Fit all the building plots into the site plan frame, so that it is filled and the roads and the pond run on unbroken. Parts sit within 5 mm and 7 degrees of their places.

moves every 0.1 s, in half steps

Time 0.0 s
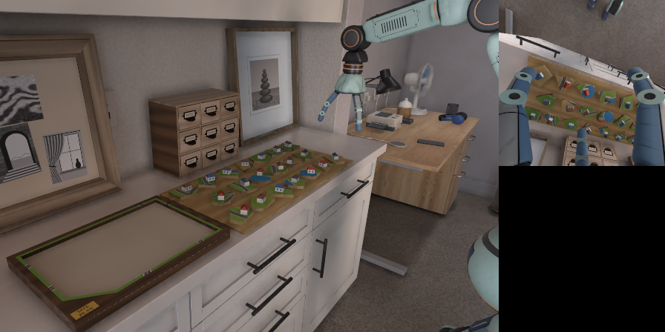C522 R580574535500600499426500433142t500418647i571541647m429541647e644491480

hold
R500492500
R498476502e500478500
R498460502e498456500
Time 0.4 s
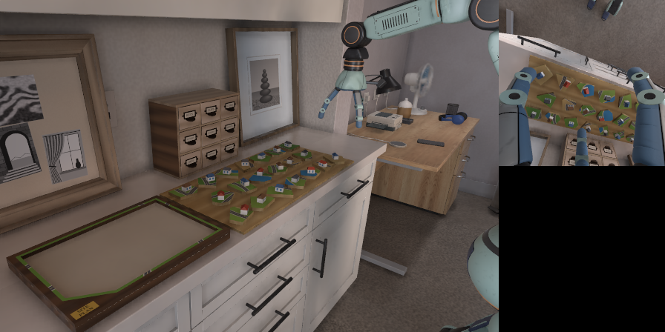C522 R580570535500600500426500433142t500418647i571541647m429541647e644490479

R497458505e498442502
R498476502500500500500e496452503
R502492498500500500500e498474500
hold
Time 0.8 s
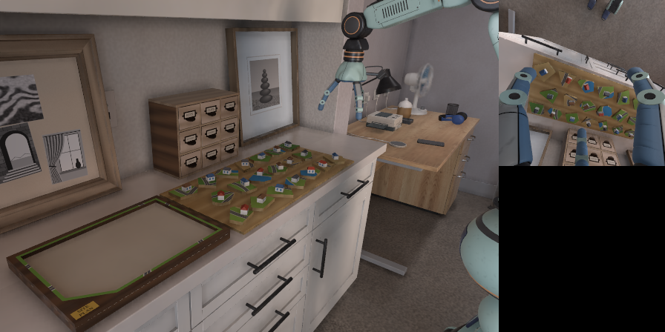C522 R580566536500600500426500433142t500418647i571541647m429541647e643480480

hold
R502496498
hold
R498500502500502500500
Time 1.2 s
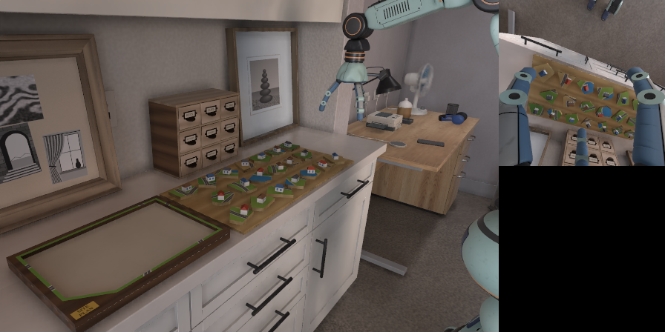C522 R580566535500600500426500433142t500418647i571541647m429541647e643481480

R509500495498518500500
R524498485496540503500
R532498480496554503500
R532498480496560503500
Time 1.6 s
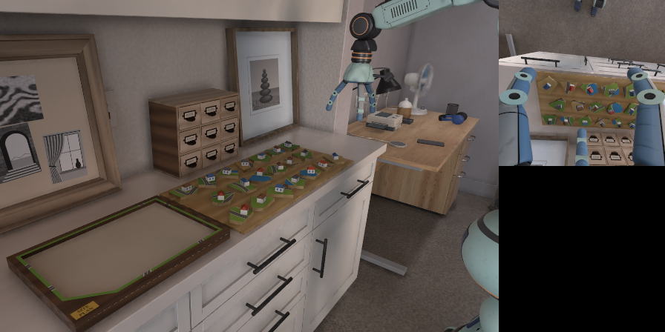C522 R585566532498600498409497459142t500418647i571541647m429541647e647479477

R530500482494562503500
R530500482494564501500
R528500482494564501500
R528500482494564501500
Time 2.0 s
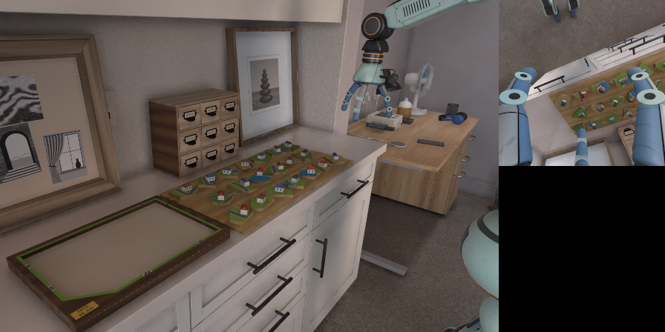C522 R591566528495600496400496506142t500418647i571541647m429541647e652476473

R526504482492562501500
R526508482492564501500
R524512485492564499500
R522516487492562499500
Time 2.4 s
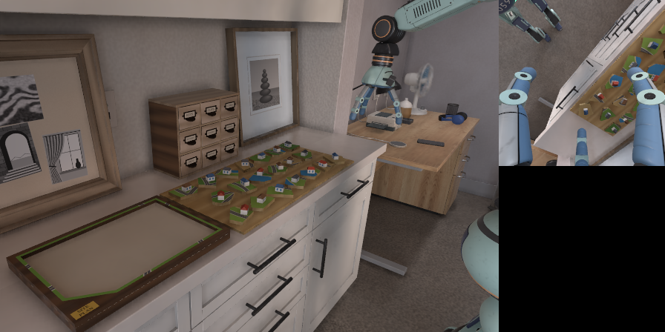C522 R596567525493599493412497547142t500418647i571541647m429541647e657474470

R518522487492562499500
R517526490490564499500
R513530492490564497500
R509534495490562497500
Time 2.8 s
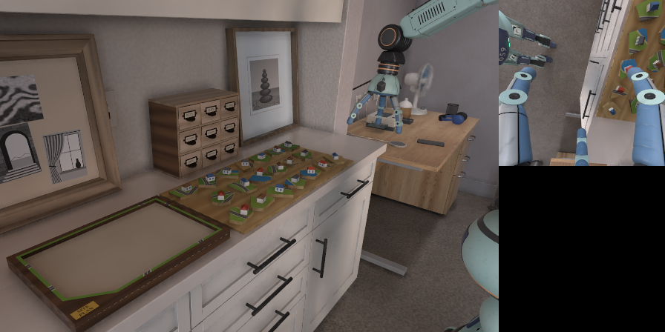C522 R600574522490599490448503586142t500418647i571541647m429541647e658473469

R506536497490558497500
R504536499492554497500
R502524500494536499500
hold
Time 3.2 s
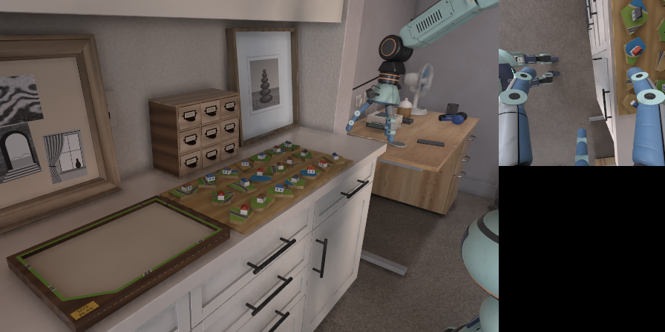C522 R601580522487598488479509597142t500418647i571541647m429541647e657474472

hold
hold
hold
B502502501
B504506501
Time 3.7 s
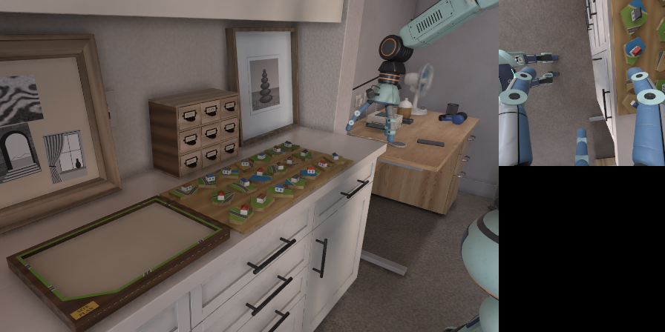C522 R601580522487598488478509597142t500418647i571541647m429541647e656474472

B506510502
B508513503
B510516504
B512518504
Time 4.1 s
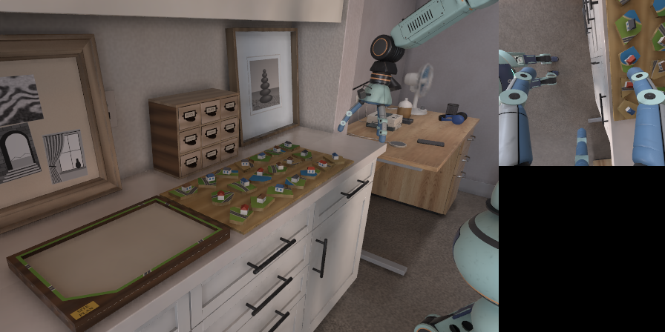C522 R593580520487598488477509597142t500418647i571541647m429541647e650474470

B514521505
B515524506
B517527507
B519530507
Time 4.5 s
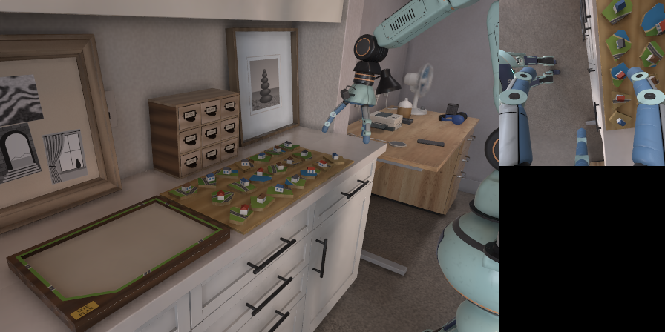C522 R579580516488598488475509596142t500418647i571541647m429541647e638474468

B520532507
B521534508
B522535508
B523536509
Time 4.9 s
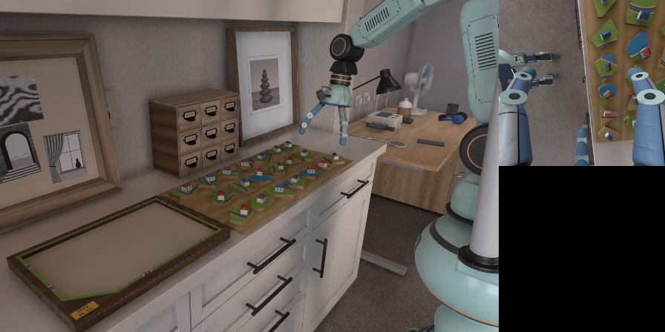C522 R560580511488598487473509596142t500418647i571541647m429541647e621474464

B524538509
B524539509
B525539509
B525539509
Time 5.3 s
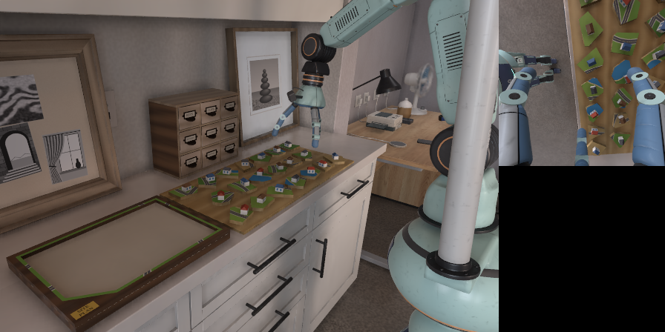C522 R541580505488598487471509595142t500418647i571541647m429541647e601474459

B525540509
B524539509
B524538509
B524537509
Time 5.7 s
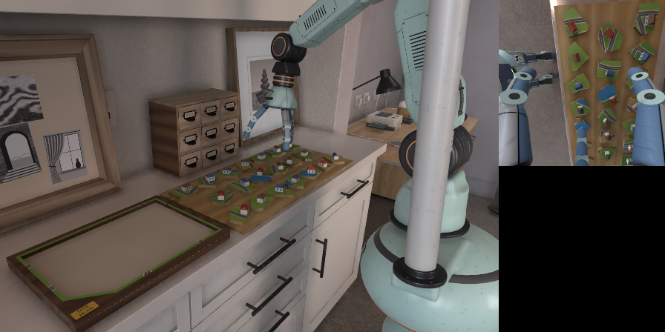C522 R517580497489598487468509594142t500418647i571541647m429541647e581474454

B523537509
R500500500 B522535509
B521533508
B520531507
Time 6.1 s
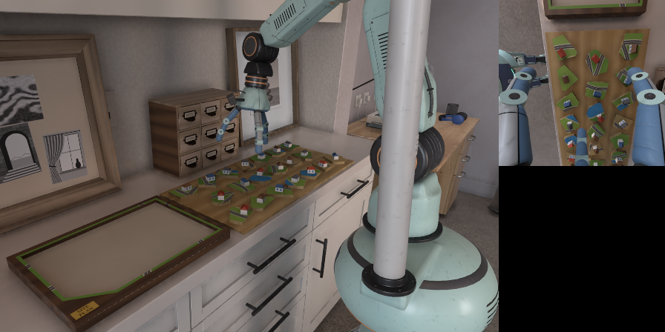C522 R499580490489598487465509593142t500418647i571541647m429541647e563474448

B519530507
B517527506
B515524506
B513521505
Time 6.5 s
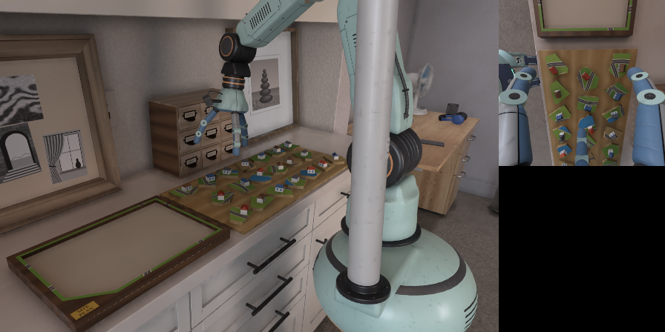C522 R485580484489599486464509593142t500418647i571541647m429541647e549474444

B511518504
B510515503
B508512503
B506509502
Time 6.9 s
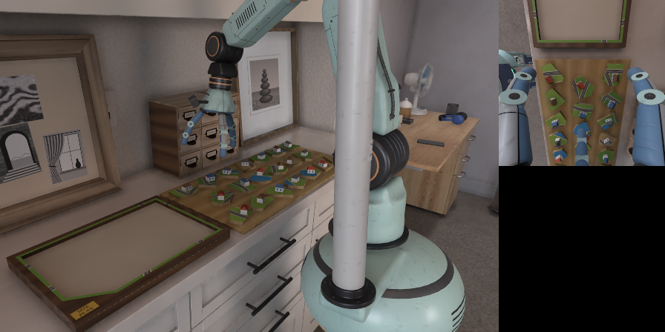C522 R477580481490598486463509592142t500418647i571541647m429541647e541474441

B503506502
hold
hold
hold
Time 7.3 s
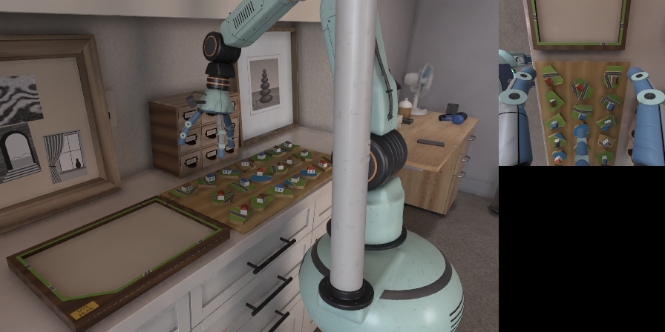C522 R476580480490598486462509592142t500418647i571541647m429541647e540474440

hold
hold
hold
hold
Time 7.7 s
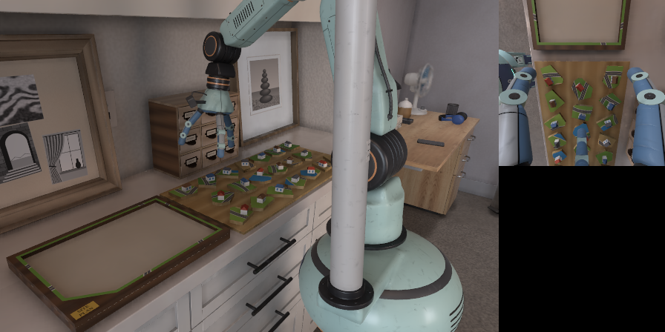C522 R476580480490598486463509592142t500418647i571541647m429541647e540474440

R503500508500498500500t500505500i495497500m505497500
R504500514500496500500t500512500i490494500m510494500
R507500519502494500500i490494500m510494500
R509500523502494500500t500510499i491495499m509495499
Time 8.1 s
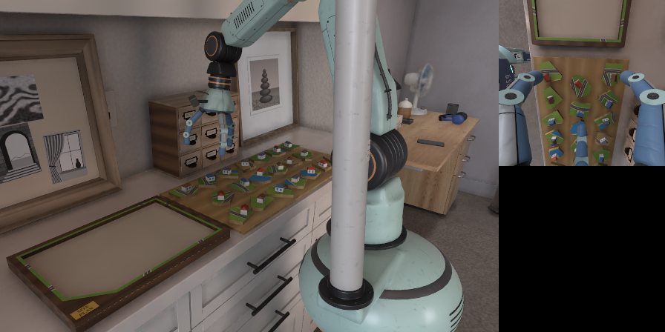C522 R477580484490599487459508591124t500429647i561535647m439535647e539474441

R510500527502492500500t500506500i491495500m509495500
R510500531502490502500t500506500i490495500m510495500
R513500537502488502500t500505500i490494500m510494500
R516500540504486499500t500506500i490494500m510494500
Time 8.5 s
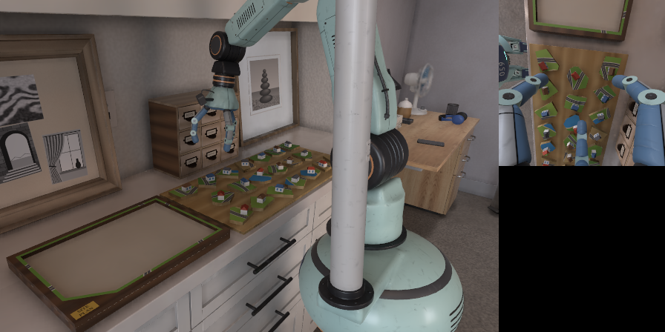C522 R480580491490599487452507588102t500437647i550529647m450529647e539475444

R516500544504484499500t500507500i490494500m510494500
R517500548504484499500t500508500i490494500m510494500
R519500552504482499500t500509500i490494500m510494500
R520500556506478499500t500509500i490494500m510494500
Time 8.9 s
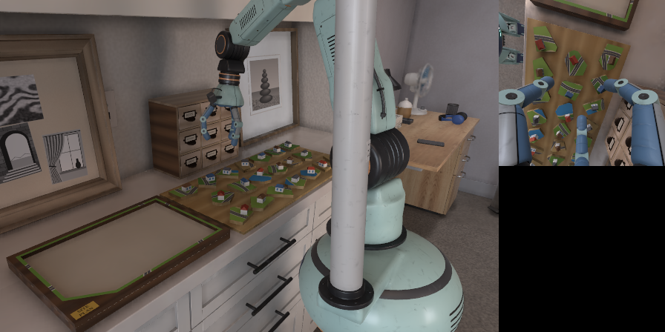C522 R484580502492599488441504580079t500446647i538522647m462522647e537477448

R520500558506476501500t500509500i489494500m511494500
R520502560506476501500t500509500i489494500m511494500
R520500560506476499500t500512500i489494500m511494500
R520500560506476499500t500512500i495497500m505497500
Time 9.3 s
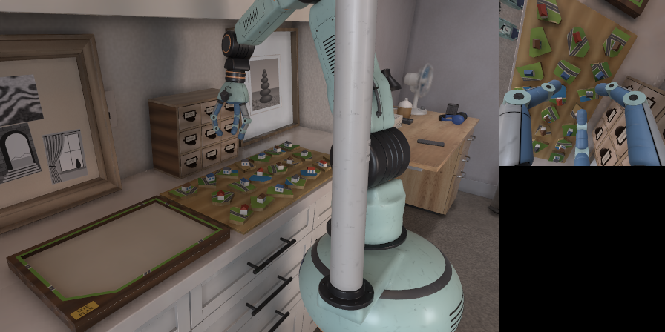C522 R488580515493599491427501568052t500459647i526515647m474515647e536479454

R520500560504476499500t500512500i495497500m505497500
R522500560504476499500t500512500
R522500560506476499500t500503499i495497498m505497498
R520500558506474499500t500509497i486492494m514492494
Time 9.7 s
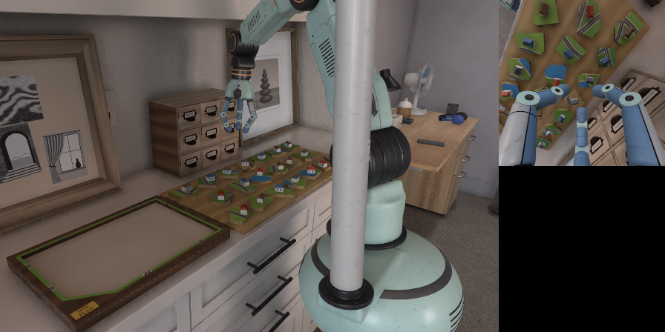C522 R493580528495600493416499554038t500470646i522513646m478513646e535483461

R520504558506474499500t500503499i497498499m503498499
R520508560506476499500t500511497i490494496m510494496
R520514558504476497500t500500502i507504503m493504503
R520522554504476497500t500499502
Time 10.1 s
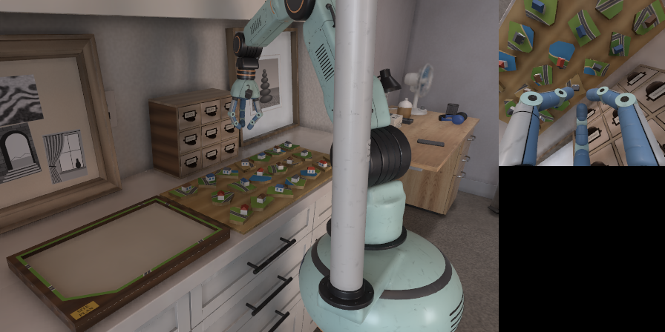C522 R497582540497600495407499537025t500477645i516509644m484509644e534487469

R517532548504476499500
R514538541504478499500
R510542531504480499500
R508542525504482499500
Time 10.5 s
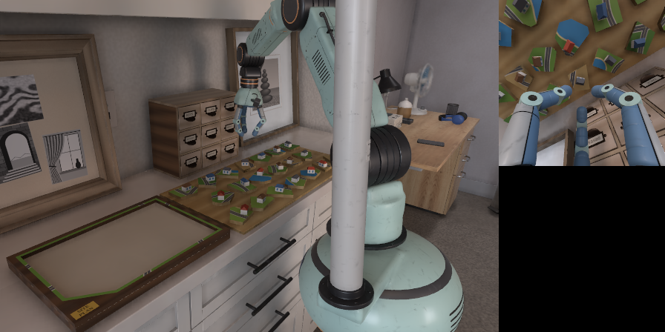C522 R500590549498600497402499521035t500474647i522513646m478513646e533493477

R506544517504484497500
R506542513504486497500
R503540510504486499500
R503536506502488500500
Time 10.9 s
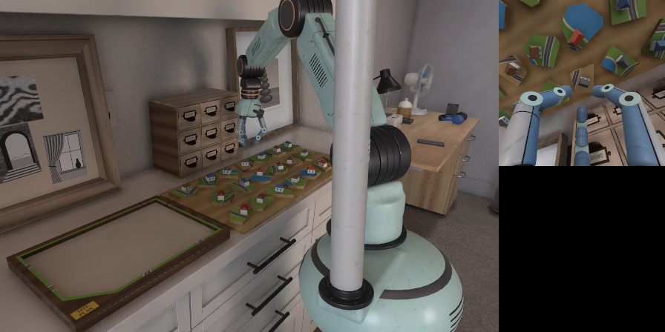C522 R501599551499600499401499510035t500474647i522513646m478513646e532497481

R501532504502490500500
R500530502502490500500
R500528502502492500500
R500524500500494500500
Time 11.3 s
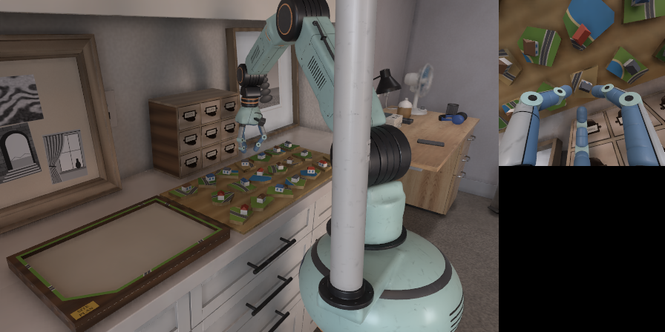C522 R501606552499600500400499503035t500474647i522513646m478513646e531499483

R500518500500496498500
R500514500500496498500
R500508500
R500504500
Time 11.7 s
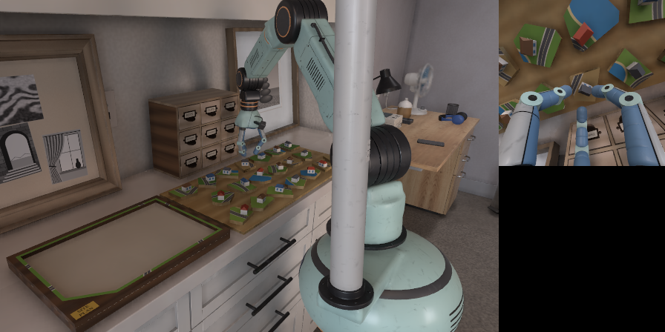C522 R501608552500600499400500501035t500474647i522513646m478513646e530501484

hold
hold
hold
R500518502502492500500
R503534504502484500500
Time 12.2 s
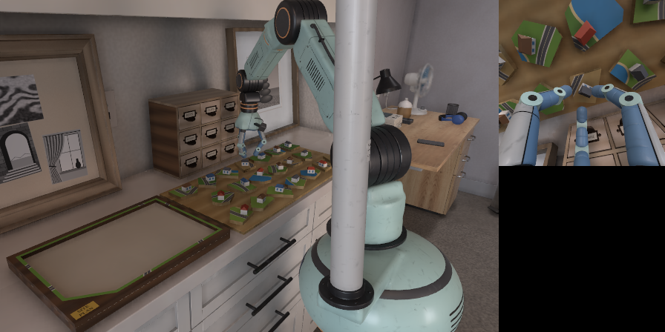C522 R501611552500600500400500497035t500474647i522513646m478513646e530501484

R502540502500486500500
R500536502
R500526500500498500500
R500514500
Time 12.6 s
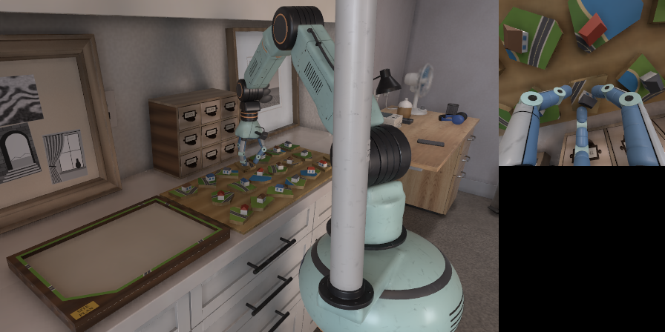C522 R502618553500600500400500492035t500474647i522513646m478513646e529505487

R500506500
hold
hold
Rt500510500i494497501m506497501
Ri492495499m508495499
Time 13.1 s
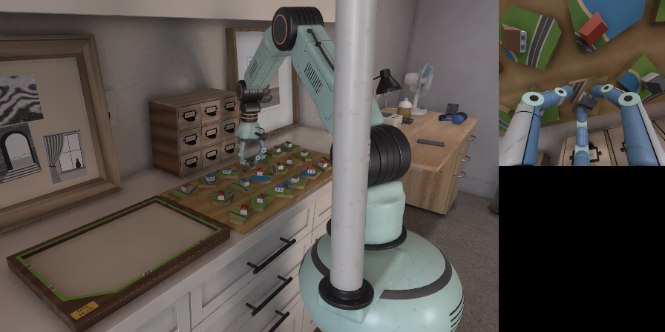C522 R502618553500600500400500492034t500475647i522513647m478513647e529505487

Rt500510500i492495499m508495499
Rt500506500i490494497m510494497
Ri490495497m510495497
Ri490496496m510496496
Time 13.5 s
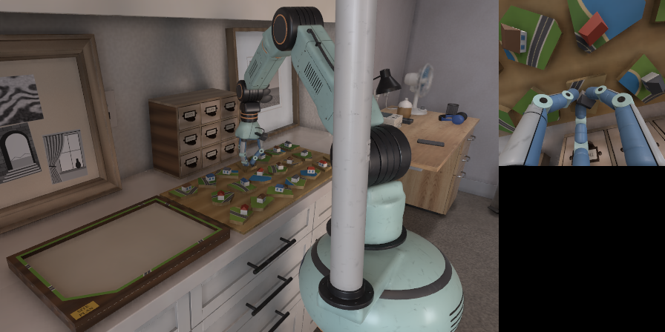C522 R502618553500600500400500492015t500486647i515506646m485506646e529505487

hold
Ri491499497m509499497
hold
hold
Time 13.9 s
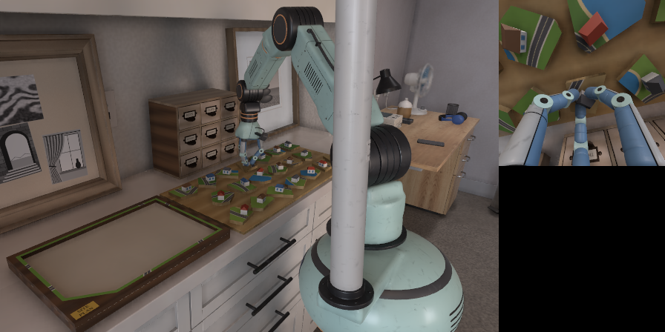C522 R502618553500600500400500492014t500487647i515506646m485506646e529505487

R500482500
R500460498500502500500
R499440492500510500500
R495430478500522500500
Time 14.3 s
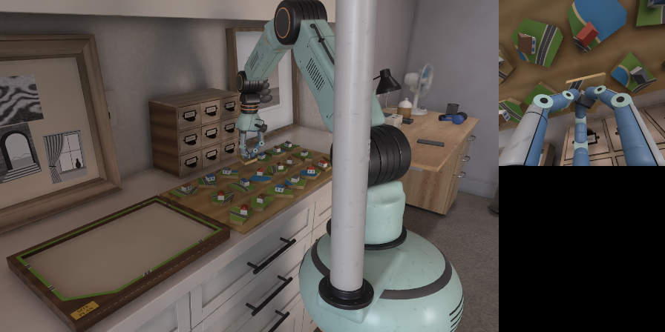C522 R501609551500600500400500498014t500487647i515506647m485506647e530501484

R484440446500540500500
R476456412500556500500
R471476395500564500500
R471490395498566502500
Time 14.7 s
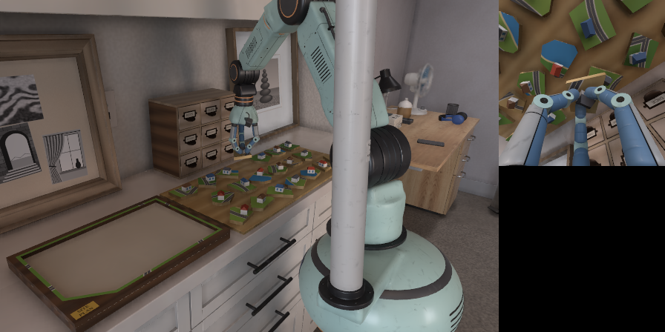C522 R497601536500600501405500532014t500487647i515506647m485506647e531490471

R470498397498568502500
R472500401498570500500
R473500405498568500500
R473500407498568500500
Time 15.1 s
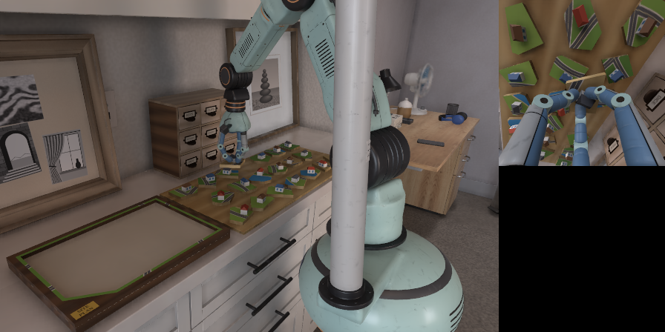C522 R490600511500600501438500578014t500487647i515506647m485506647e531483459

R473500407498568500500
R475500407498568502500
R475498409498568502500
R473498409498568500500
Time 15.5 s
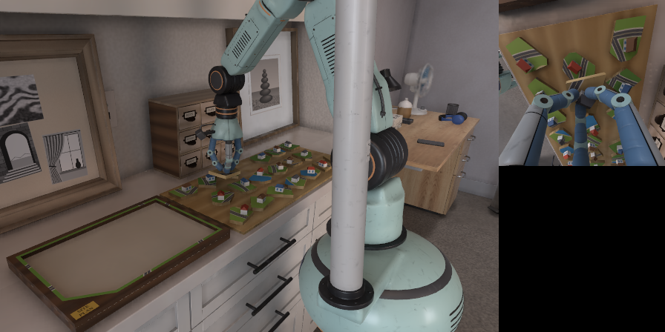C522 R485600491500600501484499599014t500487647i515506647m485506647e532479449

R473500407498568500500
R473500407498568502500
R473500405498568502500
R474500403498568500500
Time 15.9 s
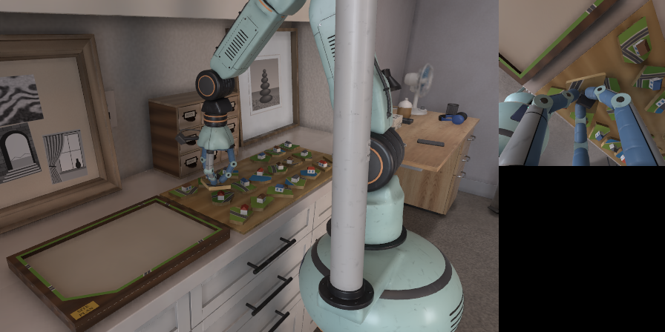C522 R479600470500600501534499594014t500487647i515506647m485506647e533476441

R472500399498568500500
R470502399498566500500
R472504401498562500500
R473510407498558502500
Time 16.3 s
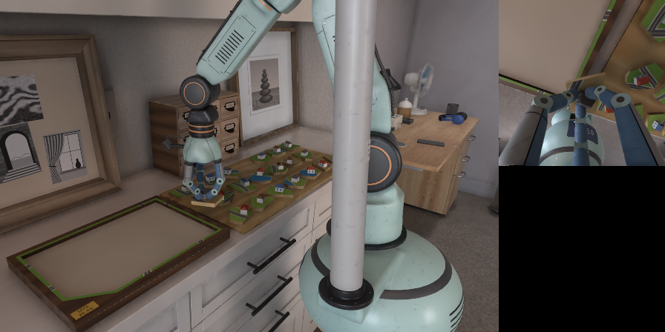C522 R473601449500600501573499568014t500487647i515506647m485506647e532476435

R477520422498548502500
R484528442498536500500
R492532469498522500500
R497530490498510500500
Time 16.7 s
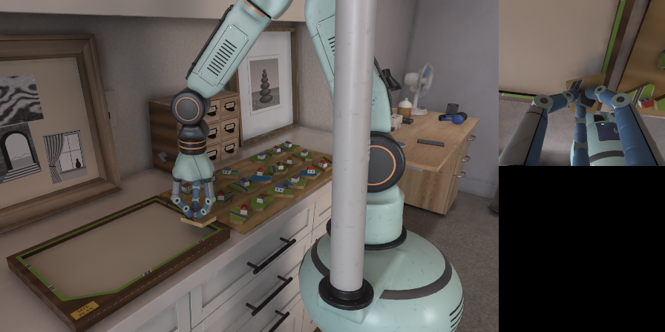C522 R470607438500600500587500549014t500487647i515506647m485506647e526477432

R500520500
R500510500
hold
hold
hold
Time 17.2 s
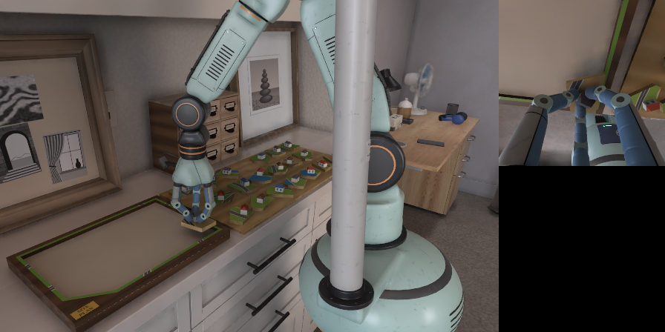C522 R470609438500600500587500549014t500487647i515506647m485506647e524478433

R500504500502500498500
R500510500
R500518500502500498500
R500524500
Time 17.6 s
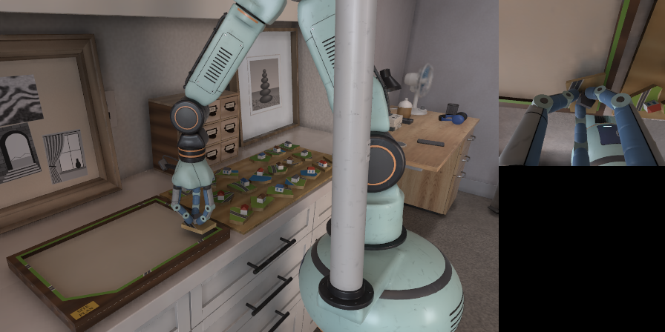C522 R470611438502600501587498549014t500487647i515506647m485506647e522479433

R502522500
R502514502
R504508501
R504506499498500502500
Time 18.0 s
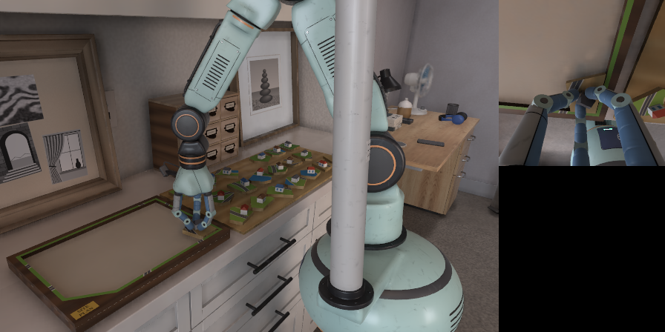C522 R471615439502600501587498549014t500487647i515506647m485506647e519481433

hold
R502502500
hold
hold
Rt500491500i506504500m494504500
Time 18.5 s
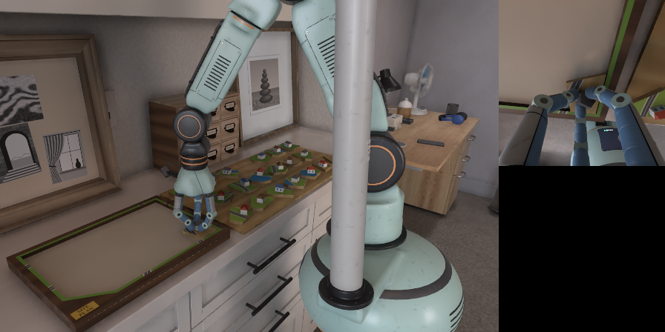C522 R471615438501600500587499549014t500487647i515506647m485506646e519481433

Rt500492499i506503499m494503499
Rt500491499i506503499m494503499
Rt500493500i506504500m494504500
Ri504504501m495504501
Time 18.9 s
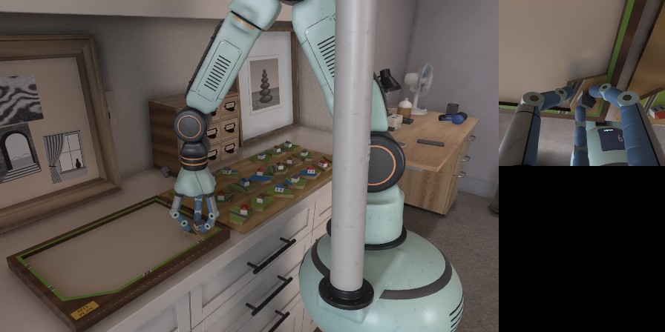C522 R471615438501600500587499549032t500476647i522510646m478510646e519481433

Rm497504501
Ri501502501m499502501
hold
Ri500501500
hold
Rm501501500
hold
R500496500i499500500m501500500
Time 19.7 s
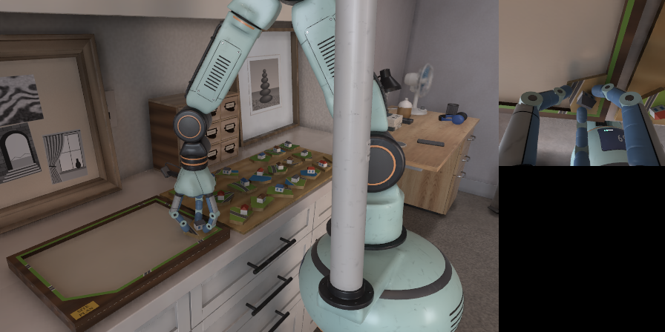C522 R471615438501600500587499549037t500474647i523513647m477513647e519481433

R500482500
R500464502500496500500
R500450516500478500500
R503448534500456500500
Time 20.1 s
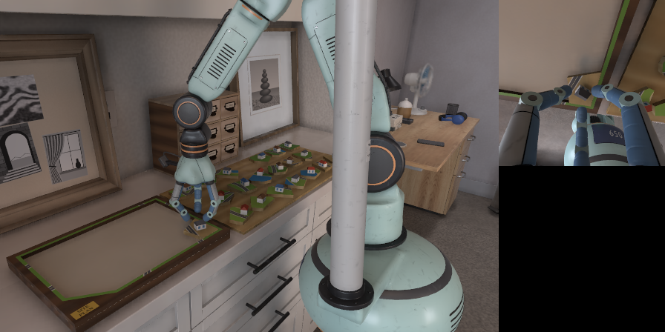C522 R471607441501600500581499559036t500474647i522513647m478513647e525478433

R501460552500442500500
R501476563500436500500
R501488566500434500500
R501494566500432500500
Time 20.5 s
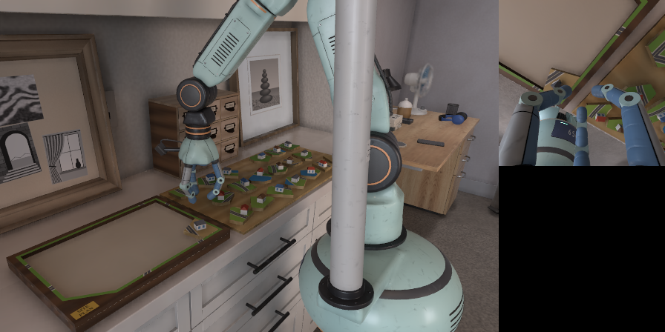C522 R471602452500600500551500586036t500474647i522513647m478513647e529477436

R505498564502430498500
R502498562502432500500
R502500560500432500500
R502500560500432500500
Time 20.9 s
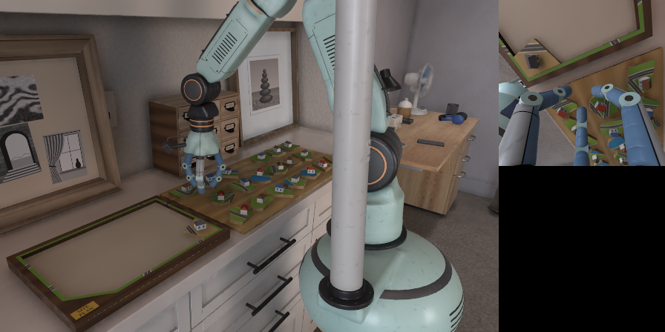C522 R472602467500600499495501600036t500474647i522513647m478513647e528478440

R502500558502432500500
R502500558502432500500
R502500558502432500500
R502500558502432500500
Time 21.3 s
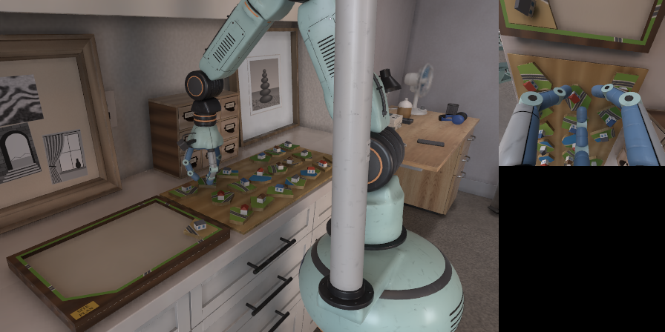C522 R472602480500600500448500585036t500474647i522513647m478513647e527480445

R502500556500432500500
R502500556500432500500
R502500558502432500500
R502500560502432500500
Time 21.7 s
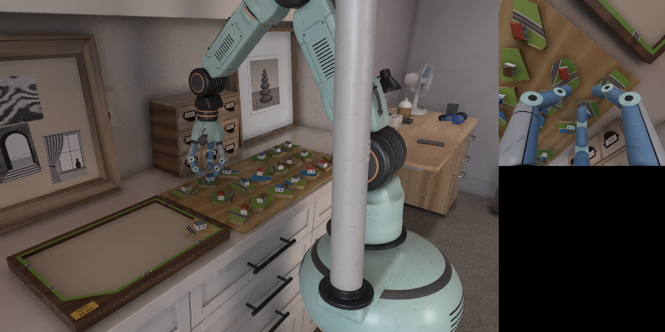C522 R473602493500600500412500548036t500474647i522513647m478513647e525482451

R502500560502432500500
R502502560502432500500
R503504564500432500500
R503508566500434498500
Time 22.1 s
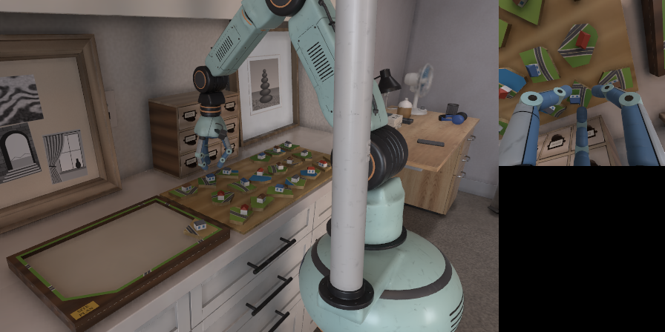C522 R473602506500600499400500500036t500474647i522513647m478513647e523486458

R501512564502436500500
R502518560502438500500
R502524546502450500500
R500526528502464500500
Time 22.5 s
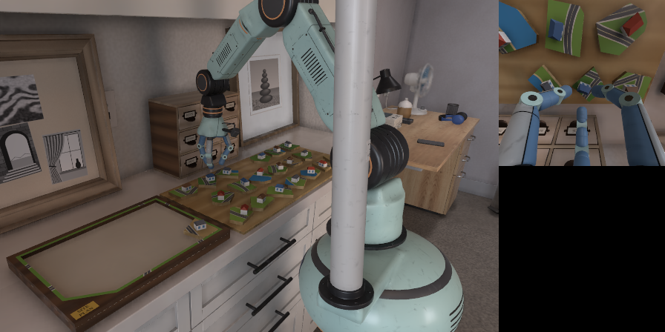C522 R474607518500600500408500460036t500474647i522513647m478513647e520491465

R500518512502480500500
R501506504
R500502500500498500500
R500500500
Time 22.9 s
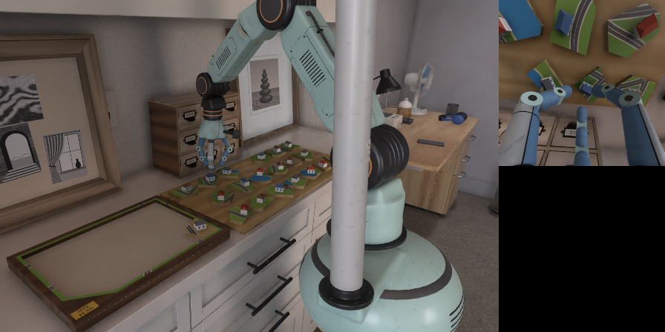C522 R474608519500600500411500454036t500474647i522513647m478513647e519493467

hold
hold
R502518498
R502534498498498500500
R500542500498496500500
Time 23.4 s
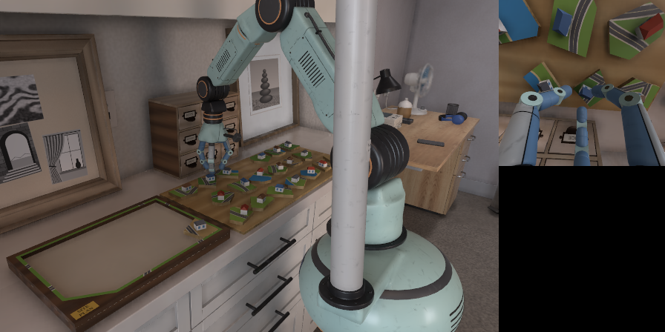C522 R474612519500600499411500454036t500474647i522513647m478513647e518494468

R500538502500498500500
R500526500
R500512498
R500506498
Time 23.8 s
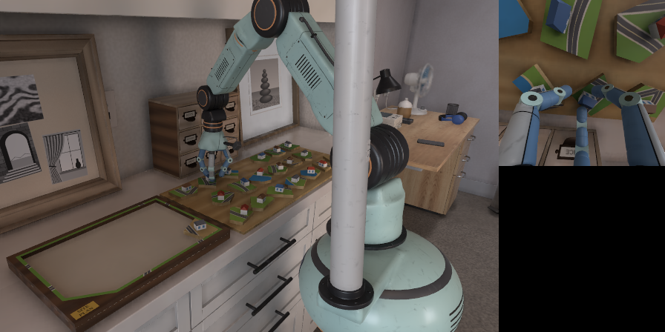C522 R474618519500600499412500453036t500474647i522513647m478513647e517497470

hold
hold
hold
Rt500510500i494497501m506497501
Ri492495499m508495499
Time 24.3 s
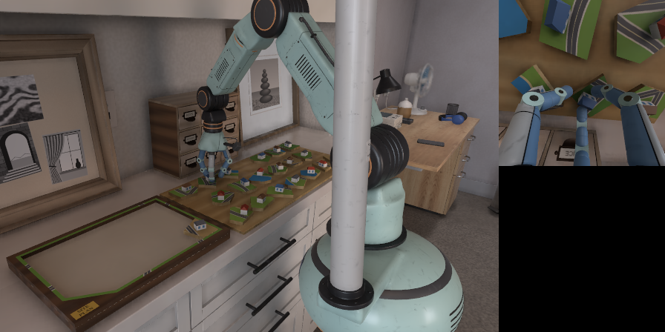C522 R474618519500600499412500453030t500478647i520512647m479512647e516497470

Rt500510500i491495498m509495498
Rt500506500i490494497m510494497
Ri490495496m510494496
Ri489496496m511495495
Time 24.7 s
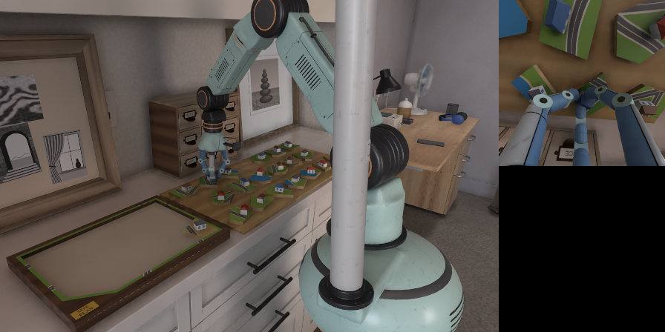C522 R474618519500600499412500453015t500486647i515506646m485506646e517497470

hold
Rm511499496
Rt500500499
hold
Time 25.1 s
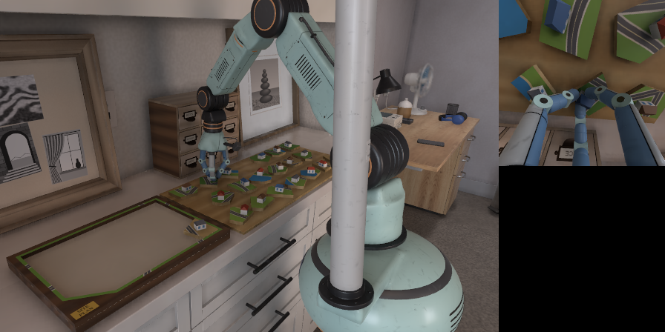C522 R474618519500600499412500453014t500486647i515506646m485506646e517497470

hold
R500482500
R500460500500498500500
R495440493500492500500
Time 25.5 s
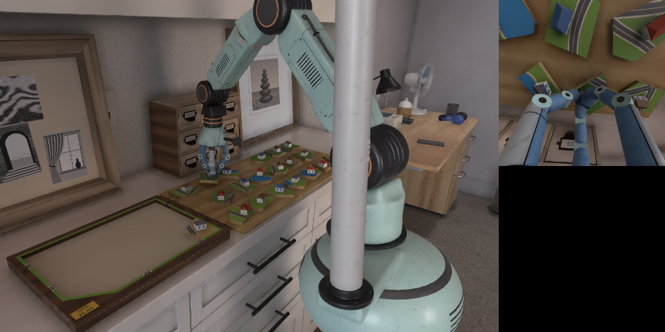C522 R474614519500600499412500452014t500486646i515506646m485506646e518495469

R485430480500486500500
R463440449500474500500
R440456419500462500500
R428476399500452500500
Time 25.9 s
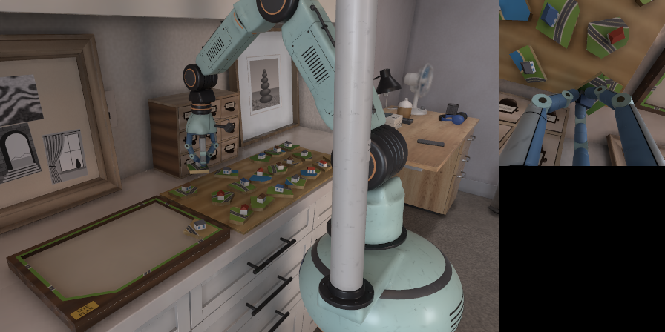C522 R464601506500600500426500433014t500486646i515506646m485506646e519489460

R423492394500448500500
R421500392500448500500
R423502397498450500500
R430506405498454500500
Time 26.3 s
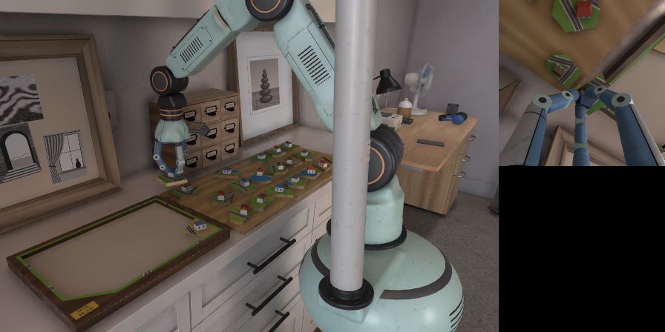C522 R448601483500600500457500410014t500486646i515506646m485506646e513489451

R440514415498462500500
R453526436500472502500
R468536456500480502500
R483538478498488500500
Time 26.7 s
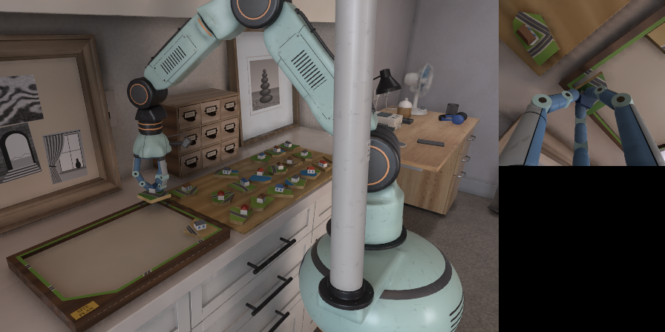C522 R439607470500600501475501403014t500486646i515506646m485506646e505492446

R495534495
R500522502
R502510502
hold
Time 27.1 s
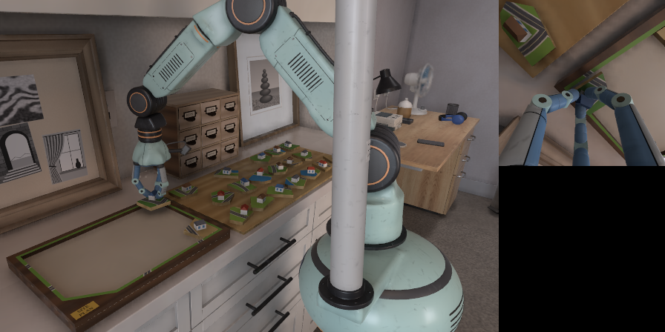C522 R439611470500600500476500403014t500486646i515506646m485506646e503495447

hold
R500500500
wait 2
R498504500494498501500
R498508500490494499500
R500512500492496499500
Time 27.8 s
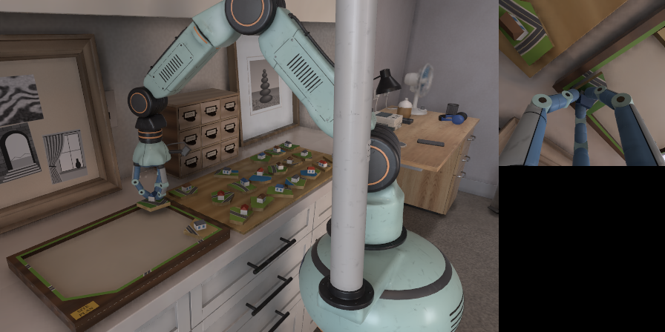C522 R438611470500600497477497403014t500486646i515506646m485506646e502496448

R500514500
R500514500
R500512502
R501508504502500500500
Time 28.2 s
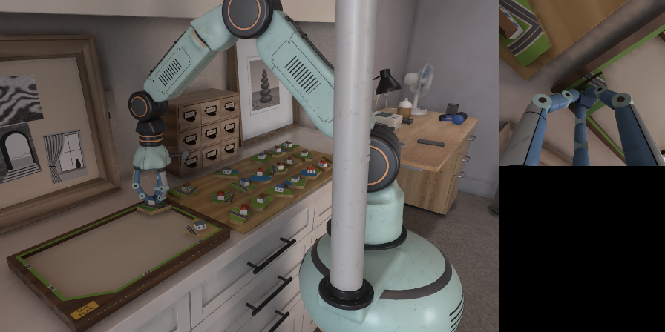C522 R438615470501600495478495403014t500486646i515506646m485506646e501497449

R499504504
R499502504504500501500
R501502504506500501500
hold
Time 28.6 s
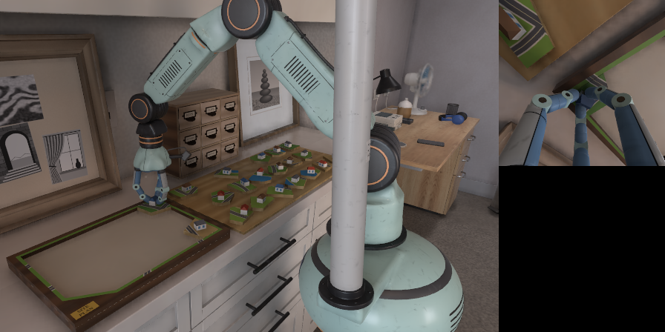C522 R438615471500600498478498402014t500486646i515506646m485506646e501497449

hold
hold
hold
Rt500490500i506503499m494503499
hold
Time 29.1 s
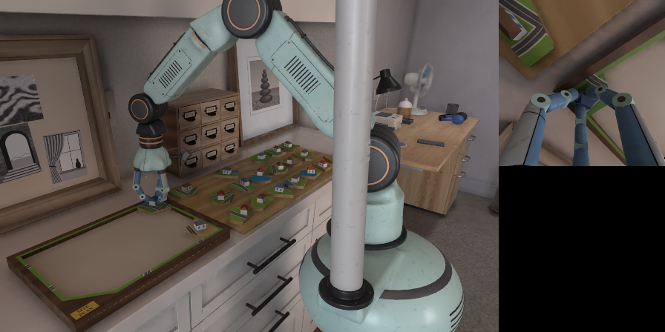C522 R438615471500600498478498402019t500482646i517507646m484507646e501497449

Rt500489500
Ri507504500m494504499
Ri505504501m494505501
Ri503504501m497504501
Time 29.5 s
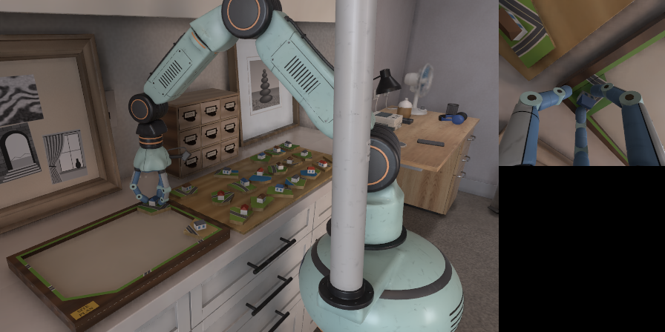C522 R438615471500600498478498402036t500474646i523511646m477512645e501497449

Ri500502501
Ri499501501
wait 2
R500484500t500501500i497499499m502499500
R501464504t500505498i492496497m507497498
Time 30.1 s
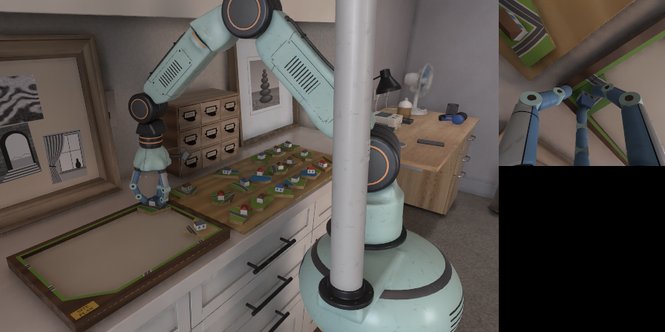C522 R438615471500600498478498402036t500474646i523513647m477513646e501497448

R508448513500506500500t500502500i496498499m502499500
R518444528500516500500t500499501i502501501m499501501
R536456554500526500500
R551474578502532498500m498501501
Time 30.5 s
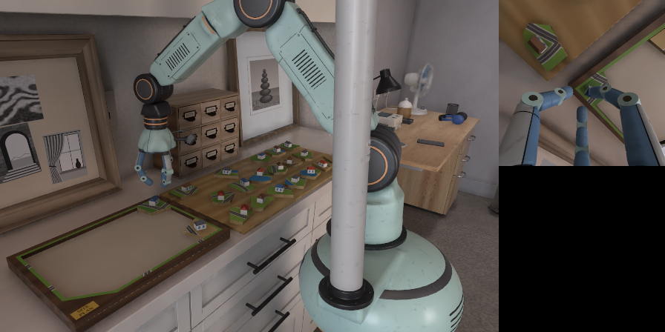C522 R442603477500600498467498405033t500475647i521512646m478513646e508492449

R554490585502534498500
R552502582502534500500
R544512571502528500500
R536518556502522500500
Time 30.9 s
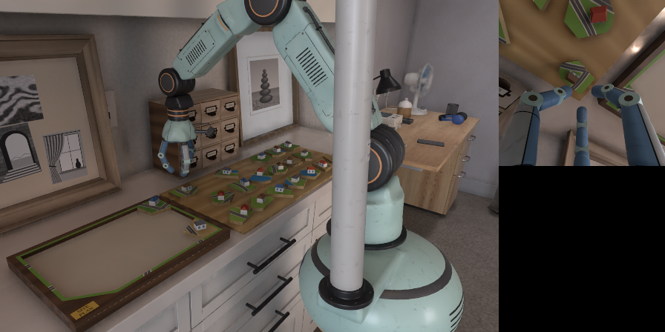C522 R452603493500600499447499415035t500474647i522513647m478513647e513491456

R523526537502516500500
R513528520502512500500
R505518509
R502506502
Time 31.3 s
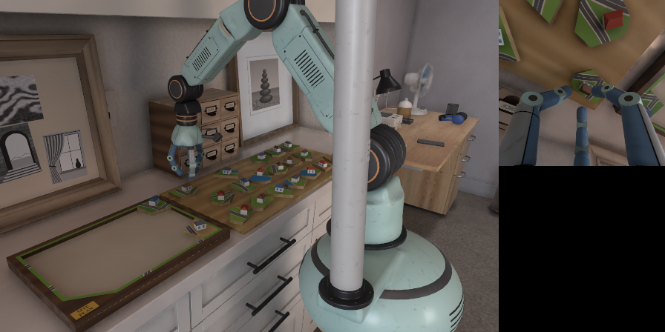C522 R457608501500600500438500421035t500474647i522513647m478513647e513493459

hold
R500500500
hold
hold
R500518500500500498500
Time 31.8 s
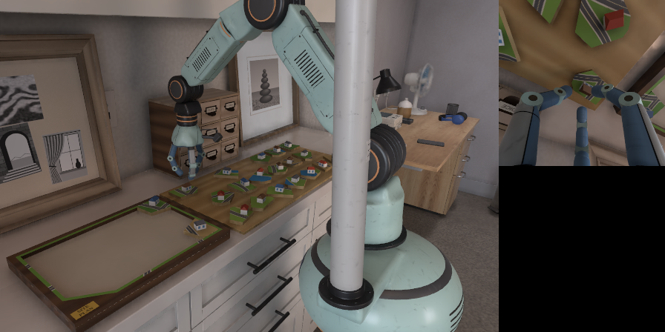C522 R457609501500600500438500421035t500474647i522513647m478513647e513493459

R500534500
R500542500
R500538500498500500500
R500526500
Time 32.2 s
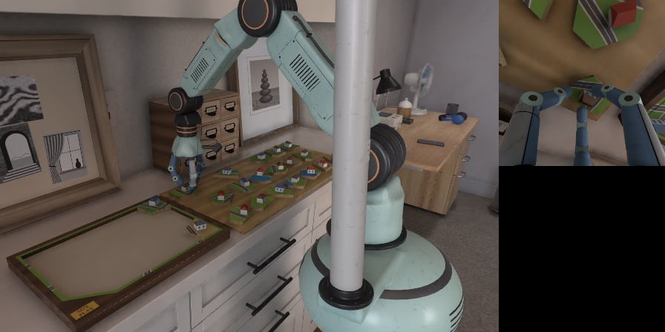C522 R457617501501600499438500421035t500474647i522513647m478513647e509497462

R500514500
hold
hold
R500500500
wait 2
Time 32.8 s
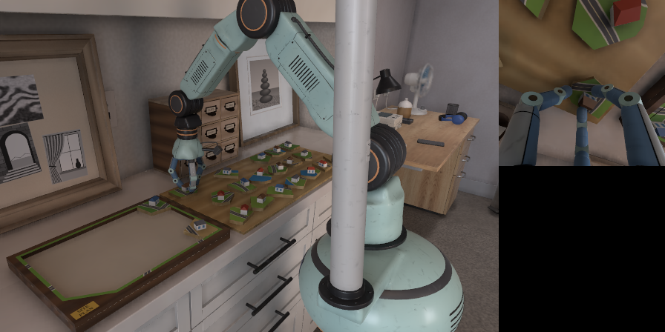C522 R457618500501600499438500421035t500474647i522513647m478513647e509498462

hold
Rt500510500i494497501m506497501
Ri492495499m508495499
Rt500510499i491495498m509495498
Rt500505500i490494497m510494497
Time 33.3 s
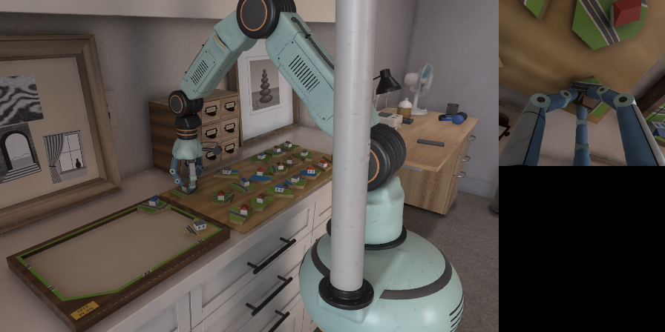C522 R457618500501600499438500421018t500484647i516508646m484509646e509498462

Ri490495496m510495497
Ri489495495m510495496
Ri489498496m510497496
hold
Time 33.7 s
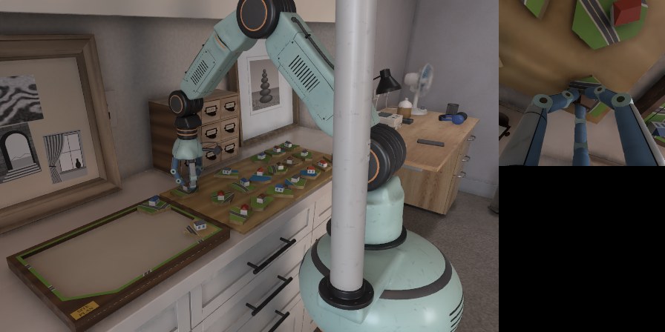C522 R457618500501600499438500421014t500486647i515505646m485506646e509498462

Rm510499496
Ri490499496
hold
hold
R500482500
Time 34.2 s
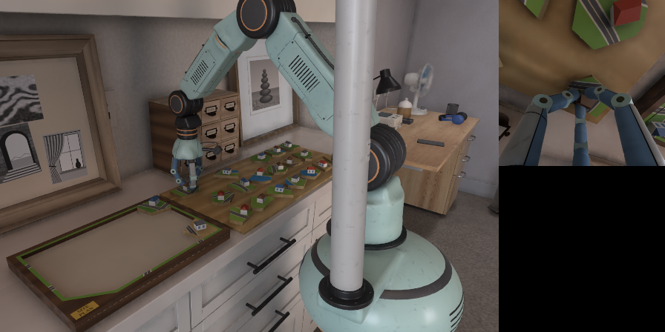C522 R457618500501600499438500421014t500486647i515505646m485506646e509498462

R500462500500502500500
R499448496500516500500
R499444492500532500500
R496452482500548500500
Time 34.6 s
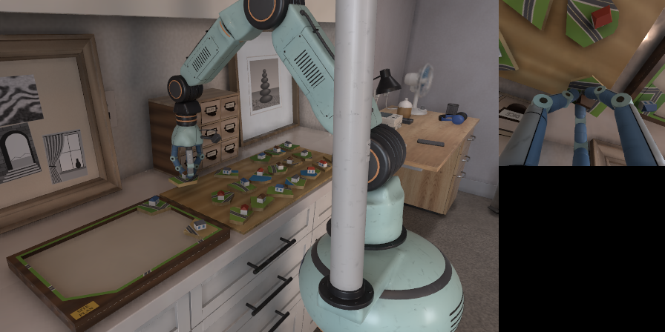C522 R457607499500600499426500433014t500486647i515505646m485506646e512493459

R494464471500560500500
R493476465500566500500
R493484463500566500500
R491488461500568500500
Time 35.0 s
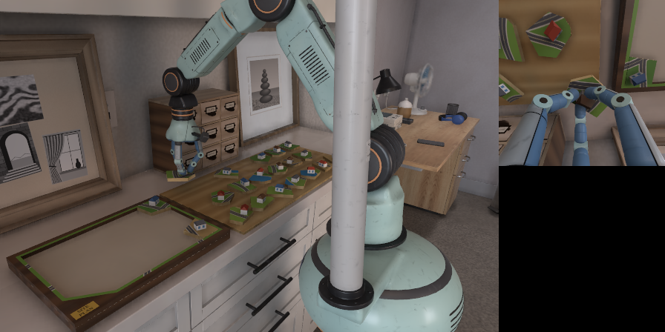C522 R455602492500600500403500476014t500486647i515505646m485506646e515489454

R491492461500568498500
R493494461500566500500
R493496463500566500500
R493496463498568500500
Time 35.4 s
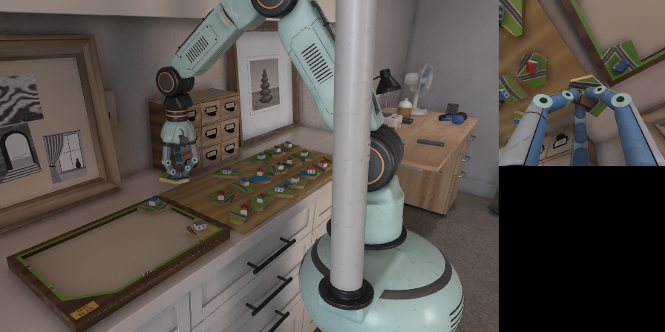C522 R454601483501600500403501525014t500486647i515505646m485506646e515487450

R491498463498566500500
R491500463500566500500
R493500463500568500500
R493500465500568502500
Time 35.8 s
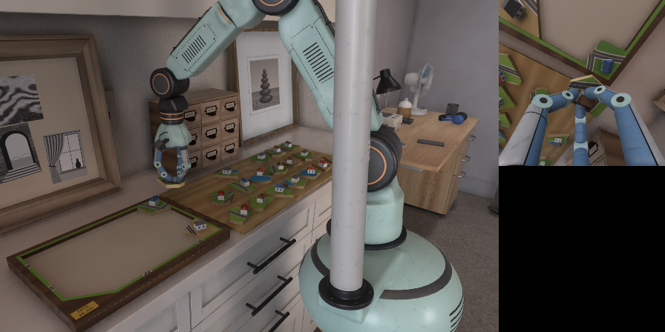C522 R452601476501600500423501564014t500486647i515505646m485506646e515486447

R493500463500568502500
R493500463498566500500
R493500463498566500500
R491502463500568500500
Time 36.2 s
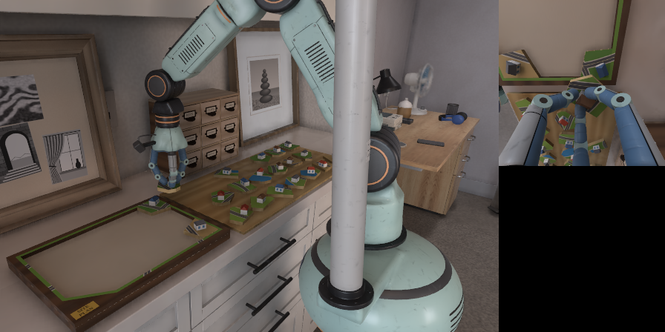C522 R451601468500600500464501593014t500486647i515505646m485506646e515485444

R491502461500568500500
R493504461500566500500
R492504459500566500500
R492506459500566500500
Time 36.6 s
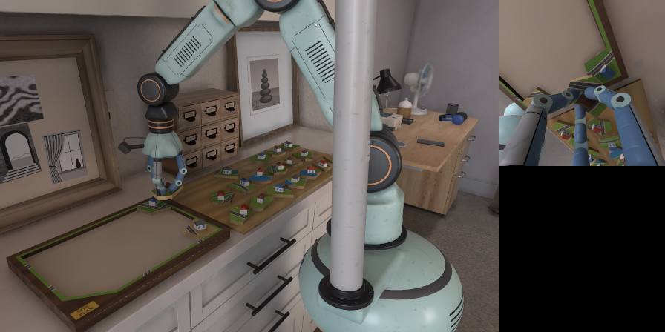C522 R449601459501600500513500599014t500486647i515505646m485506646e514485440

R490512459500566502500
R491522463498566502500
R494532469498558500500
R498536482500536500500
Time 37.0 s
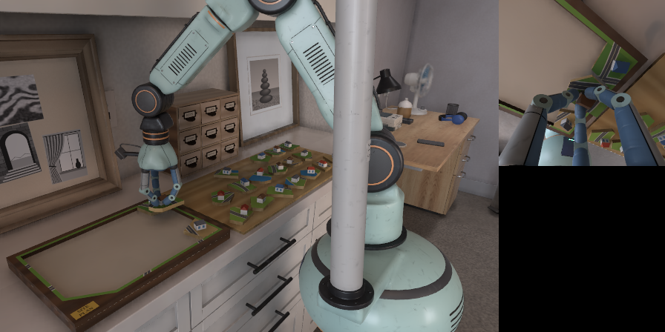C522 R447607451500600500560500580014t500486647i515505646m485506646e511486438

R499532494
R500520500
R500510502
hold
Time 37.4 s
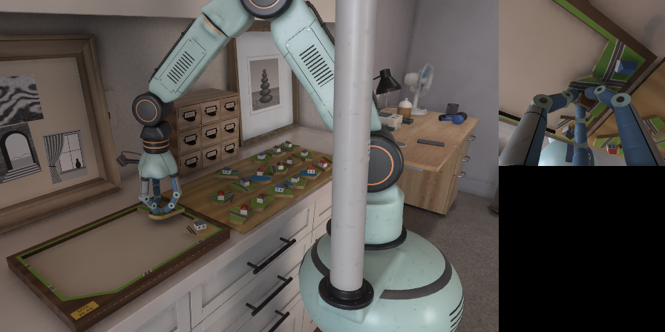C522 R447611451500600500562500579014t500486647i515505646m485506646e508488438

R500500500
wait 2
R498504500500498500500
R498508500500496498500
R500510500
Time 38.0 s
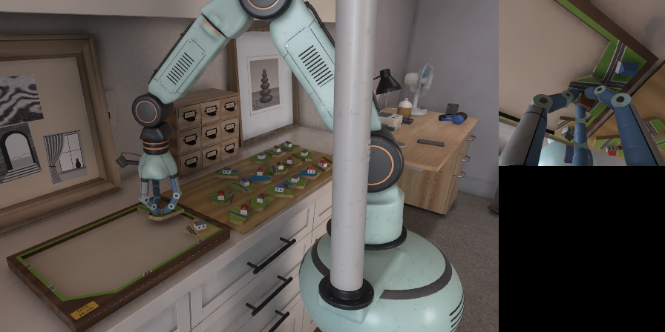C522 R447611451500600500561500579014t500486647i515505646m485506646e508489438

R500512500
R500514500
R500512502
R501508504
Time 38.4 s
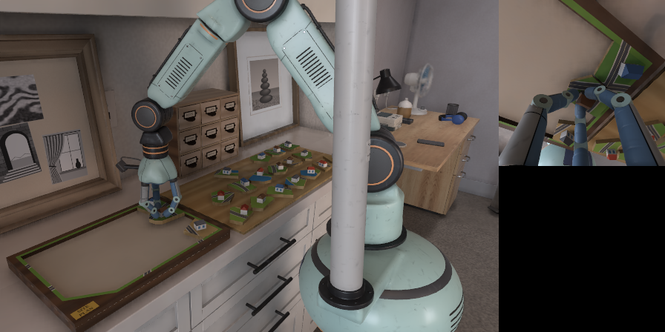C522 R447614451501600500560500580014t500486647i515505646m485506646e506490439

R501504504
R498502502
R498502500
R498502500
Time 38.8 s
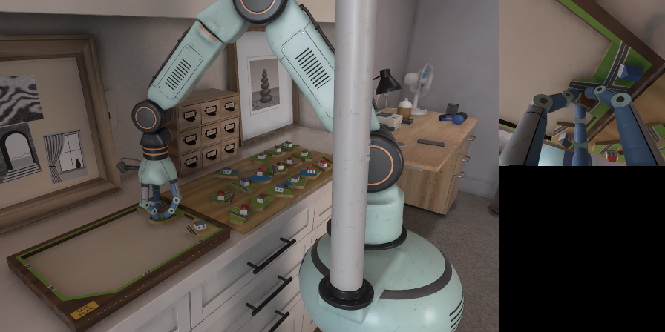C522 R447615451501600500560500580014t500486647i515505646m485506646e506490439

hold
hold
Rt500491499i506503499m494504500
Rt500492499m494503499
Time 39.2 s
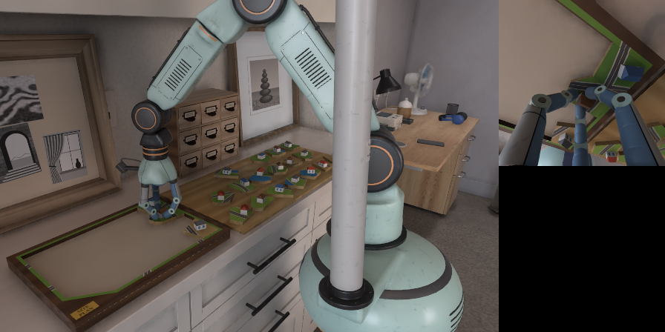C522 R446615451501600500560500580016t500485647i515506646m485506646e505490439

Rt500492499m494503499
Rt500491500i507504499m494504499
Rt500494501i505505501m496504501
Rt500497500
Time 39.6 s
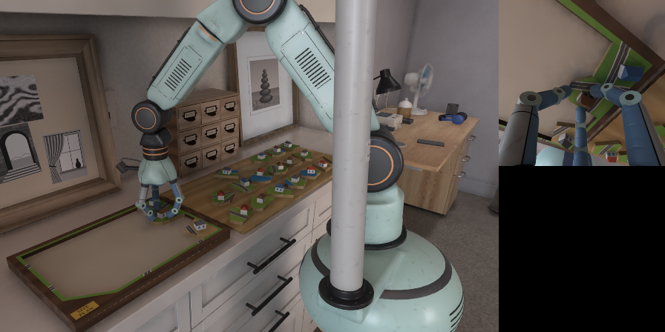C522 R446615451501600500560500580034t500473646i522510645m478510645e505490439

Ri501503502m499502501
Rt500501500
Rm500501500
hold
Ri499500500
hold
R500498500t500501500
R500482500i499500500m501500500
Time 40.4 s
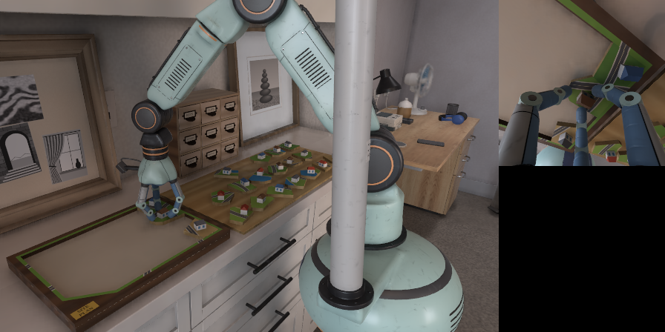C522 R446615451501600500560500580036t500474647i523513647m477513646e506490439

R502464502
R510450517
R521446537
R537458566
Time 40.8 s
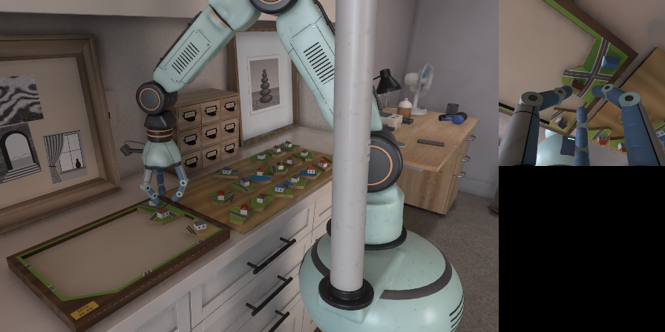C522 R450604457500600500560500580035t500475647i522513647m477513646e512486439

R551476590
R559488605500498500500
R564496610
R564500612
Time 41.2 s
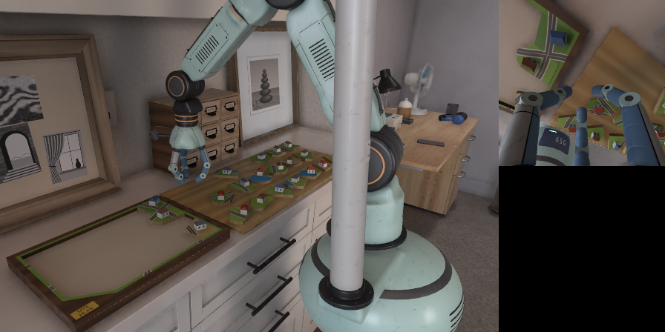C522 R463602480500600499559501580035t500475647i522513647m477513646e520483446

R564500612
R564500612502498500500
R564500612
R562500613
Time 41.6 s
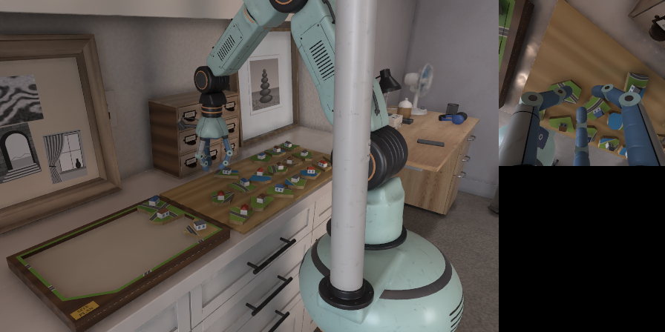C522 R474602501499600499559501581035t500475647i522513647m478513646e524484456

R564502612
R564500612502498498500
R564500612
R562500613
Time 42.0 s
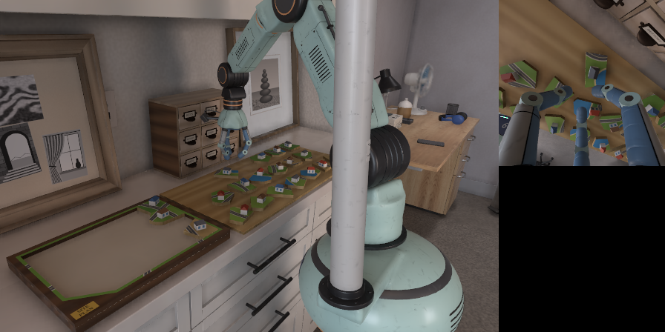C522 R490602529500600499558501582035t500475647i522513647m478513646e528489467

R562500611502498500500
R564500610
R561502607
R556504597
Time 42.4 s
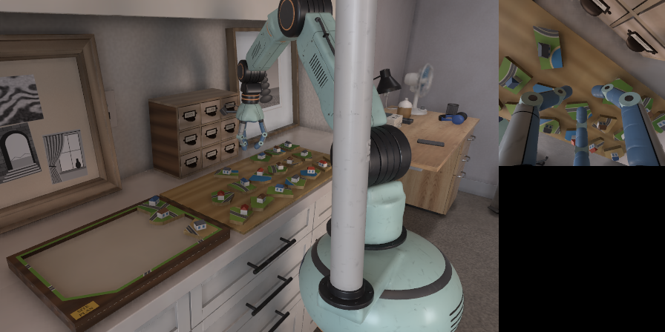C522 R503602552500600499557501582035t500475647i522513647m478513646e532497480

R548508586
R540512571
R534518558502498500500
R524524539
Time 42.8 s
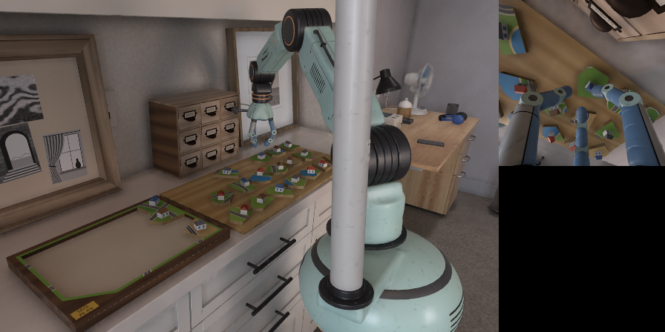C522 R512605567500600499556501583035t500475647i522513647m478513646e535506491

R511526523
R503518510
R503506504
R502502500
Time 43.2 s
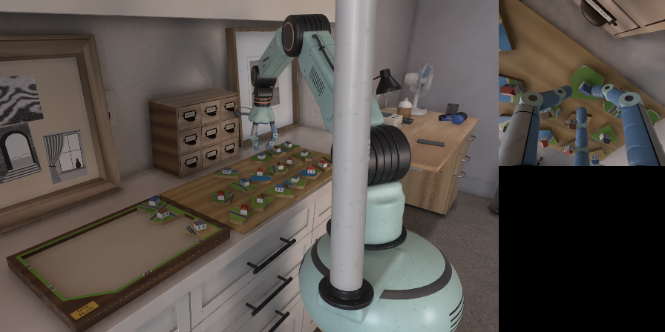C522 R513608569500600500556500583035t500475647i522513647m478513646e536509493

hold
hold
hold
R498516500500504500500
R496534501500508500500
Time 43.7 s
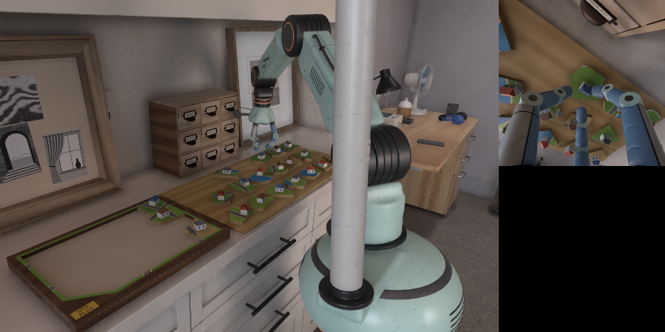C522 R513610569500600500557500582035t500475647i522513647m478513646e535509494

R496542501498508500500
R498536500
R500526500
R500514500
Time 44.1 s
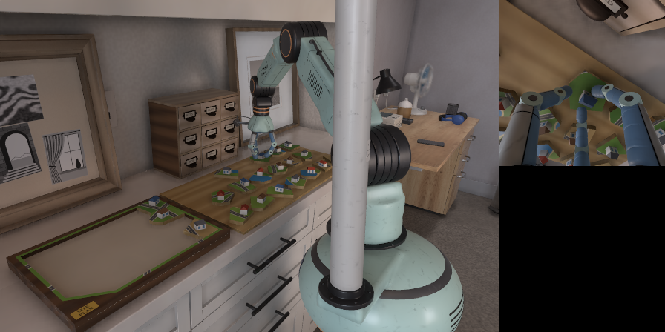C522 R512617569500600499560501580035t500475647i522513647m478513646e534513496

R500506500
hold
hold
hold
Rt500509501i494497501m506497501
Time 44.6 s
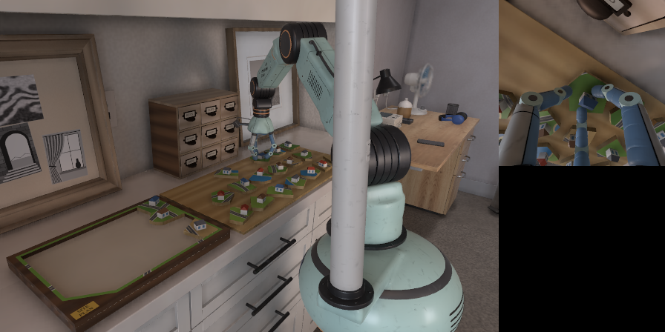C522 R512618569500600499560501580035t500475647i522513647m478513646e534514496

Ri492495499m508496500
Rt500510500i491495499m508496499
Ri490494497m510494497
Ri490494496m510494496
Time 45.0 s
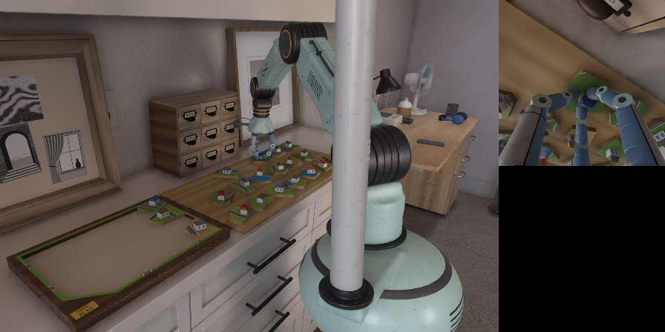C522 R512618569500600499560501580016t500486647i515507646m484508646e534514496

Ri489495495m510495496
hold
Ri490499496m509499497
hold
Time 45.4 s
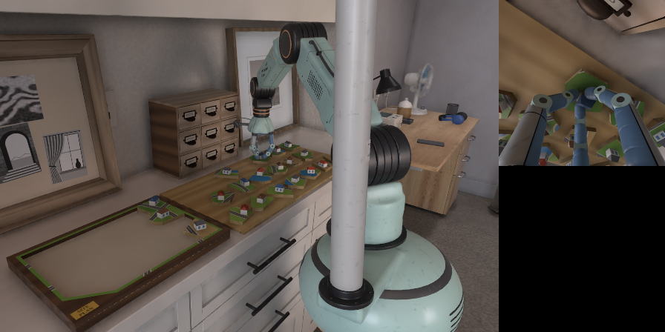C522 R512618569500600499560501580014t500486647i514505646m485506646e534514496

hold
R500482500
R500462500
R497442494500492500500
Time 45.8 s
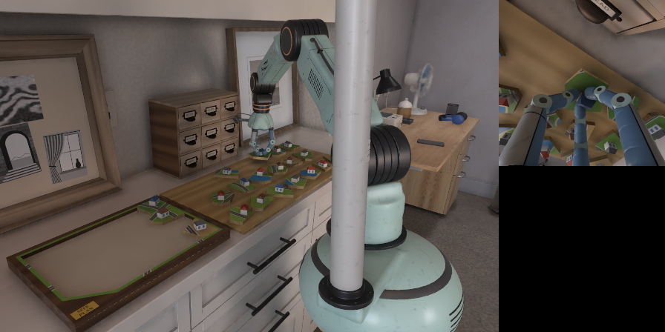C522 R512613569500600499560501580014t500486647i514505646m484506646e535512495

R487434482500482500500
R467440454500468500500
R447456426500454500500
R433474406500444500500
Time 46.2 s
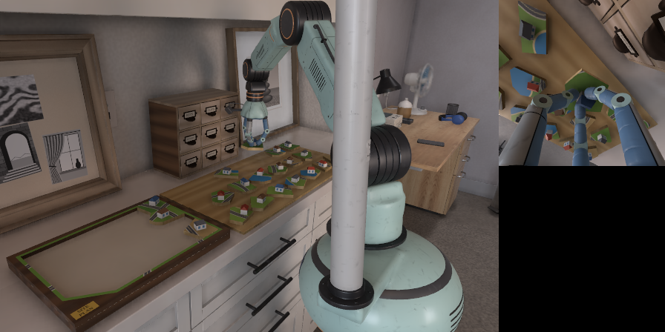C522 R504601557500600500535500594014t500486647i514505646m484506646e533502486

R428488399500440500500
R428496399500436500500
R430500401498434500500
R432500402498434498500
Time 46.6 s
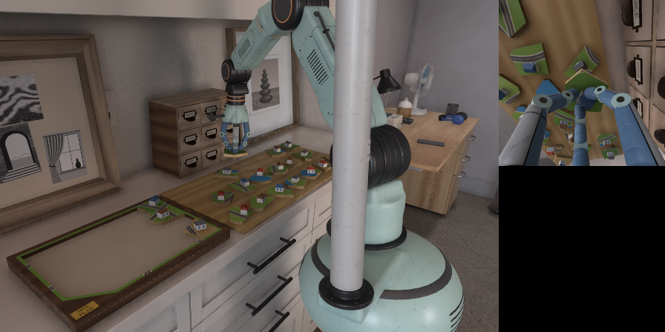C522 R489601535500600500487500599014t500486647i514505646m484506646e528493473

R433500406500436500500
R433500408498436500500
R435500408498436500500
R437500410498436500500
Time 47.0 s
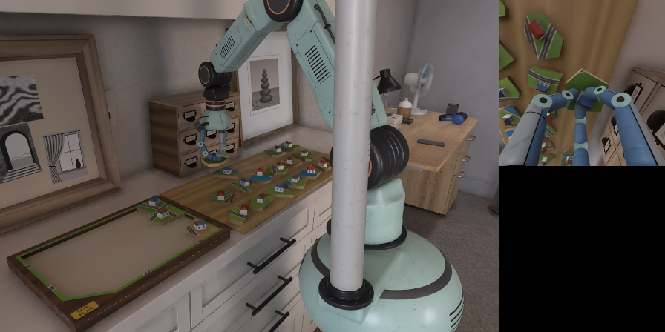C522 R474601515500600500442500582014t500486647i514505646m484506646e523489463

R437500410500436500500
R435500410500436500500
R435500408498436500500
R435500408498436500500
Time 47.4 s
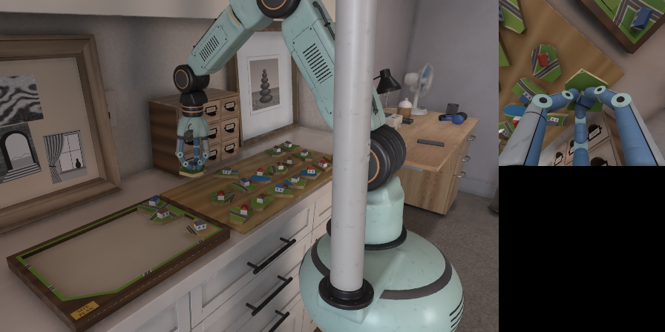C522 R462601497501600501414500550014t500486647i514505646m484506646e518487455

R433500406498436500500
R432500404498436500500
R430500401498436502500
R430500401498438502500
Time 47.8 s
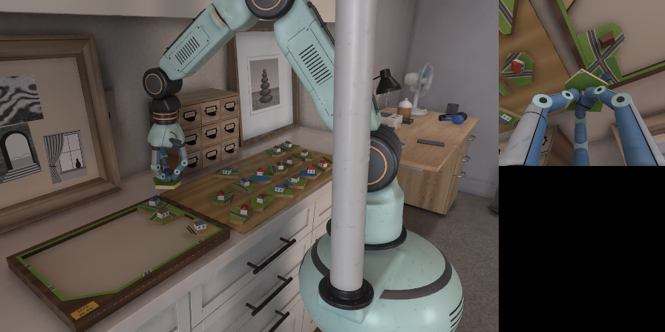C522 R445601474500600500400500498014t500486647i514505646m484506646e512488447

R432502404500442500500
R438508414500450500500
R447514424498458500500
R462526443498466500500
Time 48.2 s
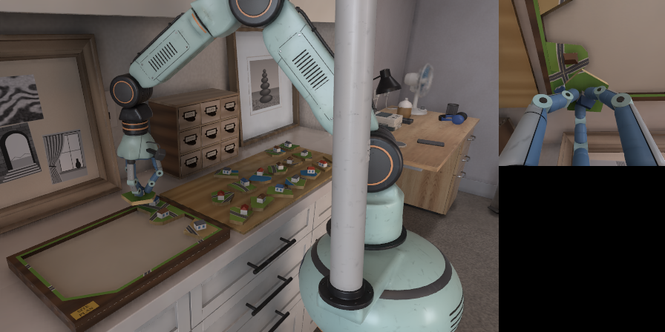C522 R433603456501600500407501462014t500486647i514505646m484506646e504492440

R472536461498474502500
R485536482
R497530496500498500500
R502520502500500500500
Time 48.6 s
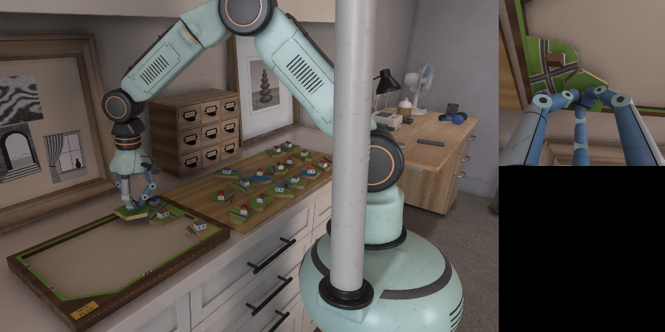C522 R430610452501600500411501455014t500486647i514505646m484506646e499496439

R500508500
R500502500
R500502500
hold
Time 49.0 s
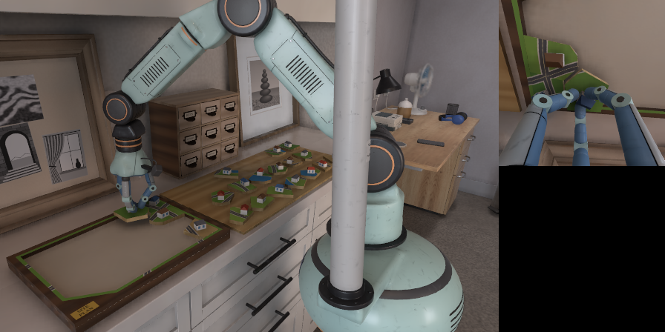C522 R430611452500600500411500455014t500486647i514505646m484506646e499496439

hold
hold
R502502500500500502500
R502506500501500504500
R502510500501500504500
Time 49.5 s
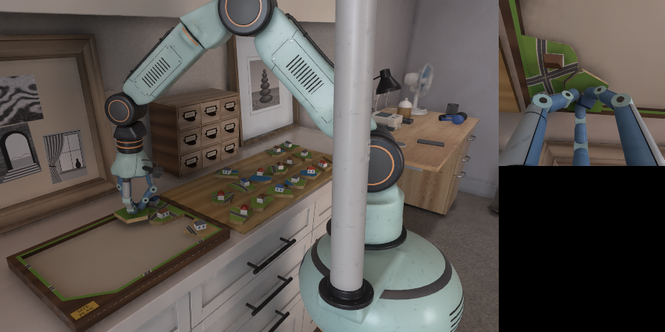C522 R431612452498600500411498455014t500486647i514505646m484506646e499496439

R502512500
R500514502
R501512504
R501508506
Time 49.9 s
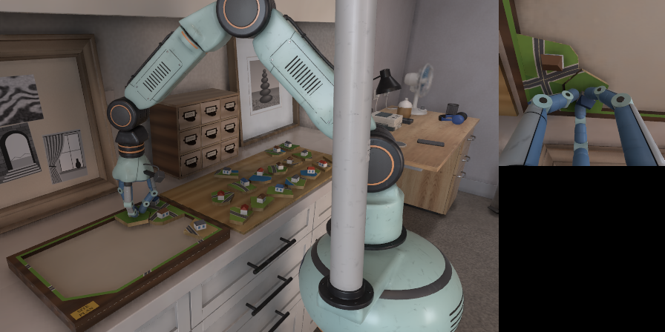C522 R431615453498600500411498455014t500486647i514505646m484506646e498497440

R503506508500500498500
R503504508
R503502506
R503500504
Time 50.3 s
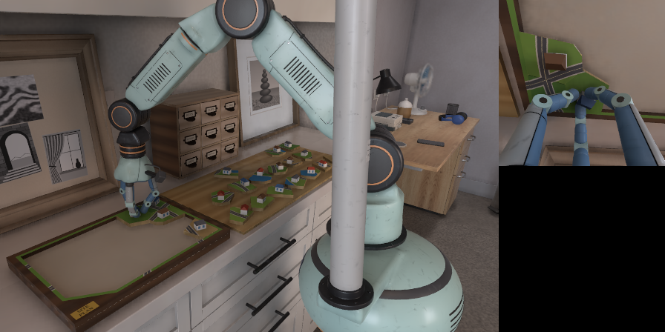C522 R431615454499600500411499455014t500486647i514506646m485506646e498497440

hold
hold
Rt500491500i506503499m494504500
Rt500491499m494503499
Rt500491499i506503499
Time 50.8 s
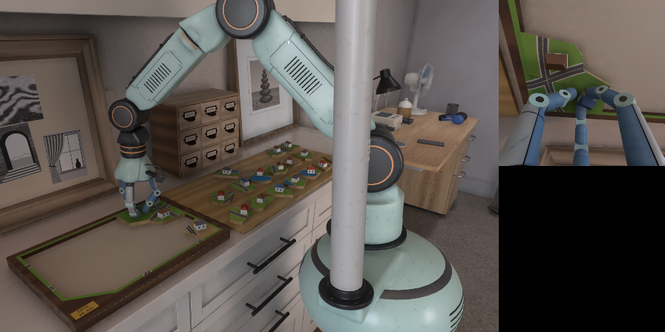C522 R432615454499600500411499455020t500482647i516507645m483508646e498497440

Rt500494500i506504499m493503499
Ri506504501m496504501
Ri503504501
Ri501502502m500502501
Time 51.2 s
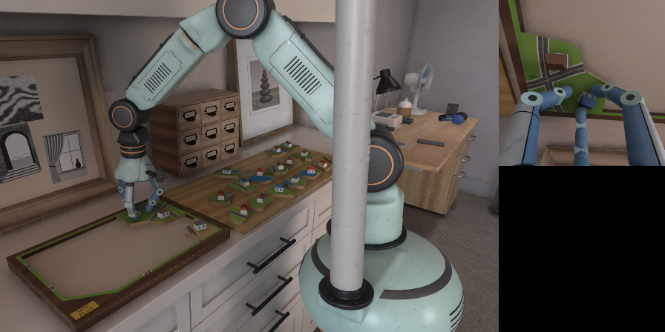C522 R432615454499600500411499455035t500475647i523511645m477512646e498497440

Rt500499500
hold
Ri499500500
hold
Ri500501500
R500496500t500501500i499500500
R500482500t500504499i495498499m505498499
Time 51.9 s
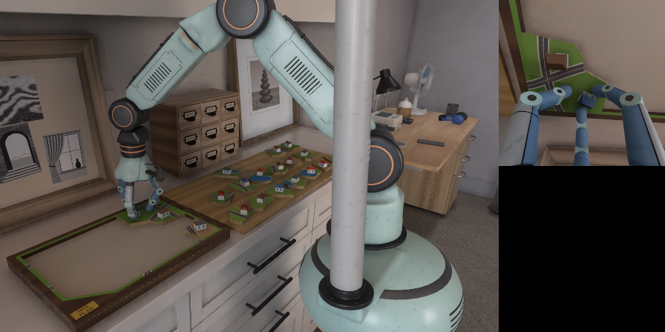C522 R432615454499600500411499455036t500474647i523513646m477513646e498497440

R502466500500504498500t500501500i499500500m500501500
R516452502500520498500m500500501
R535448505500538500500m499501501
R558460508500552500500
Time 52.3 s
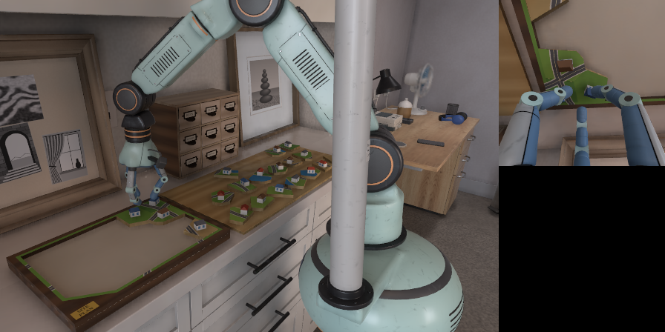C522 R437605455499600500404499473035t500475646i521513646m478513647e504491440

R572476508498562500500
R574486510498566500500
R572494510500566498500
R570498511500564498500
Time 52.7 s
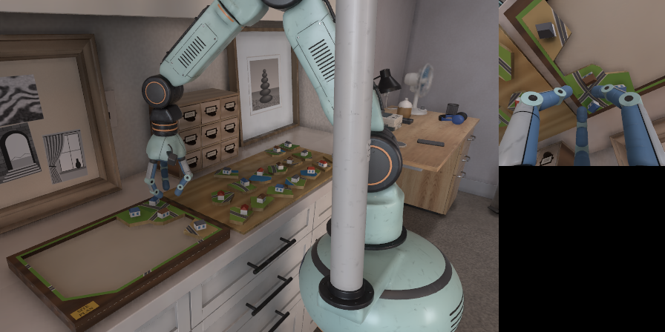C522 R453602457499600500402499521035t500475647i522513646m478513647e516484439

R568500509500564498500
R568500509500566498500
R566500509498564500500
R566500509498566500500
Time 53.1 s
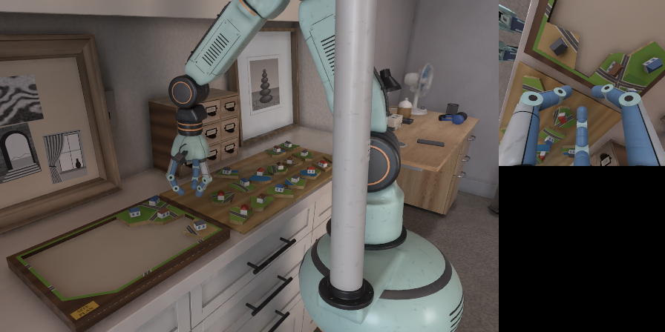C522 R467602459499600500424499565035t500475647i522513646m478513647e525479438

R568500509500566498500
R568500511500566498500
R570500509500564500500
R572502510500564500500
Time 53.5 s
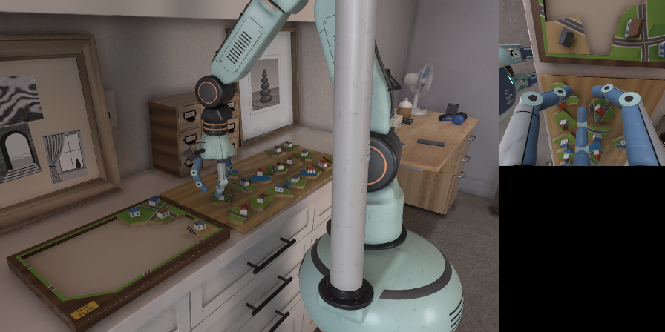C522 R482602461499600500464500593035t500475647i522513646m478513647e534475437

R572506510500564498500
R570512509500560498500
R564518507500552498500
R545522508500540500500
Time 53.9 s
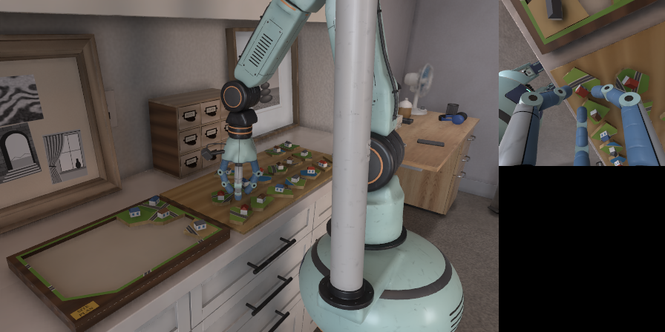C522 R497605463500600500506500600035t500475647i522513646m478513647e541473436

R527524504500528500500
R512518502500516498500
hold
hold
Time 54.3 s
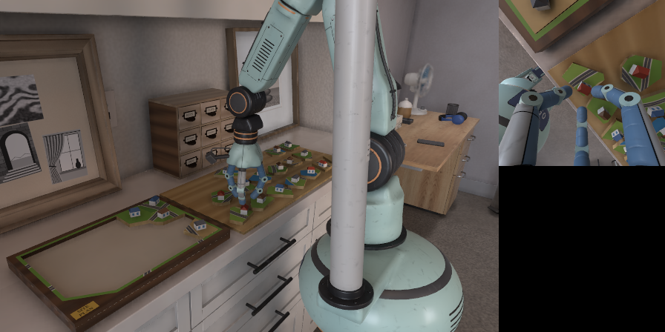C522 R499608463500600500516500599035t500475647i522513646m478513647e540473437

hold
R500518500
R498534500500496500500
R498540500
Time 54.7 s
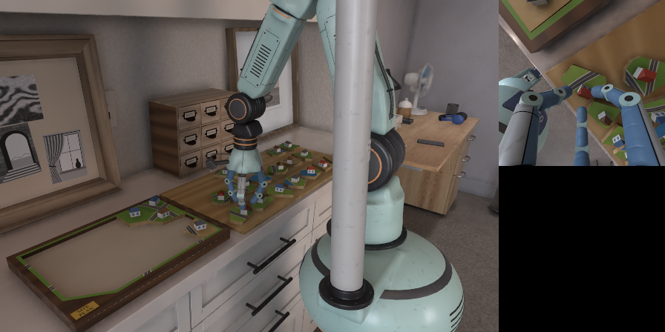C522 R499613463500600500514500599035t500475647i522513646m478513647e537475439

R500538500
R500526500
R500514500
hold
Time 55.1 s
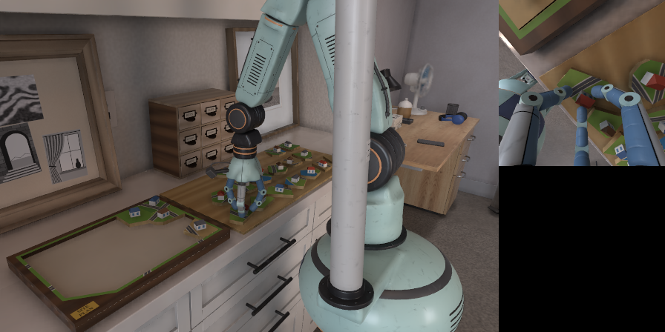C522 R499618463500600500514500599035t500475647i522513646m478513647e532477443

hold
R500500500
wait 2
Rt500508500i494496501m506497501
Ri492495499m508495498
Ri492495499m509495498
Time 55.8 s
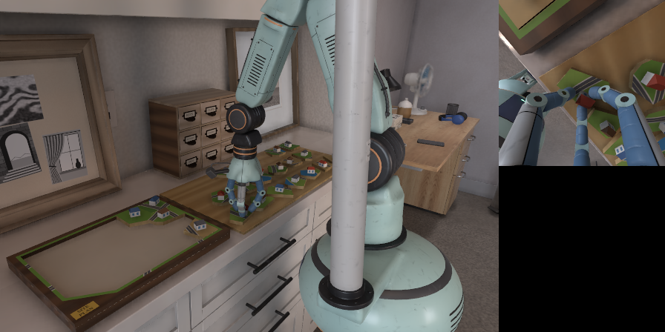C522 R499618463500600500514500599025t500480647i518511647m481511647e531477443

Ri490494497m510494497
Ri490495496m510495497
Ri490496496m510495496
Rm510497496
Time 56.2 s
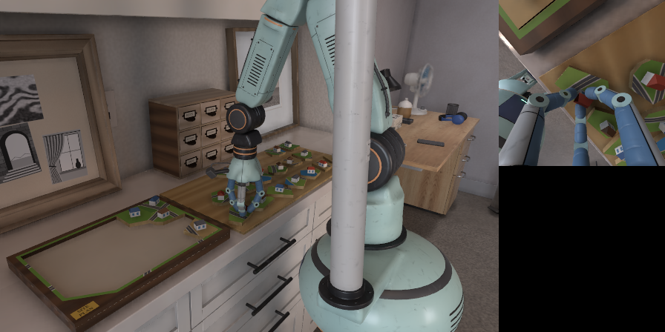C522 R499618463500600500514500599017t500483647i515506646m485506646e531477443

Rm509499496
Ri491499497
hold
hold
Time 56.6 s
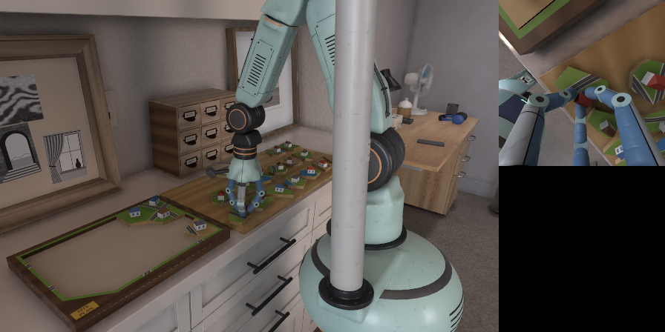C522 R499618463500600500514500599017t500483647i515506646m485506646e531477443

R500482500
R500464500500498500500
R498450498500486500500
R494446497500470500500
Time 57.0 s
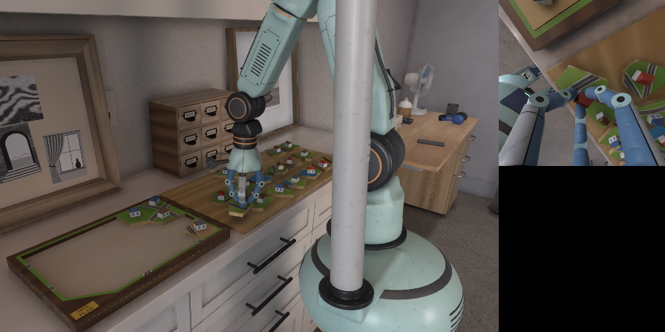C522 R499610463500600500507500600017t500483647i515506646m485506646e537474439

R483452492500452500500
R472464488500440500500
R466476487500436500500
R462482485500436500500
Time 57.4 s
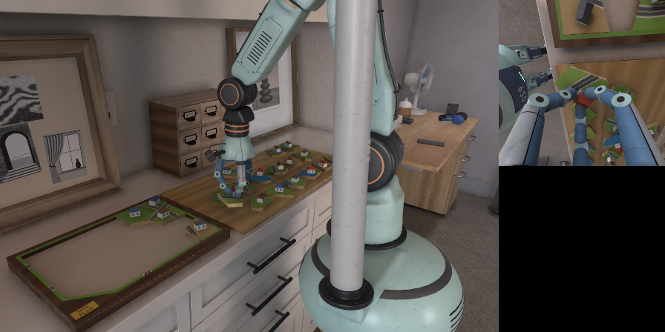C522 R493602461500600500463500593017t500483647i515506646m485506646e542473435

R461488483500436500500
R463492483500436500500
R464494485500434500500
R464496485500434500500
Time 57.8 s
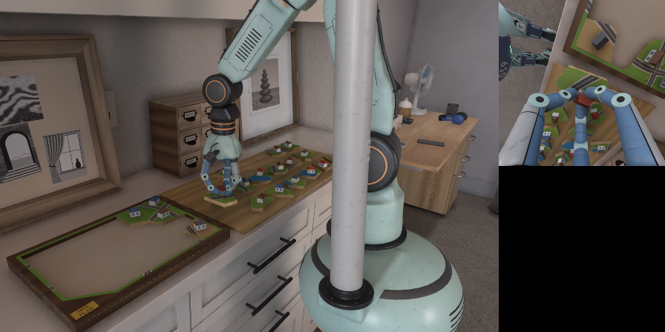C522 R484601457500600500423500564017t500483647i515506646m485506646e539473435

R464498485500436500500
R466500485500436500500
R466500485500436500500
R464500485498434500500
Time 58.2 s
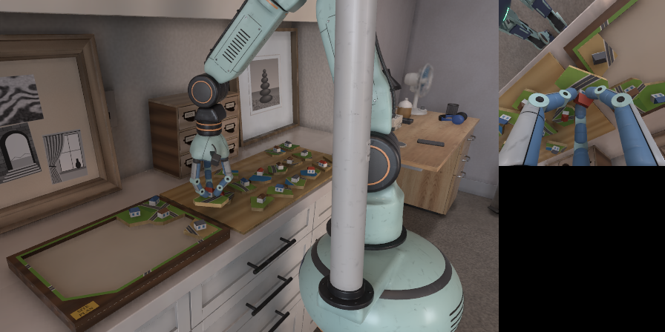C522 R477600454500600500402500521017t500483647i515506646m485506646e534475435

R464500485498434500500
R464502485500434500500
R463500483500434502500
R463502483500436502500
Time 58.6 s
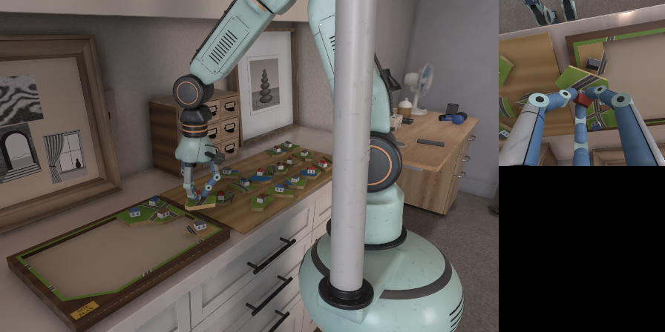C522 R469601450500600500404500471017t500483647i515506646m485506646e529476435

R461502483500436500500
R464506485500436500500
R461508483500434500500
R459512483500436500500
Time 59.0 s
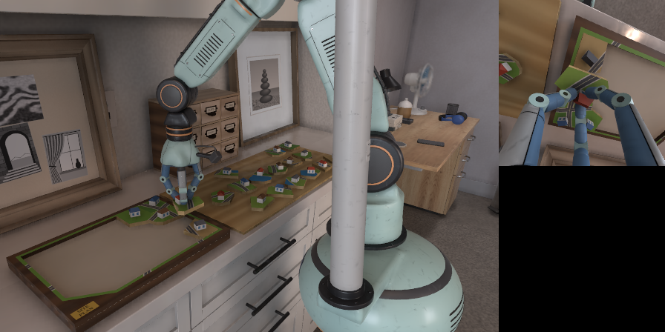C522 R460602447500600500429500429017t500483647i515506646m485506646e523479435

R464522485500438502500
R472532488500446502500
R485534492500468500500
R495532497
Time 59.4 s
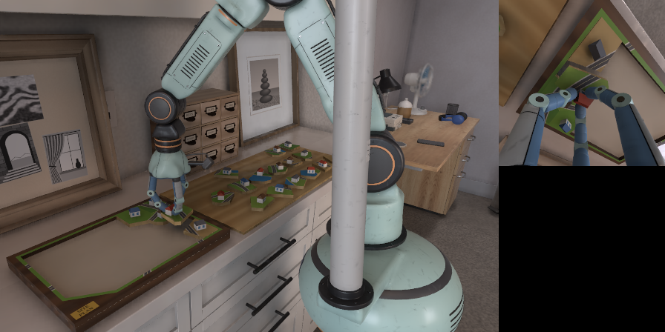C522 R455609444500600500455500411017t500483647i515506646m485506646e515483435

R500520500500498502500
R502508502
R500502500
R500502500
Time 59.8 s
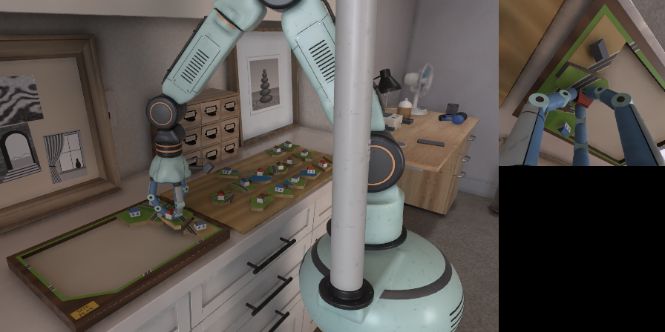C522 R455611444499600500455500411017t500483647i515506646m485506646e514484435

hold
hold
hold
R500504500501500494500
R500508500501500490500
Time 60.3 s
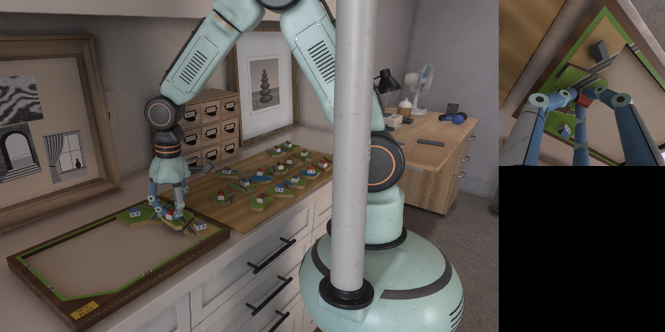C522 R456611445501600500455501411017t500483647i515506646m485506646e513484436

R498510500
R500512502
R502514502
R500512502
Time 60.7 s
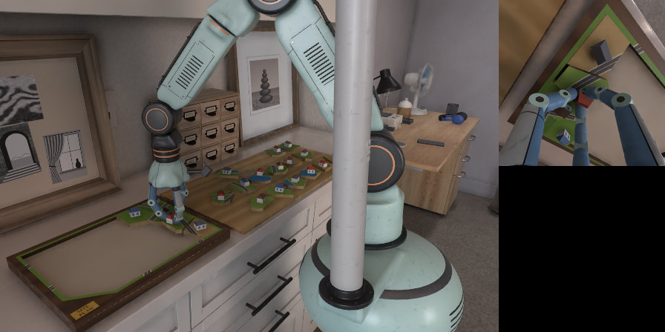C522 R456614445504600500455502411017t500483647i515506646m485506646e510486436

R501508504500500502500
R503504508
R505502507500500502500
R503502508501500504500
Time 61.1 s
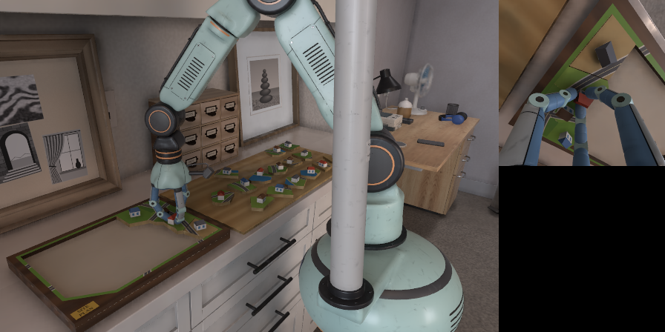C522 R456615446503600500455501411017t500483647i515506646m485506646e510486437

hold
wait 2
Rt500491500i506503499m494503499
hold
hold
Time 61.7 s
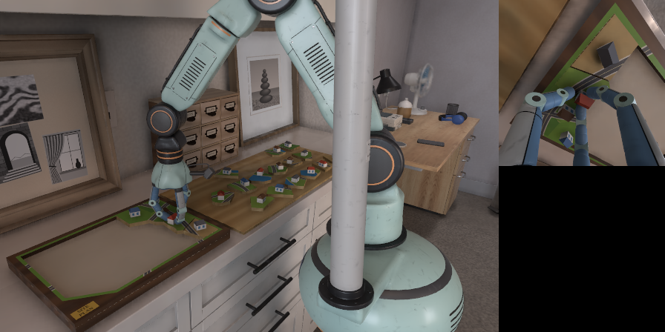C522 R456615446501600500455501411022t500479647i517508646m484508645e511486437

Ri507504500m493504500
Ri504504501m496504501
hold
Ri500502501
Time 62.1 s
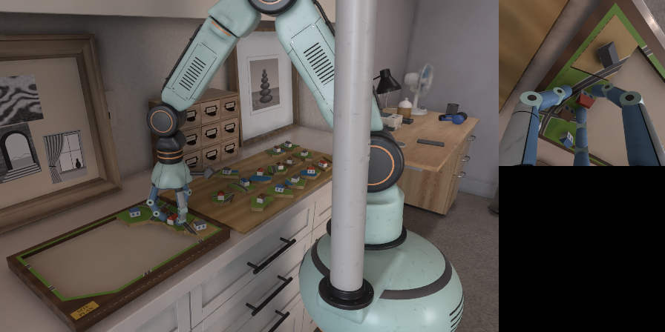C522 R456615447501600501455501411037t500474647i523513646m477513646e511486437

hold
Rm500500501
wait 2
R500482500i499500500m501500500
R502462502500502500500
R516450512500518500500
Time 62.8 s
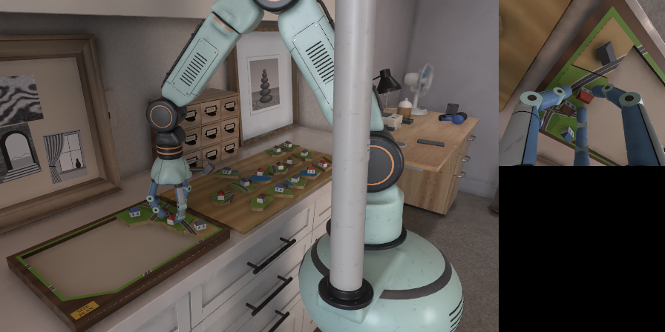C522 R456611447501600501455501411036t500474647i522513647m477513647e513484436

R530448524500536500500
R548458540500552500500
R560474552500562500500
R566488556500566500500
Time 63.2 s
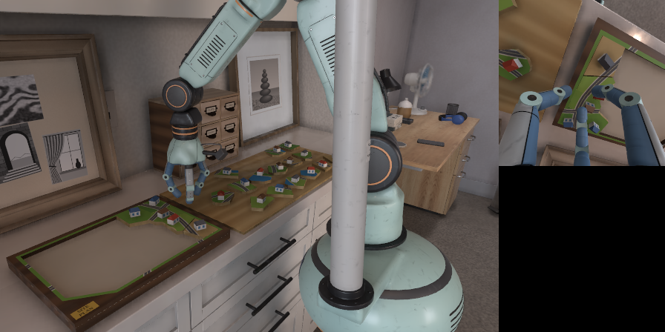C522 R466602455501600500426501433036t500474647i522513647m477513647e525479437

R564496556500564500500
R562498554502564500500
R560500552502566498500
R559500550502566498500
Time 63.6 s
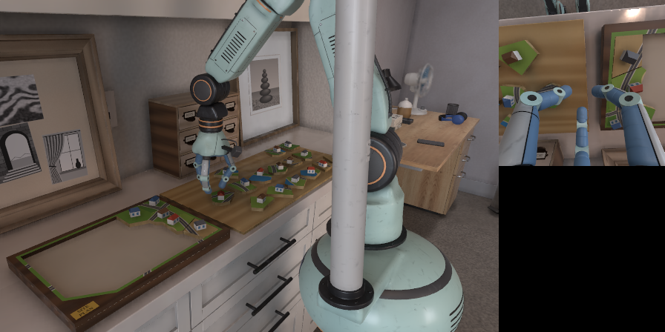C522 R479602466501600500403501476036t500474647i522513647m477513647e532476439

R559500548500564500500
R557500549500564500500
R557500549502564500500
R555500547502566500500
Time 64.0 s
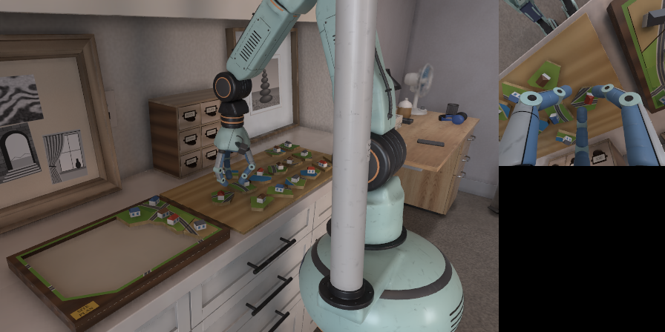C522 R492602477500600500403500525036t500474647i522513647m477513647e538475441

R555500547502566500500
R555500547502564500500
R557500549500564498500
R557500549500564498500
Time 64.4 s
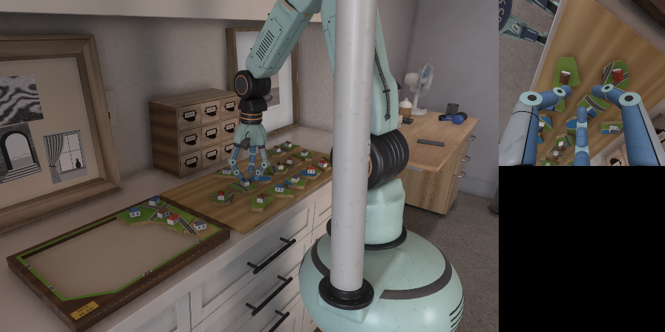C522 R504602487500600500426500568036t500474647i522513647m477513647e541474443

R557500549502566500500
R557500549502566500500
R559500548502564500500
R559500550500564500500
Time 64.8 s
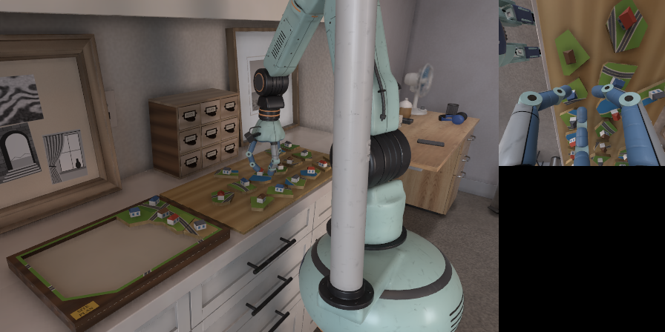C522 R517602498500600500468500595036t500474647i522513647m477513647e544475446

R562500552500564500500
R564504554502564498500
R564508556502562498500
R557512551500556500500
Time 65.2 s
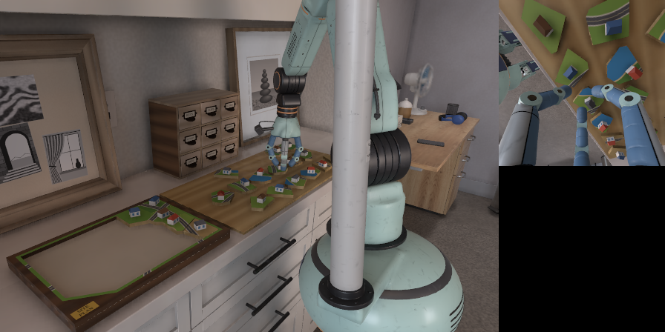C522 R530603510500600500516500599036t500474647i522513647m477513647e546476453

R550518542500548500500
R536524529502536500500
R521524517502524498500
R507516507502514498500
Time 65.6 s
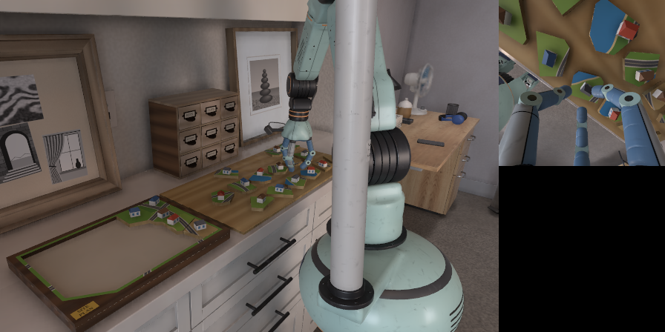C522 R538607516500600500543500590036t500474647i522513647m477513647e547479460

R503508504
hold
hold
hold
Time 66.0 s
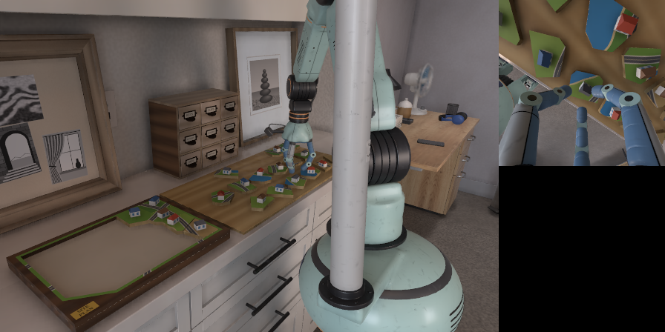C522 R539608517500600500545500589036t500474647i522513647m477513647e547479461

R500516500498504500500
R500534500498510502500
R498540500
R500536500500504500500
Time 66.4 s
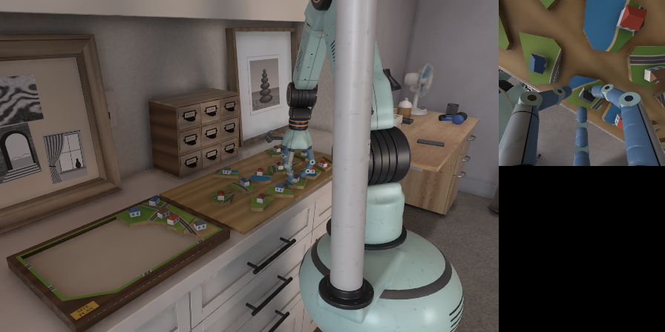C522 R539615517500600499549501587036t500474647i522513647m477513647e547482465

R500526500
R500514500
R500506500
hold
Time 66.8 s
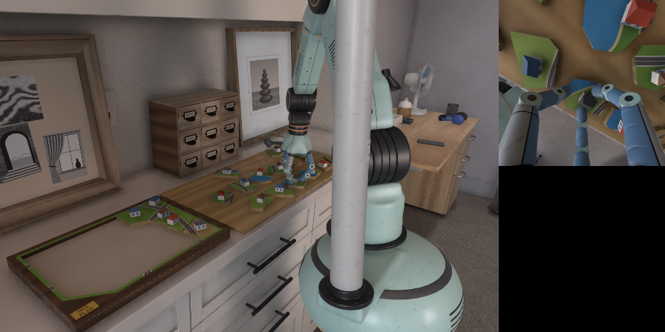C522 R539618517500600499550501587036t500474647i522513647m477513647e546484468

hold
Rt500509501i494496501m506496501
Ri492495499m508495499
Rt500510500i491495498m509495498
Rt500507499i490494496m510494496
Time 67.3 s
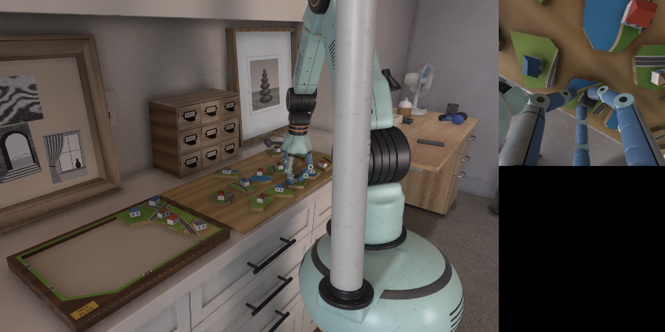C522 R539618517500600499550501587021t500482647i516509647m483509647e546484468

Ri490494496m510495496
Ri489495496m511495497
Ri490497496m510498497
Ri490499497
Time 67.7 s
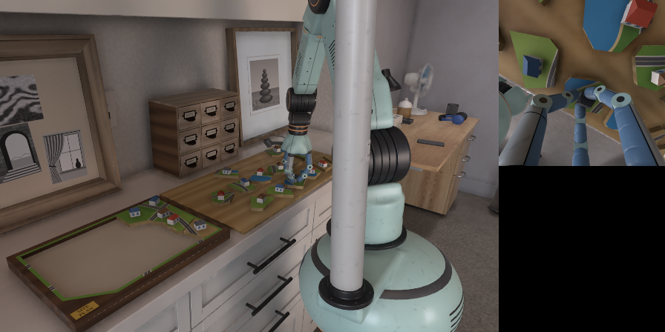C522 R539618517500600499550501587014t500487646i515505646m485506647e546484468

hold
Ri491500497
hold
hold
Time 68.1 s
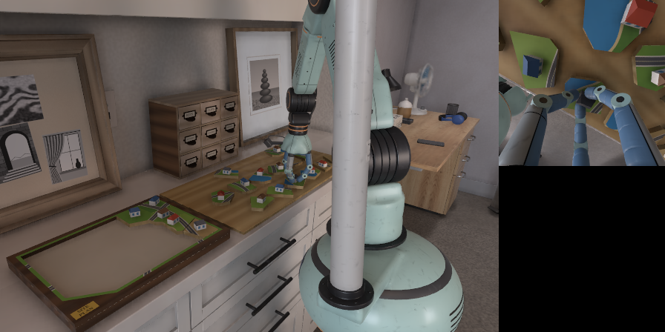C522 R539618517500600499550501587014t500487646i515505646m485506647e546484468

R500480500
R498458498
R493440491500502500500
R481432478500504500500
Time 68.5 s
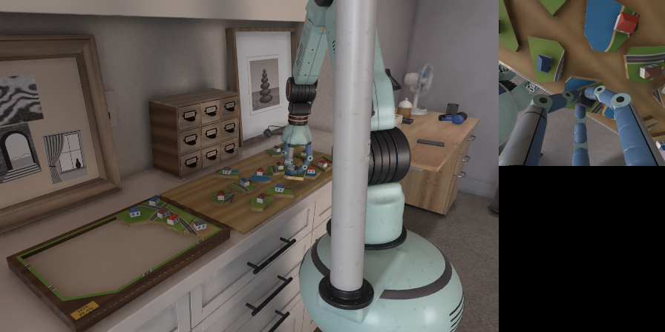C522 R537608516500600500551501586014t500487646i515505646m485506647e547480462

R457440449500506500500
R433460420500510500500
R418480402500512500500
R413492397498512500500
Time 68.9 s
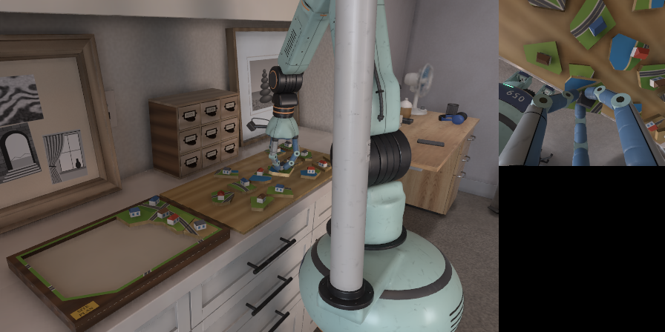C522 R523600498500600500557499582014t500487646i515506646m485506647e546474446

R411498397498512502500
R411500395498514502500
R413502395498514502500
R411502395498514502500
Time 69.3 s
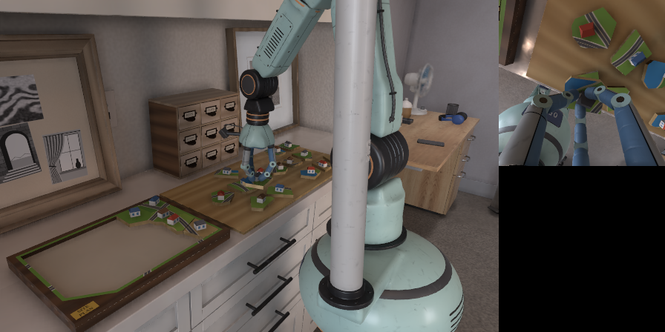C522 R504600476500600501565499576014t500487646i515506646m485506647e546472437

R409502393498514502500
R409500393498514502500
R411500393496514503500
R413502395496514501500
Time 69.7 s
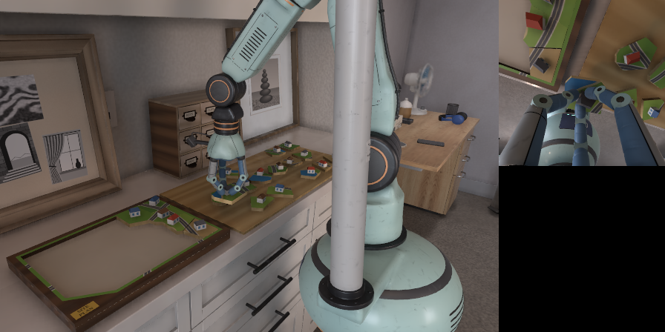C522 R488600456500600501571499570014t500487646i515506646m485506647e541473433

R411502395498512500500
R413504399498512502500
R420508406498510502500
R430514417498510502500
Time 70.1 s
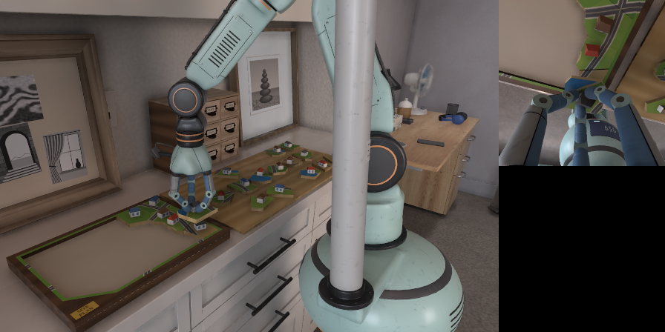C522 R468601433501600501577499563014t500487646i515506646m485506647e530476430

R447526437496508503500
R461538455
R479540477498502500500
R493534493
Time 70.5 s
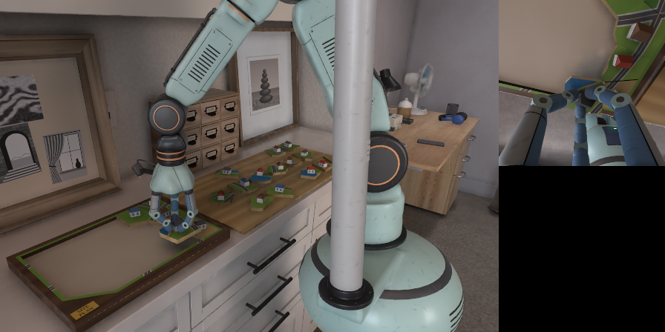C522 R461608425500600500579499561014t500487646i515506646m485506647e519480428

R500522500
R500510500
R500504500
hold
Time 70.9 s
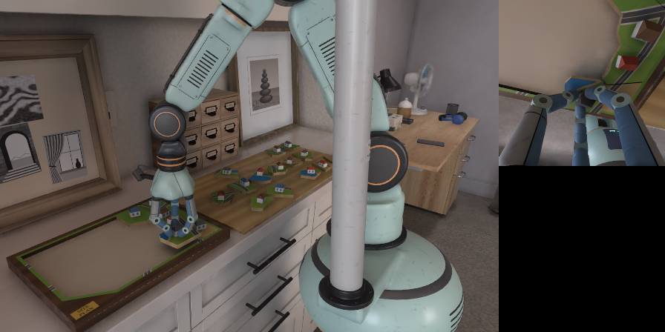C522 R461611425500600500579500561014t500487646i515506646m485506647e517481428

hold
hold
R498502500504502497500
R496508501505504495500
R498510500503502495500
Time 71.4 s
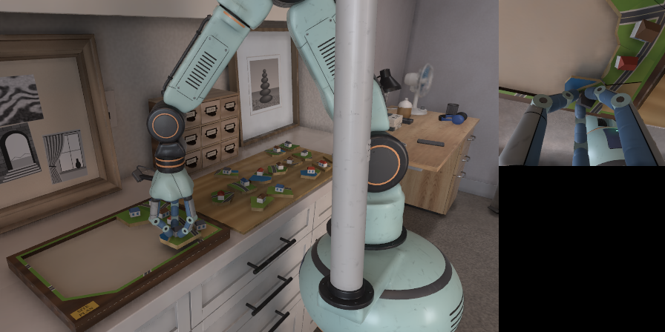C522 R461611425502600502580497559014t500487646i515506646m485506647e515482427

R500512500
R502512500
R502512502
R505508503
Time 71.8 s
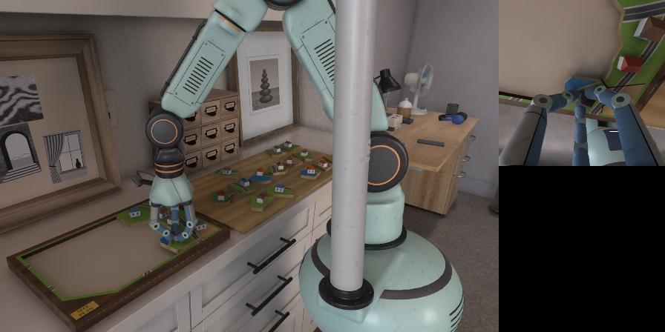C522 R461614425503600502580496560014t500487646i515506646m485506647e513483427

R506506503498500502500
R506502503
R502502502498500502500
R500500500
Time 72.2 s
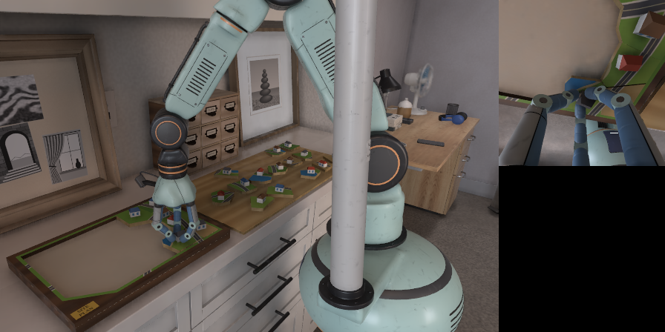C522 R462615425501600501580498559014t500487646i515506646m485506647e514483428

hold
hold
hold
Rt500491499i506503499m494503499
hold
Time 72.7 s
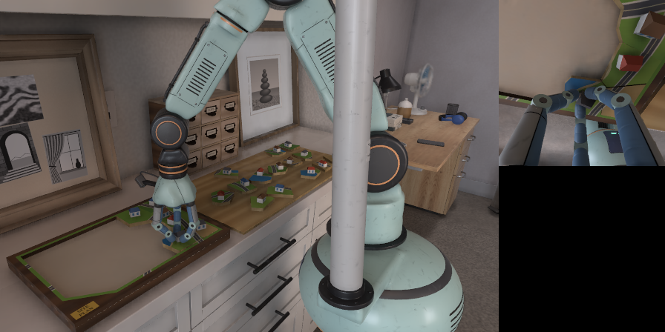C522 R462615425501600501580498559016t500485646i515506646m484506646e514483428

Rt500490500i506503499
Rt500493501i507504500m493504500
Ri505505501m496504501
Ri503504501m498504501
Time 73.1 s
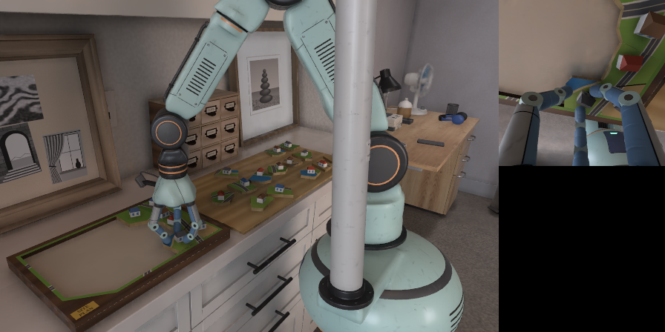C522 R462615425501600501580498559034t500475647i523510645m477511646e514483428

hold
Ri500501501
hold
hold
R500482500i498500500m501500500
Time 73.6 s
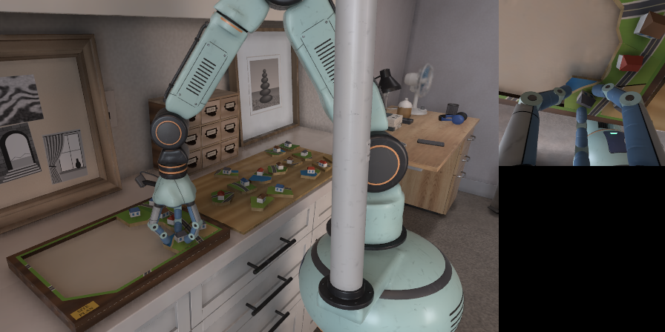C522 R462614425501600501580498559037t500474647i524513647m477513646e514483428

R502464502
R512452514500504500500i499500500
R526448531500506500500
R546458556500510500500
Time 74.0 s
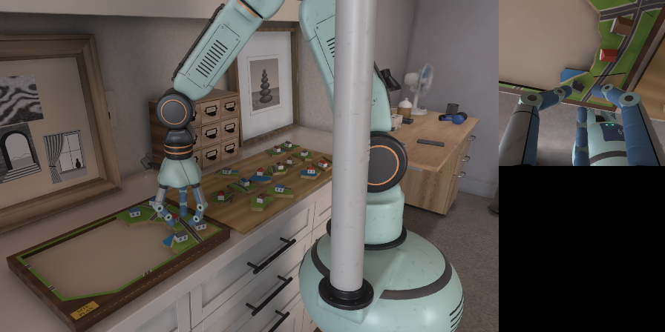C522 R466604430501600501582499557036t500474647i522513647m478513646e523478429

R563476578500512500500
R573488593500514500500
R578496598500516500500
R580500600500518498500
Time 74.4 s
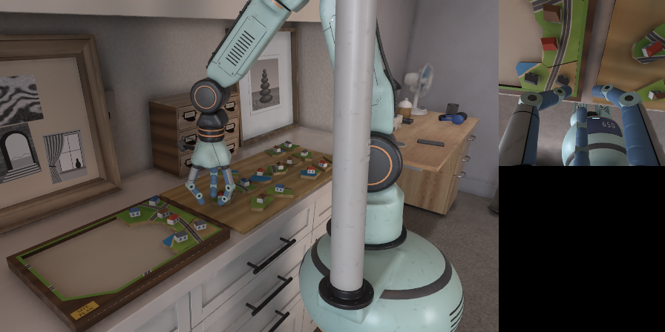C522 R482602450500600500588500547036t500474647i522513647m478513646e536474433

R580500600502518498500
R580500600502518500500
R580502600502518500500
R580500600502518498500
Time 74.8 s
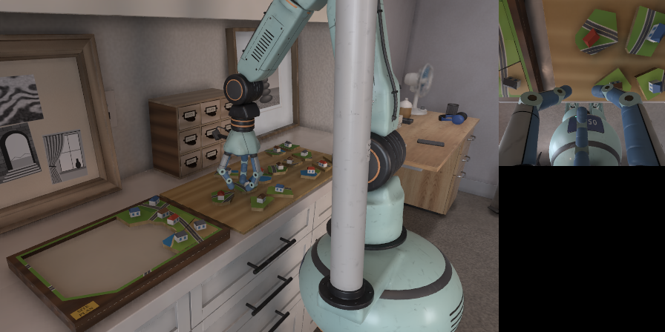C522 R499602471500600499594501535036t500474647i522513647m478513646e543473436

R580500600502518498500
R580502600502518498500
R581502602502518498500
R581500602504518497500
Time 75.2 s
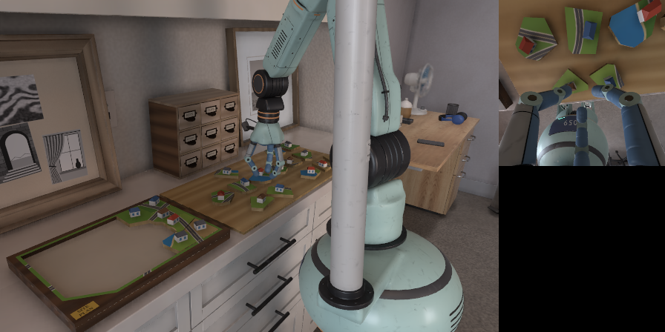C522 R516602493500600499598500522036t500474647i522513647m478513646e545473442

R581500602504520497500
R580502600502518498500
R580502600502518500500
R578502598502516500500
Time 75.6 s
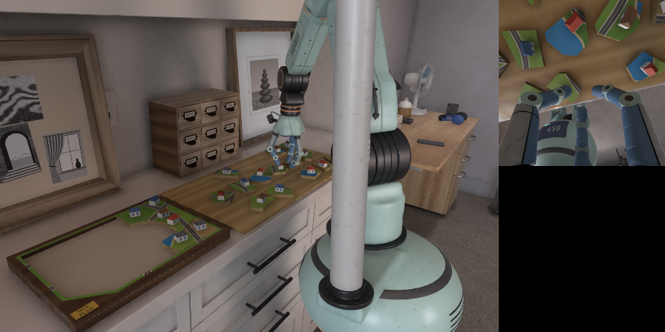C522 R533602514499600500600501508036t500474647i522513647m478513646e547476453

R578502596502516498500
R571504589502514498500
R561508576500512498500
R551514564500510498500
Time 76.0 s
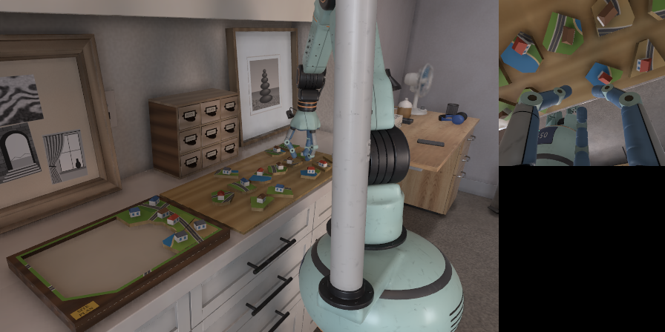C522 R548603532500600499600500498036t500474647i522513647m478513646e550481466

R541520551502508500500
R529524534502506500500
R515526520
R506518511
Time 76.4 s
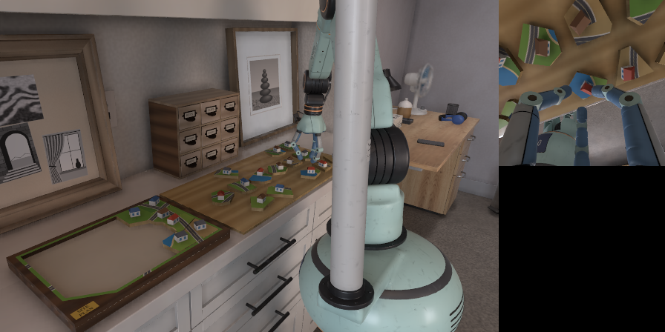C522 R553608538500600500600500495036t500474647i522513647m478513646e553486474

R503508504
hold
hold
hold
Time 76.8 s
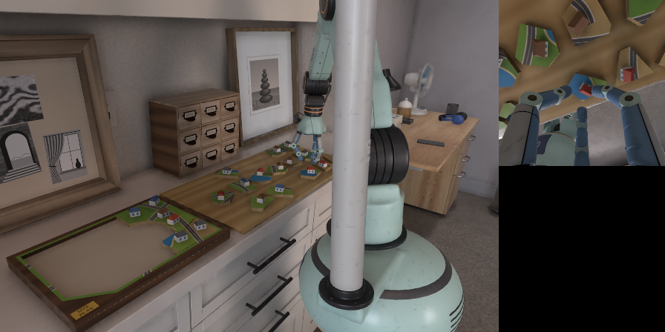C522 R553608539500600500600500495036t500474647i522513647m478513646e553487475

R500516500500502500500
R500534500
R500540500500502500500
R500538500
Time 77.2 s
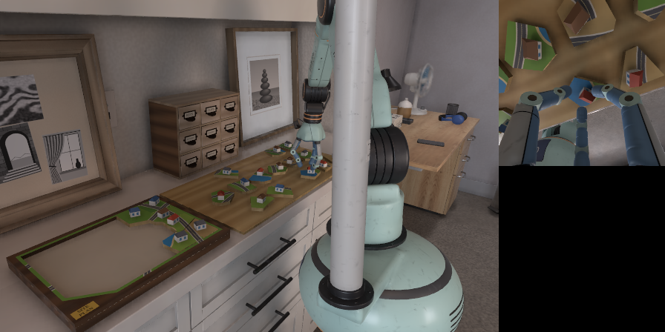C522 R553615539500600500600500493036t500474647i522513647m478513646e553489478

R500526500
R500514500
R500506500
hold
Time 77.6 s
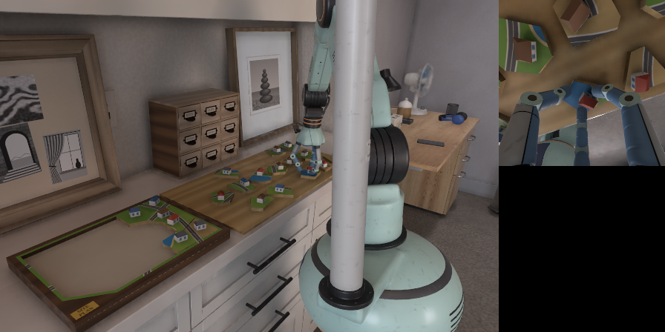C522 R553618539500600500600500493036t500474647i522513647m478513646e553491480

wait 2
Rt500509501i494497501m506497501
Ri492495499m508495500
Rt500510500i491495498m508495499
Rt500507499i490494497m510494497
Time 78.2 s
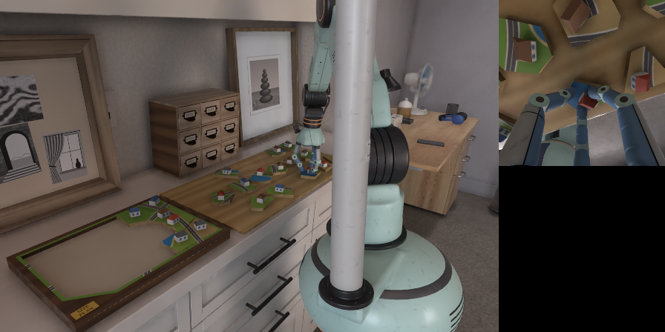C522 R553618539500600500600500493023t500481648i517510647m483510647e553491480

Ri490495496m511494496
Ri489495496m511495495
hold
Ri489498496m510499496
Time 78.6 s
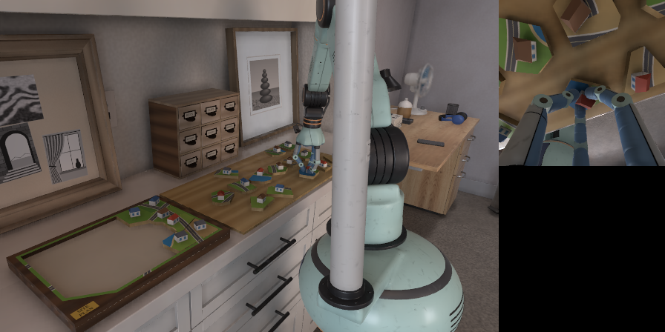C522 R553618539500600500600500493014t500487647i515505646m485505646e553491480

hold
hold
R500480500
R498458498
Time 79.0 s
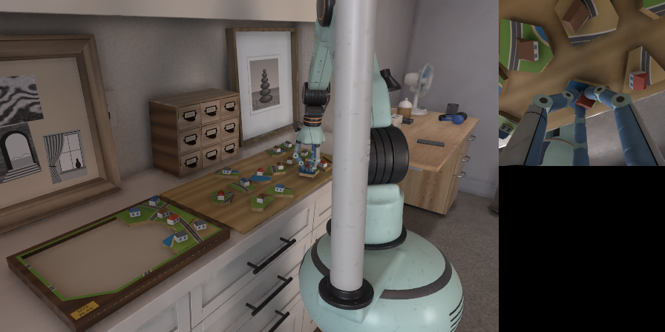C522 R553615539500600500600500493014t500487647i515505646m485505646e553490479

R493438493500496500500
R481430480500490500500
R453440454500482500500
R427458427500476500500
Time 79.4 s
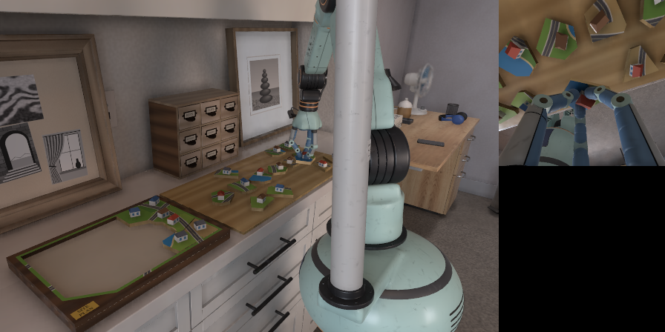C522 R546602531500600501600500503013t500487647i515505646m485505646e551483468

R411478413500472500500
R406492406498470500500
R404500404498468500500
R404502406498466500500
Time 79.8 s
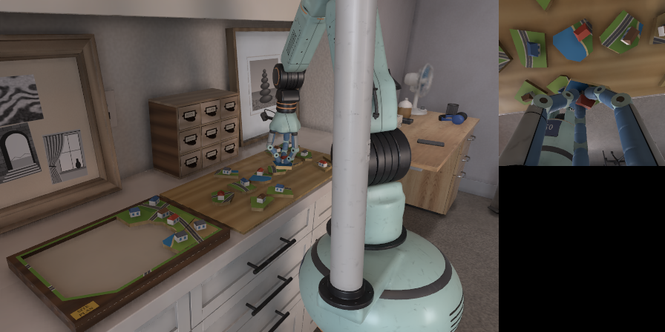C522 R526600511500600501597499526013t500487647i515505646m485505646e546477454

R402502404498464500500
R402500404498464502500
R404500402498464502500
R404502402498464502500
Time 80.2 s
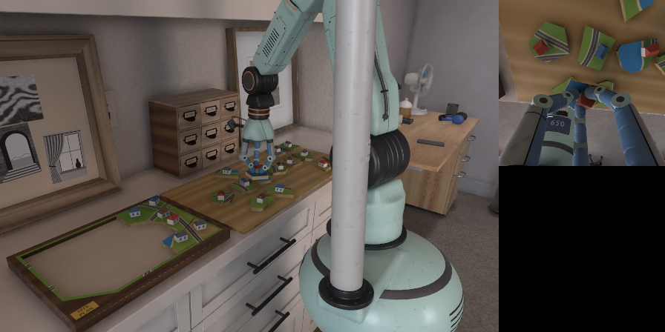C522 R508600493501600501588499548013t500487647i515505646m485505646e542474444

R402502404498464502500
R402500404498464500500
R402500402498464500500
R402502402498464502500
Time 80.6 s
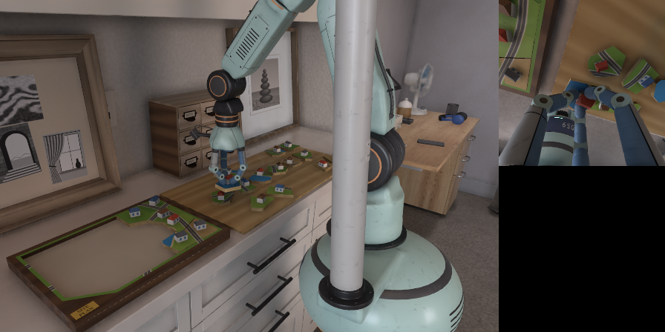C522 R485600470501600501569498572013t500487647i515505646m485505646e537475439

R402502402496466503500
R402502404496466503500
R402502406498468502500
R407502408498470500500
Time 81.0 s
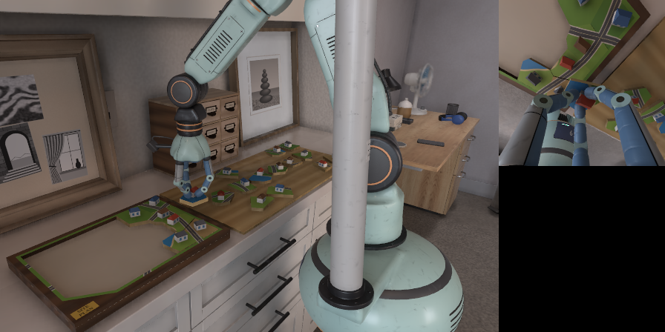C522 R464600450501600501550499587013t500487647i515505646m485505646e527477436

R416508415498474500500
R425514424498478502500
R441526441498482502500
R458538461498486500500
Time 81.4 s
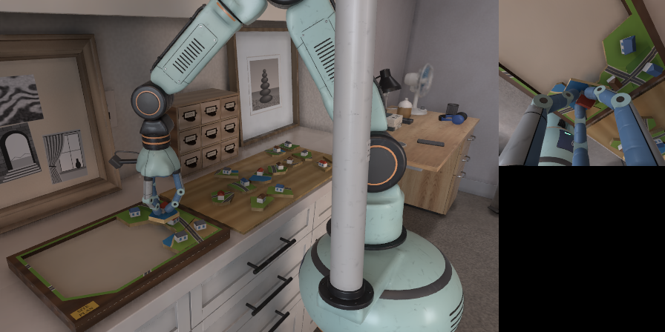C522 R450604435501600501536499593013t500487647i515505646m485505646e516482431

R477542481
R493534495
R500520500
R500510500500500502500
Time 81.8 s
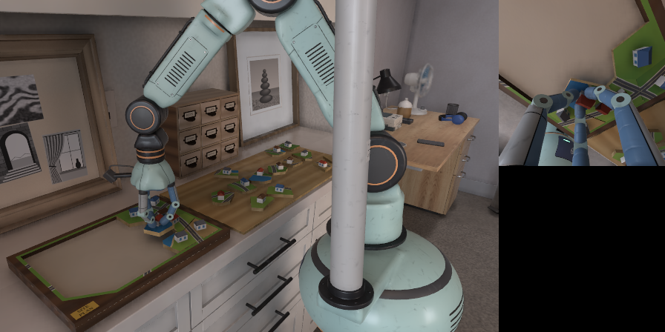C522 R448610433500600500534500594013t500487647i515505646m485505646e509486431

hold
hold
R500500500
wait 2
R500504500502498500500
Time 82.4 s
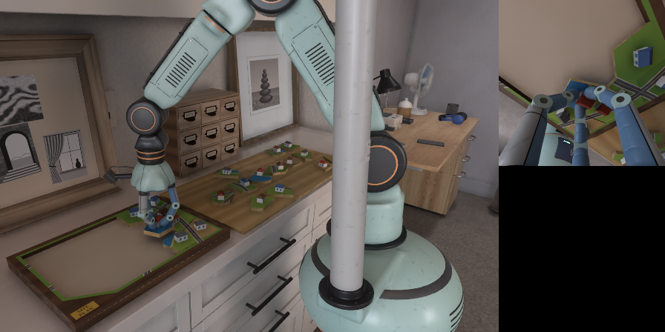C522 R448611433500600500534500594013t500487647i515505646m485505646e509486431

R498508498506498499500
R498512498506498499500
R500512498
R502512502
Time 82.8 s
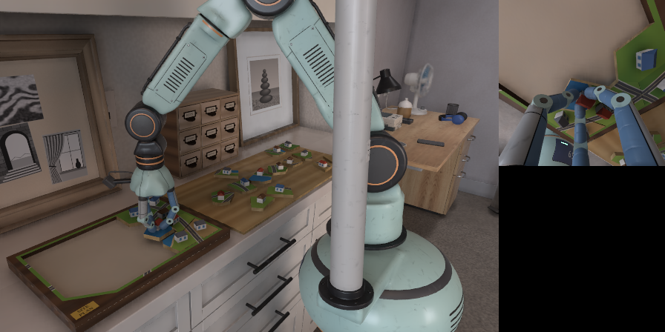C522 R448613433500600503533497595013t500487647i515505646m485505646e508487430

R504512501
R505510503498500500500
R506506503
R506502501498500500500
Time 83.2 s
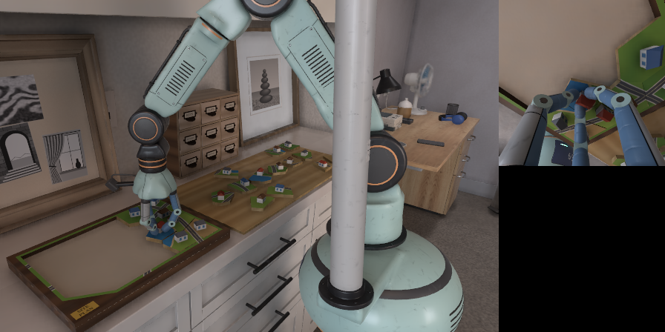C522 R449615434500600502533498595013t500487647i515505646m485505646e507488431

R504500499498500500500
hold
hold
Rt500491500i506503499m494503499
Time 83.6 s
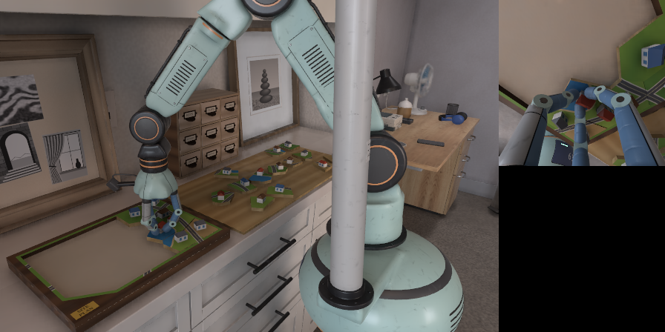C522 R450615434500600502533498595014t500487647i515505646m485505646e507487431

Rt500491499
Rt500491500m494503499
Rt500493500i506504499m493504499
Ri506505501m495505501
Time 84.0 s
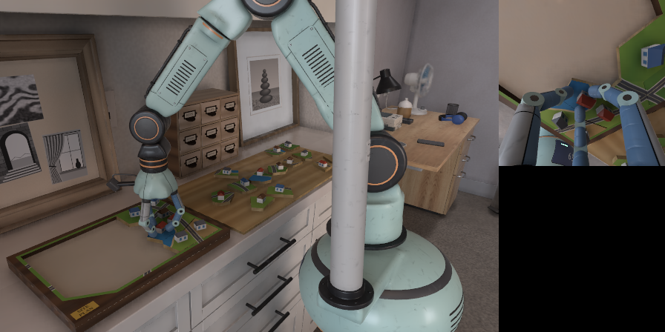C522 R450615434500600502533498595031t500476646i521509645m478509645e507487431

Ri503505501m497504501
Ri501503502m500503502
hold
hold
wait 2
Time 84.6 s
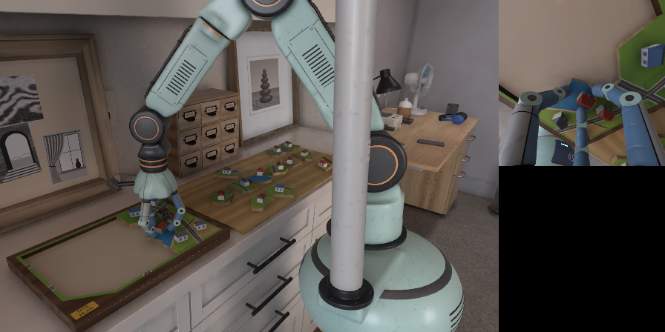C522 R450615434500600502533498595037t500474647i523513647m477513647e507487431

R500484500i499500500m501500500
R500464502500498500500
R506450515500490500500
R515446536500480498500
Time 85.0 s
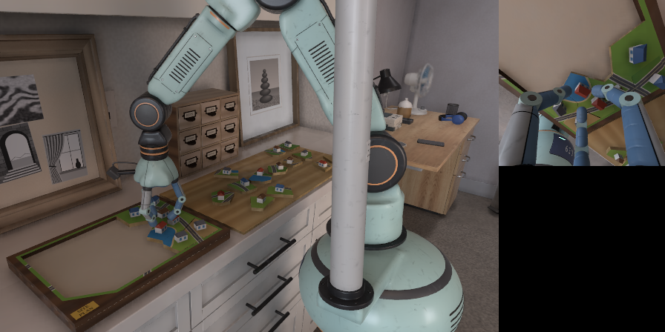C522 R450607436500600502528498596036t500474647i523513647m478513647e512485431

R525458567500470498500
R535474594500460500500
R542488611500452500500
R545496619500448498500
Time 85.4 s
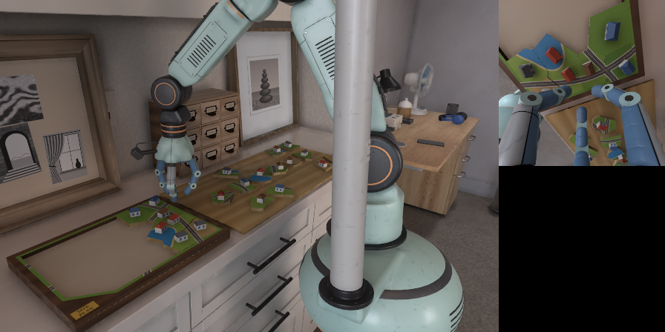C522 R458602457499600501496499600036t500474647i523513647m478513647e520481437

R547500619500444498500
R545500619502442498500
R545500621502440498500
R545502619502440498500
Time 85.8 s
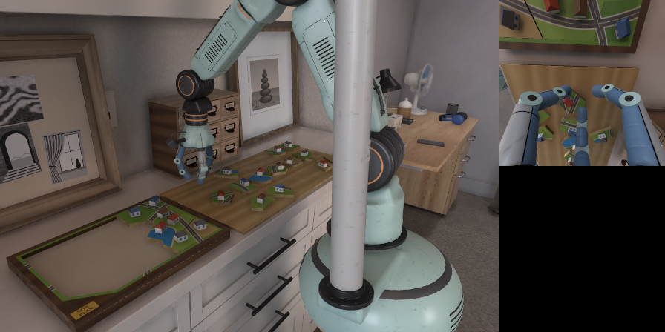C522 R468602483500600500455500589036t500474647i523513647m478513647e523482446

R545502619502440500500
R545500619502440500500
R545500619502442498500
R544502615502446498500
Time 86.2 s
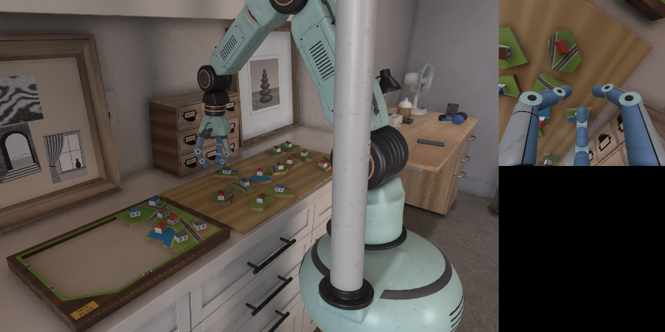C522 R476602505500600500425500566036t500474647i523513647m478513647e525485457

R538506604502452500500
R535508592502458500500
R529512577502468500500
R523518561502474500500
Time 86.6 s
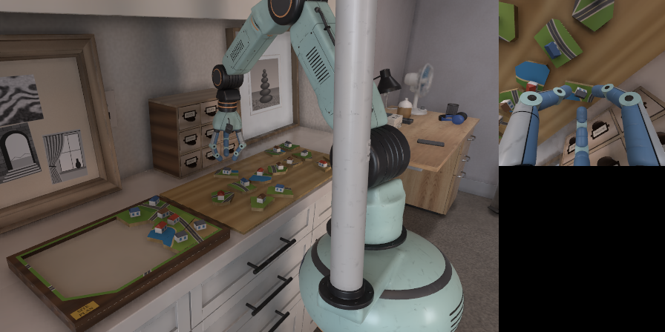C522 R485604527499600500407500538036t500474647i523513647m478513647e526490468

R516524542502480498500
R509526523502486498500
R503518510
R501508504500498500500
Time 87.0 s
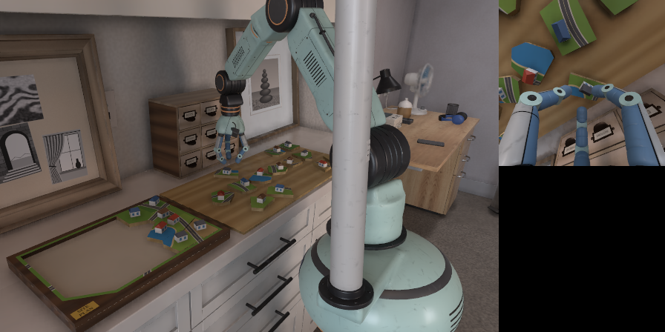C522 R486608532500600500404500529036t500474647i523513647m478513647e525494473

hold
R500500500
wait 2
R500516498500498500500
R500534498500496500500
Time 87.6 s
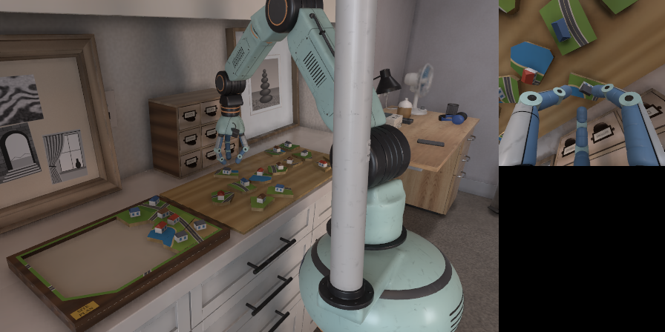C522 R486609532500600500404500529036t500474647i523513647m478513647e524495473

R500542498
R500538500
R500526500
R500514500
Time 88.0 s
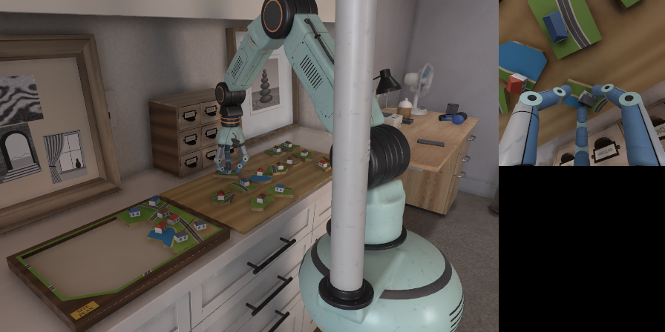C522 R486617531500600500404500528036t500474647i523513647m478513647e522498476

hold
hold
R500500500
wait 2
Rt500509501i494497501m506497501
Ri492496499m508495499
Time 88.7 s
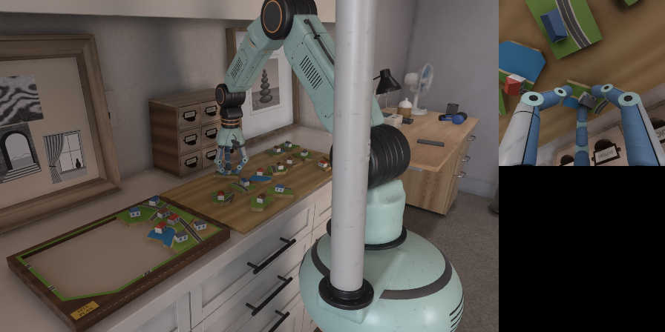C522 R486618531500600500404500528030t500478647i521512647m480512647e522498476

Rt500510500i491495498m509495498
Rt500507499i490494497m510494497
Ri490494496m510495496
Ri490495496m511495496
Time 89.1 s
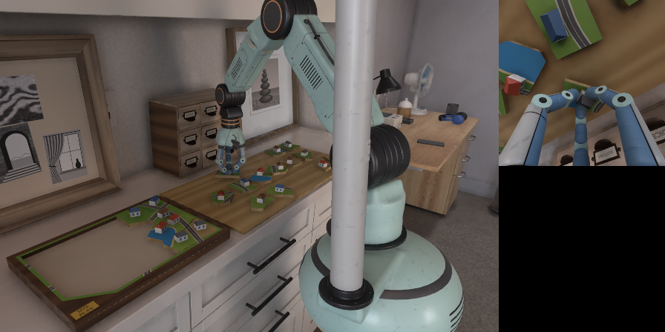C522 R486618531500600500404500528015t500486647i515506646m485506646e522498476

Ri490498497m510498496
hold
Rm509499497
hold
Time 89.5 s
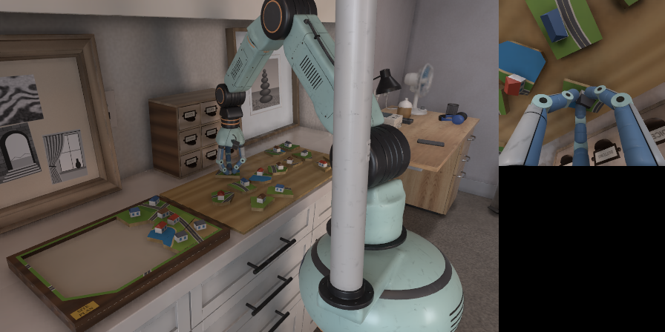C522 R486618531500600500404500528014t500487647i515505647m485506646e522498476

hold
R500482500
R500462498498498500500
R499442492500496500500
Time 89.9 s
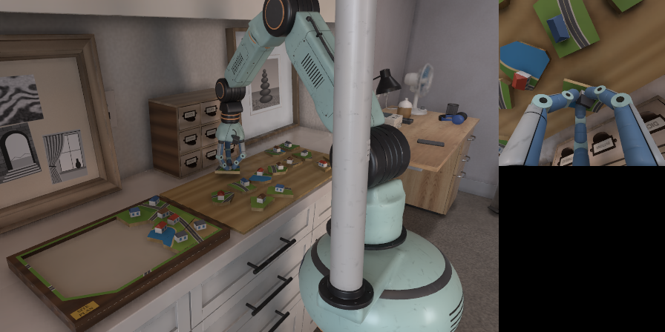C522 R486612531500600499404500527014t500487646i515506647m485506646e523496475

R495434480500494500500
R487440447500486500500
R476456412500480500500
R470474387500476500500
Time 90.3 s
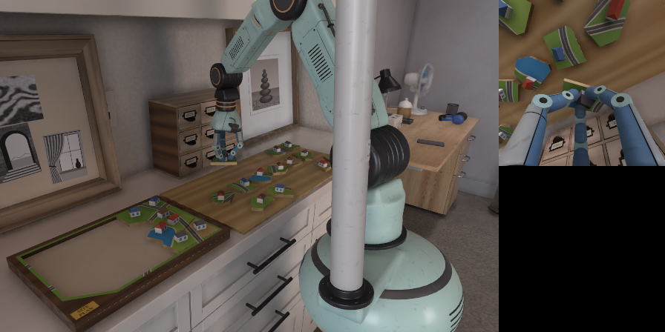C522 R483601517500600500401500515014t500487646i515506647m485506646e526488464

R469490379498474500500
R469498375498472500500
R467500377498472500500
R467500377498470500500
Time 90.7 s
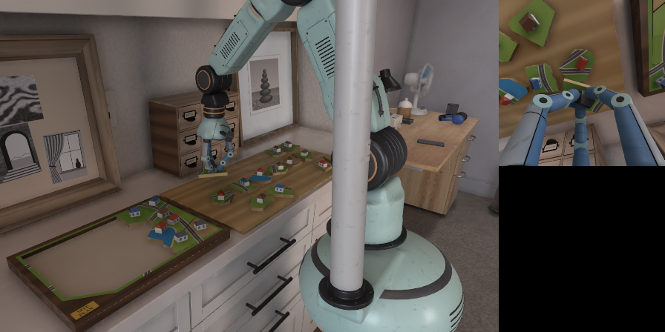C522 R476600491500600500400500494014t500487646i515506647m485506646e527481451

R467500375498470500500
R466500373500470500500
R466500373498468500500
R467500375498468500500
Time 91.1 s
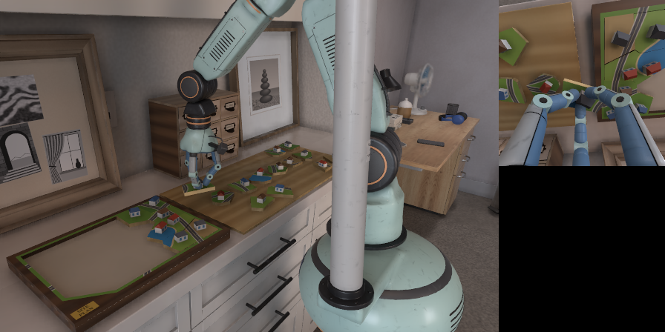C522 R469600463500600501404500471014t500487646i515506647m485506646e528478440

R467502377498470500500
R466500373498470500500
R466500373498470500500
R467502377498472500500
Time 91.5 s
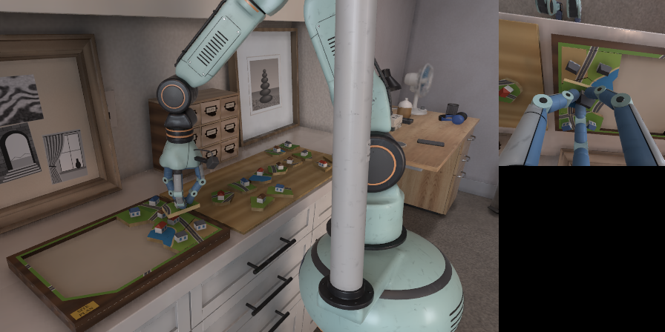C522 R463600436500600501413501451014t500487646i515506647m485506646e526477432

R468504381498474500500
R471508393498478500500
R475514409498482500500
R480526430498486500500
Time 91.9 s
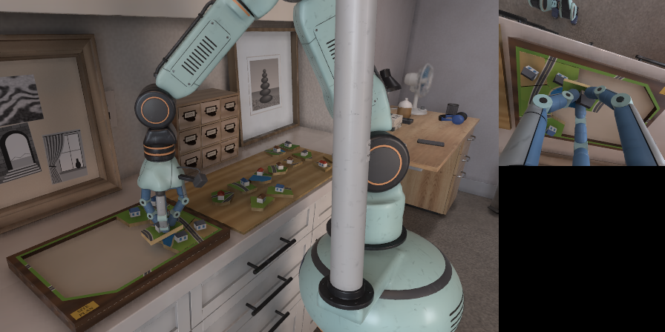C522 R457603415500600501422501438014t500487646i515506647m485506646e520479425

R486538456498490500500
R493538477
R497532492
R500520500
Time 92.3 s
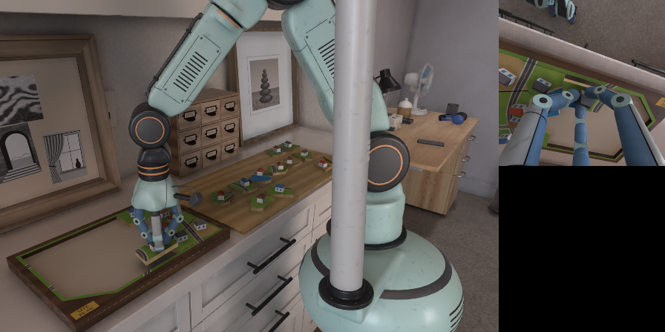C522 R456610410500600501424501435014t500487646i515506647m485506646e513483422

R500510502
hold
hold
hold
R500504500497500505500
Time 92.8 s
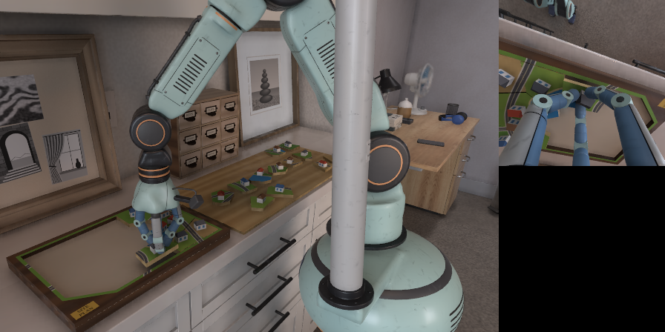C522 R456611411500600500424500435014t500487646i515506647m485506646e513483422

R500508502495498507500
R500510502495498505500
R500512500
R502514500
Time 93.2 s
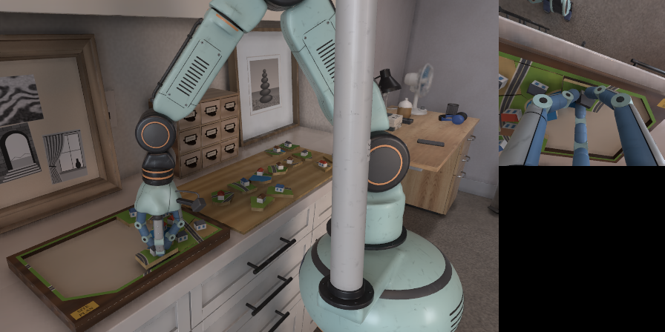C522 R456613411497600497424496435014t500487646i515506647m485506646e512484423

R502512500
R504508501502500498500
R506506501
R504504501502500498500
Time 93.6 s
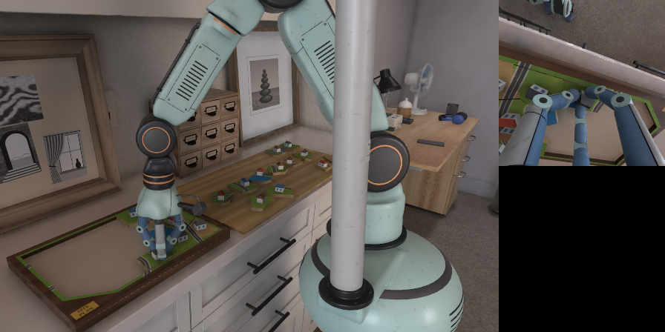C522 R456615411498600498424497435014t500487646i515506647m485506646e511484422

R504502501
R502500502502500500500
hold
hold
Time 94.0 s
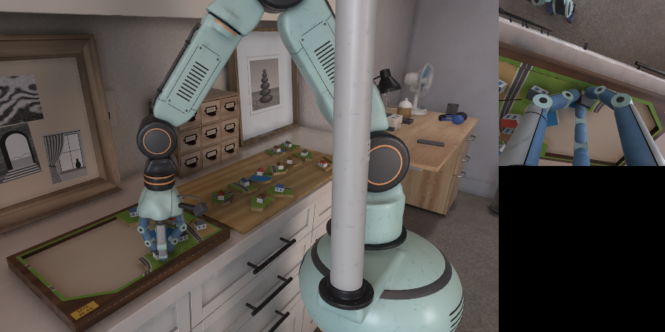C522 R457615411498600499424498435014t500487646i515506647m485506646e511484422

Rt500490500i506504500m494504500
Ri506503499m494503499
Rt500490500i506503499m494503499
Rt500494500i507504499m493504499
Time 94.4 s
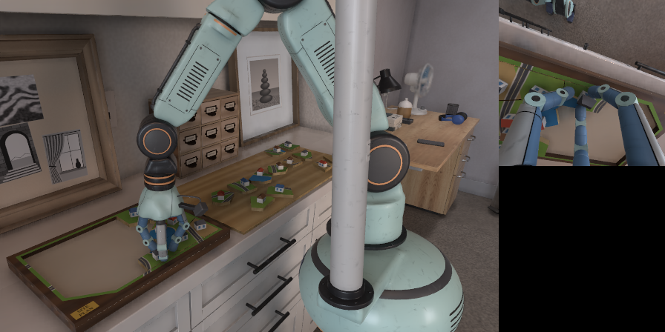C522 R457615411498600499424498435027t500477647i519509646m480509646e511484422

Ri504504501m496504501
Rt500498500
Rm500502501
hold
Ri499501500
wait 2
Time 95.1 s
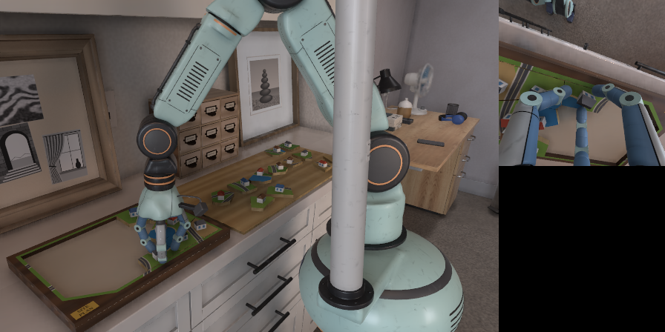C522 R457615411498600499424498435037t500474647i523513647m477513646e511484422

R502482500i499500500m501500500
R503462504500502500500
R509448519500506500500
R518446540500512498500
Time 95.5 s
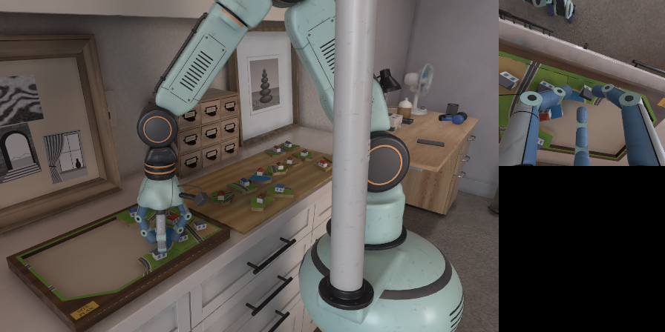C522 R458608413498600499423498436036t500474647i522513647m478513646e516481423

R530458573500518498500
R540474599500522500500
R548488615500526500500
R551496620502528498500
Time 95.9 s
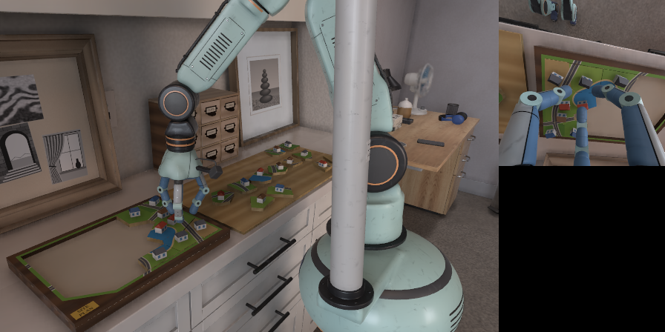C522 R466602432498600498414498450036t500474647i522513647m478513646e527477430

R551500620502530498500
R551502622502532498500
R551502622502532498500
R551500624502532500500
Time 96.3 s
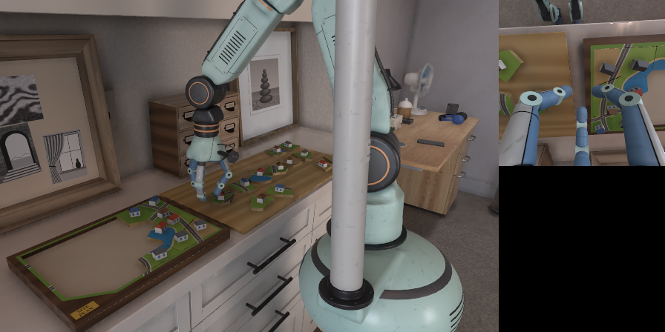C522 R477602458499600498404499471036t500474647i522513647m478513646e532476437

R551500624502532500500
R551502622502534498500
R551502622504534497500
R551502622504534497500
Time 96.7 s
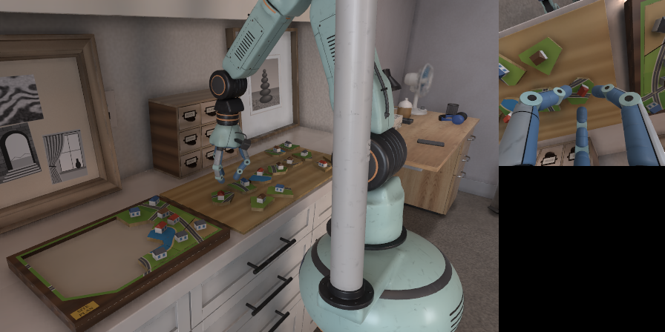C522 R488602484499600498400499495036t500474647i522513647m478513646e534477445

R551500624502536498500
R551500622502536498500
R551502622502534498500
R551502624502534500500
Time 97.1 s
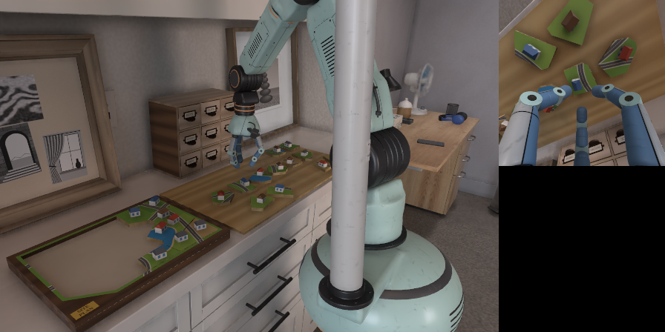C522 R499602510499600498402500521036t500474647i522513647m478513646e535481457

R549502624502534500500
R551502622502534498500
R551502622502534498500
R551502622502534498500
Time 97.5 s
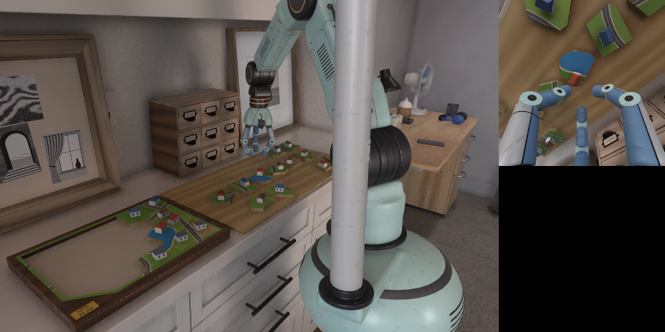C522 R508602534499600498409500542036t500474647i522513647m478513646e536488472

R551502622502532500500
R551502622504530499500
R551500620504530499500
R548502617502528498500
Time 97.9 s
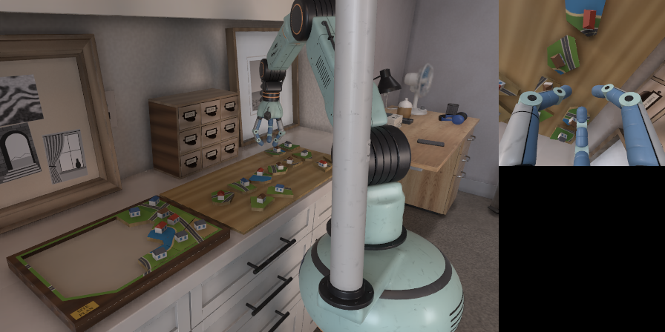C522 R521602563499600499424500565036t500474647i522513647m478513646e540501488

R545504605502524498500
R539508596502522500500
R533514578502518500500
R525522561502514500500
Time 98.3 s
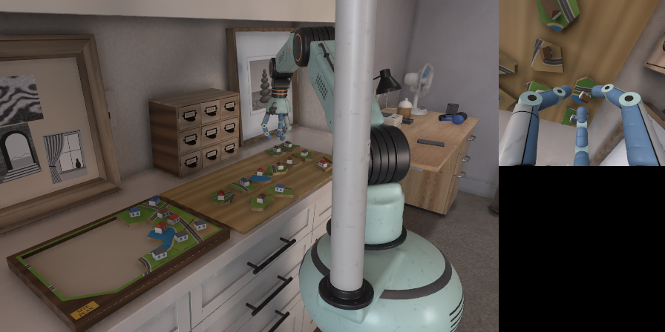C522 R529603584500600499435501576036t500474647i522513647m478513646e544518502

R516526542502510500500
R509526525502508500500
R504518512
hold
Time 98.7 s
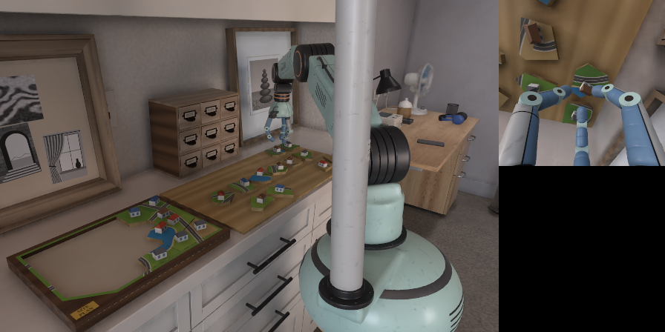C522 R532608590500600500440500580036t500474647i522513647m478513646e545527507

R500502500
hold
hold
R500518500
R500534498498500502500
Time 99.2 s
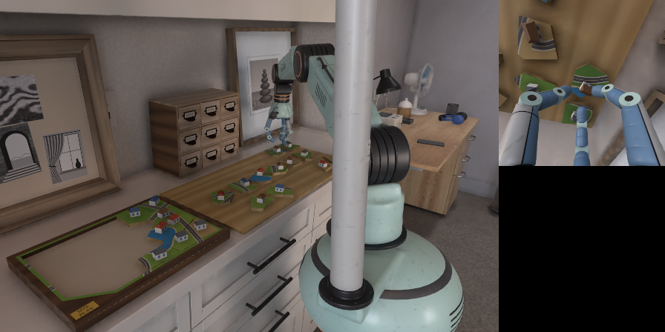C522 R532610590500600500440500580036t500474647i522513647m478513646e545527507

R498540498
R500536500
R500526500
R500514500
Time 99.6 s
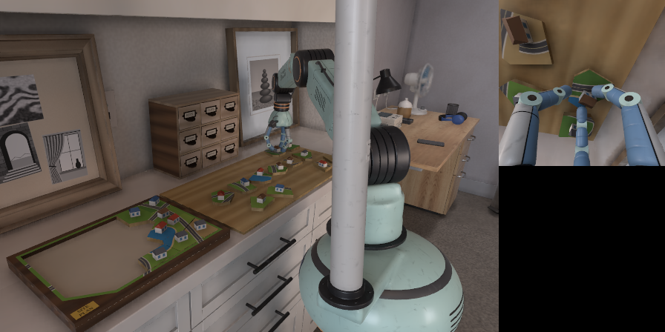C522 R532617590499600499440500580036t500474647i522513647m478513646e545531508

R500506500
hold
hold
hold
Rt500509501i494496501m506497501
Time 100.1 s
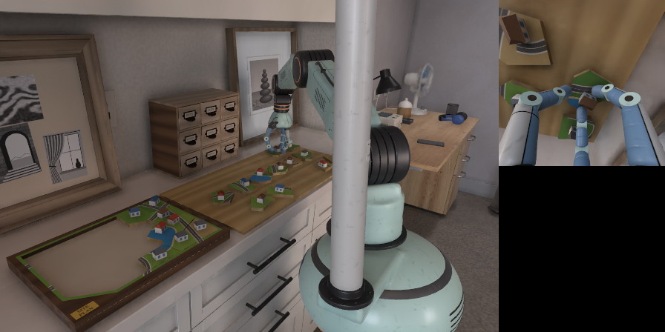C522 R532618590499600499440500580036t500474647i522513647m478513646e545531508

Ri492495499m508496499
Rt500510500i491495498m508495499
Rt500507499i490494496m509494497
Ri490494496m509494497
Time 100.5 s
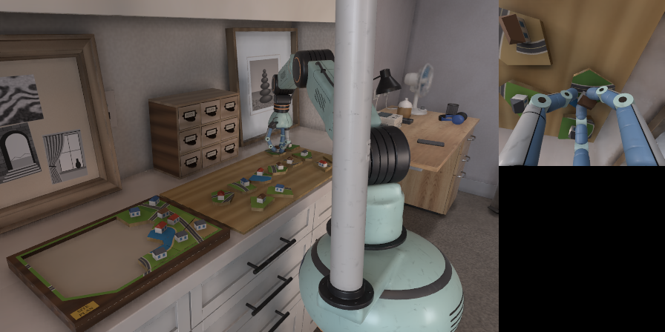C522 R532618590499600499440500580016t500485647i515507646m484507646e545531508

Ri490495496m510495497
Ri490497496m510497497
Ri490499497m510499497
hold
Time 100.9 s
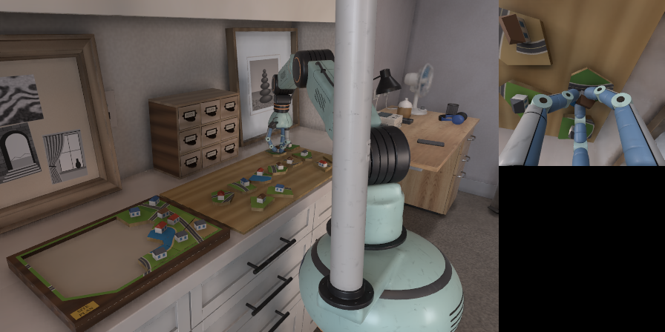C522 R532618590499600499440500580014t500487646i515505646m485505647e545531508

hold
R500482500
R500460498
R495440493500504500500
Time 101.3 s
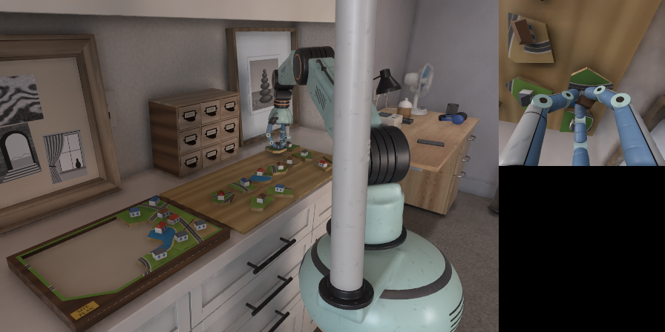C522 R532613590499600499440500580014t500487646i514505646m485505647e545529507

R489432481500510500500
R469438452500518500500
R451456420500522500500
R437474398500528500500
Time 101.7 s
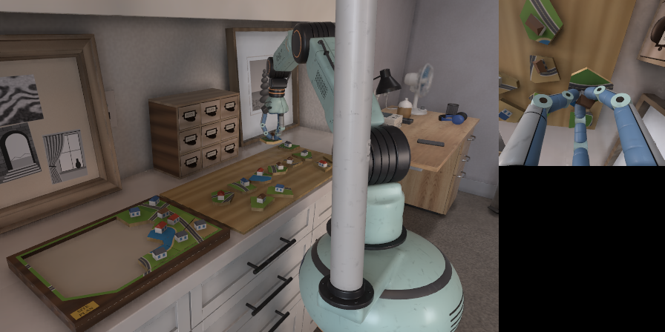C522 R524601577499600500452500588014t500487646i514505646m485505647e542513499

R432488390498532500500
R432496390498532500500
R432500390498532500500
R432500390498534500500
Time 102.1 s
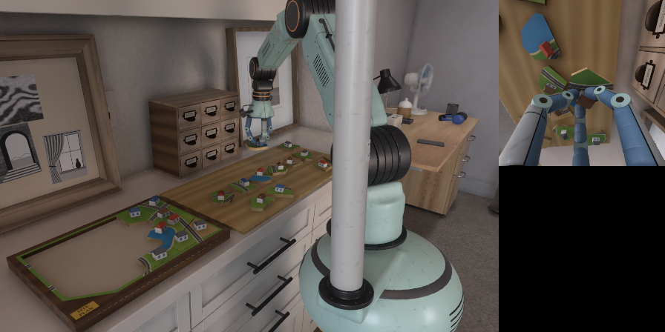C522 R509600553500600500475500597014t500487646i514505646m485505647e536497483

R432500388498536500500
R432500388498538500500
R432500390498536500500
R432500390498536500500
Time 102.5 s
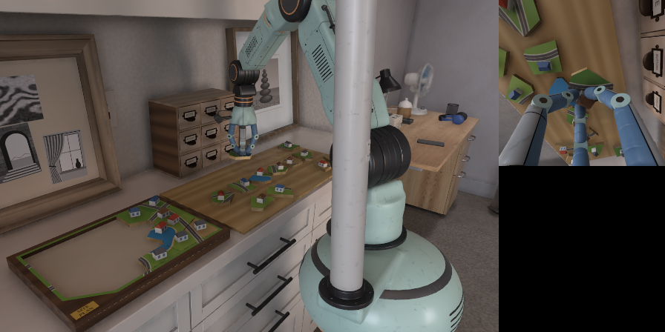C522 R495600529500600500502500600014t500487646i514505646m485505647e531488469

R432500390498538500500
R432500390498540502500
R432500390498538502500
R432500388498538500500
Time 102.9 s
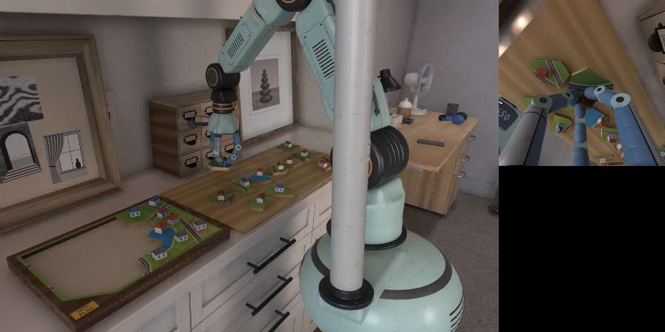C522 R482600508500600500527500596014t500487646i514505646m485505647e528483457

R432500390498538500500
R430498390498538500500
R432500390498538502500
R432500390500536502500
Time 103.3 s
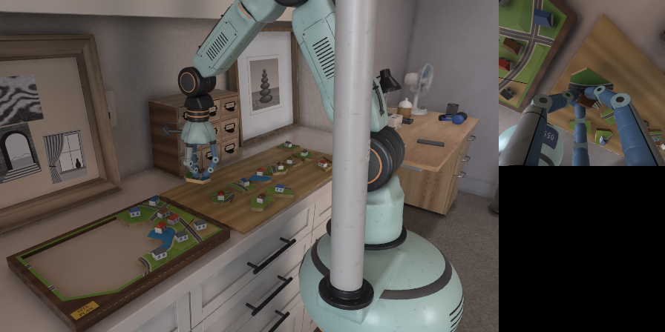C522 R466600480500600500556500583014t500487646i514505646m485505647e523482448

R432500390500536500500
R430500390498536500500
R430500390498534502500
R433500392498532502500
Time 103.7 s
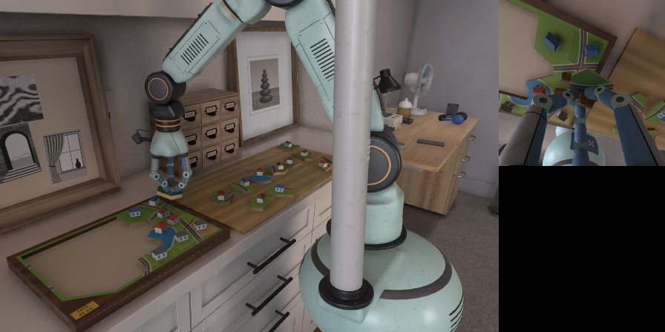C522 R453600460500600501573499568014t500487646i514505646m485505647e517483440

R435502394498530500500
R443508407498526500500
R451514420498522502500
R464526440498518502500
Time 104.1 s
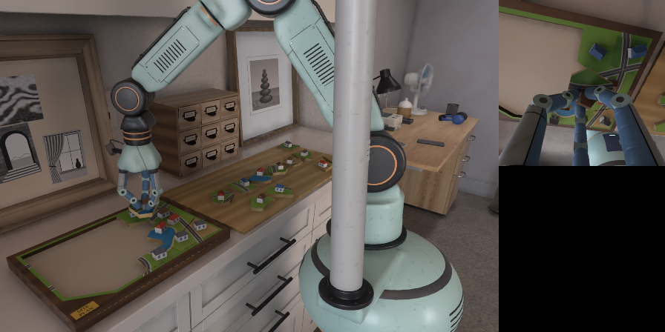C522 R439602437500600501586500551014t500487646i514505646m485505647e509487433

R474536459498514500500
R487538480
R495532495
R500520502
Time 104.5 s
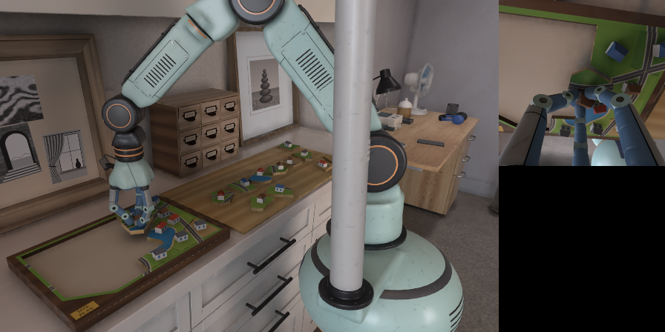C522 R437609433501600500588499547014t500487646i514505646m485505647e503491431

R502510502
hold
hold
hold
R498504500501500496500
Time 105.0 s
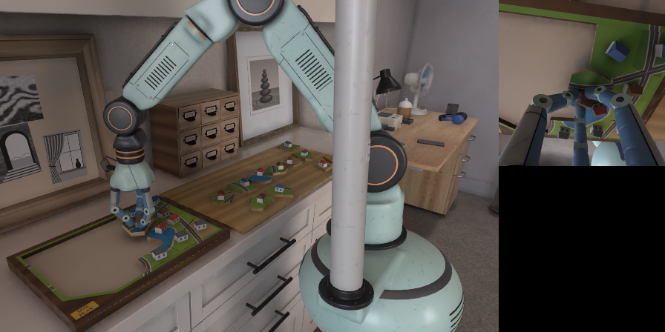C522 R437611433500600500588500547014t500487646i514505646m485505647e503491431

R498508500501500494500
R498512500
R498512500500500498500
R500512502
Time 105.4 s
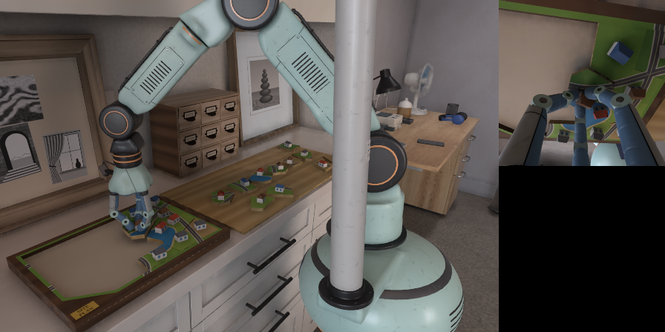C522 R437613434504600500588497547014t500487646i514505646m485505647e500493431

R502512502
R505508503
R505504503500500502500
R503502504501500504500
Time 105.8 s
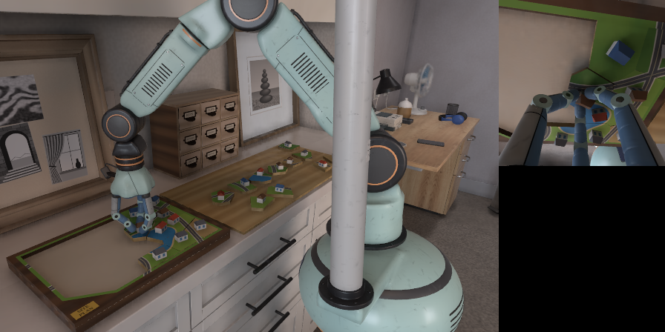C522 R437615434503600500588497547014t500487646i514505646m485505647e500494431

R502502502
hold
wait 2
Rt500491499i506503499m494503499
hold
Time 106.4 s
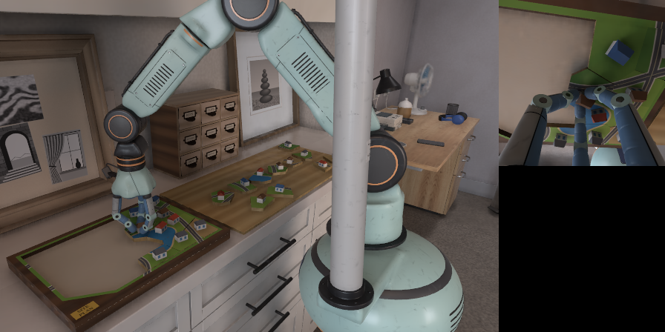C522 R438615434502600501588498547015t500485646i515506646m484506647e500493431

Rt500490500
Rt500493501i507504500m493504500
Ri506505501m496504501
Ri503504501m498504501
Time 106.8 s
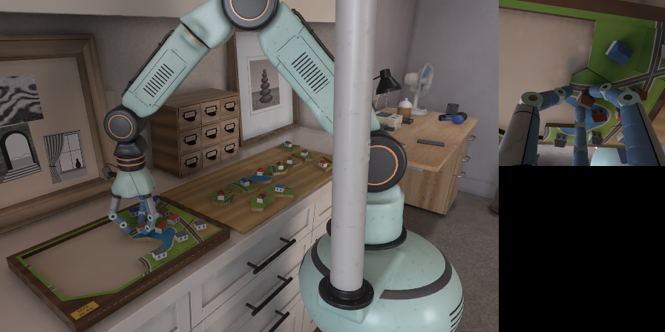C522 R438615434502600501588498547034t500475647i522510646m477510646e500493431

Ri501503501
hold
Rm500501500
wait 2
R500482500i499500500m501500500
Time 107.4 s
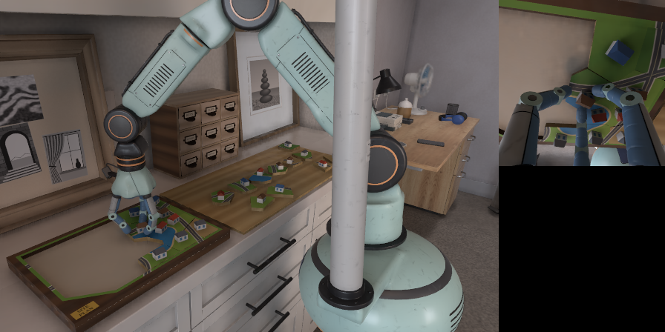C522 R438615434502600501588498547037t500474647i524513646m477513647e500493431

R502464502
R512450514498496500500
R525448533498490500500
R544458559500484500500
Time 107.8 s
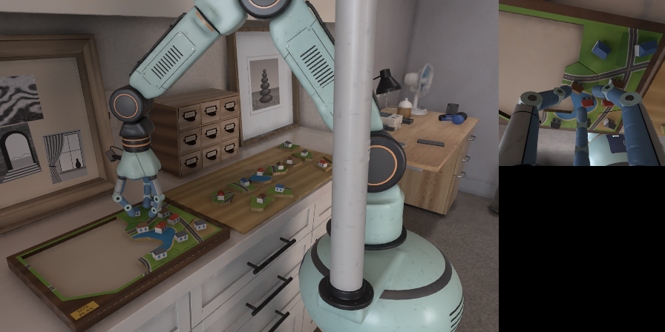C522 R441604439501600500586499551036t500474647i523513646m478513647e507488433

R562474580500482500500
R574488595500478500500
R578496600500476500500
R578500600502474500500
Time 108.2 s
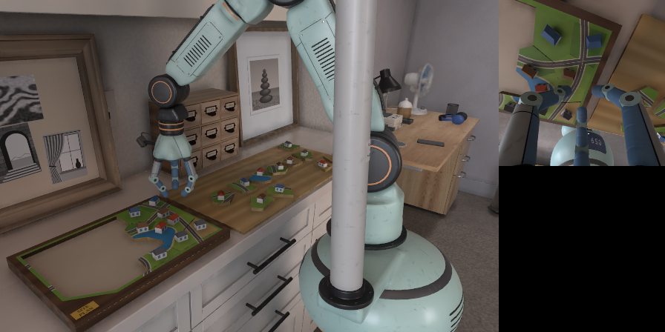C522 R457602460500600499576500565036t500474647i523513646m478513647e518482439

R578500600502474500500
R578500600502472498500
R579500602502472498500
R579500602502472500500
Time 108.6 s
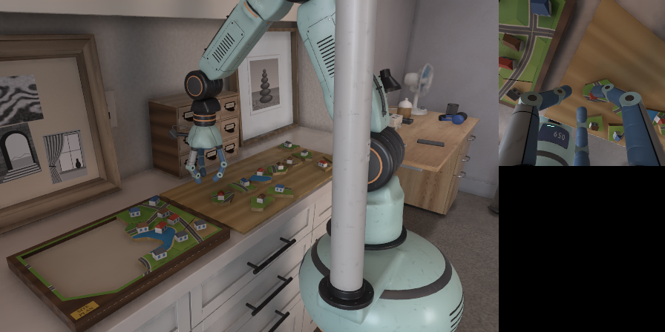C522 R474602482500600500561500579036t500474647i523513646m478513647e526480446

R578500600500472500500
R579500602502472498500
R579500602502472498500
R578502600502474500500
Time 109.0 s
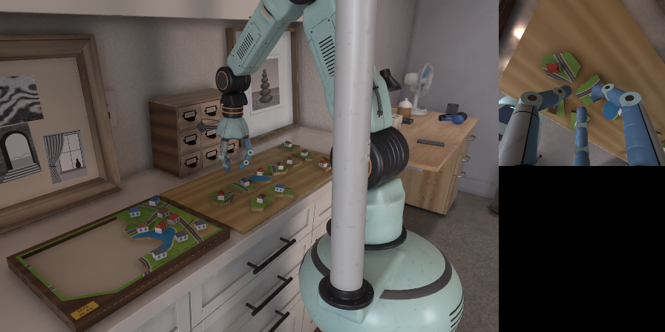C522 R492602504500600499543501590036t500474647i523513646m478513647e532480453

R574502597502476500500
R569504589502478498500
R562508580502480498500
R552512568502484500500
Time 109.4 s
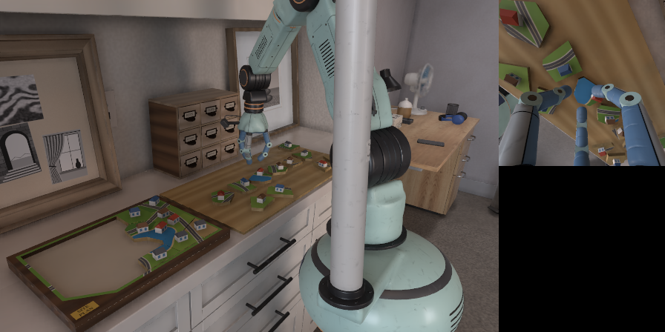C522 R506603522500600500529500596036t500474647i523513646m478513647e535483462

R542518553502488500500
R527524537500492498500
R515526520500494498500
R507518509
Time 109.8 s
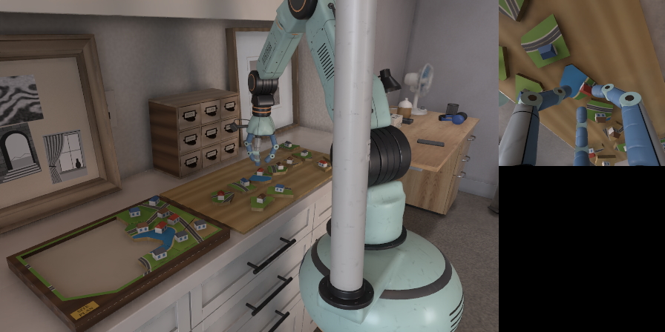C522 R511608529500600499523501597036t500474647i523513646m478513647e536487469

R503508504
hold
hold
hold
R500516498
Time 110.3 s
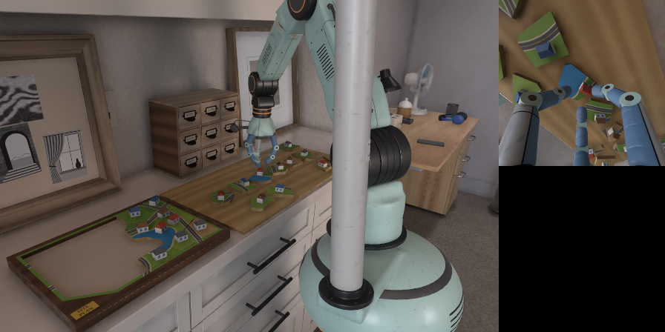C522 R511608529500600500523500597036t500474647i523513646m478513647e536487470

R498532498500502500500
R498540500
R500538500
R500526500
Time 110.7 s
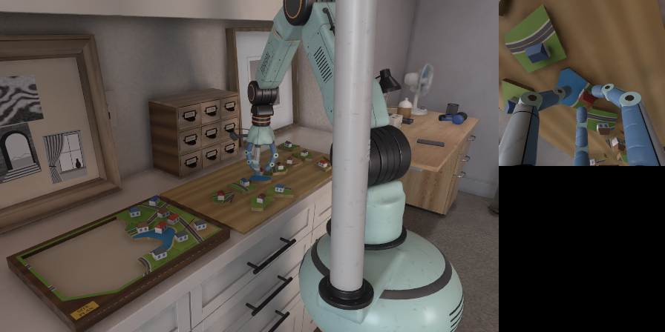C522 R511616529500600500524500597036t500474647i523513646m478513647e534490474

R500514500
hold
R500502500
hold
hold
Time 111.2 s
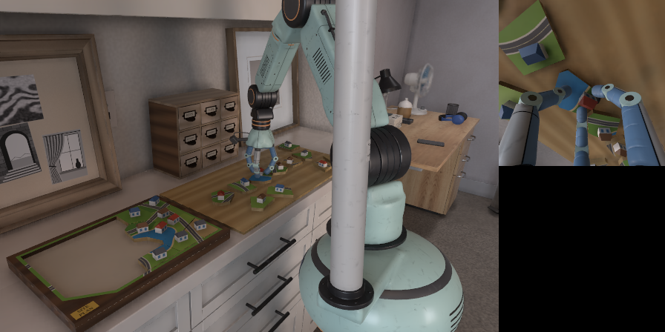C522 R511618529500600500524500597036t500474647i523513646m478513647e533491475

hold
Rt500509501i494497501m506497501
Ri492496500m508495499
Rt500510500i492495499m509495499
Rt500507499i490494497m510494497
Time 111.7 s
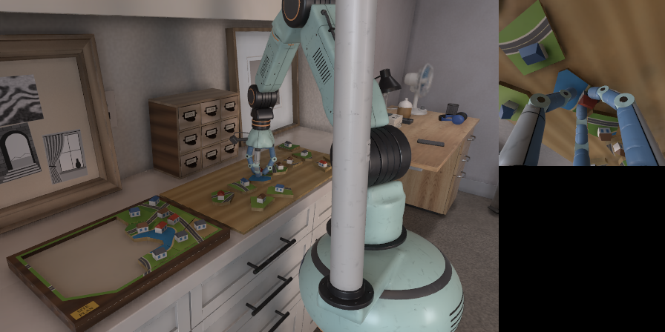C522 R511618529500600500524500597020t500483647i517509647m484509647e533491475

Ri490494496m510494496
Ri489495495m511495495
Ri490498496m511498496
hold
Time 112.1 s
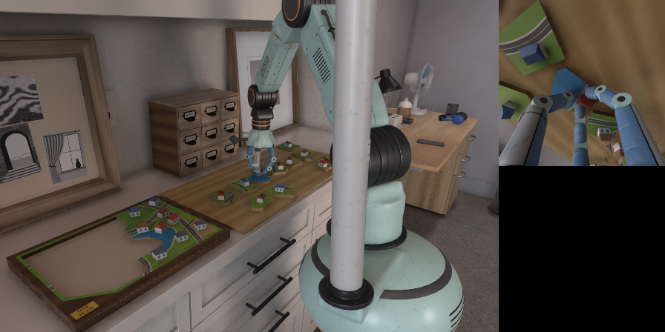C522 R511618529500600500524500597014t500487647i515506646m486505646e533491475

hold
R500480500
R500460498
R497440490500490500500
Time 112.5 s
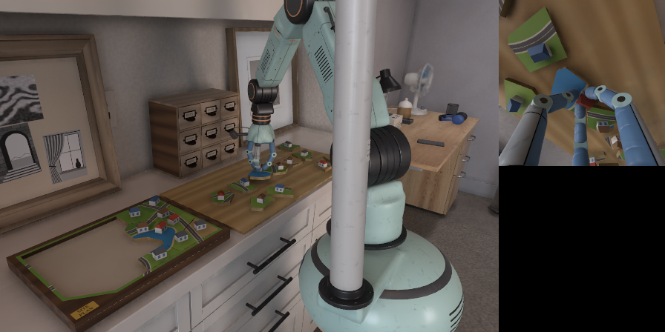C522 R511612529500600500523500597014t500487647i515506646m486505646e534489472

R487432480500478500500
R469442450500460500500
R451458420500446500500
R442476403500438500500
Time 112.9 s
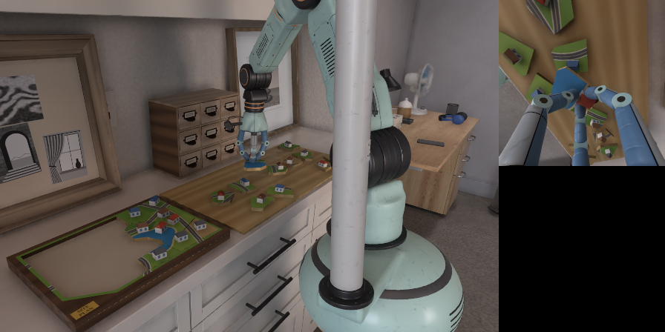C522 R503601516500600501491499600014t500487647i515506646m486505646e536482461

R440490399498434500500
R440498403498432500500
R441500407498432500500
R443502409498434500500
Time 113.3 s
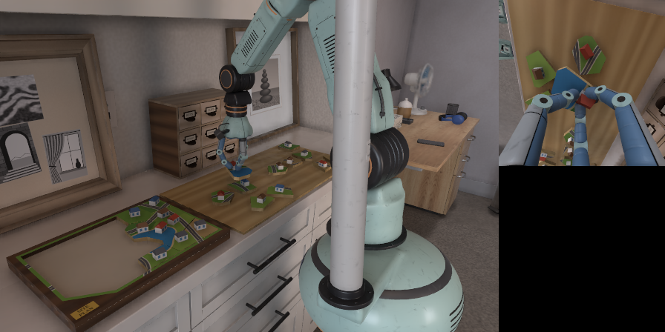C522 R491600495500600500443500582014t500487647i515506646m486505646e534478450

R445502409500434500500
R448500412500434500500
R448500412498432500500
R448502414498434500500
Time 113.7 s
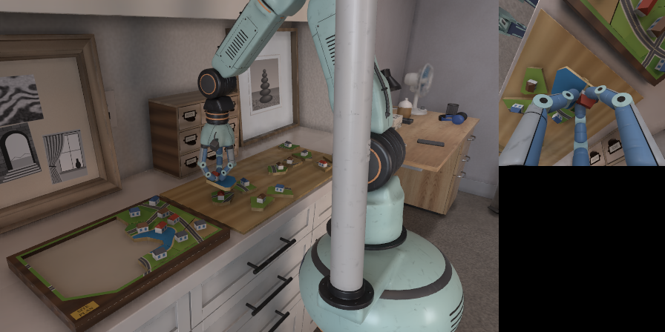C522 R479600476500600501411500545014t500487647i515506646m486505646e532477443

R448500414498434500500
R448500412498432500500
R448500412498434500500
R446500413498434500500
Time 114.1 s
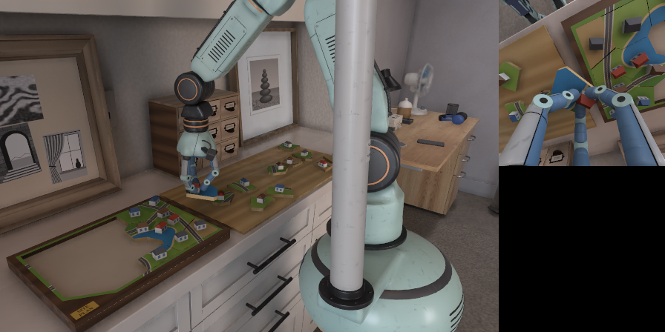C522 R469600460500600501400500502014t500487647i515506646m486505646e528477438

R445500411498434500500
R443500409498434500500
R443502407500434500500
R442502403500434502500
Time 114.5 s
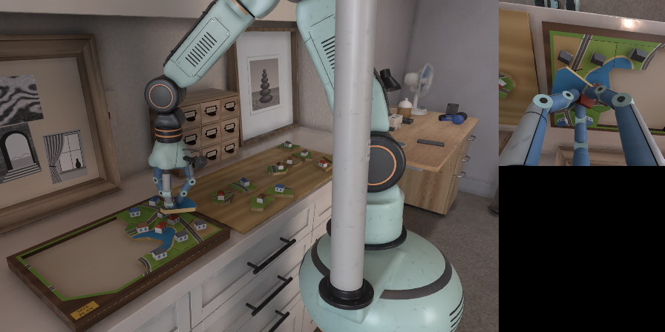C522 R456600437500600501414501448014t500487647i515506646m486505646e521479432

R440502401498434502500
R445506409498442500500
R450514418498450500500
R461526439498460500500
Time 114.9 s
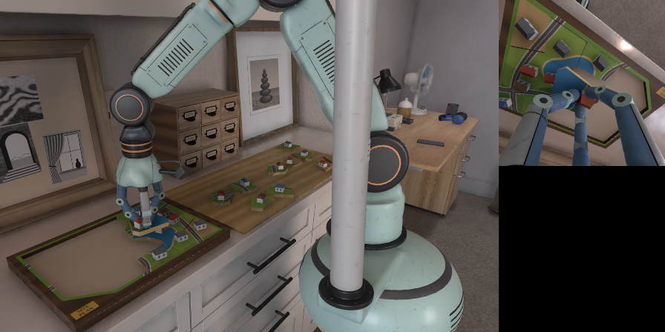C522 R444603418500600500443500418014t500487647i515506646m486505646e512484425

R474536459498470500500
R487538480
R495532495500496502500
R500520500
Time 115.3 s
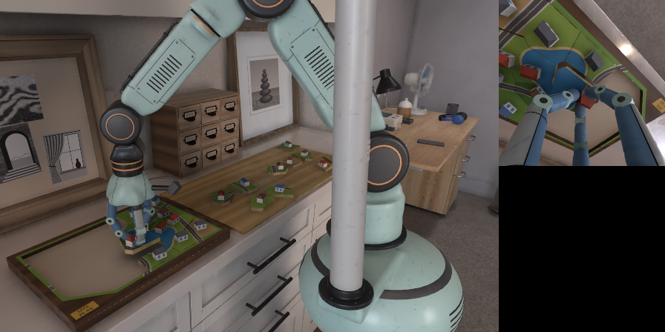C522 R442610414500600500452500413014t500487647i515506646m486505646e506488423

hold
R502502500
hold
hold
hold
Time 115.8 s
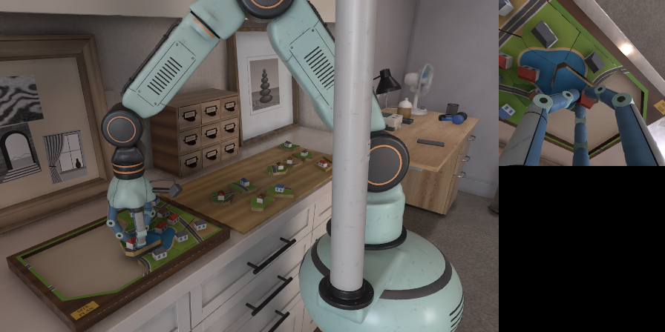C522 R442611414500600500451500413014t500487647i515506646m486505646e505489423

R500504500506498497500
R500508500510496497500
R498512500508498497500
R500514500
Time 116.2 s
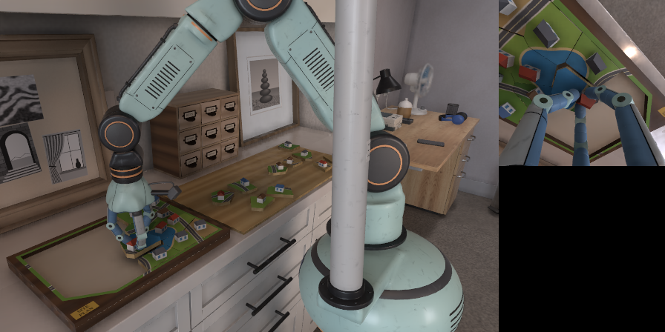C522 R442612414502600505453505412014t500487647i515506646m486505646e503490422

R500514502
R502512502
R505508503
R507506505496500503500
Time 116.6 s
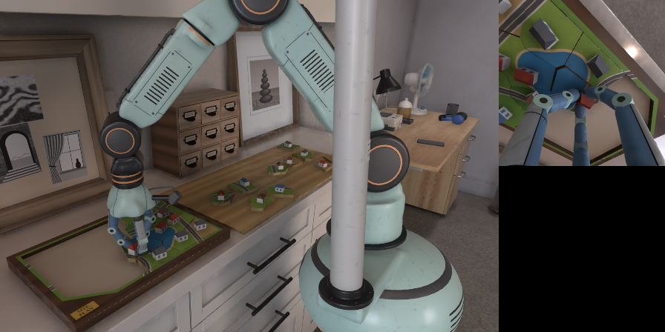C522 R443615415502600505453505412014t500487647i515506646m486505646e502491421

R507504505
R507502505496500501500
R503500504
hold
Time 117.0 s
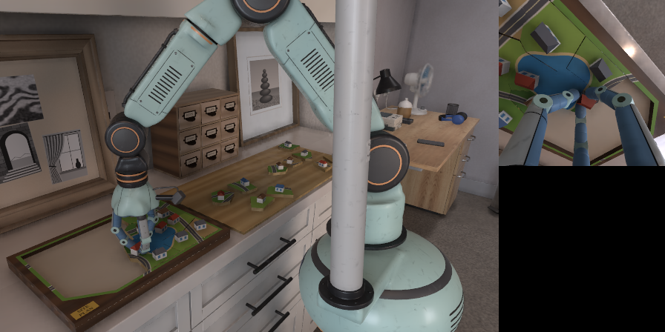C522 R443615416501600502453502412014t500487647i515506646m486506646e503490423

hold
Rt500491499i506503499m494503499
hold
Rt500490500i506503499
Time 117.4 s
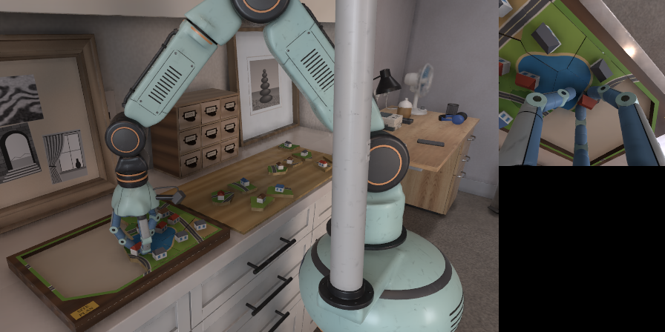C522 R444615416501600502453503412025t500479646i519509645m482508645e503490423

Rt500493501i507504500m493504500
Ri504504501m494505501
Ri502503501m497504501
Rt500499500i500502501
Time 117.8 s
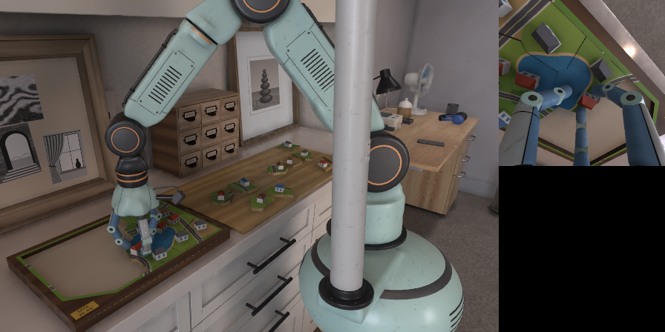C522 R444615416501600502453503412037t500474647i524513646m477513646e503490423

hold
hold
R500482500i499500501m501500501
R502460502500502500500t500501500
R516446516500508500500i499500500m501500500
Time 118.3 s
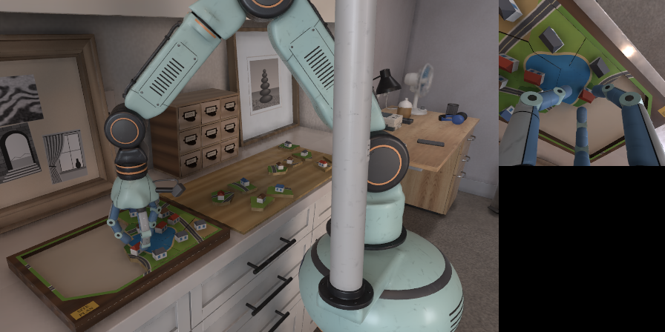C522 R444610416501600502452502412036t500474647i523513647m477513647e505488423

R531446534500516500500
R555458561500526500500
R574476581500532500500
R585490593500536500500
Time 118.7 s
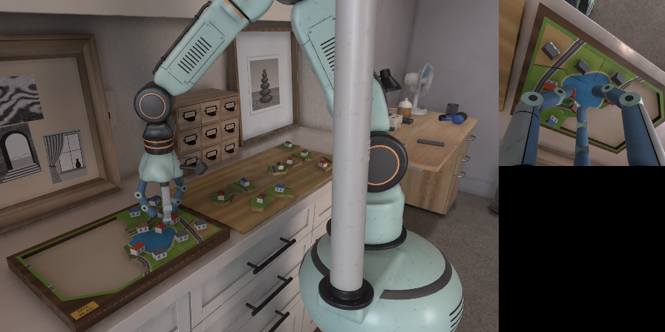C522 R457602431500600502435502424035t500475647i522513646m478513647e518481428

R588496597500540500500
R588500597500542500500
R588500599500542500500
R591500601502544500500
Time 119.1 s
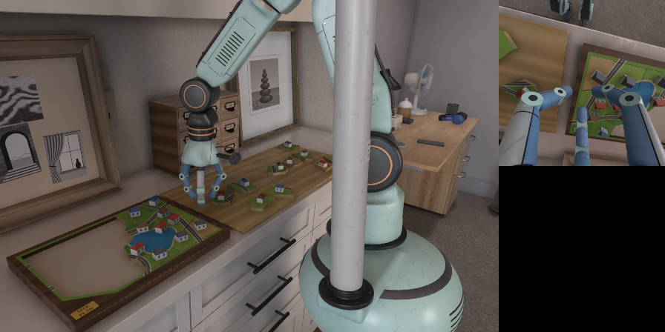C522 R474602449500600501417500444035t500475647i522513646m478513647e531476434

R591500601502546500500
R590502599502546498500
R588502599502546498500
R588500599502548500500
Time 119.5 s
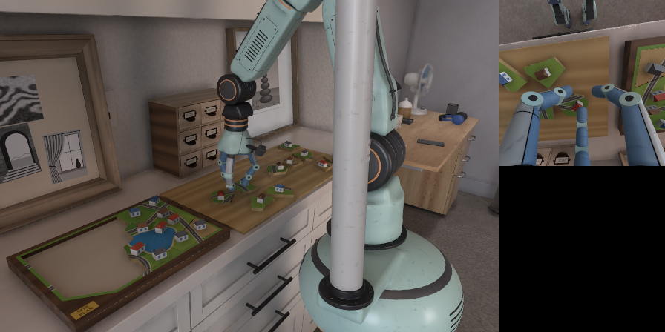C522 R495602473500600501402500480035t500475647i522513646m478513647e540474438

R591500601502550500500
R591500601502548498500
R590500599500548498500
R591500601500550500500
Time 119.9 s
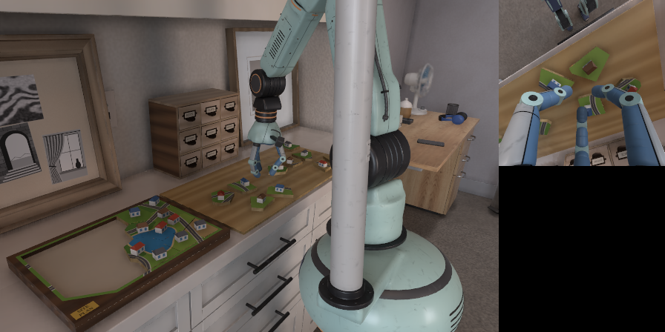C522 R512602491500600500401500512035t500475647i522513646m478513647e544474443

R591502603502550500500
R591502601502550498500
R591500601502550498500
R591500603502548498500
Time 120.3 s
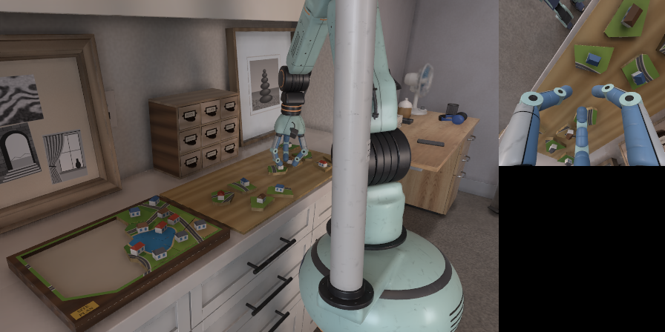C522 R534602515499600500414499551035t500475647i522513646m478513647e547477454

R591502601502546498500
R591502601502546498500
R591500601500546498500
R591500603500546500500
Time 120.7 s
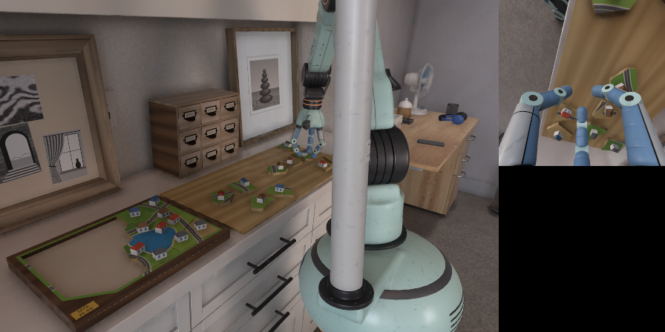C522 R553601537500600500437500577035t500475647i522513646m478513647e552482468

R591502603502544500500
R590502599502542498500
R585502593502540498500
R579504588502536500500
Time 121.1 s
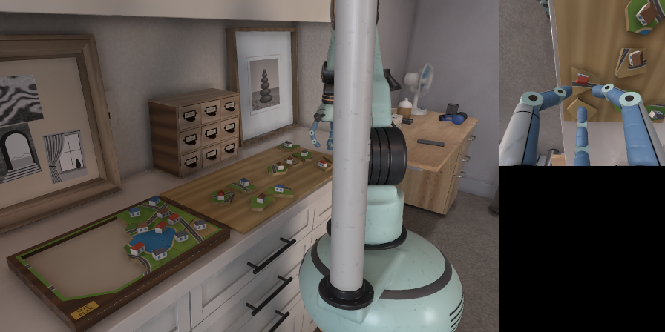C522 R572602557500600500463500593035t500475647i522513646m478513647e561492483

R569508577502530500500
R559514565500524498500
R548520552500520498500
R531526536502514500500
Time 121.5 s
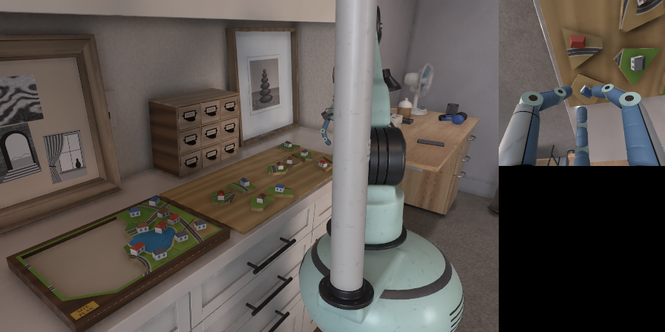C522 R584605570500600499480501598035t500475647i522513646m478513647e568503493

R519528522502510500500
R507518509502506500500
hold
hold
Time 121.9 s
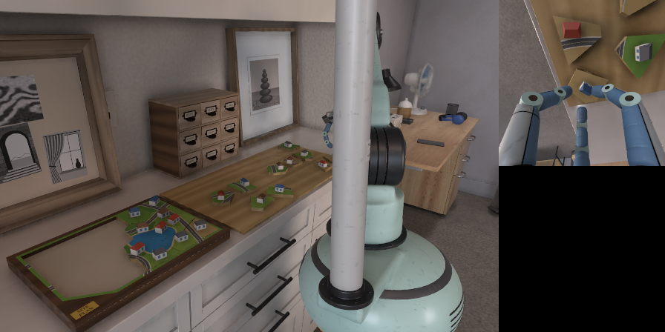C522 R586608572500600500484500599035t500475647i522513646m478513647e570507496

hold
R500502500
hold
hold
hold
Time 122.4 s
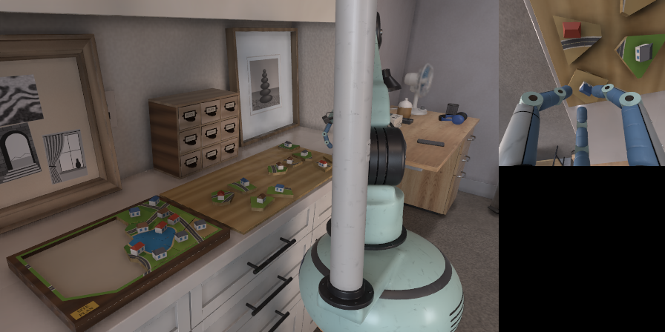C522 R586608572500600500484500599035t500475647i522513646m478513647e570507496

R498516500500504500500
R498534500498508500500
R500542500
R500536500500502500500
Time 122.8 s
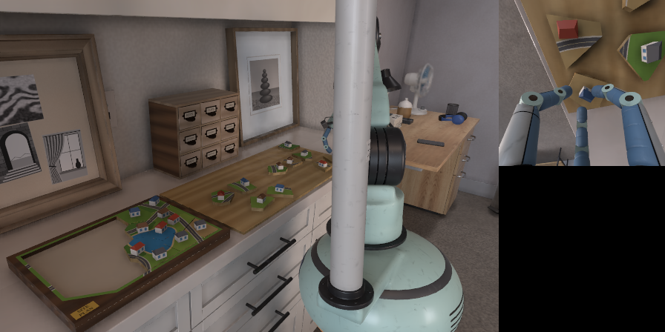C522 R585614572500600499487501599035t500475647i522513646m478513647e570510498

R500526498
R500514500
hold
R500502500
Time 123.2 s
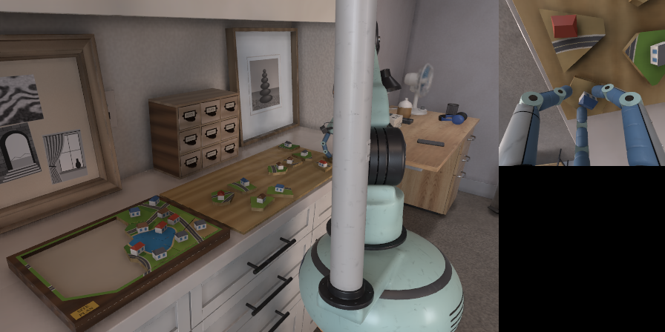C522 R585618572500600499488501599035t500475647i522513646m478513647e570511499

hold
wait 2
Rt500510500i494497501m506497501
Ri492495499m508495499
Rt500510500i492495499m508495499
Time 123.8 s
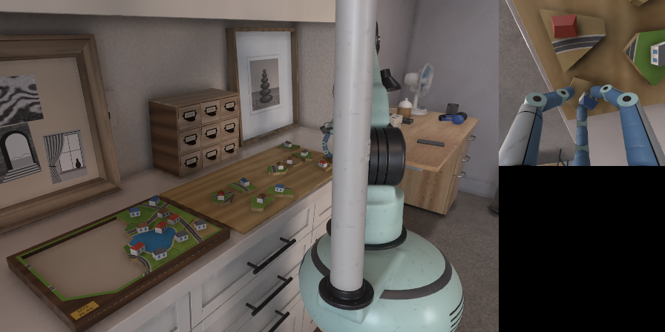C522 R585618572500600499488501599025t500481647i519511647m481511647e570511499

Ri491494497m510494497
Ri490495497m510494497
Rm510495496
Rm509498497
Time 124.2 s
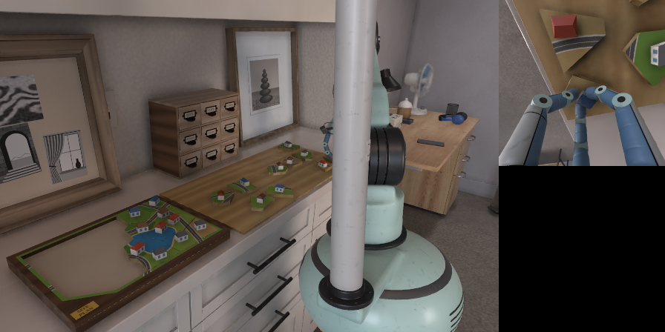C522 R585618572500600499488501599015t500486647i515506646m485506646e570511499

Ri491499497
Rm509500497
hold
hold
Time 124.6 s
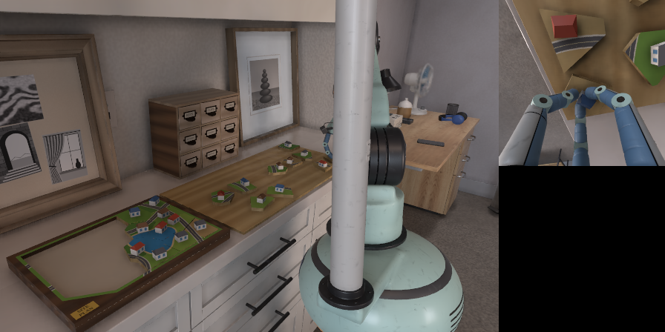C522 R585618572500600499488501599014t500486647i515506647m485506647e570511499

R500480500
R498458500
R493438493500504500500
R479430483500506500500
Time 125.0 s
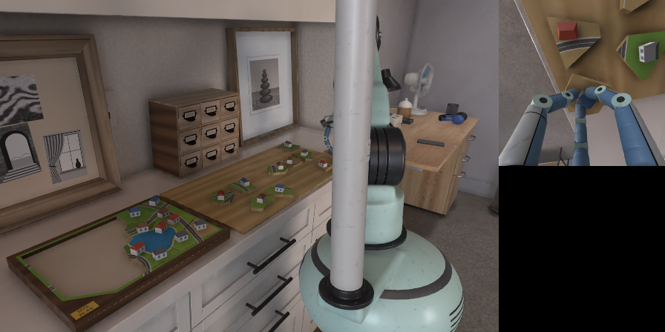C522 R585610572500600499489501599015t500486647i515506647m485506647e569507497

R450438462500508500500
R423458438500512500500
R403478425500514500500
R396490419498516500500
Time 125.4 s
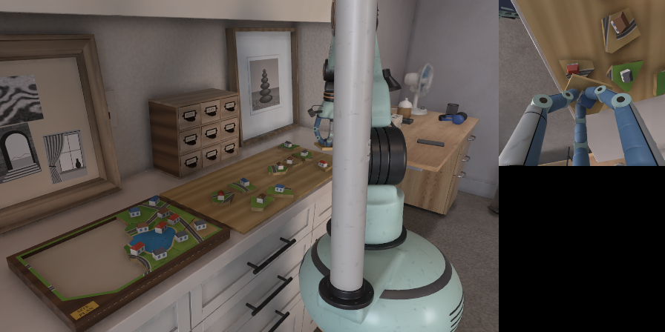C522 R570601560500600500497500600015t500486647i515506647m485506647e561494485

R396498419498516500500
R396500417498516502500
R396500417498518502500
R396500417498518502500
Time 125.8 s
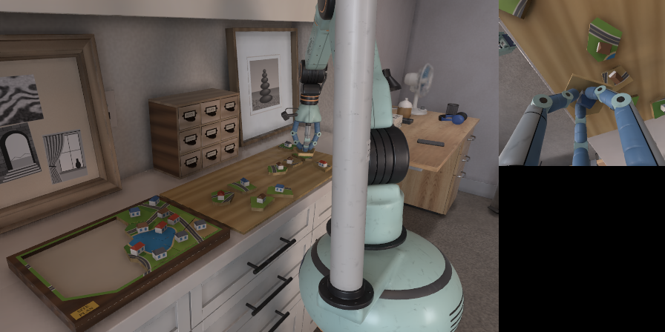C522 R550600544500600500508500600015t500486647i515506647m485506647e551485473

R396500417500518502500
R396500417500518500500
R396500417498518500500
R394500418498520502500
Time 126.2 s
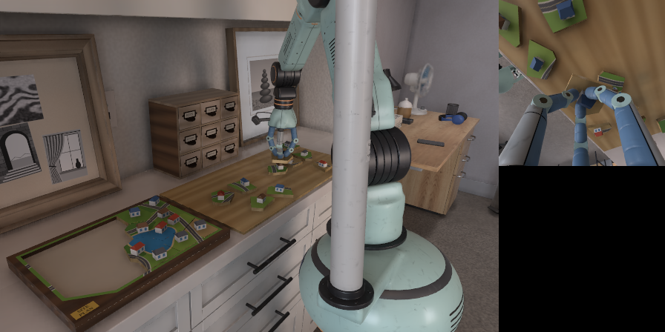C522 R528600526501600500521500598015t500486647i515506647m485506647e543480461

R396500419498520502500
R396500419498520502500
R396500419498518502500
R396500419498518502500
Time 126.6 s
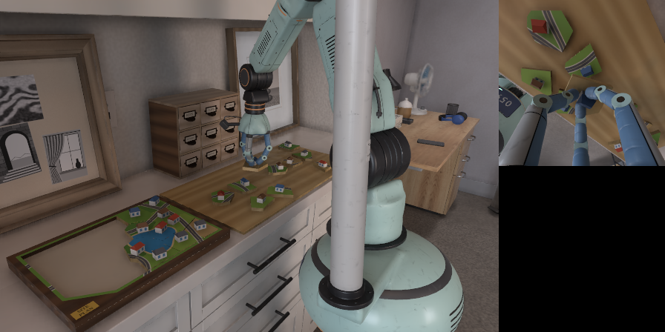C522 R505600508500600500536500593014t500486647i515506647m485506647e537478453

R394500418498520502500
R394500418498520502500
R394500418500520502500
R394500420498518502500
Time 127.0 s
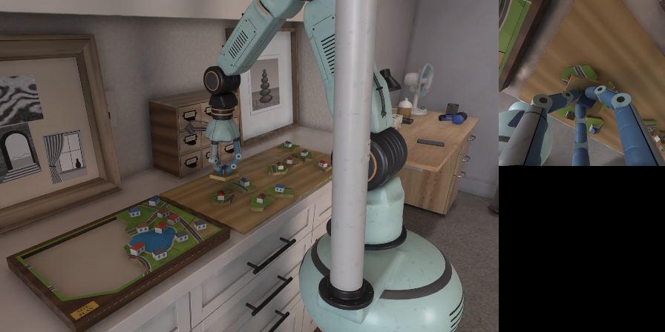C522 R480600488500600501551499586014t500486647i515506647m485506647e530479447

R394500420498518502500
R394500420498518500500
R394500418498518500500
R394502418498518502500
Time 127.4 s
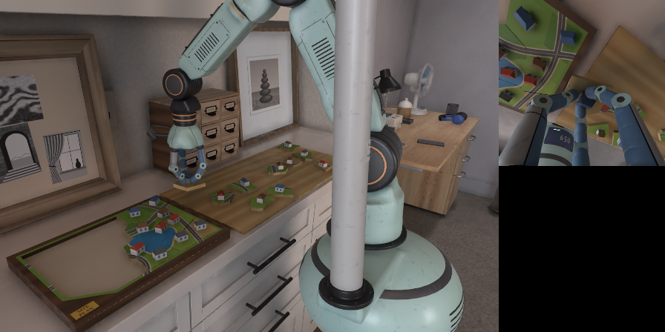C522 R458600470501600500562499579014t500486647i515506647m485506647e519483443

R394502418500518502500
R394500420500516502500
R396500419498516502500
R400502421498516502500
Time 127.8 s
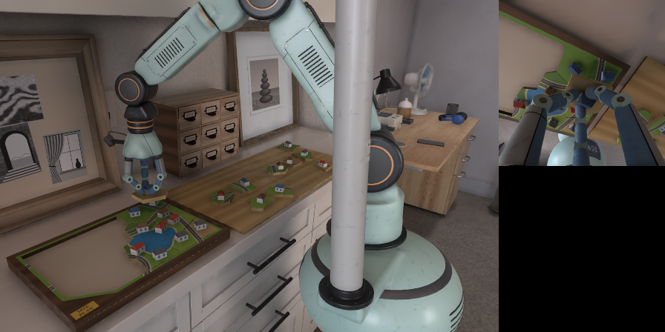C522 R435600452500600501571499570014t500486647i515506647m485506647e506490438

R410508430498512502500
R421514438498510500500
R441528456500508500500
R462538471500506502500
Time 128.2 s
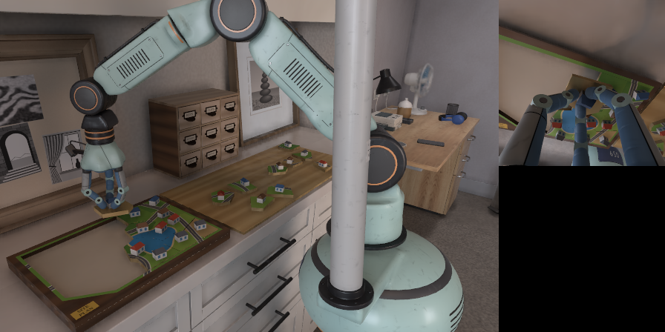C522 R418604439501600500577499564014t500486647i515506647m485506647e494499433

R482538486
R495532497
R500520502
R500510502
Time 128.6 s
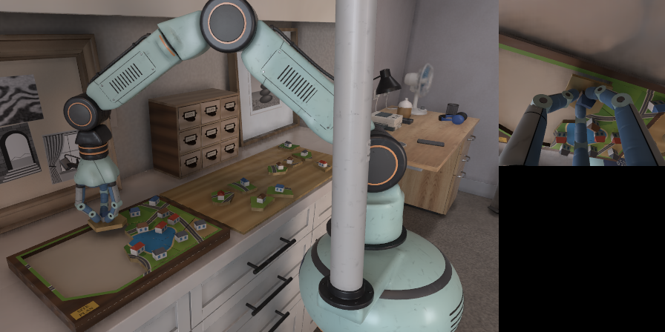C522 R416610437500600500578500563014t500486647i515506647m485506647e491503432

hold
hold
hold
R500504500498502500500
R500508498
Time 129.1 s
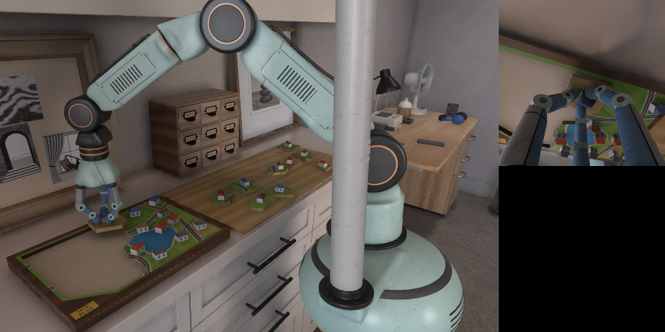C522 R416611437500600500578500563014t500486647i515506647m485506647e490503432

R500512498
R500512498
R500512502
R503512504
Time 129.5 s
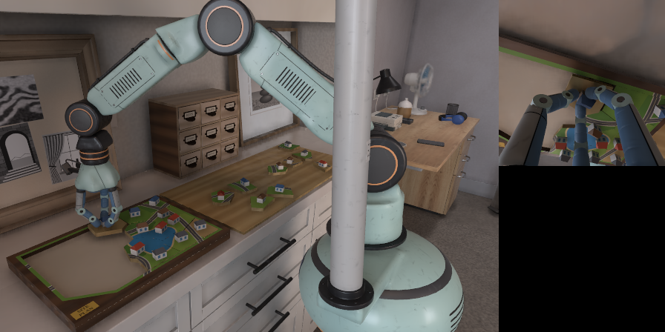C522 R416614437500600499578500562014t500486647i515506647m485506647e489505433

R503510506
R503506506
R501502504
R498502502
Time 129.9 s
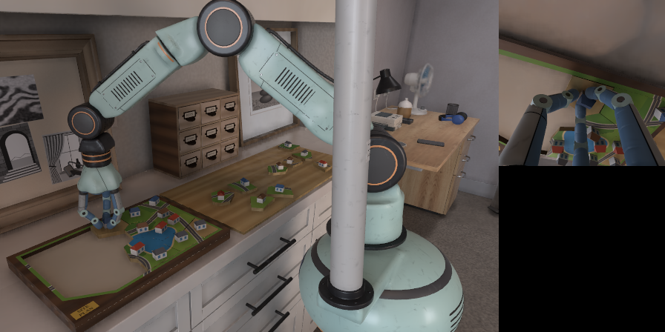C522 R416615438500600499578501562014t500486647i515506647m485506647e489505433

hold
hold
hold
Rt500491499i506503499m494503499
hold
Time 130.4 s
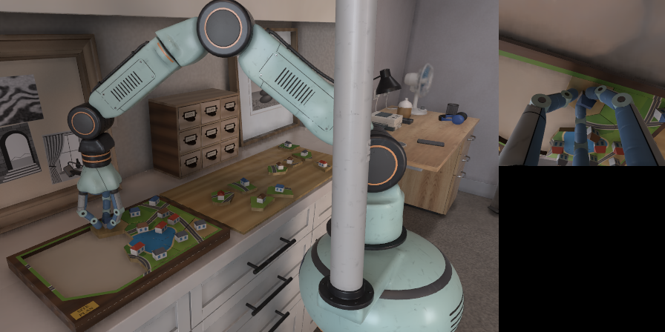C522 R416615438500600499578500562016t500485647i515506646m485506646e489505433

Rt500490500m494503499
Rt500493500i507505500m493505500
Ri504504501m496504501
Rt500498500
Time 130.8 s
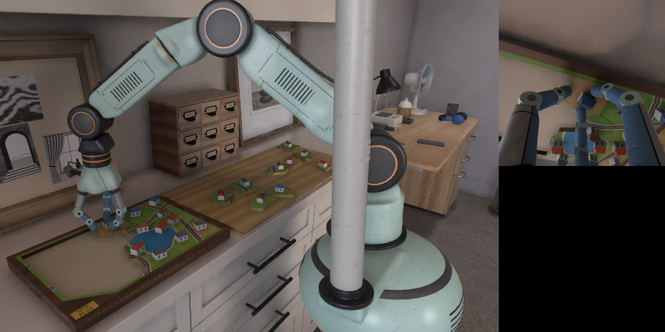C522 R416615438500600499578501562036t500474646i523512646m477512646e489505433

Ri500502501
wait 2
R500480500t500502499i497499499m503499499
R503460504t500505498i493496497m508497497
R516446514502494500500t500502500i497498499m503499499
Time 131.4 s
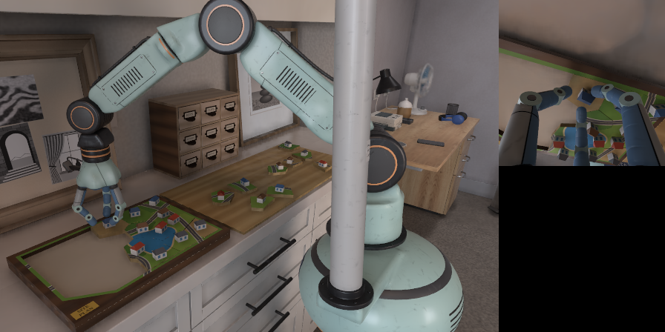C522 R416611439500600499578501562032t500475646i521512646m479512646e491503433

R535446532502488500500t500504499i494497498m506497498
R560458556500484500500t500497502i504502502m496502502
R581476576500480500500
R593488586500476500500t500497501
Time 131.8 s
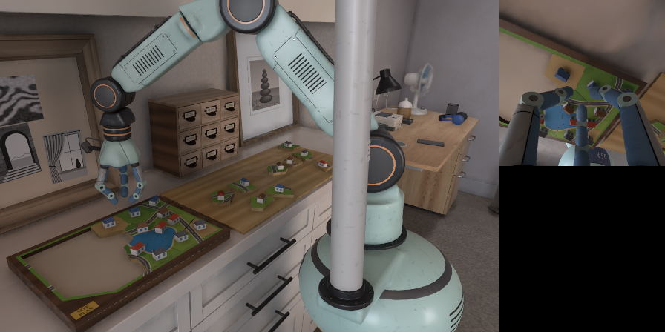C522 R426603447499600500572501570028t500476646i519511645m481511645e501493437

R597496590500474498500
R597500592502472498500
R597500590502472498500
R597500590502470498500
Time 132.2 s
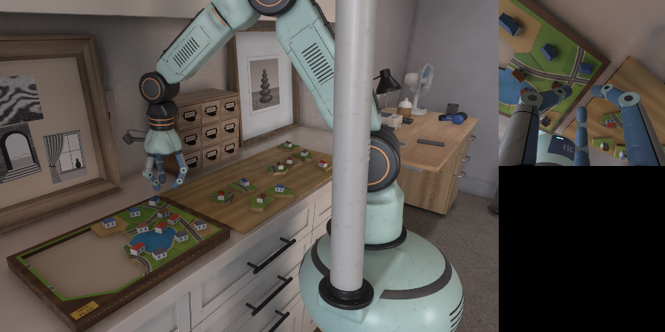C522 R449602469499600500554501584035t500474646i522512647m478513647e514486444

R597500592500470498500
R597500592500470498500
R597500592502468500500
R597500592502468500500
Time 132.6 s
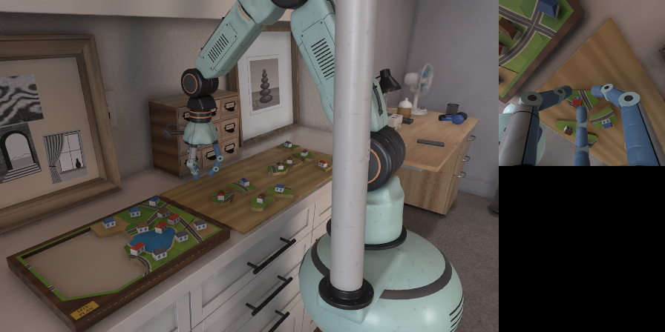C522 R471602489499600499533501594035t500474646i522512647m478513647e524482450

R599500589502470498500
R599500591502470498500
R595500592502468498500
R598500594502468498500
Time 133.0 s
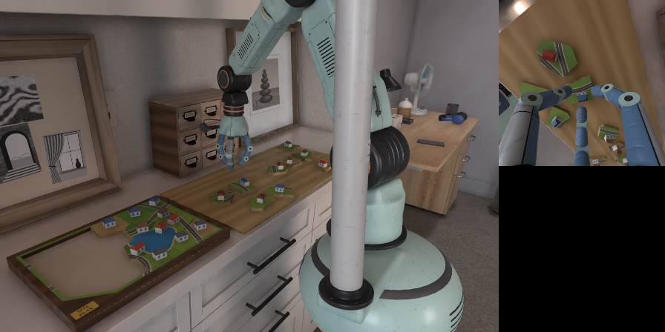C522 R490602506499600499514501599035t500474646i522512647m478513647e532482457

R597500592502470498500
R597500590502472498500
R595502588502474498500
R586504583502476498500
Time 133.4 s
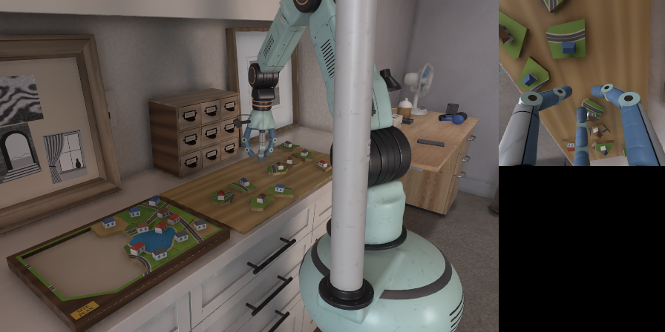C522 R511602525499600499492501600035t500474646i522512647m478513647e538484466

R577508574502480498500
R565512562502484498500
R551518549502486498500
R535526534502490500500
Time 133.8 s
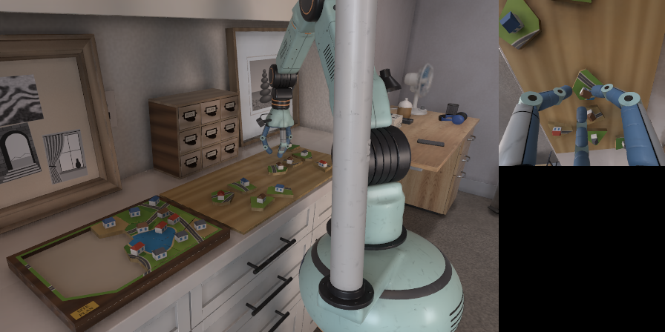C522 R528604541500600500477500597035t500474646i522512647m478513647e543488475

R521528519500494500500
R509516509
R503506504502498500500
hold
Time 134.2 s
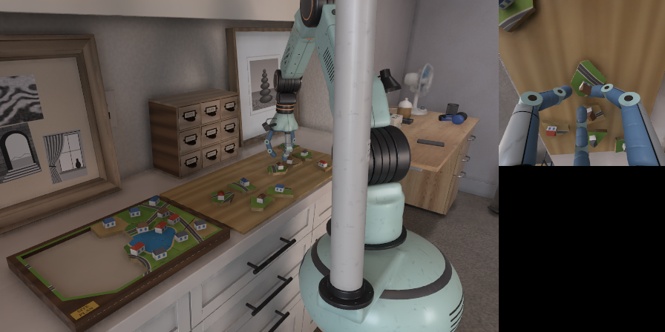C522 R531608544500600500474500596035t500474646i522512647m478513647e544491478

R498500498
hold
hold
R500518500498500498500
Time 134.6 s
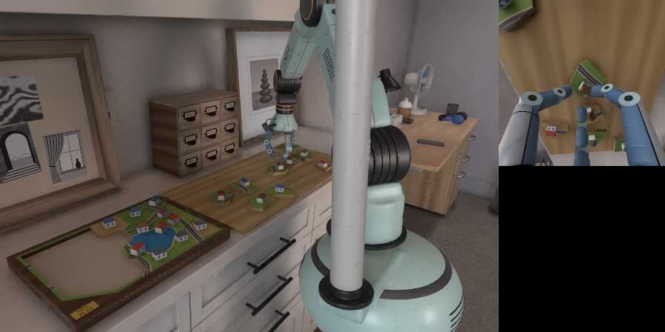C522 R530608544500600501473499596035t500474646i522512647m478513647e543490478

R498534498496502499500
R498542500
R500538500
R500526498
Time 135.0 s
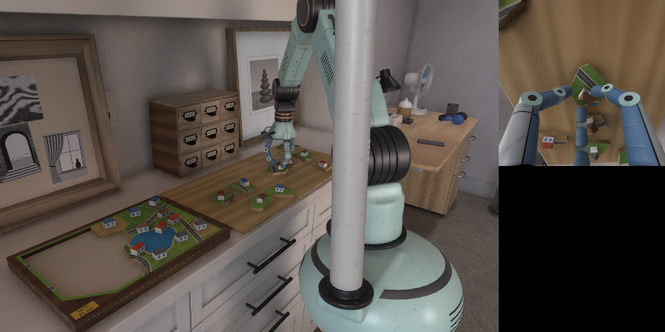C522 R530616544500600498474502597035t500474646i522512647m478513647e542494482

R500512500
R500506500
hold
hold
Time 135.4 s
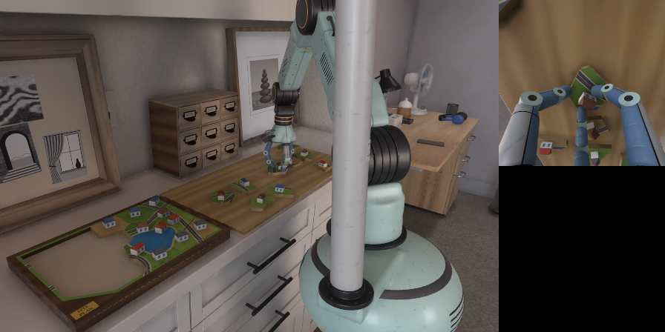C522 R530618544500600499474501597035t500474646i522512647m478513647e542495483

hold
Rt500509501i494497501m506497501
Ri492495499m508496499
Rt500510500i491495498m509495498
Rt500506499i490494496m510494496
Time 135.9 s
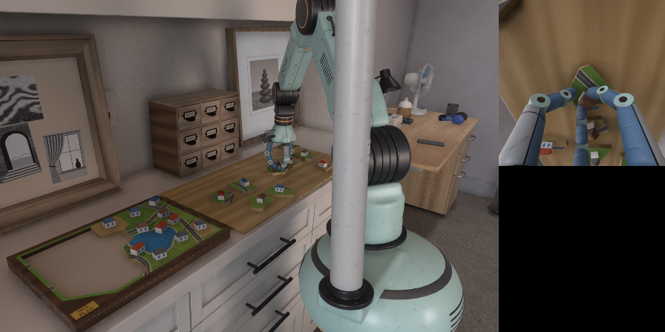C522 R530618544500600499474501597019t500484647i516508646m484509646e542495483

Ri490495496m510494496
Ri489496496m510495497
Rm510498497
Ri490499496
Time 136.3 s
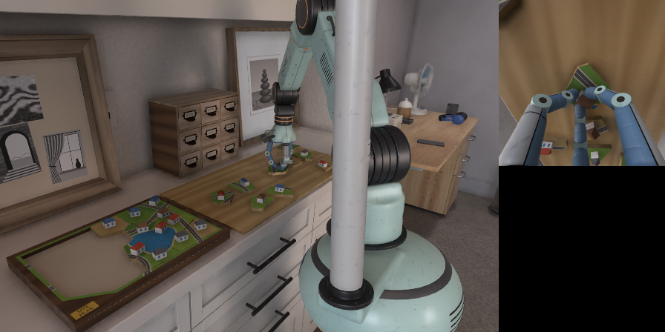C522 R530618544500600499474501597014t500486646i515505646m485505646e542495483

hold
hold
R500480500
R500458498
R495438491500504500500
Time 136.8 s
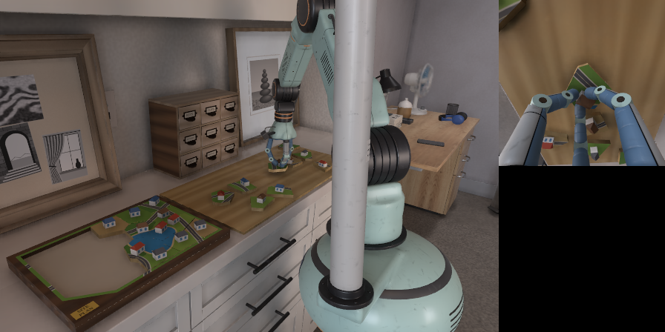C522 R530615544500600499474501597014t500486646i515505646m485505646e543493481

R483430480500508500500
R459440453500512500500
R435460424500518500500
R421478408500522500500
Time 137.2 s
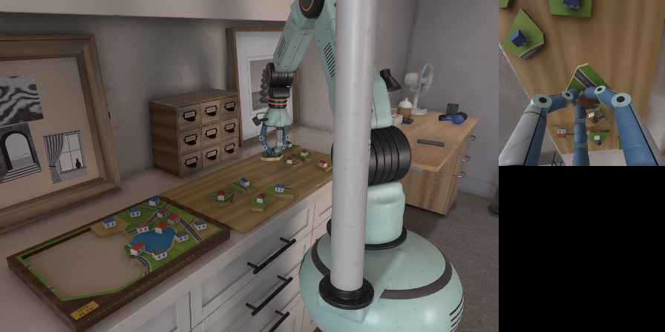C522 R522601534500600499483501599014t500486646i515505646m485505646e541485469

R416492403500524500500
R413498399498524500500
R411500399498526502500
R411500399498528502500
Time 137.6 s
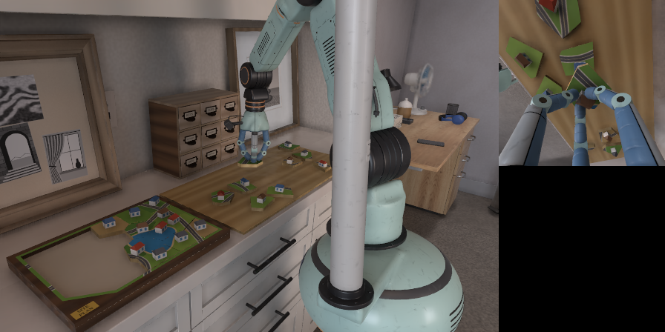C522 R503600512500600500502500600014t500486646i514505646m485506646e536480456

R413500399498528500500
R411502397498528500500
R411500399500528502500
R411500399500528502500
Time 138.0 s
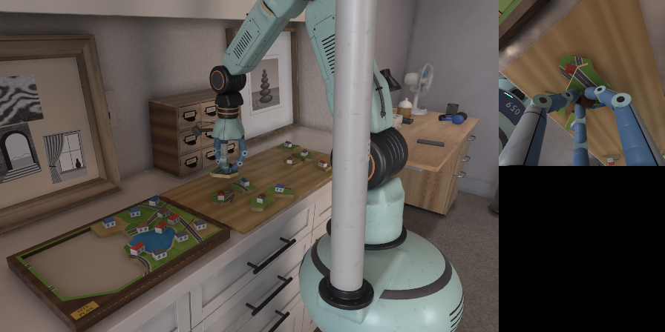C522 R485600491501600500523500597014t500486646i514505646m485505646e532478448

R411502397498528502500
R411502397498528502500
R411500397498530502500
R411500397498530502500
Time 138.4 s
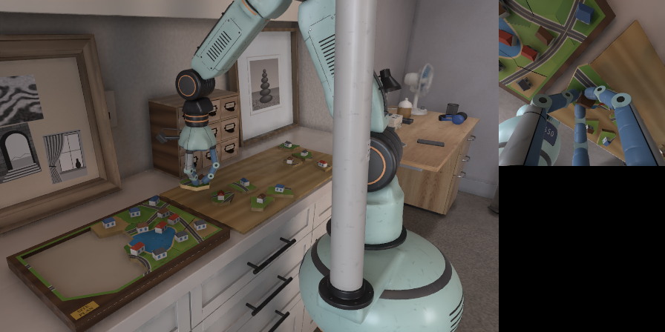C522 R466600469500600501543499590014t500486646i514505646m485505646e525479442

R411502397498528502500
R411502397498526500500
R411502397498526500500
R411502399498524502500
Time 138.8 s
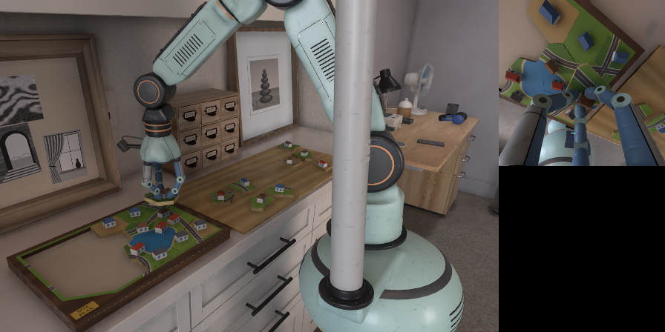C522 R447600446501600501560499580014t500486646i514505646m485505646e514484435

R414502403498524502500
R425508411498520502500
R435514424498516502500
R450526444498514502500
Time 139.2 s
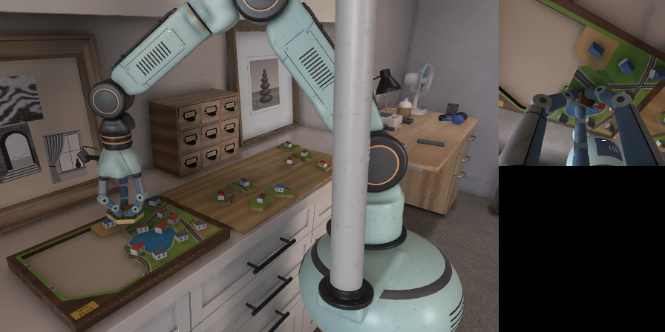C522 R431602427500600500572500570014t500486646i514505646m485505646e503490428

R467538462498510500500
R483540480
R493534495
R500520500500500502500
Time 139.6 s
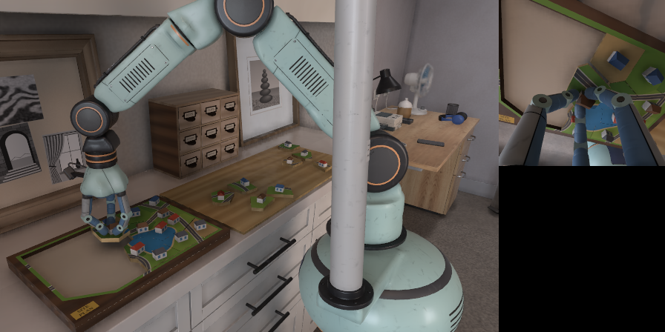C522 R426609422501600500575500566014t500486646i514505646m485505646e497496426

R502510502
hold
hold
hold
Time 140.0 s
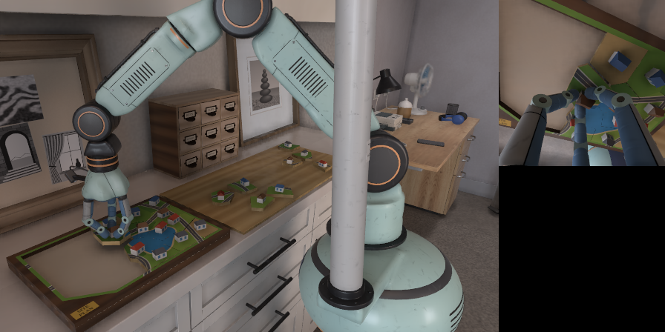C522 R426611422500600500575500566014t500486646i514505646m485505646e496496426

R498504500504498497500
R498508500505494493500
R500512498
R500514498
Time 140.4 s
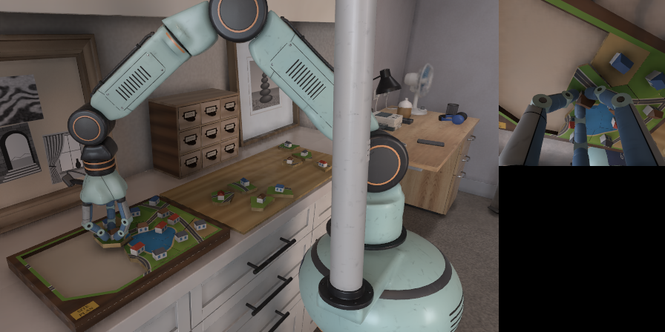C522 R426613422503600502573496568014t500486646i514505646m485505646e494498425

R500514500
R503512504
R505508505
R505506505498500502500
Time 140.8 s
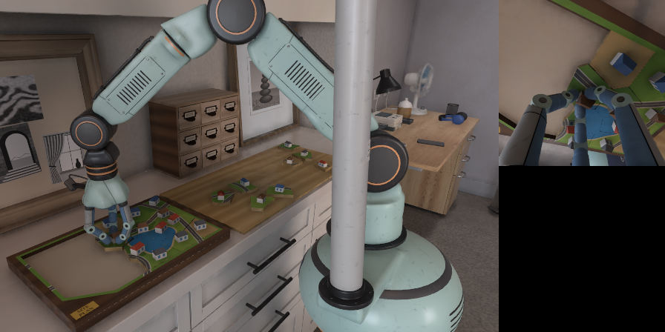C522 R427615423503600502573497568014t500486646i514505646m485505646e494499425

hold
R503502504498500502500
R500500502
hold
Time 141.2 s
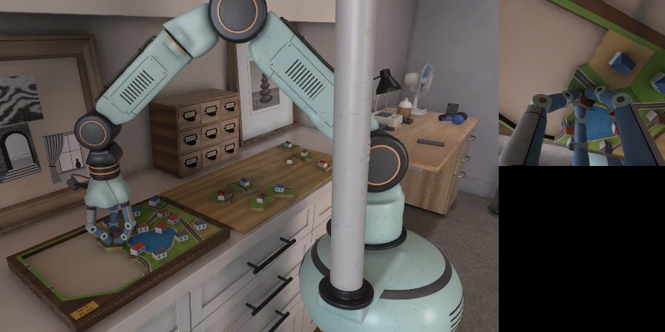C522 R427615423501600501573498568014t500486646i514505646m485505646e494498426

hold
hold
Rt500490500i506503499m494503499
hold
Rt500490500i506503499
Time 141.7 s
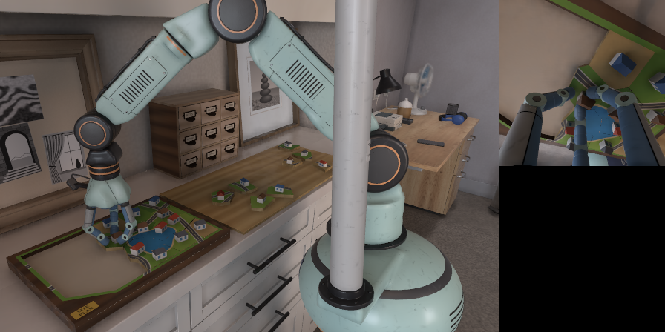C522 R427615423501600501573498568023t500480646i517507645m482507645e494498426

Rt500494500i507504500m493504500
Ri505505501m496504501
Rm498504501
Ri501503501
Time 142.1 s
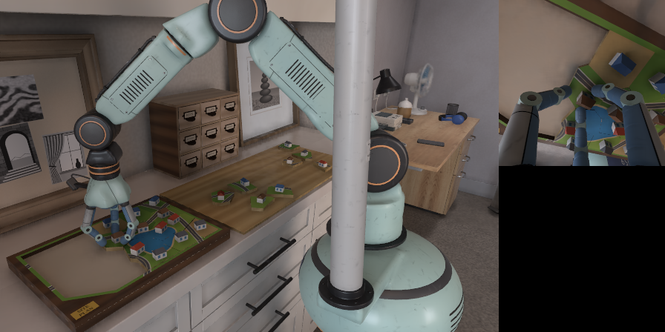C522 R427615423501600501573498568037t500474646i524512646m477512646e494498426

Ri500501501
hold
Rm500501500
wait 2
R500482500t500502499i497499499m503499499
R502462502t500506498i493497497m507496497
R516448512500506500500t500502499i497499499m502499499
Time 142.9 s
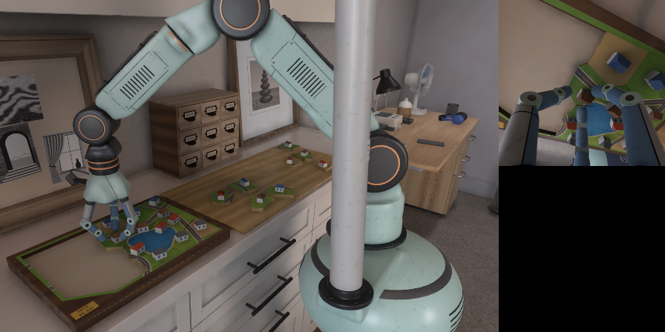C522 R427611423501600501573498568032t500476646i521512645m479512645e496497426

R534446528500512500500t500505499i494497498m506496498
R561456548500518500500t500497501i503502502m496502502
R582474565500524500500
R596488580500528500500
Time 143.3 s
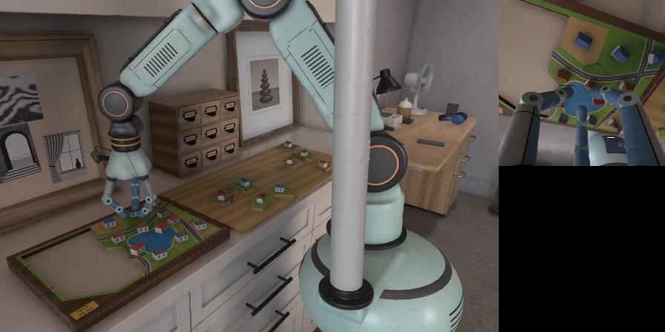C522 R439602433501600501581499558031t500476646i520512646m480512646e508487430

R600496583500530500500t500498501
R602500583500532500500
R604500583500534498500
R602500583502534498500
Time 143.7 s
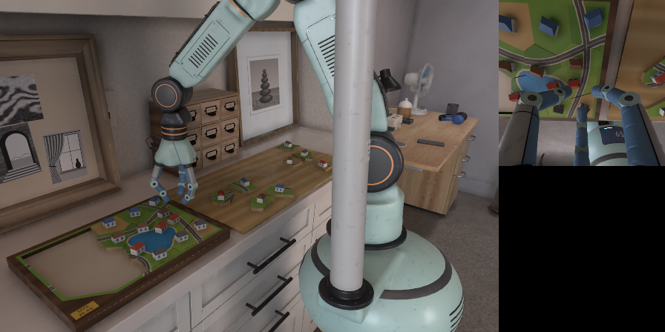C522 R461602451500600500593500537035t500474647i522513646m478513646e523479436

R602500583502534500500
R602500583500534500500
R603500585500534498500
R603500585502534498500
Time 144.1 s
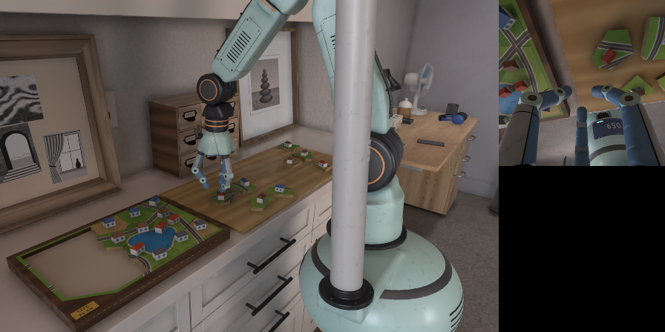C522 R484602469500600499599501512035t500474647i522513646m478513646e535475439

R600500583502532498500
R602500583502532498500
R598502581502530498500
R591504576502528498500
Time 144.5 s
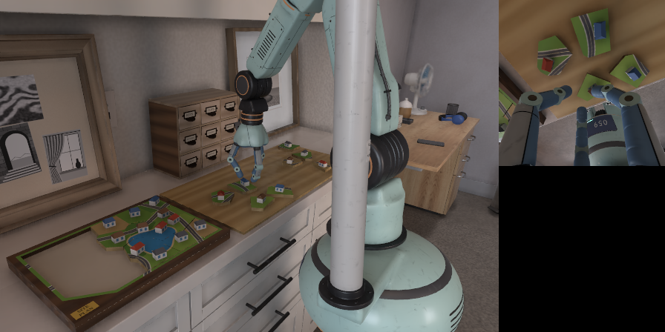C522 R505602486499600500599501488035t500474647i522513646m478513646e542474442

R580506568502524498500
R568512557502518498500
R555518547502514498500
R537524535502510500500
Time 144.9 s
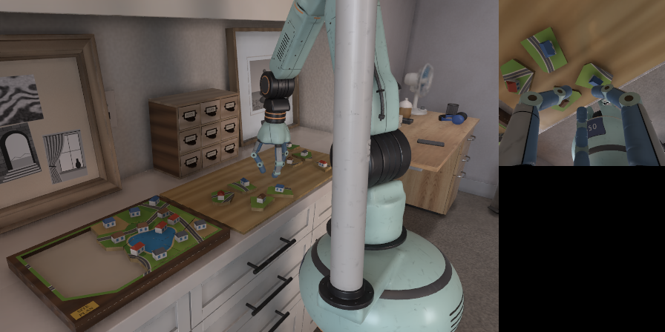C522 R519604497500600500597500475035t500474647i522513646m478513646e544475448

R521528521500508500500
R509518509
R502508502
R500502500
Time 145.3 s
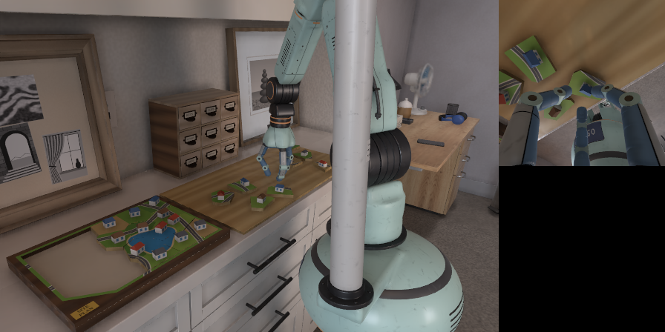C522 R523608501499600500595500470035t500474647i522513646m478513646e543477452

R500500500
hold
hold
R500516500
R500534502
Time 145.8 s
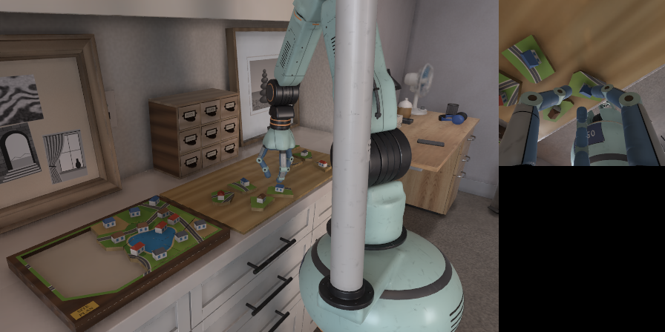C522 R523611501500600500595500470035t500474647i522513646m478513646e543477453

R500542502500500498500
R500538502
R500524500
R502512498
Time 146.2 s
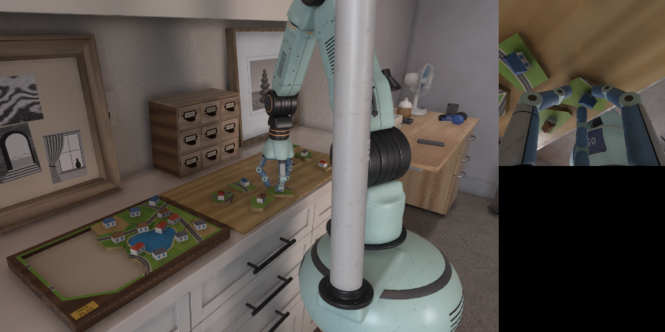C522 R523617502501600500595499470035t500474647i522513646m478513646e540480459

R500506500
hold
hold
hold
Rt500509500i494497501m506497501
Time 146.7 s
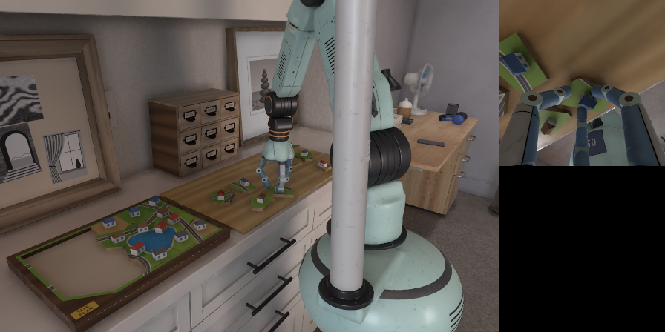C522 R523618502500600500595499470035t500474647i522513646m478513646e540481460

Rt500509501i492495499m508496499
Rt500510500i492495499m508495499
Rt500506500i490494497m510494497
Ri490495496m510495497
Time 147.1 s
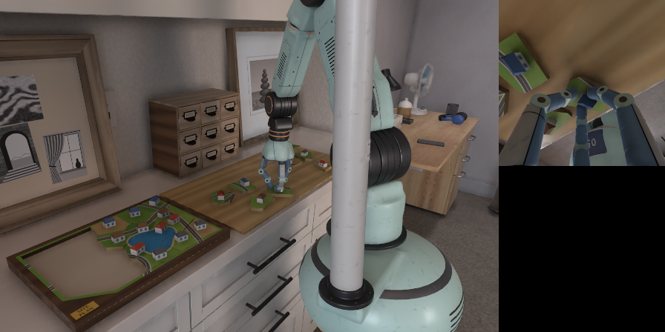C522 R523618502500600500595499470018t500485647i516508646m484508646e540481460

Ri490496496
hold
Ri491499497
hold
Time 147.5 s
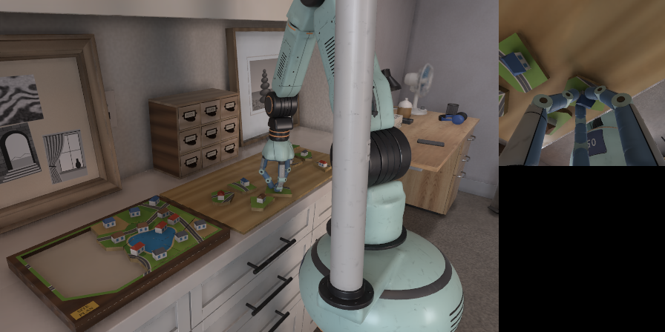C522 R523618502500600500595499470015t500486647i515506646m485506647e540481460

hold
R500480500
R500460498500496500500
R493440493500484500500
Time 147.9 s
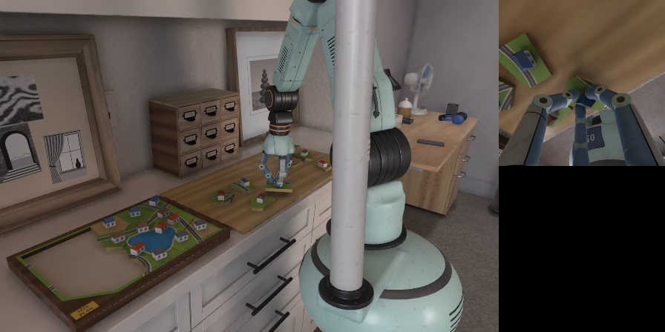C522 R523612501500600500596500473015t500486647i515506646m485506647e541479456

R480432487500470500500
R456442474500454500500
R436462458500440500500
R425478452500434500500
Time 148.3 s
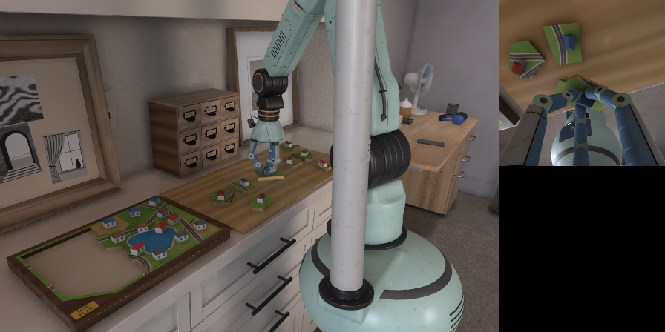C522 R513601495500600501600499510015t500486647i515506646m485506647e544474445

R422490450498432500500
R425496452498432500500
R427500454498432500500
R431502455498432500500
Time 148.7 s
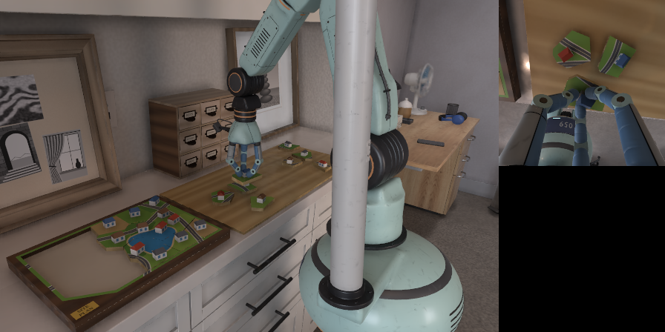C522 R497600484501600500582499557015t500486647i515506646m485506647e540474442

R431502457498432502500
R433500457498434502500
R435500456500434500500
R434500459500434500500
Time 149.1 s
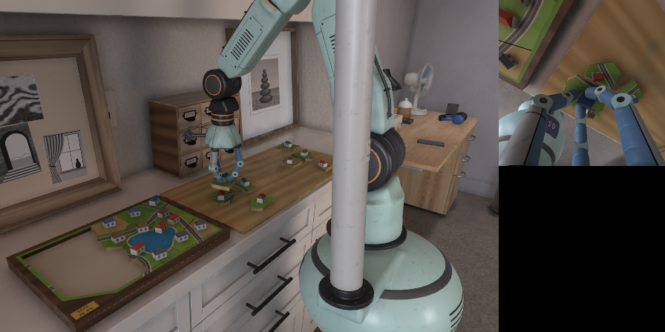C522 R483600475501600501544499590015t500486647i515506646m485506647e535476441

R434500459498432502500
R436500460498432502500
R438500460498434500500
R438502458500434500500
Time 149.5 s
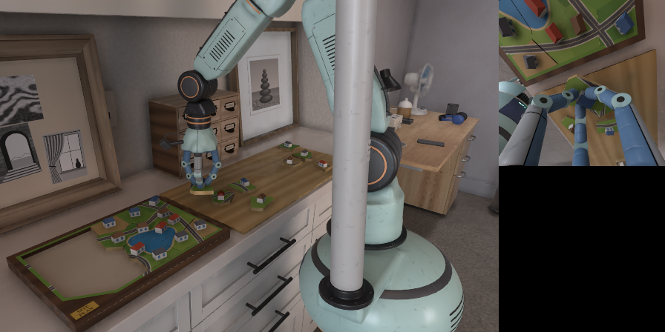C522 R469600466501600500494500600015t500486647i515506646m485506647e528478440

R438500460500434500500
R438500460498434500500
R438500460498434502500
R438500458500434502500
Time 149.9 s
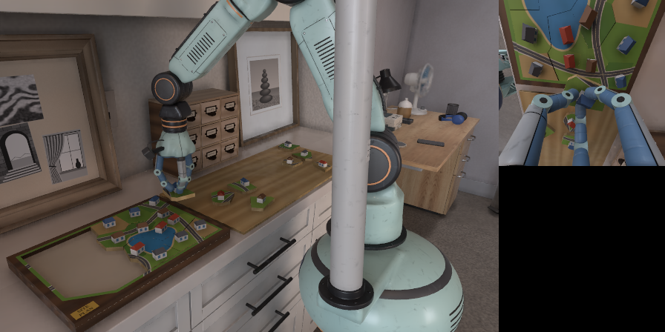C522 R455600457500600500447500585015t500486647i515506646m485506647e520481439

R438500458500432500500
R436500458500432500500
R434500459500434500500
R434500459498434500500
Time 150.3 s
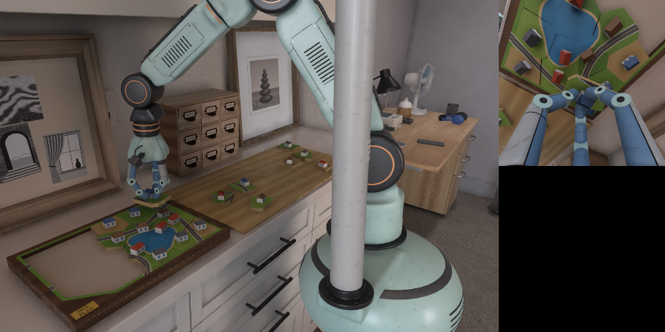C522 R441600448501600501413500548015t500486647i515506646m485506647e511486436

R433500457498432500500
R433500455500434500500
R431500453500434502500
R427502454500434502500
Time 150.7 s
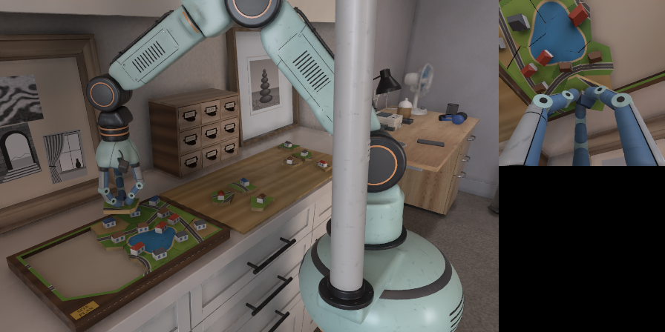C522 R428600439500600500400500506015t500486647i515506646m485506647e502492433

R425504454500432500500
R425508452500434500500
R427514454500438502500
R442526462500448502500
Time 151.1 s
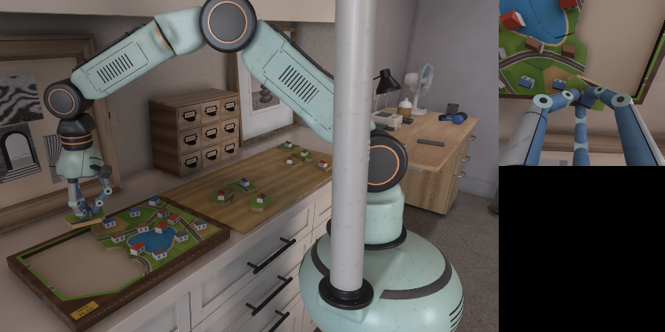C522 R410603428500600501411500454015t500486647i515506646m485506647e490503428

R460536473500462500500
R480538487498478500500
R494532497
R500520502500500502500
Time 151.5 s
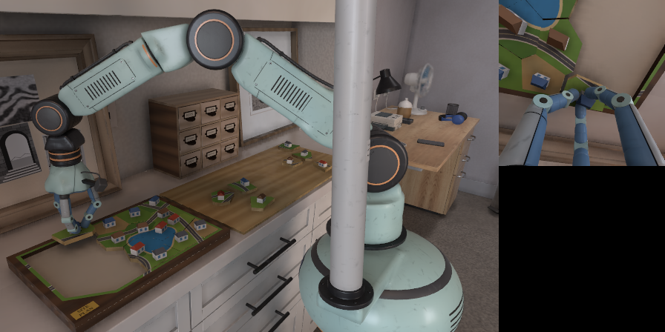C522 R406610425500600500419500442015t500486647i515506646m485506647e485510427

R502510502
hold
R500500500
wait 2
R502504500498498502500
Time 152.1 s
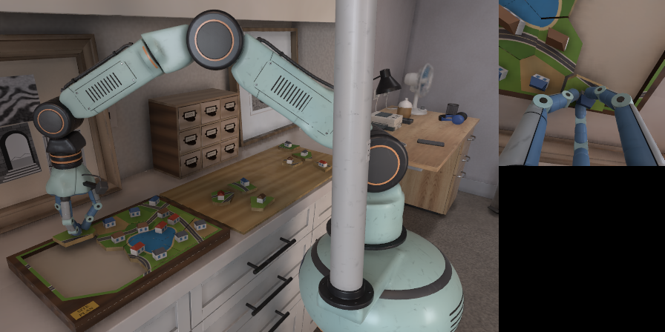C522 R406611426500600500418500442015t500486647i515506646m485506647e485510427

R502508500497498505500
R502510500
R500512500
R500512500
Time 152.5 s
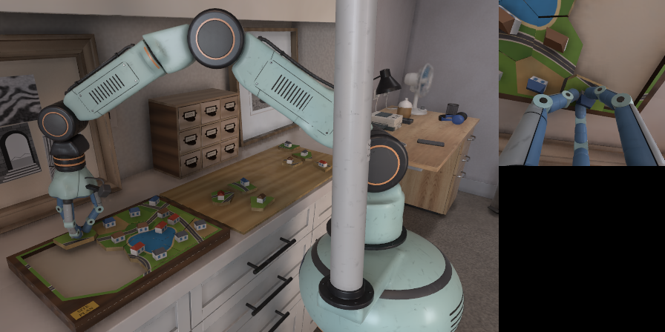C522 R407613425498600499419498441015t500486647i515506646m485506647e485510427

R500512502
R503508506
R503506508500500498500
R503502508502500498500
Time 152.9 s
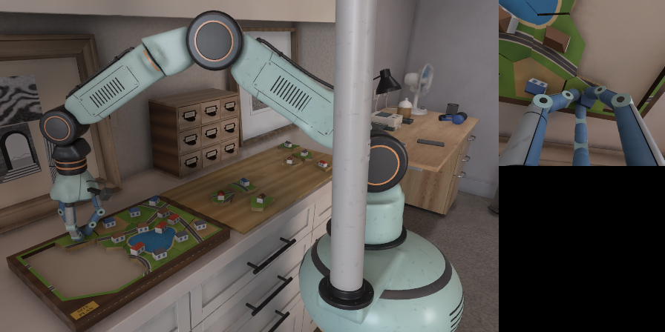C522 R407615426499600499419498442015t500486647i515506646m485506647e484511427

R503502506
hold
hold
R500500502
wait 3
Rt500492499i506503499m494503499
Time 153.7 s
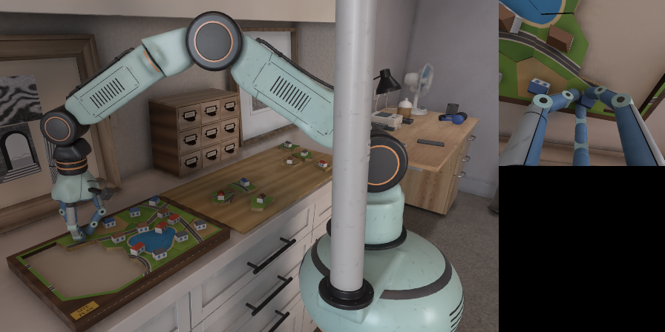C522 R407615427499600500419499441015t500486647i515506646m485507647e484511428

hold
Rt500491499i506503499
Rt500493500i507505500m493504500
Ri504504501m496504501
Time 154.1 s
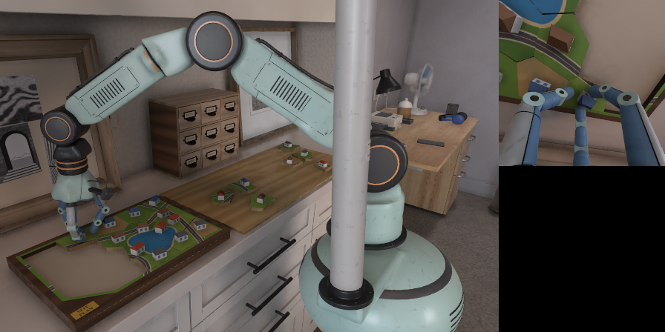C522 R407615427499600500419499442030t500476646i521510645m479510646e484511428

Rm498503501
hold
hold
hold
R500482500t500502500i497499500m503499499
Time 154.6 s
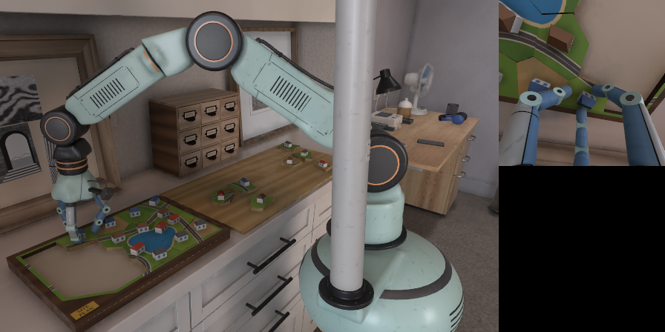C522 R407615427499600500419499442037t500474646i523513646m477513647e484511428

R502462502t500505498i493497497m508496497
R516448512500508500500t500502499i498499499m503499499
R534446528500518498500t500499501i501501501m499501501
R557458551500530500500
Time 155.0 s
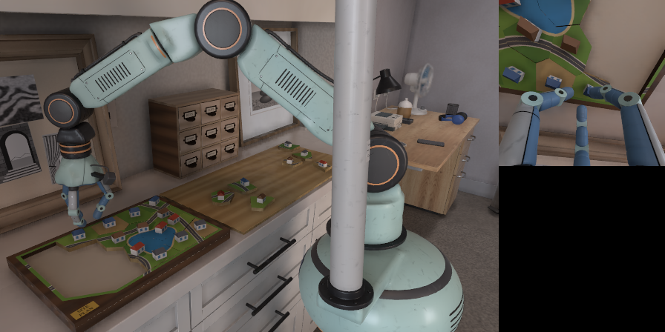C522 R411605430499600500415499447030t500477645i520511645m481511645e489504429

R580476570500536500500m497502501
R594488580500542498500t500499500
R598496583500546498500
R599500585500548498500
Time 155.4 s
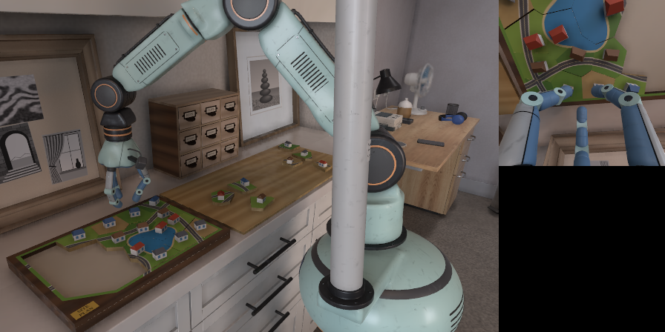C522 R430602447499600500403499475035t500474647i522513647m478513646e503492436

R599500585500550498500
R599498585500552498500
R599500585500552498500
R599500585500552498500
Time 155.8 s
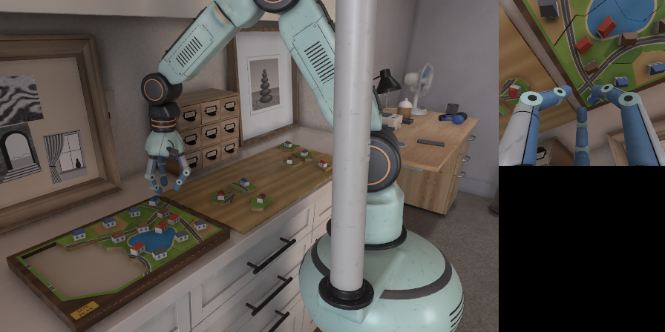C522 R449602463499600499400499509035t500474647i522513647m478513646e515485443

R599500585502552498500
R599500585502552498500
R601500585502552498500
R599500585502548498500
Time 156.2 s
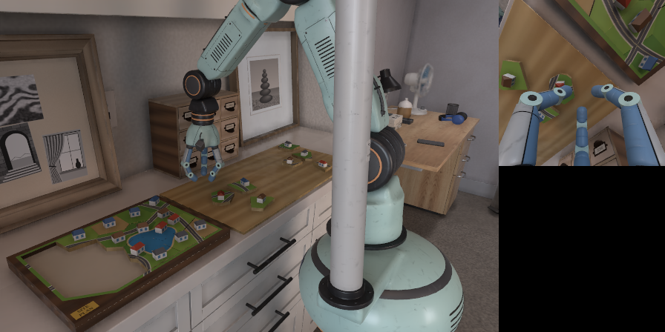C522 R470602481499600500411499546035t500474647i522513647m478513646e526481447

R594500584500546498500
R585502575500540498500
R578506568502534498500
R566512557502528498500
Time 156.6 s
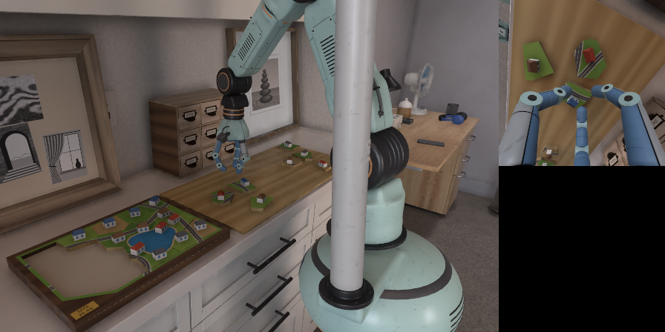C522 R492602500499600499433500574035t500474647i522513647m478513646e533480453

R553518545502522500500
R535524532502516500500
R521526519502512498500
R509518509
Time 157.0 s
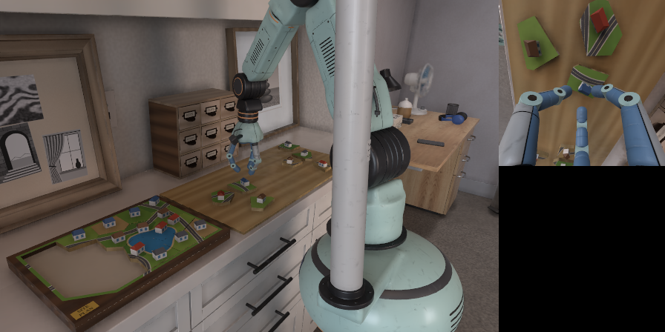C522 R501607508500600500444500583035t500474647i522513647m478513646e534481458

R502506502500502500500
hold
hold
R498500500
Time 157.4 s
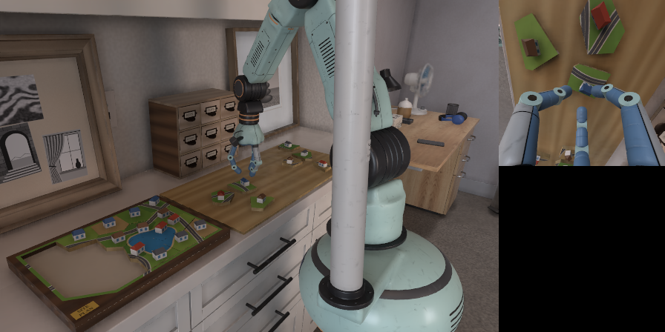C522 R501608508500600500445500583035t500474647i522513647m478513646e534482458

hold
R500504500
R500518500
R500532500500498498500
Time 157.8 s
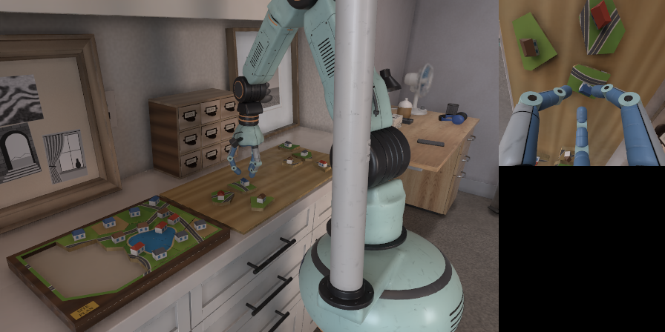C522 R501610508500600500445500583035t500474647i522513647m478513646e533482459

R498540498
R498538500500498500500
R500528500
R500514500
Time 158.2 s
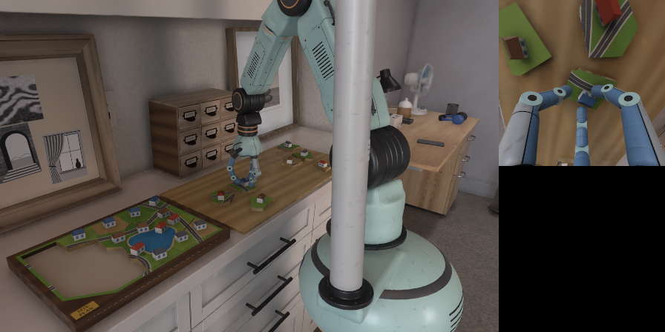C522 R501617508500600500444501583035t500474647i522513647m478513646e530486463

hold
R500502500
hold
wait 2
Rt500509501i494497501m506497501
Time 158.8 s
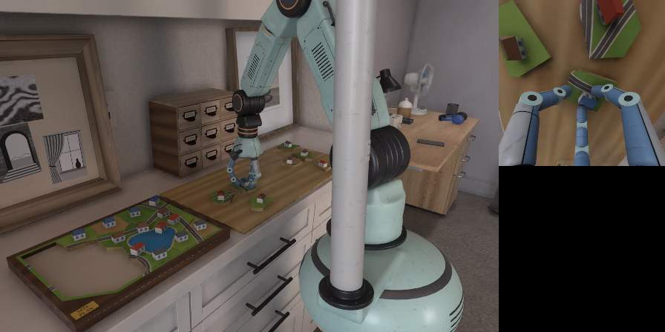C522 R501618508500600500444500583035t500474647i522513647m478513646e529486464

Ri492495499m508495499
Rt500510500i491495498m508495499
Rt500506499i490494496m510494497
Ri489494496m510495497
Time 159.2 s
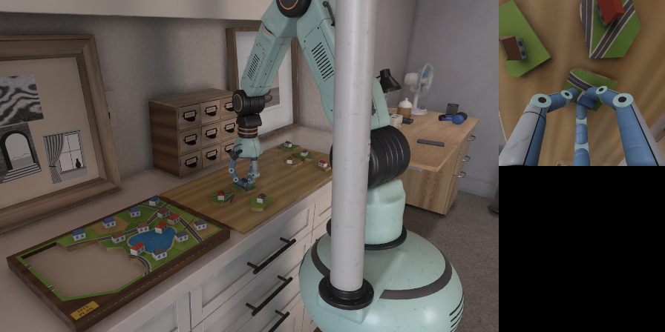C522 R501618508500600500444500583016t500485647i515507646m485507646e529486464

Ri489495495m510496496
Ri489498496
hold
Ri490500496m509499497
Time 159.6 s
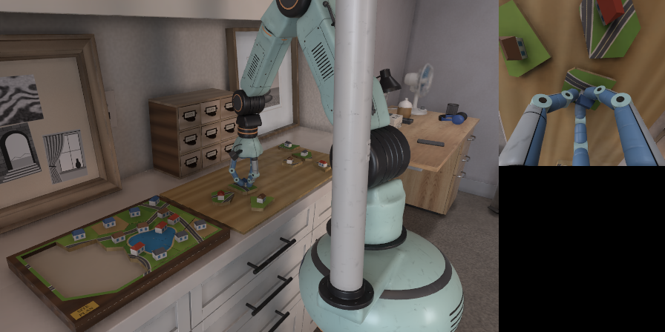C522 R501618508500600500444500583014t500486647i514505646m485506646e529486464

hold
hold
R500480500
R500458498
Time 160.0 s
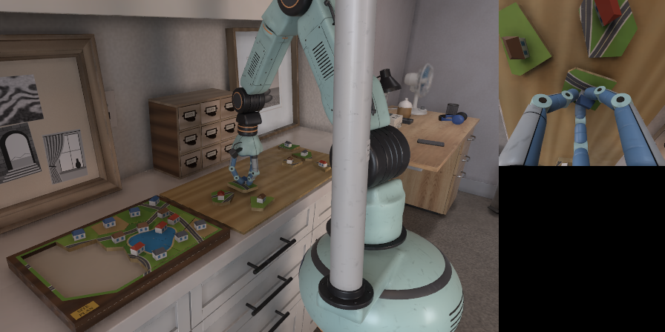C522 R500615508500600500444500583014t500486646i514506646m484506647e530485463

R495440493500494500500
R481432482500486500500
R454440460500476500500
R429460435498468500500
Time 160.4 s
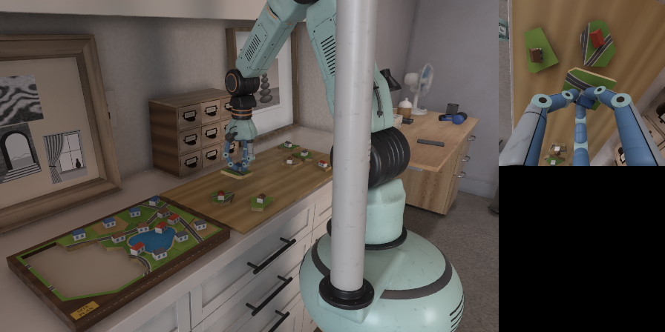C522 R496603503500600500436500576014t500486646i514506646m484506647e534480454

R410478419498462500500
R403492414500458500500
R401498413500454500500
R401500411498452500500
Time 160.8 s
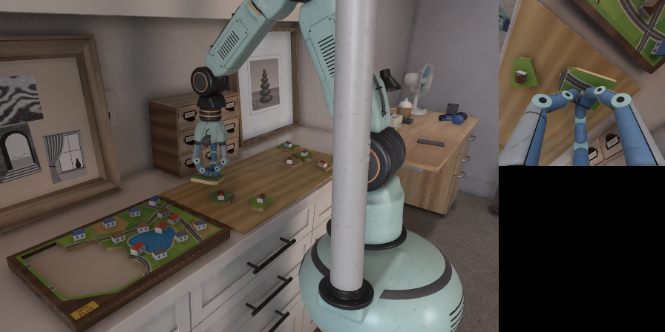C522 R473600483501600501413501549014t500486646i514506646m484506647e528480447

R401502411498450500500
R401502411498450502500
R401502411498448502500
R401502413498448502500
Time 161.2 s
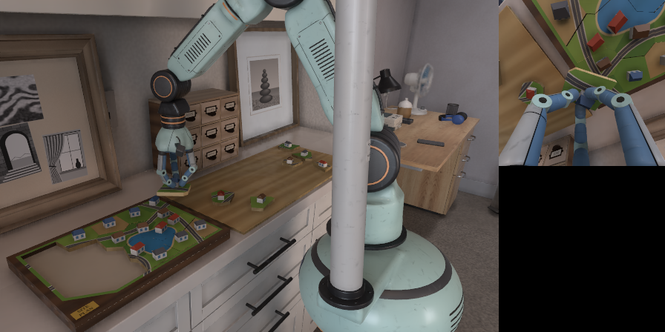C522 R452600464501600500401501513014t500486646i514506646m484506647e518483442

R401502411498448500500
R401502411498448500500
R401502411498450502500
R403500412498452502500
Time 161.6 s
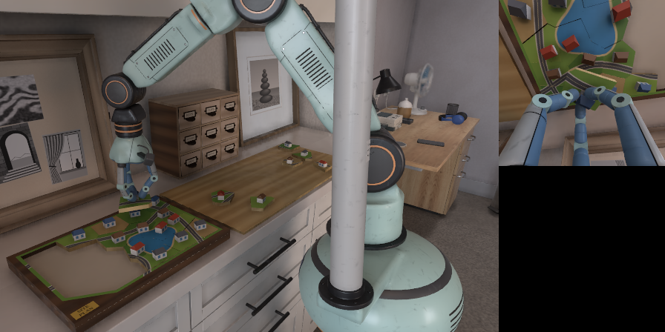C522 R431600444501600500403501475014t500486646i514506646m484506647e505490436

R401500413500450502500
R401502413500452502500
R403502414498456502500
R408502418498458500500
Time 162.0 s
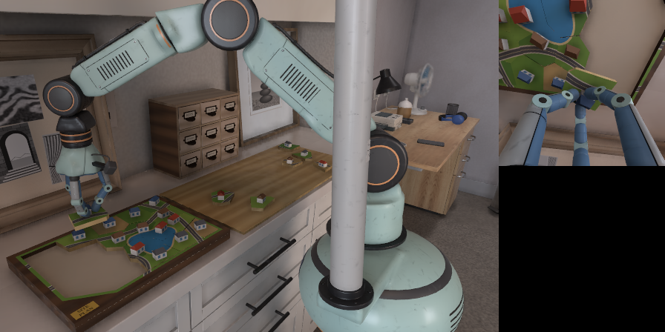C522 R410600426501600500418501443014t500486646i514506646m484506647e491502428

R417508425500464500500
R429516435500470502500
R445526451498476502500
R463536467498482502500
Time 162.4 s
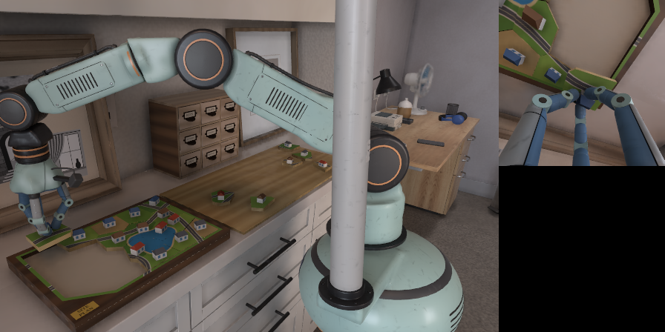C522 R396605413501600500432501427014t500486646i514506646m484506647e480518420

R482538484
R494532497500498502500
R500518500
R500508500
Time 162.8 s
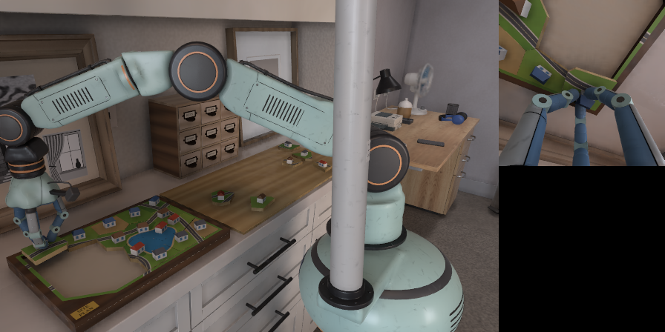C522 R394610411500600500433500425014t500486646i514506646m484506647e477523419

hold
R500502502
hold
hold
hold
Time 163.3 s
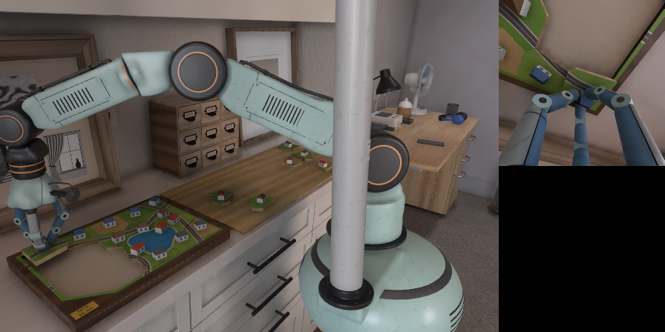C522 R394611412500600500433500425014t500486646i514506646m484506647e477523419

R502504498502500502500
R502506498505500503500
R502506498
R500506500
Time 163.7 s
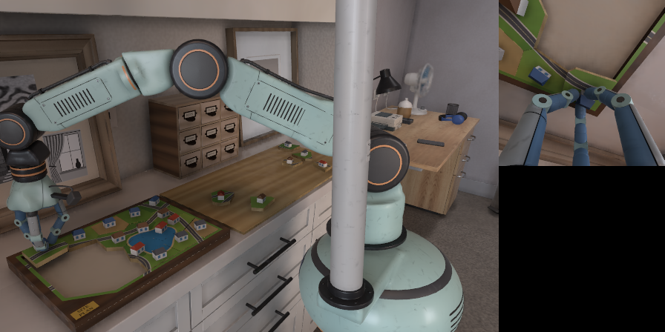C522 R394612411498600502433500425014t500486646i514506646m484506647e477522418

R500508500
R500510500
R500510500
R498510500
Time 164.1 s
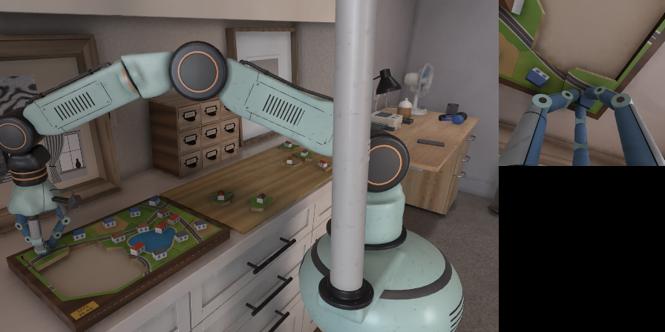C522 R394614411499600502433501425014t500486646i514506646m484506647e477523418

R494506503
R492504503
R494504503498500498500
R499502504
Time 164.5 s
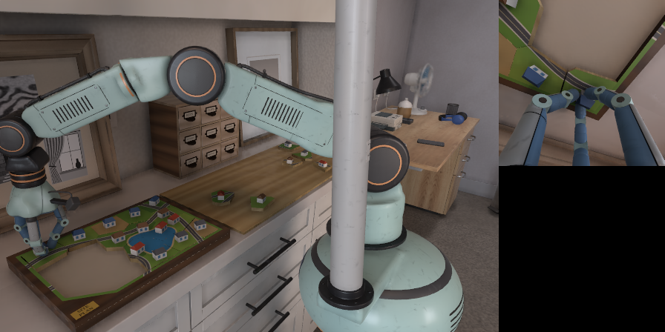C522 R393615412499600502433501425014t500486646i514506646m484506647e476525419

hold
R500500500
hold
hold
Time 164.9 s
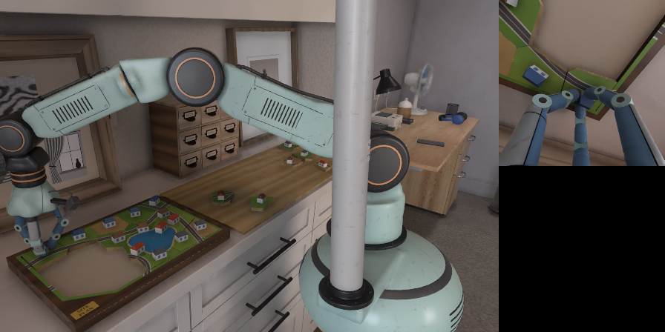C522 R393615412499600501433500425014t500486646i514506646m484506647e476525419

Rt500490500i506503499m494504499
Rm494503499
Rt500490500i506503499m494503499
Rt500494500i507504500m493504500
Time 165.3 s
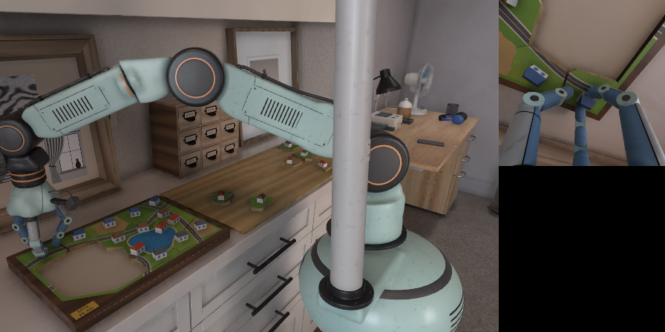C522 R393615412499600501433500425028t500477647i519508645m480509646e476525419

Ri506505501m496504501
Ri503504502m498503501
hold
Rm501501500
Rm501501500
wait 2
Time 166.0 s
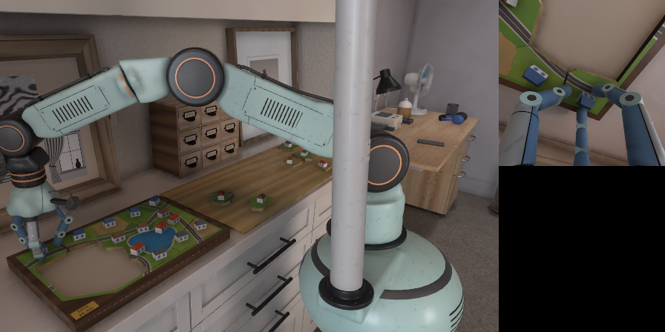C522 R393615412499600501433500425037t500473647i523513647m477513646e476525419

R500480500t500502499i497499499m503499499
R503458504500502500500t500506498i492496497m507496497
R515446520500516500500t500502499i497499499m502499499
R532448542500532500500t500499501i502501501m499501501
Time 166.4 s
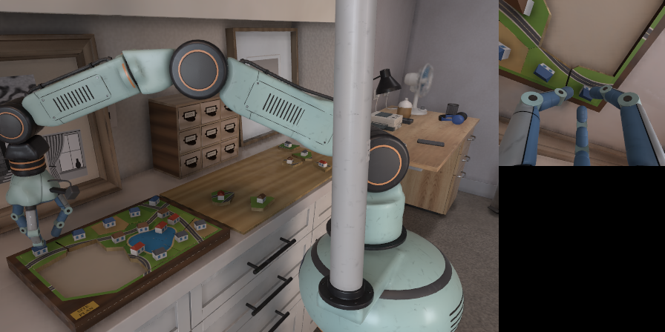C522 R394608414499600501430500429028t500477645i518511645m481511645e478521420

R550458570498548500500i504502502
R567476592498560500500
R574490601500566500500
R577496603500568500500
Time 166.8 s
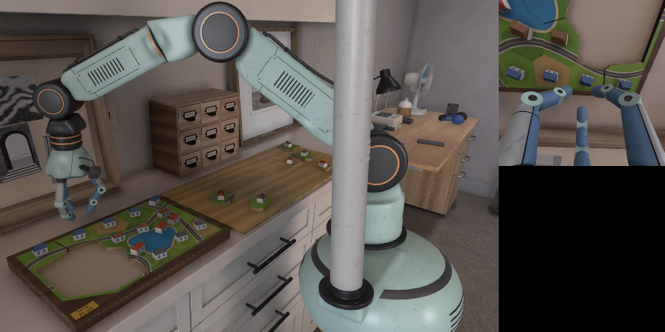C522 R408602432499600501407499464035t500474647i522512647m478513646e488505429

R574500601500568498500
R572500599500568498500
R569500593500568500500
R569500591500570500500
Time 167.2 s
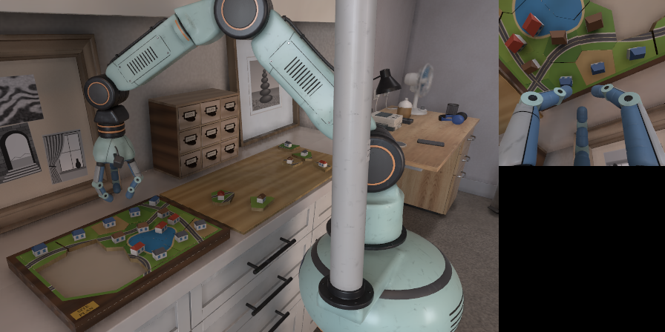C522 R422602451499600501400499508035t500474647i522513647m478513646e498496439

R569500589500570500500
R567500590500568500500
R565500588500568500500
R564500586500568498500
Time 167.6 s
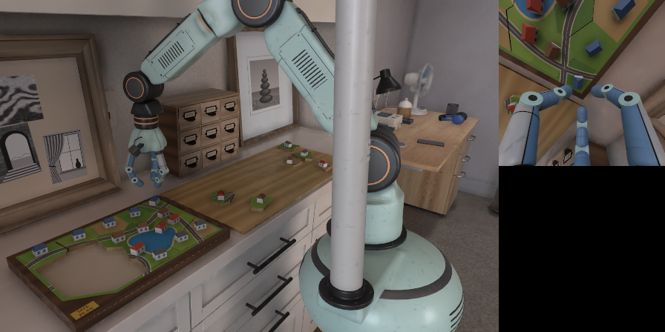C522 R438602472499600501422499562035t500474647i522512647m478513646e507492446

R564498586500570498500
R562500584500568500500
R562500584500570500500
R562500584500568500500
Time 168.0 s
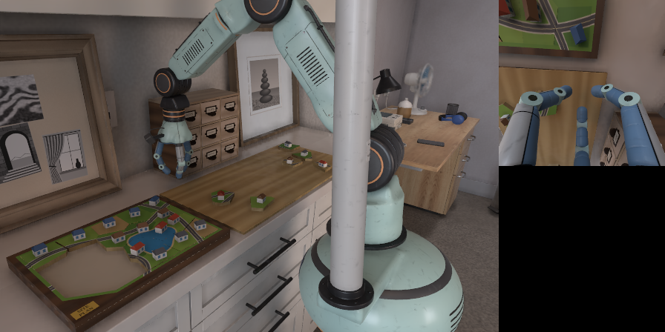C522 R452602491499600500464500593035t500474647i522512647m478513646e513490454

R562500582500568500500
R562500582500568500500
R562500584500568500500
R564500584502570498500
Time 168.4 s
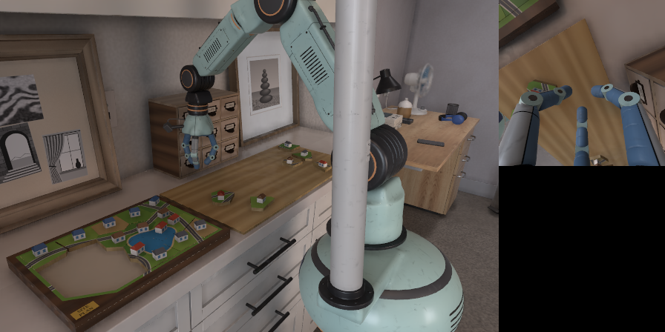C522 R465602509499600500515501599035t500474647i522512647m478513646e518490461

R564500584502568498500
R562500584500568500500
R562500584500568500500
R564500586500570500500
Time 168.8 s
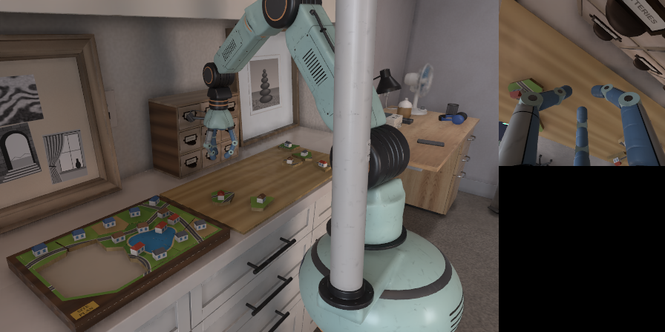C522 R477602525499600500557501582035t500474647i522512647m478513646e523492469

R567500588502570500500
R567500588502568500500
R567500588500568500500
R567500590500568500500
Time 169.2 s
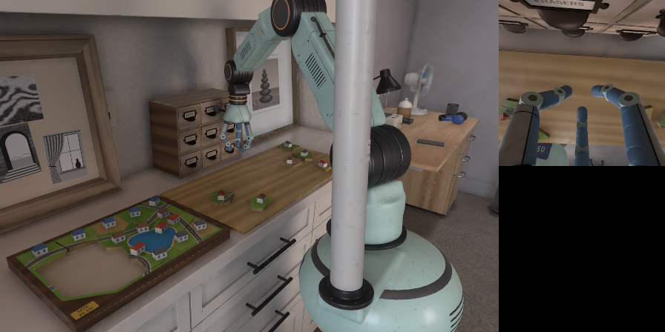C522 R493602547499600500593501536035t500474647i522512647m478513646e528497479

R569500593502568498500
R569500593502568498500
R572500597500568500500
R574502597500566500500
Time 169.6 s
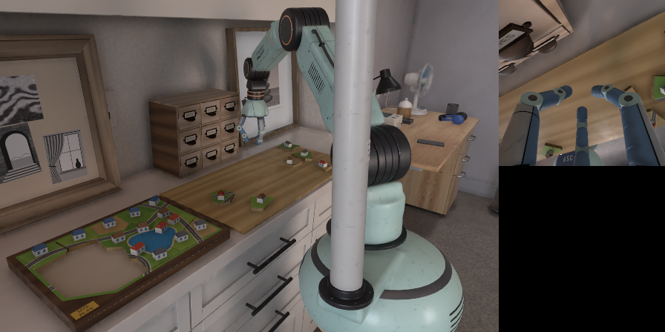C522 R509602568500600499599500486035t500474647i522512647m478513646e534507491

R571504593502562500500
R564504584502554500500
R554506571502546500500
R545512560502536500500
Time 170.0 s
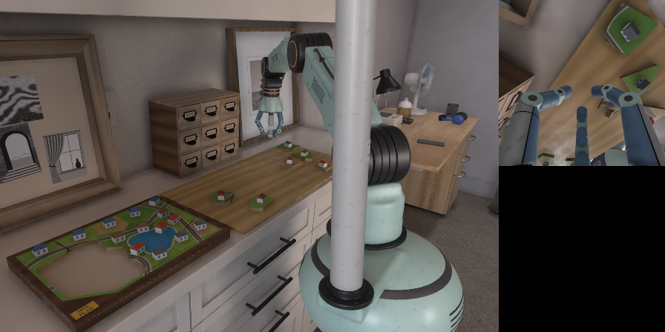C522 R523603586500600500584500446035t500474647i522512647m478513646e541522503

R530518542502526500500
R518522526500520500500
R510514513
R505506505
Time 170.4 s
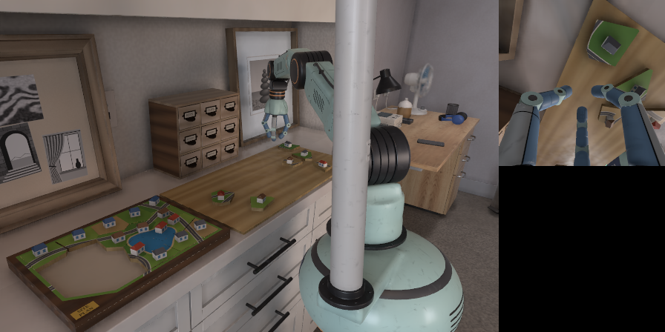C522 R528606593500600499575500434035t500474647i522512647m478513646e543532508

R500500502502500500500
hold
hold
hold
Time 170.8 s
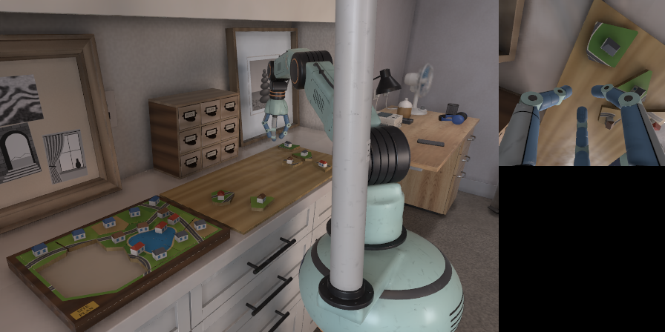C522 R528606593500600500575500434035t500474647i522512647m478513646e543532508

B500498500
B500492500
B500484500
B500477500
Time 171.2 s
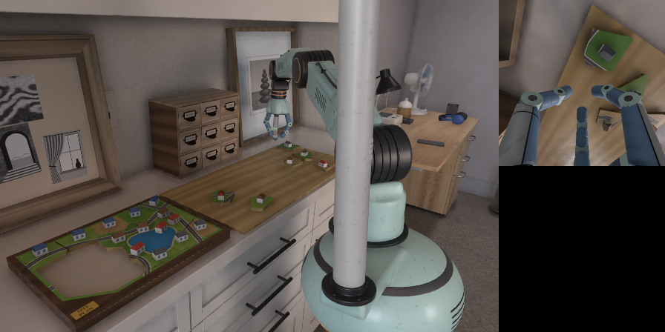C522 R530606596500600500575500434035t500474647i522512647m478513646e545532511

B501472500
B501469500
B501470500
B500474500
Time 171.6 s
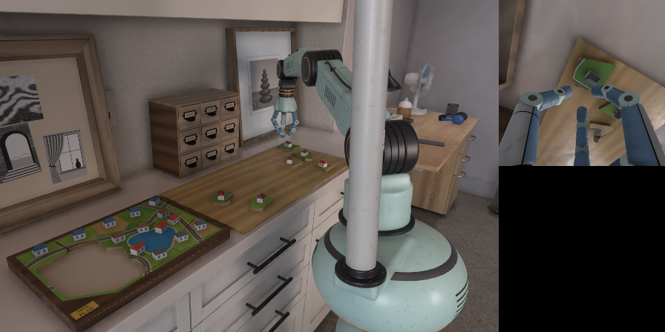C522 R538607607500600500575500434035t500474647i522512647m478513646e553532521

B500480500
B500487500
hold
hold
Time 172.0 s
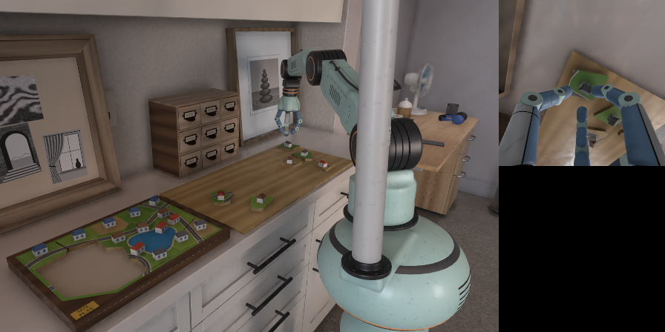C522 R541607611500600500575500434035t500474647i522512647m478513646e557532526

hold
hold
hold
hold
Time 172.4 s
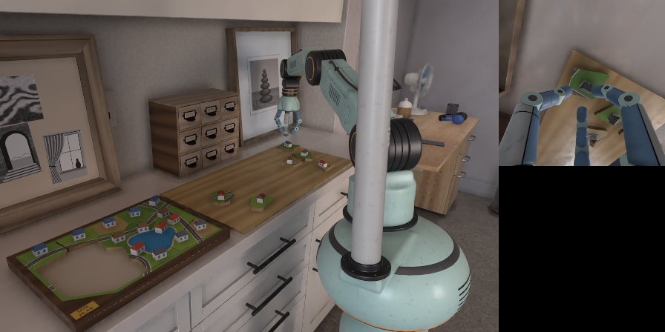C522 R541606610500600500575500434035t500474647i522512647m478513646e557532525

hold
R500502500
R502520502500502500500
R503540504500506500500
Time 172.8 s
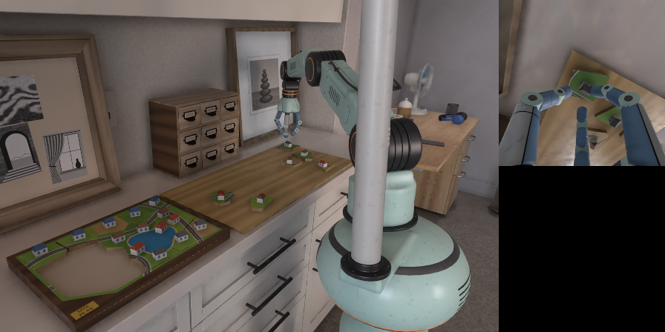C522 R541609610500600500574500433035t500474647i522512647m478513646e557532526

R501550504
R500546502500502500500
R500532500
R500516500
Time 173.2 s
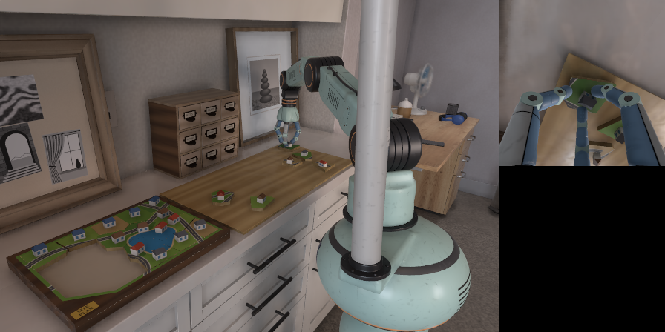C522 R541618611500600500573500432035t500474647i522512647m478513646e557537527

R500506500
hold
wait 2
Rt500509501i494497501m505496501
Ri492495499m508495499
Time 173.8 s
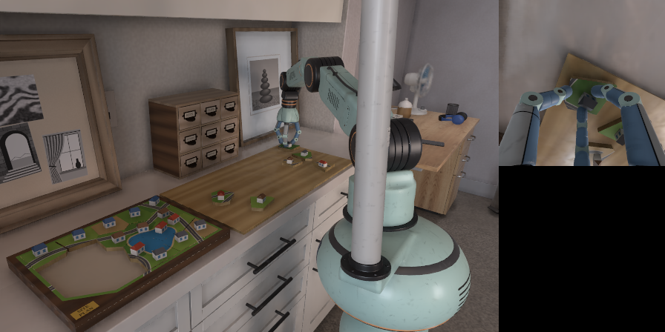C522 R541618611500600500573500432035t500474647i522512647m478513646e557537527

Rt500510500i491495498m508495499
Rt500506499i490494496m510494497
Ri489495496m510495496
Ri489495495m510495496
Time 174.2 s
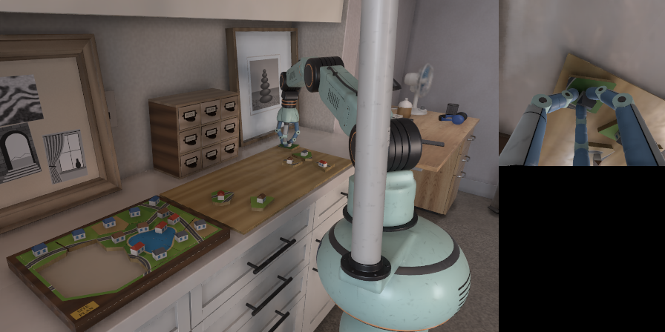C522 R541618611500600500573500432015t500486647i515506646m485507646e557537527

Ri489498496m510497496
Ri490499496m510498496
Rm510499497
hold
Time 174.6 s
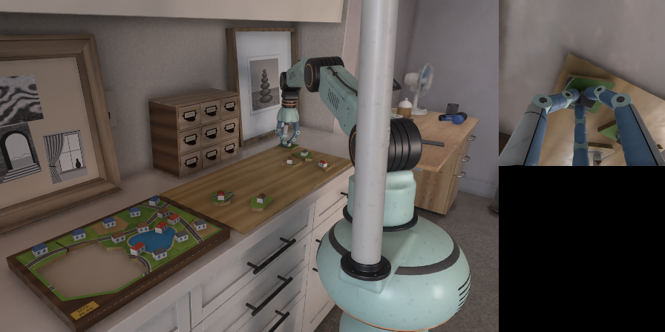C522 R541618611500600500573500432014t500486647i514505646m485506646e557537527

hold
R500480500
R500458498
R494436489500490500500
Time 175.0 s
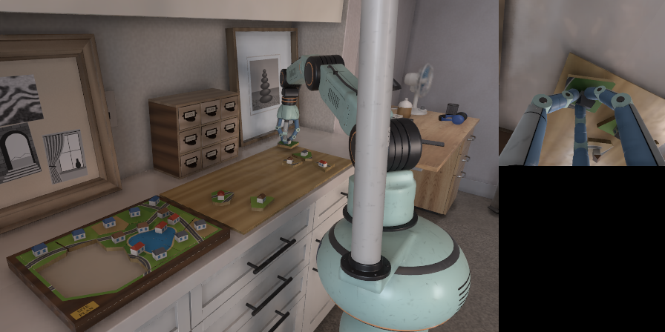C522 R541614611500600500573500432014t500486647i514505646m485506647e557535527

R486428474498478500500
R469438440498462500500
R455460407500450500500
R444478385500442500500
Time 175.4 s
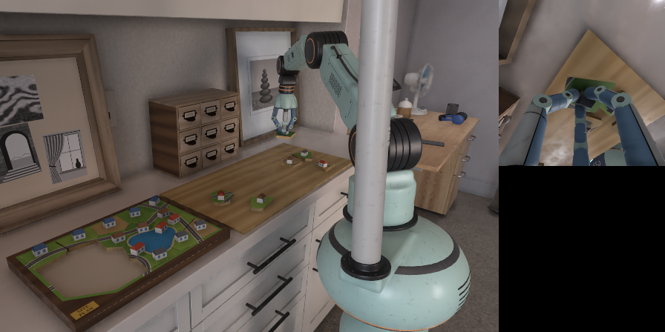C522 R535602599499600500589501454014t500486647i514505646m485506647e554515517

R443492379500438498500
R443500379498434498500
R443502379498432500500
R443502381498432500500
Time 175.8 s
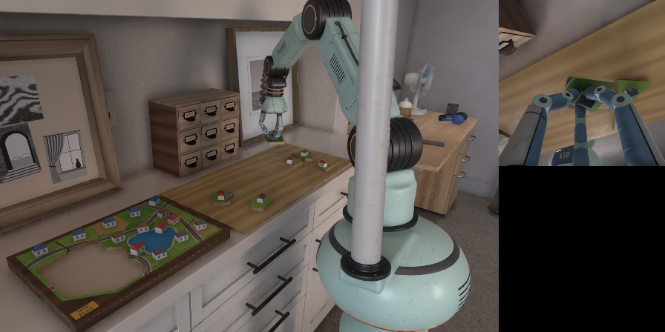C522 R523601572500600501600500501014t500486647i514505646m485506647e549497500

R443500383498432500500
R444500387498432500500
R446502388498432500500
R449502390498432498500
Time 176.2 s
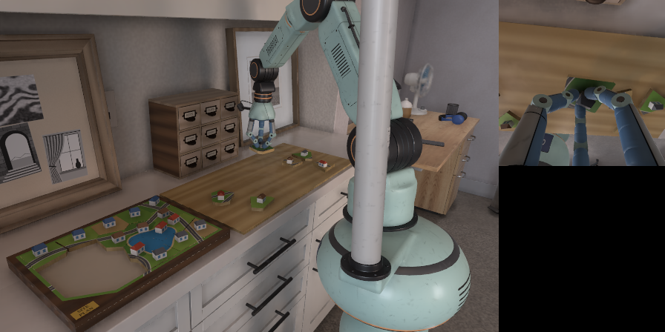C522 R511601547500600501587500550014t500486647i514505646m485506647e545487485

R447500390498432498500
R447500392498432500500
R447500394498430500500
R449500394498432500500
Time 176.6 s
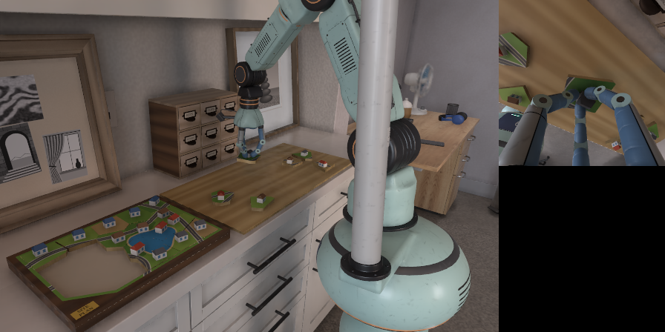C522 R500601524500600501550499587014t500486647i514505646m485506647e543482473

R449500394498432500500
R449500394498432500500
R447500396498432500500
R447500396498432500500
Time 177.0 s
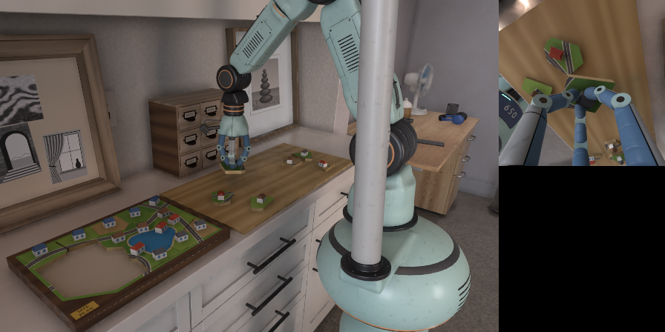C522 R490601503500600501507499600014t500486647i514505646m485506647e541479464

R449502396498432500500
R447500392498432500500
R447500392498432500500
R447500392498432500500
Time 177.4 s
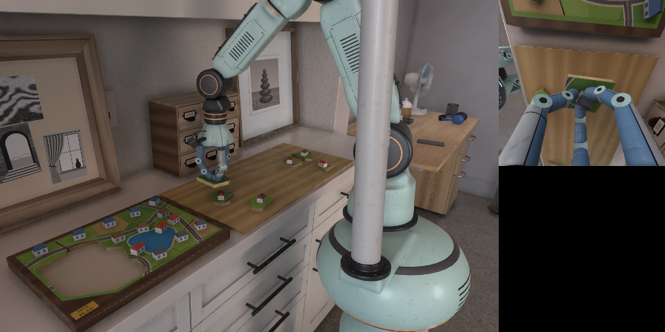C522 R478601478500600501451499587014t500486647i514505646m485506647e538479456

R447500390498432500500
R444500389498432500500
R444502387498430500500
R442502385498430500500
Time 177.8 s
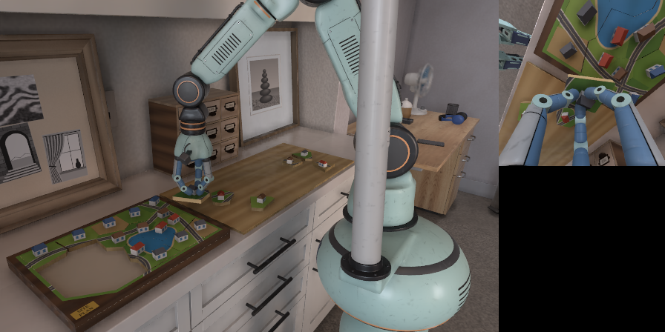C522 R467601453500600501414500551014t500486647i514505646m485506647e532481449

R442502383498432500500
R439500381498434500500
R439500379498434500500
R441502379498436500500
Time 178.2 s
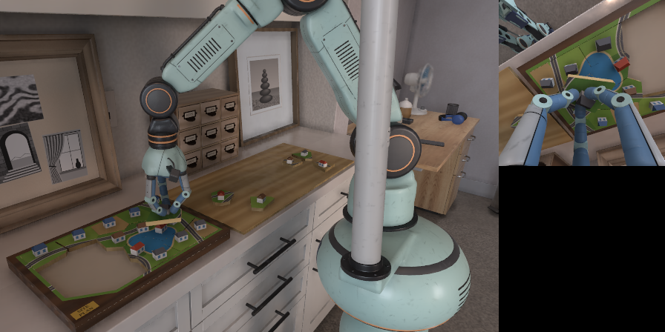C522 R454601428500600501400500502014t500486647i514505646m485506647e522486439

R443502383498440500500
R447506394500446500500
R455514407500454500500
R466528430498464502500
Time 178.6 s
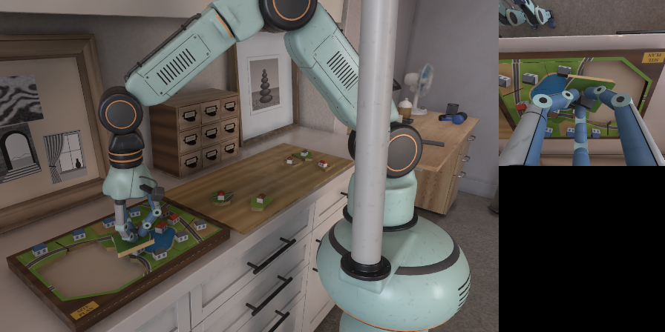C522 R444602407501600501406501465014t500486647i514505646m485506647e513494428

R477536453498474502500
R487536478498486500500
R495532495
R500522502
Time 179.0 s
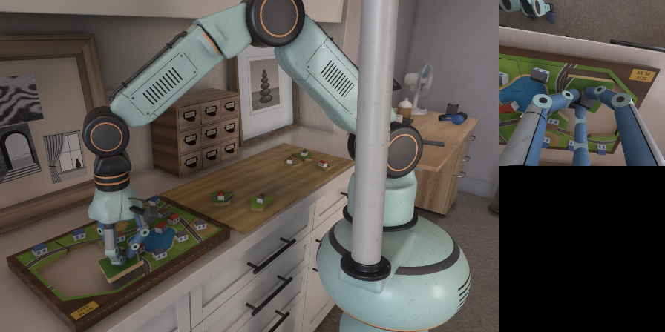C522 R440610398501600500413501451014t500486647i514505646m485506647e508500424

R500508502
hold
R500502500
hold
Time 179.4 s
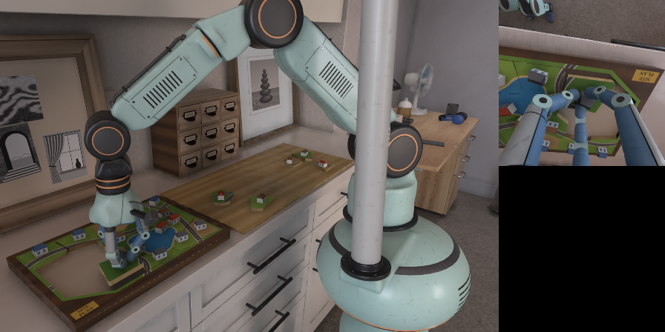C522 R440611398500600500413500451014t500486647i514505646m485506647e507500424

hold
hold
R504502499503500506500
R506504497505502509500
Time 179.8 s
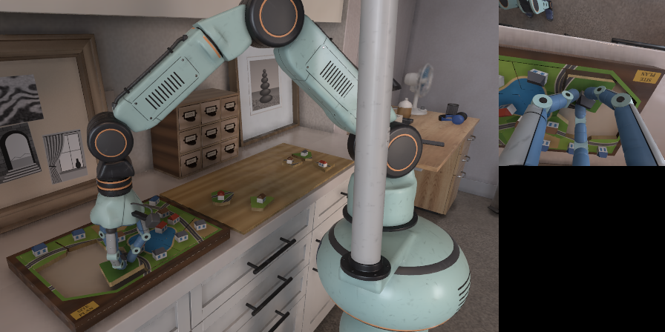C522 R440612398499600501413500451014t500486647i514505646m485506647e508500423

R504506497503502508500
R502510500
R502512500
R504512499
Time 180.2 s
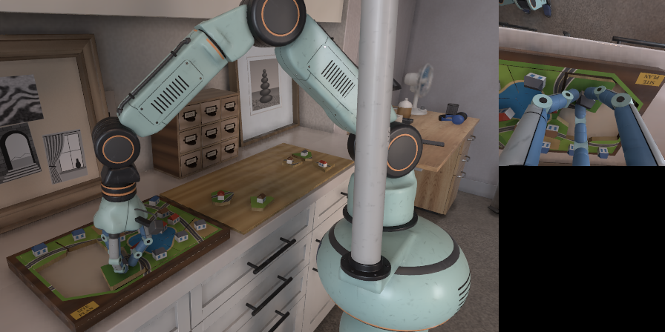C522 R441614398496600502413497452014t500486647i514505646m485506647e508499423

R506508501500500498500
R508506503
R508504503497500496500
R508502503497500496500
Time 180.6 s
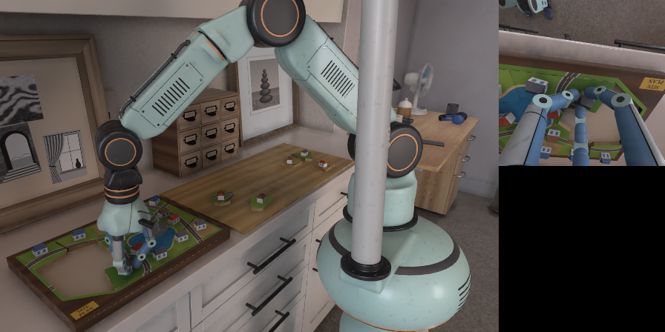C522 R443615398498600501413499452014t500486647i514505646m485506647e508500423

R504500501
hold
hold
Rt500491499i506503499m494503499
hold
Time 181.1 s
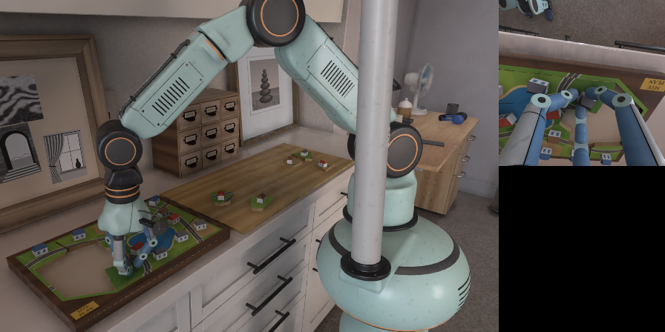C522 R443615399498600501413499452016t500485647i514506646m484507647e508500423

Rt500490500m494503499
Rt500493501i507504500m493504500
Ri506505501m496504501
Ri504504501
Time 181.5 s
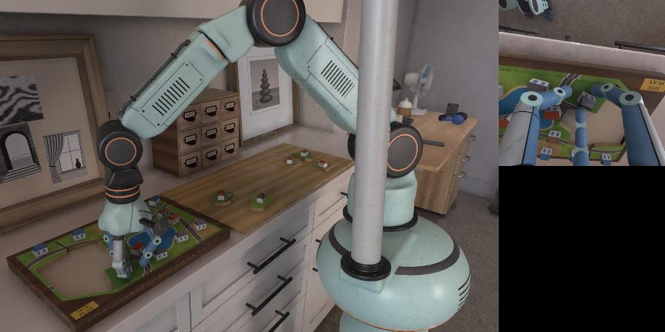C522 R443615399498600501413499452036t500474647i523512645m476512646e508499423

Rm500502501
Ri500501501m501501500
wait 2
R500482500t500501500i499500501
R502464502500502500500i499500500
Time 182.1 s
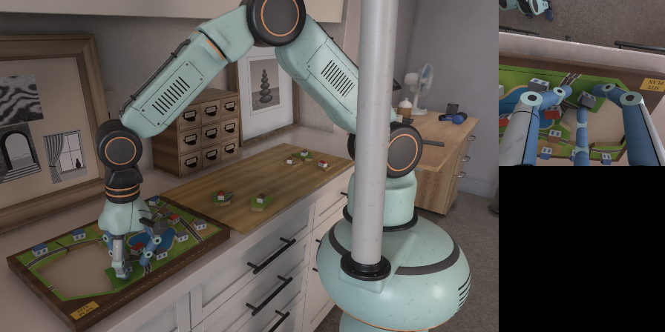C522 R443614399498600501413499452037t500473647i523513647m477513647e509499423

R512450513500514500500
R524448529500530500500
R542458553498546500500
R558474571498556498500
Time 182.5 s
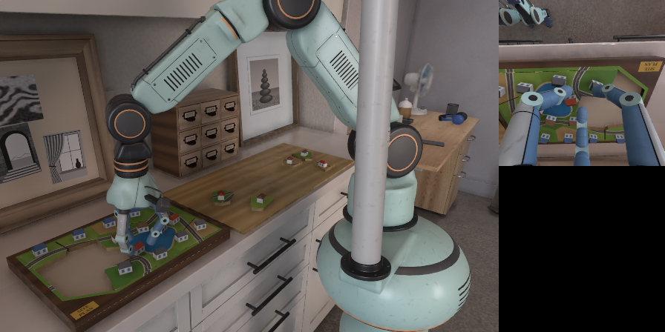C522 R448604405498600501404498471036t500474647i523513646m477513647e516491428

R565486578498562498500m501499500
R565496576500564498500
R563500574500566500500
R558500571500564500500
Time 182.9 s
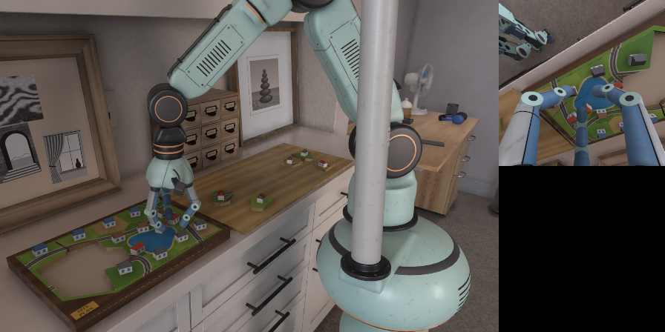C522 R462602421498600501402498518035t500474647i523513646m478513647e527483437

R558498571500564498500
R558500569500564498500
R556500569500564500500
R556500567500564500500
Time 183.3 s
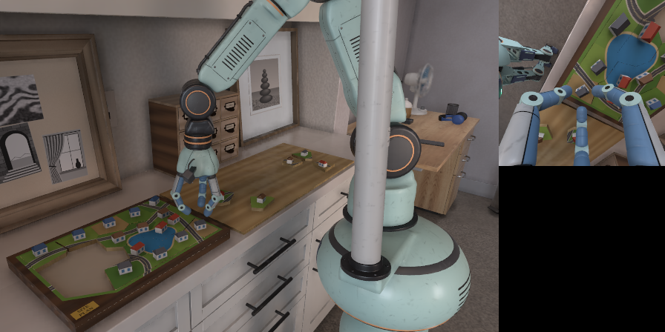C522 R473602435499600500418499557035t500474647i523513646m478513647e537478443

R556500569500564498500
R558500569500564498500
R556500569500564500500
R558500571500564500500
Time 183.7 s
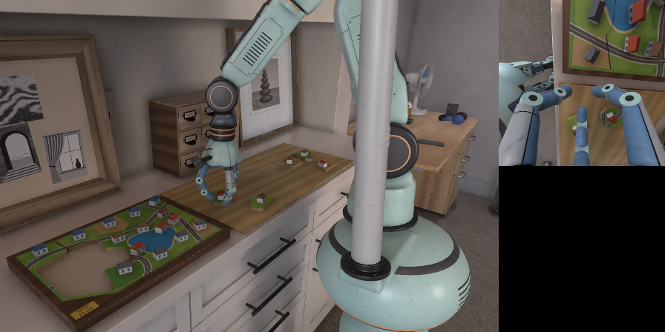C522 R487602452499600500460500592035t500474647i523513646m478513647e546475448

R560500572500564498500
R561500574500564498500
R561502574502562498500
R560506570502556498500
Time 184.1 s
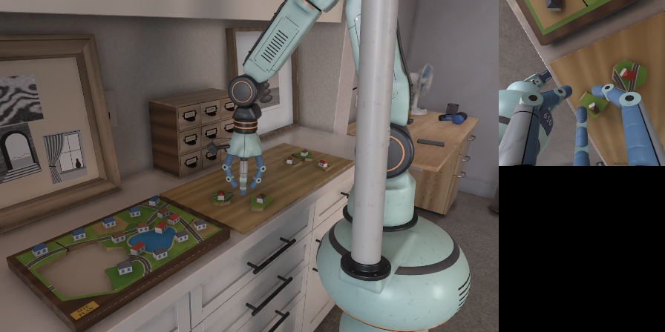C522 R499602466499600499502501600035t500474647i523513646m478513647e553473450

R551512562502548500500
R541518551502538500500
R529524534502528498500
R517524522502520498500
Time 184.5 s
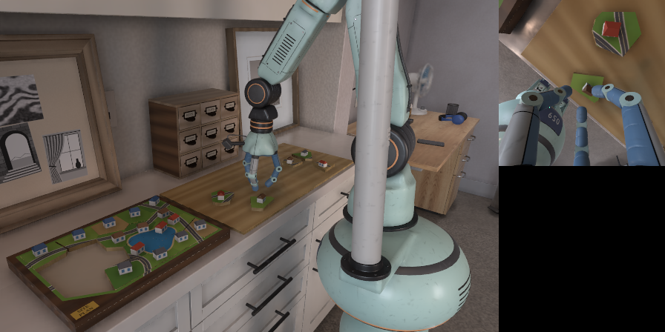C522 R510606478500600500537500593035t500474647i523513646m478513647e554473453

R507516509500510500500
R503508504500504500500
hold
hold
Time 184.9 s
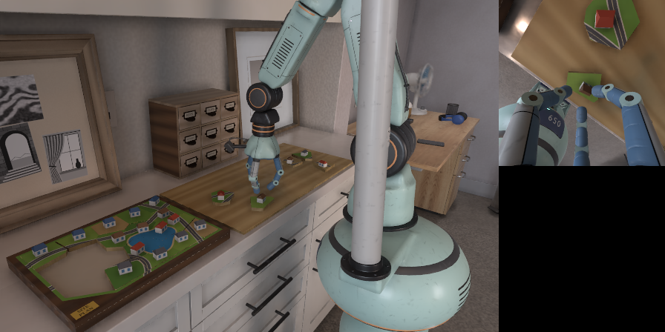C522 R511608480500600500542500591035t500474647i523513646m478513647e553474455

hold
R498516498
R498532498
R498540500
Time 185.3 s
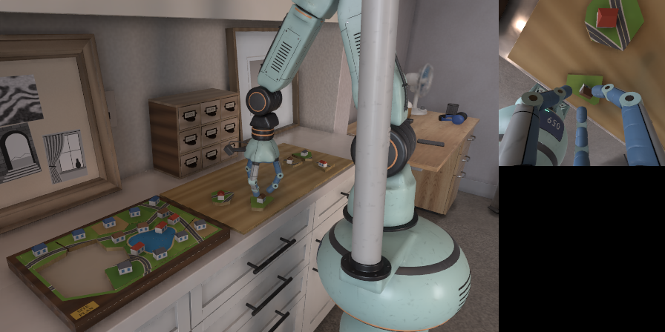C522 R510611480500600500542500591035t500474647i523513646m478513647e549475456

R500538500
R500526500
R500512500
R500506500
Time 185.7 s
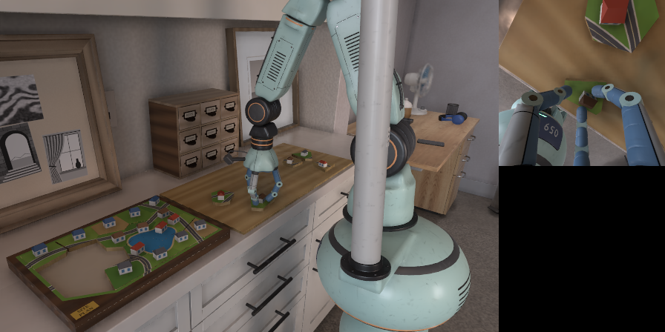C522 R510617480500600500542500591035t500474647i523513646m478513647e544477460

hold
hold
hold
Rt500510500i494497501m506497501
Ri492495499m508495499
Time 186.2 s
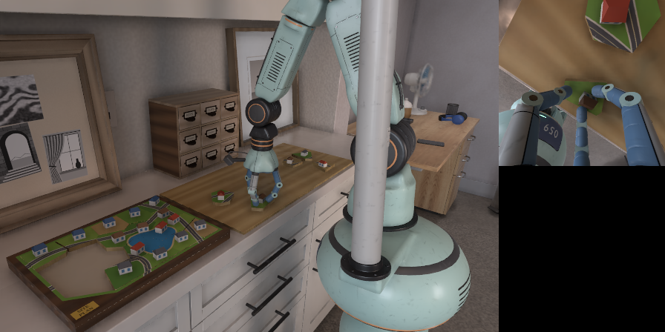C522 R510618480500600500542500591033t500476647i522513647m478512647e544477460

Rt500511500i492495499m509495498
Ri491494497m510494496
Ri490495497m510495496
Rm511496496
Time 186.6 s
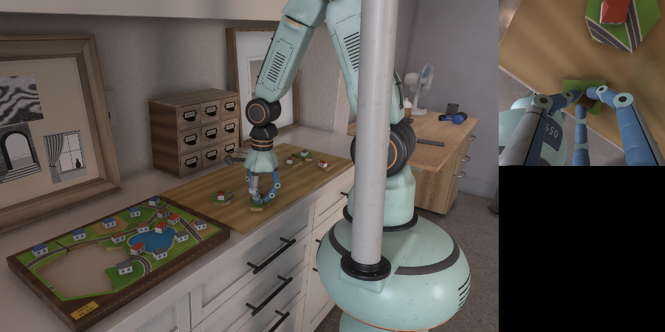C522 R510618480500600500542500591015t500487647i516507646m485506646e544477460

Rm511498496
hold
hold
R500480500
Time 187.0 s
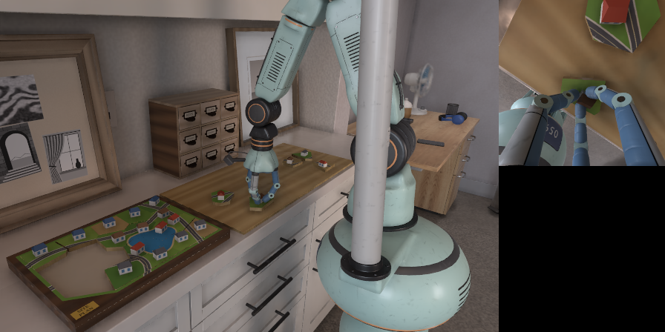C522 R510618480500600500542500591014t500487647i516506647m486505646e544477460

R500460500
R493442493500502500500
R479432483500506500500
R450442462500508500500
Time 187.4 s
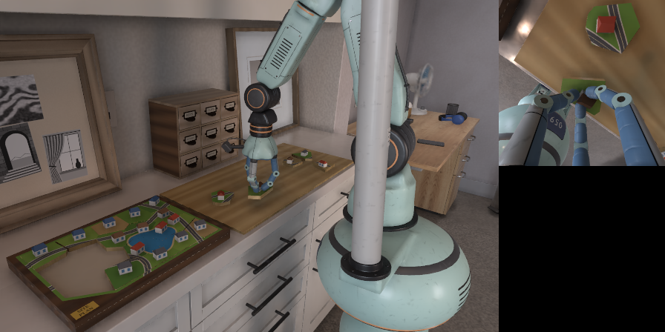C522 R509608479500600500543500590014t500487647i516506647m486505646e553473453

R421460442500512500500
R403478427498514498500
R396492421498516500500
R394500420498516500500
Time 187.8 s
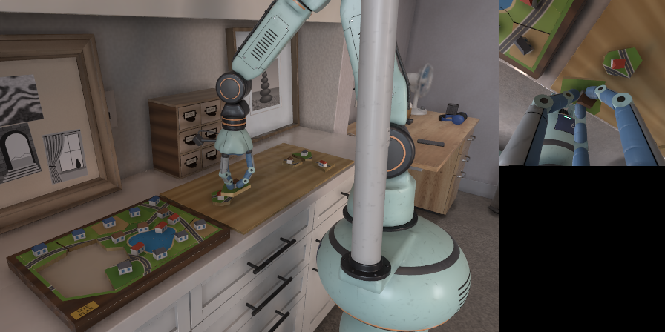C522 R489600464501600500552499585014t500487647i516506647m486505645e547475450

R394502420498516500500
R394502420498516502500
R394502418498518502500
R394502420498518502500
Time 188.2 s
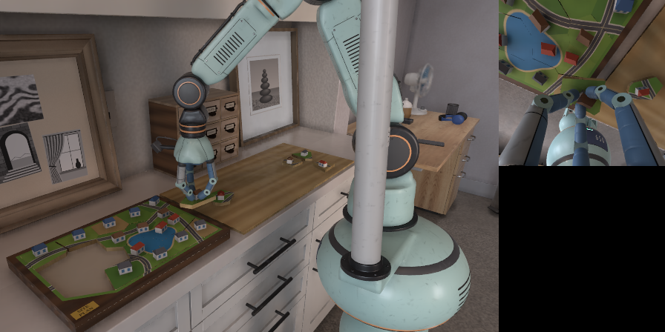C522 R467600446501600500562499578014t500487647i516506647m486505645e532481446

R392502420498518502500
R394502420498518502500
R394502420500518500500
R394502420500518500500
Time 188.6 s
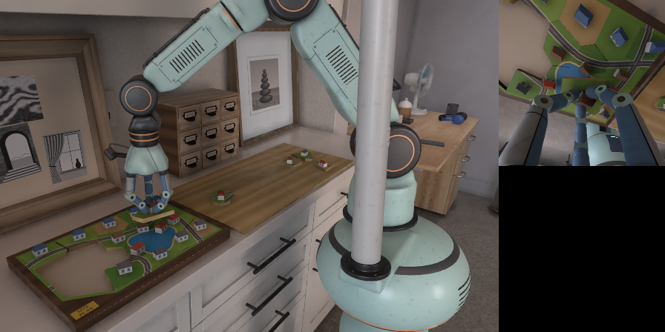C522 R444600429501600501572499569014t500487647i516506647m486505645e516491439

R394502420498516502500
R396502421498516502500
R401504425498514502500
R410510434498512502500
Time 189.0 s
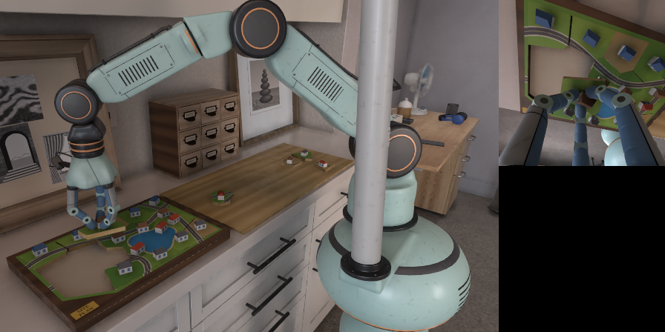C522 R424600414501600500579499561014t500487647i516506647m486505645e500508429

R421516442500510502500
R441528456500508502500
R459536469500506502500
R478538485498504502500
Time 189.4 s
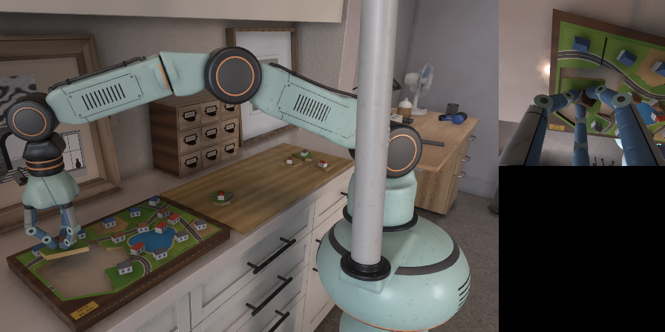C522 R408606402501600501584499555014t500487647i516506647m486505645e490527422

R491532495
R500520500
R500508502
R500502502
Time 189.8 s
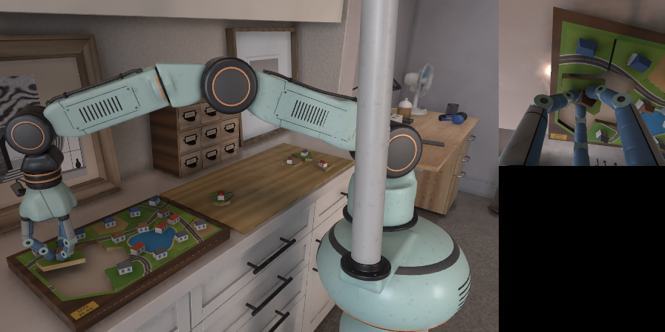C522 R407611401500600500584500554014t500487647i516506647m486505645e489529422

hold
R500500500
hold
hold
R499504496506496499500
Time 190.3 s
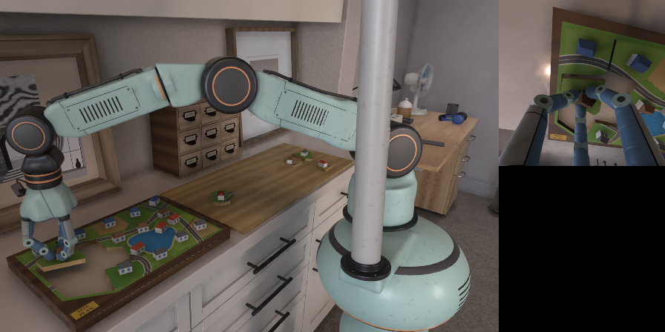C522 R407611401500600500584500554014t500487647i516506647m486505645e489529422

R499508494512494500500
R499512496510494501500
R500512498
R498512500
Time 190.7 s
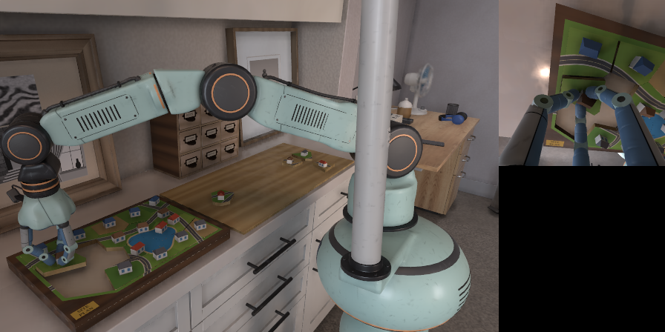C522 R407613400500600506582497557014t500487647i516506647m486505645e489532420

R498512500
R496510501498500500500
R496506501496500499500
R496502501496500499500
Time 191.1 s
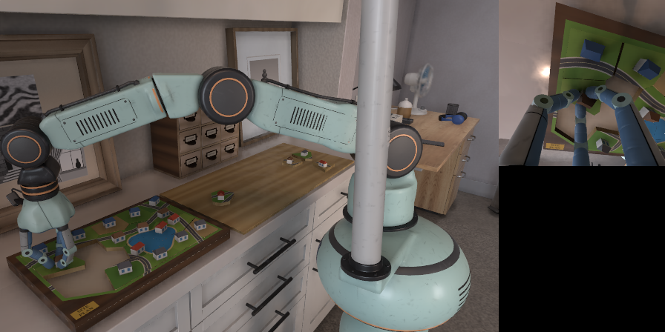C522 R406615400500600504582497557014t500487647i516506647m486505645e488534420

R496502499496500501500
R496500499
R498500500498500500500
hold
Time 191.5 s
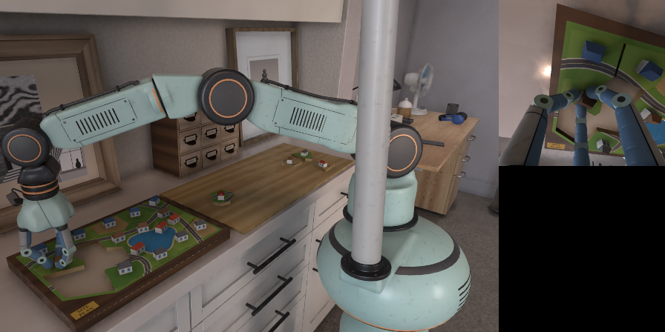C522 R406615400500600502582499557014t500487647i516507647m487506646e488534421

hold
Rt500491499i507504500m494503499
Rt500492499i506503499
Rt500491499m494503499
Rt500493500i506503500m493504500
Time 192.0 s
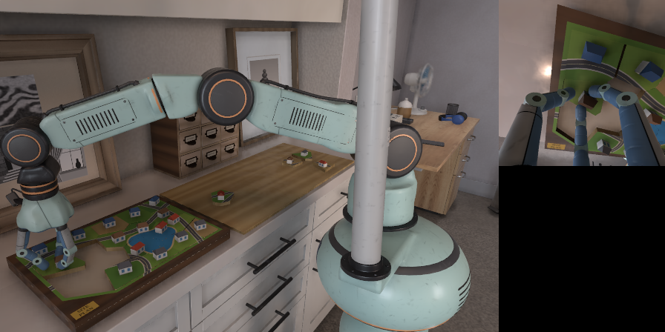C522 R405615400500600502582499557025t500480646i520509646m483508645e488534421

Ri503503500m494504501
Ri501503501m496504502
hold
Rt500499500i499501500m500501501
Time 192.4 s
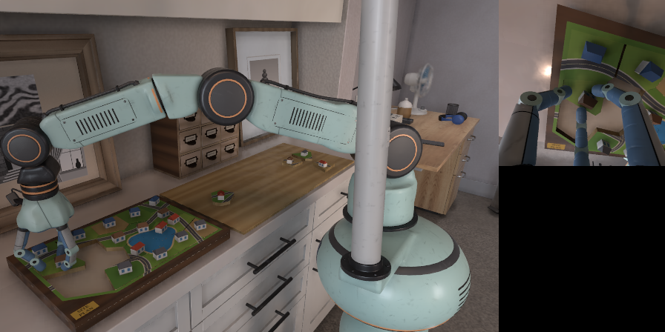C522 R406615400500600502582499557037t500474646i523513647m477513646e488534421

hold
Rm501500500
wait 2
R500480500t500502499i497499499m503499499
R502460502500502500500t500505498i493496497m507496497
R516448514500506500500t500501499i497499499m502499499
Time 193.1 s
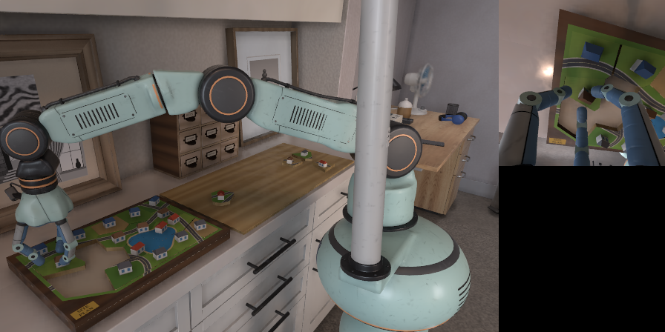C522 R406611400500600502582499557032t500475645i520512646m479512645e488532421

R535448532500510500500t500504499i494497498m505497498
R558458557500514500500t500498502i504502502m496502502
R579474576500518500500
R591488588500520500500i505503502
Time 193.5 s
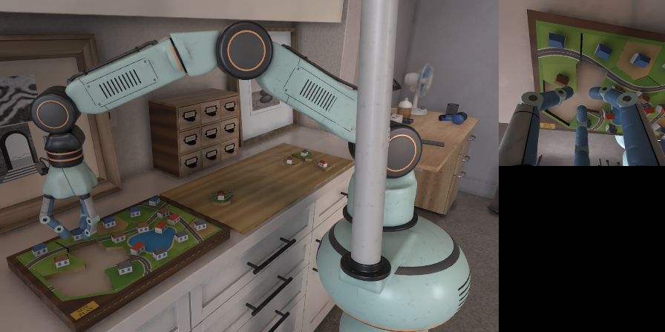C522 R417602412499600502588500548031t500476646i520511646m480512646e498511428

R595496590500522498500
R595500590500522498500
R595502590500524498500
R597502592500524498500
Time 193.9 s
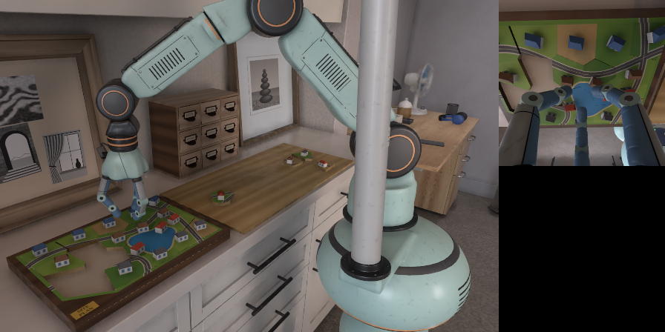C522 R438602431499600501595500532035t500475647i522513647m478513646e512494439

R595500592500524498500
R595500592502526498500
R595500590502526500500
R595500590500526500500
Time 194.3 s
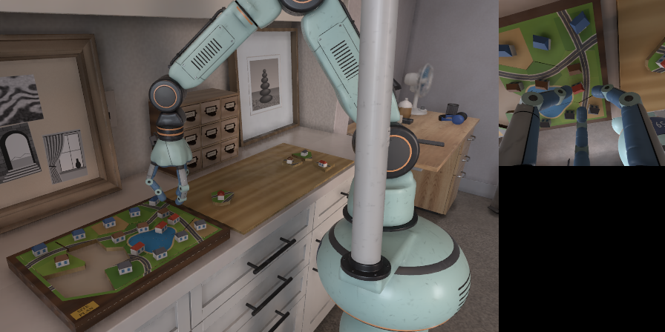C522 R459602451499600501599501514035t500475647i522513647m478513646e526484448

R595500592500526498500
R593500590500526498500
R595500592502528498500
R595500592502528498500
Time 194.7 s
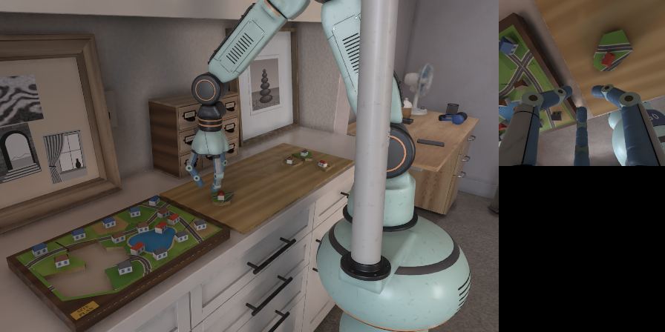C522 R479602471499600501600501494035t500475647i522513647m478513646e539478454

R595500592500528498500
R595500592500528498500
R593500592502526498500
R593500592502526498500
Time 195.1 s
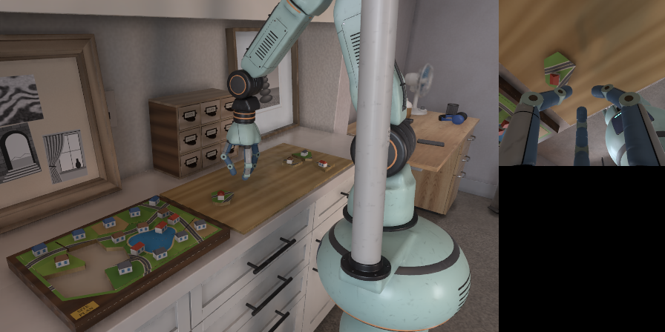C522 R500602491499600500596501473035t500475647i522513647m478513646e549475458

R595500592502526498500
R596500594502526498500
R596500594502526498500
R596500594500526498500
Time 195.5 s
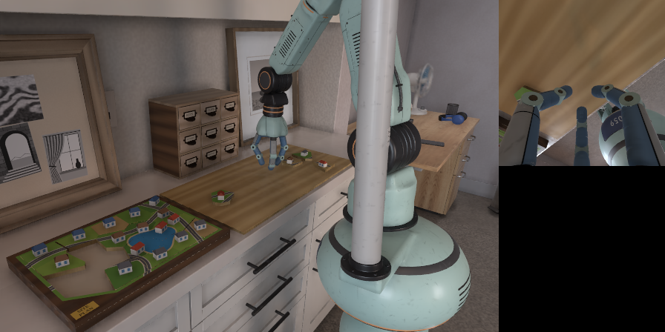C522 R521602510499600500589501455035t500475647i522513647m478513646e555475462

R596500596500526498500
R596502594502524498500
R596500594502524498500
R594500594502522498500
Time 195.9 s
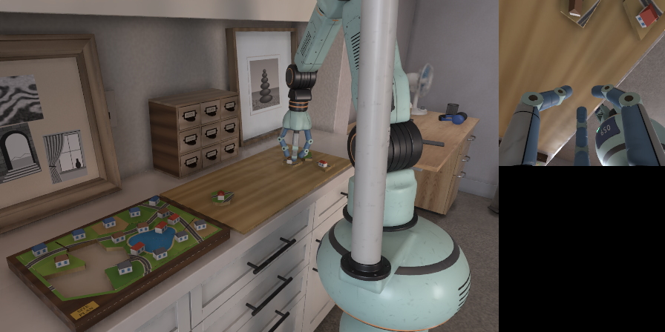C522 R542602530499600500579500439035t500475647i522513647m478513646e559477472

R591502590502520498500
R584504583502520498500
R575506575500516498500
R563512564500514498500
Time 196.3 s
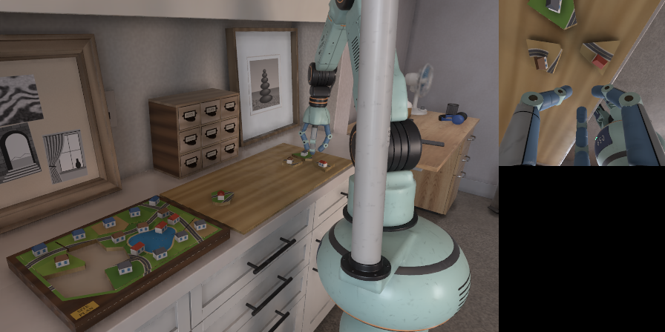C522 R560602547500600500569500428035t500475647i522513647m478513646e564481483

R549520550502510500500
R533524534502508500500
R519526520502506498500
R509518509
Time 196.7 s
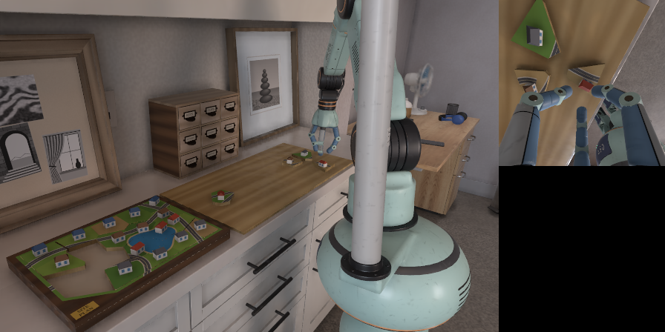C522 R568607555500600500564500423035t500475647i522513647m478513646e567486491

hold
R500500502500500500500
hold
R500500500
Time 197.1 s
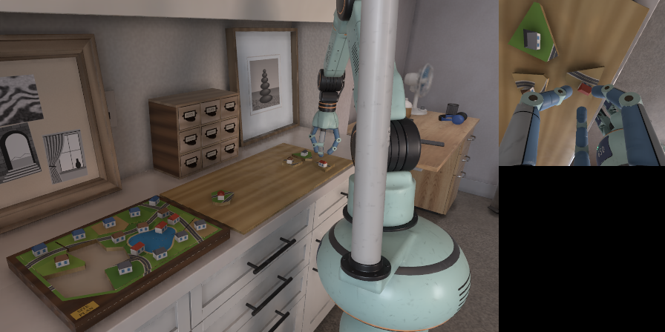C522 R568608556500600500564500423035t500475647i522513647m478513646e567486492

hold
hold
hold
R500518500
R502534498
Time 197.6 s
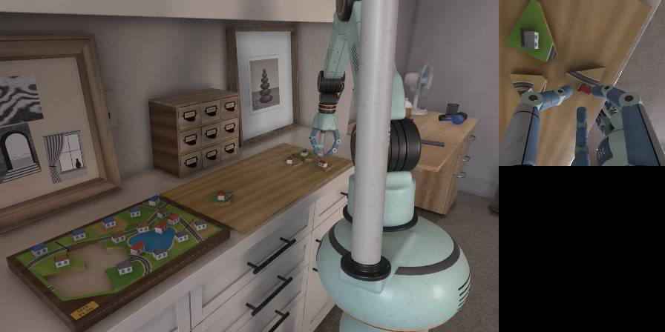C522 R568610555500600500564500423035t500475647i522513647m478513646e567487493

R502540500498500502500
R500538500
R500528500
R500514498
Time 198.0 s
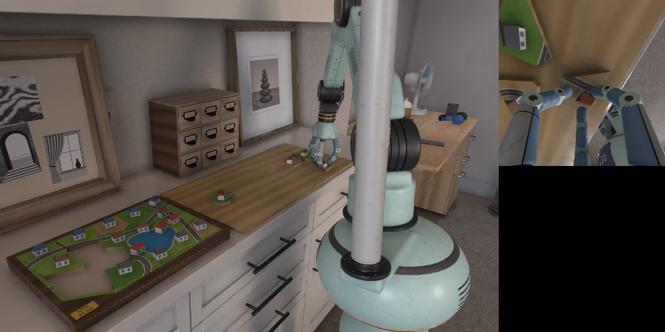C522 R568617555499600499564500423035t500475647i522513647m478513646e567490497

R500504500
R500502500
hold
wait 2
Rt500508500i494497501m506497501
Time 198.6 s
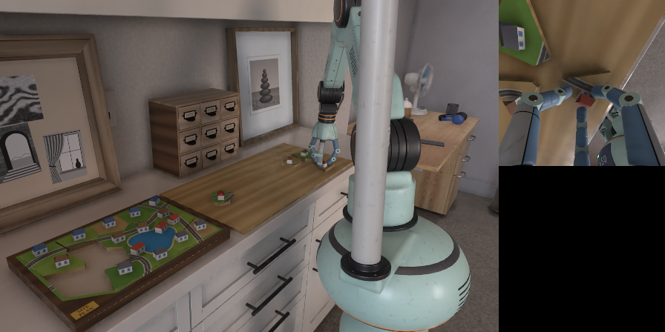C522 R568618555499600499564500423035t500475647i522513647m478513646e567491498

Ri492495499m508496499
Ri492495499m508495499
Ri490494497m510494497
Ri490494496m510495497
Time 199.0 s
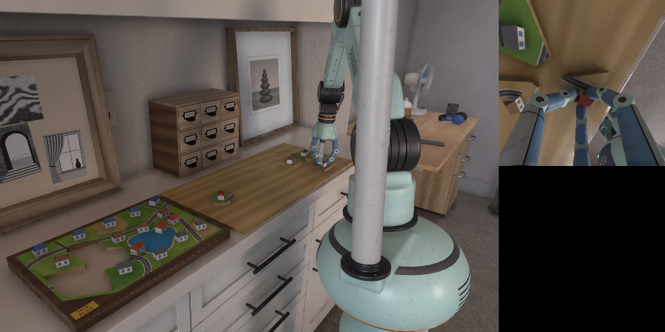C522 R568618555499600499564500423019t500482647i516508646m484508646e567491498

Ri490495496
Ri490498496
hold
Rt500501499
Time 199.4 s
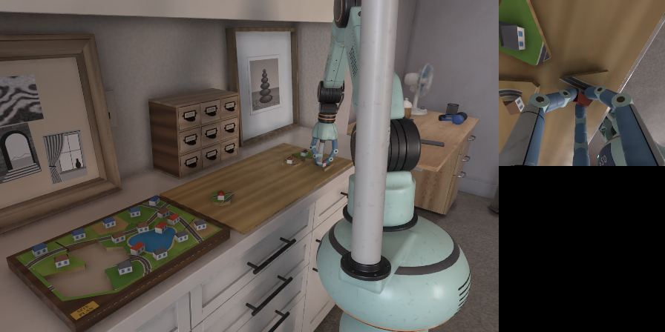C522 R568618555499600499564500423017t500482647i515506646m485506647e567491498

hold
hold
R500480500
R498458498
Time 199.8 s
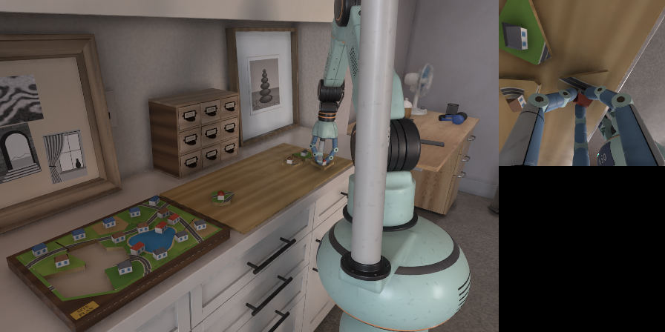C522 R568617555499600499564500423017t500483646i515506646m485506647e567490497

R493438491502490500500
R481432480500476500500
R455442454500458500500
R429460427500446500500
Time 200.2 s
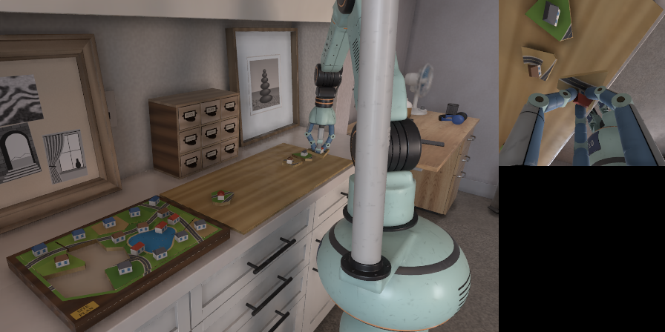C522 R561602548499600500580501440017t500483646i515506646m485506647e565483486

R413478413500438500500
R411492409498434500500
R413500409498432500500
R415500411500432500500
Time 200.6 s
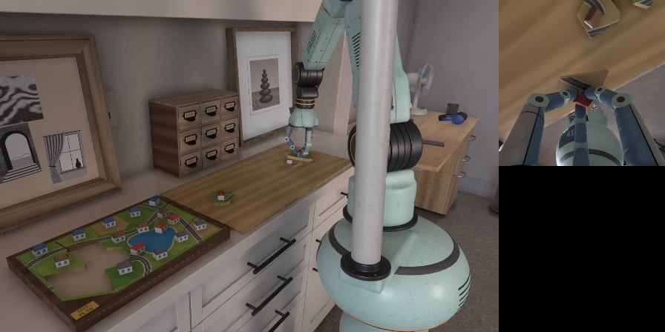C522 R543601529500600500599500485017t500483646i515506646m485506647e560477471

R418500414500432500500
R420502416498430500500
R420502418498430502500
R422500420498432502500
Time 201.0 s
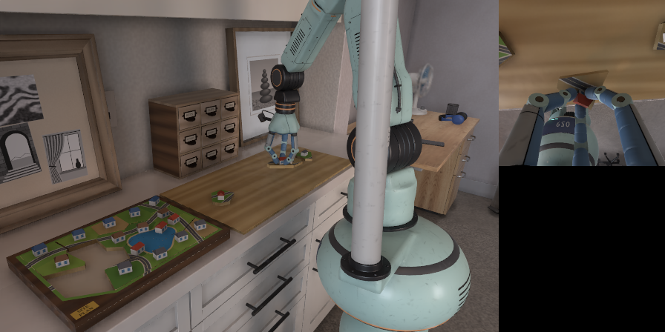C522 R526600511500600501593500536017t500483646i515506646m485506647e558474462

R422500420498432500500
R425502422498432500500
R423500424498432502500
R425500424498432502500
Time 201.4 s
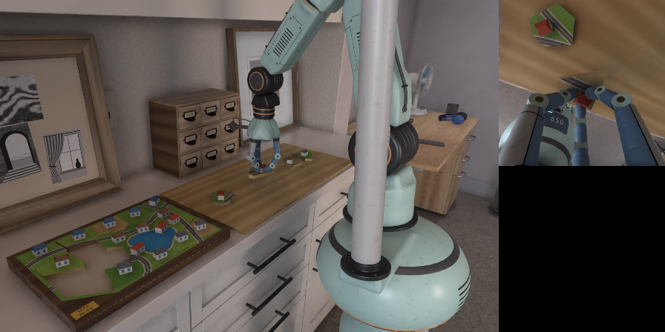C522 R510600494500600501564499577017t500483646i515506646m485506647e555473456

R427502425498432500500
R425502425498432500500
R425500425498432502500
R427500423498432502500
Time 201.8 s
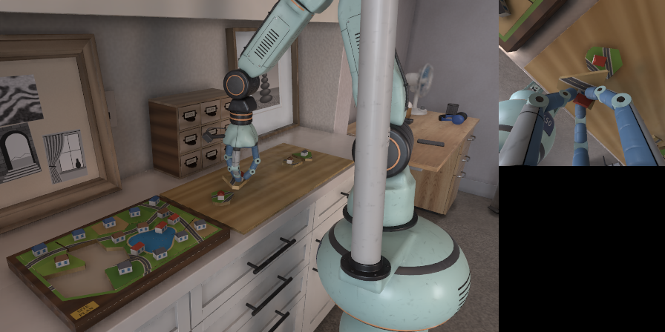C522 R494600478500600501518499598017t500483646i515506646m485506647e550474454

R427500425498432500500
R425502425498432500500
R425502425498432500500
R427502423498434500500
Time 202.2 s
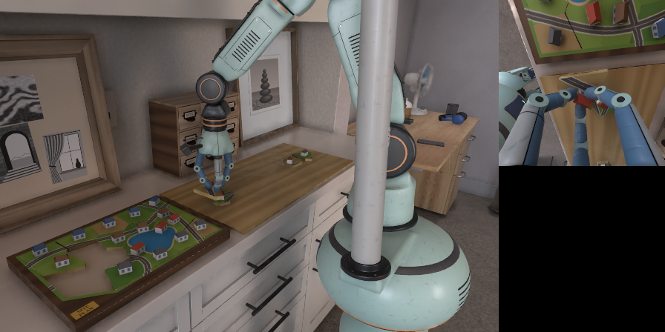C522 R479600461501600500468500595017t500483646i515506646m485506647e541477451

R427502423498432502500
R425500424498432502500
R425500424500432500500
R425502422500432500500
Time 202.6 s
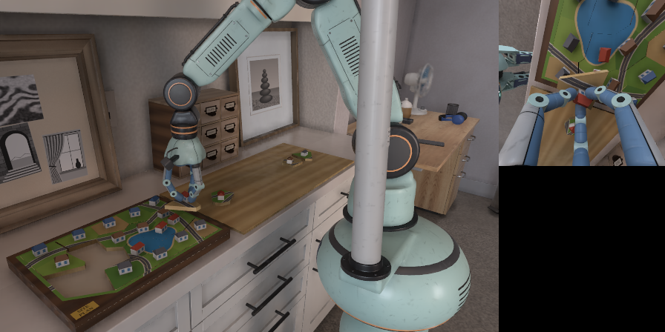C522 R463600445501600501425500566017t500483646i515506646m485506647e530481446

R425502422498432500500
R422500420498434500500
R420500418498434502500
R420500418498432502500
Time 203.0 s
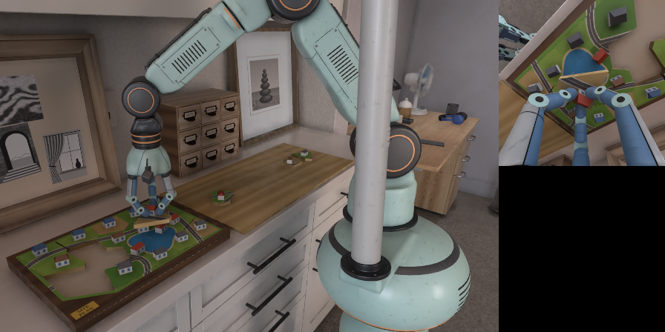C522 R446601427500600500402500522017t500483646i515506646m485506647e518489439

R420500416500432500500
R417500412500434500500
R415502411498434502500
R417504412498436502500
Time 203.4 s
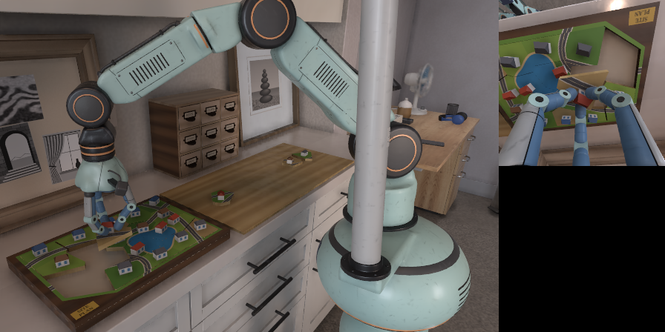C522 R428601408501600500404501472017t500483646i515506646m485506647e506501430

R422506420500442502500
R432512429500450502500
R448526447498462502500
R465536464498472502500
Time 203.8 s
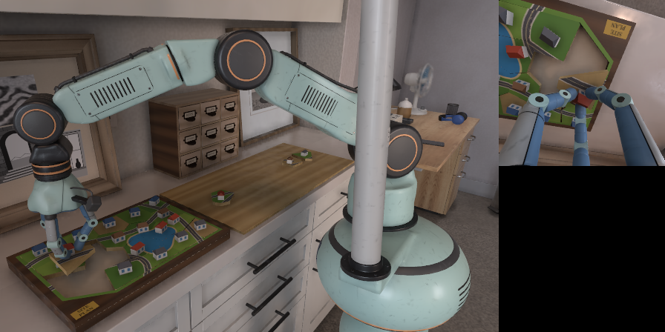C522 R415605394500600500419500441017t500483646i515506646m485506647e495518420

R481536482500484500500
R493532495
R498520500498500502500
R500508502
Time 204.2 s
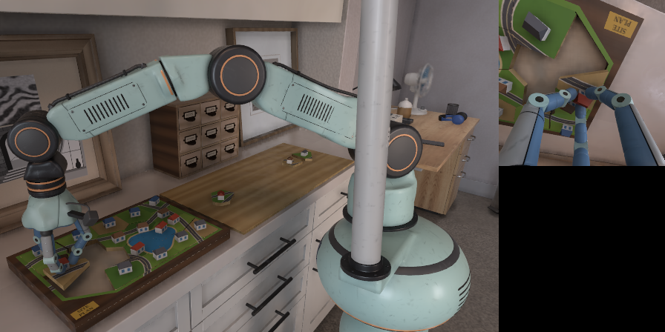C522 R413611393500600500422500437017t500483646i515506646m485506647e492524418

hold
R500500500
hold
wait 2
R500504500504500499500
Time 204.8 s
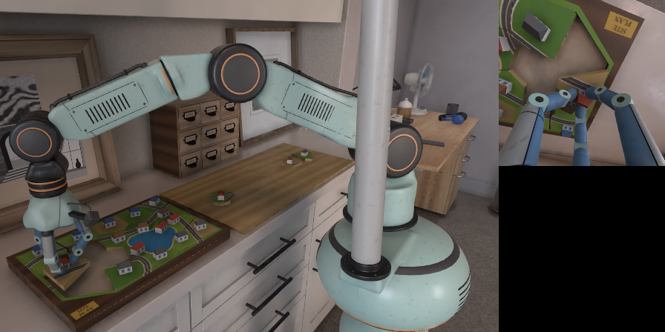C522 R413611393500600500422500438017t500483646i515506646m485506647e493523419

R500508498506500499500
R500512498
R500512500
R500514500
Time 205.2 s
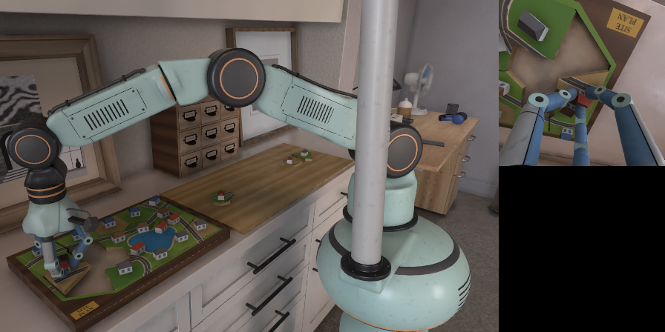C522 R413613393500600502422501438017t500483646i515506646m485506647e492525418

R498514500
R496510501
R494504501498500500500
R496502501
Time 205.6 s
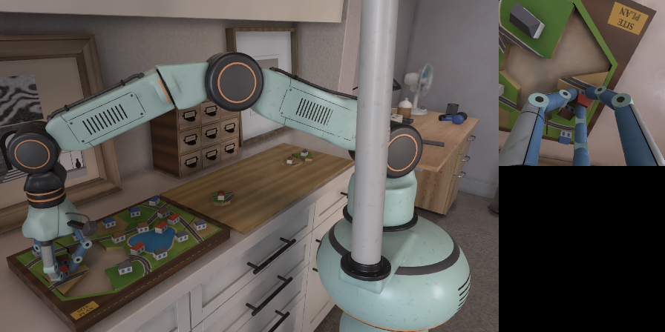C522 R412615393500600502422501438017t500483646i515506646m485506647e491527418

R498502502
hold
hold
Rt500491500i506503499m494504500
Rt500491499m494503499
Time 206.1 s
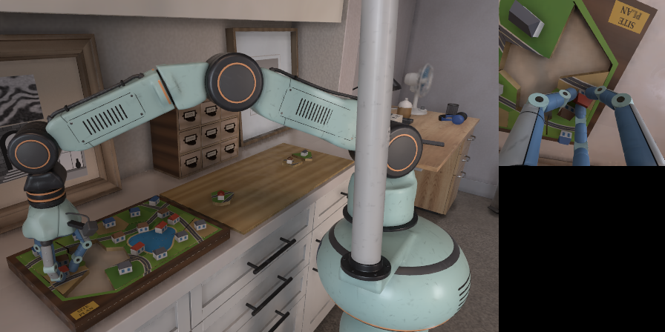C522 R412615393500600501422501438018t500481646i515506646m484506647e491527418

Rt500490499m494503499
Rt500497500i507504499m493504499
Ri505505501m496504501
Rt500501501i503504501
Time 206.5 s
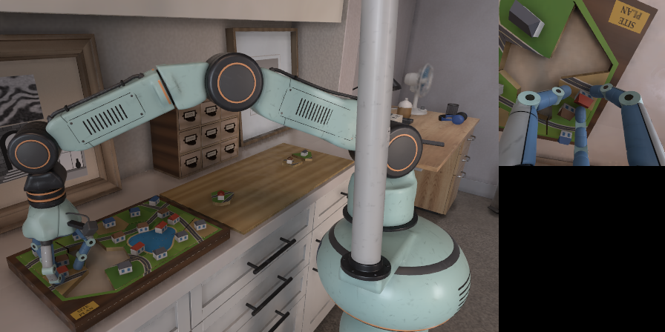C522 R412615393500600501422501438035t500473646i522511645m477511646e491527418

Rm500502501
Ri500501501
hold
hold
R500480500t500502499i498499499m503499499
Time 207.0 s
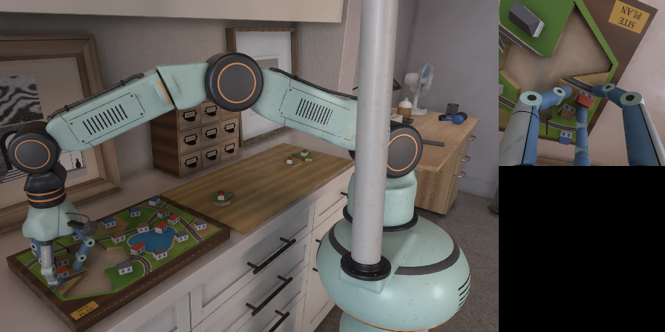C522 R412615393500600501422501438037t500474646i524513646m477513647e491527418

R503460504t500505498i494497497m507496497
R515446518t500502499i498499499m503499499
R529446538t500504499i494497498m506497498
R549458566498498500500t500497502i502501502m496502502
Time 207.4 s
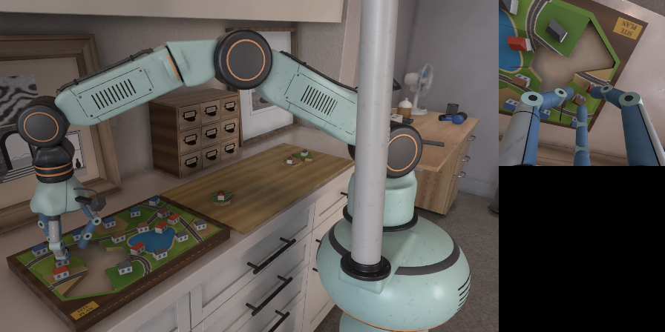C522 R416604399499600501422500437027t500478645i519511644m482510645e495518421

R567476588500496500500m496502502
R576490601500494498500
R581496604500494498500i502501501
R581500604500496498500
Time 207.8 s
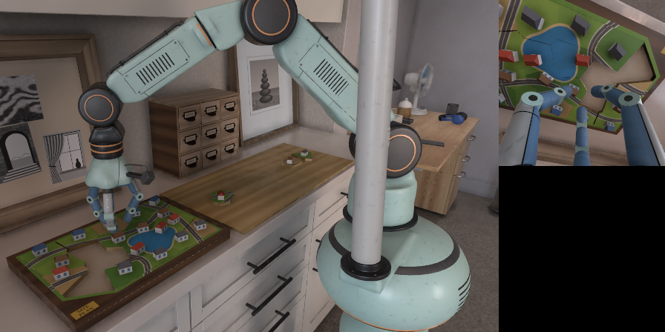C522 R433602421499600500425500434035t500474647i522512647m478513647e507499433

R581500606502494498500
R579500606502494498500
R579500604502494498500
R581500604
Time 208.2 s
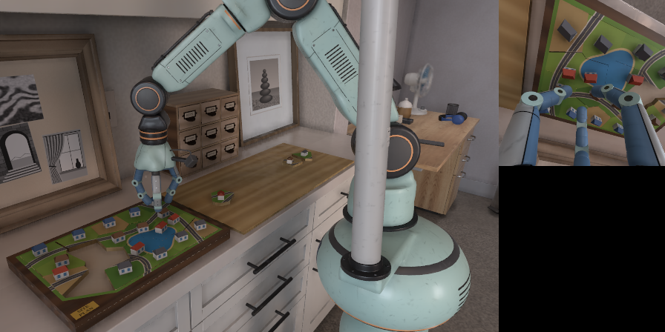C522 R451602444500600500427500431035t500474647i522513647m478513647e519488444

R581500606500494498500
R579500606500494500500
R581500606502494500500
R581500604502494498500
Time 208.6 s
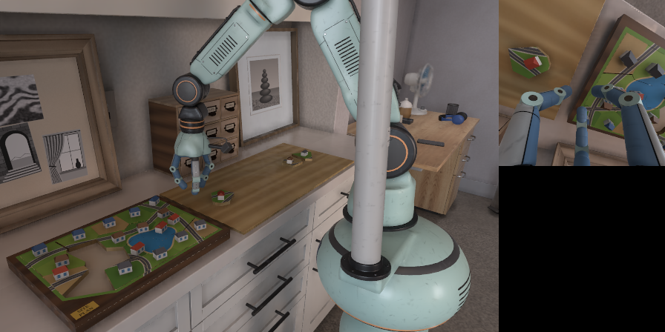C522 R468602467499600500431499428035t500474647i522513647m478513647e531482453

R579500606502494498500
R579500606502494498500
R579500606502494498500
R579500606502494498500
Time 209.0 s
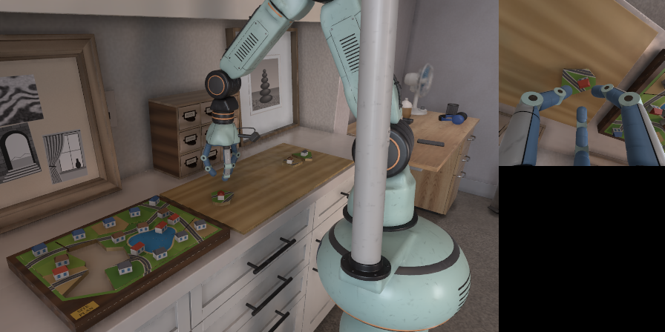C522 R486602489499600500434499425035t500474647i522513647m478513647e540479459

R579498608502494498500
R581500608502494498500
R579500606502494498500
R579500608502494500500
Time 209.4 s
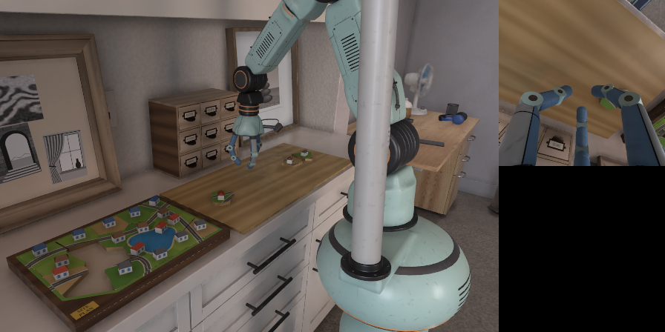C522 R503602512499600500437499422035t500474647i522513647m478513647e546479466

R582500610502494500500
R579500608502494498500
R579500608502494498500
R579502608502494498500
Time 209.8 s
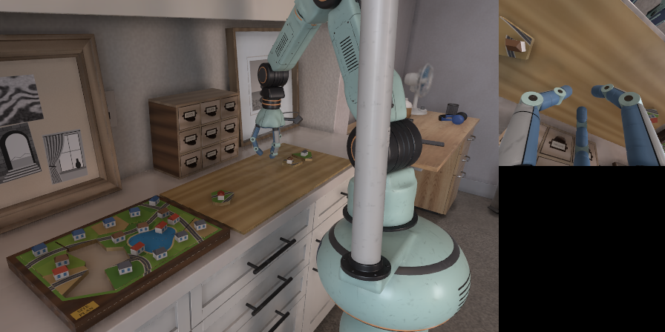C522 R520602535499600500441499419035t500474647i522513647m478513647e550481476

R579502608502494498500
R579500608502496498500
R580500610502496498500
R579500608502494498500
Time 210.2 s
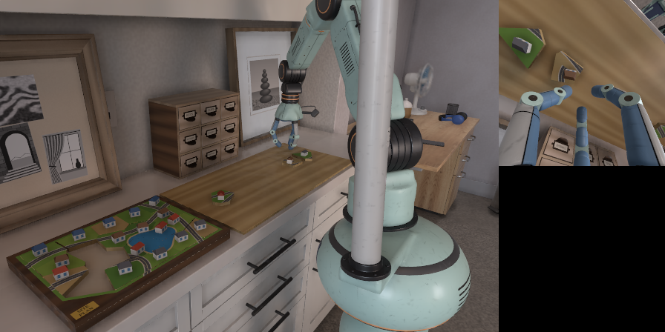C522 R538602558500600500444499417035t500474647i522513647m478513647e555487489

R577502604
R572504595502496500500
R562508584
R552512570502498500500
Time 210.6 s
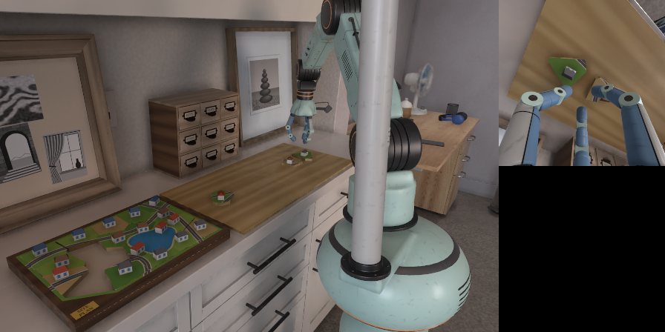C522 R551603576499600500446499416035t500474647i522513647m478513647e561495502

R542518557500498498500
R528524539500498498500
R515526522502498500500
R505518509
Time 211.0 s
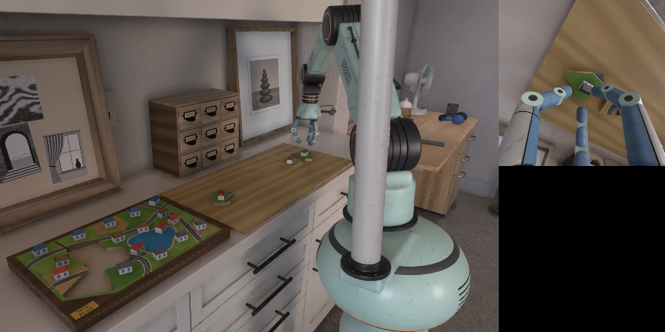C522 R558608585500600500448500415035t500474647i522513647m478513647e563502509

hold
R500500500
hold
R500500500
hold
R500502500
R500518498500502500500
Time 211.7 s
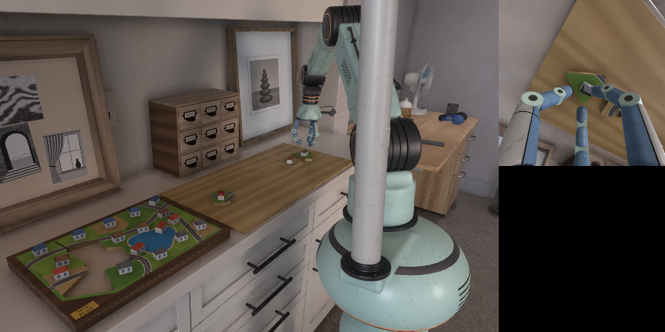C522 R558609585500600500448500415035t500474647i522513647m478513647e563503510

R500534498498504500500
R500540498498504500500
R500538500
R500526500
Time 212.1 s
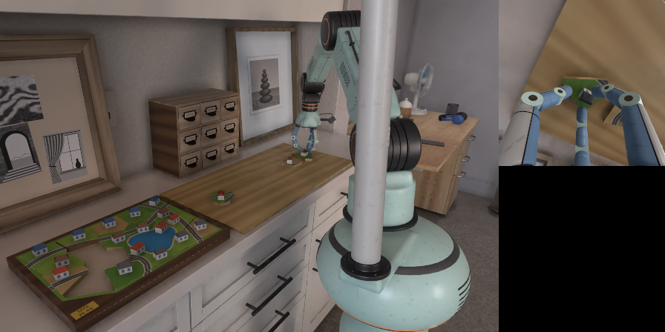C522 R558616585500600499446499416035t500474647i522513647m478513647e563506512

R500514500
R500506500
hold
hold
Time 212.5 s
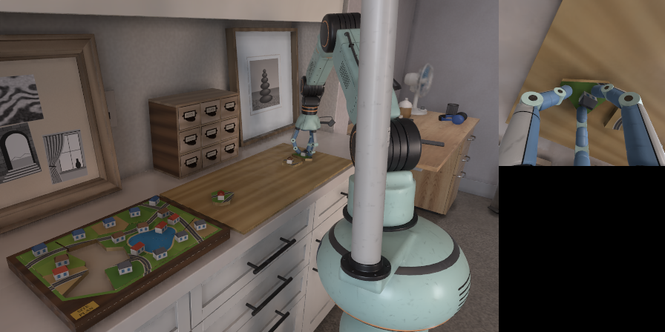C522 R558618585500600499446499416035t500474647i522513647m478513647e563507513

hold
Rt500510500i494497501m506497501
Ri492495499m508495499
Rt500511499i491495498m509495498
Ri490494496m510494496
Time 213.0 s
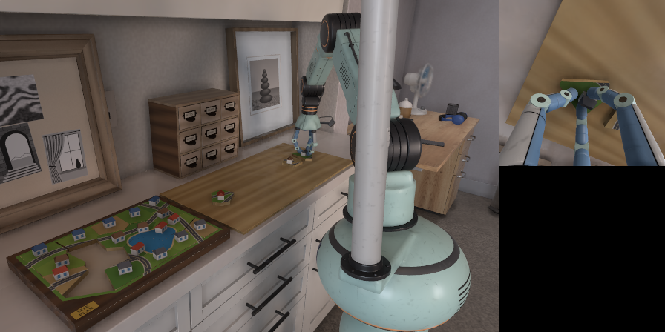C522 R558618585500600499446499416019t500484647i516509647m484509647e563507513

Rt500503500i490495496m510495496
Ri489495496m511496496
Ri490498496
Rm510499496
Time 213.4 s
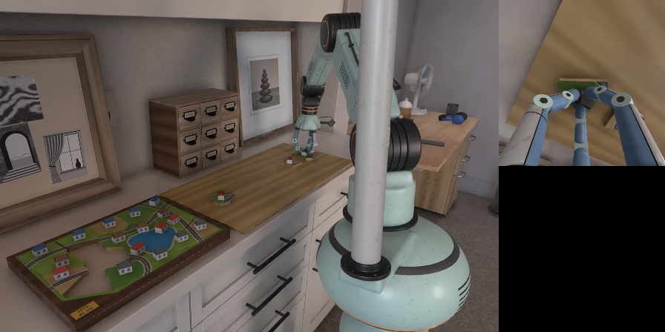C522 R558618585500600499446499416014t500487647i515505646m485506646e563507513

hold
hold
R500480500
R500456498500502500500
R492436489500510500500
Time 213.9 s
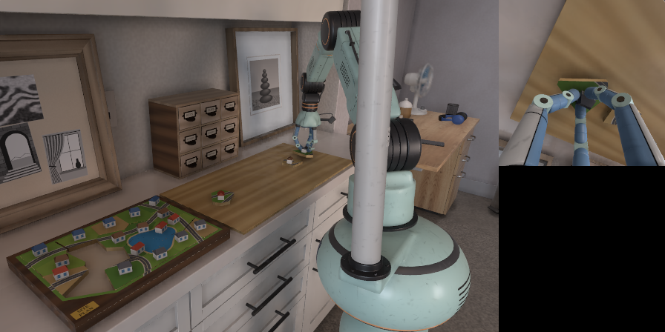C522 R558614585500600499445499416014t500487647i515505646m485506646e563505511

R482430474500518500500
R462442445500526500500
R442460413500536500500
R429478395500544500500
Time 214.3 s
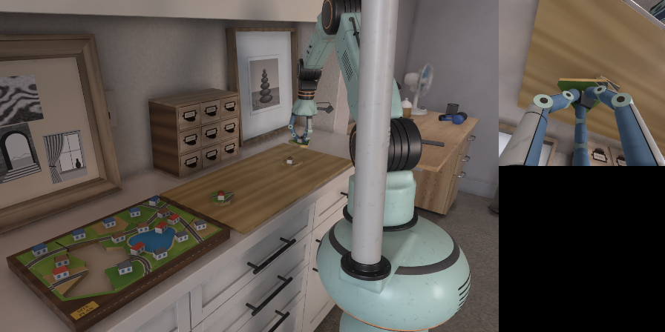C522 R550602573500600500430500428014t500487647i515505646m485506646e560493500

R426492389498546500500
R424500387498548500500
R424500387498550500500
R424500387498552500500
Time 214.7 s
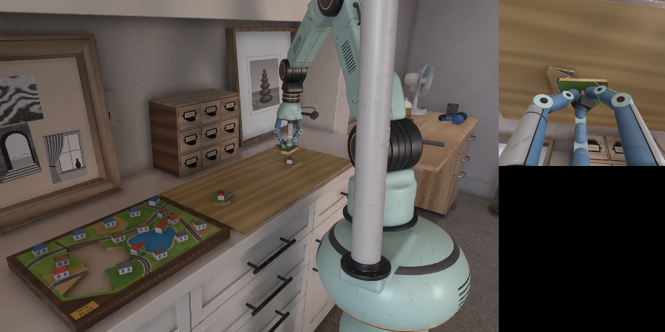C522 R534600549500600500409500458014t500487647i515505646m485506646e555484484

R424500389498552500500
R424500387498554502500
R424500387498556502500
R424502387498558502500
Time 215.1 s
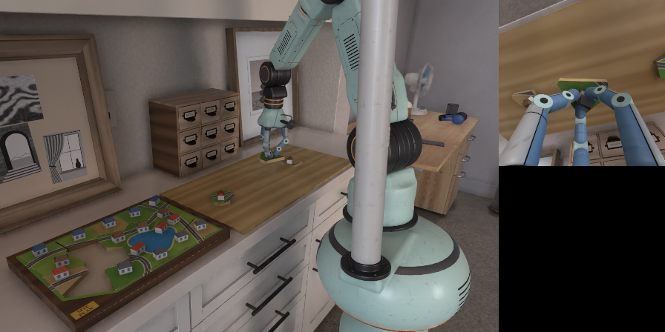C522 R518600524500600500400500497014t500487647i515505646m485506646e551478470

R424502389498556500500
R422500388498558500500
R422500386498558502500
R422500388498558502500
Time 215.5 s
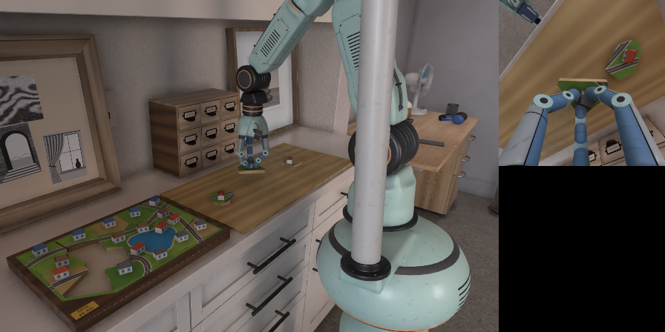C522 R502600500501600501408500539014t500487647i515505646m485506646e549476461

R422500388498558502500
R422502388498560502500
R422502388498560502500
R422500388496558503500
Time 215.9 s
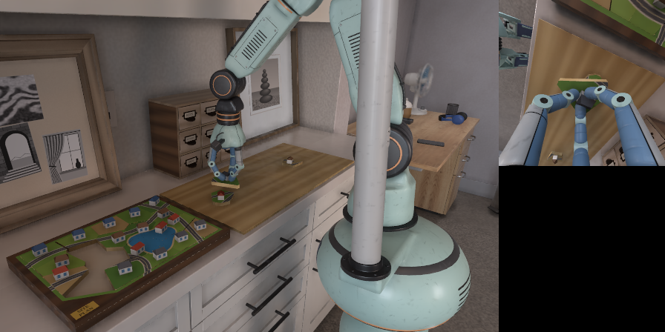C522 R486601476501600501434500575014t500487647i515505646m485506646e543477454

R422500388496558503500
R424500387498558502500
R422500386498558502500
R422502386498556500500
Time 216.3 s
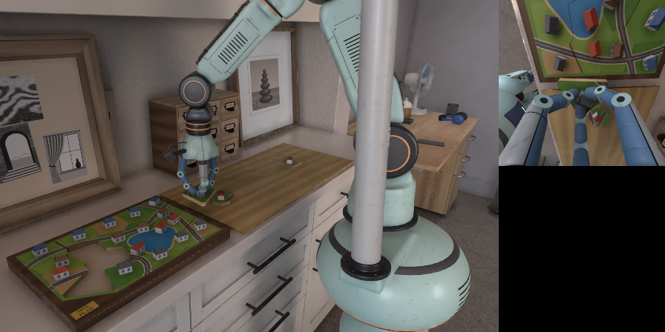C522 R470600451500600501472499596014t500487647i515505646m485506646e534480448

R422502388498554500500
R422502386498554502500
R422500386498554502500
R422500386498552502500
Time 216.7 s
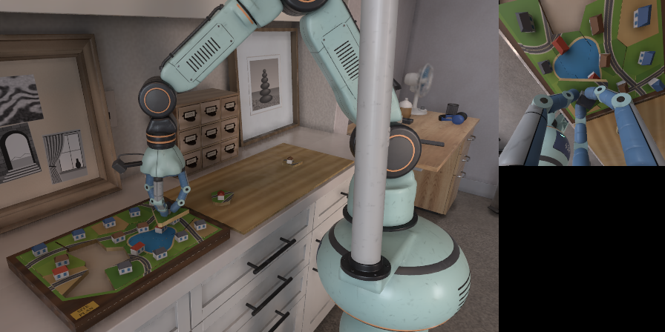C522 R453600427501600501512499599014t500487647i515505646m485506646e522486439

R422502386498550502500
R424502387498548502500
R427504393498546500500
R434508404498540500500
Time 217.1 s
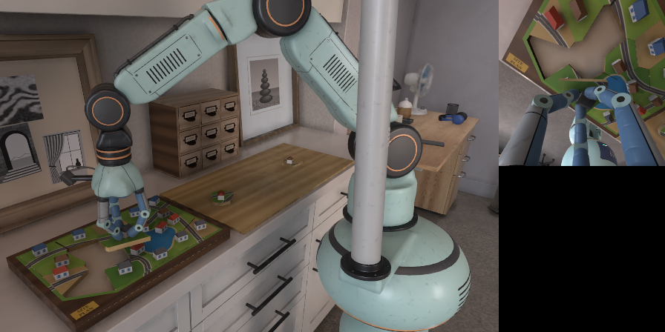C522 R437601403501600501546499589014t500487647i515505646m485506646e510497427

R442514415498534502500
R455526436498526502500
R470536456498520502500
R485538478
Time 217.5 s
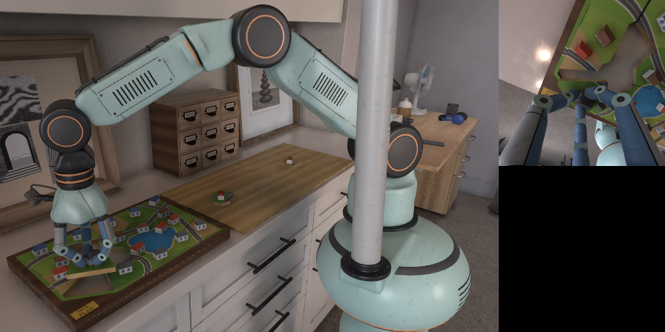C522 R427606388501600500564499577014t500487647i515505646m485506646e501509418

R495532495
R500520502
R500508502
R500504500
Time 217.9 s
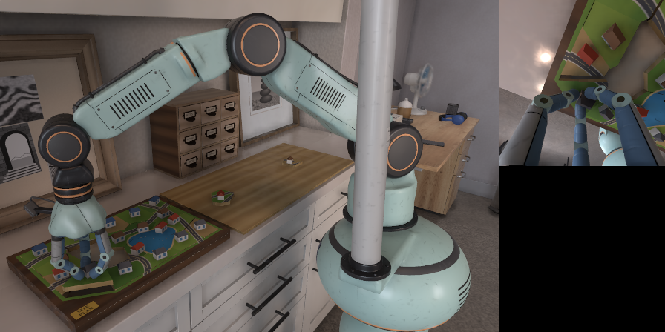C522 R427611388500600500565500576014t500487647i515505646m485506646e500511417

hold
hold
hold
R500502500502502498500
R500506500503504495500
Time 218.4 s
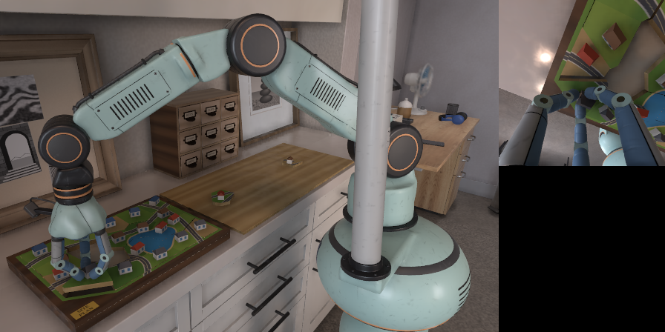C522 R427611388500600500565500576014t500487647i515505646m485506646e500512417

R500510500
R498508500
R500508500
R500508500
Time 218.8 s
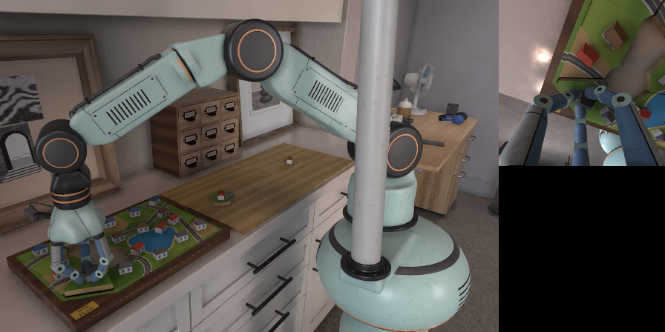C522 R427613388502600501566498575014t500487647i515505646m485506646e499514416

R500510500
R500510498
R502508498
R501504496498500502500
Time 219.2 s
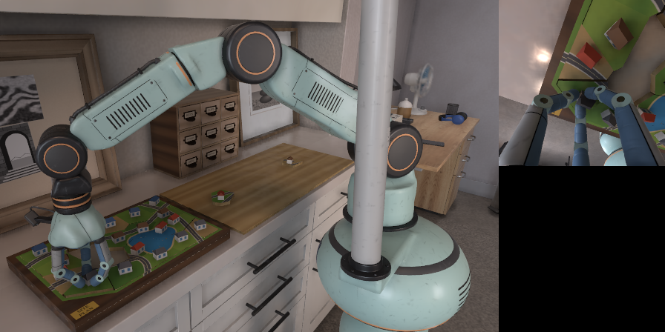C522 R427615387502600501566498575014t500487647i515505646m485506646e498515416

R499502496
hold
R498502498
hold
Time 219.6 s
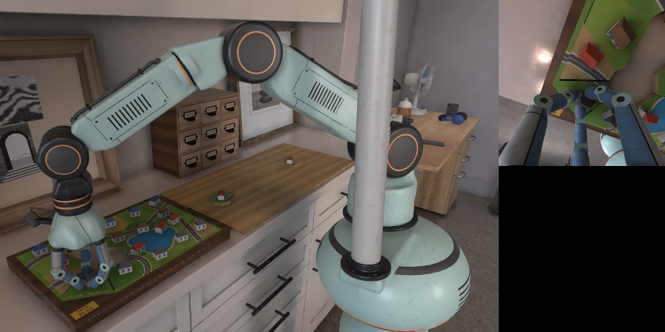C522 R427615387501600501566499575014t500487647i515506646m485506646e498514416

R500500498
hold
hold
hold
Rt500492499i506503499m494503499
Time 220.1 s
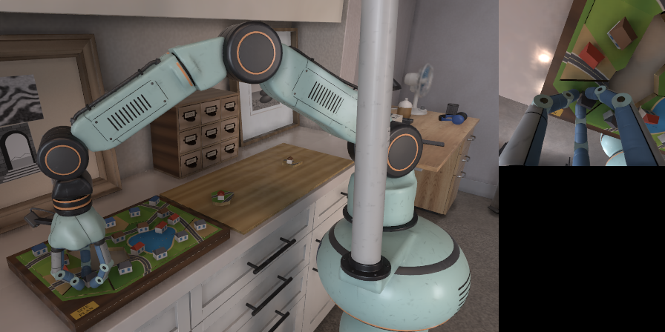C522 R427615387501600501566499575014t500487647i515506646m485506646e498514416

hold
Rt500491500
Rt500492501i507504500m493504500
Ri505505501m495504501
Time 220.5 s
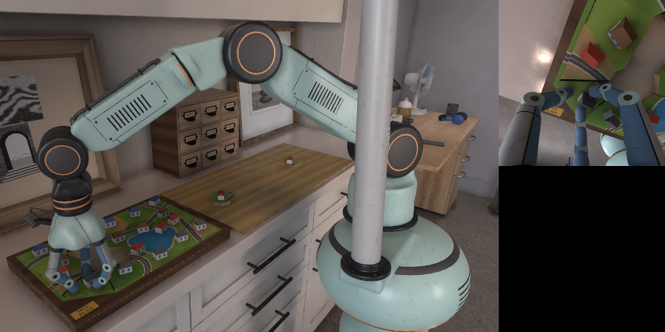C522 R427615387501600501566499575032t500476647i522510645m478510645e498515416

Ri503504501m497504501
hold
Rm500501501
Ri499500501
hold
Rm501500500
hold
R500496500t500501499
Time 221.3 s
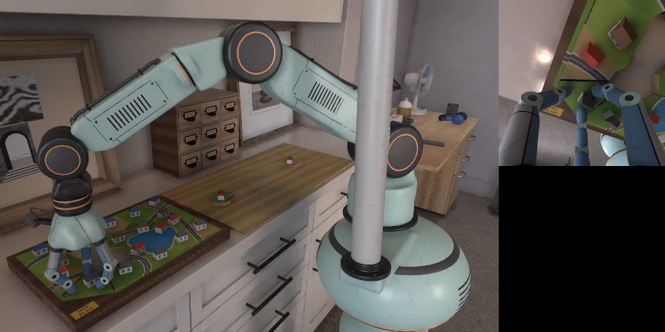C522 R427615387501600501566499575037t500474647i523513647m477513647e498515416

R500480500
R503464504
R512450516500498500500
R523446535
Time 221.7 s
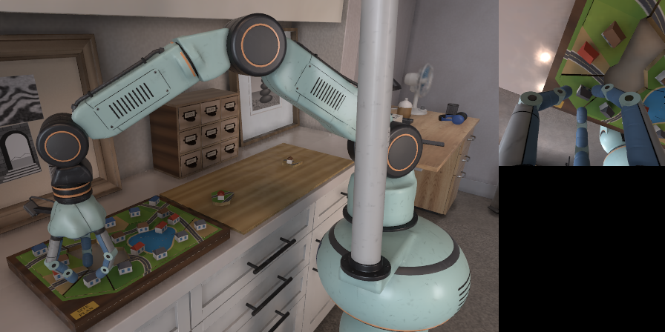C522 R428608388501600501565499576036t500475646i523513647m477513646e501510418

R541458565500496500500
R557474589500494500500
R566488602500494500500
R571496605500492498500
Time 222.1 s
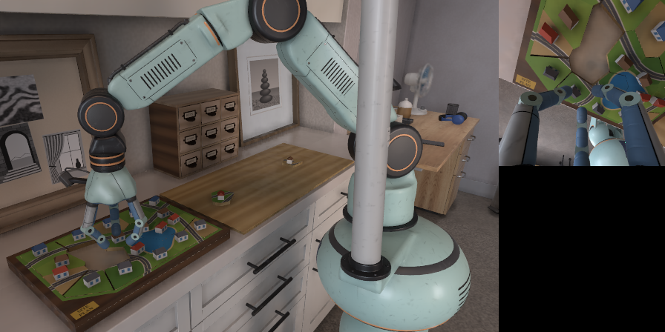C522 R439602405500600500563500578036t500475646i523513647m477513646e511496428

R571500607502492498500
R569500608502492498500
R572500609502492500500
R571500607500492500500
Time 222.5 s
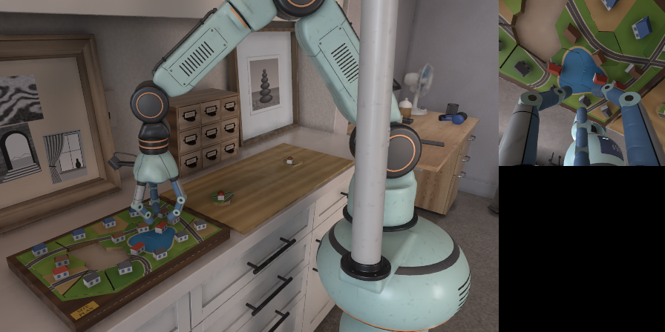C522 R454602429500600500558500582036t500475646i523513647m477513646e522486439

R572500609500492498500
R569500608502492498500
R571500607502492498500
R572500609502492500500
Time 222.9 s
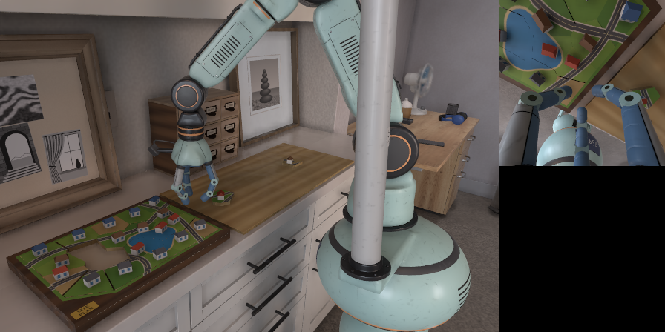C522 R470602452500600499553500585036t500475646i523513647m477513646e533480449

R570500610502492500500
R570500610502492498500
R570500610502492498500
R570500610502492500500
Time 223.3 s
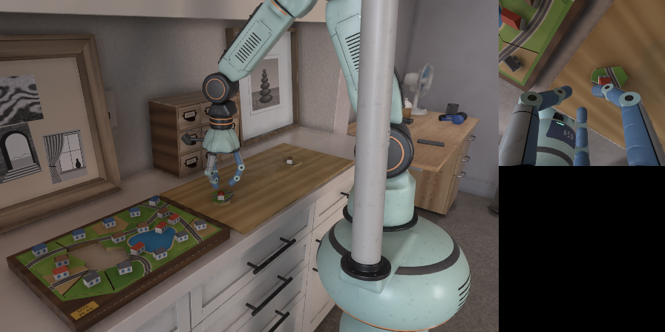C522 R485602476500600499548501588036t500475646i523513647m477513646e542477455

R569500608502492500500
R569498608502492498500
R572498611502490498500
R572500611502490498500
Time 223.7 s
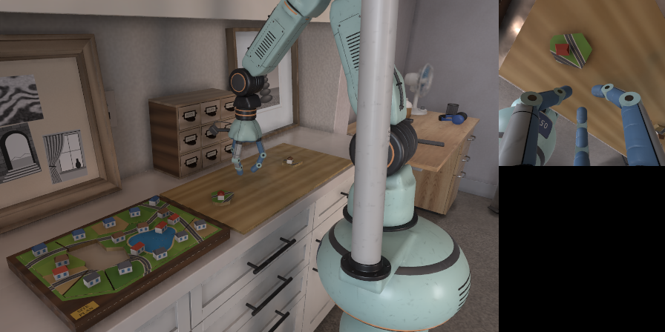C522 R501602499500600499542501591036t500475646i523513647m477513646e548477462

R570500612502492498500
R568500610502494500500
R570500612502492500500
R572500611502492498500
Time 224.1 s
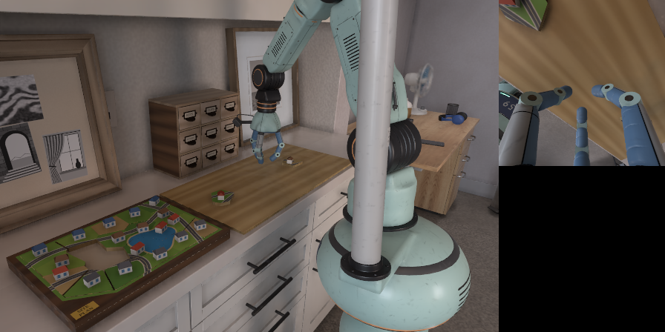C522 R516602523499600499536501593036t500475646i523513647m477513646e550479471

R570502610502494498500
R567502606502494498500
R560504597502494498500
R552506586502494500500
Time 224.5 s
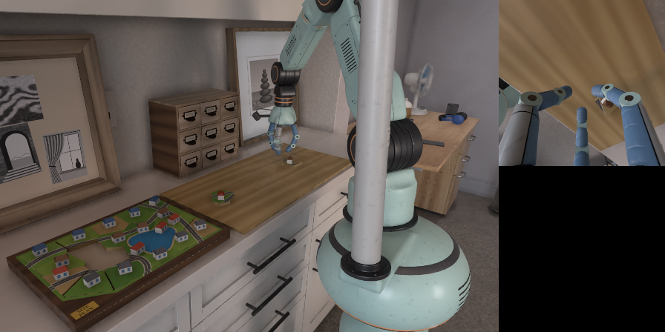C522 R531602545500600499532501595036t500475646i523513647m477513646e553483483

R544512573502496500500
R536518560502496500500
R524524539
R513526522
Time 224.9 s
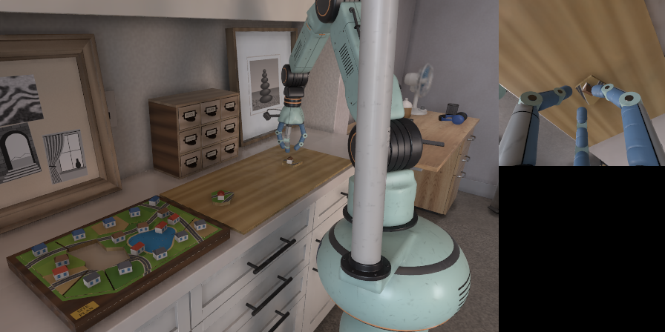C522 R538606557499600499529501596036t500475646i523513647m477513646e555489492

R507518509
R503506504
hold
hold
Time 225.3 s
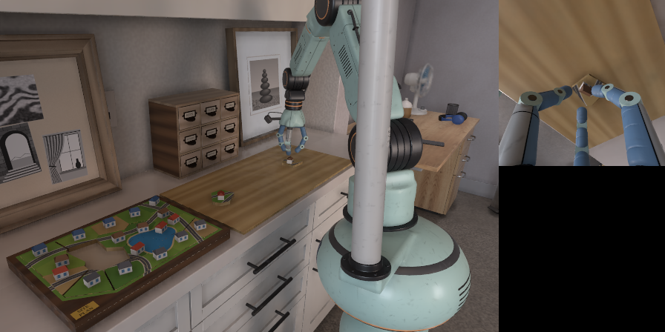C522 R539608559500600500529500596036t500475646i523513647m477513646e555490494

R502518500
R504534499
R502540500
R500536500
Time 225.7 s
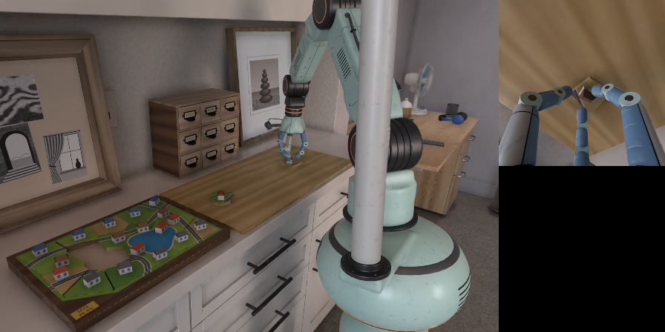C522 R540614559500600500529500596036t500475646i523513647m477513646e554492497

R500526498
R500514500
hold
hold
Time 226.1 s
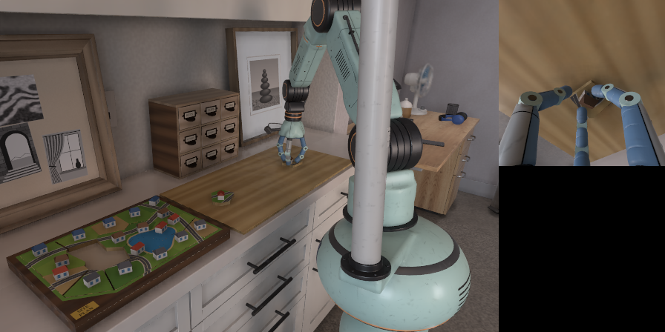C522 R540618559500600500529500596036t500475646i523513647m477513646e554494498

hold
Rt500508501i494497501m506497501
Ri492496499m508495499
Rt500509501i491495499m508495499
R500502500t500507500i490494497m509494498
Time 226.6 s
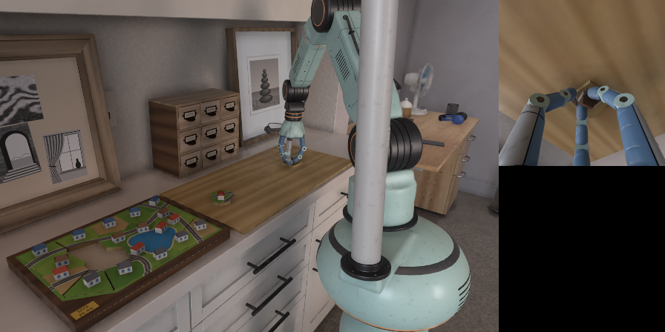C522 R540618559500600500529500596020t500483647i516509647m483509646e554494498

Ri490494496m509495497
Ri489495495m510496497
Ri490497496
Ri490499496m509499497
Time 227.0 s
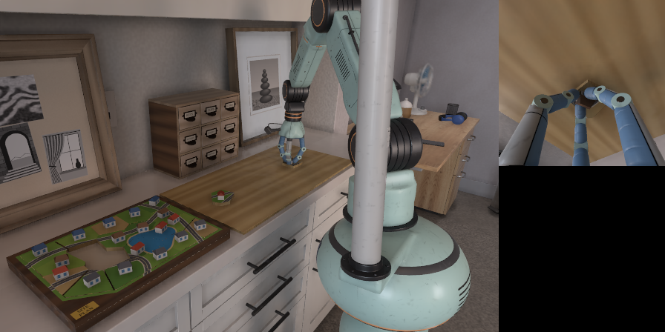C522 R540618559500600500529500596014t500487647i514505646m484506647e554494499

hold
hold
R500480500i491500497
R500458498500498500500
R495440491500490500500
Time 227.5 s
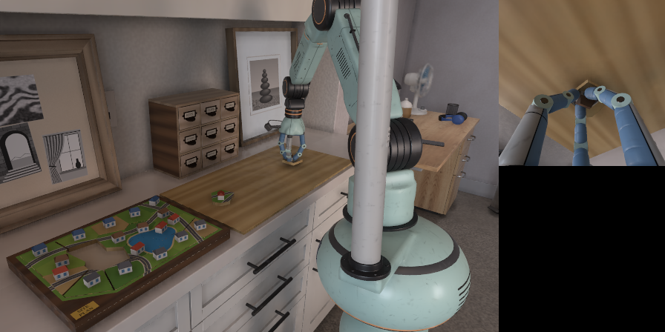C522 R540614558500600500528500596014t500487647i514506646m484506647e554492496

R483432480500482500500
R459440453500470498500
R435458426500458498500
R419478412498450500500
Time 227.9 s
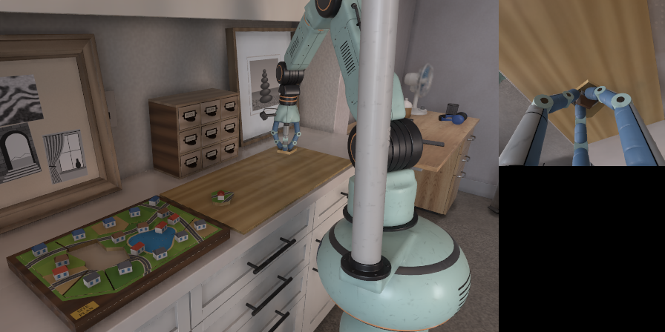C522 R534603551500600500512500599014t500487647i514506646m484506647e553484485

R412490403498446500500
R412498401498444500500
R414500401498442500500
R412502401498440500500
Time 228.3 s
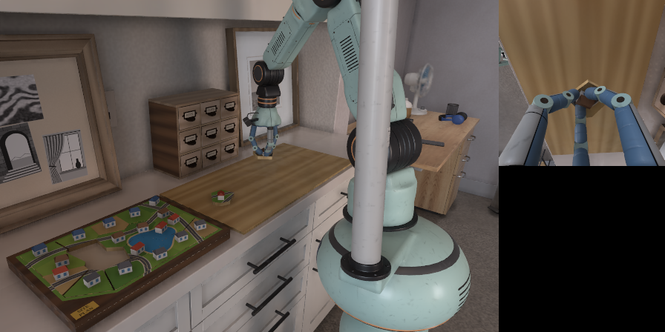C522 R513600528501600500466500594014t500487647i514506646m484506647e549480473

R412502401498438502500
R412500401498436502500
R414500403498436500500
R412500401498434500500
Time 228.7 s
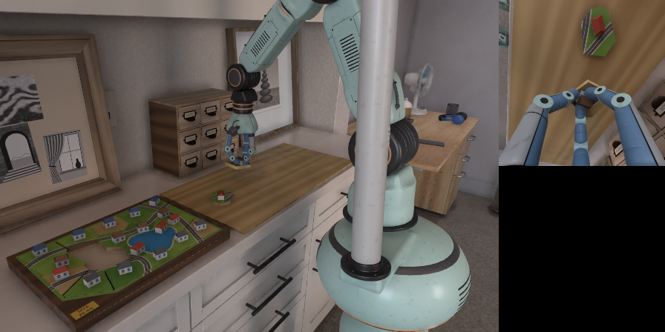C522 R495600506501600500427500568014t500487647i514506646m484506647e543479465

R410502401498432502500
R412502401498434502500
R411502399498434502500
R412500401500434500500
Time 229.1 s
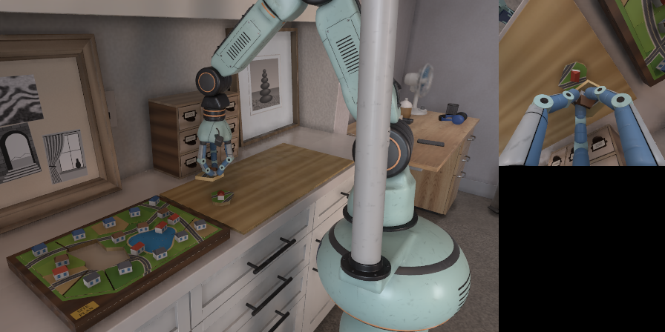C522 R476601485500600500403500525014t500487647i514506646m484506647e536481459

R412500401500434500500
R412502401498434500500
R412502401498434502500
R412500403498436502500
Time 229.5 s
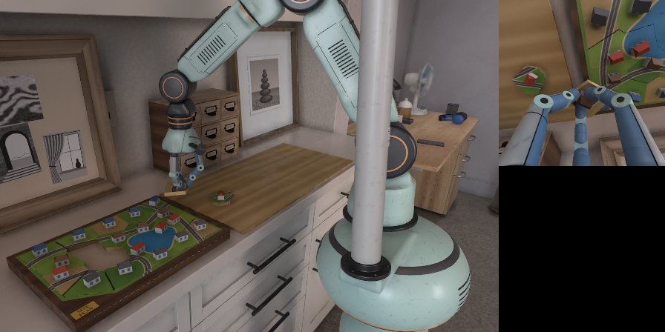C522 R457601464500600501403501475014t500487647i514506646m484506647e525485453

R412500401498438500500
R412502401498440500500
R414502403498442502500
R416500405498446502500
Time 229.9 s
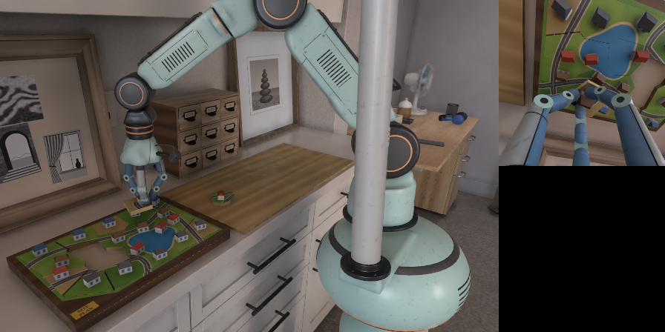C522 R438601442501600500424501435014t500487647i514506646m484506647e513494444

R418502406500450500500
R426508417500456500500
R436514428498462502500
R452526446498470502500
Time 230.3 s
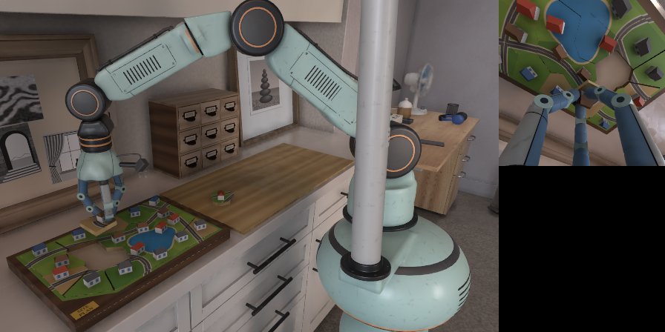C522 R422602424501600500451501413014t500487647i514506646m484506647e501506435

R469536464498478502500
R483538482498488502500
R493532495
R498520500
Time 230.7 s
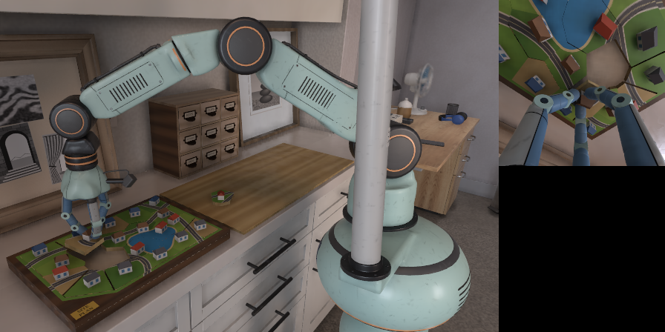C522 R417610419500600500460500408014t500487647i514506646m484506647e496513432

hold
R502502500
hold
R500500500
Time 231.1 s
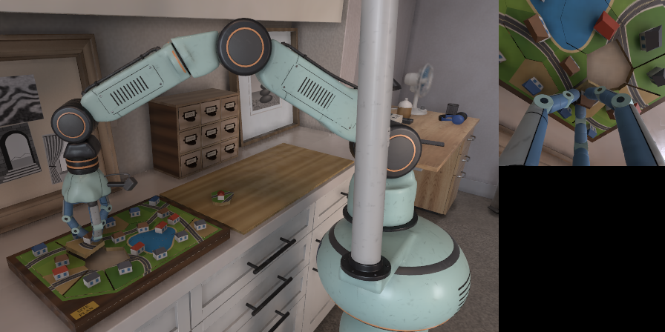C522 R417611419500600500460500408014t500487647i514506646m484506647e496513432

hold
hold
R500504502498500500500
R502508502494500503500
R502510502
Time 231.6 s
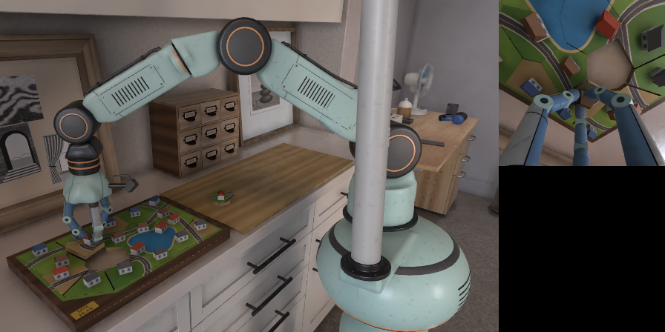C522 R418612419499600497460497409014t500487647i514506646m484506647e496513433

R502508502
R500508500
R500510500
R500510500
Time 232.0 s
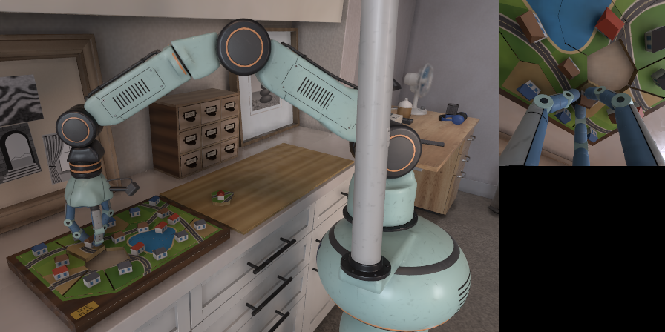C522 R418614419499600497460497409014t500487647i514506646m484506647e496513433

R498510500
R498508500502500500500
R496506501504500499500
hold
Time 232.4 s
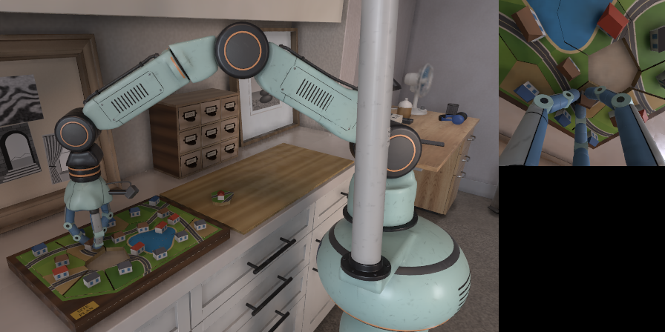C522 R417615419499600499460498408014t500487647i515506646m485506646e495515433

hold
hold
Rt500492499i506503499m494503499
hold
Rt500491499i506503499
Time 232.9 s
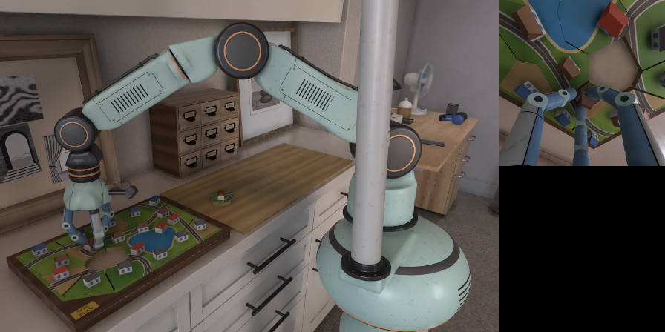C522 R417615419499600499460499408024t500480646i519508645m481508645e495515432

Rt500492500i506504499m493504500
Ri505505501m496504501
Ri503504501
Rm500502501
Ri500501501
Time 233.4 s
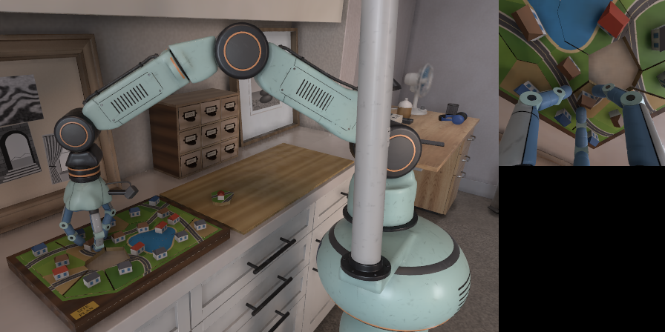C522 R417615419499600499460499408037t500474646i524513646m477513647e495515432

hold
hold
R500482500t500502499i497499499m503499499
R503462504500498498500t500506498i493496497m508496497
R514448514500496498500t500501500i497499499m503499499
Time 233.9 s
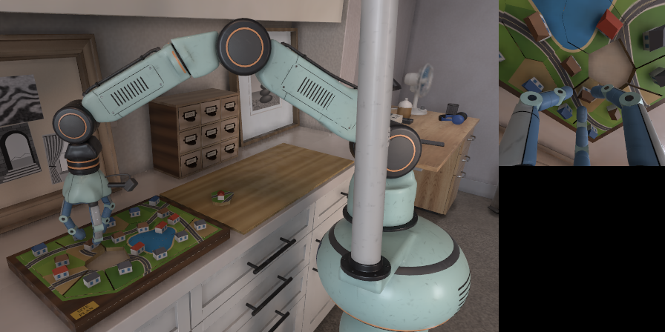C522 R418610420500600499461499408029t500477645i520511645m481511645e496513433

R528448530500492500500t500504499i495497498m505497498
R552458555500488500500t500497502i503502502m496502502
R571474579500486500500
R583486592502484500500t500497501
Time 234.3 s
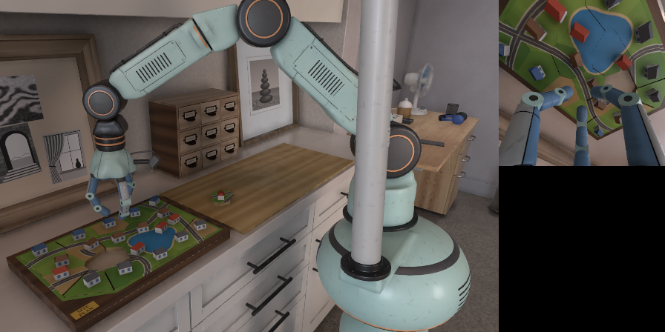C522 R430603433499600499469498405033t500475647i521512646m479512646e505501439

R588494595502480498500
R589500593502480498500m499501500
R590500595502480498500
R590500597502478498500
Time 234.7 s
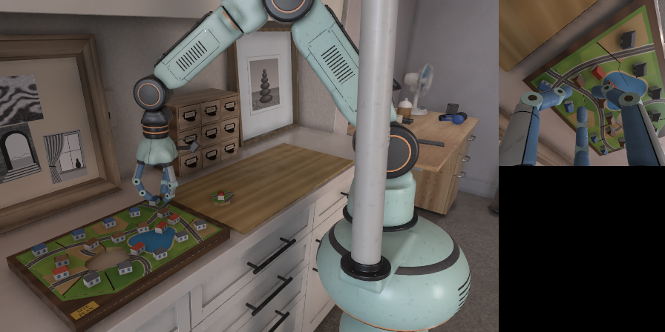C522 R447602451499600499482499402035t500475646i522513647m478513647e518489448

R588500595502480498500
R587500593502480498500
R585500591502480500500
R578502584502484500500
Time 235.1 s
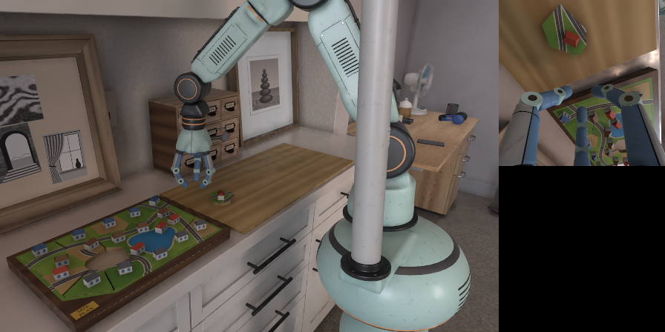C522 R468602474499600499499499400035t500475646i522513647m478513647e530483456

R571506577502486498500
R557512563502488498500
R545516550502490498500
R531522536502494498500
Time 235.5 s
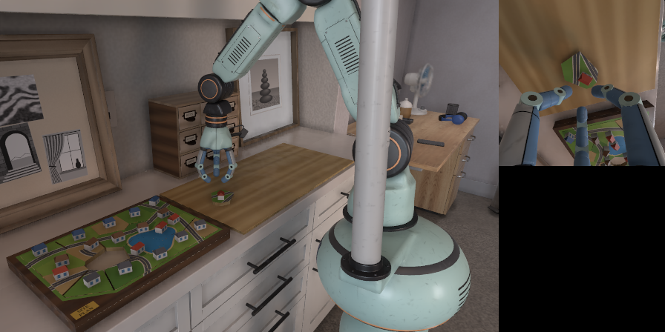C522 R480605487500600500507500400035t500475646i522513647m478513647e536481460

R521526521502496500500
R509518509
hold
R500500500
hold
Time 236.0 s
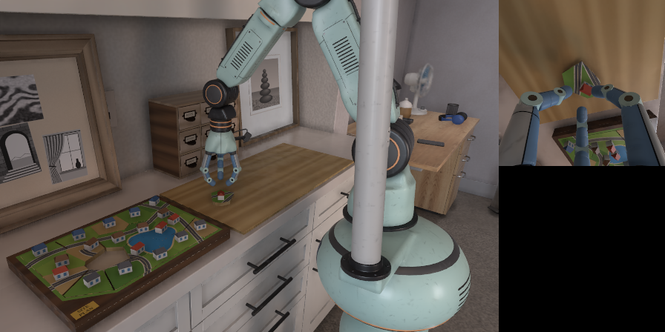C522 R482608488500600500509500400035t500475646i522513647m478513647e535482462

hold
R500518500500500498500
R500534500
R500542500498500498500
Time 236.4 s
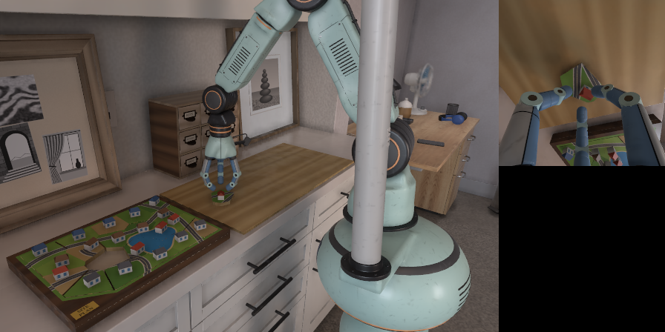C522 R482613488501600500509500400035t500475646i522513647m478513647e533483463

R502536500
R502526500
R500514500
hold
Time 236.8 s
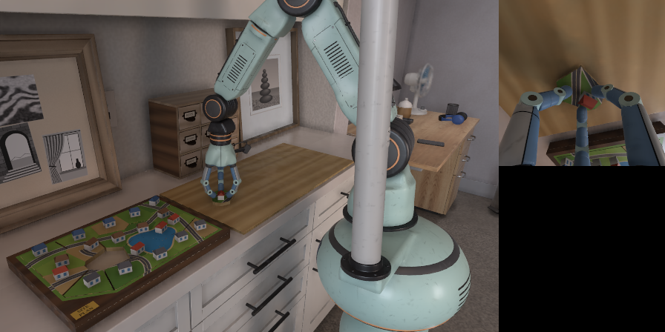C522 R482618488501600499509499400035t500475646i522513647m478513647e529486465

R500502500
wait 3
Rt500509501i494497501m506497501
Ri492495499m508495499
Rt500510500i491495498m508495498
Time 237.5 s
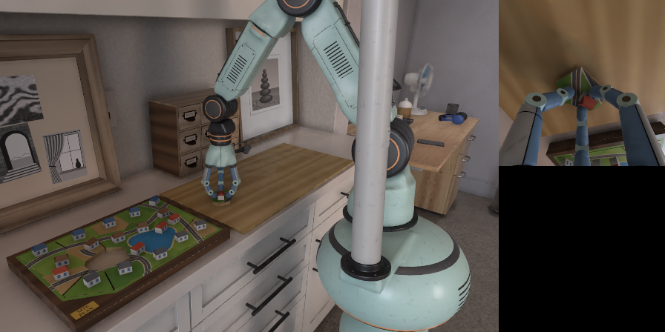C522 R482618488501600499509499400025t500481647i518511647m481511647e529486465

Rt500506499i490494497m510494497
Ri490494496m510495496
Ri489495496m510496497
hold
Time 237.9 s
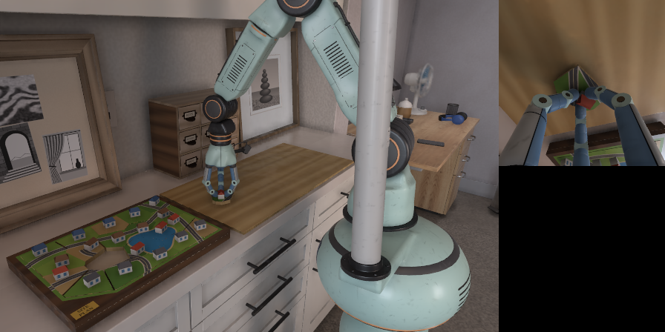C522 R482618488501600499509499400014t500486647i515505646m485506646e529486465

Ri490499496
Ri490500496
hold
hold
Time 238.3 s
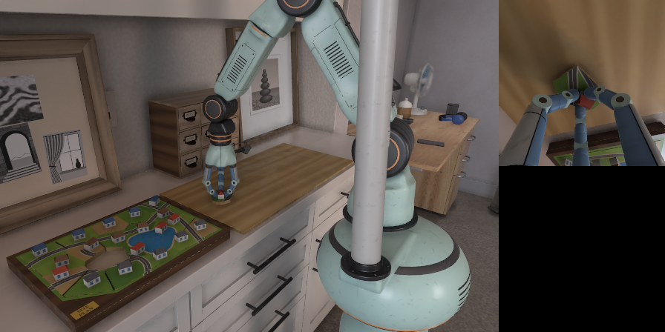C522 R482618488501600499509499400014t500486646i514505646m484506647e529486465

R500482500
R500462498500502500500
R495442493500504500500
R487434482500506500500
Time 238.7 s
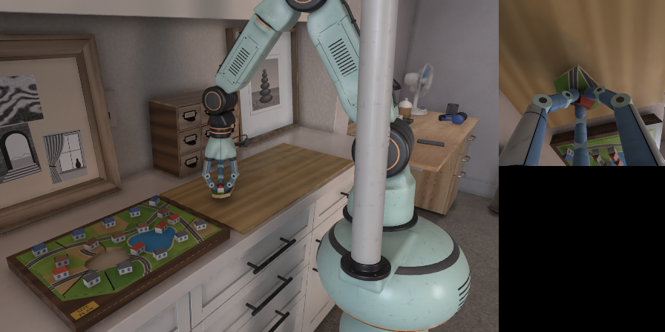C522 R482613488501600499507499400014t500486646i514505646m484506647e533483463

R467442452500510500500
R447458422500514500500
R434476402500518500500
R429490395500522500500
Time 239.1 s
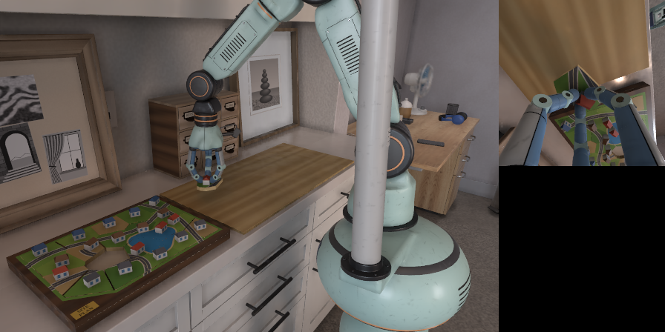C522 R472601473501600500497500400014t500486646i514505646m484506647e534481455

R427498393498522500500
R427502393498522500500
R426502391498524500500
R427502393498524502500
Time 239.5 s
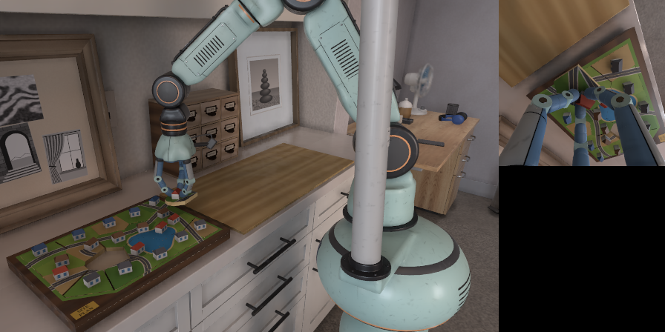C522 R456601450501600500480501402014t500486646i514505646m484506647e524485447

R427502393498522502500
R427502393498522502500
R429502395498522502500
R432502398498520500500
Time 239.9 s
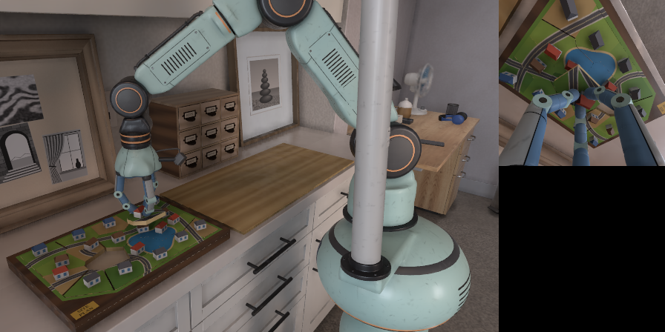C522 R440601426500600500464500407014t500486646i514505646m484506647e513493438

R437506410498516500500
R445514421500514502500
R459526439500512502500
R472536459498508502500
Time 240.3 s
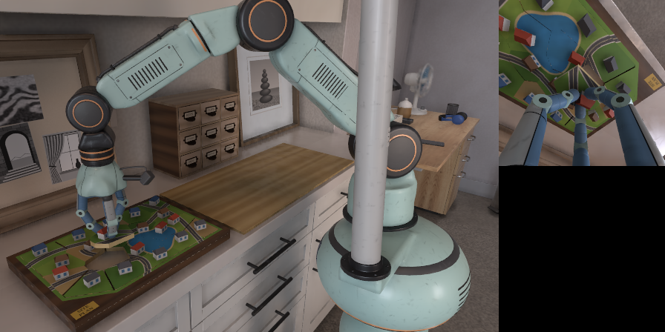C522 R429604409501600501454501411014t500486646i514505646m484506647e504503428

R485536480498504502500
R495532495
R500520500
R500508502
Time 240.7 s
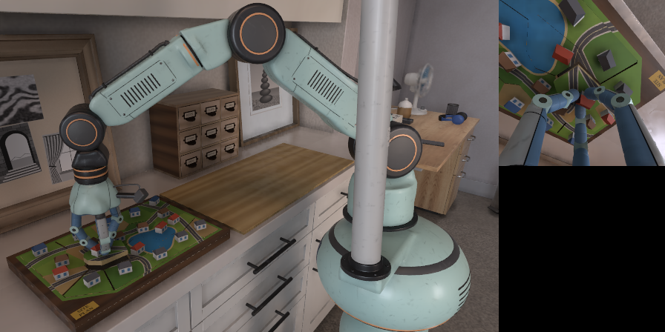C522 R427610407500600500452500412014t500486646i514505646m484506647e501507427

R500502502
hold
R500500500
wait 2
R502504498504502499500
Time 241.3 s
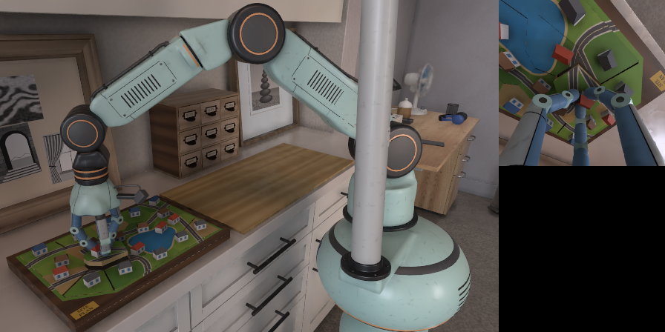C522 R427611407500600500452500412014t500486646i514505646m484506647e501507427

R502508498508502499500
R502508498506502499500
R502506500
R500508500
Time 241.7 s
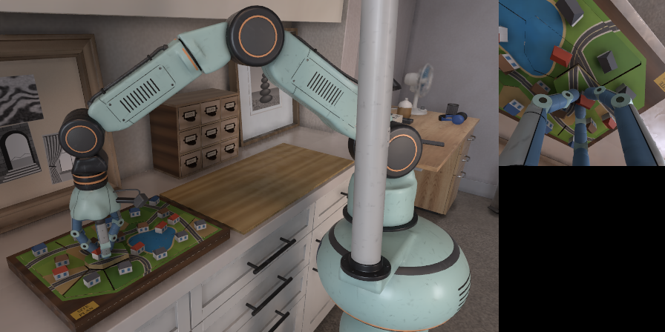C522 R427612406500600504451503413014t500486646i514505646m484506647e500508426

R500508500
R500510500
R500510500
R500508502498500500500
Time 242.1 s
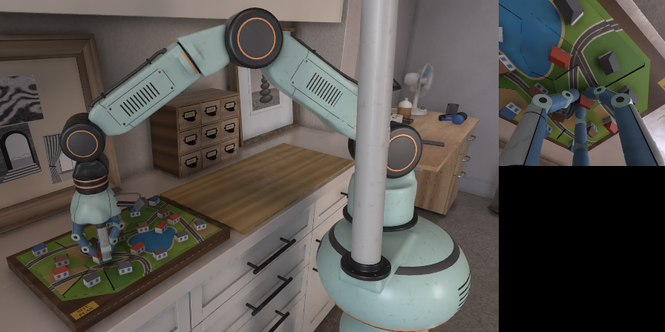C522 R427615406500600504451503413014t500486646i514505646m484506647e500509425

R501506504496500501500
R501502504496500501500
hold
hold
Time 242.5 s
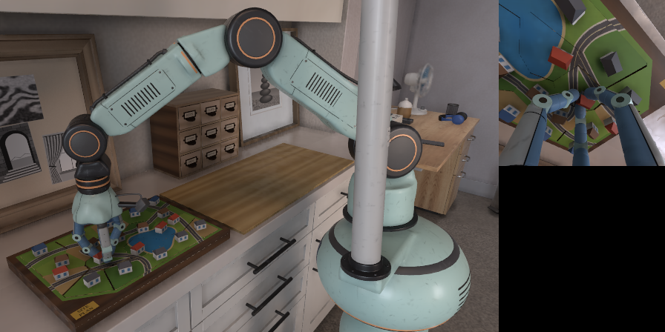C522 R427615407500600501451501413014t500486646i514505646m484506647e500509426

hold
Rt500490500i506503499m494503499
hold
Rt500490500i506503499
Rt500494500i507504500m493504500
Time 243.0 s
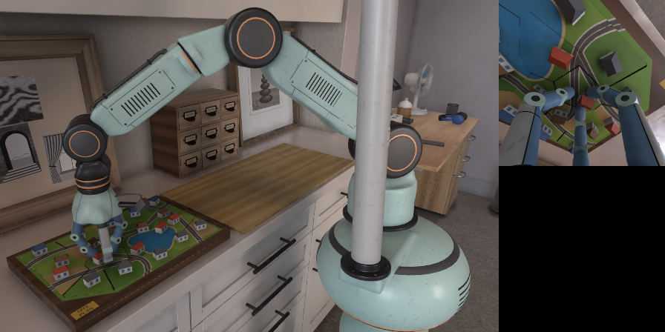C522 R427615407500600501451501413027t500477646i519508645m480508646e500509426

Ri506505501m496504501
Ri503504502m498504501
hold
Rm501501500
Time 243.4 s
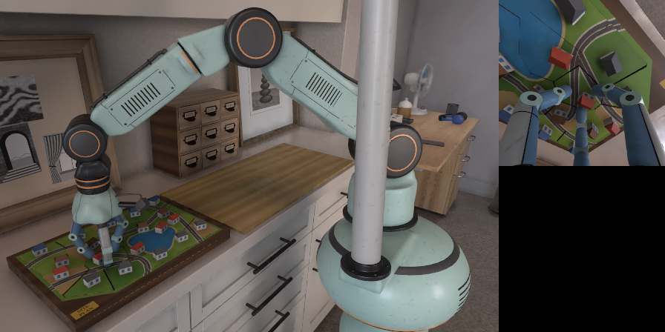C522 R427615407500600501451501413037t500474646i523513647m477513647e500509426

hold
hold
R500484500t500488500i510507500m490506500
R500466500t500478500i519512500m481512500
R502444500500502500500m482511500
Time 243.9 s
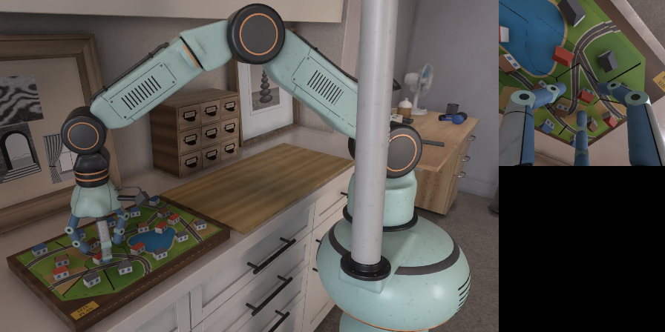C522 R427610407500600501450501413064t500459647i534520647m466520647e501507427

R505430503500504500500
R510414511500506500500
R519404522500510500500
R538406541498512500500t500499500
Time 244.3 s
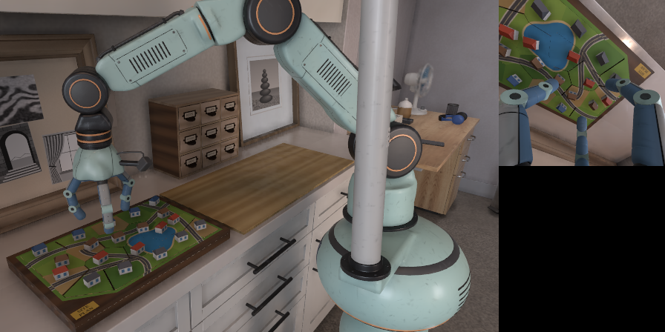C522 R430591410499600501445501416080t500452646i542524647m458524646e508499429

R559420559498514498500
R571450573500514498500
R576476580500514498500
R573492577500512498500
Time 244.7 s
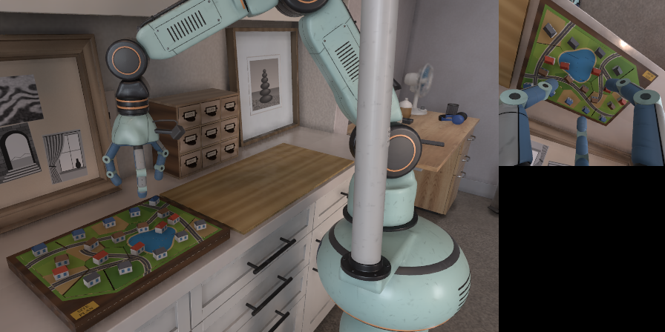C522 R446582426500600500437500422081t500451646i542524647m458524646e523486438

R566498570500510498500
R557502559500508500500
R547502550502506500500
R538500539502504498500
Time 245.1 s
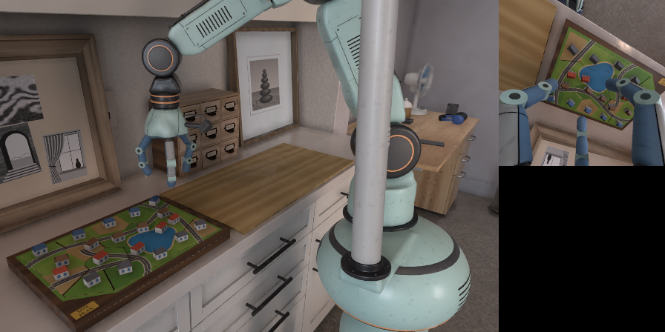C522 R457582438500600500433500426081t500451646i542524647m458524646e534479443

R528500528
R514500516500502500500
hold
hold
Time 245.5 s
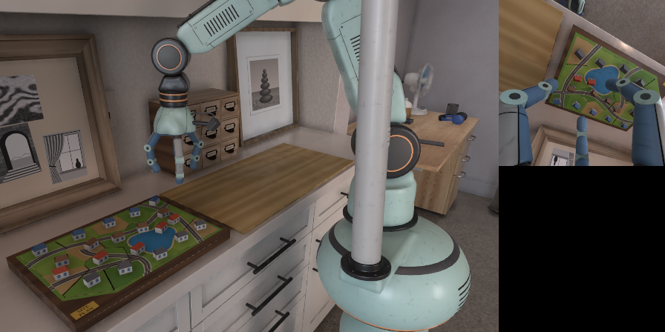C522 R460582441500600500432500427081t500451646i542524647m458524646e537478444

hold
hold
hold
hold
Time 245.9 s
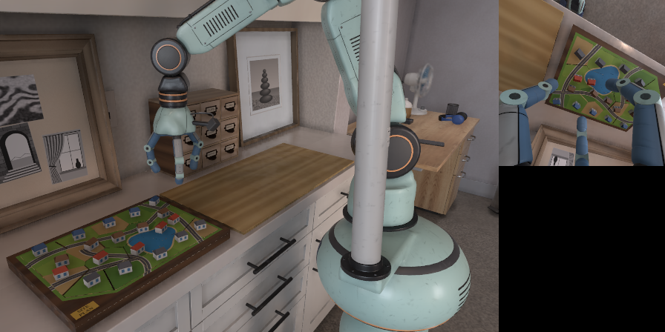C522 R460582441500600500432500427081t500451646i542524647m458524646e537478444

hold
hold
hold
hold
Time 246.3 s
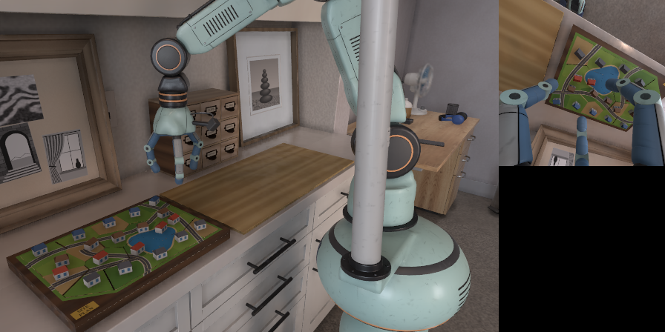C522 R460582441500600500432500427081t500451646i542524647m458524646e537478444

done
